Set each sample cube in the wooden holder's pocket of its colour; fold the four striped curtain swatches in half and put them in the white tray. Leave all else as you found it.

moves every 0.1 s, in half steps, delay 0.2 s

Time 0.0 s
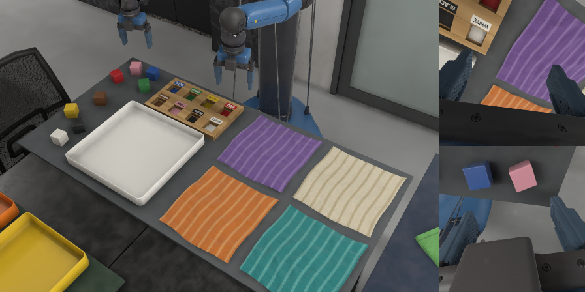C547 R410753625500600500404500529094e482704658 L502736537500600500596500471094e557691594

hold
L504500502500502500500
L509500503500506500500
L519502504500510500500
L529502507500516500500
L540502509500522500500
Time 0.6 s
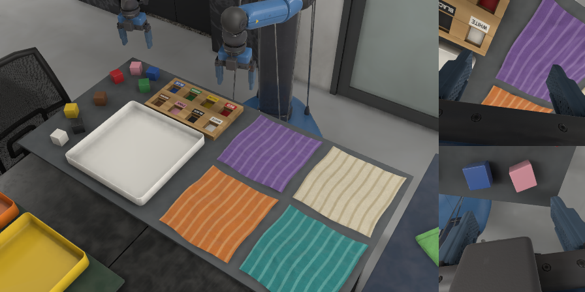C547 R410753625500600500404500529094e482704658 L504736538500600500595500468094e558691595

L551504511500528500500
L557504512500532500500
L558506513500534500500
L558506513500534500500
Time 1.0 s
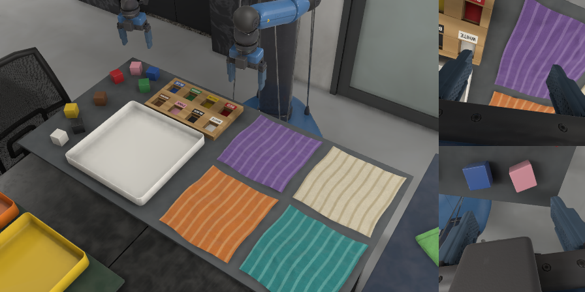C547 R410753625500600500404500529094e482704658 L513737540500600500587500451094e563695598

L560506512500532500500
L560504512500532500500
L561504514501534497500
L559506515501534497500
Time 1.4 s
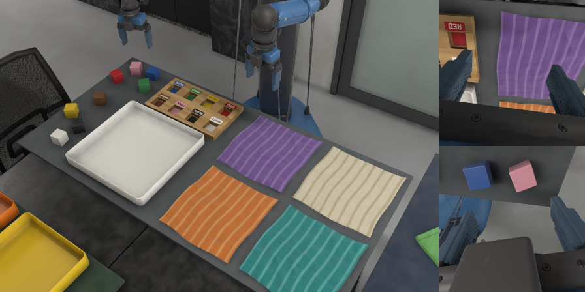C547 R410753625500600500404500529094e482704658 L527738542499600500572500430094e572699604

L558506513500534500500
L560506512500532500500
L560504512500532500500
L560504512500534500500
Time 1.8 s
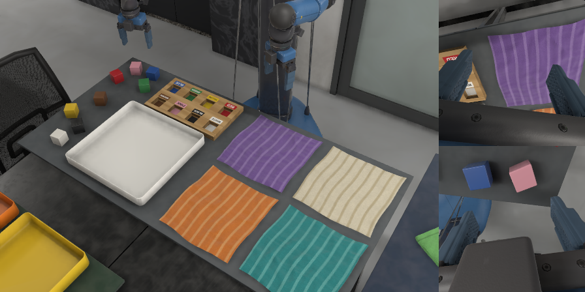C547 R410753625500600500404500529094e482704658 L540739545499600500551500414094e579701611

L558506513499534498500
L558506513499534498500
L560504512500534500500
L560504512502532499500
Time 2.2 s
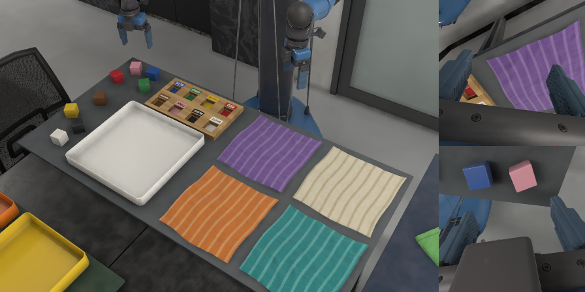C547 R410753625500600500404500529094e482704658 L554740549500600500524500403094e586703619

L558506513501532497500
L558506513499534498500
L560506512500534500500
L560504512500534500500
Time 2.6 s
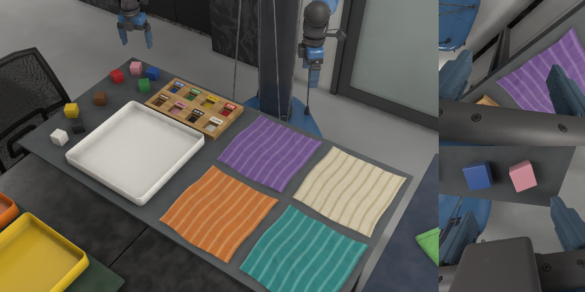C547 R410753625500600500404500529094e482704658 L566741551500600500502500400094e588704624

L558504513500534500500
L558506513499534498500
L560506512499534498500
L558504513502532499500
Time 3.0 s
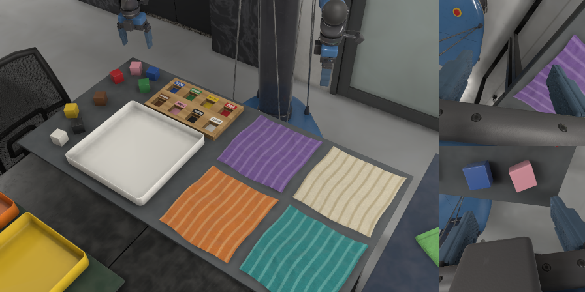C547 R410753625500600500404500529094e482704658 L579743554499600500476500403094e590704630

L557504512500532500500
L551504511499528498500
L541504510499524498500
L531502506500518500500
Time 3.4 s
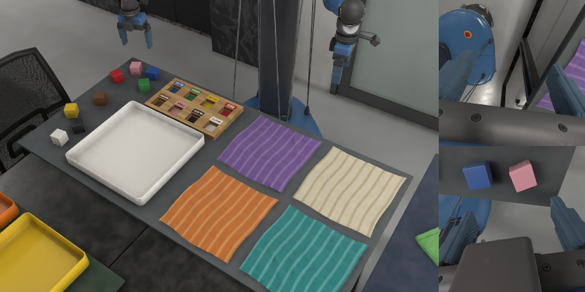C547 R410753625500600500404500529094e482704658 L592744557499600500453500412094e590704634

L519502504502512499500
L511500502
L506500501499502498500
hold
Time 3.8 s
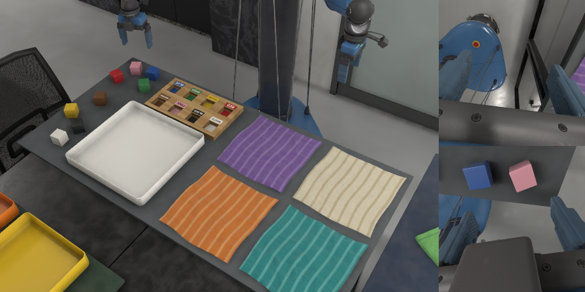C547 R410753625500600500404500529094e482704658 L598744558500600500443500418094e589704635

hold
R500500500500500500497
R503504498
R510510493500500500488
R516522489
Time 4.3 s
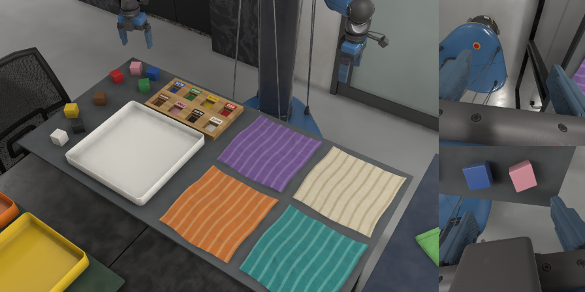C547 R410753625500600500404500529094e482704658 L598744558500600500442500418094e589704636

R523532484500502500476
R531540478
R535546473500502500491
R532544476
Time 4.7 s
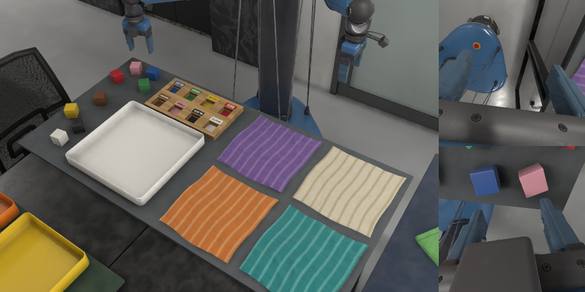C547 R414759622500600500405500530070e484704659 L598744558500600500443500418094e589704636

R528536481498502501497
R520524486
R512514492
hold
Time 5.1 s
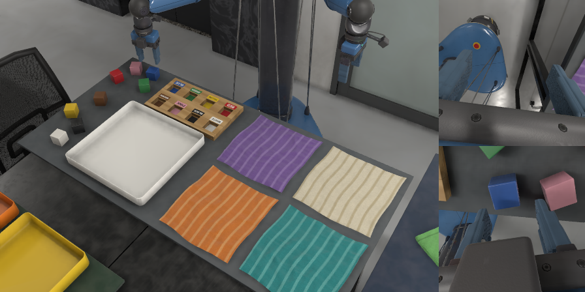C547 R421768617500600500405500531058e488704661 L598744558500600500443500418094e589704636

hold
R499500498
hold
R500500500
R500502500
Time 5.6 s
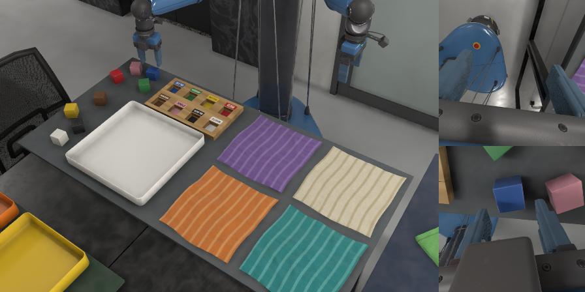C547 R422769617500600500405500531058e488704661 L598744558500600500443500418094e589704636

R499506498
R499512496
R500520493502498499500
R500526493
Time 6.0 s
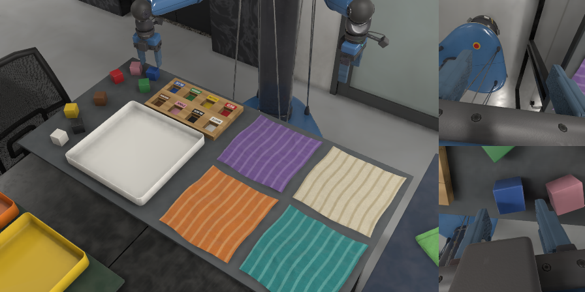C547 R422770616500600500405500531058e488704661 L598744558500600500443500418094e589704636

R500528493
R501526497
R500522500
R500516500
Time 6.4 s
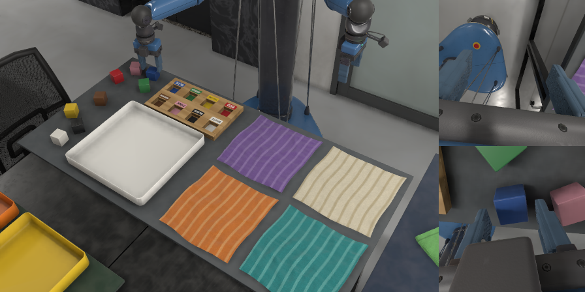C547 R422775615500600501405500531058e486704660 L598744558500600500443500418094e589704636

R500510500
R500504500
hold
R500500500498500501494
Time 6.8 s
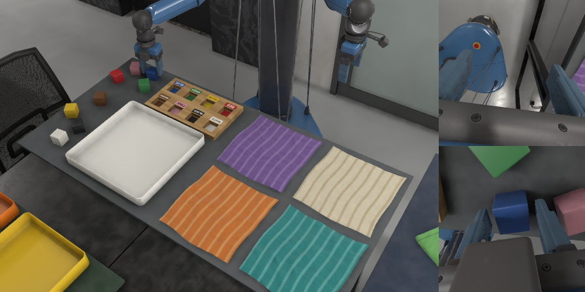C547 R422779615500600500405500531058e485704659 L598744558500600500443500418094e589704636

hold
hold
hold
hold
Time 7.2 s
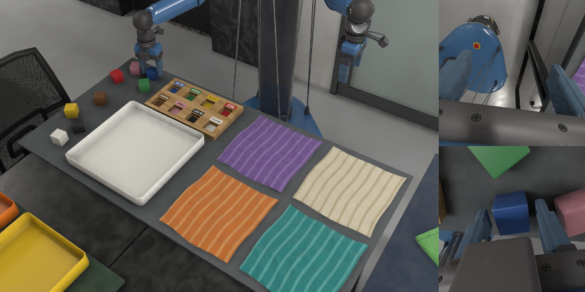C547 R422779615500600500405500531058e486704660 L598744558500600500443500418094e589704636

hold
hold
R500498500500500500494
hold
R500500500500500500494
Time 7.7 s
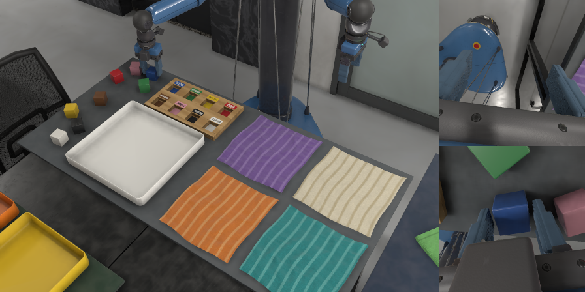C547 R422779615500600500405500531052e486704660 L598744558500600500443500418094e589704636

hold
R500500500500500500494
hold
hold
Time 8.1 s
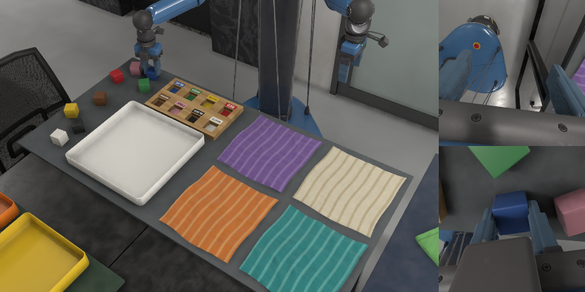C547 R422779615500600500405500531040e486704660 L598744558500600500443500418094e589704636

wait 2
R500492500
R500480500
R500462500
R505450497
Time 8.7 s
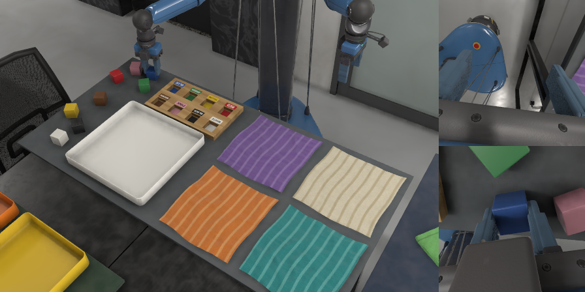C547 R422778615500600500405500531040e486704660 L598744558500600500443500418094e589704636

R521448481502506499500
R536456461502514499500
R551474443500520500500
R559492435499524498500
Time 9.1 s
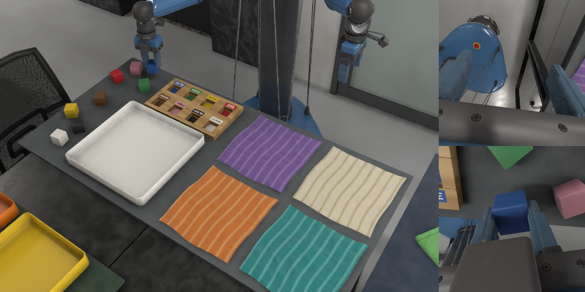C547 R425768612500600500406500534040e487704661 L598744558500600500443500418094e589704636

R561500434499524498500
R558500436497524499500
R550506446497520499500
R538514459499514498500
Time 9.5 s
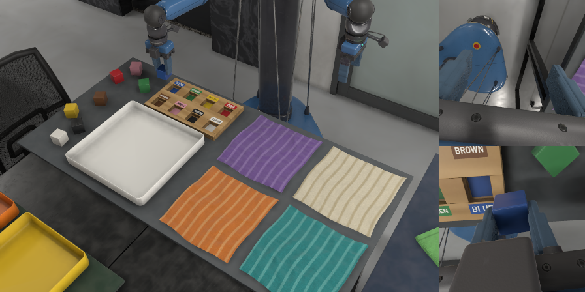C547 R437766598500600501413500550040e487704660 L598744558500600500443500418094e589704636

R522518475500510500500
R509516489
R502508496
R500502500
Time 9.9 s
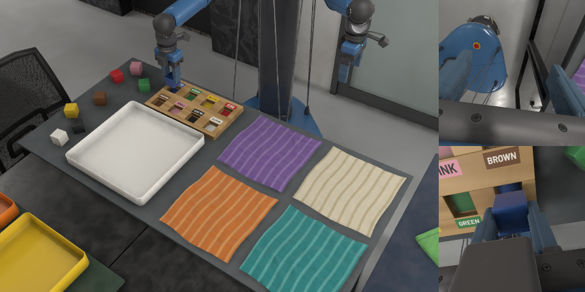C547 R444769590500600500419500558040e486704658 L598744558500600500443500418094e589704636

hold
hold
R500502500
R500504500
R500508500
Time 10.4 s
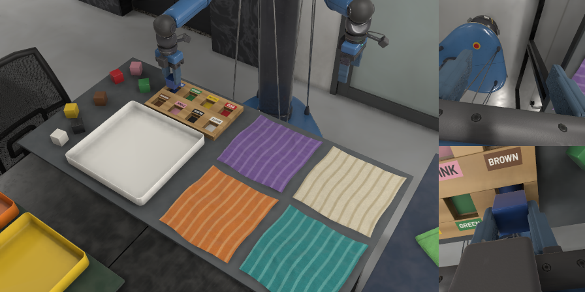C547 R445770590500600500419500558040e485704658 L598744558500600500443500418094e589704636

R500514500
R500518500
R500518500
R500516500
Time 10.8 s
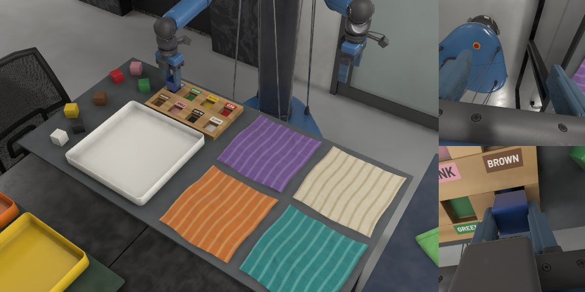C547 R444773590500600500419500558040e485704658 L598744558500600500443500418094e589704636

R500514500
R500510500
R500506500
R500502500
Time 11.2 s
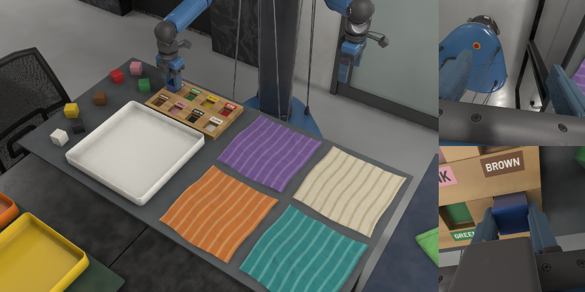C547 R444777590500600500419500558040e485704657 L598744558500600500443500418094e589704636

hold
hold
R501500502500500500516
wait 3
R500500500
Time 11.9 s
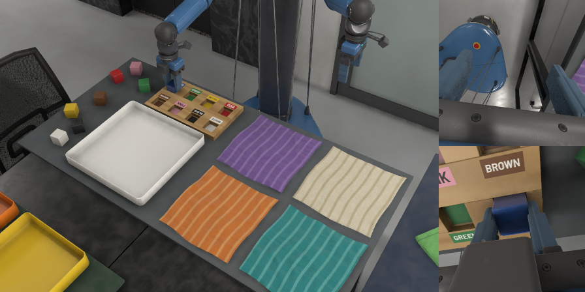C547 R444777590500600500419500558040e485704657 L598744558500600500443500418094e589704636

hold
hold
hold
R500492500
R500482500
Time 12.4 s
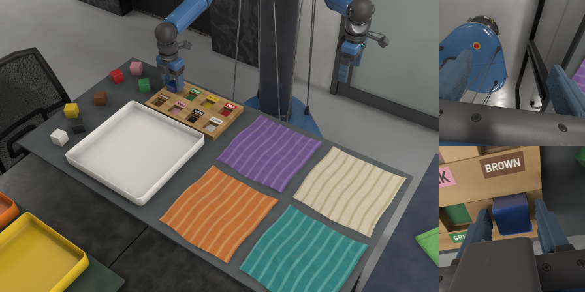C547 R444777590500600500419500558056e485704657 L598744558500600500443500418094e589704636

R500466500
R497456502500496500500
R483458504500488500500
R471466508500478500500
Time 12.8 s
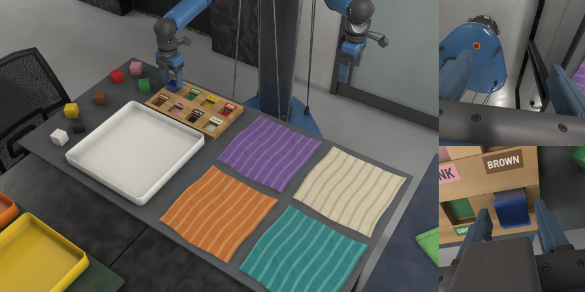C547 R444772590500600500418500558056e485704658 L598744558500600500443500418094e589704636

R462480509500472500500
R458494510502470499500
R457500508502468499500
R457500508500468500500
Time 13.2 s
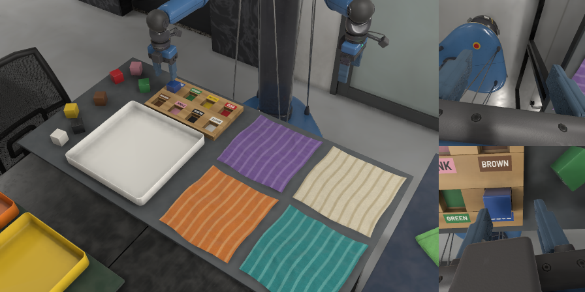C547 R438766591500600500410500543056e484704657 L598744558500600500443500418094e589704636

R459500511500468500500
R457500512500468500500
R456500511501468502500
R458498510499470503503
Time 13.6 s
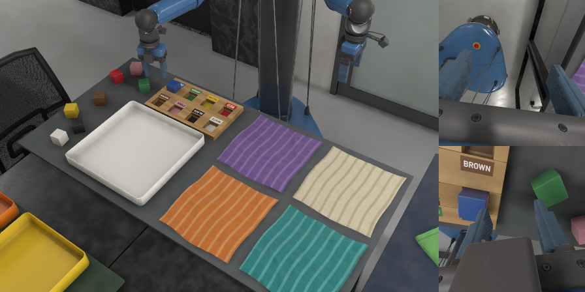C547 R428766593501600500402501519056e481704654 L598744558500600500443500418094e589704636

R461498507500472500500
R466502507500474500500
R471518508500478500500
R478534508500484500500
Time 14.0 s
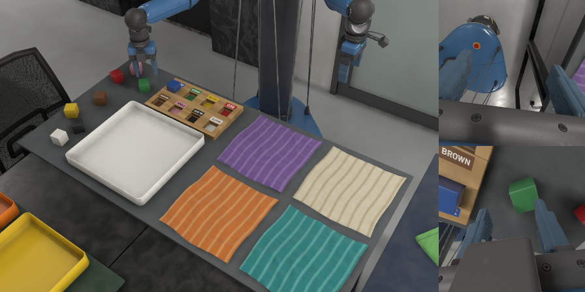C547 R419766595501600500400501497056e477703651 L598744558500600500443500418094e589704636

R489540502501492502500
R497538499
R500534500
R500526500
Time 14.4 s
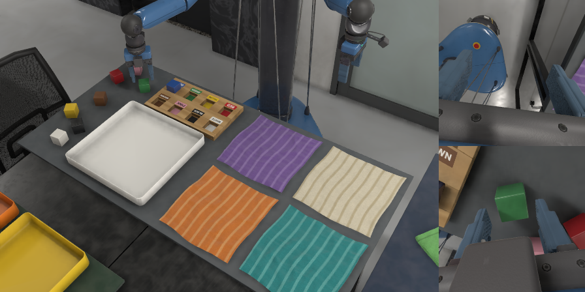C547 R415773596500600500401500487059e474702649 L598744558500600500443500418094e589704636

R500518500
R500512500
hold
hold
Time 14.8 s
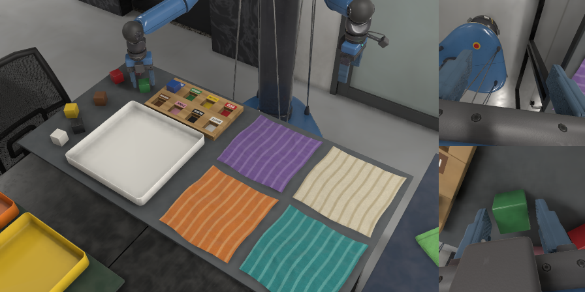C547 R415779596500600500401500487059e473702648 L598744558500600500443500418094e589704636

R500500500500498500494
R501500502
hold
hold
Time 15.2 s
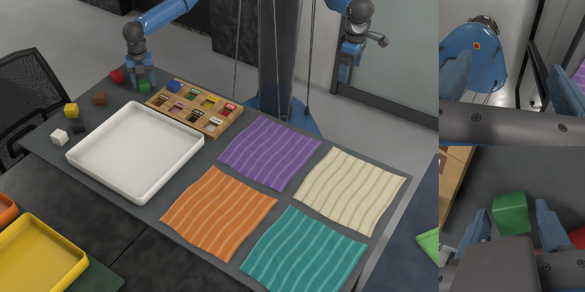C547 R415779596500600500401500486059e473702648 L598744558500600500443500418094e589704636

R500500500500502500494
hold
R500498500500500500494
hold
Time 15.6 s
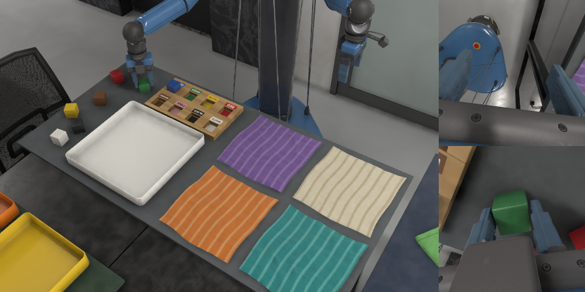C547 R415779596500600500401500487047e473702648 L598744558500600500443500418094e589704636

R500500500500500500494
hold
R500500500500500500494
hold
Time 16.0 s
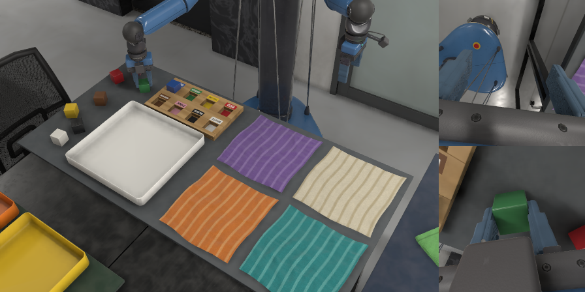C547 R415779596500600500401500487040e473702648 L598744558500600500443500418094e589704636

hold
R500492500
R500480500
R500462500
R502446499
R512434496500504500500
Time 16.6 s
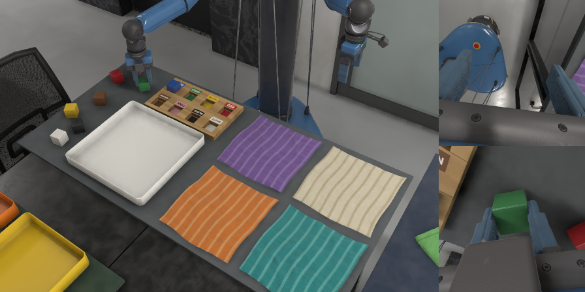C547 R415775596500600500401500487040e474702649 L598744558500600500443500418094e589704636

R525432490500512500500
R545454481499522498500
R563484476499530498500
R570498471500532500500
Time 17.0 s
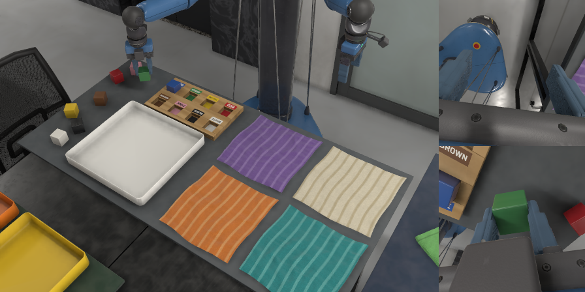C547 R419763595500600500400500493040e476703650 L598744558500600500443500418094e589704636

R570500471500534500500
R570498471499534498500
R571500473499534498500
R570500471500534500500
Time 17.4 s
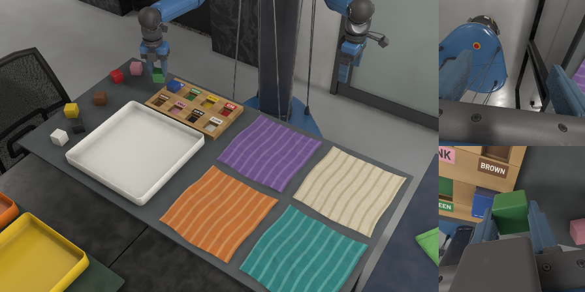C547 R437762588500600500402500521040e482704654 L598744558500600500443500418094e589704636

R568498472500534500500
R565498475499532498500
R562502477499528498500
R551512479499524498500
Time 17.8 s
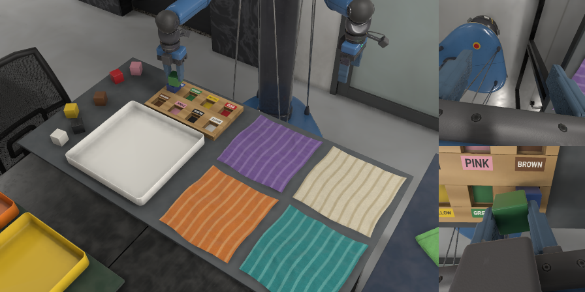C547 R450762582499600500410499543040e484704655 L598744558500600500443500418094e589704636

R539522485500520500500
R520528491500512500500
R509530496
R502524499
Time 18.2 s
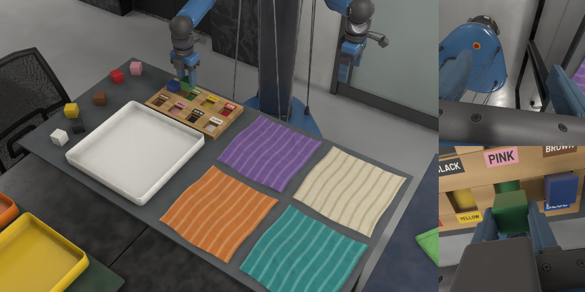C547 R460766578500600500418499557040e485704654 L598744558500600500443500418094e589704636

R500516500
R500506500
hold
hold
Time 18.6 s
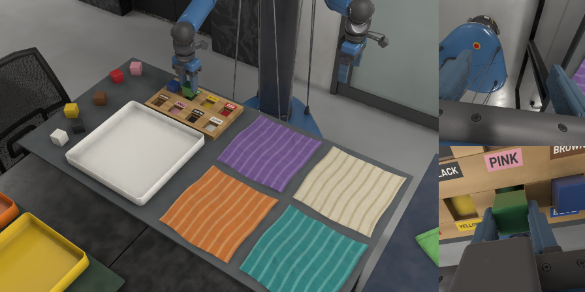C547 R461771578500600500418500558040e485704654 L598744558500600500443500418094e589704636

R500500500
R500504500
R500510500
R500512500
R500514500
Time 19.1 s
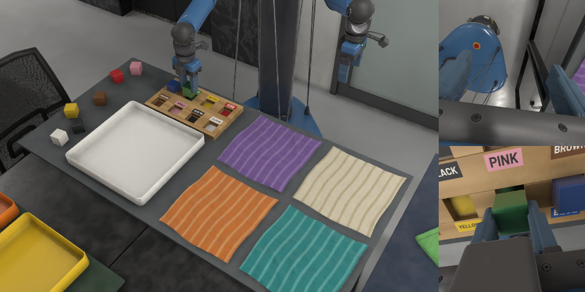C547 R461771578500600500418500558040e485704654 L598744558500600500443500418094e589704636

R500516500
R500516500
R500514500
R500508500
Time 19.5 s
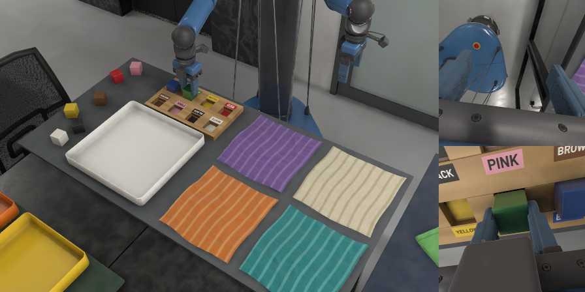C547 R461775578500600500418500558040e485704653 L598744558500600500443500418094e589704636

R500504500
hold
hold
R500500500500500500517
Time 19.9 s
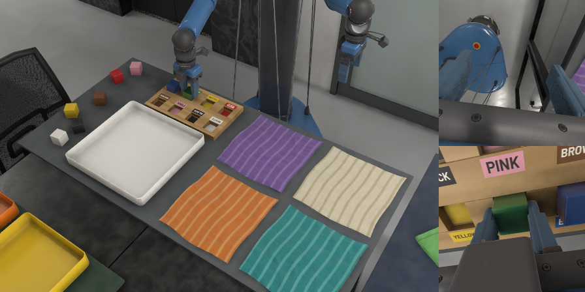C547 R461777578500600500418500558040e484704653 L598744558500600500443500418094e589704636

hold
hold
hold
hold
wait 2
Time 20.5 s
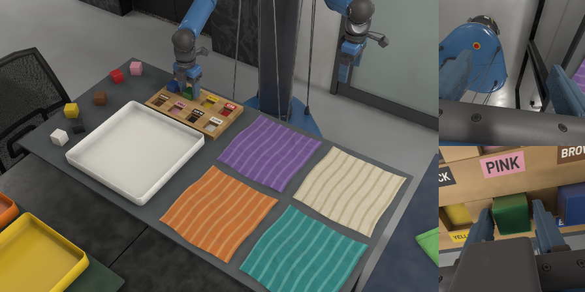C547 R461777578500600500418500558056e484704653 L598744558500600500443500418094e589704636

hold
R501492502
R501480502
R498464501
R492454506500498500500
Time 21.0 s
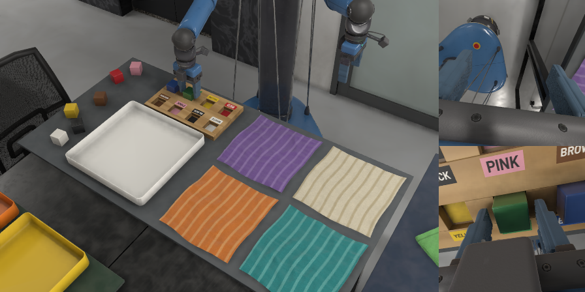C547 R461776578500600500418500558057e484704653 L598744558500600500443500418094e589704636

R474458523500494500500
R452470540500488500500
R436484552500484500500 L498498501
R429496556500482500500
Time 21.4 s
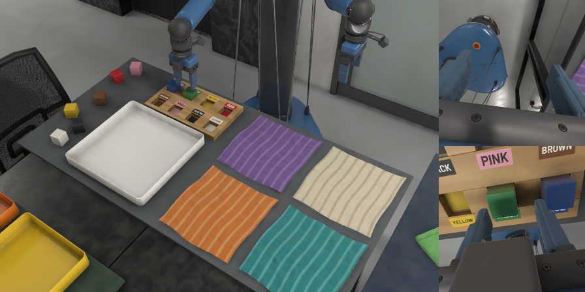C547 R457767581500600500416500555057e485704656 L598744558500600500443500418094e589704636

R429500559500480500500
R429500559501480502500
R429502559501482502500
R428500557501482502500
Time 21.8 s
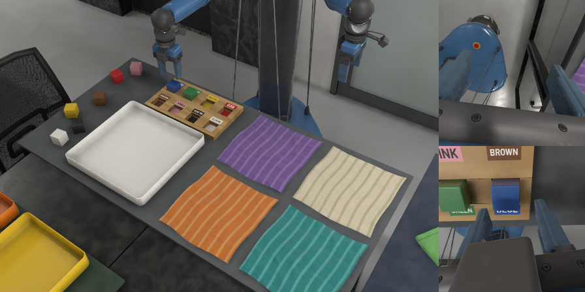C547 R441766594501600499409501542057e486704660 L598744558500600500443500418094e589704636

R426500558501482502500
R428500557501482502500
R429500559501482502500
R428500557501480502500
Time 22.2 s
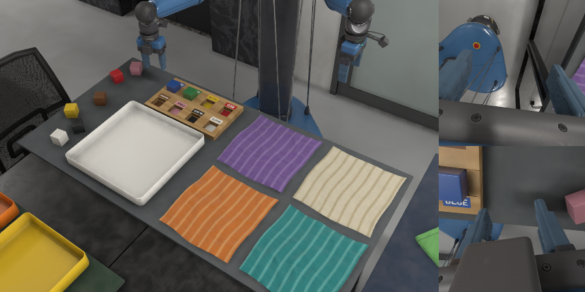C547 R426766607500600499404501530057e486704660 L598744558500600500443500418094e589704636

R431500555503482501500
R438504550503484501500
R450516540500488500500
R462530529500490500500
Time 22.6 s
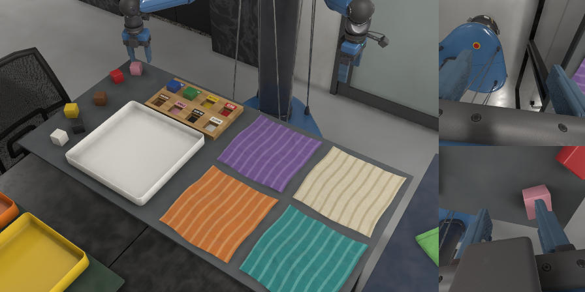C547 R409766620500600500401500515057e480704657 L598744558500600500443500418094e589704636

R480538516501494502500
R493540505
R498536501
R500528500
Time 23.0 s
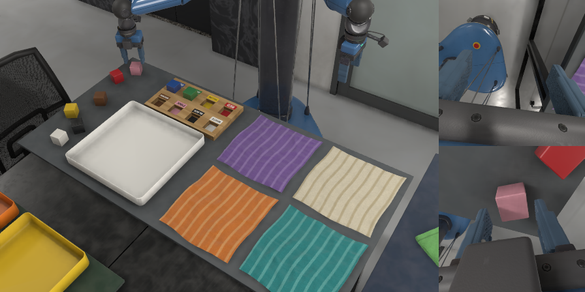C547 R404774625500600500400501510057e476703656 L598744558500600500443500418094e589704636

R500520500
R500512500 L500500500
R500504500
hold
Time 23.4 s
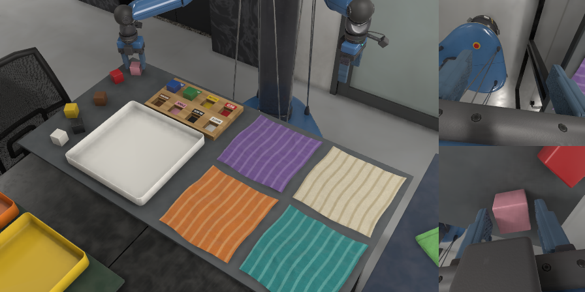C547 R404779624500600500400500510057e475703655 L598744558500600500443500418094e589704636

R501500502500500500494
hold
R500500500
hold
R500500500500500500494
hold
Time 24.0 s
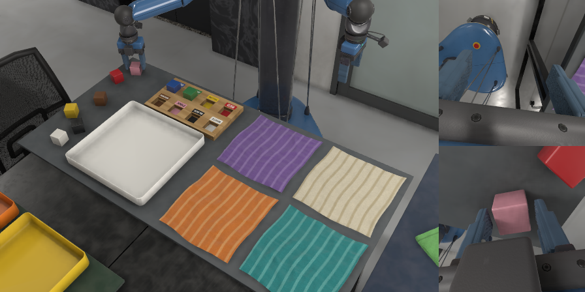C547 R404779625500600500401500510051e475703655 L598744558500600500443500418094e589704636

R500500500500500500494
hold
R500498500500500500494
hold
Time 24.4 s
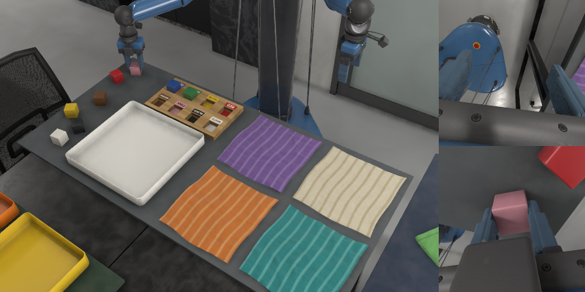C547 R404779625500600500401500510040e475703655 L598744558500600500443500418094e589704636

hold
hold
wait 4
R500488500
R500478500
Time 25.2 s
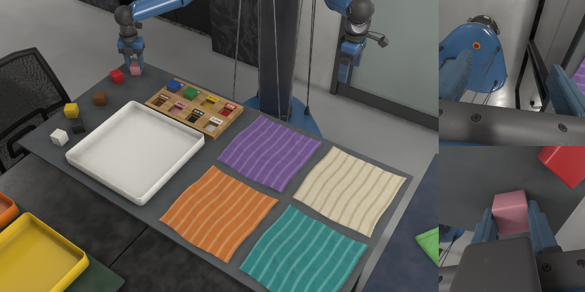C547 R404779625500600500401500510040e475703655 L598744558500600500443500418094e589704636

R503464501
R504448499
R506434491500502500500
R514432478500506500500
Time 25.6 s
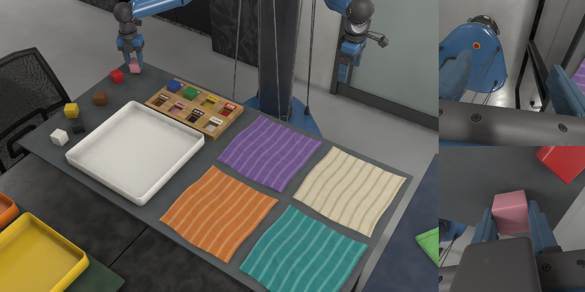C547 R404775625500600500401500510040e476703656 L598744558500600500443500418094e589704636

R530454455500510500500
R544482433499514498500
R551496423499518498500
R553500422500518500500
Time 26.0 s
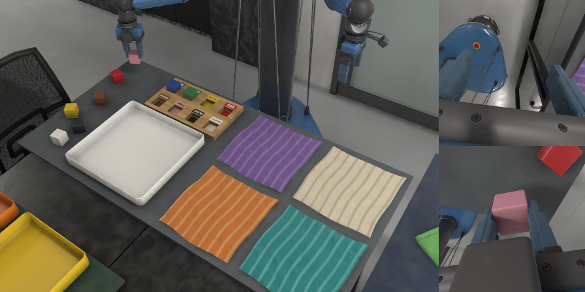C547 R407762619499600500401499514040e479703656 L598744558500600500443500418094e589704636

R554500424500518500500
R553500425499518498500
R551500423499518498500
R551498423498518501500
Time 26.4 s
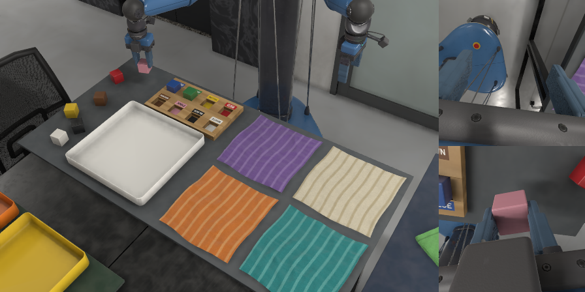C547 R419762602500600501404499528040e480703654 L598744558500600500443500418094e589704636

R551498423498516501500
R551500423499516498500
R551498423499518498500
R550498424499518498500
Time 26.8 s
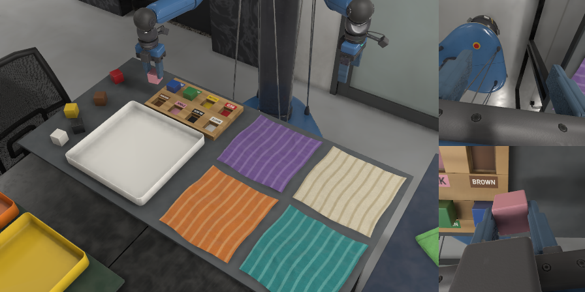C547 R432762583500600501409499541040e478703647 L598744558500600500443500418094e589704636

R548498428499516498500
R545500435498514501500
R537512448498512501500
R527522462499510498500
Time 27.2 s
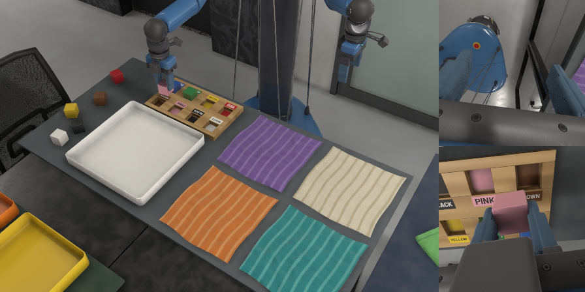C547 R443762567500600500415500553040e477701638 L598744558500600500443500418094e589704636

R514528478
R504530492
R500524500
R500514500
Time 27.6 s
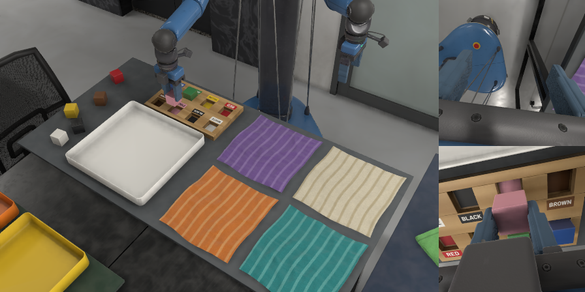C547 R448766560500600500418500558040e476700634 L598744558500600500443500418094e589704636

hold
R500500500
hold
hold
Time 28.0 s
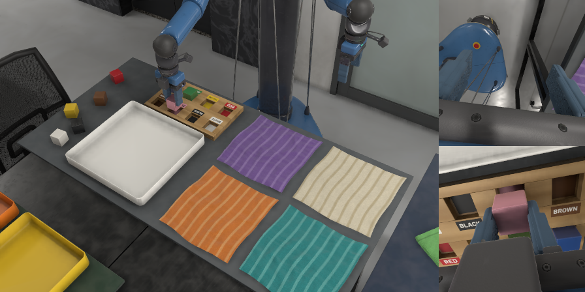C547 R448770560500600500418500558040e476699634 L598744558500600500443500418094e589704636

R499500503
R499504503
R500508500
R500512500
R500514500
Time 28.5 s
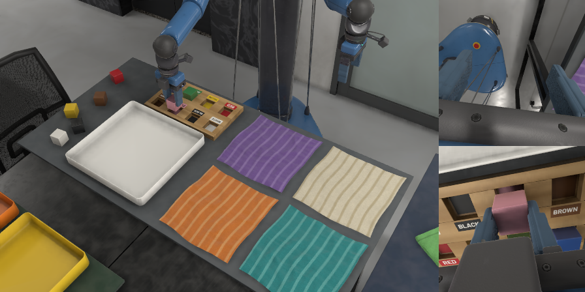C547 R448771560500600500418500558040e476699634 L598744558500600500443500418094e589704636

R500516500
R500516500
R501514502
R501510502
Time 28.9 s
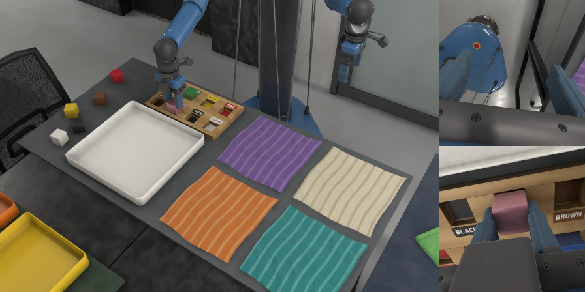C547 R448775560500600500418500558040e476699633 L598744558500600500443500418094e589704636

R501506502
hold
hold
hold
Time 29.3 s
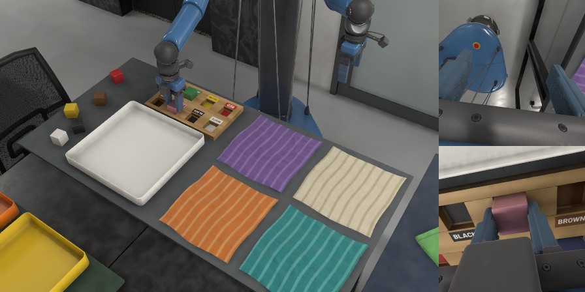C547 R448777560500600500418500558040e476699633 L598744558500600500443500418094e589704636

R501500502500500500517
hold
hold
R500498500
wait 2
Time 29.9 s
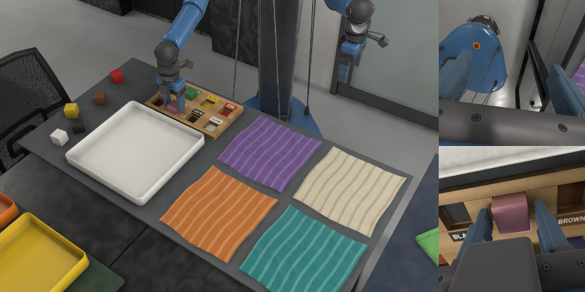C547 R448777560500600499418500558057e476699633 L598744558500600500443500418094e589704636

hold
hold
R500490500
R500480500
R498466501
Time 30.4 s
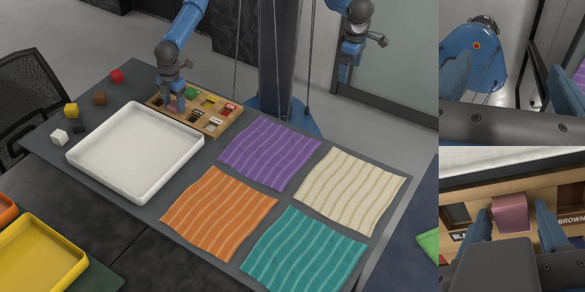C547 R448777560500600500418500558057e476699633 L598744558500600500443500418094e589704636

R495456506
R476458521500504500500
R454468539502508499500
R440482551502510499500
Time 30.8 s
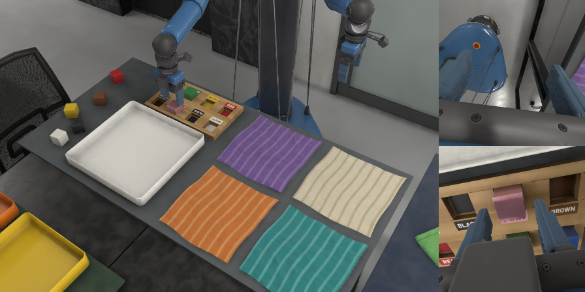C547 R447769561500600499419500558057e476700634 L598744558500600500443500418094e589704636

R433496558501510502500
R432500559501510502500
R431500558500510500500
R432500559500510500500
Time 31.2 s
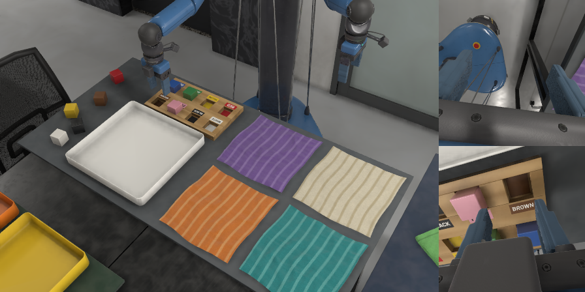C547 R433766572500600500423500564057e475701640 L598744558500600500443500418094e589704636

R432500559501510502500
R432500557501510502500
R432500557500510500500
R431500558500510500500
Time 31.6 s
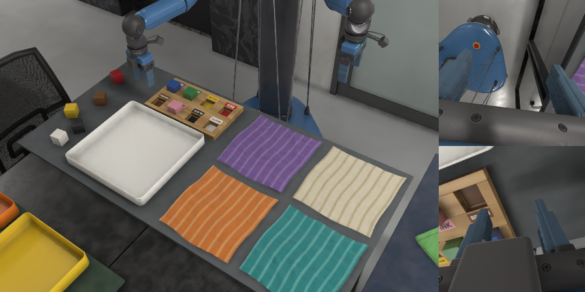C547 R418766585500600500428500570057e472701644 L598744558500600500443500418094e589704636

R431500558501510502500
R433498558501510502500
R433498558501510502500
R435500554501510502500
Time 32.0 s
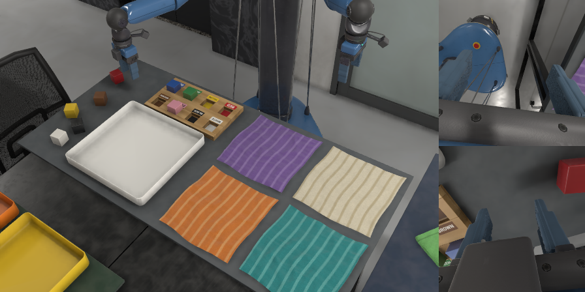C547 R403766598500600500434501575057e467701645 L598744558500600500443500418094e589704636

R444504549500508500500
R454516539500506500500
R468530527501504502500
R483538514501502502500
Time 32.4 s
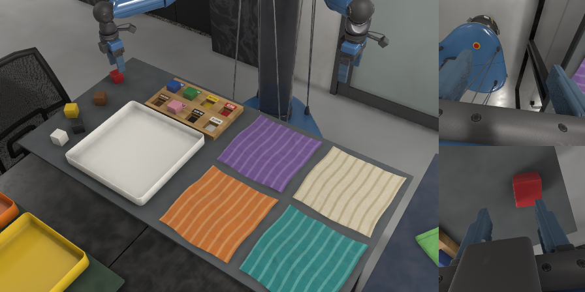C547 R388768611500600499440501580057e459698646 L598744558500600500443500418094e589704636

R496540505
R500534500
R500526500
R500518500
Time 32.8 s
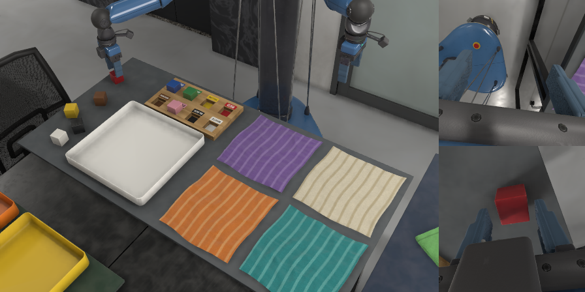C547 R386775613500600500440500580057e456698646 L598744558500600500443500418094e589704636

R500512500
R500506500
hold
hold
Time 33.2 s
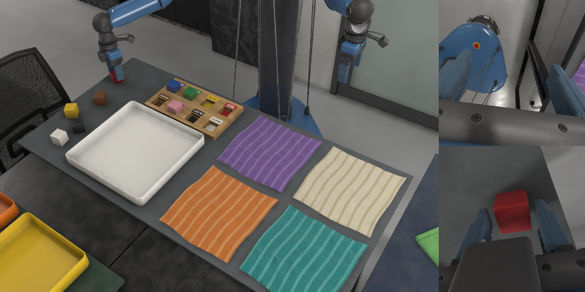C547 R386779612500600500440500580057e455697645 L598744558500600500443500418094e589704636

R500498500500500500494
hold
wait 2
R500500500500500500494
hold
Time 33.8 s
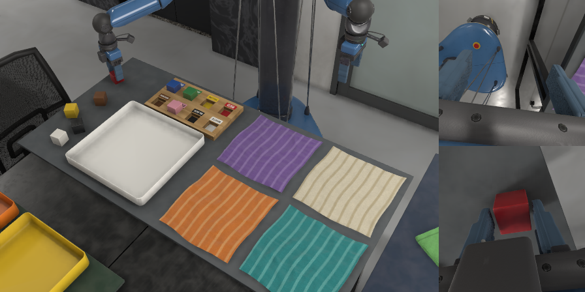C547 R386779612500600500440500580051e455697645 L598744558500600500443500418094e589704636

R500500500500500500494
hold
R500500500500500500494
hold
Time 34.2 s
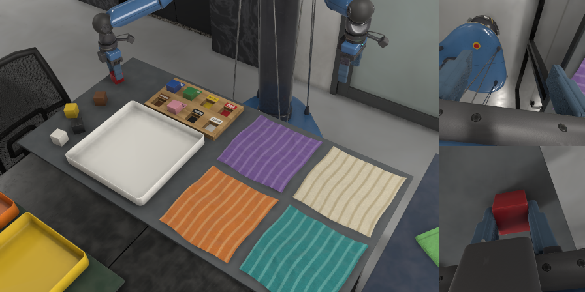C547 R386779612500600500440500580040e455697645 L598744558500600500443500418094e589704636

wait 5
R500502500
hold
hold
R500492500
R500480500
R500462500
R504446499
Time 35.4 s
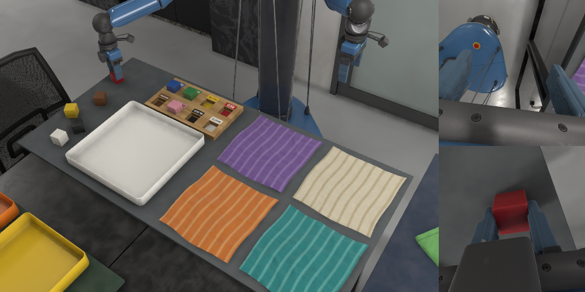C547 R386779612500600500440500580040e455697645 L598744558500600500443500418094e589704636

R513434494
R527432486500498500500
R552456474500496500500
R572484460500494500500
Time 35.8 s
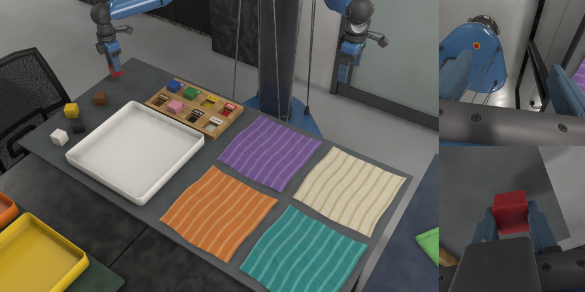C547 R387768612500600500440500580040e458698646 L598744558500600500443500418094e589704636

R581498456501492497500
R583498458499492498500
R583500458500494500500
R583500455500494500500
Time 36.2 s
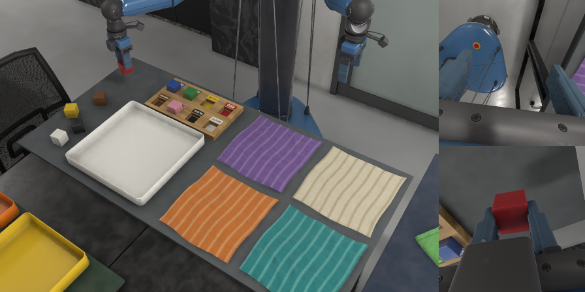C547 R401762604500600500437500577040e468701648 L598744558500600500443500418094e589704636

R581500456499494498500
R581500456499492498500
R583500458499492498500
R581498456499494498500
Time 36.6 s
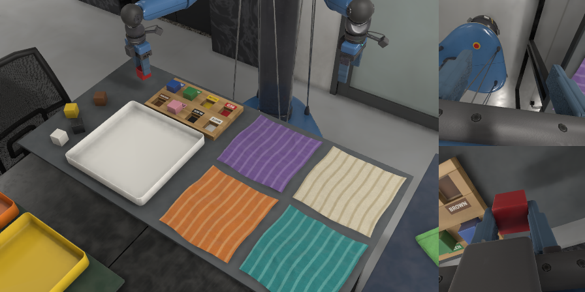C547 R419762594499600500433500574040e477703650 L598744558500600500443500418094e589704636

R583498458500494500500
R583498455500492500500
R583500455499492498500
R581500456499494498500
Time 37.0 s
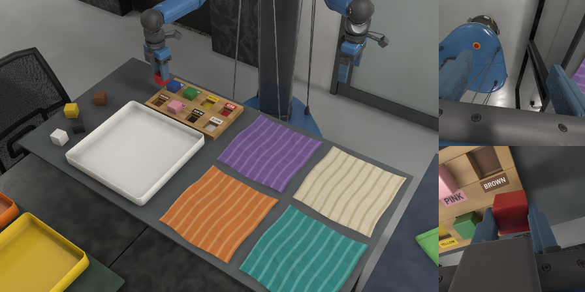C547 R438762585499600500429499571040e481703652 L598744558500600500443500418094e589704636

R581498456499494498500
R581498456499492498500
R581498456500492500500
R583498455500494500500
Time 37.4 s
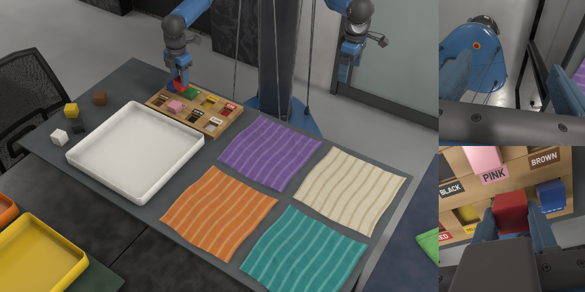C547 R456762575500600500426500567040e483703650 L598744558500600500443500418094e589704636

R583500455499494498500
R581498456499492498500
R576498459499492498500
R570500461499494498500
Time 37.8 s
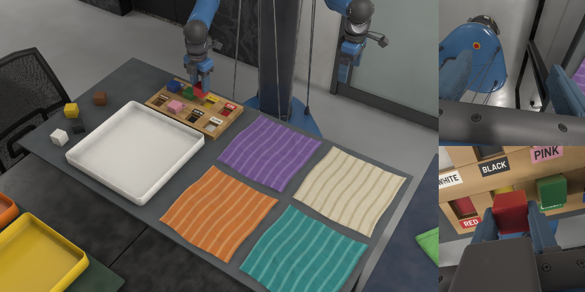C547 R474762565499600500422500563040e485703645 L598744558500600500443500418094e589704636

R558510467500496500500
R543520478500496500500
R525528487
R509530496
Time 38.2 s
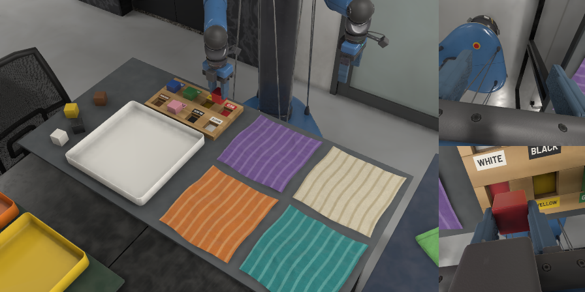C547 R490763557499600500419500559040e487701637 L598744558500600500443500418094e589704636

R502524499
R500516500
hold
hold
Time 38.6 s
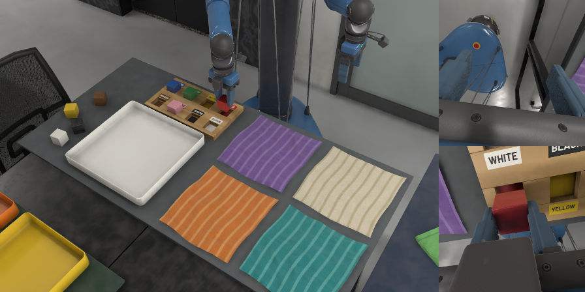C547 R493770555500600500419500558040e488700634 L598744558500600500443500418094e589704636

R500500500
hold
hold
R500500500
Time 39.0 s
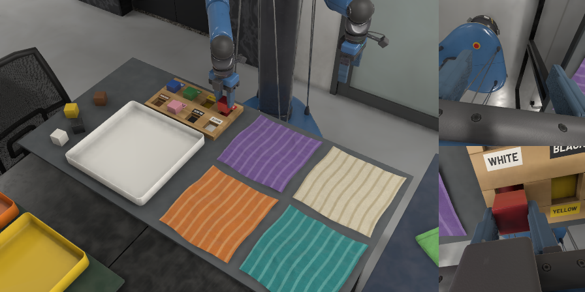C547 R493771555500600500419500558040e488700634 L598744558500600500443500418094e589704636

R500502500
R500508500
R499512498
R499514498
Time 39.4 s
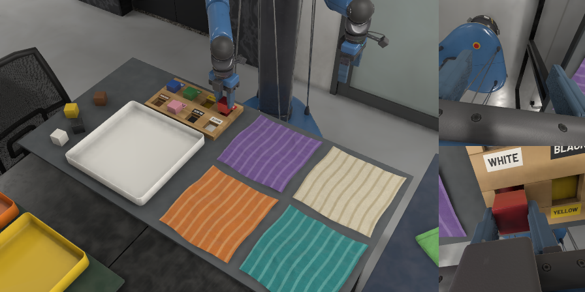C547 R493771555500600500419500558040e488700634 L598744558500600500443500418094e589704636

R500516500
R501516502
R500512500
R500508500
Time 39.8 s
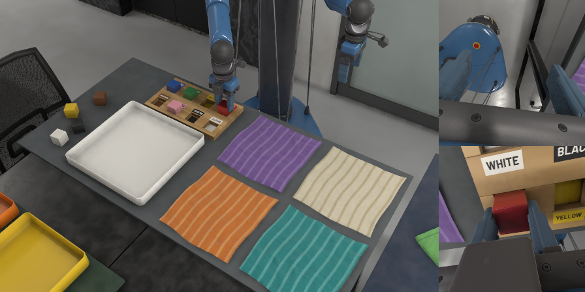C547 R493776555500600500419500558040e488700633 L598744558500600500443500418094e589704636

R500506500
hold
hold
R500500500500500500517
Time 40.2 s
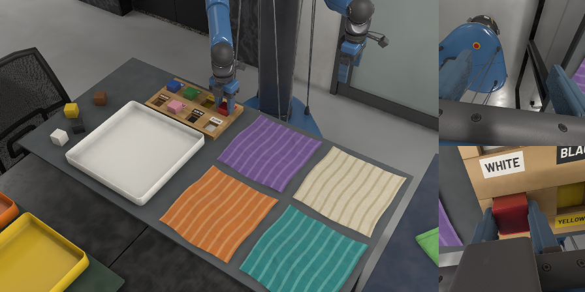C547 R493777555500600500419500558040e488700633 L598744558500600500443500418094e589704636

hold
hold
hold
hold
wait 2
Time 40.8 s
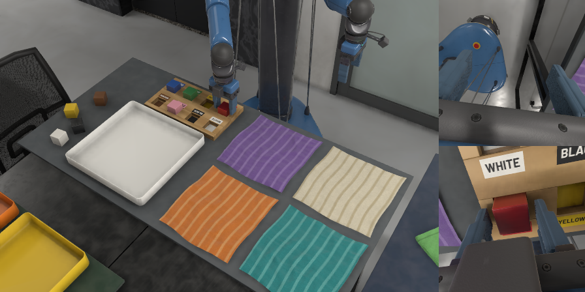C547 R493777555500600500419500558057e488700632 L598744558500600500443500418094e589704636

hold
R500492500 L499496498498500501500
R500480500 L499494496497498502497
R500464500 L498488494495496503500
R498450501 L496482491491496504493
R491434501500496500500 L495478486487494506500
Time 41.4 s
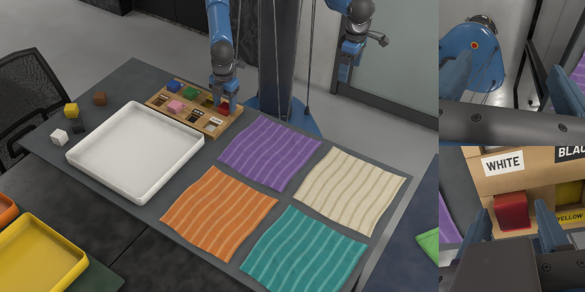C547 R493774555500600500419500558057e488700633 L598743557499600498443498418094e589704636

R480426502497492499500 L494474485486492507495
R458432502493484500500 L495470482484492509500
R438442502489476502500 L495468482481492508497
R426450502488472504500 L493468483481490508500
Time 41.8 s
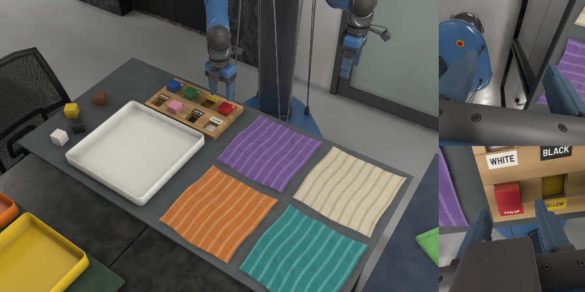C547 R490760555500600497416501554057e488701636 L597738554494599488448487416083e589704636

R425454503487470502500 L493470483484492509496
R425456503487470502500 L495470482484492509500
R425456503488470504500 L495470482483492507497
R426456502488470504500 L496472483484492509500
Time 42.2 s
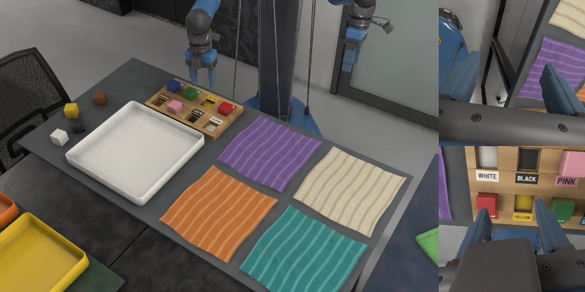C547 R472747556501599486405505532057e484702641 L595730550489596473456471415076e588703639

R426456502488470504500 L496472483484492509496
R423454502487470502500 L495470482486492507500
R423454502485470503500 L493470483486492507497
R425456503486470505500 L495468482483492507500
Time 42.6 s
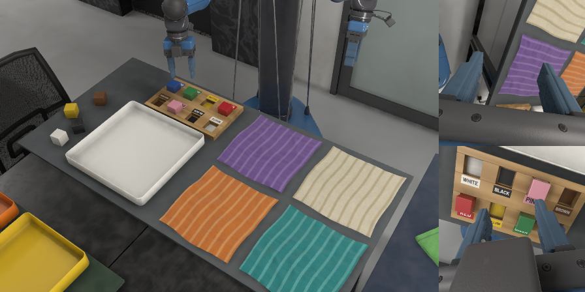C547 R457739556503598478401505511057e481702642 L594725546486591462462460417069e587703640

R427456504488470504500 L496470483483492507496
R429456503487472502500 L496470483484492509500
R432458503487474502500 L497472485486492507500
R442466504489476502500 L496476488487494506500
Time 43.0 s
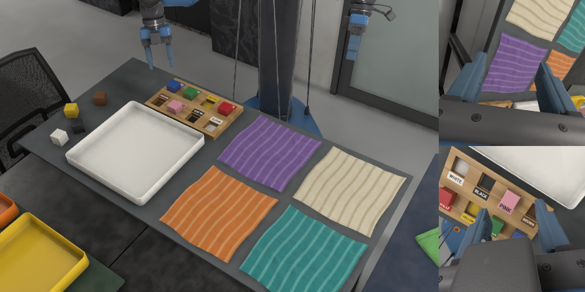C547 R441728557507595469401503488057e475701640 L593718542483585451470448420062e587703641

R455474502494482502500 L496482491489496505500
R470480502497488502500 L497488492492496503500
R481486501497492502500 L498492494496498501497
hold
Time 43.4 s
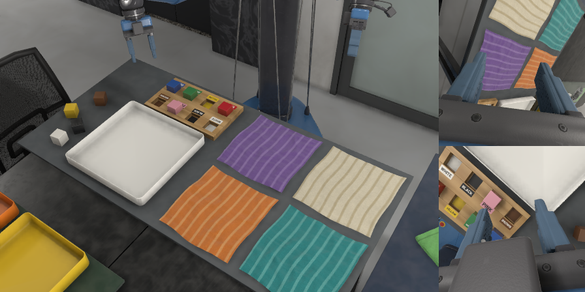C547 R429722557512592464404501472057e468699637 L592713540482580442476440424062e586703643

R498498501 L502498499498500501500
R500500500
R500500500
hold
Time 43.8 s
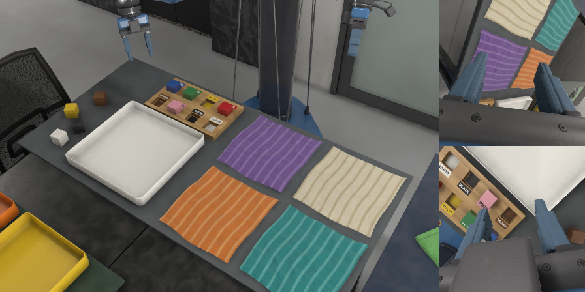C547 R427720557512592463405500469057e467698636 L592713539482579441477438425059e586703643

hold
B502499497
B508497488
B515493475
B523489463
B528486455
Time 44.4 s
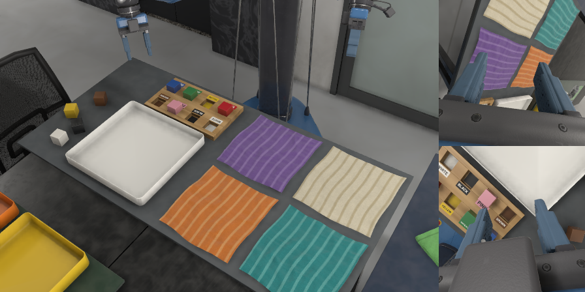C547 R425720558511592463404500471057e465698636 L590713538481578441476438425059e585703642

B532484449
B533484447
B531485448
B527486454
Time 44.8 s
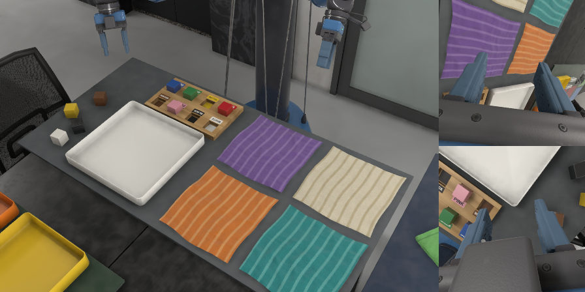C547 R403720565506592462401500484057e453698637 L563713523473579444466438429059e573703627

B522489462
B516492473
B509496485
hold
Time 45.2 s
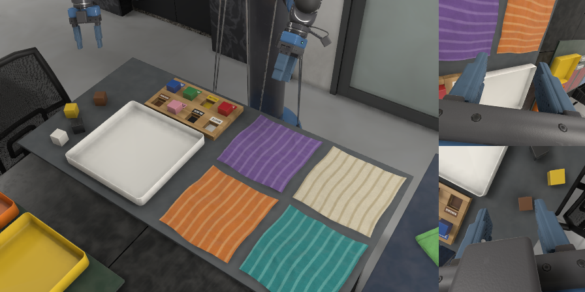C547 R380721577501592461400500498057e440698641 L533713512466579449456438435059e557703613

L506498502
hold
hold
hold
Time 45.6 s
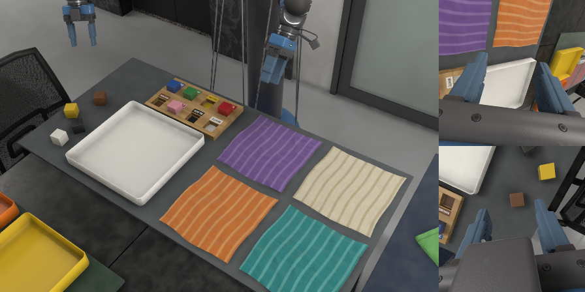C547 R376721579500592461400500501057e438698641 L527713510464579450454438436059e554703611

hold
hold
hold
hold
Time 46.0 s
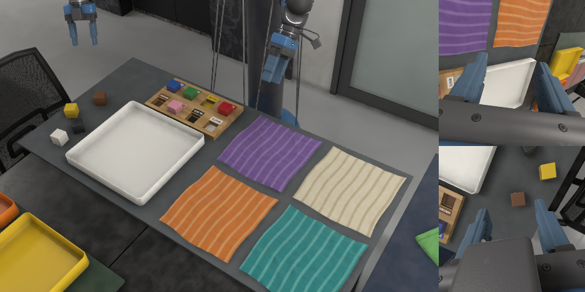C547 R376720579500592461400500501057e438698641 L528713511464579450454438436059e554703611

hold
R500502500 L500502500
R500510500e500510500 L500510500e500510500
R500522500e500524500 L500522500e500524500
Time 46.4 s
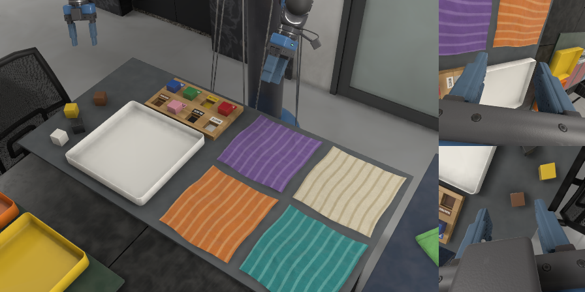C547 R376720579500592461400500501057e438698641 L528713511464579450455438436059e554703611

R500534500e500536500 L500532500e500536500
R500542500e500540500 L500542500e500540500
R500550500e502542501 L500550500e501540506
R500548500e503542502 L500548500e501540506
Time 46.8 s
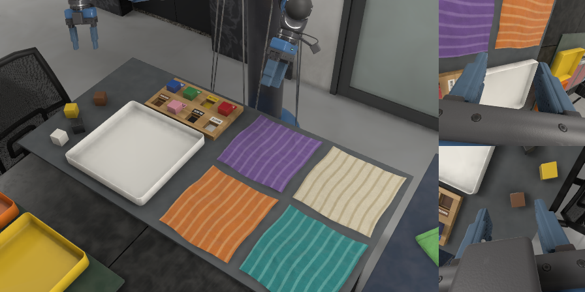C547 R376725579500592461400500501057e439703641 L528717511464579450454438436059e554707611

R502542501e502540501 L500542500e500540503
R500538500e500540500 L499540502e500540500
R500540500e500540500 L500540500e500540500
R500538500e500540500 L500538500e500540500
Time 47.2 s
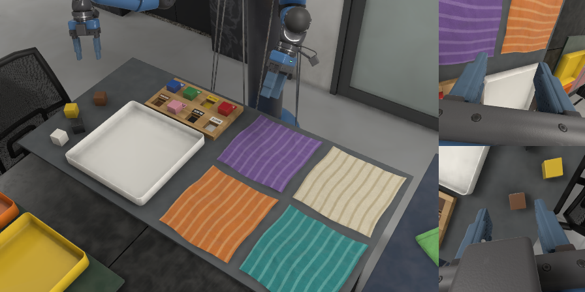C547 R376736579500592461400500501057e439712642 L528728510464579450454438436059e554716612

R500538500e500540500 L500538500e500540500
R500538500e500540500 L502540501e500540500
R500540500e500540500 L502540501e500540500
R500536500e500540500 L500536500e501540498
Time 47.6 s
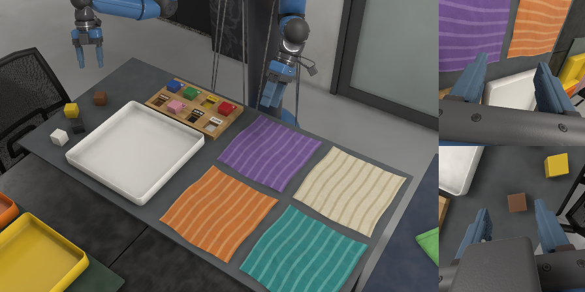C547 R376745579500592461400500501057e439721642 L528737510464579450454438436059e554725612

R500538500e500540500 L500538500e500540500
R500538500e500540500 L500540500e500540500
R502540501e500540500 L500540500e500540500
R500540500e500540500 L500538500e500540500
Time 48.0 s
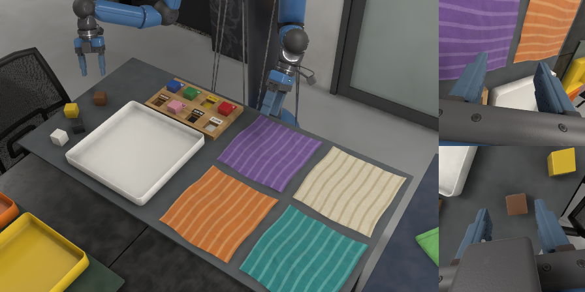C547 R376753579499592461400500501057e439730642 L528746510464579449454438436059e554734612

R500540500e500540500 L500538500e500540500
R500534500e498540499 L500536500e500540497
R500526500e497538498 L500528500e499542494
R500518500e497528498 L500516500e499530494
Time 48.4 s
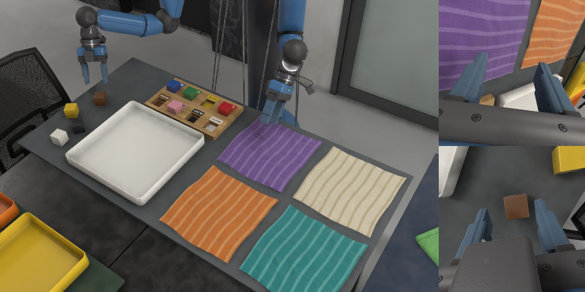C547 R376762579500592461400500501057e439739642 L528755510464579450454438436059e554743612

L500506500e500512497
hold
hold
hold
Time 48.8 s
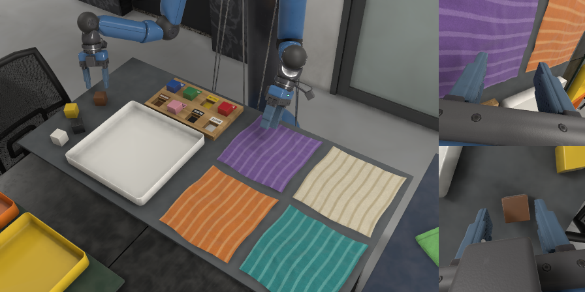C547 R376767579500592461400500501057e438745641 L528759510464579450454438436059e554749611

hold
R500506500
R497514500500502500500
R497526500
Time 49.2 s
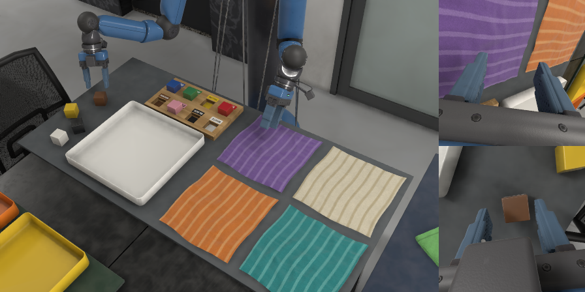C547 R376767579500592461400500501057e438744641 L528759510464579450454438436059e554749611

R497534500500504500500
R497534500
R497532500
R497528500
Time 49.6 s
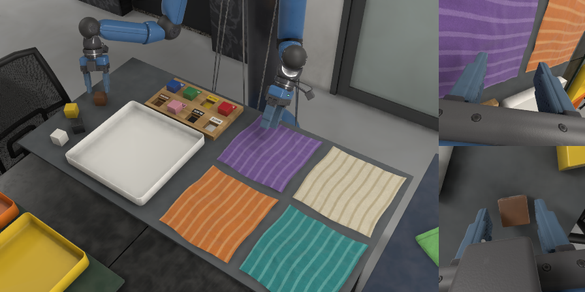C547 R376774579499592461400500503057e440745643 L528759510464579450454438436059e554749611

R500522500
R500514500
R502510501
hold
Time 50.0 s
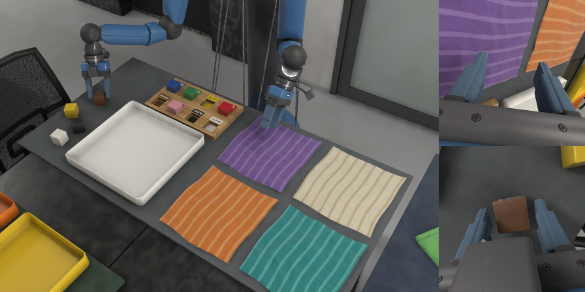C547 R375778579499592461400500503057e441746643 L528759510464579450454438436059e554749611

hold
R498498499500500500494
hold
R500500500
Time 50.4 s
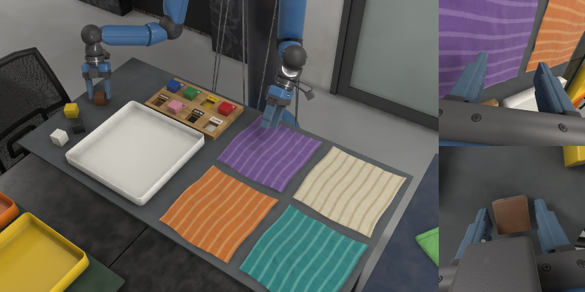C547 R376779579499592461400500503057e442746643 L528759510464579450454438436059e554749611

hold
R500500500500500500494
hold
R500500500500500500494
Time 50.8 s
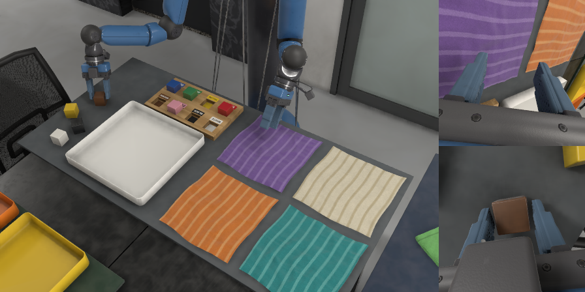C547 R375779579499592461400500503045e441746643 L528759510464579450454438436059e554749611

hold
R500500500500500500494
hold
hold
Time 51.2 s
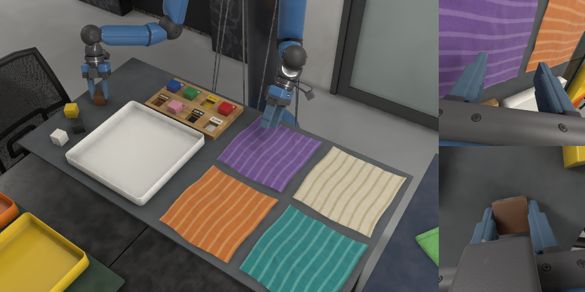C547 R375779579499592461400500503040e441746643 L528759510464579450454438436059e554749611

hold
R500490500
R502480501
R500464500
R503448500
R513434500500504500500
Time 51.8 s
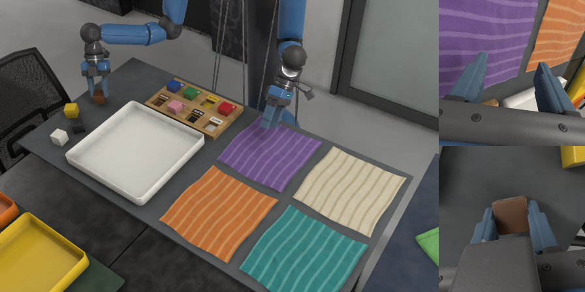C547 R376777579499592461400500503040e441746643 L528759510464579450454438436059e554749611

R528434496500508500500
R554456491500516500500
R577484488500524500500
R590498488498526499500 L502500501
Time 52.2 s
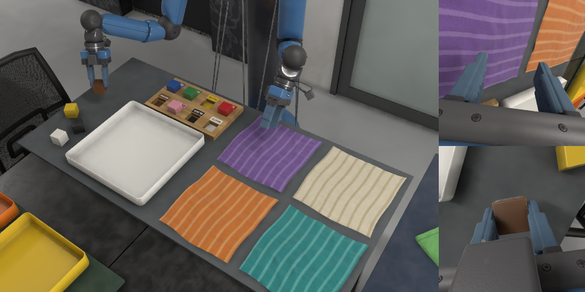C547 R382763578496592462401500510040e442746642 L527759510464579450454438436059e554749611

R590498488498526499500
R590498488500526500500
R590500488500526500500
R590500488498526499500
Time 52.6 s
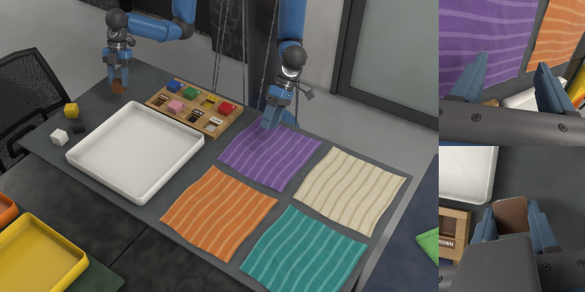C547 R399762576489592463404500528040e452748646 L528759511464579450454438436059e554749611

R587500488498526499500
R581500489498524499500
R576502490500522497500
R560510493501518498500
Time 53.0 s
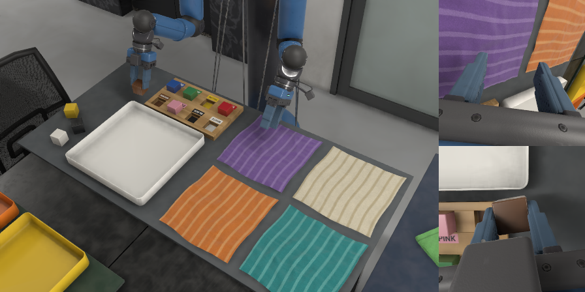C547 R419763573481592466412499547040e462750653 L528759511464579450454438436059e554749611

R545522494500512500500
R525530497498506499500
R510530500
R503524500500502500500
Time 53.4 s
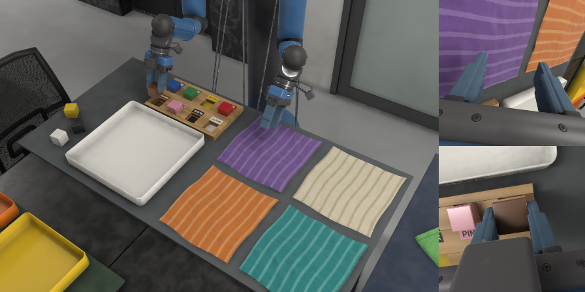C547 R431766571477592468418500557040e465750657 L528759511464579450454438436059e554749611

R500516500
hold
R500500500
hold
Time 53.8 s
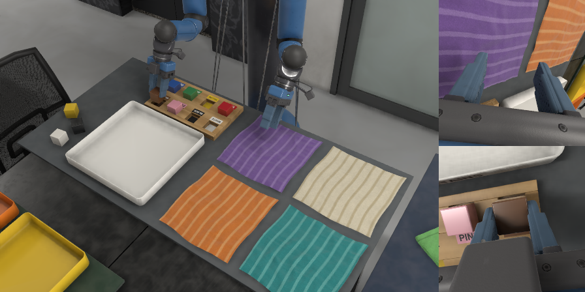C547 R431771571477592468419500558040e465750660 L528759511464579450454438436059e554749611

hold
R500500500
R500502500
R500508500
R498512499
R500514500
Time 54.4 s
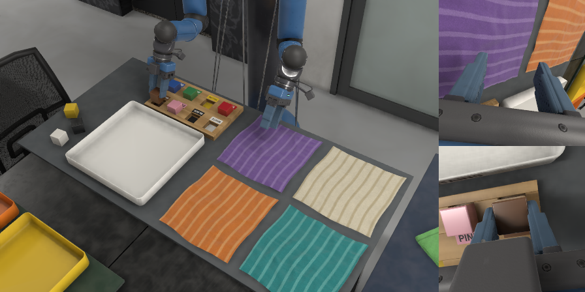C547 R431771571477592468419500558040e465750660 L528759511464579450454438436059e554749611

R500516500
R500514500
R502512501
R502510501
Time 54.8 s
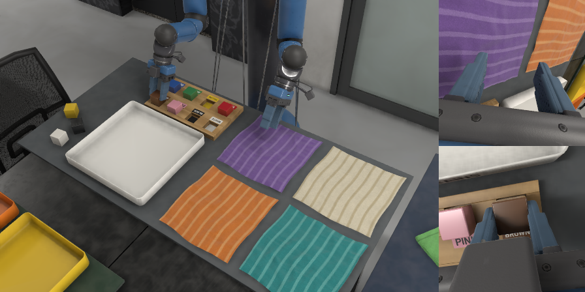C547 R431775571477592468419500558040e466750661 L528759511464579450454438436059e554749611

R500506500
hold
hold
hold
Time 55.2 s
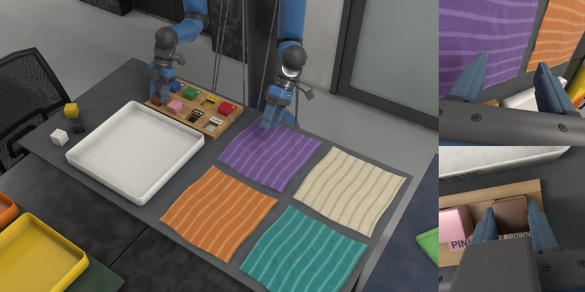C547 R431777571477592468419500558040e466750662 L528759511464579450454438436059e554749611

R500498500500498500517
hold
R500498500500500500500
hold
hold
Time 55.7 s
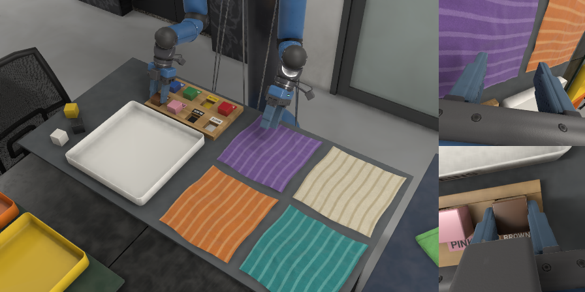C547 R431777571478592468418500557042e466750662 L528759511464579450454438436059e554749611

hold
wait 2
R500492500
R500480500
R500464500
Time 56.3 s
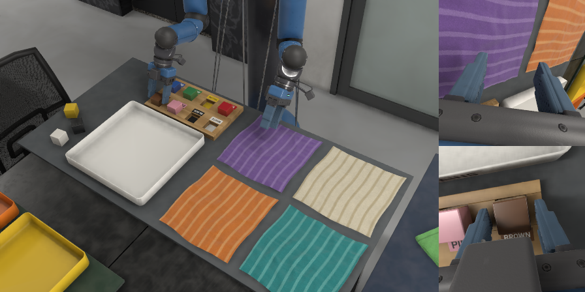C547 R431777571478592468418500557057e466750662 L528759511464579450454438436059e554749611

R494452501
R471454498500494500500
R444462495500488500500
R423478492500484500500
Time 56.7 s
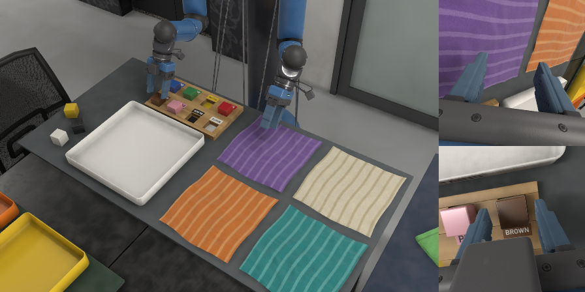C547 R430768571478592468418500557057e465750657 L528759511464579450454438436059e554749611

R412494491500482500500
R409500491500482500500
R410498489500482500500
R410498489502482501500
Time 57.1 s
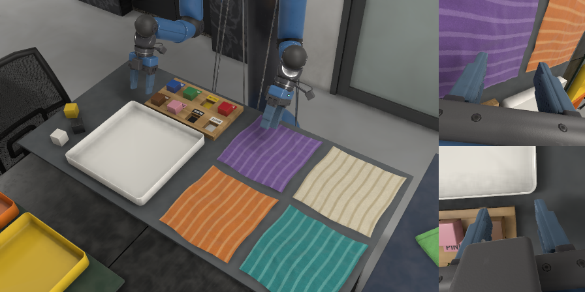C547 R415765569482592466412500547057e460750650 L528759511464579450454438436059e554749611

R410500492500480503500
R410500492499480502500
R410498492500482500500
R410498492500482500500
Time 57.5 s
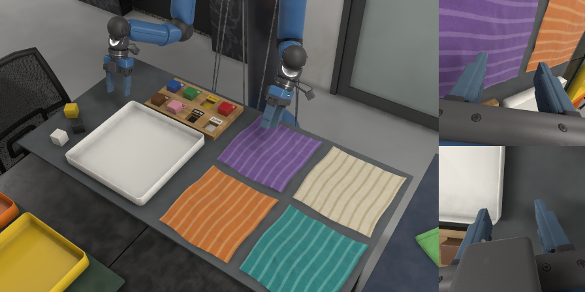C547 R395765567487592464406500534057e450747642 L528759511464579450454438436059e554749611

R410500492499482502500
R410500492499482502500
R412498491502482501500
R416498492502484501500
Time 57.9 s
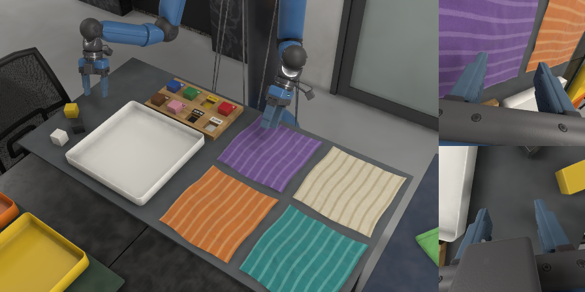C547 R375765565493592462402500520057e436742635 L528759511464579450454438436059e554749611

R425502493500484500500
R442520496499488502500
R461536498499492502500
R481544498
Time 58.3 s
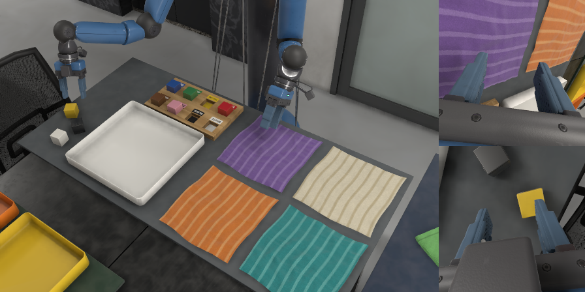C547 R357765564498592461400501506057e421733629 L528759511464579450454438436059e554749611

R494542498
R500538500
R502530501
R502520501
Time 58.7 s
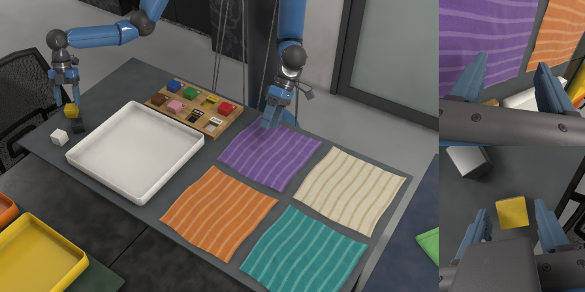C547 R351774563499592461400500502057e418731629 L528759511464579450454438436059e554749611

R500512500
R500506500
hold
hold
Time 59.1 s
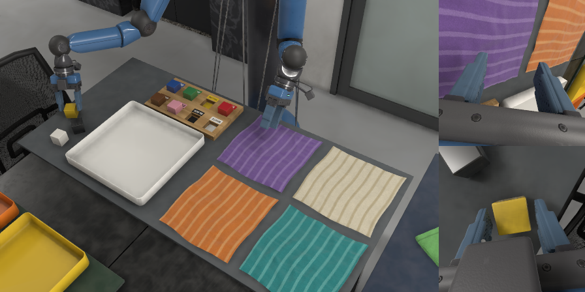C547 R351779563499592461400500503057e419732629 L528759511464579450454438436059e554749611

R500498500500500500494
hold
hold
hold
R500500500500500500494
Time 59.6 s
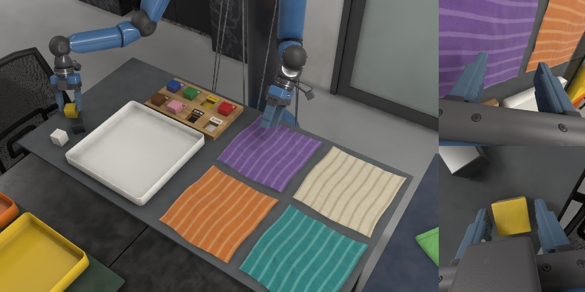C547 R351779563499592461400500503057e419732629 L528759511464579450454438436059e554749611

R500500500500500500494
R500498500500500500494
R500498500500500500494
R500500500500500500494
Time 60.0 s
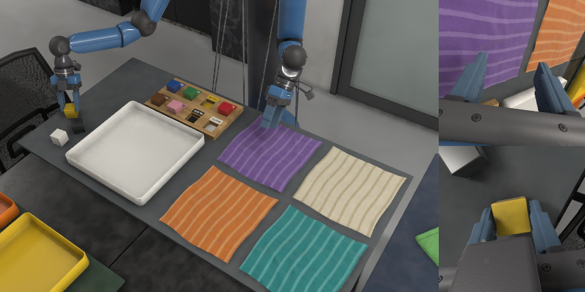C547 R351779563499592461400500503042e419732629 L528759511464579450454438436059e554749611

hold
hold
R500500500500500500494
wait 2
R500490500
R502480501
R500464500
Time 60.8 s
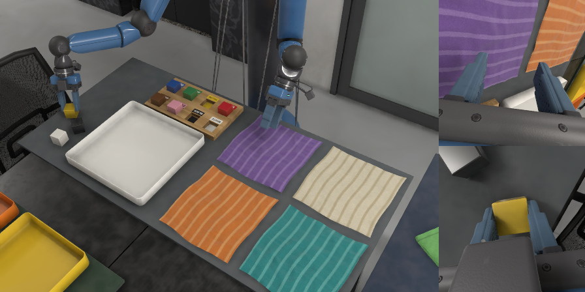C547 R351779563499592461400500503040e419732629 L528759511464579450454438436059e554749611

R502450501
R512436501500502500500
R529434502500504500500
R557458501500506500500
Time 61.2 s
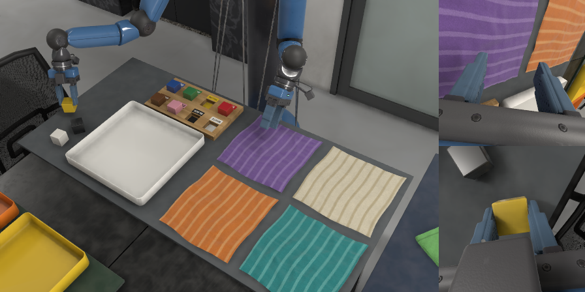C547 R352768563499592461400500503040e419731629 L528759511464579450454438436059e554749611

R580486500500510500500
R589498502500512500500
R592500502500512500500
R592500502500512497500
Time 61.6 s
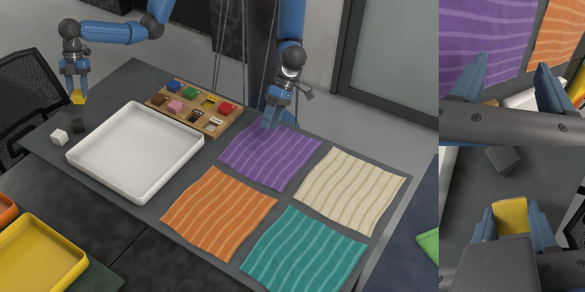C547 R365763564496592461400499509040e426736630 L528759511464579450454438436059e554749611

R589500502500512497500
R587500501500510500500
R589500502500510500500
R590500503500512500500
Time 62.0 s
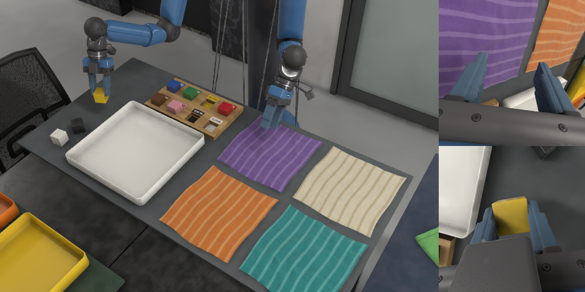C547 R385763564493592462402500519040e440743635 L528759511464579450454438436059e554749611

R590500503500512500500
R589498502498512499500
R589498502500512497500
R589500502501510498500
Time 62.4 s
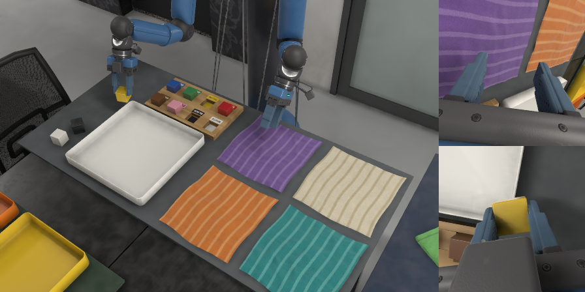C547 R405763565488592463404499528040e452748642 L528759511464579450454438436059e554749611

R589500502500510500500
R589500502498512499500
R589498502498512499500
R589498502500512500500
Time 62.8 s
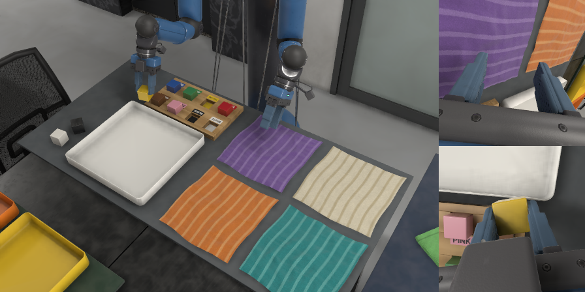C547 R425763565485592464407500536040e460749649 L528759511464579450454438436059e554749611

R589500502501510498500
R589500502501510498500
R589498502500512500500
R589500502498512499500
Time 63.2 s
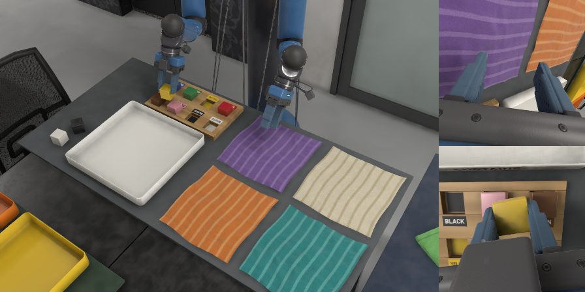C547 R444763566482592465411500545040e464750654 L528759511464579450454438436059e554749611

R587500501500512497500
R583500503501510498500
R574500501500508500500
R562508502500508500500
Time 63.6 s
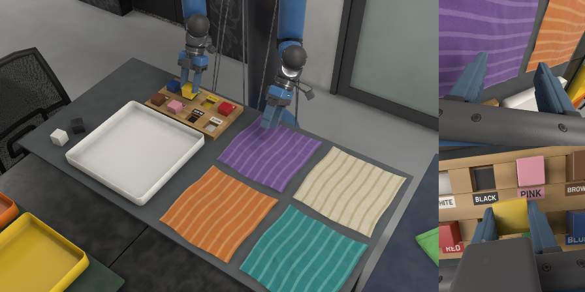C547 R466763566479592467416500554040e466750653 L528759511464579450454438436059e554749611

R547520501501506498500
R527528501
R510528500498502499500
R502522501
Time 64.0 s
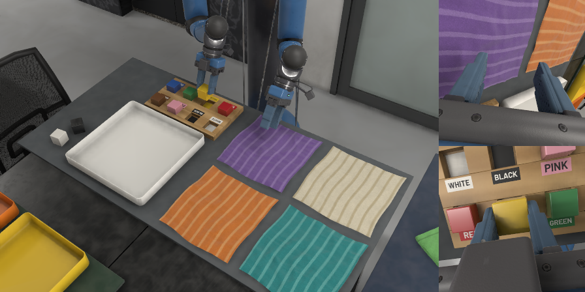C547 R476766566477592469418499557040e467750652 L528759511464579450454438436059e554749611

R500516503
hold
R501500498
hold
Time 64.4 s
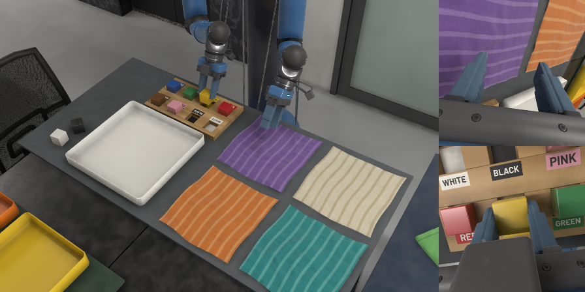C547 R477771567477592468419500558040e466750654 L528759511464579450454438436059e554749611

hold
R497500500
R498504499
R500508500500498500500
R500512500
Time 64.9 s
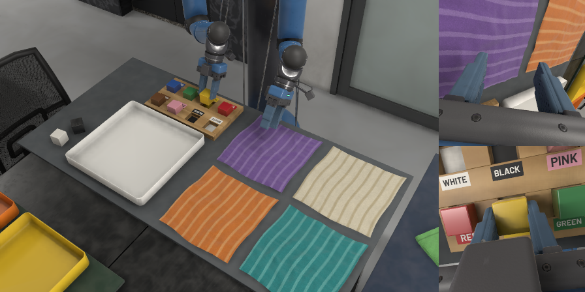C547 R477771566477592468418500558040e466750654 L528759511464579450454438436059e554749611

R500514500
R500516500
R500514500
R500512500
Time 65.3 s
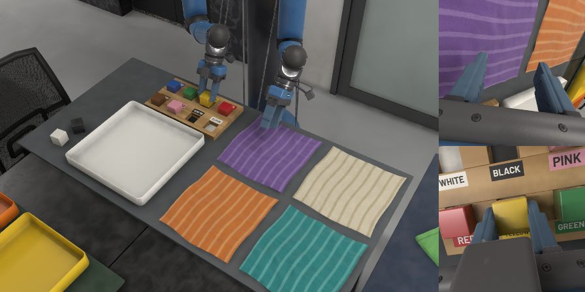C547 R477774566478592468418500557040e466750655 L528759511464579450454438436059e554749611

R500510500
R500506500
hold
hold
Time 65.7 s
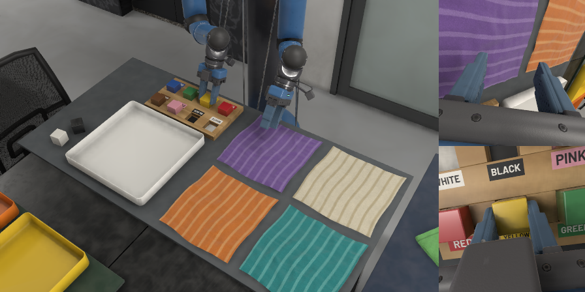C547 R477777566478592468418500557040e466750656 L528759511464579450454438436059e554749611

R500500500500500500517
hold
hold
hold
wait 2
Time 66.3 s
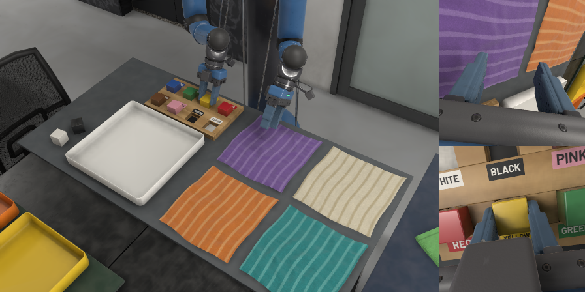C547 R477777566478592468418500557048e466750656 L528759511464579450454438436059e554749611

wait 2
R500490500
R500478500
R499462502
R493450500500502500500
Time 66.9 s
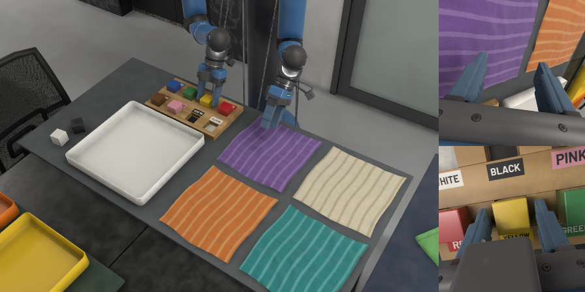C547 R477777566478592468418500557057e466750656 L528759511464579450454438436059e554749611

R468452493500506500500
R440464487500510500500
R419480484500514500500
R410494482502516501500
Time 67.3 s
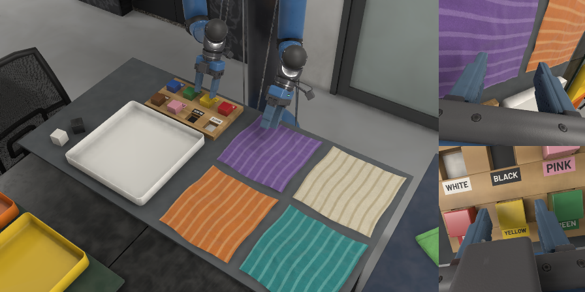C547 R474767565477592468419500559057e467750652 L528759511464579450454438436059e554749611

R407500480502516501500
R407500480500516500500
R406500481499516502500
R406500481499516502500
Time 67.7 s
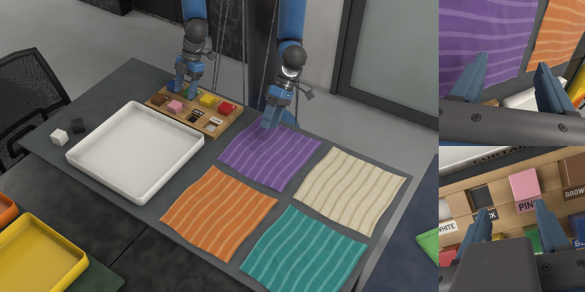C547 R455765561474592472426500567057e466749648 L528759511464579450454438436059e554749611

R407500480499516502500
R407498480500514500500
R407498480500514500500
R408500483500516503500
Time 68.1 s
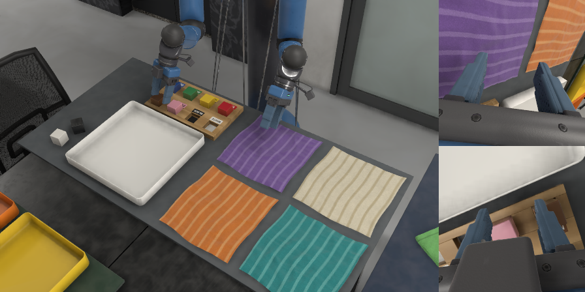C547 R431765557471592475436500577057e461748639 L528759511464579450454438436059e554749611

R408500483500516503500
R407500480500516500500
R407498480500516500500
R409498481499516502500
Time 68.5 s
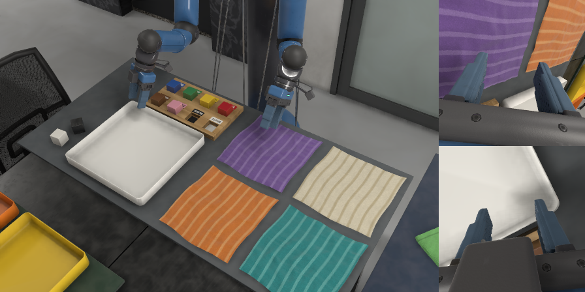C547 R411765552468592479445500584057e454745631 L528759511464579450454438436059e554749611

R409500481499516502500
R408500483500516500500
R408498483500516500500
R409498481499516502500
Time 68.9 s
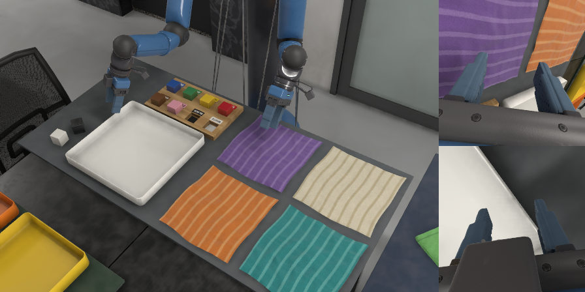C547 R393765549466592482455500589057e447742624 L528759511464579450454438436059e554749611

R413500482499514502500
R420502482499512502500
R438516486500510500500
R457534490500508500500
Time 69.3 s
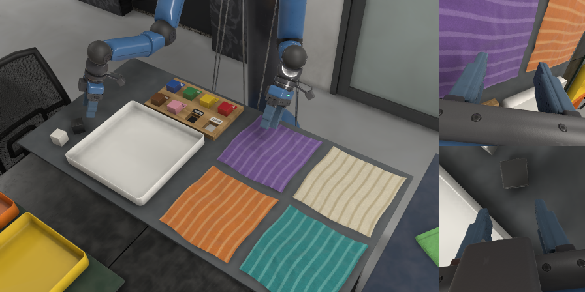C547 R372765545464592487465500594057e436734616 L528759511464579450454438436059e554749611

R478544496
R494544498
R501538498
R503530500
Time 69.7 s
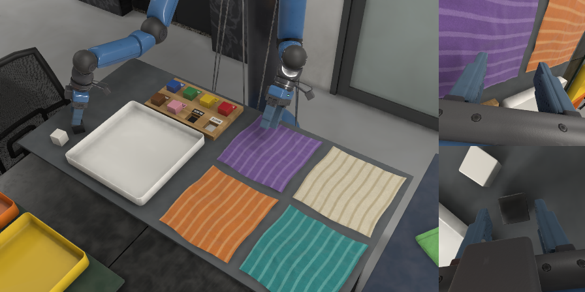C547 R362771543463592489471500596057e431730612 L528759511464579450454438436059e554749611

R502522501
R502514501
R500506500
hold
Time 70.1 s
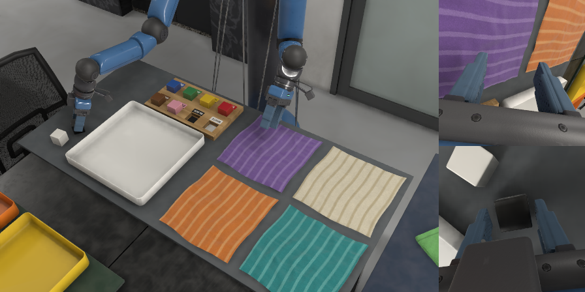C547 R362778543463592489471500596057e431730613 L528759511464579450454438436059e554749611

hold
R500498500500500500494
hold
hold
R502500501500500500494
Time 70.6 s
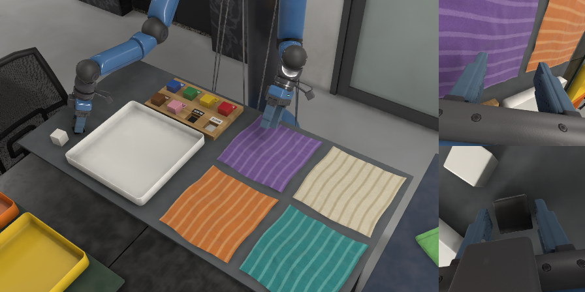C547 R362779543463592489471500596057e431730613 L528759511464579450454438436059e554749611

hold
R500500500500500500494
hold
R500500500500500500494
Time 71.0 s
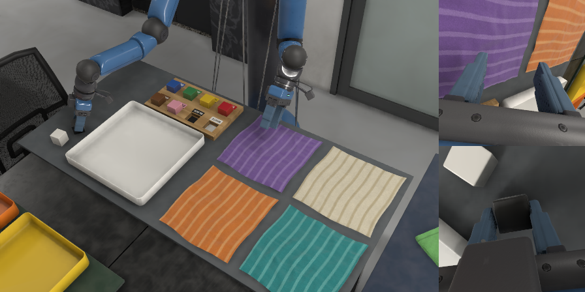C547 R362779543463592489471500596045e431731613 L528759511464579450454438436059e554749611

hold
hold
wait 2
R500490500
R500478500
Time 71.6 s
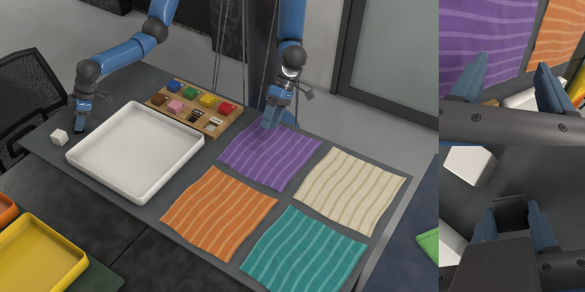C547 R362779543463592489471500596040e431731613 L528759511464579450454438436059e554749611

R498460499
R503446500
R514434501499498502500
R532434501500494500500
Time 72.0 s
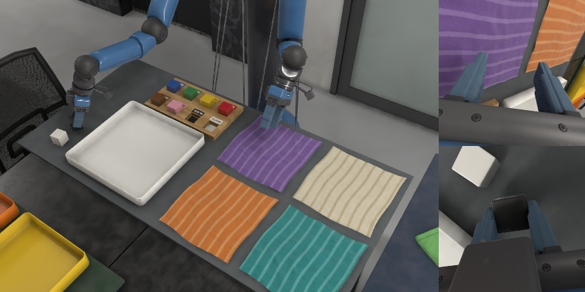C547 R362773543463592489471500596040e431730613 L528759510464579450454438436059e554749611

R560458503502490501500
R585486504502486501500
R594500506500482500500
R594500506500482500500
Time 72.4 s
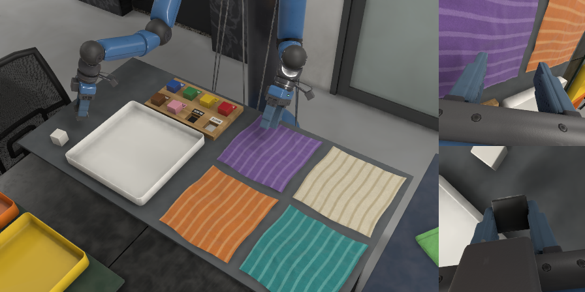C547 R374762543463592486464500593040e437734615 L528759511464579450454438436059e554749611

R596500505500482500500
R596500505501482498500
R595500504501482498500
R595500504500482500500
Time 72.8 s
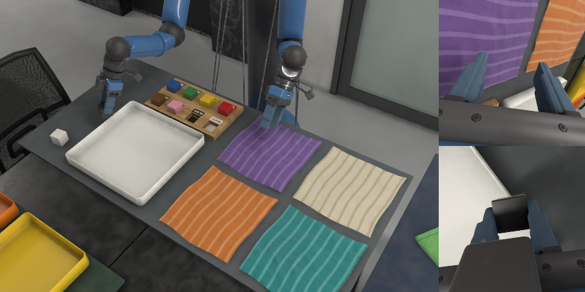C547 R393762544465592481453500588040e445739620 L528759511464579450454438436059e554749611

R595502504500482500500
R594500506500482500500
R594500506500482500500
R595500504501482498500
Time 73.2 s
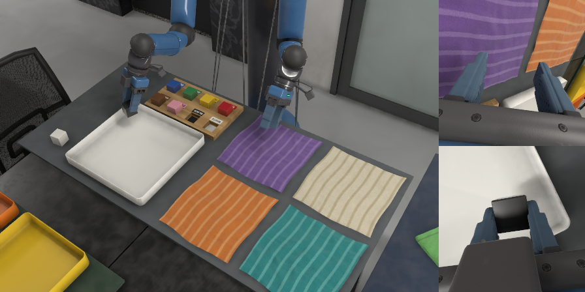C547 R414762545468592477441500581040e454743626 L528759511464579450454438436059e554749611

R595500504500482497500
R594500506498482499500
R595500507500482500500
R594498506501484498500
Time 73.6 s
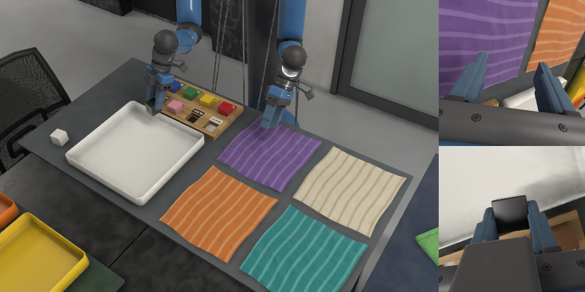C547 R434763546472592473431500572040e460746631 L528759510464579450454438436059e554749611

R588498504500484500500
R580502503500484500500
R568512504501488498500
R550520503501490498500
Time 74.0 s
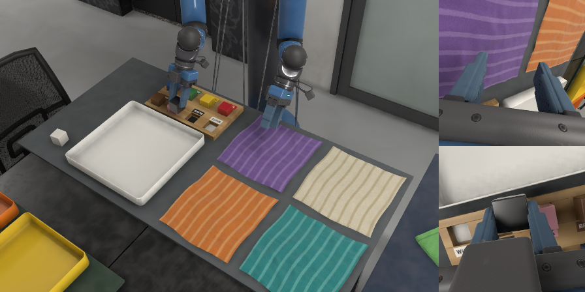C547 R454763548475592470422499563040e466747635 L528759511464579450454438436059e554749611

R529528502
R510530500498498499500
R502524501
R499516502
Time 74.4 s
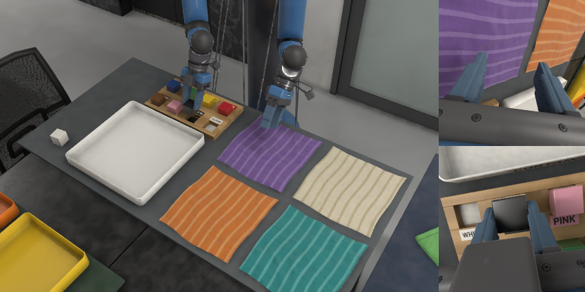C547 R464768548477592469418500558040e468748638 L528759511464579450454438436059e554749611

R500508500
hold
hold
hold
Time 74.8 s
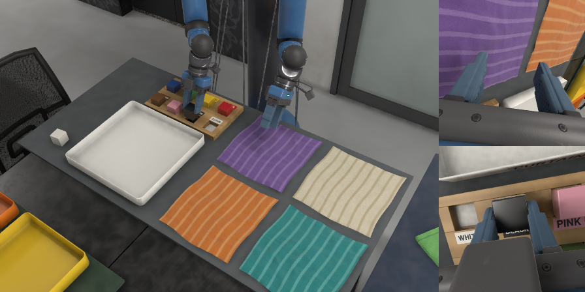C547 R464771548478592468418500558040e467748640 L528759511464579450454438436059e554749611

R500500500
R500502500
R500506503
R500512503
R502514501
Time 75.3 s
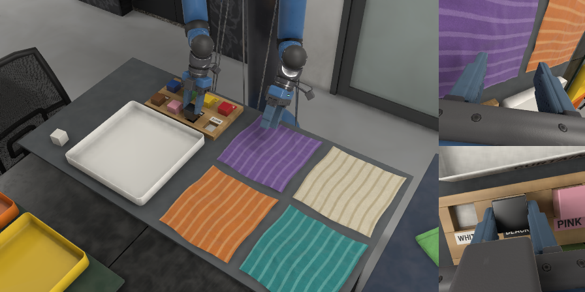C547 R464772548478592468418500558040e467748640 L528759511464579450454438436059e554749611

R500514500
R500514500
R500514500
R502510501
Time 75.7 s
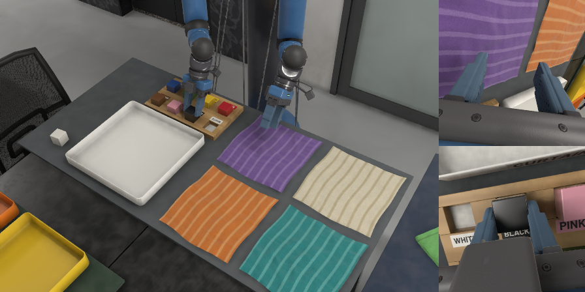C547 R464775548478592468418500558040e467748641 L528759511464579450454438436059e554749611

R502504501
R500500500
hold
hold
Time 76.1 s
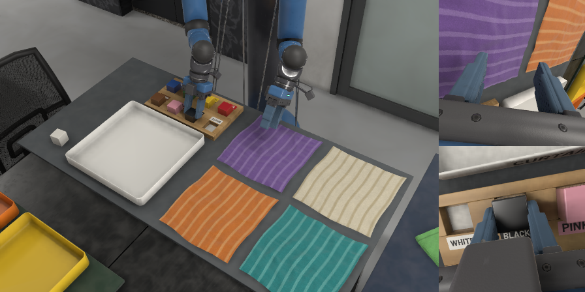C547 R464777548478592468418500558040e467749642 L528759511464579450454438436059e554749611

R500500500500500500517
hold
hold
hold
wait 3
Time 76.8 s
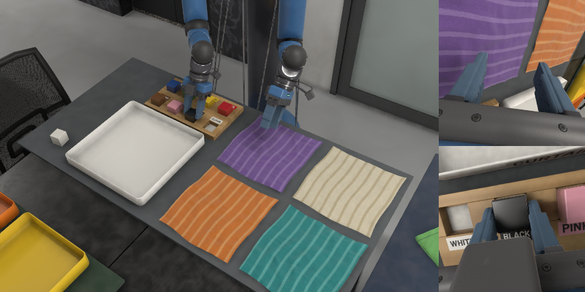C547 R464777548478592468418500558049e467749642 L528759511464579450454438436059e554749611

hold
R500490500
R500480500
R500466500
R494454501
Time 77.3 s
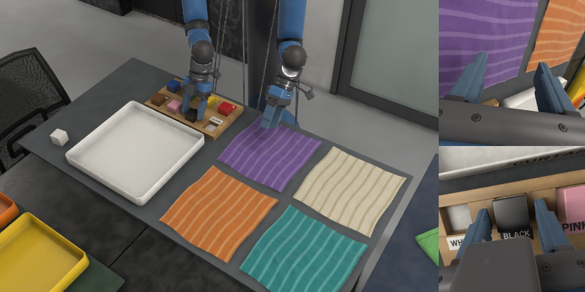C547 R464776548478592468418500558057e467748641 L528759511464579450454438436059e554749611

R472454497
R449460491500498500500
R428476488
R418492486500496500500
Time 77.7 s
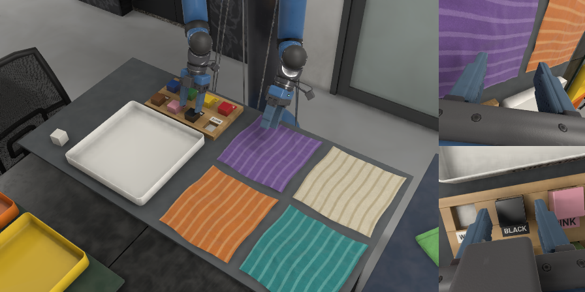C547 R462768548478592468418500558057e467748638 L528759511464579450454438436059e554749611

R412500483
R411500485499496502500
R412500486
R412498486500498500500
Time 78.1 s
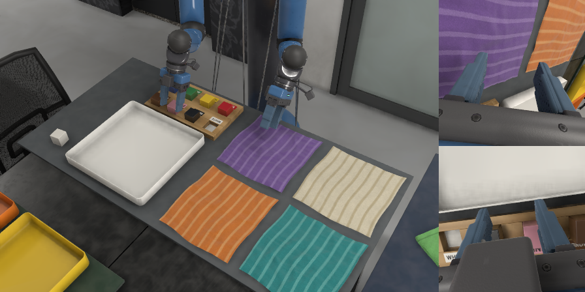C547 R444765545479592468417501556057e463747635 L528759511464579450454438436059e554749611

R412500486502496501500
R412500483
R414498485499498502500
R412498486500496500500
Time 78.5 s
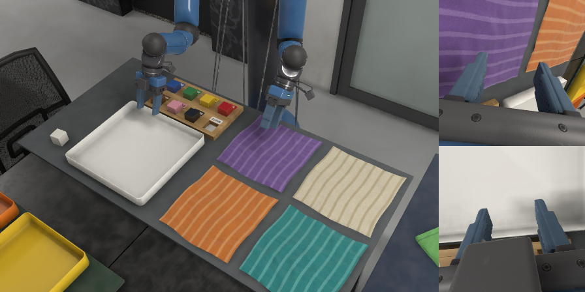C547 R425765542480592467415500553057e457745630 L528759511464579450454438436059e554749611

R412498486500496500500
R412498486
R412500486499496502500
R412500486
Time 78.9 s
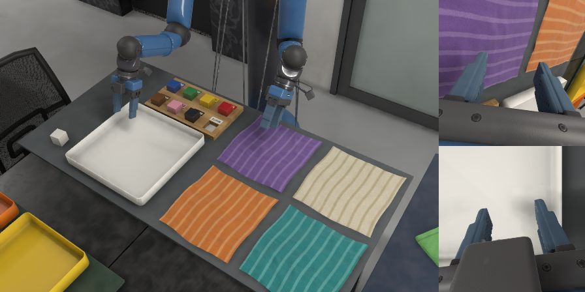C547 R405765538481592467414500551057e448742624 L528759511464579450454438436059e554749611

R414498485500498500500
R414498485500496500500
R412498486
R412498486499498502500
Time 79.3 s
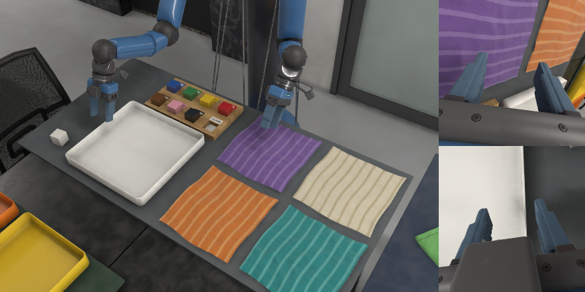C547 R385765535481592466413500549057e438736618 L528759511464579450454438436059e554749611

R414498485499496502500
R415500486
R420500487500498500500
R428504488500498500500
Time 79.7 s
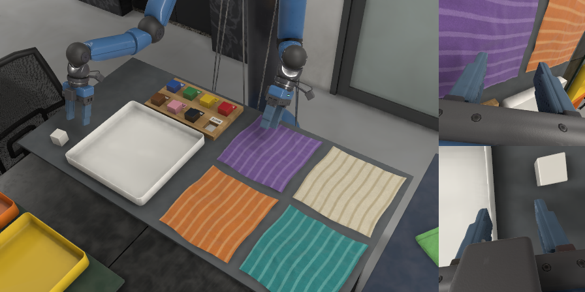C547 R366765532482592465411500546057e426727612 L528759511464579450454438436059e554749611

R446520492499498502500
R466538495
R487544498
R498540499
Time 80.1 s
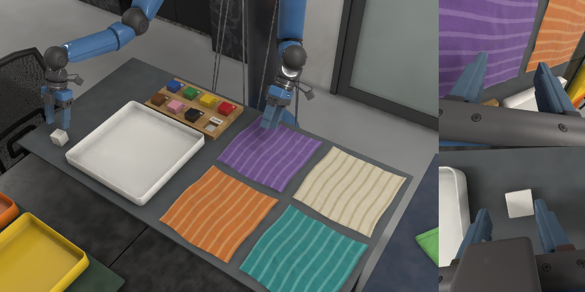C547 R350767529483592465410500544057e416716607 L528759511464579450454438436059e554749611

R503536500
R503528500
R500520500
R500512500
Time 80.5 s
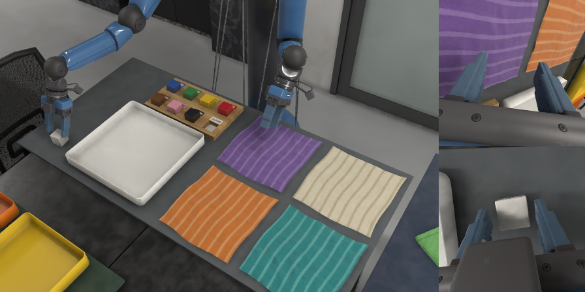C547 R348776529483592465410500544057e414714606 L528759511464579450454438436059e554749611

R500504500
hold
R500500500500500500494
hold
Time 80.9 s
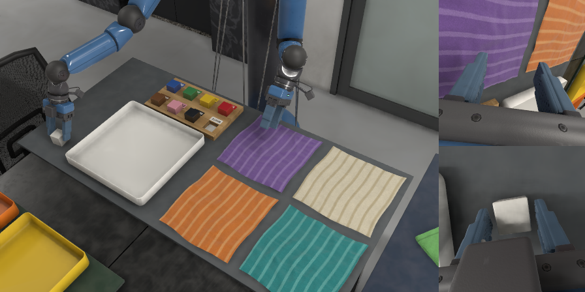C547 R348779529483592465410500544057e414713606 L528759511464579450454438436059e554749611

hold
hold
hold
R502498501500500500494
hold
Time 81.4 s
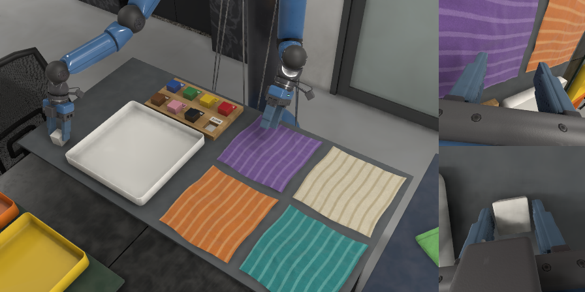C547 R348779529483592465410500544051e414713606 L528759511464579450454438436059e554749611

R500500500500500500494
hold
R500500500500500500494
hold
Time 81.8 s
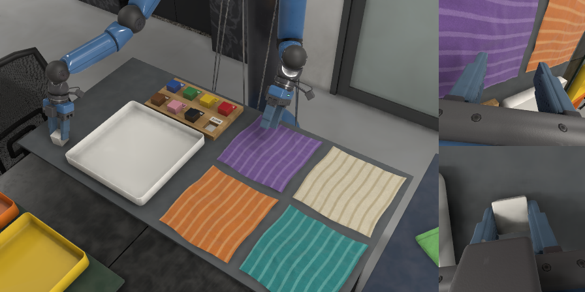C547 R348779529483592465410500544040e414713606 L528759511464579450454438436059e554749611

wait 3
R500490500
R500478500
R501460498
R504446501
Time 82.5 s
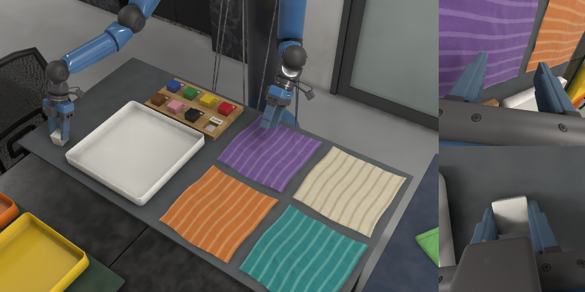C547 R349779529483592465410500545040e414714606 L528759511464579450454438436059e554749611

R513432502
R529430502
R556454502
R582484504501502498500
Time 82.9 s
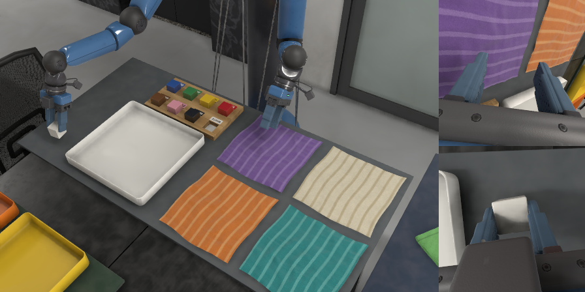C547 R350768529482592465410500545040e416716607 L528759511464579450454438436059e554749611

R594498506501504498500
R596498505500504500500
R595500507500504500500
R595500507
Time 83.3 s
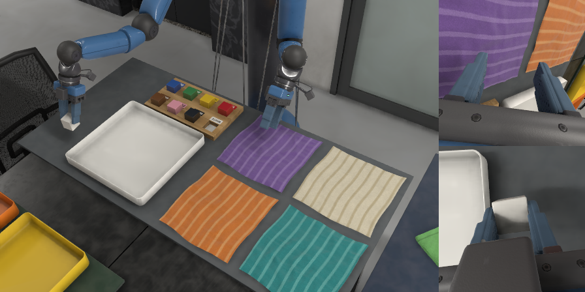C547 R365761530482592465411500546040e425725610 L528759511464579450454438436059e554749611

R595500504500502500500
R595502504500504500500
R594502506
R594500506500502500500
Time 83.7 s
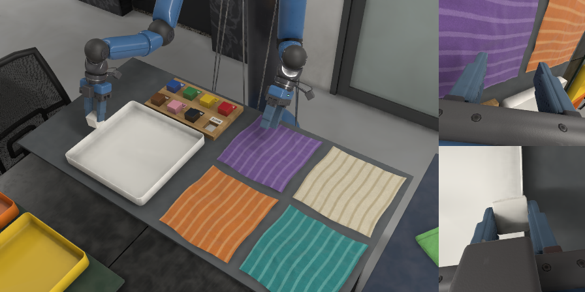C547 R389761531481592466412500548040e440736616 L528759511464579450454438436059e554749611

R594498506500504500500
R595498507
R594500506501502498500
R595500504501504498500
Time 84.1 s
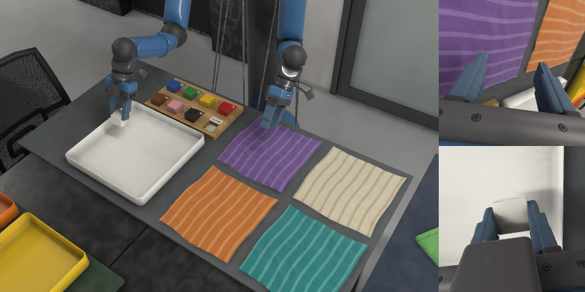C547 R407762532480592466414500550040e448740619 L528759511464579450454438436059e554749611

R595500504
R594498506500502500500
R594498506500504500500
R594500506
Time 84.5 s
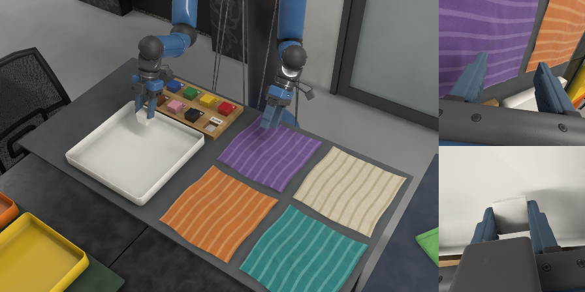C547 R431762534479592467415500553040e459743623 L528759510464579450454438436059e554749611

R594500506498502499500
R594500506498504499500
R594498506
R594498506501502498500
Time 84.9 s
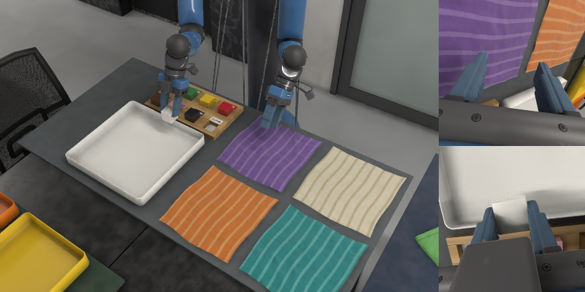C547 R449762535478592467416500555040e464744625 L528759511464579450454438436059e554749611

R586498505501502498500
R579500505500502500500
R565514504500502500500
R548526503
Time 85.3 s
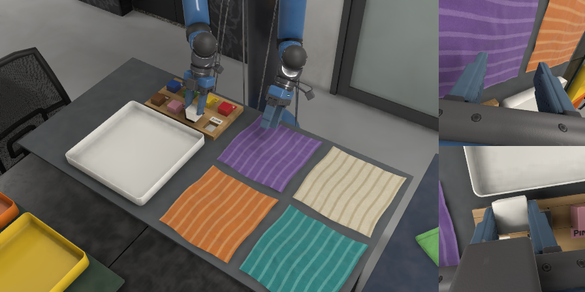C547 R469762536478592468418500557040e471744625 L528759511464579450454438436059e554749611

R526532502
R507534500
R500526500
R500516500
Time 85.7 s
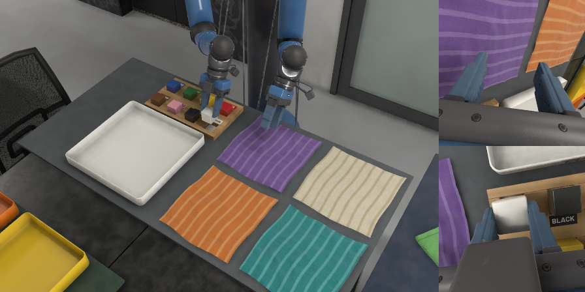C547 R480767537477592468418500558040e474744626 L528759511464579450454438436059e554749611

hold
hold
hold
R499502502
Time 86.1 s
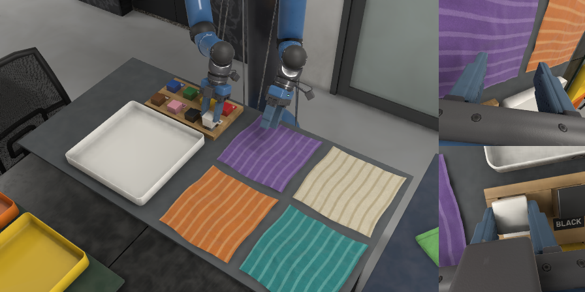C547 R480771536478592468418500557040e473744627 L528759511464579450454438436059e554749611

R497504500
R498508499500502500500
R500512500
R500514500
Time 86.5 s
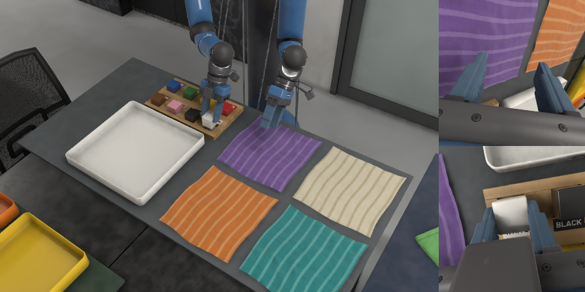C547 R480772536477592469418500558040e473744628 L528759511464579450454438436059e554749611

R500516500
R500516500
R500514500
R502508501
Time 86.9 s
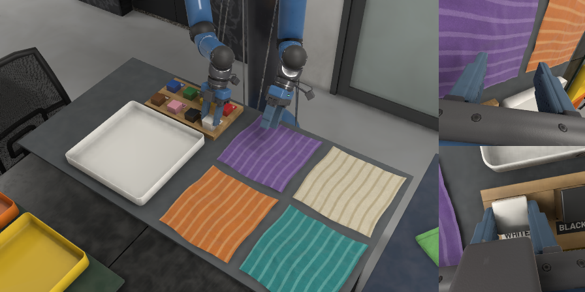C547 R480775536477592469419500558040e473745628 L528759511464579450454438436059e554749611

R502504501
hold
hold
R500502500500500500517
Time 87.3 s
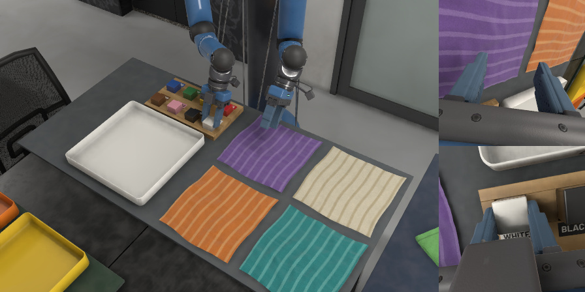C547 R480777536477592468419500558040e473745629 L528759511464579450454438436059e554749611

hold
hold
hold
hold
hold
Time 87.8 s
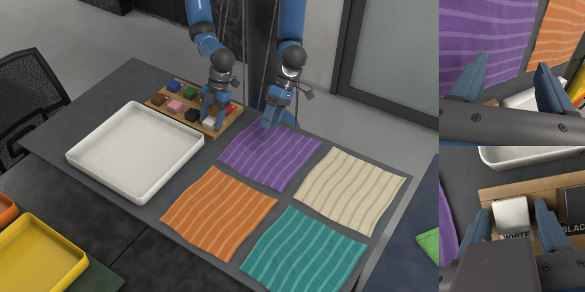C547 R480778536477592468419500558057e473745629 L528759511464579450454438436059e554749611

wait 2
R500490500 L502500497
R500478500 L506502495501500498500
R500462500 L510504493504500498500
R500452500500498500500 L514506488505500496500
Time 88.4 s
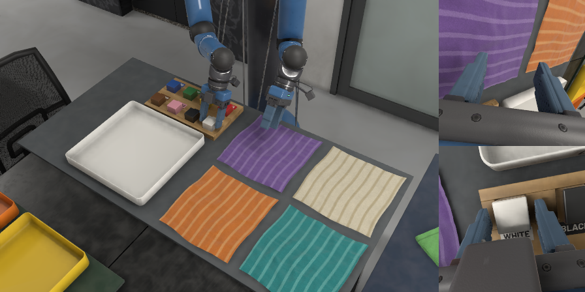C547 R480776536477592468419500558057e473745629 L528759510464579450454438436059e554749611

R504450498503492500500 L520508483508500493500
R511456496506484502500 L527508478510500493500
R517474490508476503500 L529510479510500493500
R521494489508470503500 L527510478509500494500
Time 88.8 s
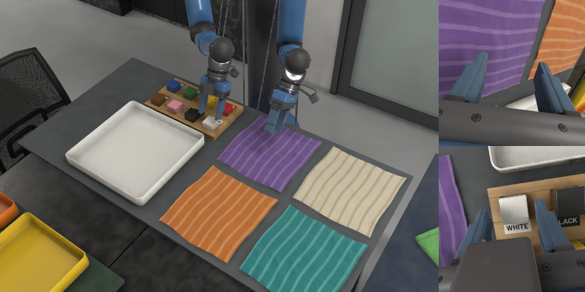C547 R481766536479592468416499554057e474744626 L532760507467582454452443433059e553750606

R522502491509468502500 L526510479509500494500
R522502491509468502500 L525508481508500493497
R522502491508468503500 L525508481509500492500
R522502491508468503500 L526510479510500493500
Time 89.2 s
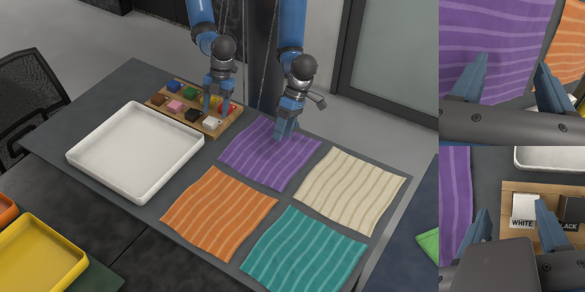C547 R485764534484594470406495534057e475742622 L538763502471587460450450429059e553750597

R522502491510470503500 L527510478509498494500
R523502490510470503500 L526508479508498493500
R521502489509468502500 L525508481508500493500
R520502493509468502500 L525508481510500493500
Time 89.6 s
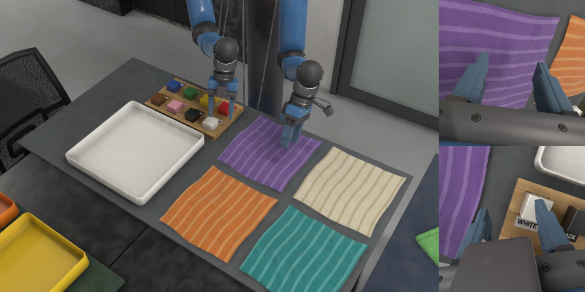C547 R490765532488596473401491510057e476740619 L544765498476591466448458426056e554750589

R520500493508468503500 L521510486510500493500
R522502491508468503500 L514512491508500493500
R522502491509468502500 L508516493508500493500
R522500491509468502500 L502518497510500493500
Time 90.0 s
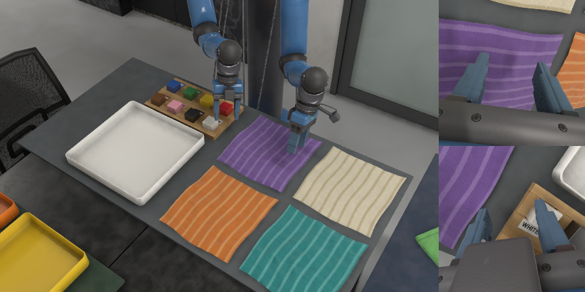C547 R495765530492597477402489484057e478738615 L548767494480594473446466423056e554749581

R522502491509470502500 L500516500510500493500
R520502490509470502500 L500516500510500493500
R520502493509468504500 L500518500510500493500
R520502493508468503500 L500518500509500492500
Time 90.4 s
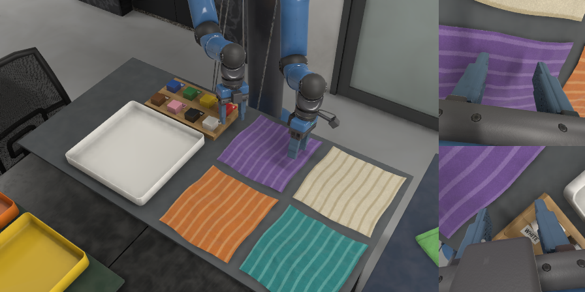C547 R500766528496598483409489461057e480735611 L549771493485597480444475421056e554748578

R520502493509468502500 L502518501509500492500
R519500492509470502500 L499518502510500493500
R519500492509470502500 L499516502510500493500
R519502492508470503500 L500516500510500493500
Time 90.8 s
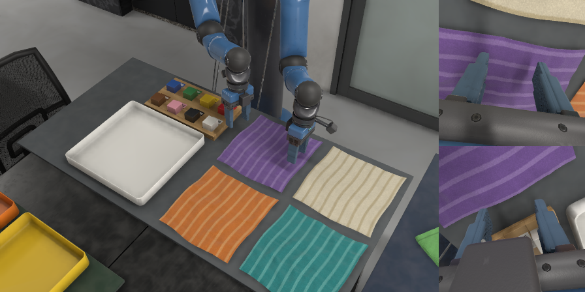C547 R504766526497599489422491439057e482732606 L549775493491599487443485419056e553748575

R518502493508472503500 L500514500509500494500
R515504494506476502500 L500514500508500493500
R511522496506484499500 L502514501506500495500
R507544498507490498500 L500516500506500495500
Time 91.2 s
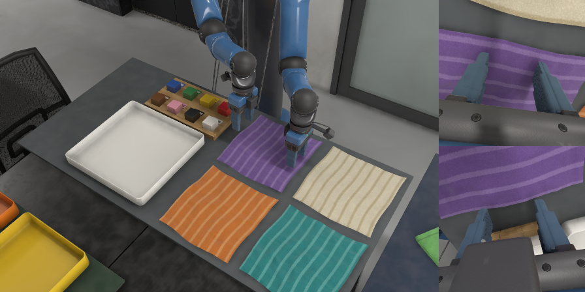C547 R508767524497600494437494423057e484728602 L549779493496600495442494418056e553747572

R501550498505496496500 L500514500505500496500
R500546500504498498500 L500514500
R500542500502500497500 L500512500501500498500
R500534500 L499512502
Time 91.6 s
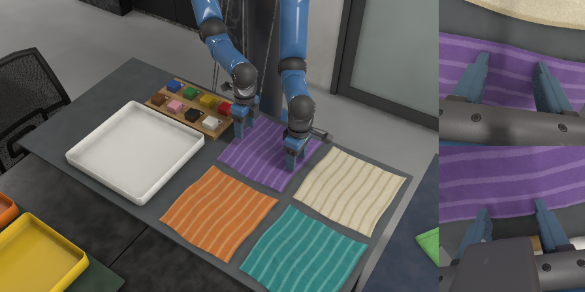C547 R509776524499600499442498418057e485726600 L549782493499600499442499418056e552746570

R499528502 L499508502
R502522501500500500500 L500508500
R500514500 L500506500
R501510498 L500508500
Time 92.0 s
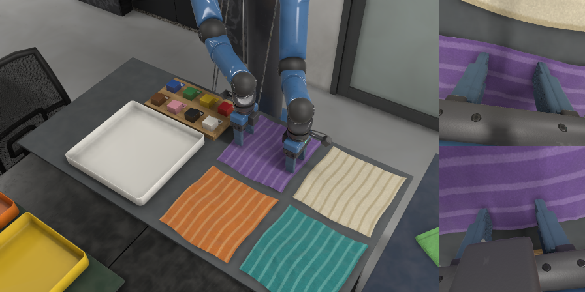C547 R509784524500600500442500418057e484726600 L549785493500600500442500418056e552746571

hold
R500506500500500500497 L500508500502500501500
R500506500500500500490
R500506500500500500490
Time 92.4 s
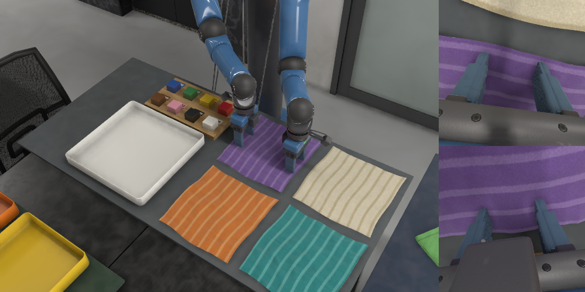C547 R509785524500600500442500418057e484726600 L549785493500600500442500418056e552746571

hold
R500506497500500500509
hold
hold
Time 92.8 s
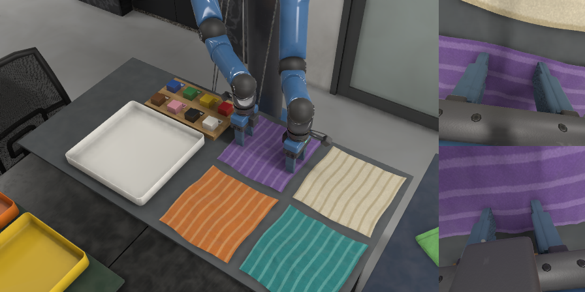C547 R509785524500600500443500418047e484726600 L549785493500600500442500418056e552746570

hold
hold
hold
R500506500500500500492 L500508500500500500492
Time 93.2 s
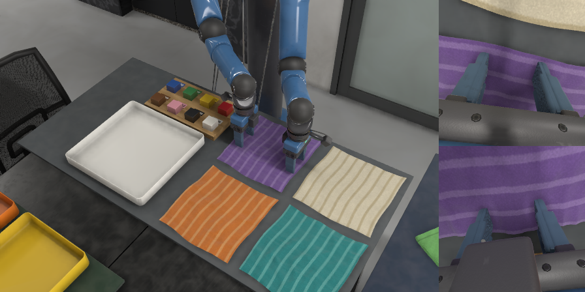C547 R509785524500600500442500418056e484726599 L549785493500600500442500418056e552746570

hold
L500508500502500501492
hold
hold
hold
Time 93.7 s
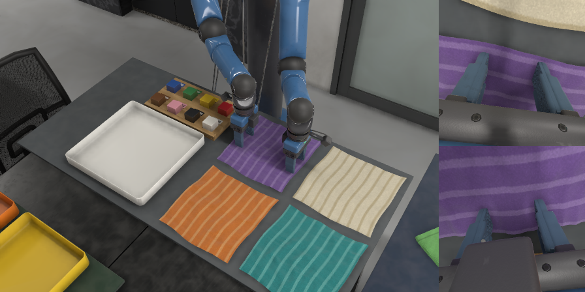C547 R509785524500600500443500418051e484725599 L549785493500600500442500418056e552746570

R500506500500500500495 L500508500500500500493
hold
hold
L500508500502500501504
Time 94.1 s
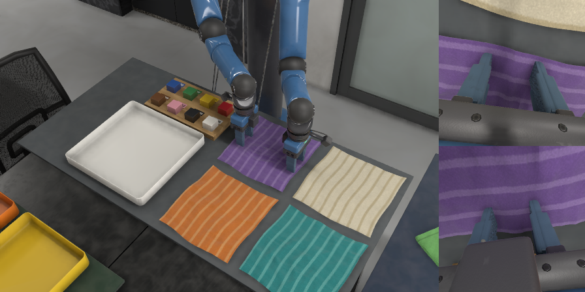C547 R509785524500600500443500418044e484726599 L549785493500600500442500418049e552746571

hold
hold
hold
hold
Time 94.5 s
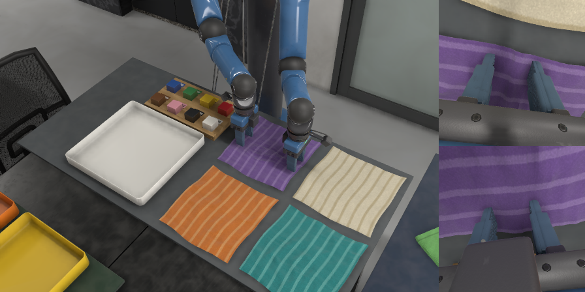C547 R509785524500600500443500418044e484726599 L549785493500600500442500418043e552746570

R501500498 L501502498
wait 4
R498504499 L500504500
R498506499500500500492 L500506500500500500492
hold
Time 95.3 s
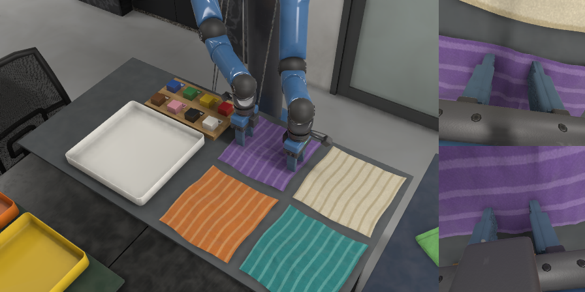C547 R510785523500600500443500418043e484726599 L549785493500600500442500418043e552746570

hold
hold
hold
hold
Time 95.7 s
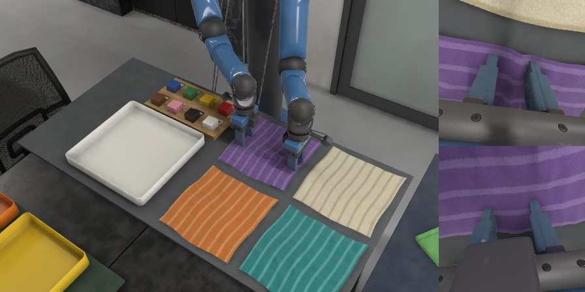C547 R510785523500600500443500418043e484725599 L549785493500600500442500418036e552746570

R500506500500500500504
hold
R500506500500500500494 L498506499500500500494
hold
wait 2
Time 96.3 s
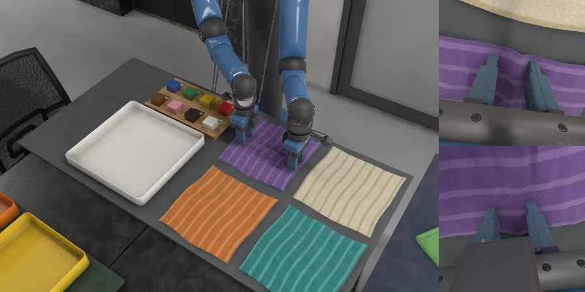C547 R510785523500600500443500418036e484725599 L549785493500600500442500418035e552746570

hold
hold
R500506500500500500493 L500506500500500500493
hold
hold
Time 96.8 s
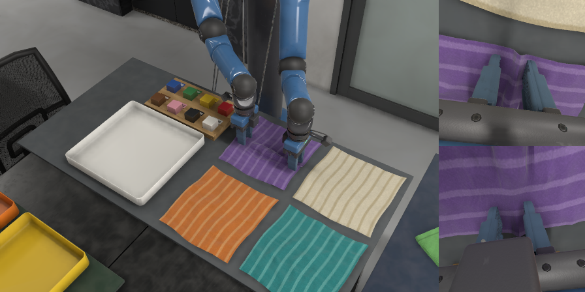C547 R510785523500600500442500418030e484725599 L549785493500600500442500418030e552746570

R500506500500500500494 L500506500502500501494
hold
hold
R499506502503500500491 L500506500500500500491
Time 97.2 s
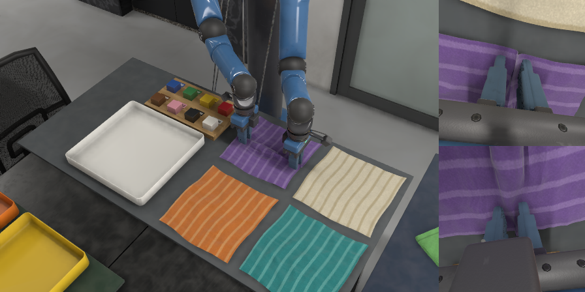C547 R510785523500600499442500418018e484726599 L549785493500600500442500418018e552746570

R499506502503500500491 L500506500500500500491
R499506502500500500495 L500506500500500500495
L500506500500500500495
hold
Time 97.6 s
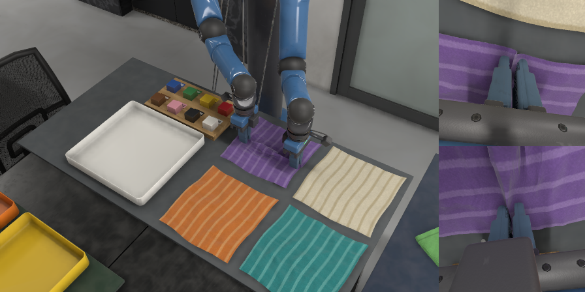C547 R509785523500600500442500418009e484725599 L549785493500600500443500418009e552746570

hold
hold
hold
hold
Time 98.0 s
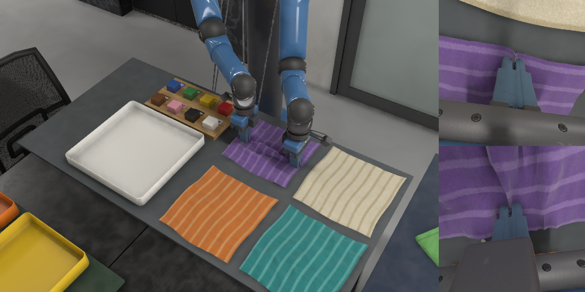C547 R509785523500600499443500418002e484726599 L549785493500600499442499418002e552746571

hold
hold
R500506503
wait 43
R500504503502500501540
R500504503502500501540
R499504502502502501540
R499504502501502498540
R502504501501500498540
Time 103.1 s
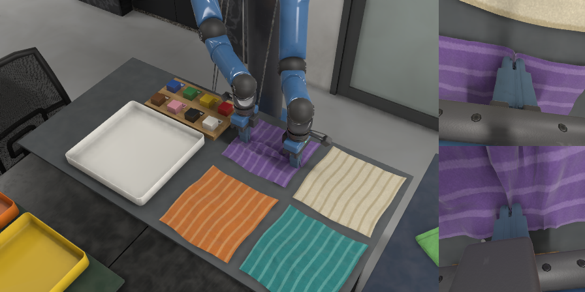C547 R509785523500600499442499418007e484726599 L549785493500600499442499418002e552746571

R502504501502500501540
R502504501502500501540
R502504501500500500540
R500504503500500500532
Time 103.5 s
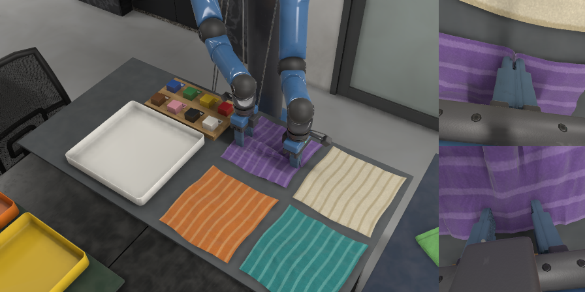C547 R509785523500600500442500419055e484725599 L549785493500600499442499418002e552746571

hold
hold
R502504501
hold
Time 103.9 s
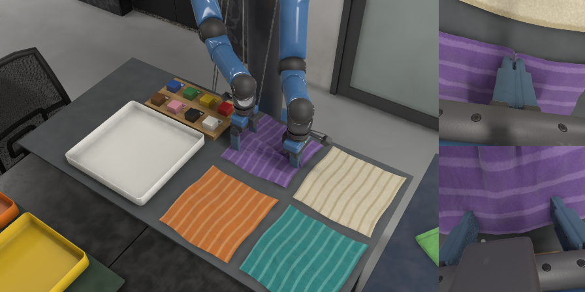C547 R509785523500600500442500418093e484725599 L549785493500600499442499418002e552746571

hold
R502496501
R502490501500500500490
R504488505500500500460
R507488508500500500460
R510492510500500500460
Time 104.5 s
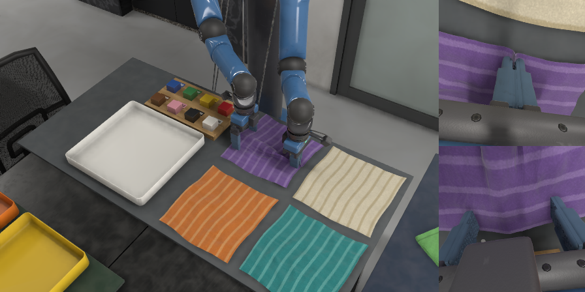C547 R510783524500600500442500418094e484726600 L549785493500600499442499418002e552746571

R512498511
R510504510500500500468
R507504508
R504506505
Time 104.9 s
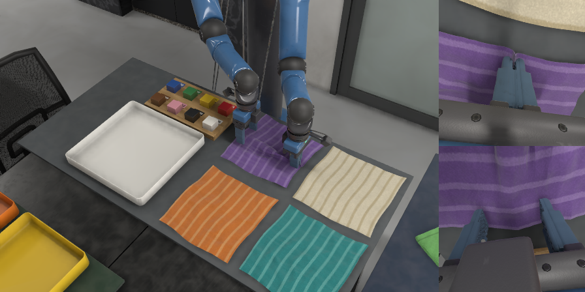C547 R512782526500600500442500418061e485727601 L549785493500600499442499418002e552746571

R502508501
R501510498
R501510498
R500510500
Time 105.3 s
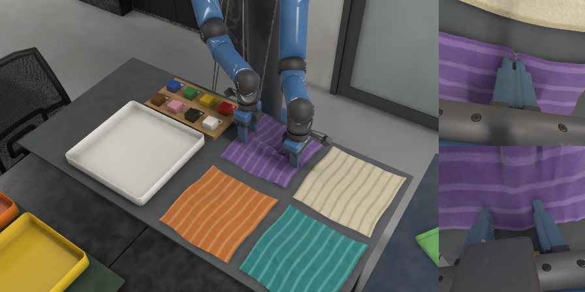C547 R512784527500600500442500418051e485728602 L549785493500600499442499418002e552746571

R500508500
R500508500
L502506501503500500500
hold
hold
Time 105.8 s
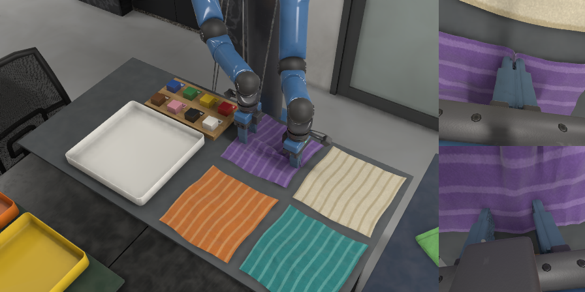C547 R512785527500600500442500418051e485728602 L549785493500600499442499418002e552746571

R500510500500500500495
hold
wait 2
R498508499500500500495
hold
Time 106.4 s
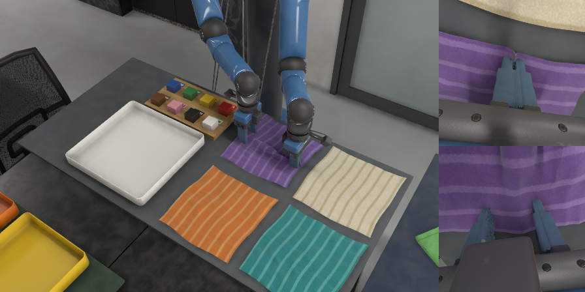C547 R512785527500600500442500418046e485727602 L549785493500600500442500418002e552746570

R500510500500500500495
hold
R499508502500500500495
hold
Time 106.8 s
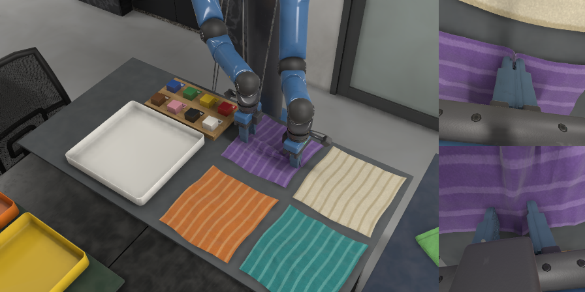C547 R512785527500600500442500418038e485727602 L549785493500600500442500418002e552746570

R498510499500500500495
hold
R499508502500500500495
hold
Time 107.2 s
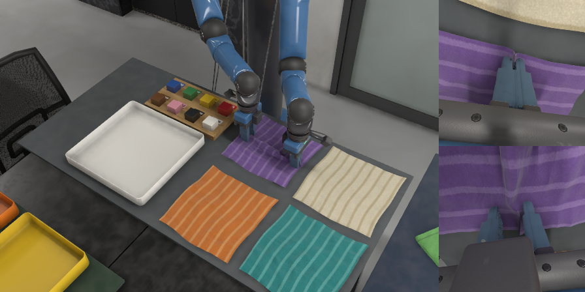C547 R512785527500600500442500418029e485727602 L549785493500600500442500418002e552746570

R498510499500500500495
hold
R499510502500500500495
hold
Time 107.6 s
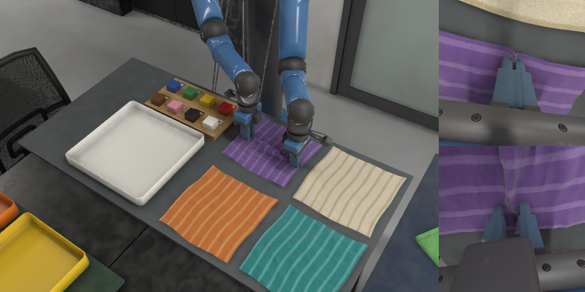C547 R512785527500600500442500418020e485727602 L549785493500600500442500418002e552746570

R497510500500500500495
hold
R499510502500500500497
hold
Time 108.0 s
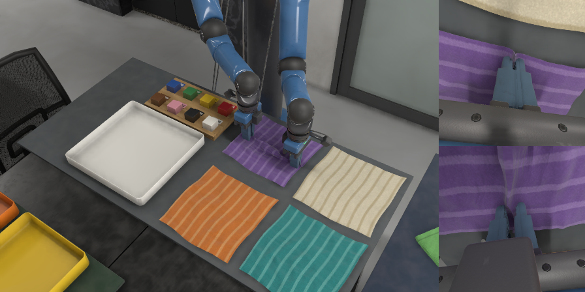C547 R512785527501600500442500418012e485728602 L549785493500600500442500418002e552746570

R499510502502500501497
hold
R500510503500500500497
R500510503500500500500
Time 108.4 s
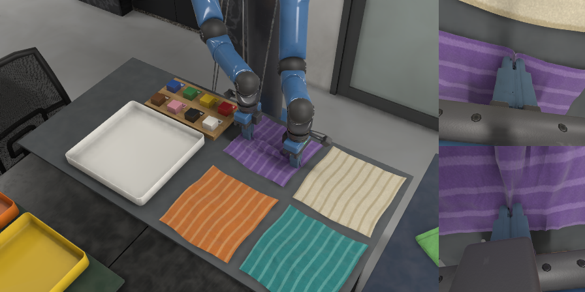C547 R512785526500600500442500418004e485727602 L549785493500600500442500418002e552746570

hold
hold
hold
R500510503500500500505
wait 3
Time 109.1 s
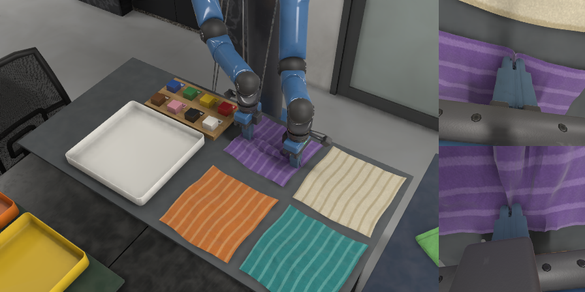C547 R512785526500600499442499418002e485728602 L549785493500600500442500418002e552746570

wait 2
R500506503 L502504501500500500500
R499502502 L500500500499500502500
R497496500499500502500 L500494500
R496488499498500503500 L498486499496500502500
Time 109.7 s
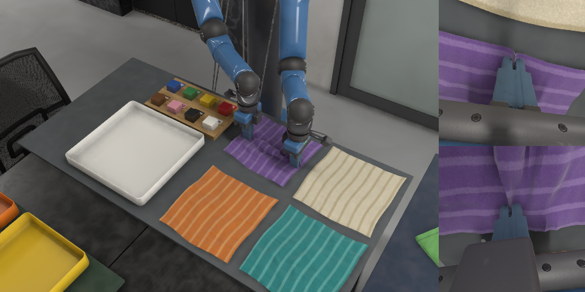C547 R512785526500600499442499418002e485728602 L549785493500600500442500418002e552746570

R494478495495500504500 L496478495495500504500
R492472494494500505500 L494474495494500505500
R490470490492500507500 L493470492491500506500
R485468486490500507500 L492468491490500507500
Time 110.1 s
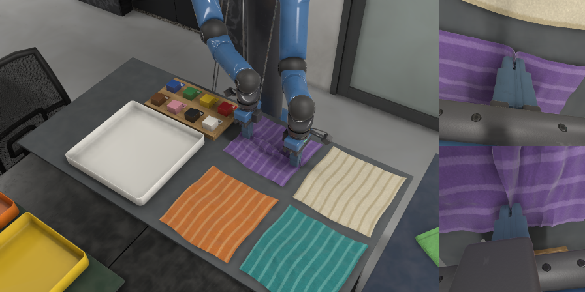C547 R512782526498600497442496418002e485728603 L549782493498600497442497418002e552746571

R480462483488500509500 L486464489488500509500
R477458480487500510500 L482458487488500509500
R475454476487500510500 L479454484486500509500
R474452475487502510500 L478450483484500511500
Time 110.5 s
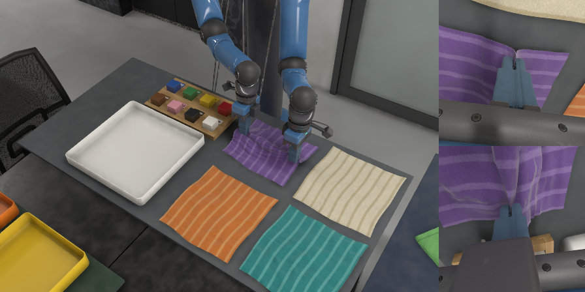C547 R508775523493599489443487419002e485729603 L546775490493599490443487419002e552746571

R469448474484500511500 L475448483487500510500
R467446475484500511500 L472446481487500510500
R465446476487500510500 L470446480486500509500
R464446475487500510500 L469446481486500509500
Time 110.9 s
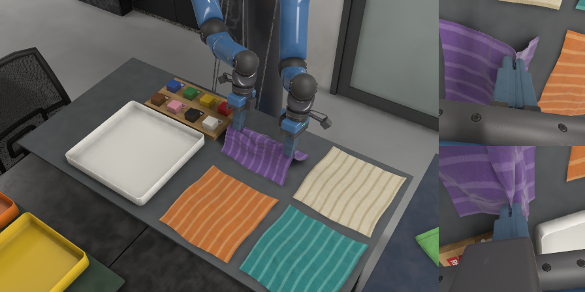C547 R501762517485596477445473421002e485728602 L540762486484596478445473421002e552746568

R463446477487500510500 L465448483487500510500
R461448478487500510500 L463448482487500510500
R457450480488500509500 L462450484488500509500
R453454482488500509500 L458454486488500509500
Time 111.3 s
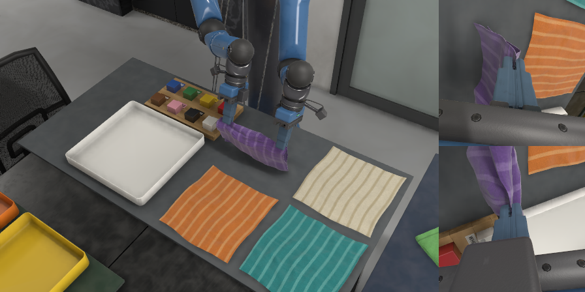C547 R494752512478593469447462424002e484727601 L534752483478593469447462424002e551745565

R448464486490502507500 L450464487490500507500
R440476490490502507500 L440474490491500506500
R435482493491500506500 L435482493491500506500
R434486495494500505500 L434486495492500507500
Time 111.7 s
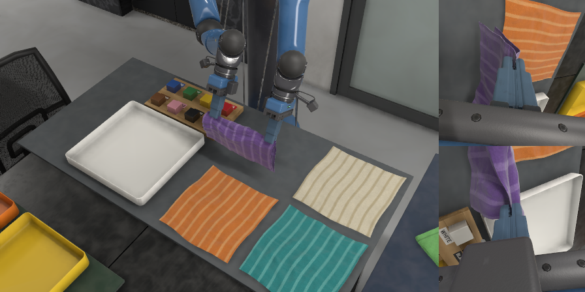C547 R484742508473588462449453428002e481726599 L524742479473588461449453428002e548743562

R434488495494500505500 L435488496492500507500
R434490495492500507500 L436490494494500505500
R435492496494500505500 L435492496495500504500
R436496499495500504500 L434494498495500504500
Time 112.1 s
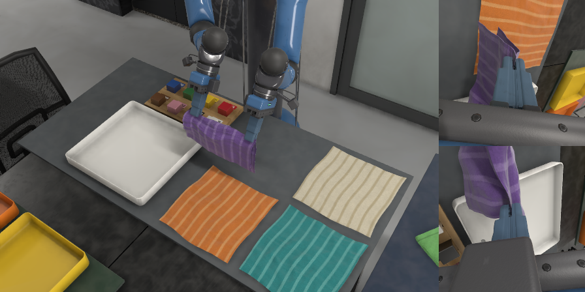C547 R470739506470585456451447431002e475728600 L510739478469584456452446431002e544743561

R434498500 L434498500495500504500
R433500502496500502500 L433500502
R433500502498500503500 L433500502496500502500
R434500500496500505500 L434498500496500502500
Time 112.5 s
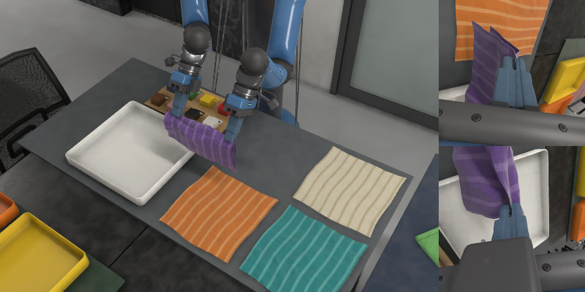C547 R455738506467582453453443433002e469730602 L495738477467582453453443433002e538742561

R434498500 L436500502498500503500
R434500500496502502500 L436500502498502503500
R434500500496502502500 L434500500496500502500
R435500503498500503500 L433500502496500502500
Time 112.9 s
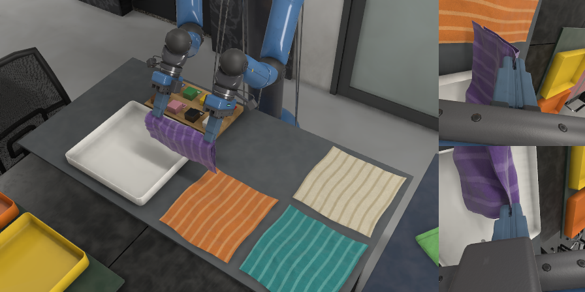C547 R440738506466580451454440434002e463732603 L481738478466580451454441434002e532740560

R435500503496500502500 L435498503496500502500
R434500500496500502500 L436498502498500503500
R434500500498500503500 L434500500498500503500
R434498500498500503500 L434500500496500502500
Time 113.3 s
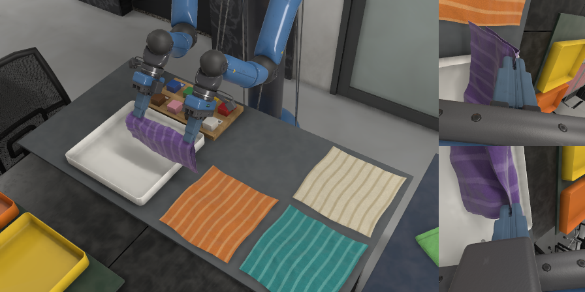C547 R426738506464578449454438436002e457732604 L466738478465579449455438436002e526738560

R434500500496500502500 L436500502495500504500
R436500502496500502500 L436498502
R439498504496500502500 L439498501498502503500
R442498501498500503500 L443498502496500502500
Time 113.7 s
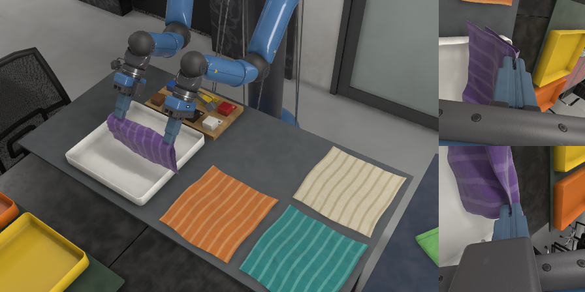C547 R411738506463577448456436437002e451731605 L451738478463577447456436437002e519735559

R447500500498500503500 L447500500496500502500
R452502501496500502500 L450502500
R456504499496500502500 L457504497498500503500
R461506495498500503500 L461506495
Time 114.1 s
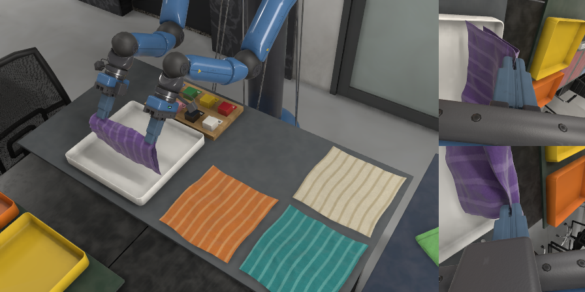C547 R398738506462575446457434439002e445730605 L438738478462575446457434439002e512731558

R465508493 L466508495496500502500
R470508493498502503500 L472508494
R474508495 L475508493499500502500
R478506496497500500500 L479506494499500502500
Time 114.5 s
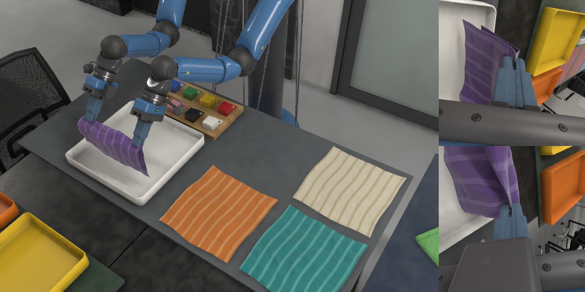C547 R389740505461573444458432440002e441729605 L429740477461573444458432440002e508728557

R482504497 L482506497
R487504498499500502500 L487504498499500502500
R490502497 L491500498
R494500498 L494500498
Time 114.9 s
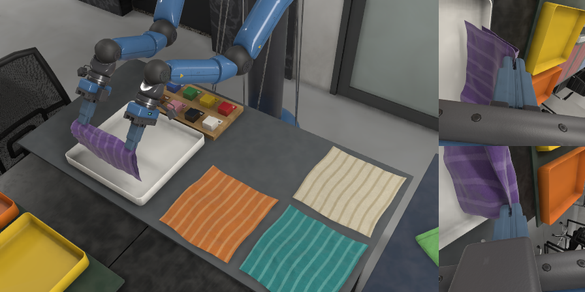C547 R384742504460572443458431441002e439728605 L424742476461573444458431440002e505726557

hold
hold
hold
hold
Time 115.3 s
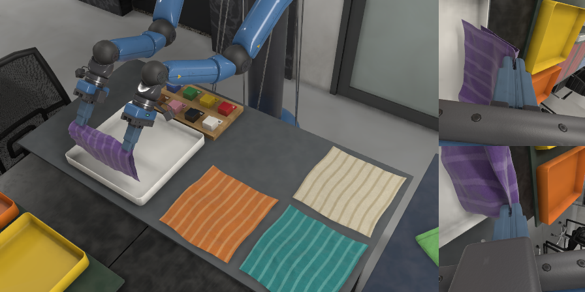C547 R382742504460572443458431441002e439728604 L422742475460572443459431441002e505725556

hold
hold
hold
hold
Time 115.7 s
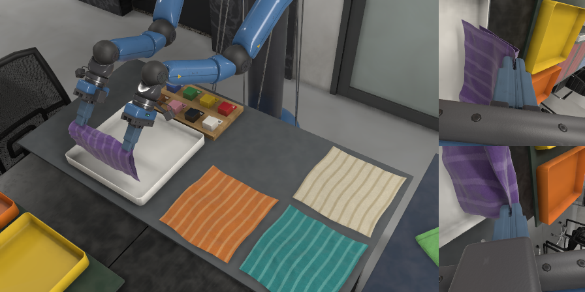C547 R382742504460572443458430441002e439728604 L423742475460572443459431441002e505725556

hold
R498502499 L500502500
R498504499 L498506499
R497508498 L497510498
R496514495 L496512495
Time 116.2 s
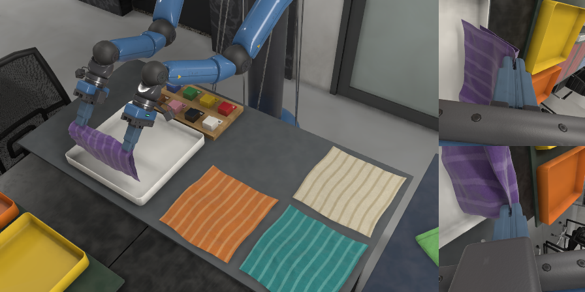C547 R382742503460572443458431441002e439727604 L422742475460572443459431441002e505725556

R495518494 L498518493
R495522494 L496522492
R495528494 L495528494
R496534495501500498500 L498532496
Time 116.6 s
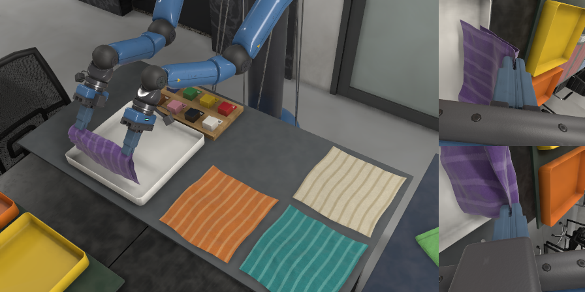C547 R381746502460572443458431441002e439727604 L422746474460572444459431441002e505725556

R502534504 L503534502501500498500
R510532513504500498500 L509532512502500497500
R516526522504500498500 L516524522504500498500
R519518527505500496500 L519518527505500496500
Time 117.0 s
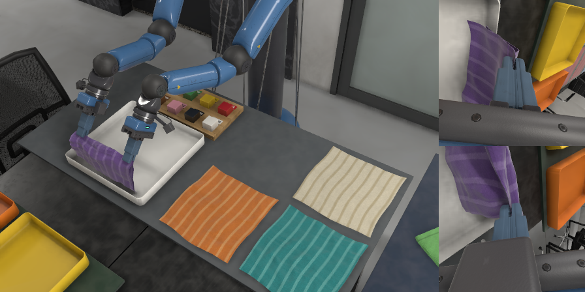C547 R381753502461573444458432441002e439728605 L421753474461573444458432440002e505725556

R520518530505500496500 L520518530505500496500
R519520527505500496500 L520520530505500496500
R519524527505500496500 L519524527505500496500
R519524527505500496500 L518524526505500496500
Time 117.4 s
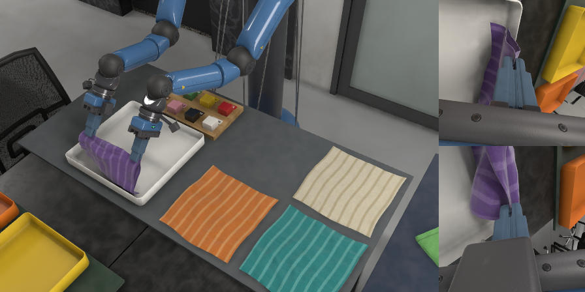C547 R386759509463576447456435438002e442732610 L426759480463576447456436437002e509730560

R518524526505500496500 L518526526506500495500
R516526525506500495500 L519526525506500495500
R517528523506500495500 L517526523505500496500
R517528523506500495500 L516528522505500496500
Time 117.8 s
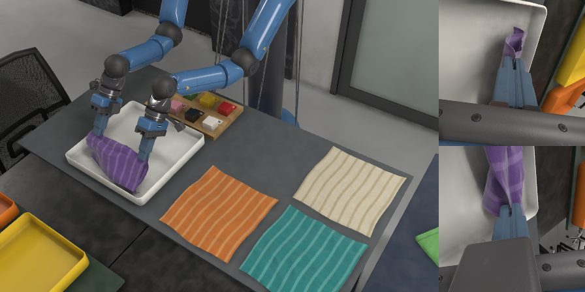C547 R389764514465579450454439435002e443735613 L430764485465580450454439435002e511733563

R516528522506500495500 L516530522506500495500
R514528521505500496500 L516528522506500495500
R516530522505500496500 L516530522505500496500
R514530521505500496500 L514530521505500496500
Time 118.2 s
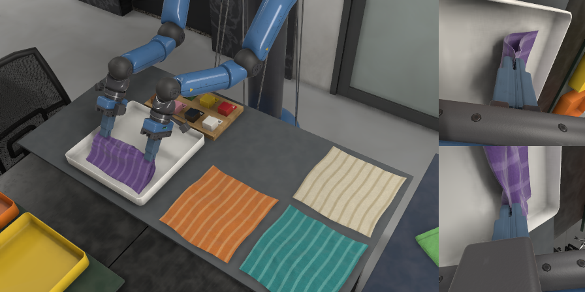C547 R393771519468583454452444432002e446738617 L434771491468583455452444432002e515736566

R513528520505500496500 L512526517505500496500
R512524517505500496500 L511524516505500496500
R510520513504500498500 L510522513
R507518510 L509518512501500498500
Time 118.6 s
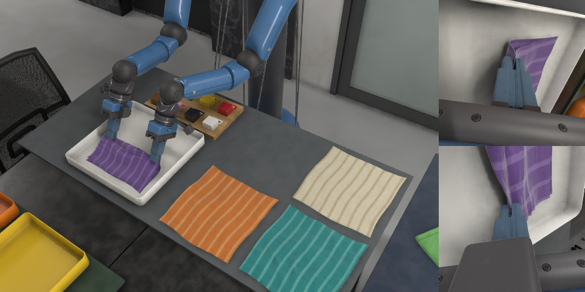C547 R396777523470585457451448430002e447739620 L436777494470585457451448430002e516737568

R506514509501500498500 L507514510501500498500
R506510509 L506510509
R504508505 L504506505
R503506502 L502504501501500498500
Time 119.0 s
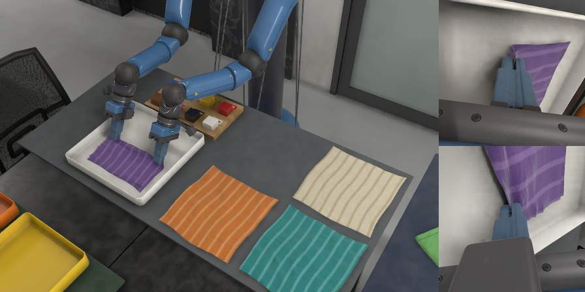C547 R398780525471586458450449430002e448740621 L438780497471586458450449430002e518739569

R502502501503500500500
hold
R500500500500500500500 L502500501
hold
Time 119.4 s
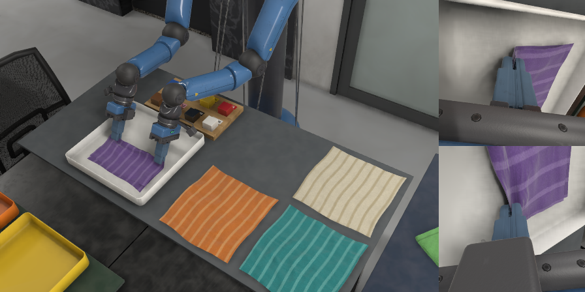C547 R398781526471587459450450429002e448741622 L438781497472587459450450429002e518739570

hold
R500498500500500500520 L500500500500500500520
hold
hold
hold
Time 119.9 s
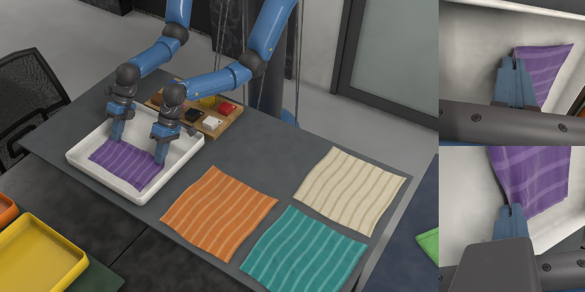C547 R398781526471587459450450429002e448741622 L438781498472587459450450429002e518739570

hold
hold
hold
hold
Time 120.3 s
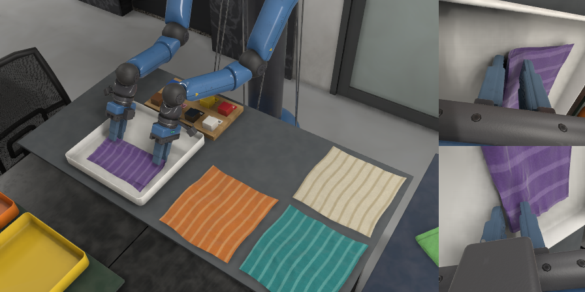C547 R398781526471587459450450429022e448741622 L438781497472587459450450429022e518739570

hold
R502496504 L502496504
R504494508 L505494506
R509490512 L509490512
R512484517 L511484516
R515476519 L514476521
R514468521 L516468522
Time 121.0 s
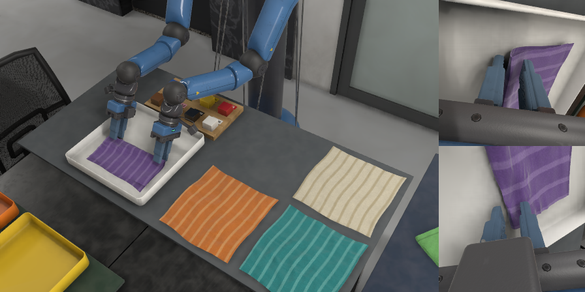C547 R399780527471587459450450429022e449741623 L439780499472587459450450429022e519740571

R513458520 L514458518
R514448515 L514450515
R525450514 L525450514
R541458516501500498528 L542458514503500500528
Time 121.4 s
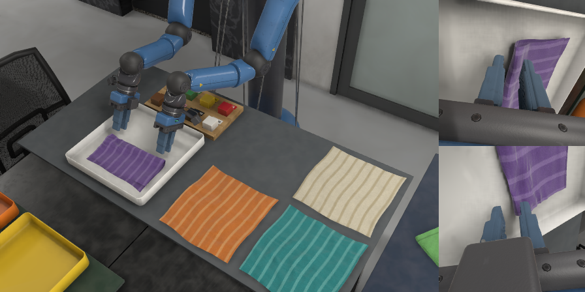C547 R403771532471587459450450429022e451743626 L443772504471587459450450429022e522741573

R562474517504500498500 L562474514504500498500
R581490516504500498500 L578490514504500498500
R586498515504500498500 L585498514504500498500
R584500516505500496500 L585500514504500495500
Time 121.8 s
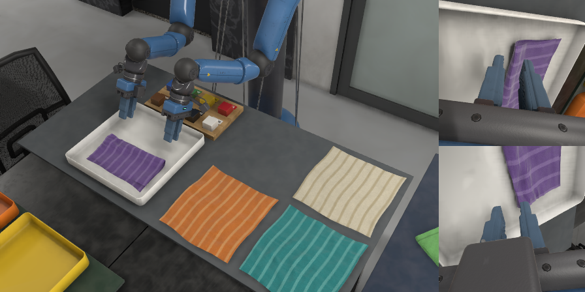C547 R413764536472587460450452429026e455745629 L454764507472588461450452428022e529745577

R584500516505500496500 L585500514504500495500
R584500516505500496500 L586500512505500496500
R586498515 L586500512
R585498517502500497500 L583498513502500497500
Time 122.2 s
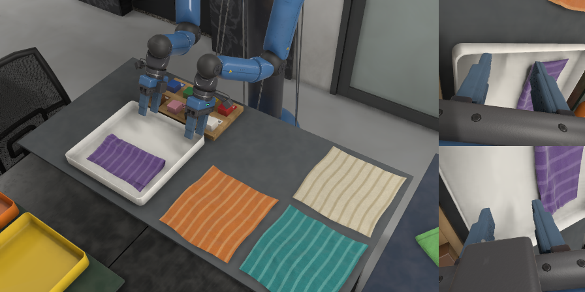C547 R430764539473589463449454427050e460746631 L470764510474589463449454427050e537747581

R585500517504500495500 L585498514504500495500
R584498516505500496500 L583498513505500496500
R579498515505500496500 L579500512505498496500
R573500513 L573500513
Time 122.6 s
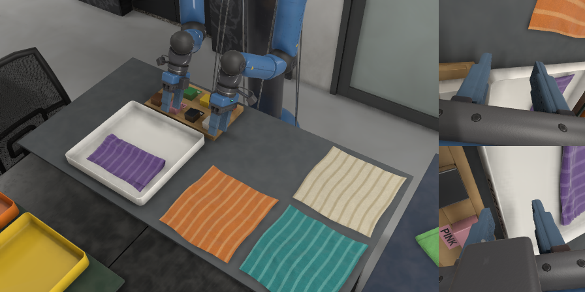C547 R449764542475590465448457426050e465747634 L489763513475591465448458426050e547749588

R564500511502500497500 L563500510502500497500
R554498511 L554498508
R544498508504498498500 L544498505502500497500
R535500507 L534500505
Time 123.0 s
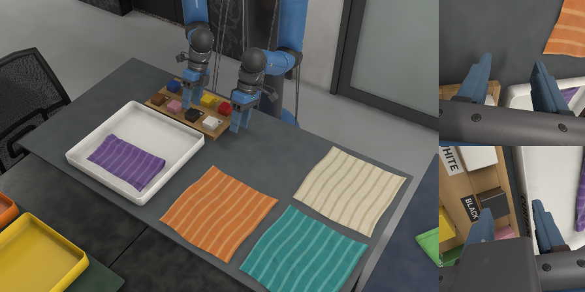C547 R465763545477592468447460425050e469747634 L505763515477592468447461425050e552750594

R523500503501500498500 L525500504
R513500502 L516500502
R506500502
L502500501
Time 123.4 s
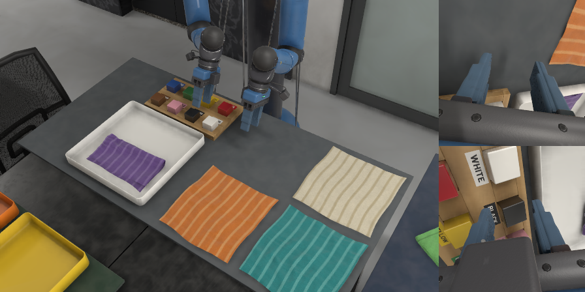C547 R473763547478593469447462424050e471747634 L513763516478592469447462424050e554750597

hold
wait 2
B500501500
B500503500
B500504500
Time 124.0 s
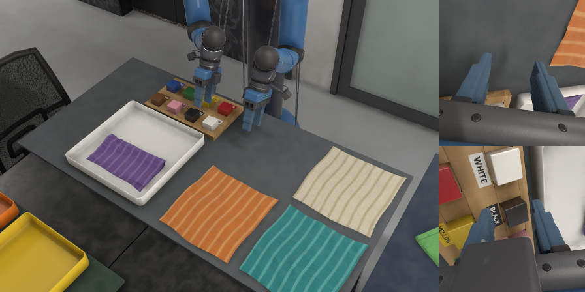C547 R474763547478593469447462424050e471747634 L514763517478593469447462424050e554750598

B500506500
B500507500
B500509500
B500509500
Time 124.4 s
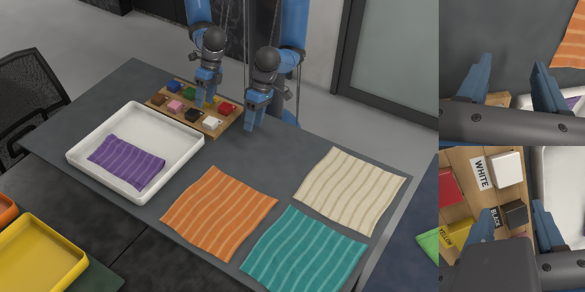C547 R476763546478593469447462424050e473747632 L516763515479593469447462424050e556750596

B500510500
B500510500
B500510500
B500509500
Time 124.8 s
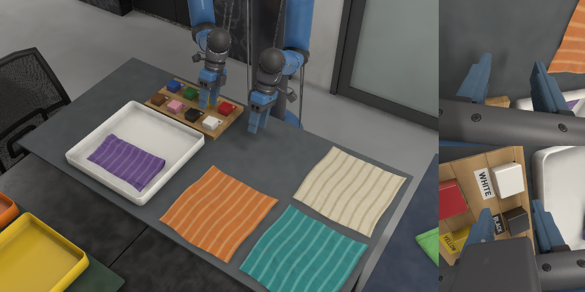C547 R479763543478593469447462424050e476747630 L519763513478593469447462424050e559750594

B500508500
B500507500
B500506500
B500504500
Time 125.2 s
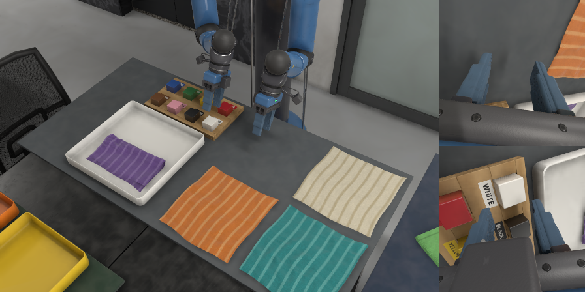C547 R482763541478593469447462424050e479747628 L523763511478593469447462424050e562750592

B500502500
hold
hold
hold
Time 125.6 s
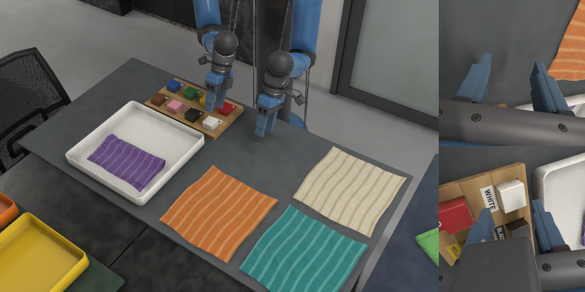C547 R484763540478593469447462424050e480747627 L524763510478593469447462424050e563750591

hold
hold
hold
hold
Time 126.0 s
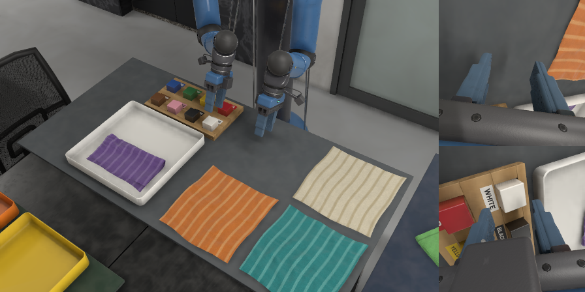C547 R484763540478593469447462424050e480747627 L524763510478593469447462424050e563750591

hold
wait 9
B499501500
B493505500
B484512500
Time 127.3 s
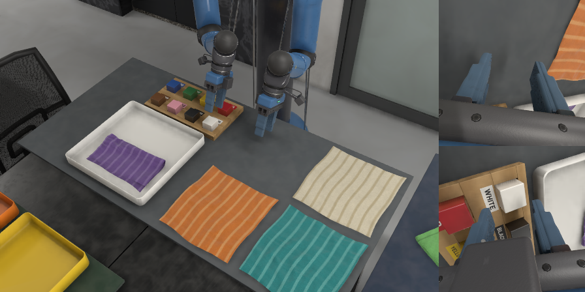C547 R484763540478593469447462424050e480747627 L524763510478593469447462424050e563750591

B477517500
B477517500
B484511500
B495505500
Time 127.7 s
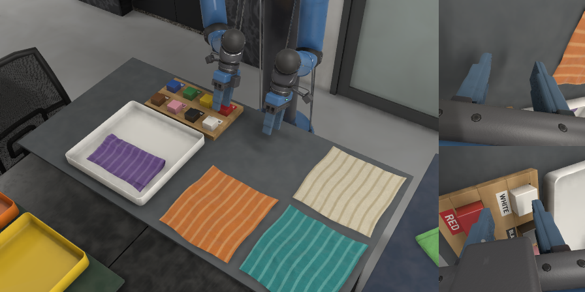C547 R492763543478593469446462424050e487747629 L532763512479593469447462424050e570750593

B501505500
B503512500
B501521500
B500530500
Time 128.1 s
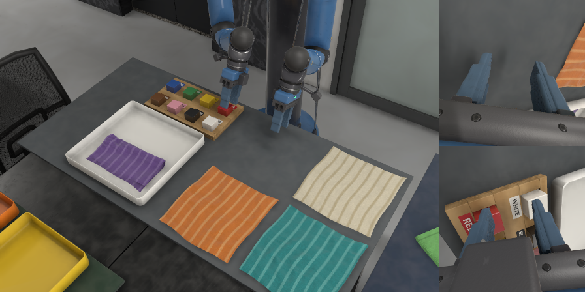C547 R496763544478593469446462424050e493747631 L536763513479593469447462424050e576750595

B499537500
B499543500
B500547500
B500550500
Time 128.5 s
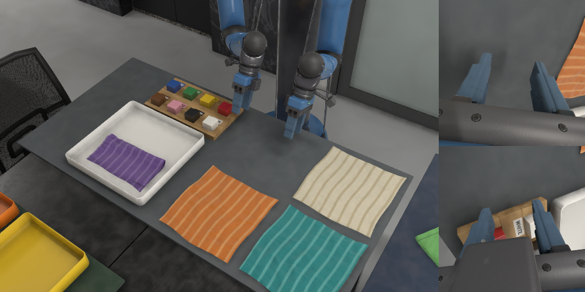C547 R508763535478593469447462424050e503747623 L549763505478592469447462424050e586750587

B500553500
B500555500
B500557500
B500557501
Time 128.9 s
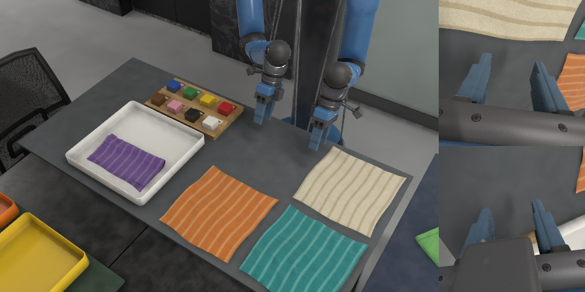C547 R526763522478593469446462424050e521747611 L567763491479593469447462424050e604750575

B500556500
B501554500
B501551500
B500547500
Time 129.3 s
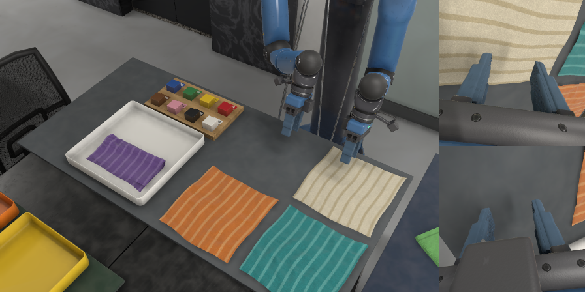C547 R547763507478593469447462424050e541747596 L588763477478593469447462424050e625750560

B500542500
B500536500
B500529500
B500522500
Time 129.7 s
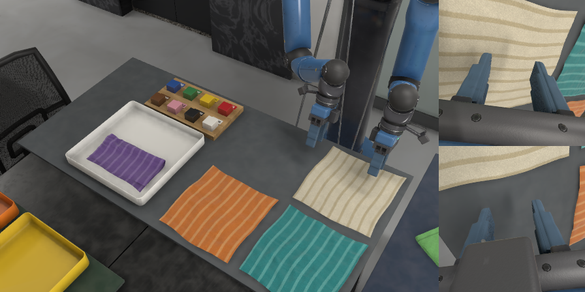C547 R564763495478593469447462424050e559747584 L604763465478593469447462424050e642750548

B500515500
B500508500
hold
hold
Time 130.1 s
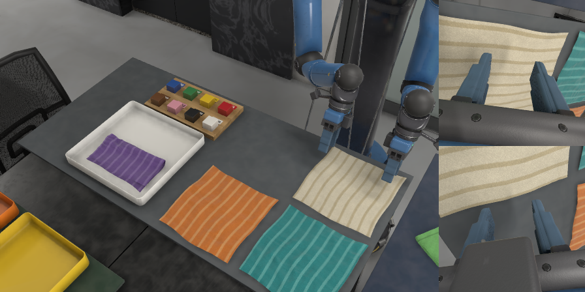C547 R571763490478593469447462424050e567747577 L611763460478593469447462424050e650750542

hold
hold
hold
hold
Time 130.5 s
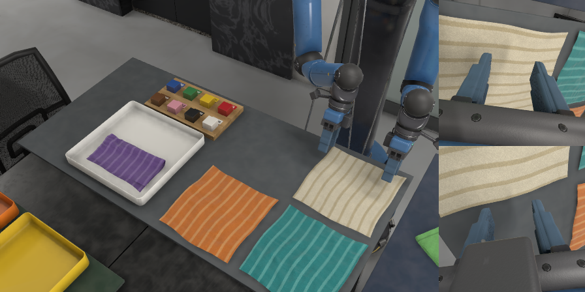C547 R571763491478593469447462424050e568747577 L611763460479593469447462424050e651750541

R498504499501500498500 L498504499501500498500
R498508496505500496500 L497508498505500496500
R496516492509500494500 L495516494509500494500
R496524489512500491500 L494524488513500492500
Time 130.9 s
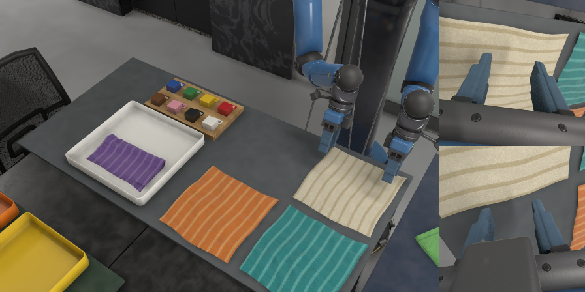C547 R571764490479593470446463424050e568747577 L611764460479593470446463424050e651750541

R494532485517500488500 L494532485517500488500
R493536482521500486500 L492538484521500486500
R493538482522500484500 L491538483522500484500
R493538482521500486500 L492536484521500486500
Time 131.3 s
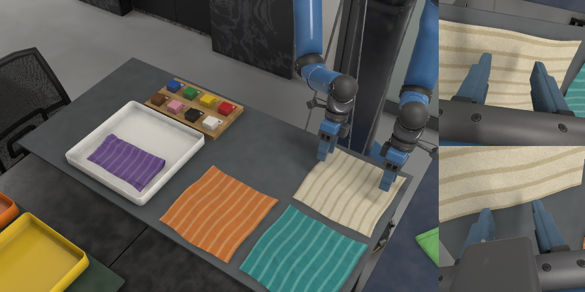C547 R570770487486597481444476421050e567745572 L610770457486597480444476421050e648750534

R495536486517500488500 L494534488518500489500
R498534493514500488500 L496534492516500489500
R500530497510500493500 L498530496510500493500
R501526498506500495500 L500528500506500495500
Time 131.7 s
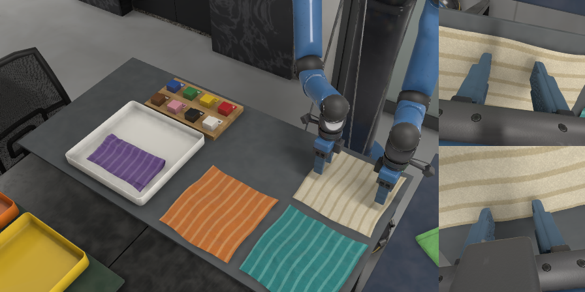C547 R569780484498600497442496418050e565741563 L608779454498600497443496418050e642748523

R499522502 L500522500
R499518502 L500516500
R500512500 L499512502
R500508500 L499508502
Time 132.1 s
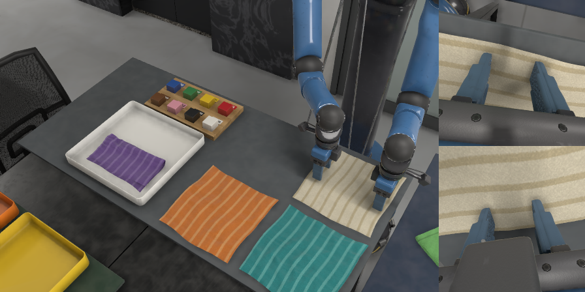C547 R568784484500600500442500418050e564741562 L608784453500600500443500418050e642748522

hold
hold
R500508500500500500495 L500508500502500501495
hold
hold
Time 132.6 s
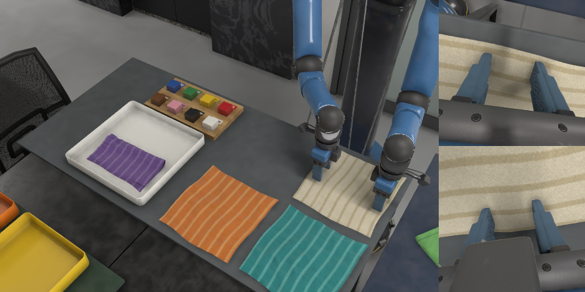C547 R568785484500600500442500418050e564741562 L608785453500600500443500418050e642748522

hold
L500508500500500500495
R500506500500500500495
L500508500502500501495
R498506499500500500495
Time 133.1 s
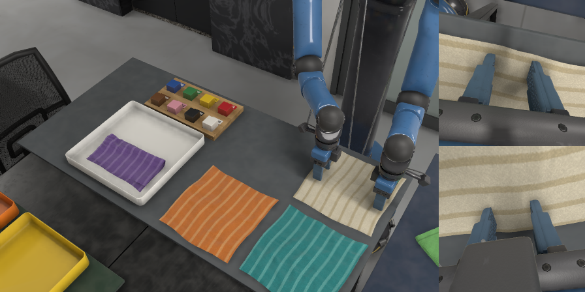C547 R569785484500600500442500418046e564741562 L608785454500600500443500418042e642748522

L500508500500502500495
R500506500500500500495
L500508500502500501495
R498506499500500500495
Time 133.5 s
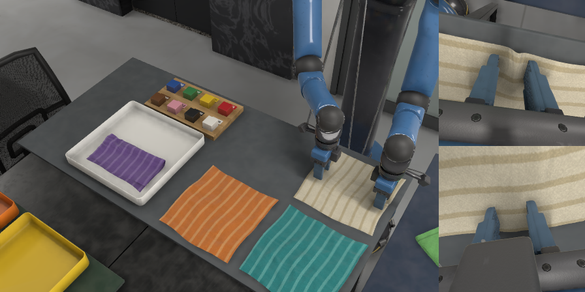C547 R569785484500600500442500418037e564741562 L608785454500600500442500418033e642748522

L500508500500500500495
R498506499500500500495
L500508500502500501495
R500506500500500500495
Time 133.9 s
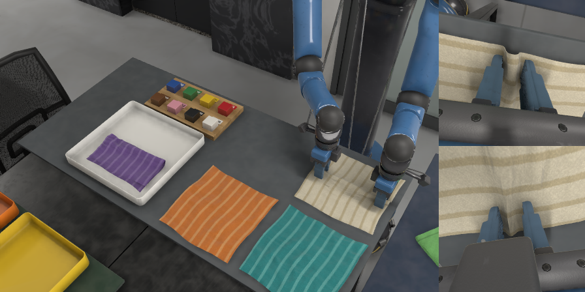C547 R569785484500600500442500418028e564741562 L608785454500600500442500418025e642748522

L500508500500500500495
R500506500500500500495
L500508500500500500495
R498506499500500500496
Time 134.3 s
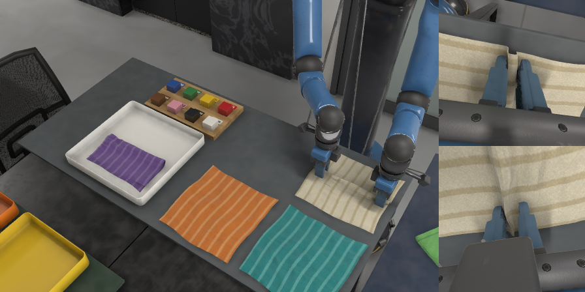C547 R569785484500600500442500418019e564741562 L608785454500600500442500418017e642748523

L498508499502500501497
R498506499500500500497
L500508500502500501497
R498506499500500500497
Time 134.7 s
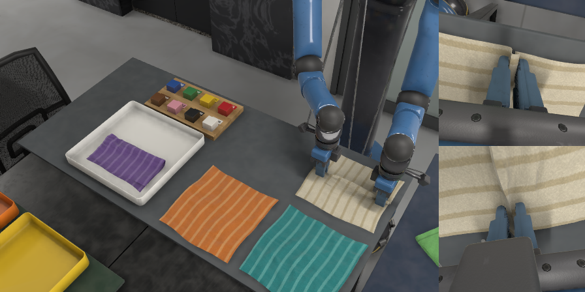C547 R569785484500600500442500418011e564741562 L608785454500600500442500418011e642748522

hold
hold
L500508500500500500497
R497506498500500500497
hold
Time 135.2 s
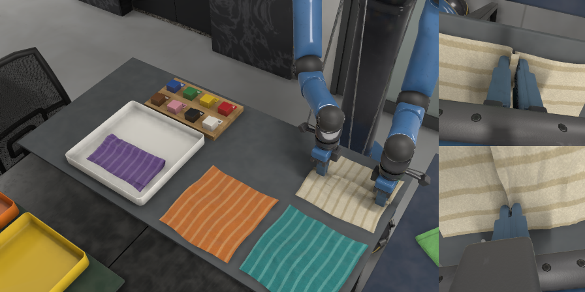C547 R569785484500600500442500418002e564741562 L608785454500600500442500418010e642748522

hold
R498508499499500502505 L498508499502500501495
hold
L498508499500500500495
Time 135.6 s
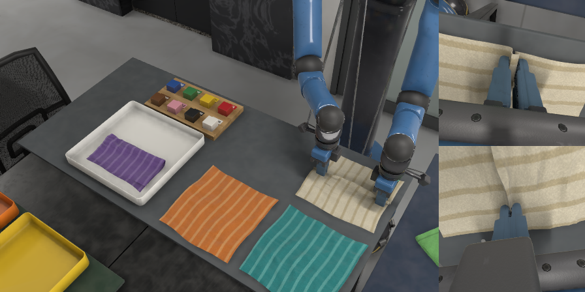C547 R569785484500600500442500418002e564741562 L608785454500600500442500418009e642748523

L498508499500500500495
hold
hold
hold
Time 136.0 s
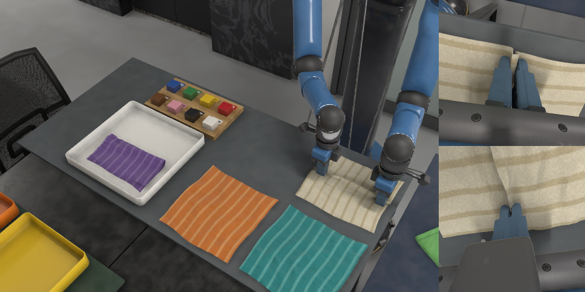C547 R569785484500600500442500418002e564741562 L608785454500600500443500418009e642748523

hold
R497504498 L498506499
R497500498 L498502499
R496494495499500502500 L498494496498500503500
R496486495495500504500 L498486496495500504500
R497478498494500505500 L498480496495502504500
R495474496494500505500 L497476498494502505500
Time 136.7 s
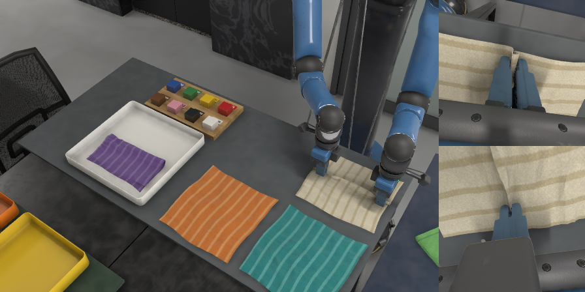C547 R568784483499600499442499418002e564741562 L608784453499600499443498418008e642748523

R493474492492500507500 L495472494491500506500
R493472490490500507500 L493472490490500507500
R490468487488500509500 L491470488488500509500
R488464486487500510500 L488464489487500510500
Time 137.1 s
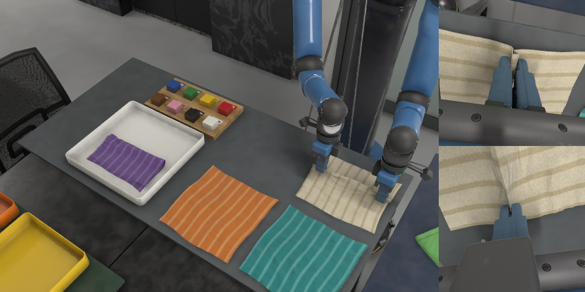C547 R567778482495600493442491419002e565741563 L607778452495600493442491419008e642748523

R485456484484500511500 L485456486484500511500
R479450481484500511500 L481450483484500511500
R475446481484500511500 L476446482484500511500
R471444478486500512500 L472444481484500511500
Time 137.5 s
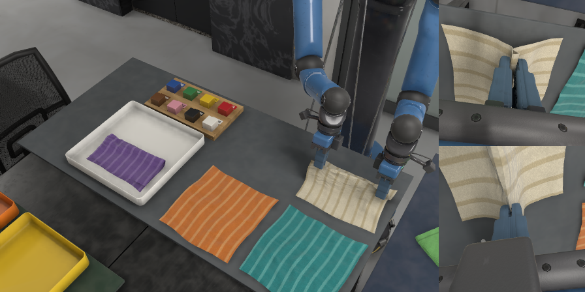C547 R564769478487598482444478420002e565741563 L604770449487598482444478420009e643748524

R467446477486500512500 L469444481484500511500
R465446481484500511500 L467444480486500512500
R462446481486500509500 L463448482487500510500
R458448483487500510500 L459448484488500509500
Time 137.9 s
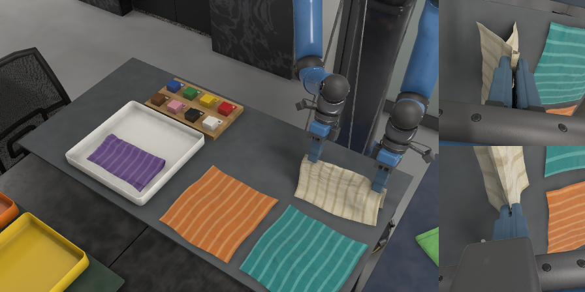C547 R557757474479594471446465424002e565740561 L598757445479593471446464424009e640748521

R456450485487500510500 L458450486488500509500
R455452486488500509500 L454452488488500509500
R448460493490500507500 L449462491490500507500
R441470498492500507500 L442470496491500506500
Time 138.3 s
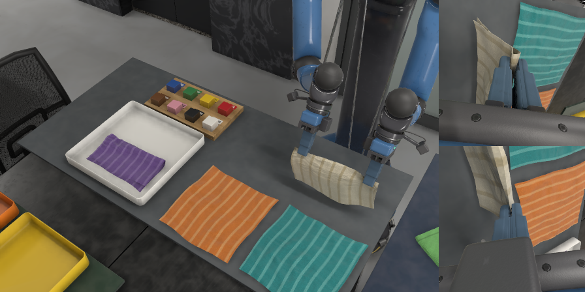C547 R548746470473589462449453428002e563739559 L589746441473589463449454427009e636746516

R438482503494500505500 L438480503494500505500
R435488503495502504500 L435486506495500504500
R435490506495502504500 L435488506495500504500
R435488506495500504500 L435490506495500504500
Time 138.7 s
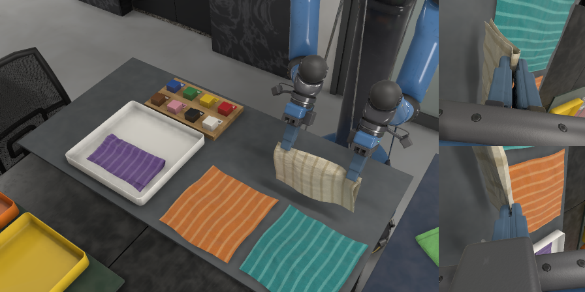C547 R533740470469585457451447431002e558739558 L574740441470585457451447430009e629743513

R435488506496500505500 L436490504495500504500
R436490504496500505500 L437490507495500504500
R437494507496500502500 L436492509
R436496512496500502500 L437496510498502503500
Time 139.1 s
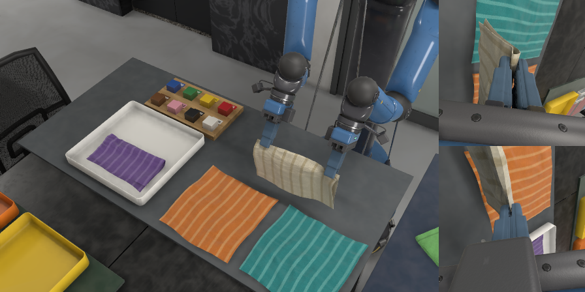C547 R521738471467583454452444432002e553739558 L561738442468583454452444432009e623742512

R436498512 L436498512
R436500512499500502500 L438500513499500502500
R436500514 L436500512
R436500514499500502500 L438500513499500502500
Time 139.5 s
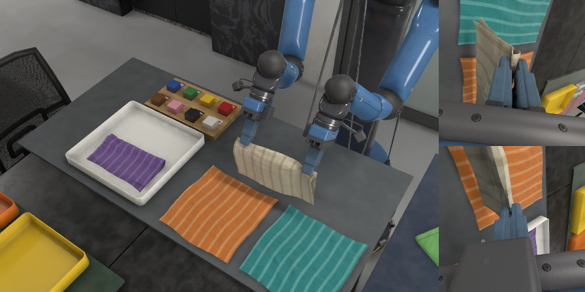C547 R504737473466581453453442433002e546738560 L545737444466581453453442433009e614738511

R435500513 L436500514
R438500513499500502500 L436500514497500500500
R438500513 L438500513
R438500513498502503500 L438500513499500502500
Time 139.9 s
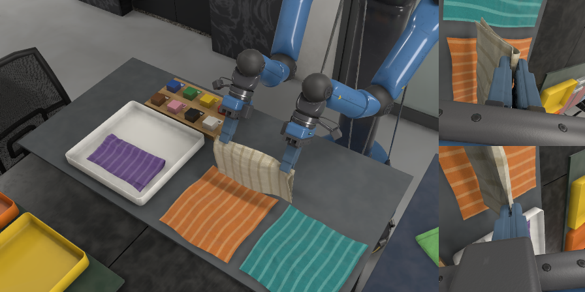C547 R492737476466581452454441434002e542738561 L532738447466581452453441434009e609735512

R440500512 L442500511
R443502512 L446500512499500502500
R449500511497500500500 L449500511
R454500511 L453500509499502502500
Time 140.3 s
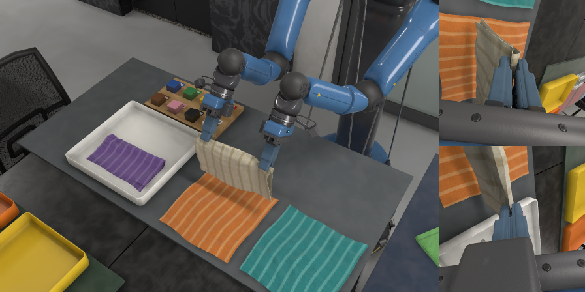C547 R478738478465580451454440435002e536737561 L519738449466580451454440434009e601730512

R457500510 L457500510499502502500
R461500508 L461498508
R465498506499500502500 L467500507499500502500
R468498506 L471500505
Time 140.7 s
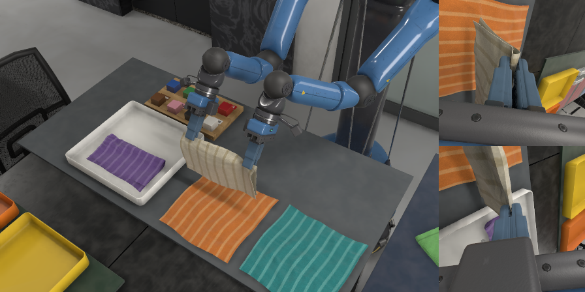C547 R468738480465579451454439435002e531735562 L508738452465580451454440435009e595726512

R472500507 L475500506
R478500506 L478498506
R482500504 L482500504
R485500504 L485498504
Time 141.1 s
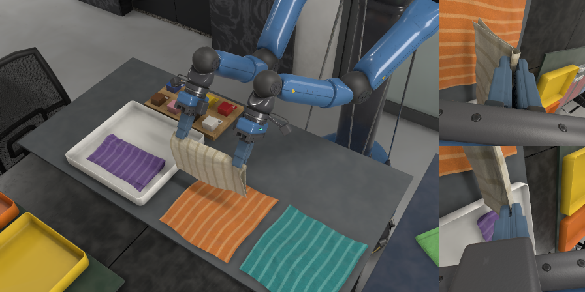C547 R461738482465579450454439436002e528733562 L502738453464579450454439435009e591722512

R490498503 L490498503
R494498501 L494500501
L497500500
hold
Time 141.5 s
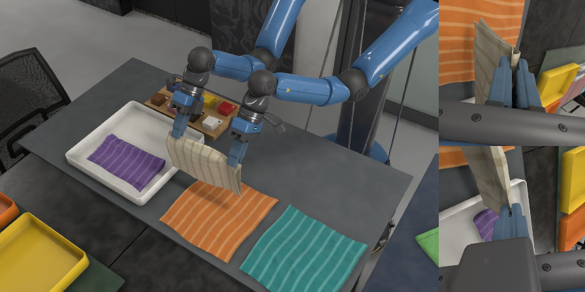C547 R458738482464579450454439436002e526733562 L499738454464579450454439435009e588720513

hold
hold
hold
hold
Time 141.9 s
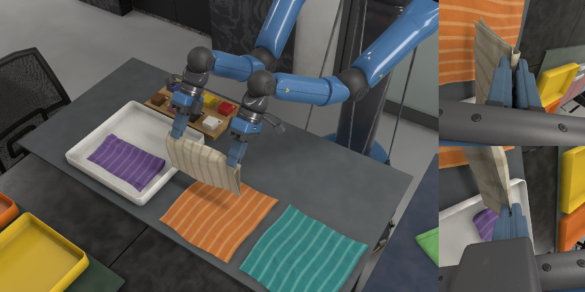C547 R458738482464579450454439436002e526733562 L499738454464579450454439435009e588720513

hold
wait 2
B500499500
B500495500
B500487500
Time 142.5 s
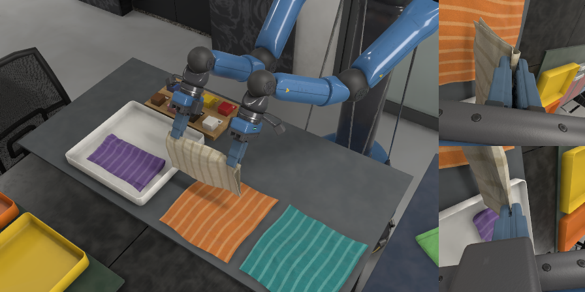C547 R458738482464579450454439436002e526733562 L499738454464579450454439435009e588720513

R498500503 B500478500
L495500504498500499500 B500469500
B500460500
B500454500
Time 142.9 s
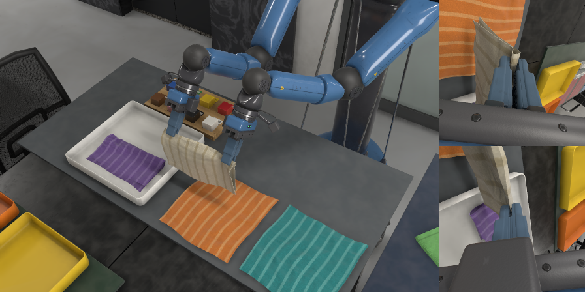C547 R453738486464579450455439435002e521733565 L494738457464579451455439435009e584720515

B500449501
B499446501
L502498501 B499443500
B500443500
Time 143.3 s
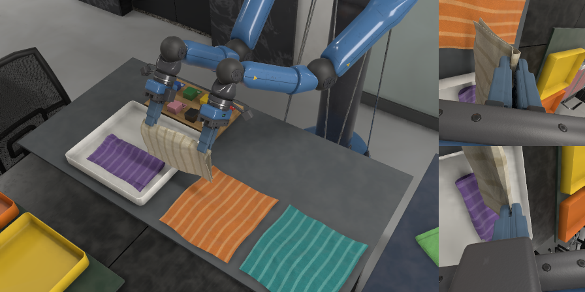C547 R433738500464579450454439435002e500733580 L473738471464579450454439435009e563720531

B500444500
B500447500
B500452500
B500457501
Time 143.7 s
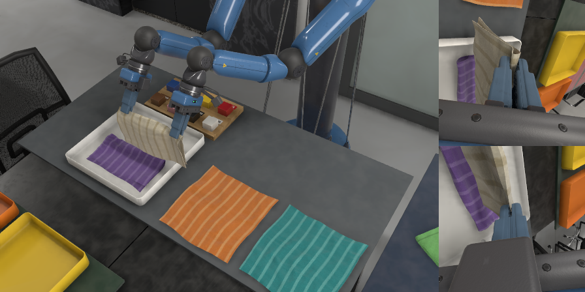C547 R415738513465579450454439436002e485733591 L455738485465579450454439436009e547720542

B500464501
B500472500
B500482500
B499491500
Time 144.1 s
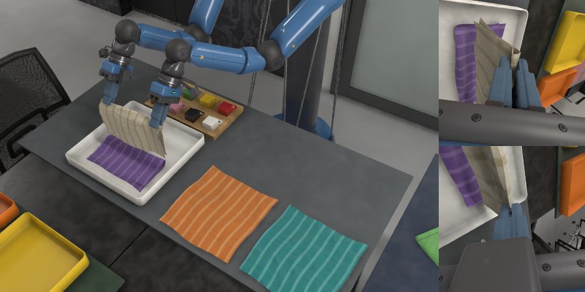C547 R399738524465579450454439436002e466733604 L439738496465579450454439435009e529720554

hold
hold
hold
hold
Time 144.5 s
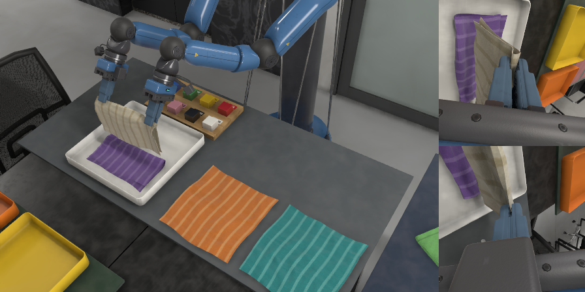C547 R397738525465579450454439435002e465733605 L438738497465579450454439435009e527720556

hold
B500500500
hold
hold
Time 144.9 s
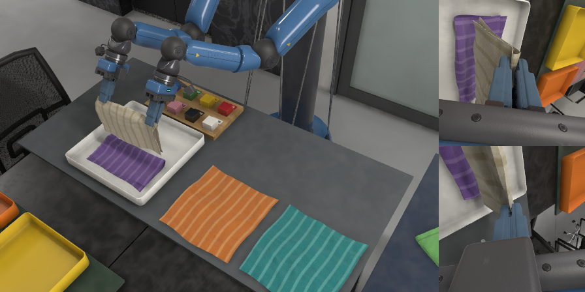C547 R398738525465579450454439435002e465733605 L438738497465579450454439435009e528720556

hold
hold
hold
hold
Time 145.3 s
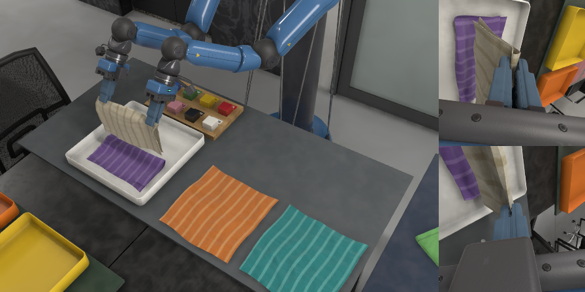C547 R398738525464579450455439435002e465733605 L439738496465579450454439435009e528720556

hold
hold
R502502501 L502502501
R502506501 L502506501
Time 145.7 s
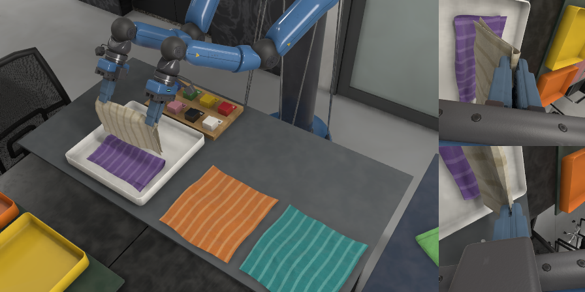C547 R398738525465579450454439435002e465733605 L438738497465579450454439435009e528720556

R500510503 L500510503
R499514504 L500514503
R501520506 L501520506501500498500
R502526507501500498500 L502526507
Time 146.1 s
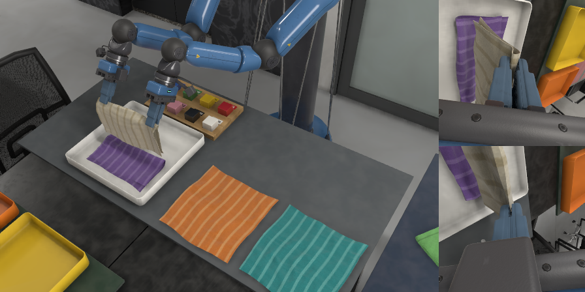C547 R398740525465579450455439435002e466733606 L438740497465579450454439435009e528721556

R501530508 L502530507
R501534508 L502534507
R504536508503500500500 L502536507501500498500
R506538509 L506538509504500498500
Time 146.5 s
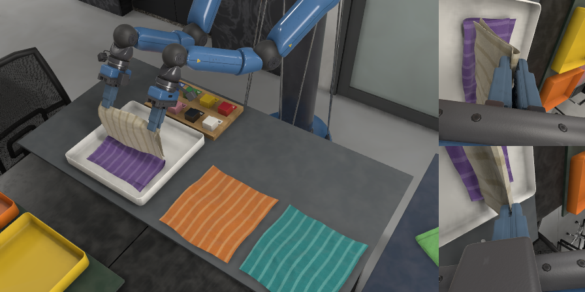C547 R398746527465580450454440435002e467735608 L439746498465580451454439435009e529722557

R509536512504500498500 L507536513504500498500
R511534516505500496500 L512532517505500496500
R516530522506500495500 L516530522506500495500
R518528526506500495500 L517528523506500495500
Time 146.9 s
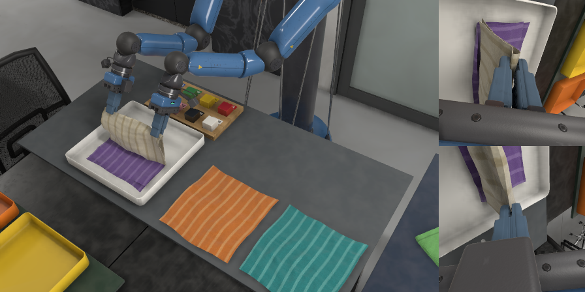C547 R400755529467582453453442433002e470738611 L440755501467582453453443433009e532725559

R518526526506500495500 L518526526506500495500
R518524526506500495500 L519524527506500495500
R518524526506500495500 L521524526506500495500
R518526526505500496500 L519526525506500495500
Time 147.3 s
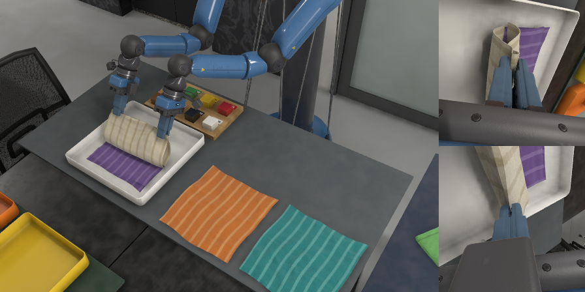C547 R403761534470585457451447431002e472740614 L444761506470585457451447431009e534727560

R518526526505500496500 L518528526505500496500
R519528525508500496500 L518528526506500495500
R517528523508500496500 L517528523508500496500
R517530523506500495500 L516528522508500496500
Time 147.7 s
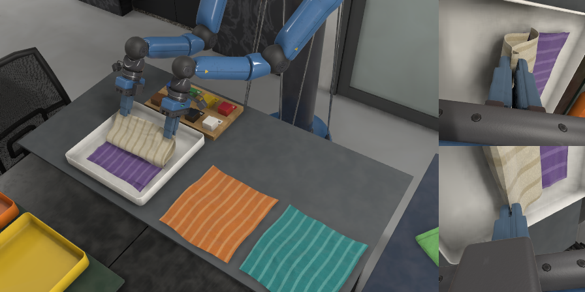C547 R407767540472588461450452428002e475742618 L448767512473588461449452428009e537730563

R516530522508500493500 L516528522506500495500
R516528522508500493500 L516530522508500493500
R514528521506500495500 L515528519506500495500
R512526517506500495500 L512524517506500495500
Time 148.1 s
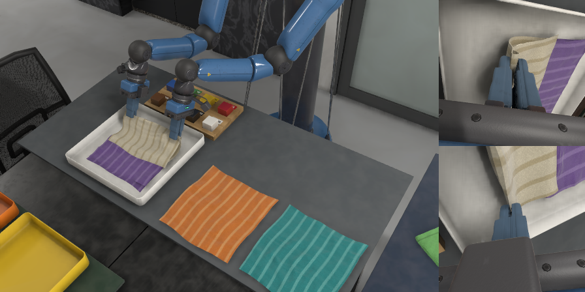C547 R411773545476591466448458426002e478743620 L451773517476591466448458426009e539733564

R510522513507500498500 L512522514505500496500
R509518512505500496500 L509520512505500496500
R507514510 L507516510
R506512509504500498500 L505512506504500498500
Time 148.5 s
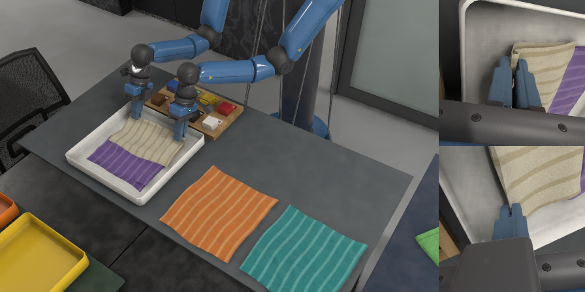C547 R414779549479593470446464424002e480745622 L454779520480593470446464424009e541734565

R504508505 L504508505
R502504501 L503504502
R502502501
hold
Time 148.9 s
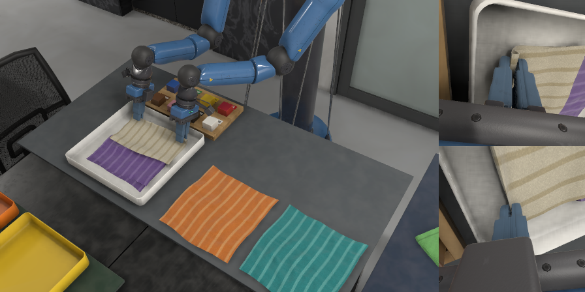C547 R415781550480594472446466423002e480745623 L455781522480594472446466423009e541734565

hold
R500500500500500500520 L500498500500500500513
hold
hold
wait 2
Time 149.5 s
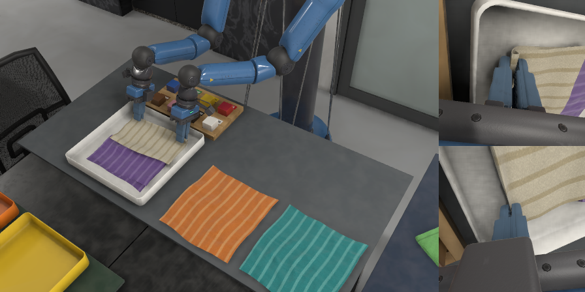C547 R415782550480594472446466423002e480745623 L455781522480594472446466423019e542734565

hold
hold
hold
R502494501 L500496503
R502490504 L502490504
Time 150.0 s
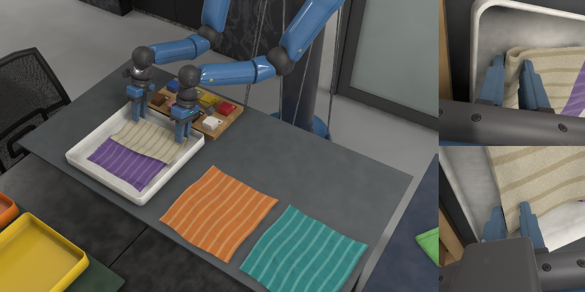C547 R415782550480594472446466423022e480745623 L455781522480594472446466423022e542734565

R504484505 L504484505
R505476506 L505478506
R507468508 L507468508
R506460509 L506460509
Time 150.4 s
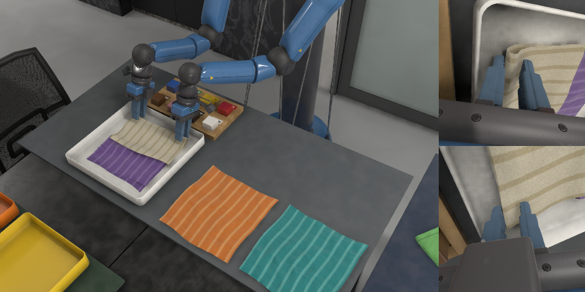C547 R415779551480594472446466423022e480745623 L456779523480594472446466423022e542735566

R504450508 L506450509
R505444504 L505444504
R505444484501500498500 L503444482501500498500
R505446464502500497528 L502446461502500497528
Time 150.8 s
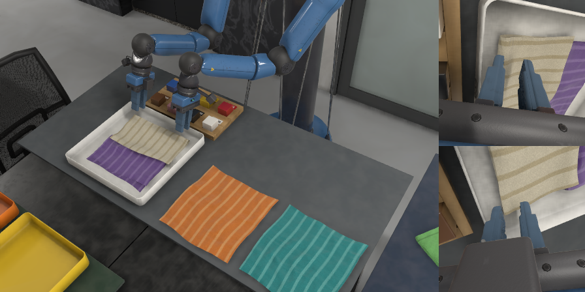C547 R416769553480594472446466423022e480745623 L457769524480594472446466423022e542735566

R504450445504500498500 L503450444504500498500
R504452435504500498500 L503452434504500498500
R504452432504500498500 L503452430502500497500
R504452432502500497500 L504452430502500497500
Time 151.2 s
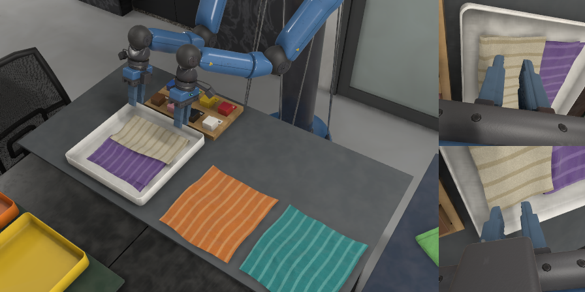C547 R417758544481595474446468422032e475741615 L458757515481595474445468423022e538731561

R504452432504500495500 L502452431504500498500
R504452432 L502450431504500498500
R505454438504500498500 L503454434504500498500
R504456442504500498500 L502458438502500497500
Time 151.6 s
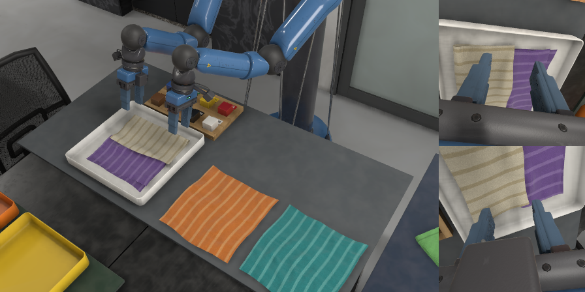C547 R418747529484596477445472422050e469732600 L458747500483596477445471422050e533723551

R503462450 L502464448502500497500
R503468457501500498500 L503468457
R501474466501500498500 L501474466501500498500
R502480474 L501480473
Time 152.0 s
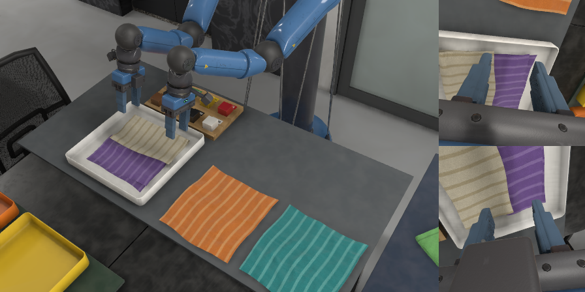C547 R419738516485597479444474421050e465721589 L459738487486597479444475421050e528712542

R502486481500500500500 L502486481
R501492488 L501490488500500500500
R501494496500500500500
R500498500
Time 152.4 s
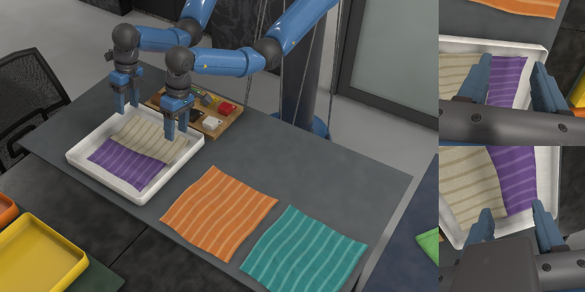C547 R419734511486597480444475421050e464715584 L459734481486597480444476421050e527707537

L500498500
hold
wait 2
B500503500
B500513500
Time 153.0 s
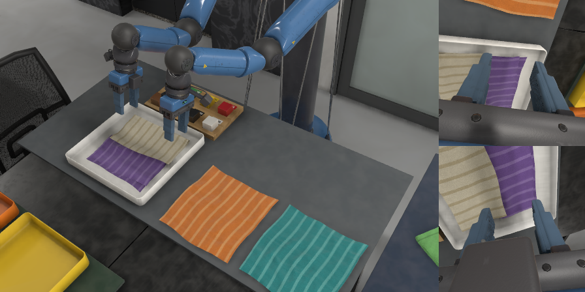C547 R419734511486597480444476421050e464715583 L459734481486597480444476421050e527706537

B500526500
L505500496502500501500 B501539500
L510500493 B501550501
B501557501
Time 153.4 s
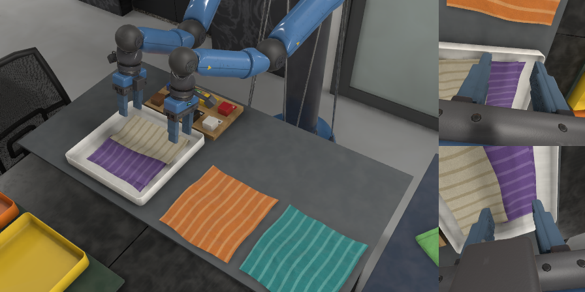C547 R424735507486597480444476421050e468715580 L464734477487597480444476421050e531706534

B501560501
B501561500
B501558500
B501552500
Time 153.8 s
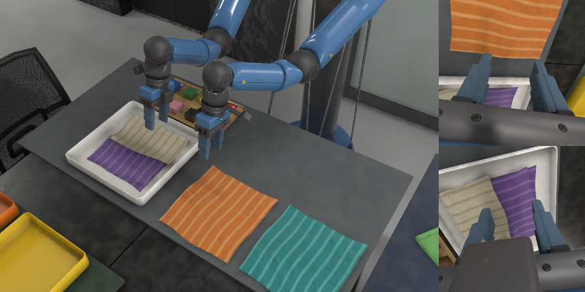C547 R447734491486597480444476421050e488715565 L486734461486597480444476421050e551706519

B501543501
B501532500
B500520500
B501508500
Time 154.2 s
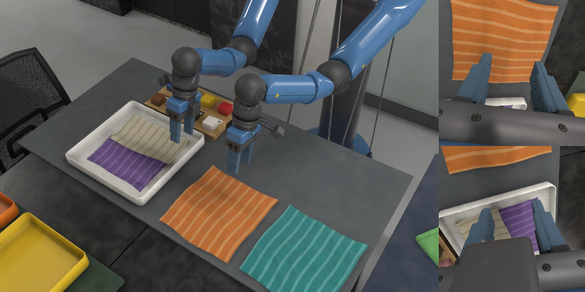C547 R465734477486597480444476421050e507715551 L505734447486597481444476420050e570706505

B505505500
B512509500
B517516500
B519519500
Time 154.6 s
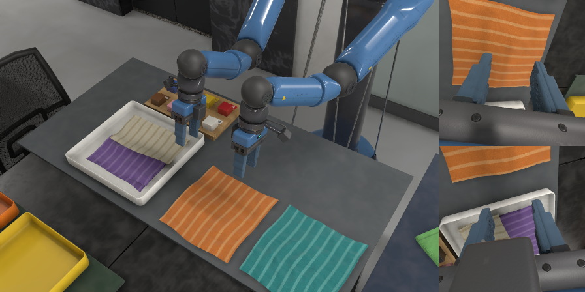C547 R467734475486597480444475421050e512715547 L506734445486597480444476421050e575706501

B516517500
B509510500
hold
hold
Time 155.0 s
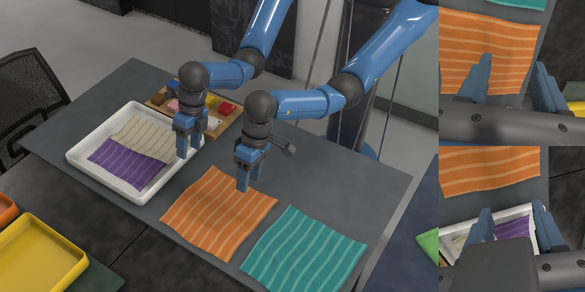C547 R469735462486597481444476420050e513715537 L509735432486597481444476420050e576706491

hold
hold
hold
hold
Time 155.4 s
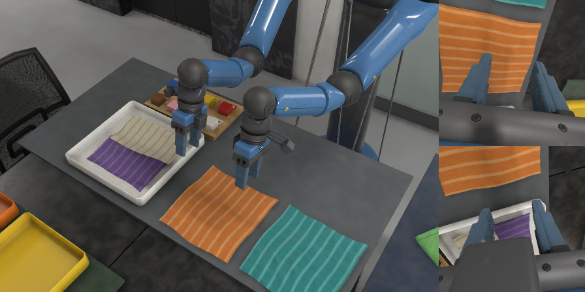C547 R468734466486597480444475421050e513715537 L508734436486597480444476421050e576706491

hold
hold
hold
hold
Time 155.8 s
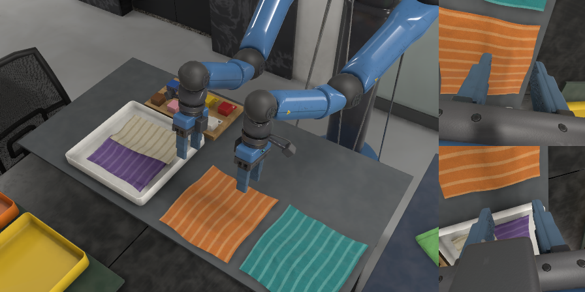C547 R469734464486597480444476421050e513715536 L508734434486597480444476421050e576706490

R501504498 L501504498
R501514498e500514500 L501514498e500514500
R500528500e500530500 L500528500e500530500
R500540500e500540500 L500540500e500540500
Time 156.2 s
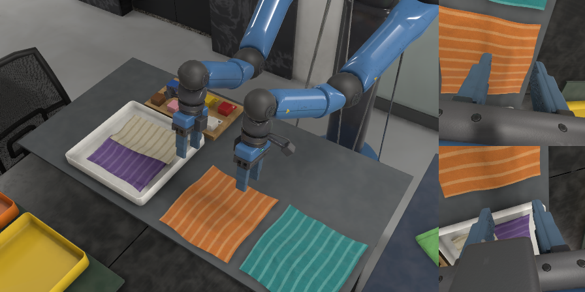C547 R469735464486597480444475421050e513715537 L508735434486597480444476421050e576706490

R500548500e502544501 L500548500e502544501
R500550500e502546504 L500550500e502546501
R500544500e500544500 L502544501e500544500
R500540500e500542500 L502542501e500542500
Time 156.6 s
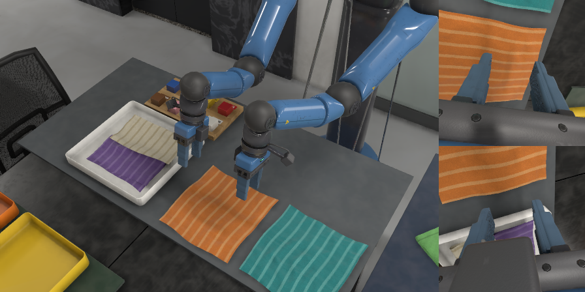C547 R469746464486597480444476421050e513725537 L508746434486597480444476421050e576717490

R502540501e500540500 L500542500e500540500
R502538501e500540500 L500540500e500540500
R500536500e500540500 L502536501e500540500
R500538500e500540500 L502538501e500540500
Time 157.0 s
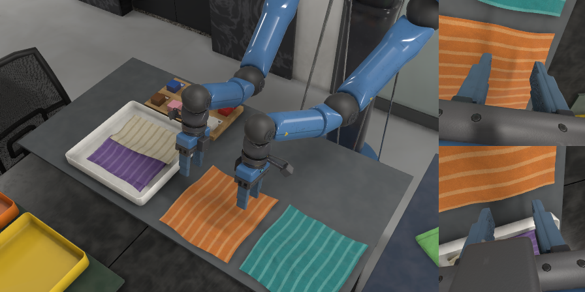C547 R469755464486597480444476421050e514735537 L508755434486597480444476421050e577726491

R500538500e500540500 L500538500e500538500
R500538500e500540500 L500538500e500540500
R500536500e498540499 L500536500e500540500
R500528503e498538496 L500528500e498538499
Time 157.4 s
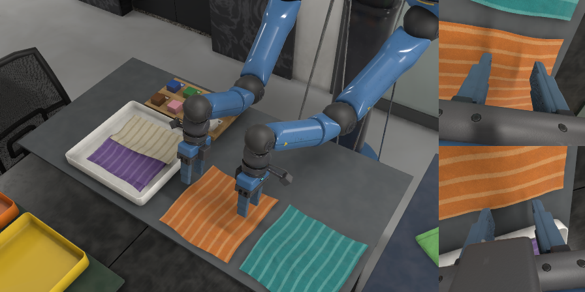C547 R469763464486597480444475421050e513741537 L508763434486597480444476421050e577733491

R502514501e497524498 L500514500e498522499
R500504500
hold
hold
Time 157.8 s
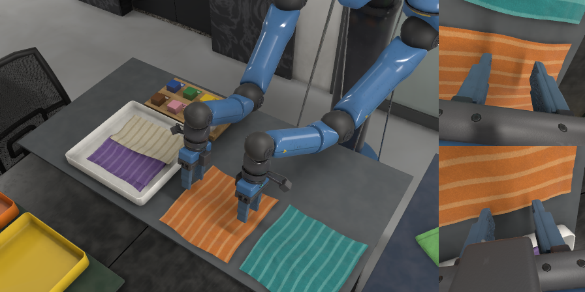C547 R468768464486597480444475421050e513749536 L508768434486597480444476421050e576740490

hold
hold
R500504500501500498500 L499504502501500498500
R499508502505500496500 L499510502504500498500
R496516502509500495500 L498518503509500495500
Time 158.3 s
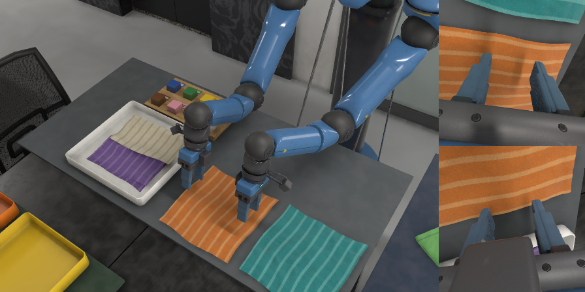C547 R469768464486597480444476421050e513749537 L508768434486597480444476421050e576740490

R494526501510500493500 L498526503512500491500
R494532501513500490500 L495532504513500490500
R494536501517500488500 L495536504516500489500
R496536502516500489500 L498536503516500489500
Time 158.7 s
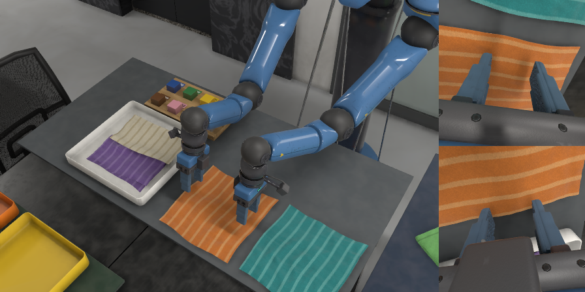C547 R468773464491599487443484419050e511745535 L508773435491599487443485419050e574735488

R499534502513500490500 L499534502515500491500
R500530500509500495500 L499530502509500495500
R500524500505500496500 L500526503505500496500
R502520501 L500520503
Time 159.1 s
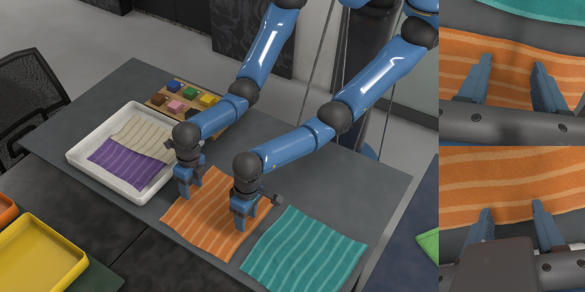C547 R467781465499600499442498418050e509739532 L507781435499600499442498418050e571723484

R499516502 L500514500
R500512500 L500510500
R500508500 L502510501
hold
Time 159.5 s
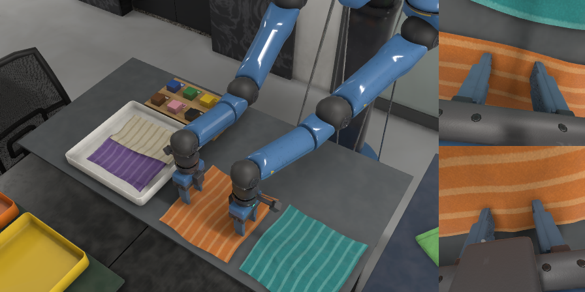C547 R467785465500600500443500418050e508739532 L507785435500600500442500418049e570721484

hold
R500508500500500500495 L500510500500500500495
hold
hold
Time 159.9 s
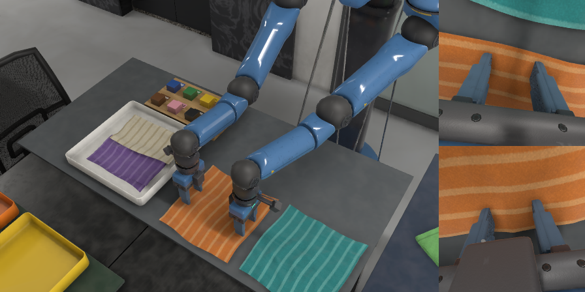C547 R467785465500600500443500418050e508738531 L507785435500600500442500418049e570721484

hold
L500510500500500500495
R498508499500500500495
L498510499500500500495
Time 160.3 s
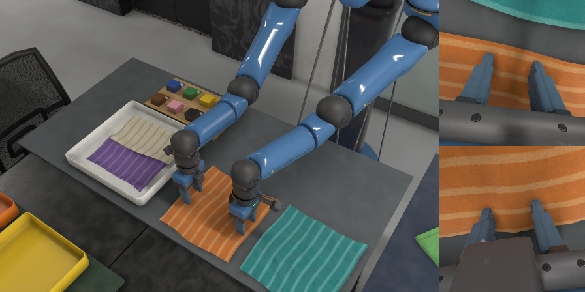C547 R467785465500600500443500418046e508738531 L507785436500600500442500418042e570721484

R498508499500500500495
L498510499500500500495
R498508499500500500495
L498510499500500500495
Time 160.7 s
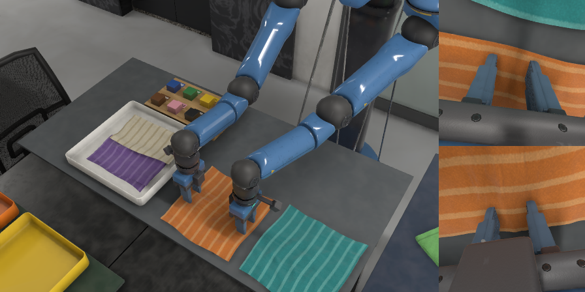C547 R467785465500600500443500418037e508738531 L507785436500600500443500418037e570721484

R498508499500500500495
L501510498500500500495
R498508499500500500495
L500510497500500500495
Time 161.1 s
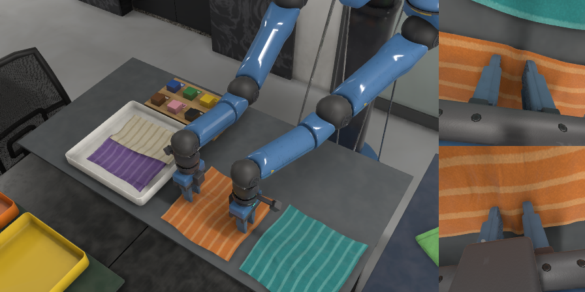C547 R467785465500600500443500418028e509738531 L507785436500600500443500418029e570721484

R498508499500500500495
L498510499500500500495
R498508499500500500495
L500510500500502500495
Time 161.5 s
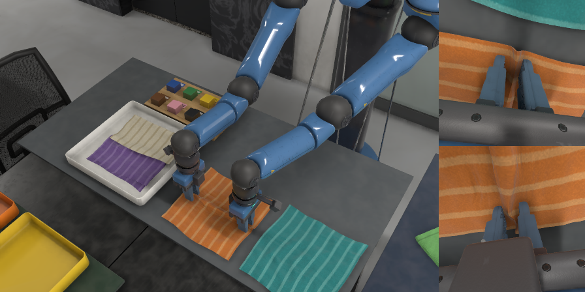C547 R467785465500600500443500418019e509738531 L507785436500600500443500418020e570721484

R498508499500500500495
L500510497501500498497
R500508500500500500497
L501510498500500500497
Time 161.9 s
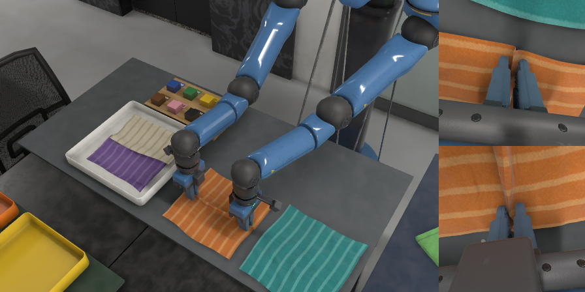C547 R467785465500600500443500418010e509738531 L507785436500600499442499419011e570722484

R500508500501502498497
hold
hold
L500510500501500498497
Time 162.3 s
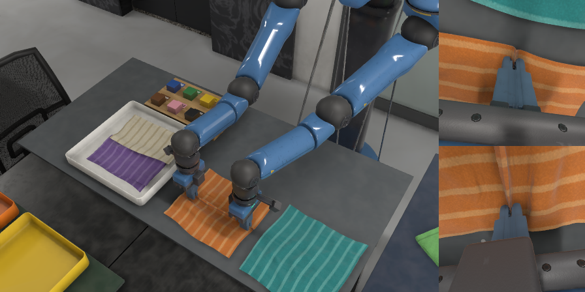C547 R467785465500600500442500418002e509739531 L507785435500600499442499418002e570721484

hold
R500508500500500500505
L502510501500500500505
hold
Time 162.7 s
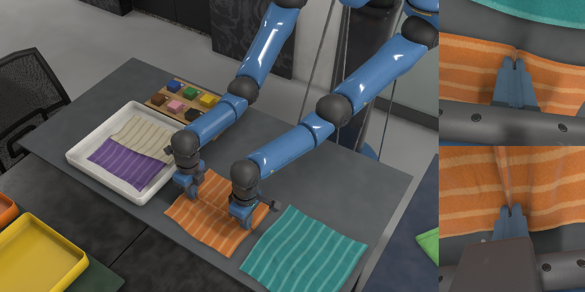C547 R467785465500600500442500419002e508738531 L507785435500600500442500418002e570719484

hold
hold
hold
R500504500 L502506501
R500496500e500488500 L502496501e501490498
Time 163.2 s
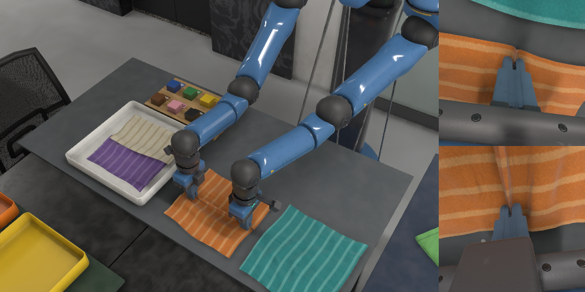C547 R467785465499600500442500418002e509739532 L507785435500600499442499418002e570721484

R500480500e500472500 L502482501e501472498
R500462500e500460500 L500462500e501460498
R500448503e498458499 L502448501e501462498
R500448503e498458499 L502448501e503464500
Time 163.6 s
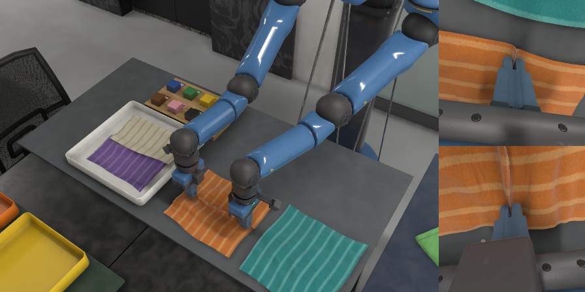C547 R467782464500600500442500419002e509736532 L507782435500600500442500418002e570718484

R500454500e500458500 L502456501e503464500
R500460500e500458500 L501460498e501460498
R500460500e500458500 L501460498e501458498
R500460500e500458500 L500460500e500458500
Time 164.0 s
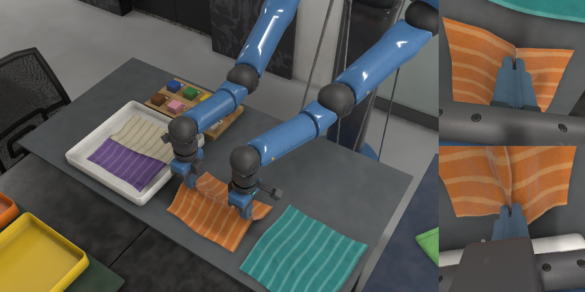C547 R467771464500600500442500419002e509727531 L507771436500600500442500418002e570710484

R499458502e500458500 L502458501e500460500
R500458503e500458500 L500456500e500458500
R502460501e500458500 L500460500e500458500
R500460500e500458500 L500460500e500458500
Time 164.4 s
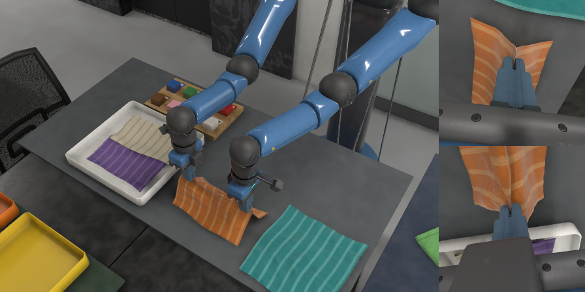C547 R467762464500600500442500418002e508717531 L507762435500600500442500418002e570701484

R500460500e500458500 L500460500e500460500
R500468500e500462500 L500468500e500458500
R500482500e502472501 L502482501e500470500
hold
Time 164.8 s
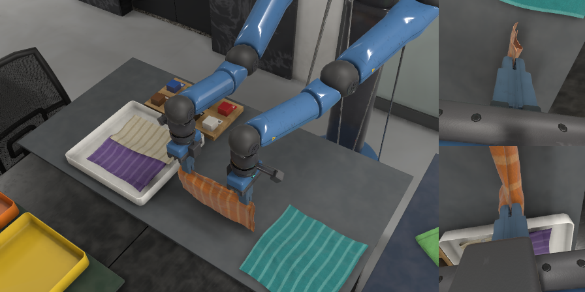C547 R467753464500600500442500419002e509708531 L507753435500600500442500418002e570691484

hold
hold
hold
R500498503
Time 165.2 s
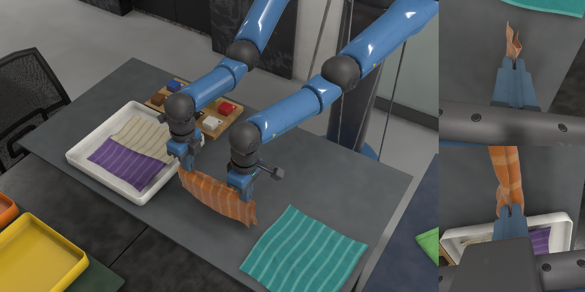C547 R467752464500600500442500419002e509705532 L507752436500600500442500418002e570687484

R500498503
hold
R500498500
R500496500499500502500 L501496498499500502500
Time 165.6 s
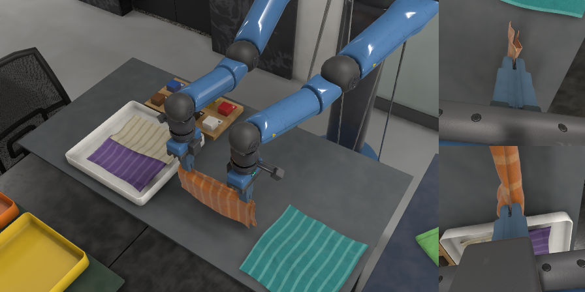C547 R467752465500600500442500418002e509705532 L507752436500600500442500418002e570687484

R500494500498500503500 L500494497498500503500
R500494500495500504500 L498494499495500504500
R498490499494500505500 L498492499492500504500
R497488498494500505500 L500488500492500504500
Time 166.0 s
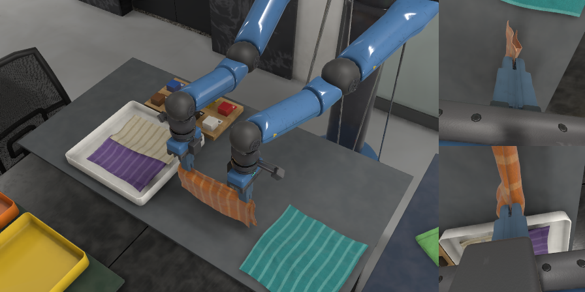C547 R467751464499600498442498419002e509706532 L507751435499600499442498418002e571690485

R498486496491500505500 L500486497492500507500
R498486496490500507500 L498486496490500507500
R498484496488500509500 L498484496488500509500
R495480496487500510500 L498480496487500510500
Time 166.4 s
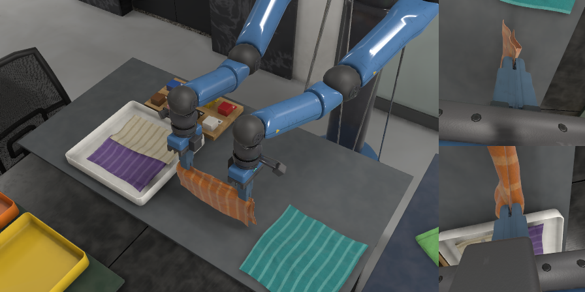C547 R466749464495600492442490419002e510709534 L506749435494600492442490419002e573697487

R494476495483500512500 L496476495484500511500
R490474493483500512500 L492474494483500512500
R485472491483500512500 L485474491482500514500
R479472489482500514500 L479472489480500513500
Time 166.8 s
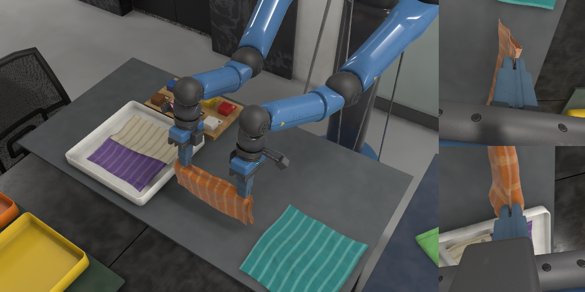C547 R465744462487597481444477421002e512714537 L505744434486597481444477421002e576705490

R476472489481500515500 L476472489480500513500
R471474488481500515500 L471472488479500514500
R463480489480500513500 L464480488481500515500
R454488487480500513500 L456488489482500514500
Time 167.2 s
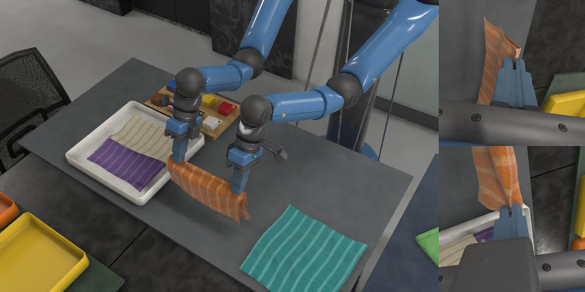C547 R460738460477592468447460425002e513718540 L500738431477592468447460425002e576709493

R449496488482500514500 L449494488481500511500
R447500490483500512500 L447500487481500511500
R450500489484500511500 L450502489483500512500
R455500490486500512500 L453500492486500512500
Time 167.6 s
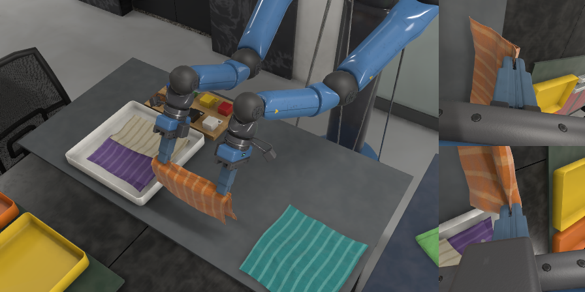C547 R450736457468584455452445432002e511719543 L490736428468584455451445432002e574708496

R459498491487500510500 L459498491487500510500
R463500492488500509500 L463498492488500509500
R466498494488500509500 L466500494490500507500
R471500495490500507500 L471500495490500507500
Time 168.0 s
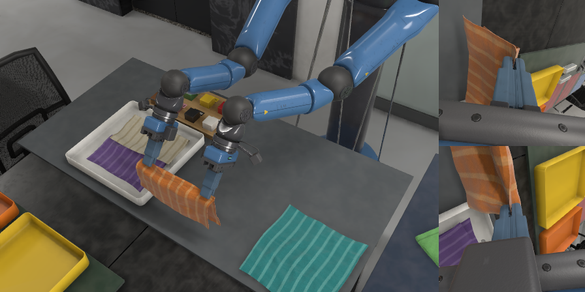C547 R439736455462575446457434438002e508720545 L479736426461575446457434439002e570704497

R474500495492500507500 L475498493492500507500
R478498496494500505500 L479498494494500505500
R482498497494500505500 L484500498494500505500
R487498497495500504500 L487500497495500504500
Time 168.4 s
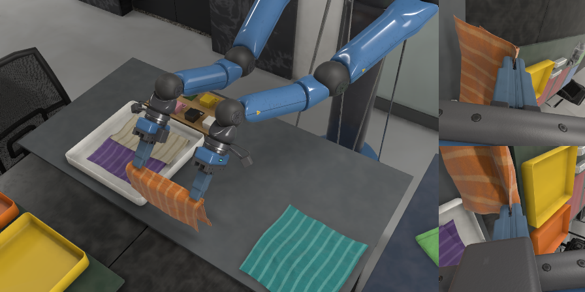C547 R434737453459570442460429442002e507720546 L474736425458570442460429443002e568701498

R490500500496502502500 L491498498496500502500
R493498500 L494498501
R497500500499500502500 L497500500
R500498500
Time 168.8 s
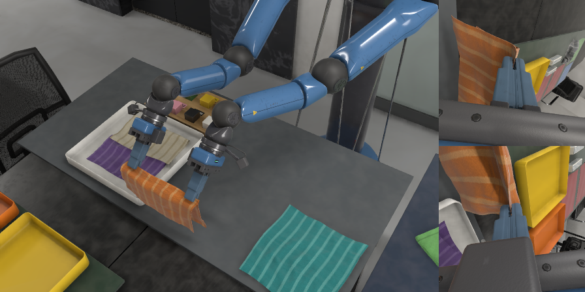C547 R431737453457567440461426445002e506719547 L471737424457567440461426445002e567699498

hold
hold
hold
hold
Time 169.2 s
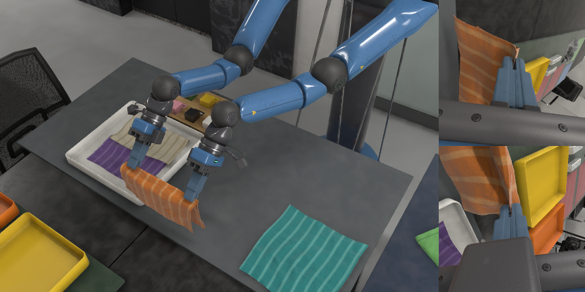C547 R431737453457567439462426445002e506720547 L471737424457567440461426445002e567698498

hold
L503498500
hold
R502496501
hold
R500500500
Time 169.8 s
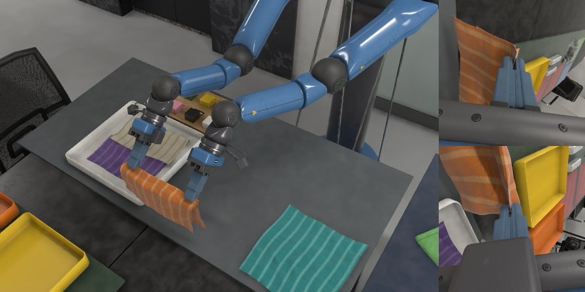C547 R431737453457567439462426445002e506720547 L471736424457567440461426445002e567699498

hold
R500498500 B496497500
B489489501
B481482501
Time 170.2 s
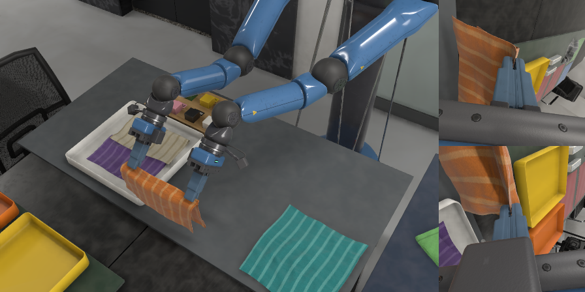C547 R431737453457567439462426445002e506720547 L471736424457567440461426445002e567699498

B479480500
B483484500
B493492500
B500493500
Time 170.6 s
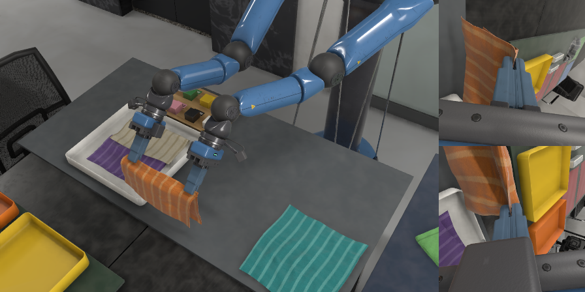C547 R430737461457567439462426445002e505719556 L470737433457567440461426445002e566699507

B502485501
B501473501
B500462501
B499452500
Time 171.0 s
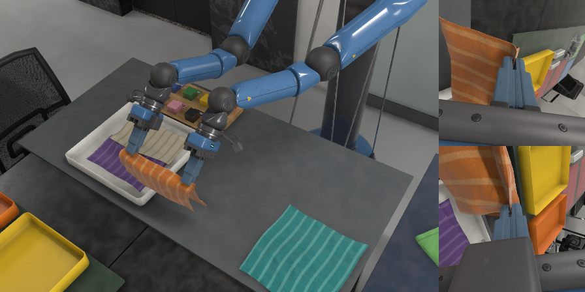C547 R428736465457567439462426445002e502720560 L468737436457567440461426445002e562699511

B499446500
B499444500
B500444501
B500445502
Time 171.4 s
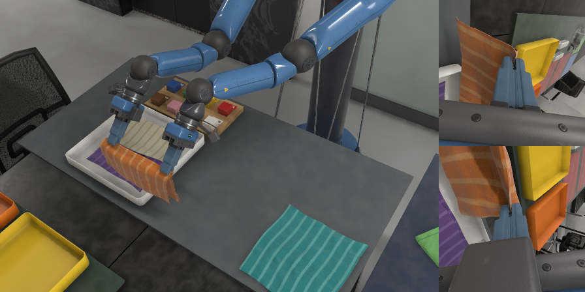C547 R410736478457567439462425446002e485720571 L451736449457567439461426445002e546699523

B500449501
B500454500
B500462500
B500472501
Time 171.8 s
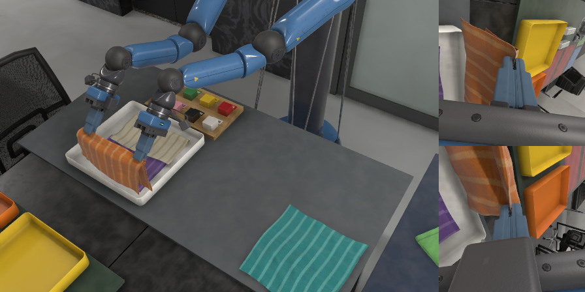C547 R391737490458567439462426445002e465720585 L431737462457567439461426445002e527699536

B500482500
hold
hold
hold
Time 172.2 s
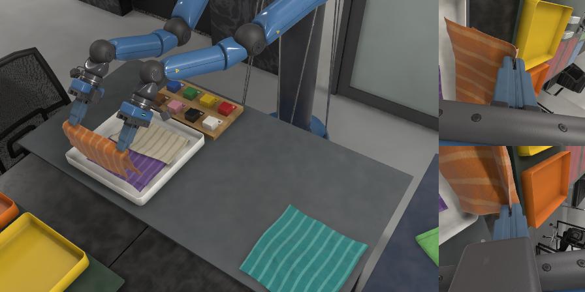C547 R379737498458567439462426445002e454720593 L420737470458567439461426445002e515699544

hold
hold
hold
hold
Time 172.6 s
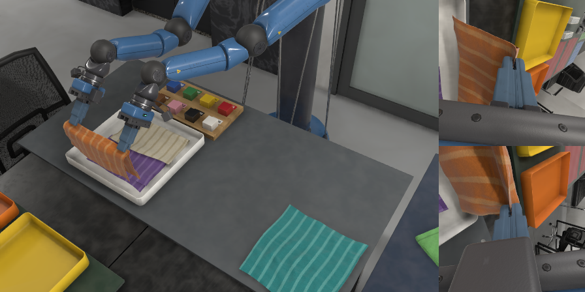C547 R381736498457567439462426445002e455720592 L421736469457567439462426445002e516699544

hold
hold
hold
hold
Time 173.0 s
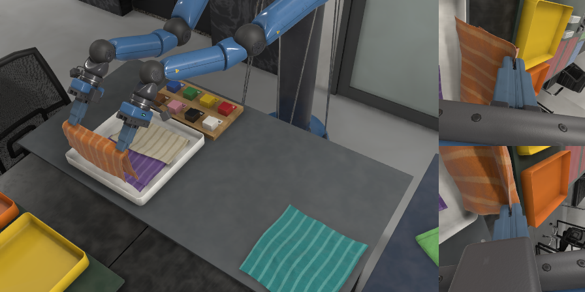C547 R380736498458567439462426445002e454720593 L420737470457567439461426445002e515699544

hold
hold
hold
hold
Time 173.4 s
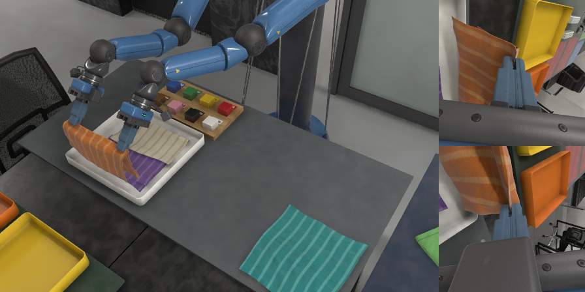C547 R380736498458567439462426445002e454720593 L420736470457567439461426445002e515699544

hold
hold
hold
hold
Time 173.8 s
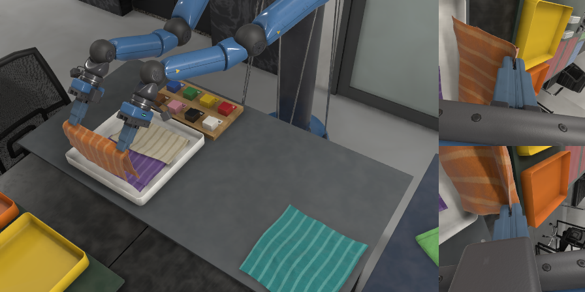C547 R380736498458567439462426445002e454720593 L420736470457567439461426445002e515699544

R502502501 L502502501
R502506501 L502506501
R500510503499500502500 L500510503499500502500
R500514503 L500514503
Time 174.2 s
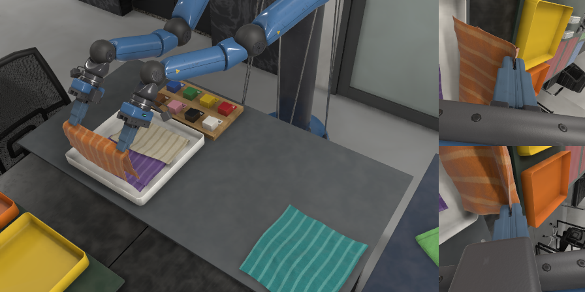C547 R380737498458567439462426445002e454720593 L420737470457567439461426445002e515699544

R500520503 L500520503497500500500
R500526503497502500500 L500526503496500502500
R501532506496502502500 L500532503
R501536506498500503500 L500534503498500503500
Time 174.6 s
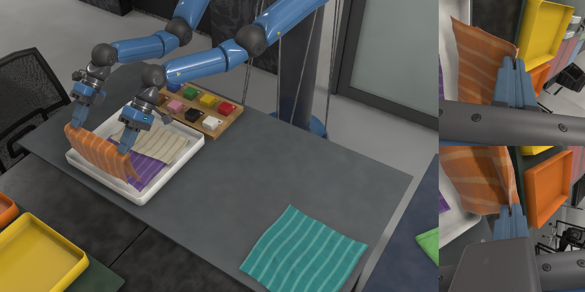C547 R380741498457566438462425446002e455721594 L420741470457566438462425446002e516700545

R502536504 L502534504
R503538505 L505538506
R507534511 L507536511501500498500
R512532517502500497500 L512532517502500497500
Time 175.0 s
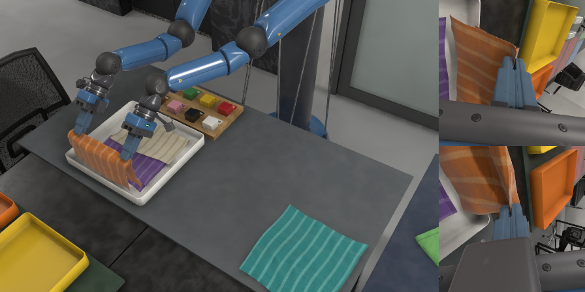C547 R380749499456565438463424447002e457724596 L420749471456564438463424447002e516702545

R517526524506500495500 L517526524506500495500
R521522529509500495500 L521522529509500495500
R521524532511500493500 L521522529511500493500
R521524529512502491500 L521524529510500490500
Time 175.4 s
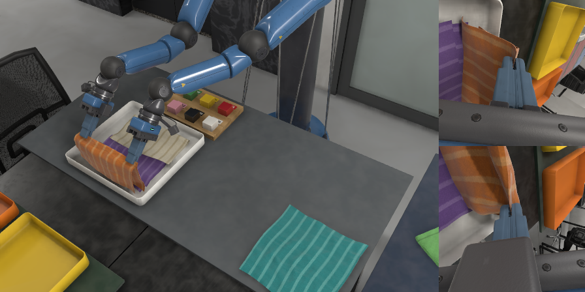C547 R384756504458568440461427444002e460728600 L424756476458569441461427444002e519708548

R519526528512502491500 L519526528511500493500
R517528526511500493500 L517530526511500493500
R517530524511500493500 L519530525511500493500
R517530524509500495500 L519528525511500493500
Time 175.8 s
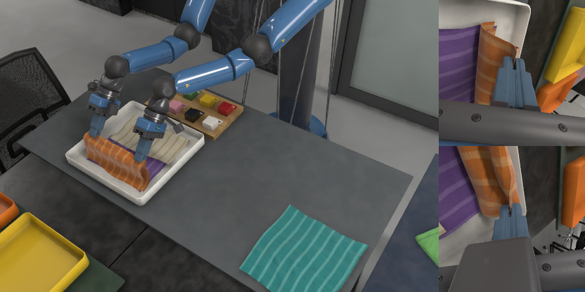C547 R388761510461575446457434439002e461730601 L428761481462575446457434439002e521712550

R517530524508500493500 L517530524508500493500
R516528522508500493500 L516530522508500493500
R514528521509500495500 L514528521508500493500
R512526520508500496500 L514524518506500495500
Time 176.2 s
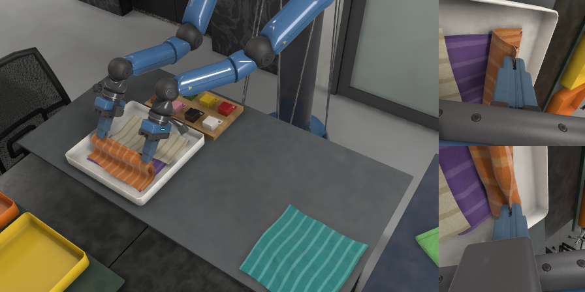C547 R391768515465580451454440435002e463732604 L432768487466580451454440434002e523715551

R512522517506500495500 L512522514506500495500
R510518513506500495500 L510518513506500495500
R507514511505500497500 L509514512505500497500
R505512509504500498500 L507512508504500498500
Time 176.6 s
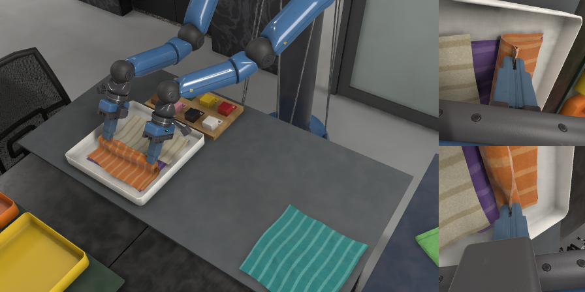C547 R394774519469584456452446431002e464734605 L434774490469584456451446432002e524716552

R505508506 L503508505
R503504505501500498500 L503504502
L503502502
R500500500
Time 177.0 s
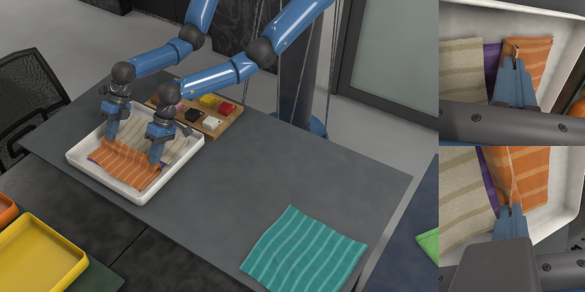C547 R395776521470585458451448430002e465734606 L435776492470585458451448430002e524717552

hold
L500498500501500498500
hold
hold
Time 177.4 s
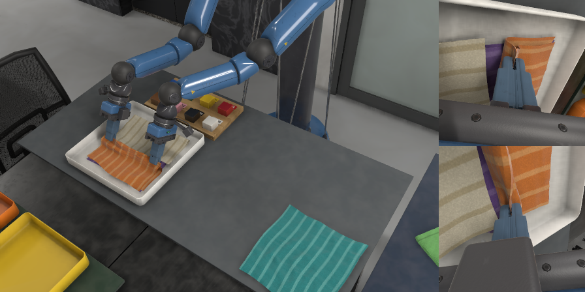C547 R395776521470586458451448430002e465734606 L436776492470586458450448430002e524717552

hold
hold
L500500500
R499500502 L499500502
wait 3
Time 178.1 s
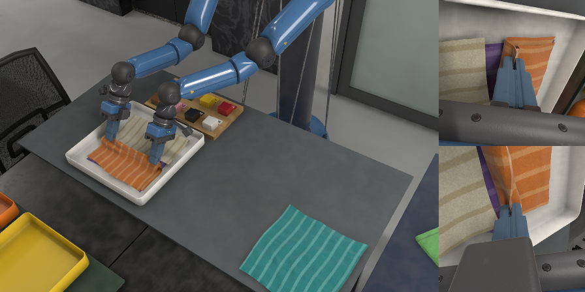C547 R395776521470586458451448430002e465734606 L435776492471586458450449430002e524717552

R502498504 L502500501
R503498505 L503500505
R505500509 L507500508
R507500511 L509498512
R510498513 L510498513
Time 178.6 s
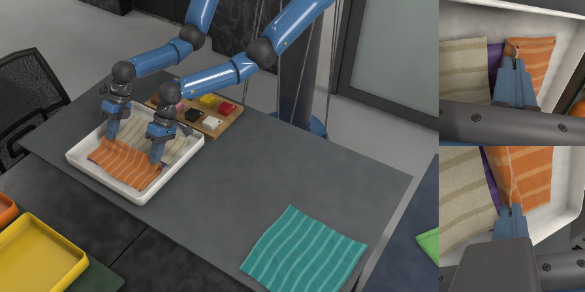C547 R396776522470586458451449430002e465735607 L436776493471586458450449430002e525718553

R510498516 L512500514
R509500515 L510500513
R507500511 L507500511
R505500506 L504498508
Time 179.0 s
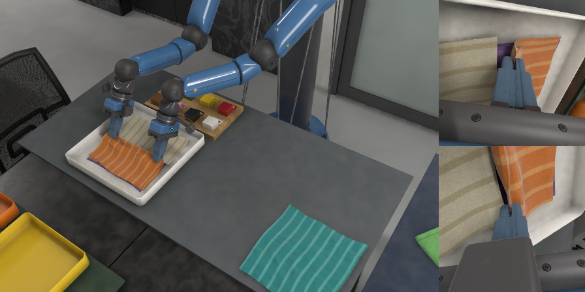C547 R398776525470586458451448430002e467737609 L438776496471586458450449430002e527721555

R502500504
L502500501
hold
hold
hold
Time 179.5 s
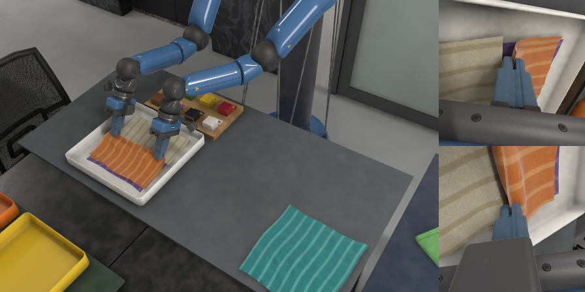C547 R398776526470586458451448430002e468738610 L439776497471586458450449430002e528723556

R500498500500500500516 L502500501500500500516
hold
hold
hold
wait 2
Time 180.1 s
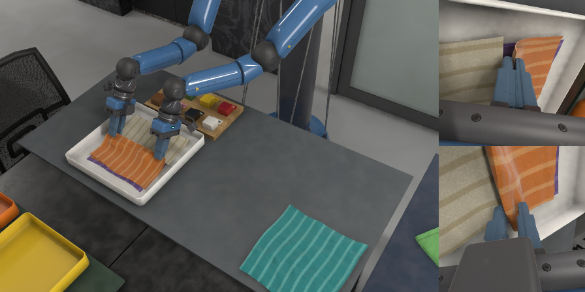C547 R398776526470586458451448430018e468738610 L439776497471586458450449430007e529723556

hold
L500498500
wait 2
R503496502 L502496501
R505492506 L503492505
R507486511 L507486511
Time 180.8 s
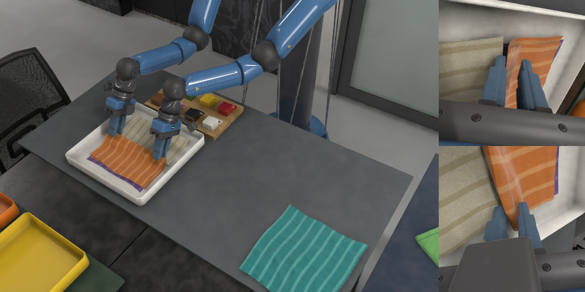C547 R398776526470586458451448430018e468738610 L439776497471586458450449430018e529723556

R510478513 L509478515
R512468514 L510468516
R510460516 L512460514
R509450512 L510448510
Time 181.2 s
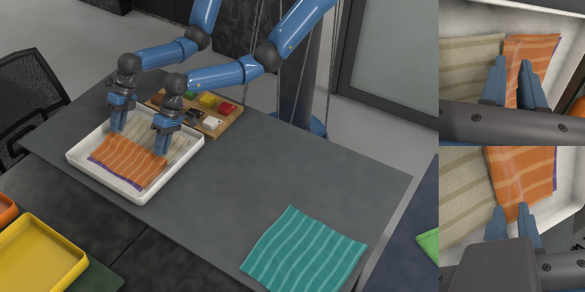C547 R400772528470586458451448430018e469739611 L440772500471586458450449430018e530725557

R509442505 L509442505
R524446486504502498500 L521446483504500498500
R540454465506502495532 L538454461506502495532
R551462451508502493500 L547462446508504493500
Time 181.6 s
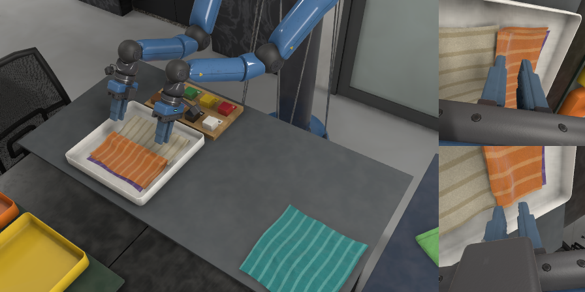C547 R403761530470586458450449430018e469739612 L443761502470586458450449430018e531727559

R556466445508504493500 L552466439508504493500
R557466446509504495500 L554466438508502493500
R557466446511502493500 L552466439509502495500
R557466446509502492500 L552466439511504493500
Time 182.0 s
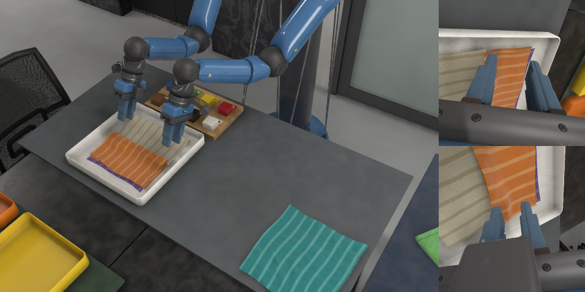C547 R414753519473589464446455429031e469734602 L454753489474590464446456428045e533725552

R557466446509504492500 L554466438509504492500
R559466444508504493500 L554468438509504492500
R559464444508504493500 L552466439508502493500
R555466449508502493500 L551466444508502493500
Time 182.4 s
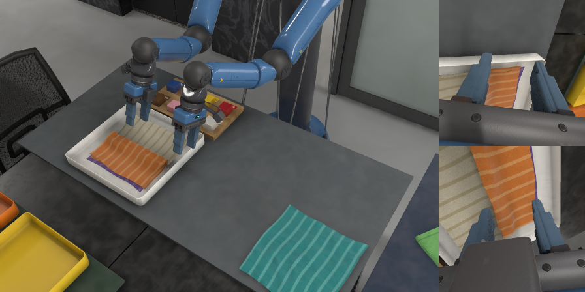C547 R427745507478593471442464427050e471727590 L465745476478593472442464427050e535721542

R550468453508502493500 L548470449508504493500
R545474459506502495500 L541472454506504495500
R538476464506502495500 L535476459506502495500
R531482471504502495500 L529480467
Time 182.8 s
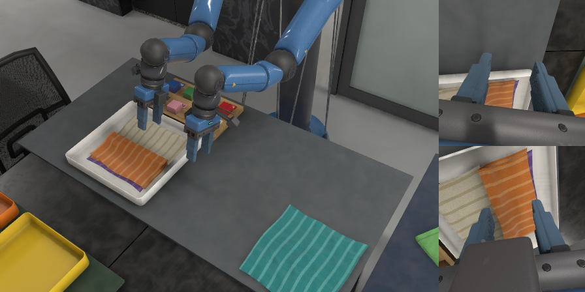C547 R438738496481596478439471426050e474717579 L476738463481596478439471427050e537714531

R526484477502502497500 L523484474502500497500
R517488485 L515490484
R509492492501500498500 L510492490501500498500
R505496497
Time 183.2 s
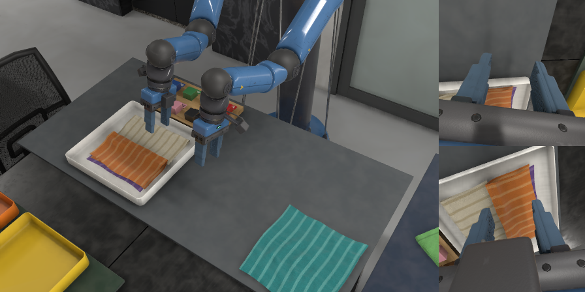C547 R445735490484597481437475426050e476709572 L482734456484597481437475426050e538709525

hold
R500500500
hold
hold
B500505500
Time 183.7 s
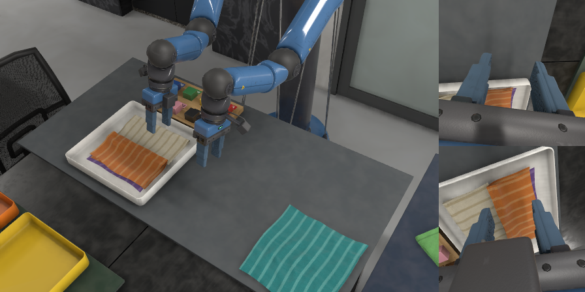C547 R446734489484597482437476426050e476707571 L483734456484597481437476426050e539708524

B500515500
B500526499
B500535499
B500544500
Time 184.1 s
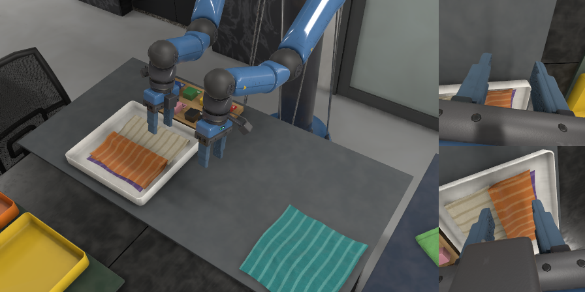C547 R448734487485597481437476426050e478707569 L485734454485597481437476426050e541708522

B501551500
B501555499
B501558499
L500500500 B500561500
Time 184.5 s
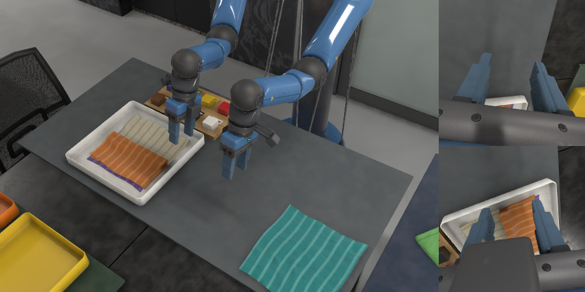C547 R465734475484597481437476426050e493707559 L502734442484597481437476426050e556708512

B500561500
B500559499
B500555499
B500551500
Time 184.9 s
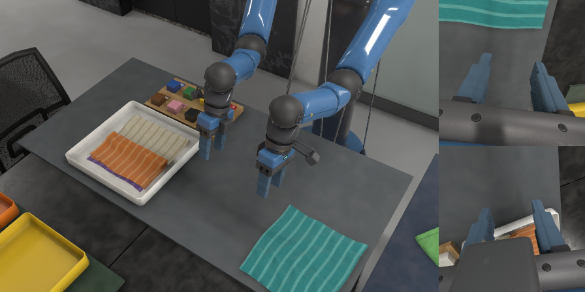C547 R487734460484597482437476426050e515707543 L524734426484597482437476426050e578708496

B501544500
B501535499
B500526499
B500516500
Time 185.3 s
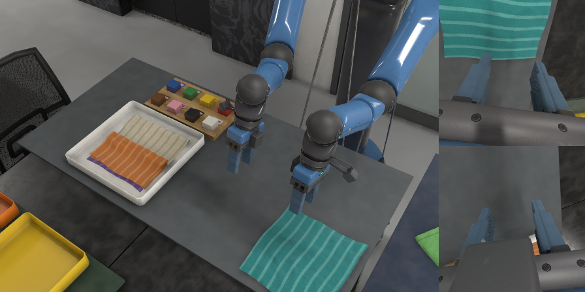C547 R505734447484597482437476426050e534707530 L542734414484597482437476426050e596708483

B501507501
B504504506
B510508515
B516513524
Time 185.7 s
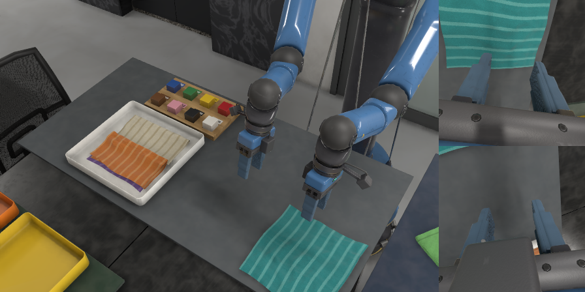C547 R510734444484597482437476426050e540707526 L547734410484597482437476426050e603708479

B519516527
B517515524
B511510516
hold
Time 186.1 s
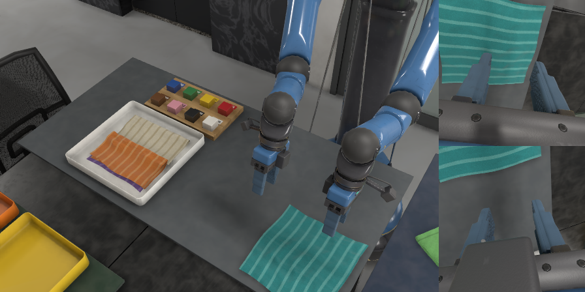C547 R522734425486597481443476421050e546707510 L562735394486597481443476421050e612708468

hold
hold
hold
hold
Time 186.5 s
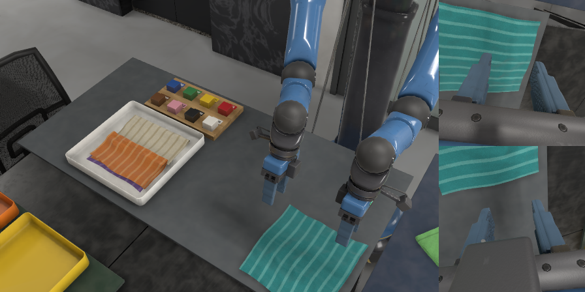C547 R524734424486597480444476421050e547707507 L564734394486597480444476421050e614708466

hold
hold
hold
hold
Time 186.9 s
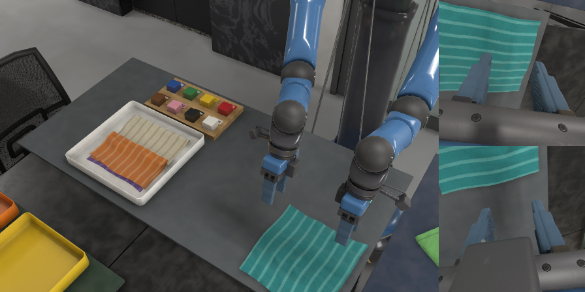C547 R524734423486597481444476421050e547707508 L564734393486597480444476421050e614708466

hold
R501502499 L501502499
R501512499e500510500 L501512499e500510500
R500524500e500524500 L500524500e500524500
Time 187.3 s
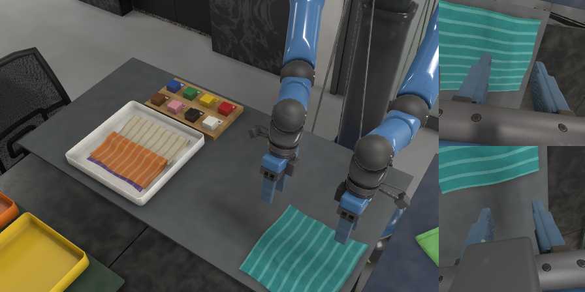C547 R524734424486597480444476421050e547707508 L563734394486597480444476421050e613708467

R499536501e500536500 L500536500e500536500
R500544500e501542501 L500544500e501542501
R500548500e501544501 L500548500e501544501
R501544501e500542500 L500544500e500542500
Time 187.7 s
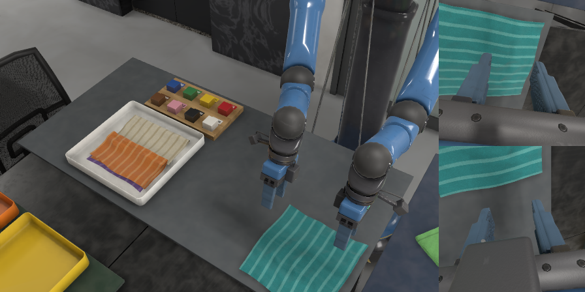C547 R524740424486597480444476421050e547712508 L564741394486597480444476421050e614712467

R501538501e500540500 L500538500e500540500
R500536500e500538500 L501536501e500540500
R500538500e500538500 L500538503e500540500
R500538500e500538500 L500538500e500538500
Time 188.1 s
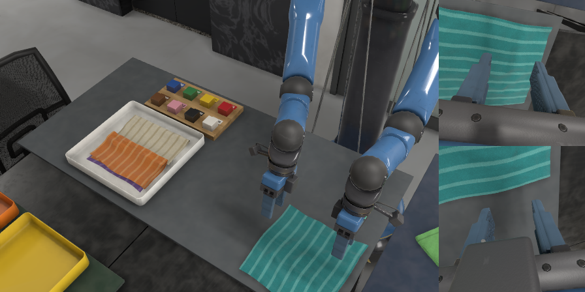C547 R524750424486597480444476421050e547722508 L564750394486597480444476421050e614722467

R500536500e500538500 L500536500e500538500
R500536500e500540500 L500538500e500538500
R500536500e500540500 L500538500e500540500
R501540501e500542500 L500538500e500540500
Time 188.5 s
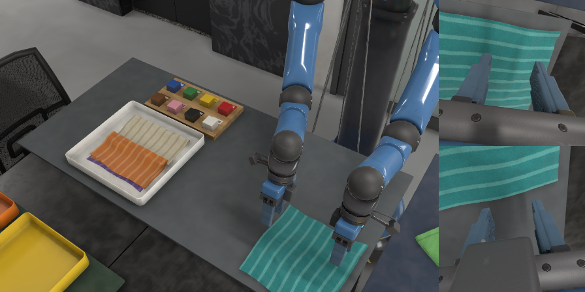C547 R524759424486597480444476421050e547730508 L564759394486597480444476421050e614730467

R501536501e500540500 L500534500e499538499
R500524500e500534497 L500524500e497534497
R500510500 L501510501
hold
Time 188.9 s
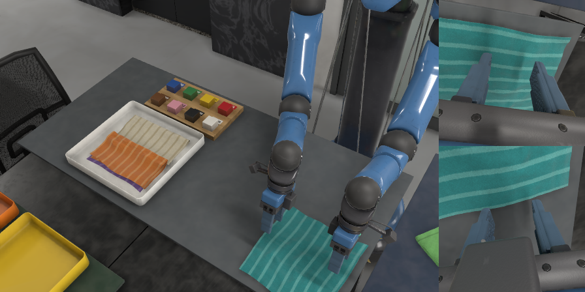C547 R524767424486597480444476421050e547739508 L564767394486597480444476421050e614739467

hold
L500502503
hold
hold
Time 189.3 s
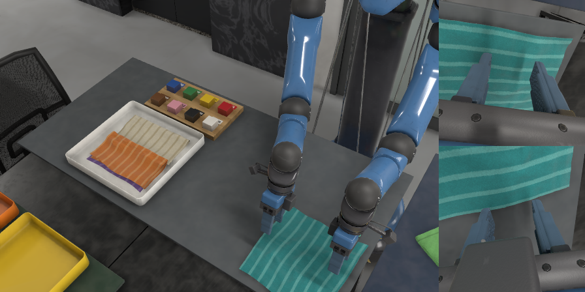C547 R524768424486597480444476421050e547741508 L564768394486597480444476421050e613742466

R500504500501500499500 L500504500501500499500
R501508501503500497500 L500508500503500497500
R501514501507500495500 L500516500507500495500
R500524500512500492500 L503524500512500492500
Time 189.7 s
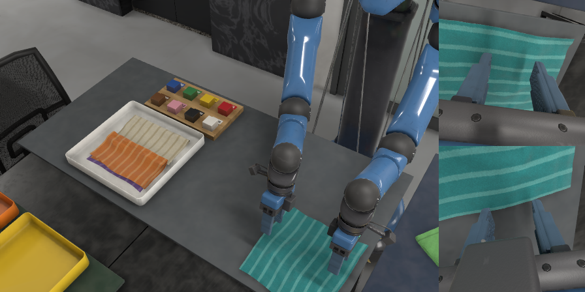C547 R524769424487597481443477421050e547741508 L564769394487597481444477421050e613741466

R501532499515500490500 L503532500515500490500
R503538497517500488500 L503536500517500488500
R503536500515500490500 L503536500515500490500
R501534501512500490500 L503534500512500490500
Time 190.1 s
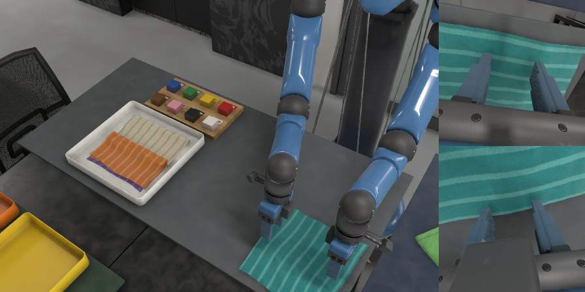C547 R525776423494600492442490419050e545734504 L564776394494600492442490419050e611734463

R500530500510500493500 L501532501510500493500
R500526500506500497500 L499526501506500497500
R501522501501500499500 L500520500
R501516501 L500516500500500500500
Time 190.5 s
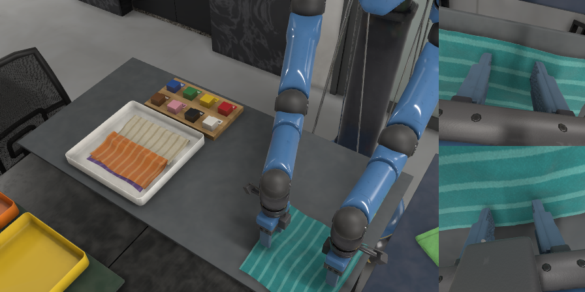C547 R525782423499600500442499419050e543728502 L564782394500600500442500419050e609727460

R500510500 L501512501
R500508500 L501510501
hold
hold
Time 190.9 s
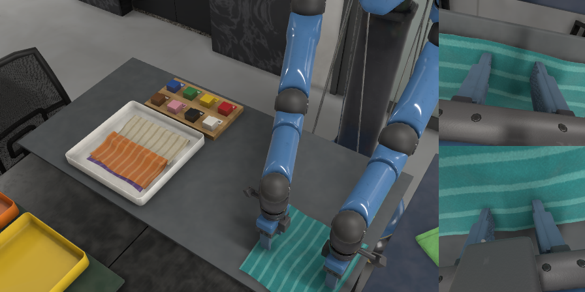C547 R525785424500600500442500419050e543727501 L564785394500600500442500419050e609726460

R500508500501500499495 L500510500501500499495
hold
hold
hold
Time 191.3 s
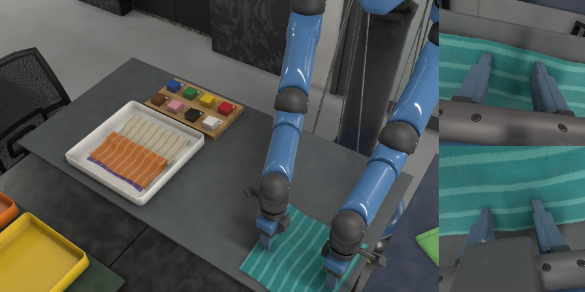C547 R525785424500600500442500419050e543726501 L564785394501600500442500419050e609725460

R501508499500498500495 L501510501501500501495
hold
R500508500500500500495 L500510500500500500495
L500510500
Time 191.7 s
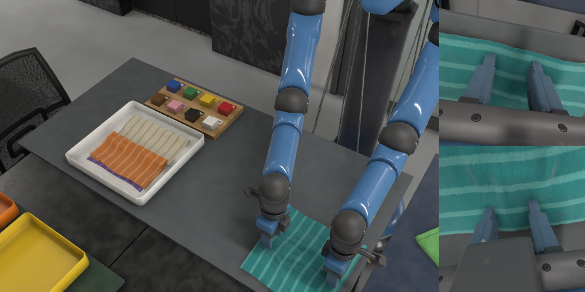C547 R525785424500600500442500418041e543727501 L564785394500600500442500419041e609726460

R499508499500500500495 L500510500500500500495
hold
R500508497500500500495 L499510499500500500495
hold
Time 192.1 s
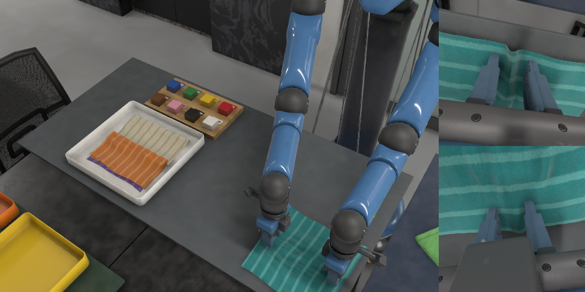C547 R525785424500600500442500418032e543727501 L565785394500600499442500418032e609726460

R499508499500500500495 L499510499501500501495
hold
R499508499500500500495 L500510497500500500495
hold
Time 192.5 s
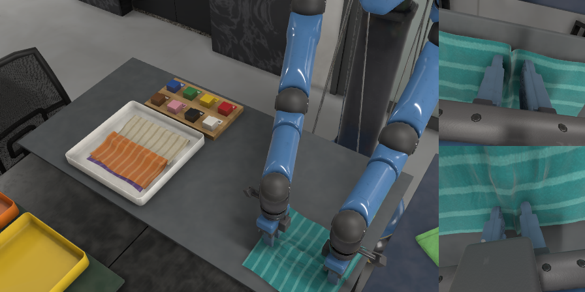C547 R525785424500600500442500418023e543727501 L564785394500600500442500418024e609726460

R499508499501500499495 L500510500500500500495
hold
R500508500500500500496 L500510500501500499495
hold
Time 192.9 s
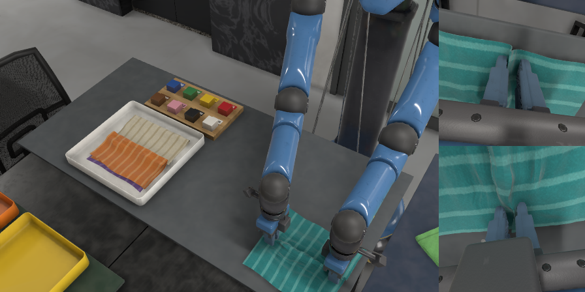C547 R525785424500600500442500418014e543726501 L564785394500600499442499418015e609726460

R500508500500500500497 L500510500501500501497
hold
R501508501501500499497 L500510500500500500497
hold
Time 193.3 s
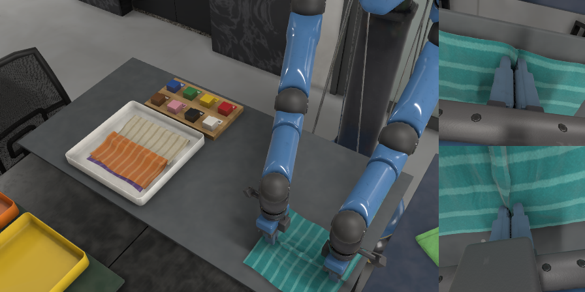C547 R525785423500600499442499419006e543727501 L564785394500600500442500418006e609726460

hold
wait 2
R500508500503500500505
hold
R501508501500500500500
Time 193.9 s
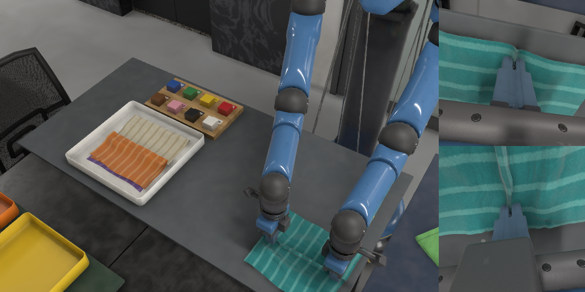C547 R525785423500600499442500418002e543727501 L564785394500600500442500418002e609726460

hold
hold
hold
R500506500 L500508500
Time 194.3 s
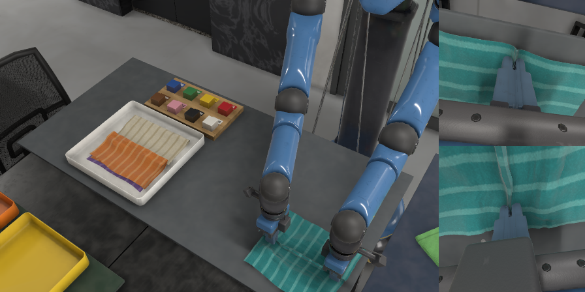C547 R525785423500600499442499418002e543727501 L564785394500600500442500418002e609726460

R500498500e500488500 L500500500e500490500
R501484501e500476500 L500484500e501474499
R500466500e500462500 L500466500e501462499
R500450503e500456500 L501452501e501456499
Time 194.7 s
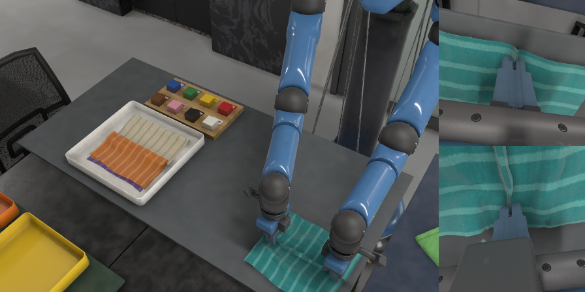C547 R525784423500600500442500418002e543726501 L564784394500600500442500418002e609725460

R500440503e500454500 L501442501e500454500
R501444501e500454500 L500442500e500454500
R500454500e500454500 L500452500e500454500
R500456500e500454500 L500456500e500454500
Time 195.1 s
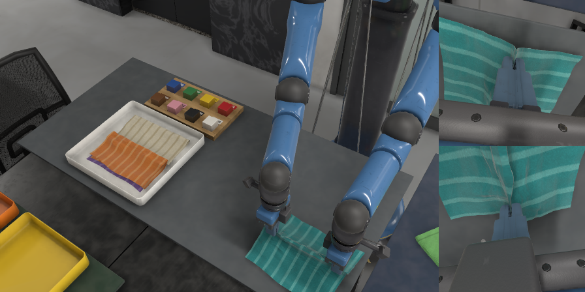C547 R525773424500600500442500418002e543717501 L564773394500600500442500418002e609716460

R500456500e500454500 L500456500e500454500
R500456500e500456500 L501456501e500454500
R500454503e500456500 L501456501e500456500
R500454503e500456500 L501456501e500456500
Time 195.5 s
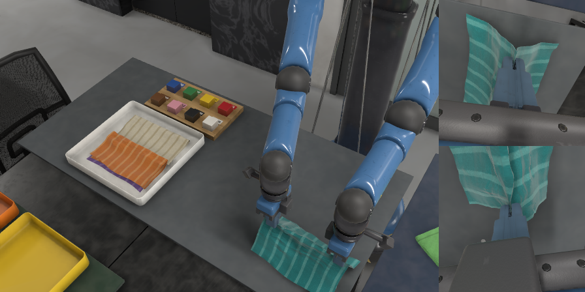C547 R525763423500600500442500418002e543707501 L564763394500600500442500418002e609706460

R500460500e500454500 L500458500e499454499
R500468500e499454499 L500466500e499454499
R500478500e500468500 L500478500e499468499
Re500488500 Le499490499
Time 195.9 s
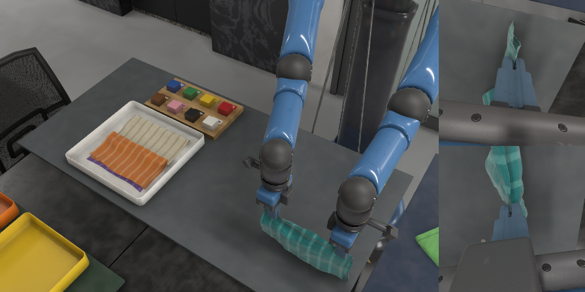C547 R525754423500600500442500418002e543697501 L564754394500600500442500418002e609696460

hold
hold
hold
hold
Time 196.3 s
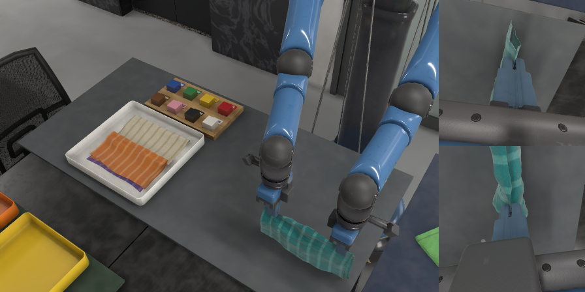C547 R525752423500600500442500418002e543693501 L564752394500600500442500418002e609692460

L501498501
hold
hold
R500498500499500501500 L500498500
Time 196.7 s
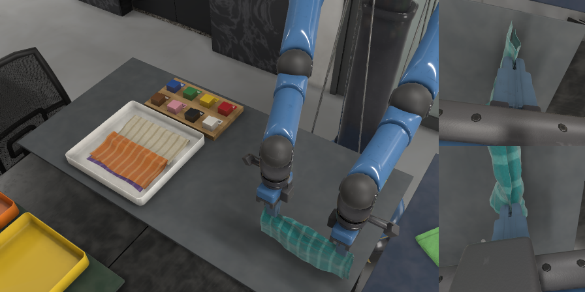C547 R525752423500600500442500418002e543693501 L564752394500600500442500418002e609692460

R500496500497500503500 L500494500497500503500
R500494503496500504500 L501492501494500503500
R500490500494500503500 L503492503494500503500
R500488500493500505500 L500488503493500505500
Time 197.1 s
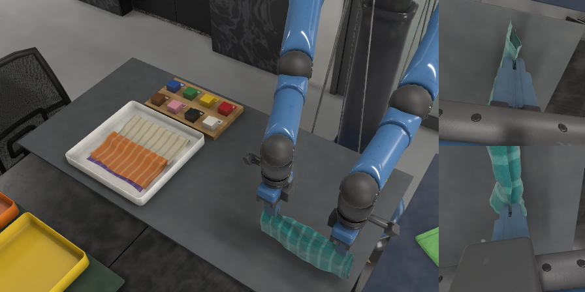C547 R525751423499600498442498418002e544695502 L564751394499600498442498418002e610694460

R499488501490500507500 L501486501490500507500
R500486500489500509500 L501486501489500509500
R500482500489500509500 L501484501489500509500
R500480500488500510500 L500480503486500509500
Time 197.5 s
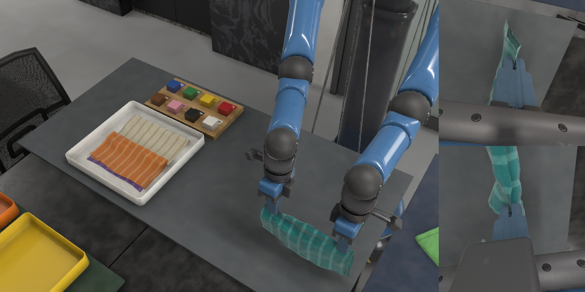C547 R525749423494599491443489419002e546703506 L565749394493599491443489419002e613704465

R494478503485500510500 L497476506485500510500
R490476507483500512500 L492476512483500512500
R481474515482500513500 L482474516483500512500
R472472521482500513500 L474472522481500512500
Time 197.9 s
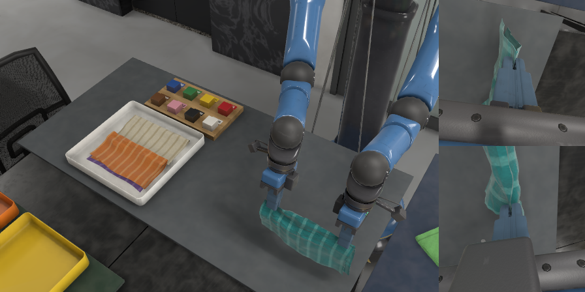C547 R524744424487597482444477420002e547709509 L564744395487597482444477420002e615710468

R466470528482500513500 L467470527479500514500
R463470531482500513500 L463470531482500513500
R457478534483500512500 L457478534485500510500
R452488537489500509500 L453488536490500507500
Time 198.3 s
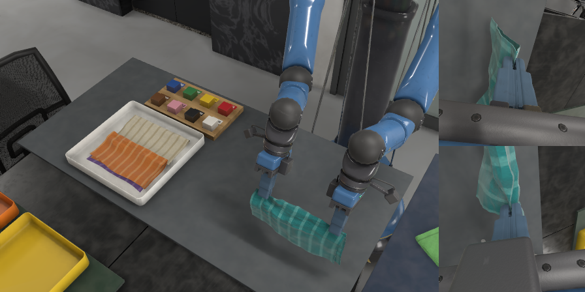C547 R518738429477592468447461425002e548718516 L558738400477592468447460425002e615718475

R448494539493500505500 L449494537493500505500
R449498537494500503500 L448496539494500503500
R448500539 L448498539496500504500
R448498539496502504500 L449498540496500504500
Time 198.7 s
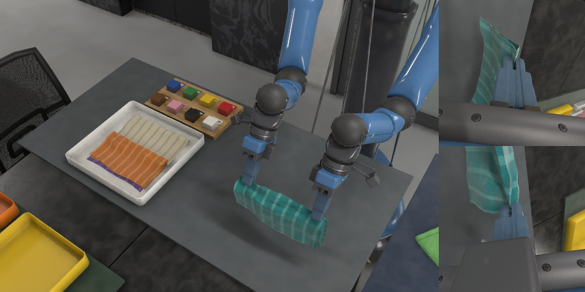C547 R507736437472588461450452428002e545725524 L547736408472588461449452428002e612722482

R449498540496502504500 L449500540494502503500
R449498540496500504500 L450500539494502503500
R449498540494500503500 L450498539497500503500
R449498537 L448498539497500503500
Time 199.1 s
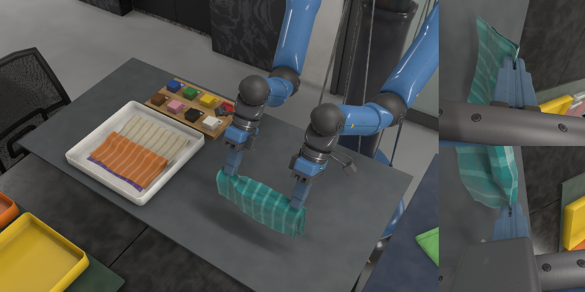C547 R494735446470585458451448430002e539730532 L535736418470585458450448431002e607722488

R449500537497500503500 L449498537494500503500
R450498539496500504500 L450498539494500503500
R452498537496500504500 L453498539496500504500
R455498534496500504500 L456496536496500504500
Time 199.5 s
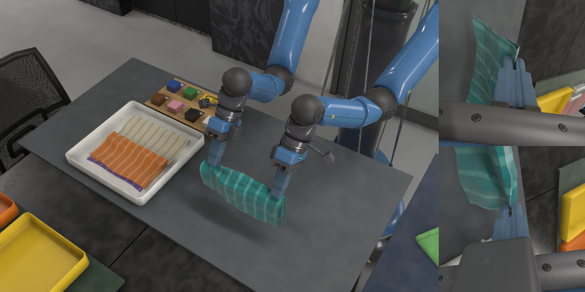C547 R484735454468584455452445432002e536732536 L525735425468584455451445432002e603722492

R459498533 L459498530496500502500
R461498530496500502500 L461498530496500502500
R464498527496500502500 L464498527
R468500525497502503500 L468498525497500503500
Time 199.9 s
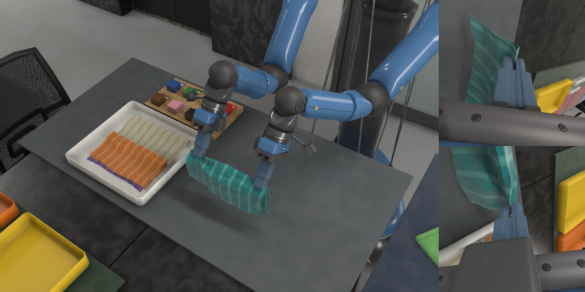C547 R474735461467582453453442433002e533734541 L515735433467582453453442434002e598720496

R473500524 L472498521
R477498519497500503500 L477500519499500501500
R477496516 L478498518499500501500
R481498515499500501500 L481498515499500501500
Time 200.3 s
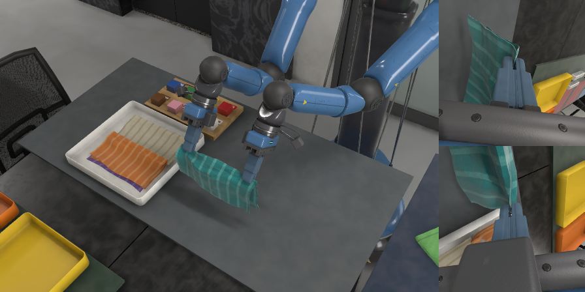C547 R468735467465580451454440435002e530734544 L508735438465580451454440435002e595718499

R483498512 L485498510499500501500
R488500510499500501500 L488500510499500501500
R492500506 L492498509
R495498506 L496498504499500501500
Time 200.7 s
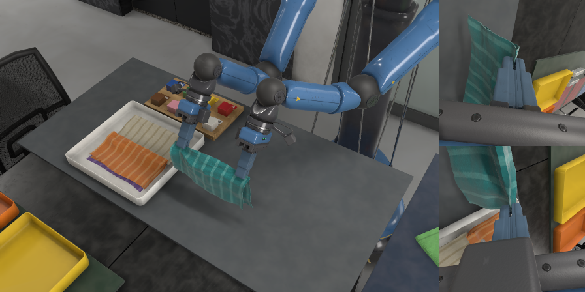C547 R463735469465579450454439435002e529735546 L504735441465579451454439435002e593717501

L499500501
hold
R500500500
hold
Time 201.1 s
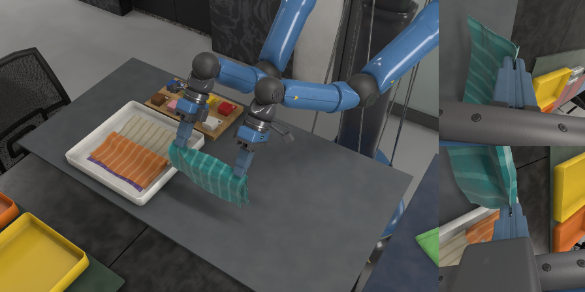C547 R462735470464579450455439435002e528735547 L503735442464579450455438436002e592716502

hold
hold
hold
R501500499 L501498499
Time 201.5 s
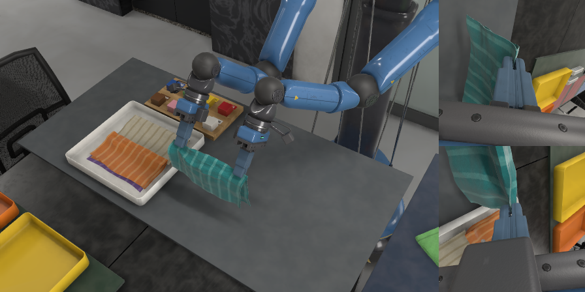C547 R462735470464579450455439435002e528735547 L503735442464579450455438436002e592717502

hold
hold
hold
B499500500
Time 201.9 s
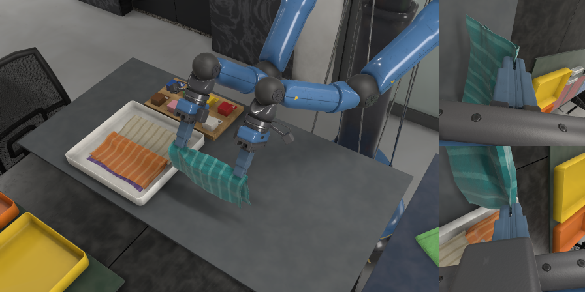C547 R462735470464579450455439435002e528735547 L503735442464579450455439436002e592716501

B493495500
B483489500
R500496506 B477484500
B478486499
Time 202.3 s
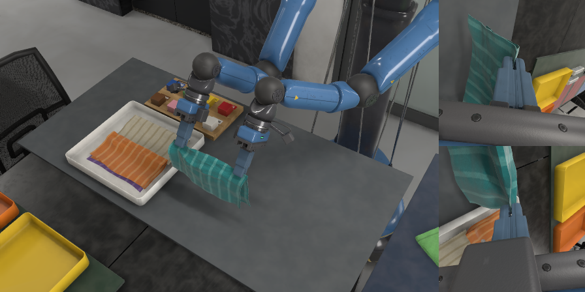C547 R462735471464579451455439435002e528735548 L503735443464579450455439435002e592716503

B487491499
B497495500
B501492501
B501484501
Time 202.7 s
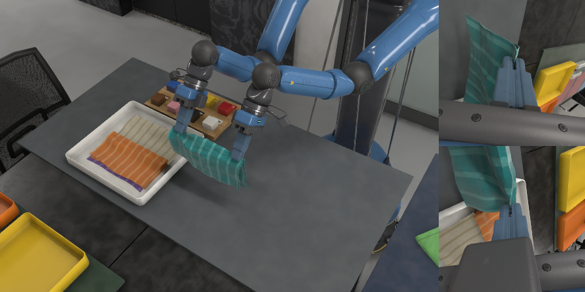C547 R461734485464578449454438436002e528735559 L501734456464578449454438436002e591716513

B498475500
B496466500
B494459500
L497498506499500499500 B494454501
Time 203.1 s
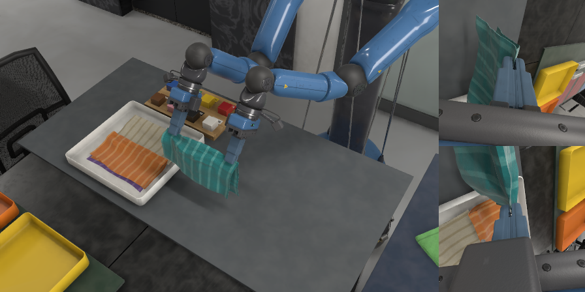C547 R455735485464579451455439435002e522735561 L495735456464579451455439435002e586717516

L500502497 B495451501
B495449502
B495447501
B495446501
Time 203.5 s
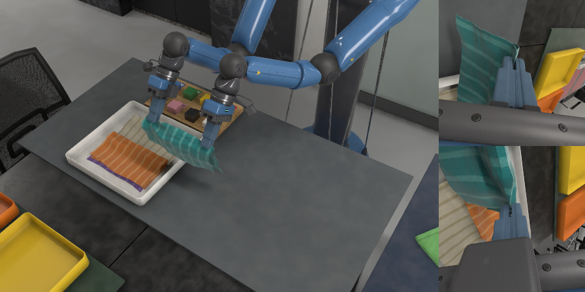C547 R438735498464579450455439435002e506735573 L478735470464579450454439436002e570716528

B495447501
B494449501
B495453501
B496458501
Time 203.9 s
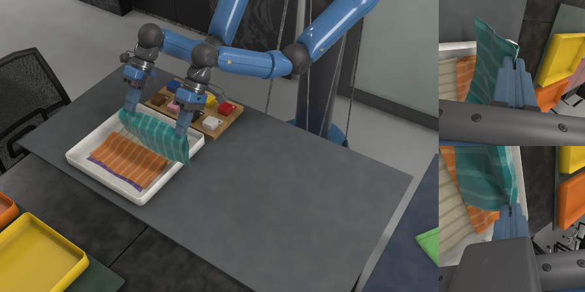C547 R416735513465579450455439435002e482735590 L457735485465579450455439436002e546716545

B496464501
B496470500
B498477500
B499485500
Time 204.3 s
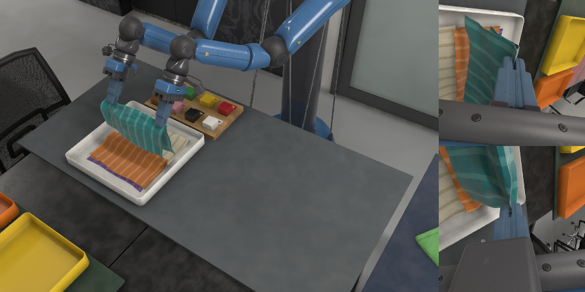C547 R404735521465579450455439435002e471735597 L444735493465579450455439435002e535716553

B499494501
hold
hold
hold
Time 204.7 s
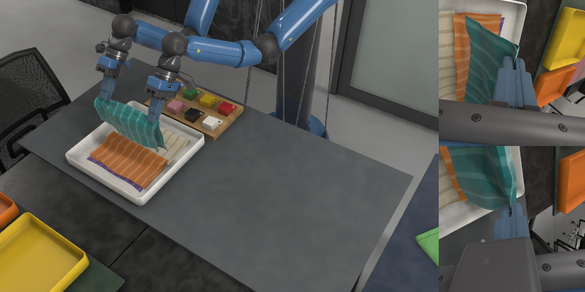C547 R400735524465579450455439435002e465735602 L440735496465579449455439435002e529716557

hold
hold
B500500500
hold
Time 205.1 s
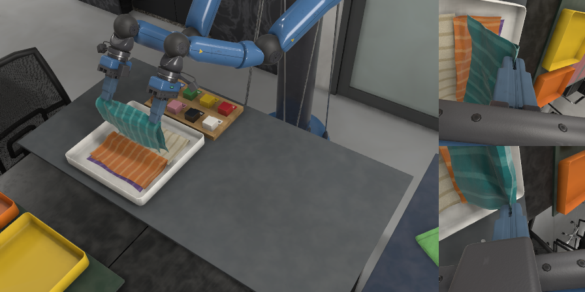C547 R400735524465579450455439435002e465735601 L441735496465579450455439435002e530716557

hold
hold
hold
hold
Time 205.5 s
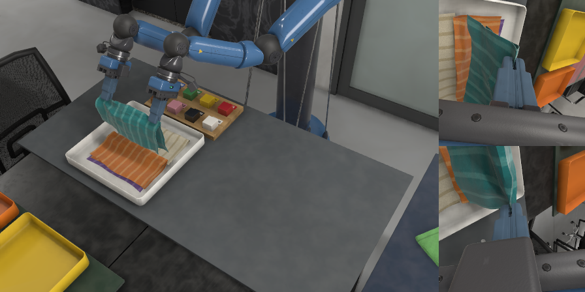C547 R400735524465579450455439435002e465735601 L441735496465579450455439435002e530716557

hold
hold
hold
hold
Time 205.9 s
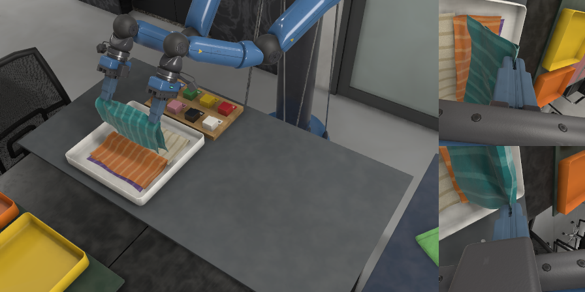C547 R400735524465579450455439435002e465735601 L441735496465579450455439435002e530716557

hold
hold
R500502500 L500502500
R499504501 L499504501
R496510502 L497510500
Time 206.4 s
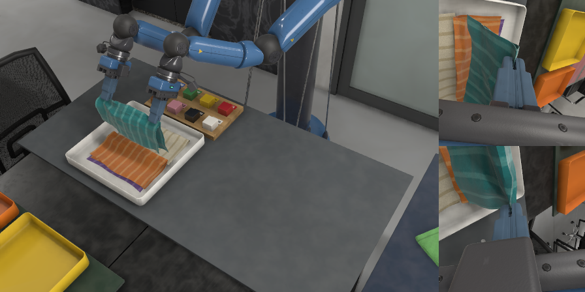C547 R400735524465579450455439435002e465735601 L441735496465579450455439435002e530716557

R496514502 L494514500
R494518503 L493518502
R492524503500502500500 L492522503
R492528503 L490528502500502500500
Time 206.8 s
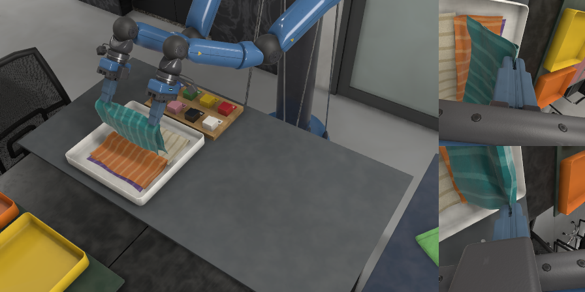C547 R399737524465579450455439435002e466735602 L440738496465579450455439435002e530716557

R493532504 L492532503
R497534506501500499500 L496534504501500499500
R503534508 L503536508
R509532514503500497500 L509530514503500497500
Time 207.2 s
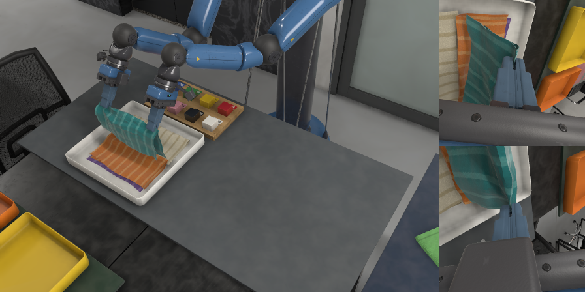C547 R398744525465579450454439435002e467737604 L438744496465579450454439435002e530717557

R515528522504500496500 L515526522506500497500
R519524526506500497500 L519522526506500497500
R521522528506500497500 L521524528506500497500
R519522526507500496500 L519524526507500496500
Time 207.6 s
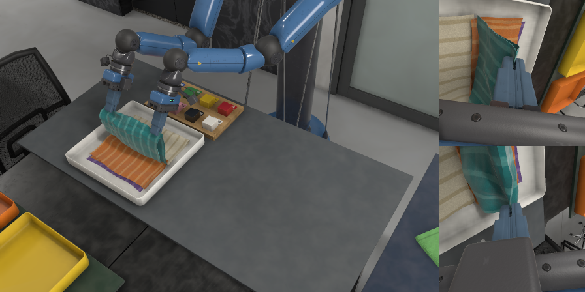C547 R400751529467581452453442434002e469739607 L440751500467581452453442434002e531719559

R518524528507500496500 L519524526507500496500
R519524526507500496500 L519524526506500494500
R518524525506500494500 L519526526506500494500
R518524525506500494500 L518524525507500496500
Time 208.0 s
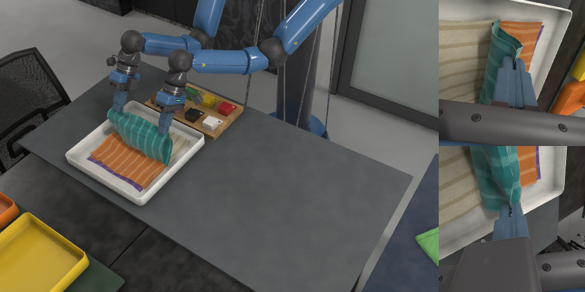C547 R405757535469585457451447431002e473742612 L445757507470585457451447431002e535724562

R518526525507500496500 L518526525507500496500
R516526524507500496500 L516526524507500496500
R516528524507500496500 L516528524507500496500
R516528524507500496500 L516528524507500496500
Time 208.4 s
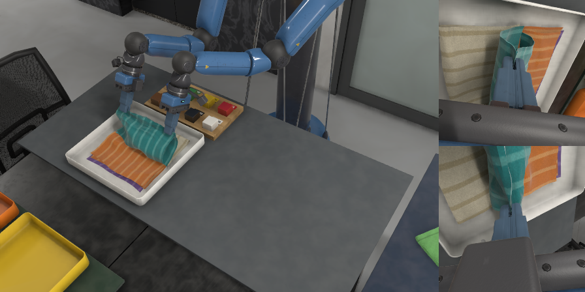C547 R408763541473588461449452428002e476744615 L449763512473588461449453428002e538727564

R518528522507500496500 L518528522506500494500
R518528522507500496500 L518528522506500494500
R515528522507500496500 L515528522507500496500
R513526521506500497500 L515524519506500497500
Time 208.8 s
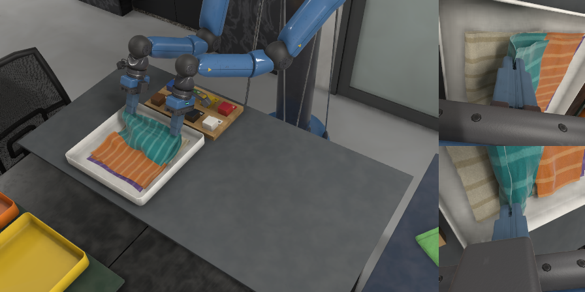C547 R412769545475590465448457426002e479745617 L452769517476590465448457426002e540729565

R513522518504500496500 L513522518506500497500
R512518514503500497500 L512518517
R510516512504500498500 L509516514503500497500
R509512511 L507514510503500497500
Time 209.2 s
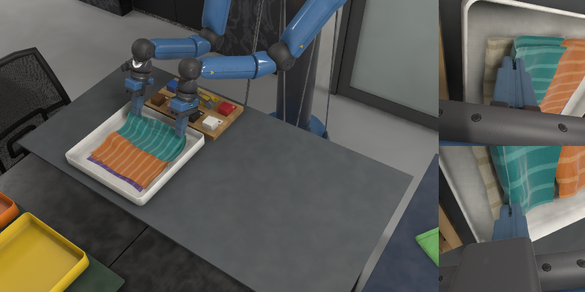C547 R415775550478592469447462424002e482746621 L455774521478592469447462425002e542732567

R506508508501500499500 L506510508
R504506507501500499500 L504506507501500499500
R503504506 L503504506
hold
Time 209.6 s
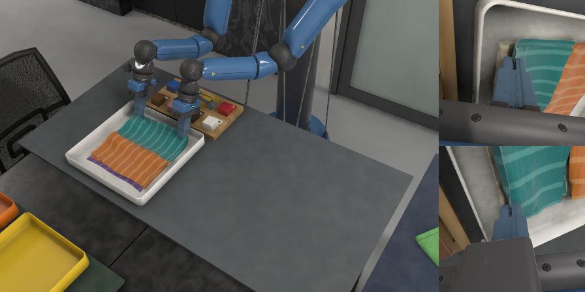C547 R416777551479593470446463424002e483747622 L457777523479593470446464424002e543732568

R500500500
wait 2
R500500500500500500518 L501498499500500500518
hold
L500500500
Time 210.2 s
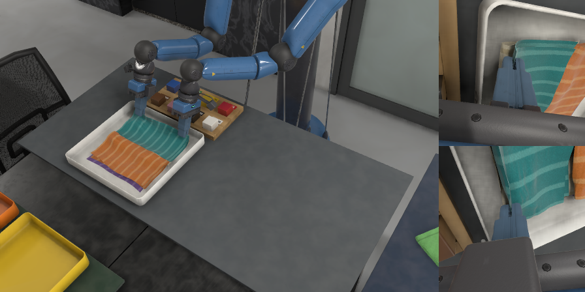C547 R416777552479593470446464424002e483747622 L457777523480593470446464424002e543732568

hold
hold
hold
hold
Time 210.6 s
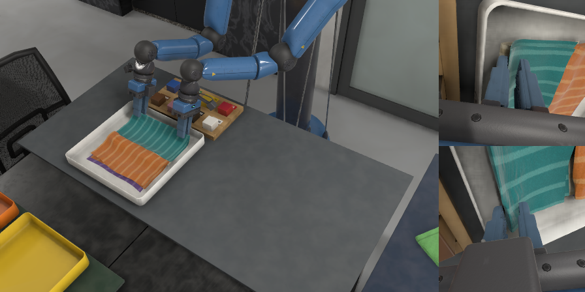C547 R416777552479593470446464424020e483747622 L457777523480593470446464424020e543732568

hold
R501494501 L501496501
R503490503 L503490503
R504484504 L503484506
R504478507 L504476507
R506470508 L506470508
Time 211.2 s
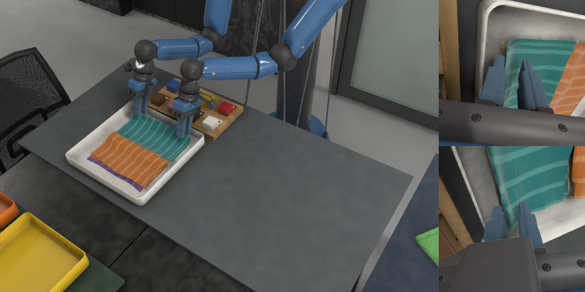C547 R417776552479593470446464424020e483747622 L457776524480593470446464424020e544733568

R506460508 L506462508
R506452508 L506454508
R503448508 L507448504
R491450516 L521448492499500501500
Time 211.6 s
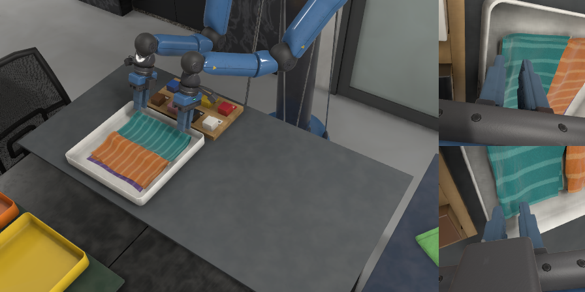C547 R418770554479593470446464424020e483747622 L458770525480593470446464424020e544733569

R475454526497500500540 L536454479497500503540
R463462536494500503540 L550464468497500503540
R454470542494500506540 L560470460494500503540
R452472545494500506540 L567472456493500504540
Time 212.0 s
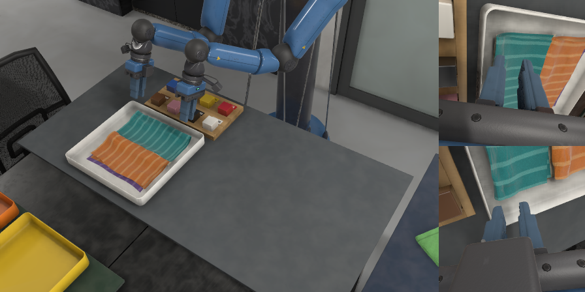C547 R416759557479593470446463424020e479746620 L463759524478593469446462424020e545734568

R452472545493500504540 L567472456493500504540
R452470545494500503540 L565472454494500503540
R452472545496502504537 L564472456494500503534
R450472544494502506500 L564472456493500504500
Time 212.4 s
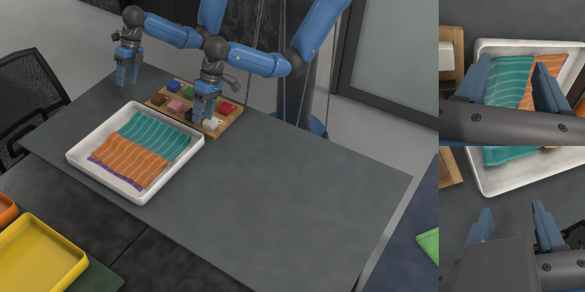C547 R405752567476590465448457426057e475745623 L477752515475590465448457426060e554738566

R452472545493500504500 L564472456493500504500
R454474542494500503500 L561474459494498503500
R457476539496500504500 L556476462494498503500
R463478534496500504500 L547480468494500503500
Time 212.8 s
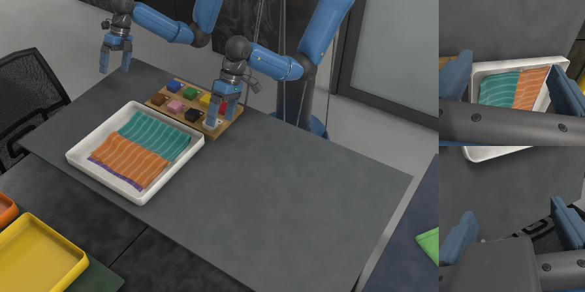C547 R394746577473588461449452428094e468743625 L491746505472588461449452429094e561741564

R470482529496500504500 L540482472496500502500
R475486523 L533486476497500500500
R481488517499500501500 L525488482497500500500
R486492512499500501500 L518492490
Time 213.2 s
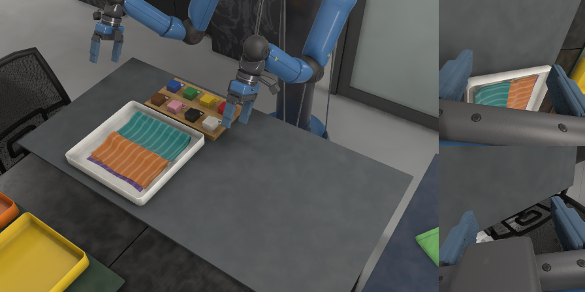C547 R386741585470586458451448430094e463742627 L502741497470586458450448430094e566742562

R492496509 L513494493499500501500
R497496503
hold
hold
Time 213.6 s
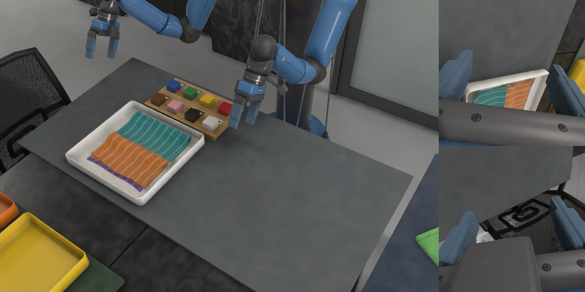C547 R383740588470585457451447431094e460741628 L506739494469585457450447431094e568742561

R500500500
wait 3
L499500501
hold
hold
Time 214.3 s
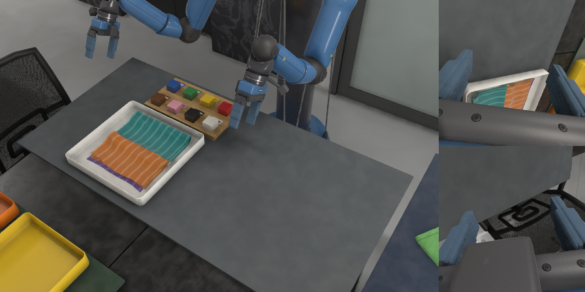C547 R383740588470585457451447431094e460740628 L506739494469585457451447431094e568742561

hold
hold
hold
hold
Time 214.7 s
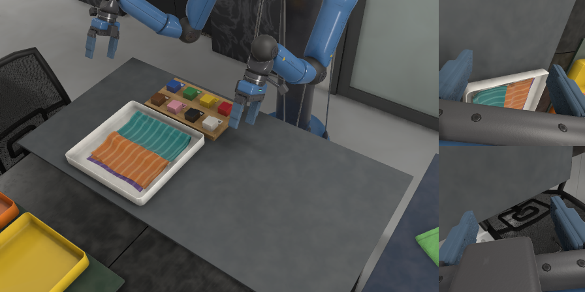C547 R383740588470585457451447430094e460740628 L506739494469585457451447431094e568742561

hold
hold
hold
hold
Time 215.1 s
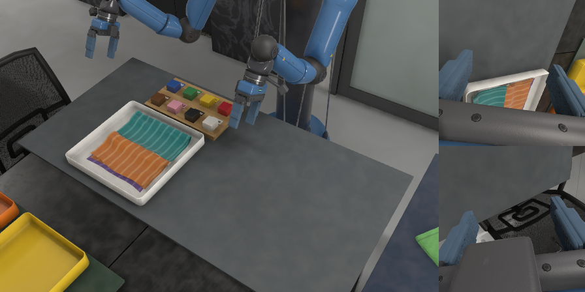C547 R383740588470585457451447430094e460740628 L506739494469585457451447431094e568742561

done
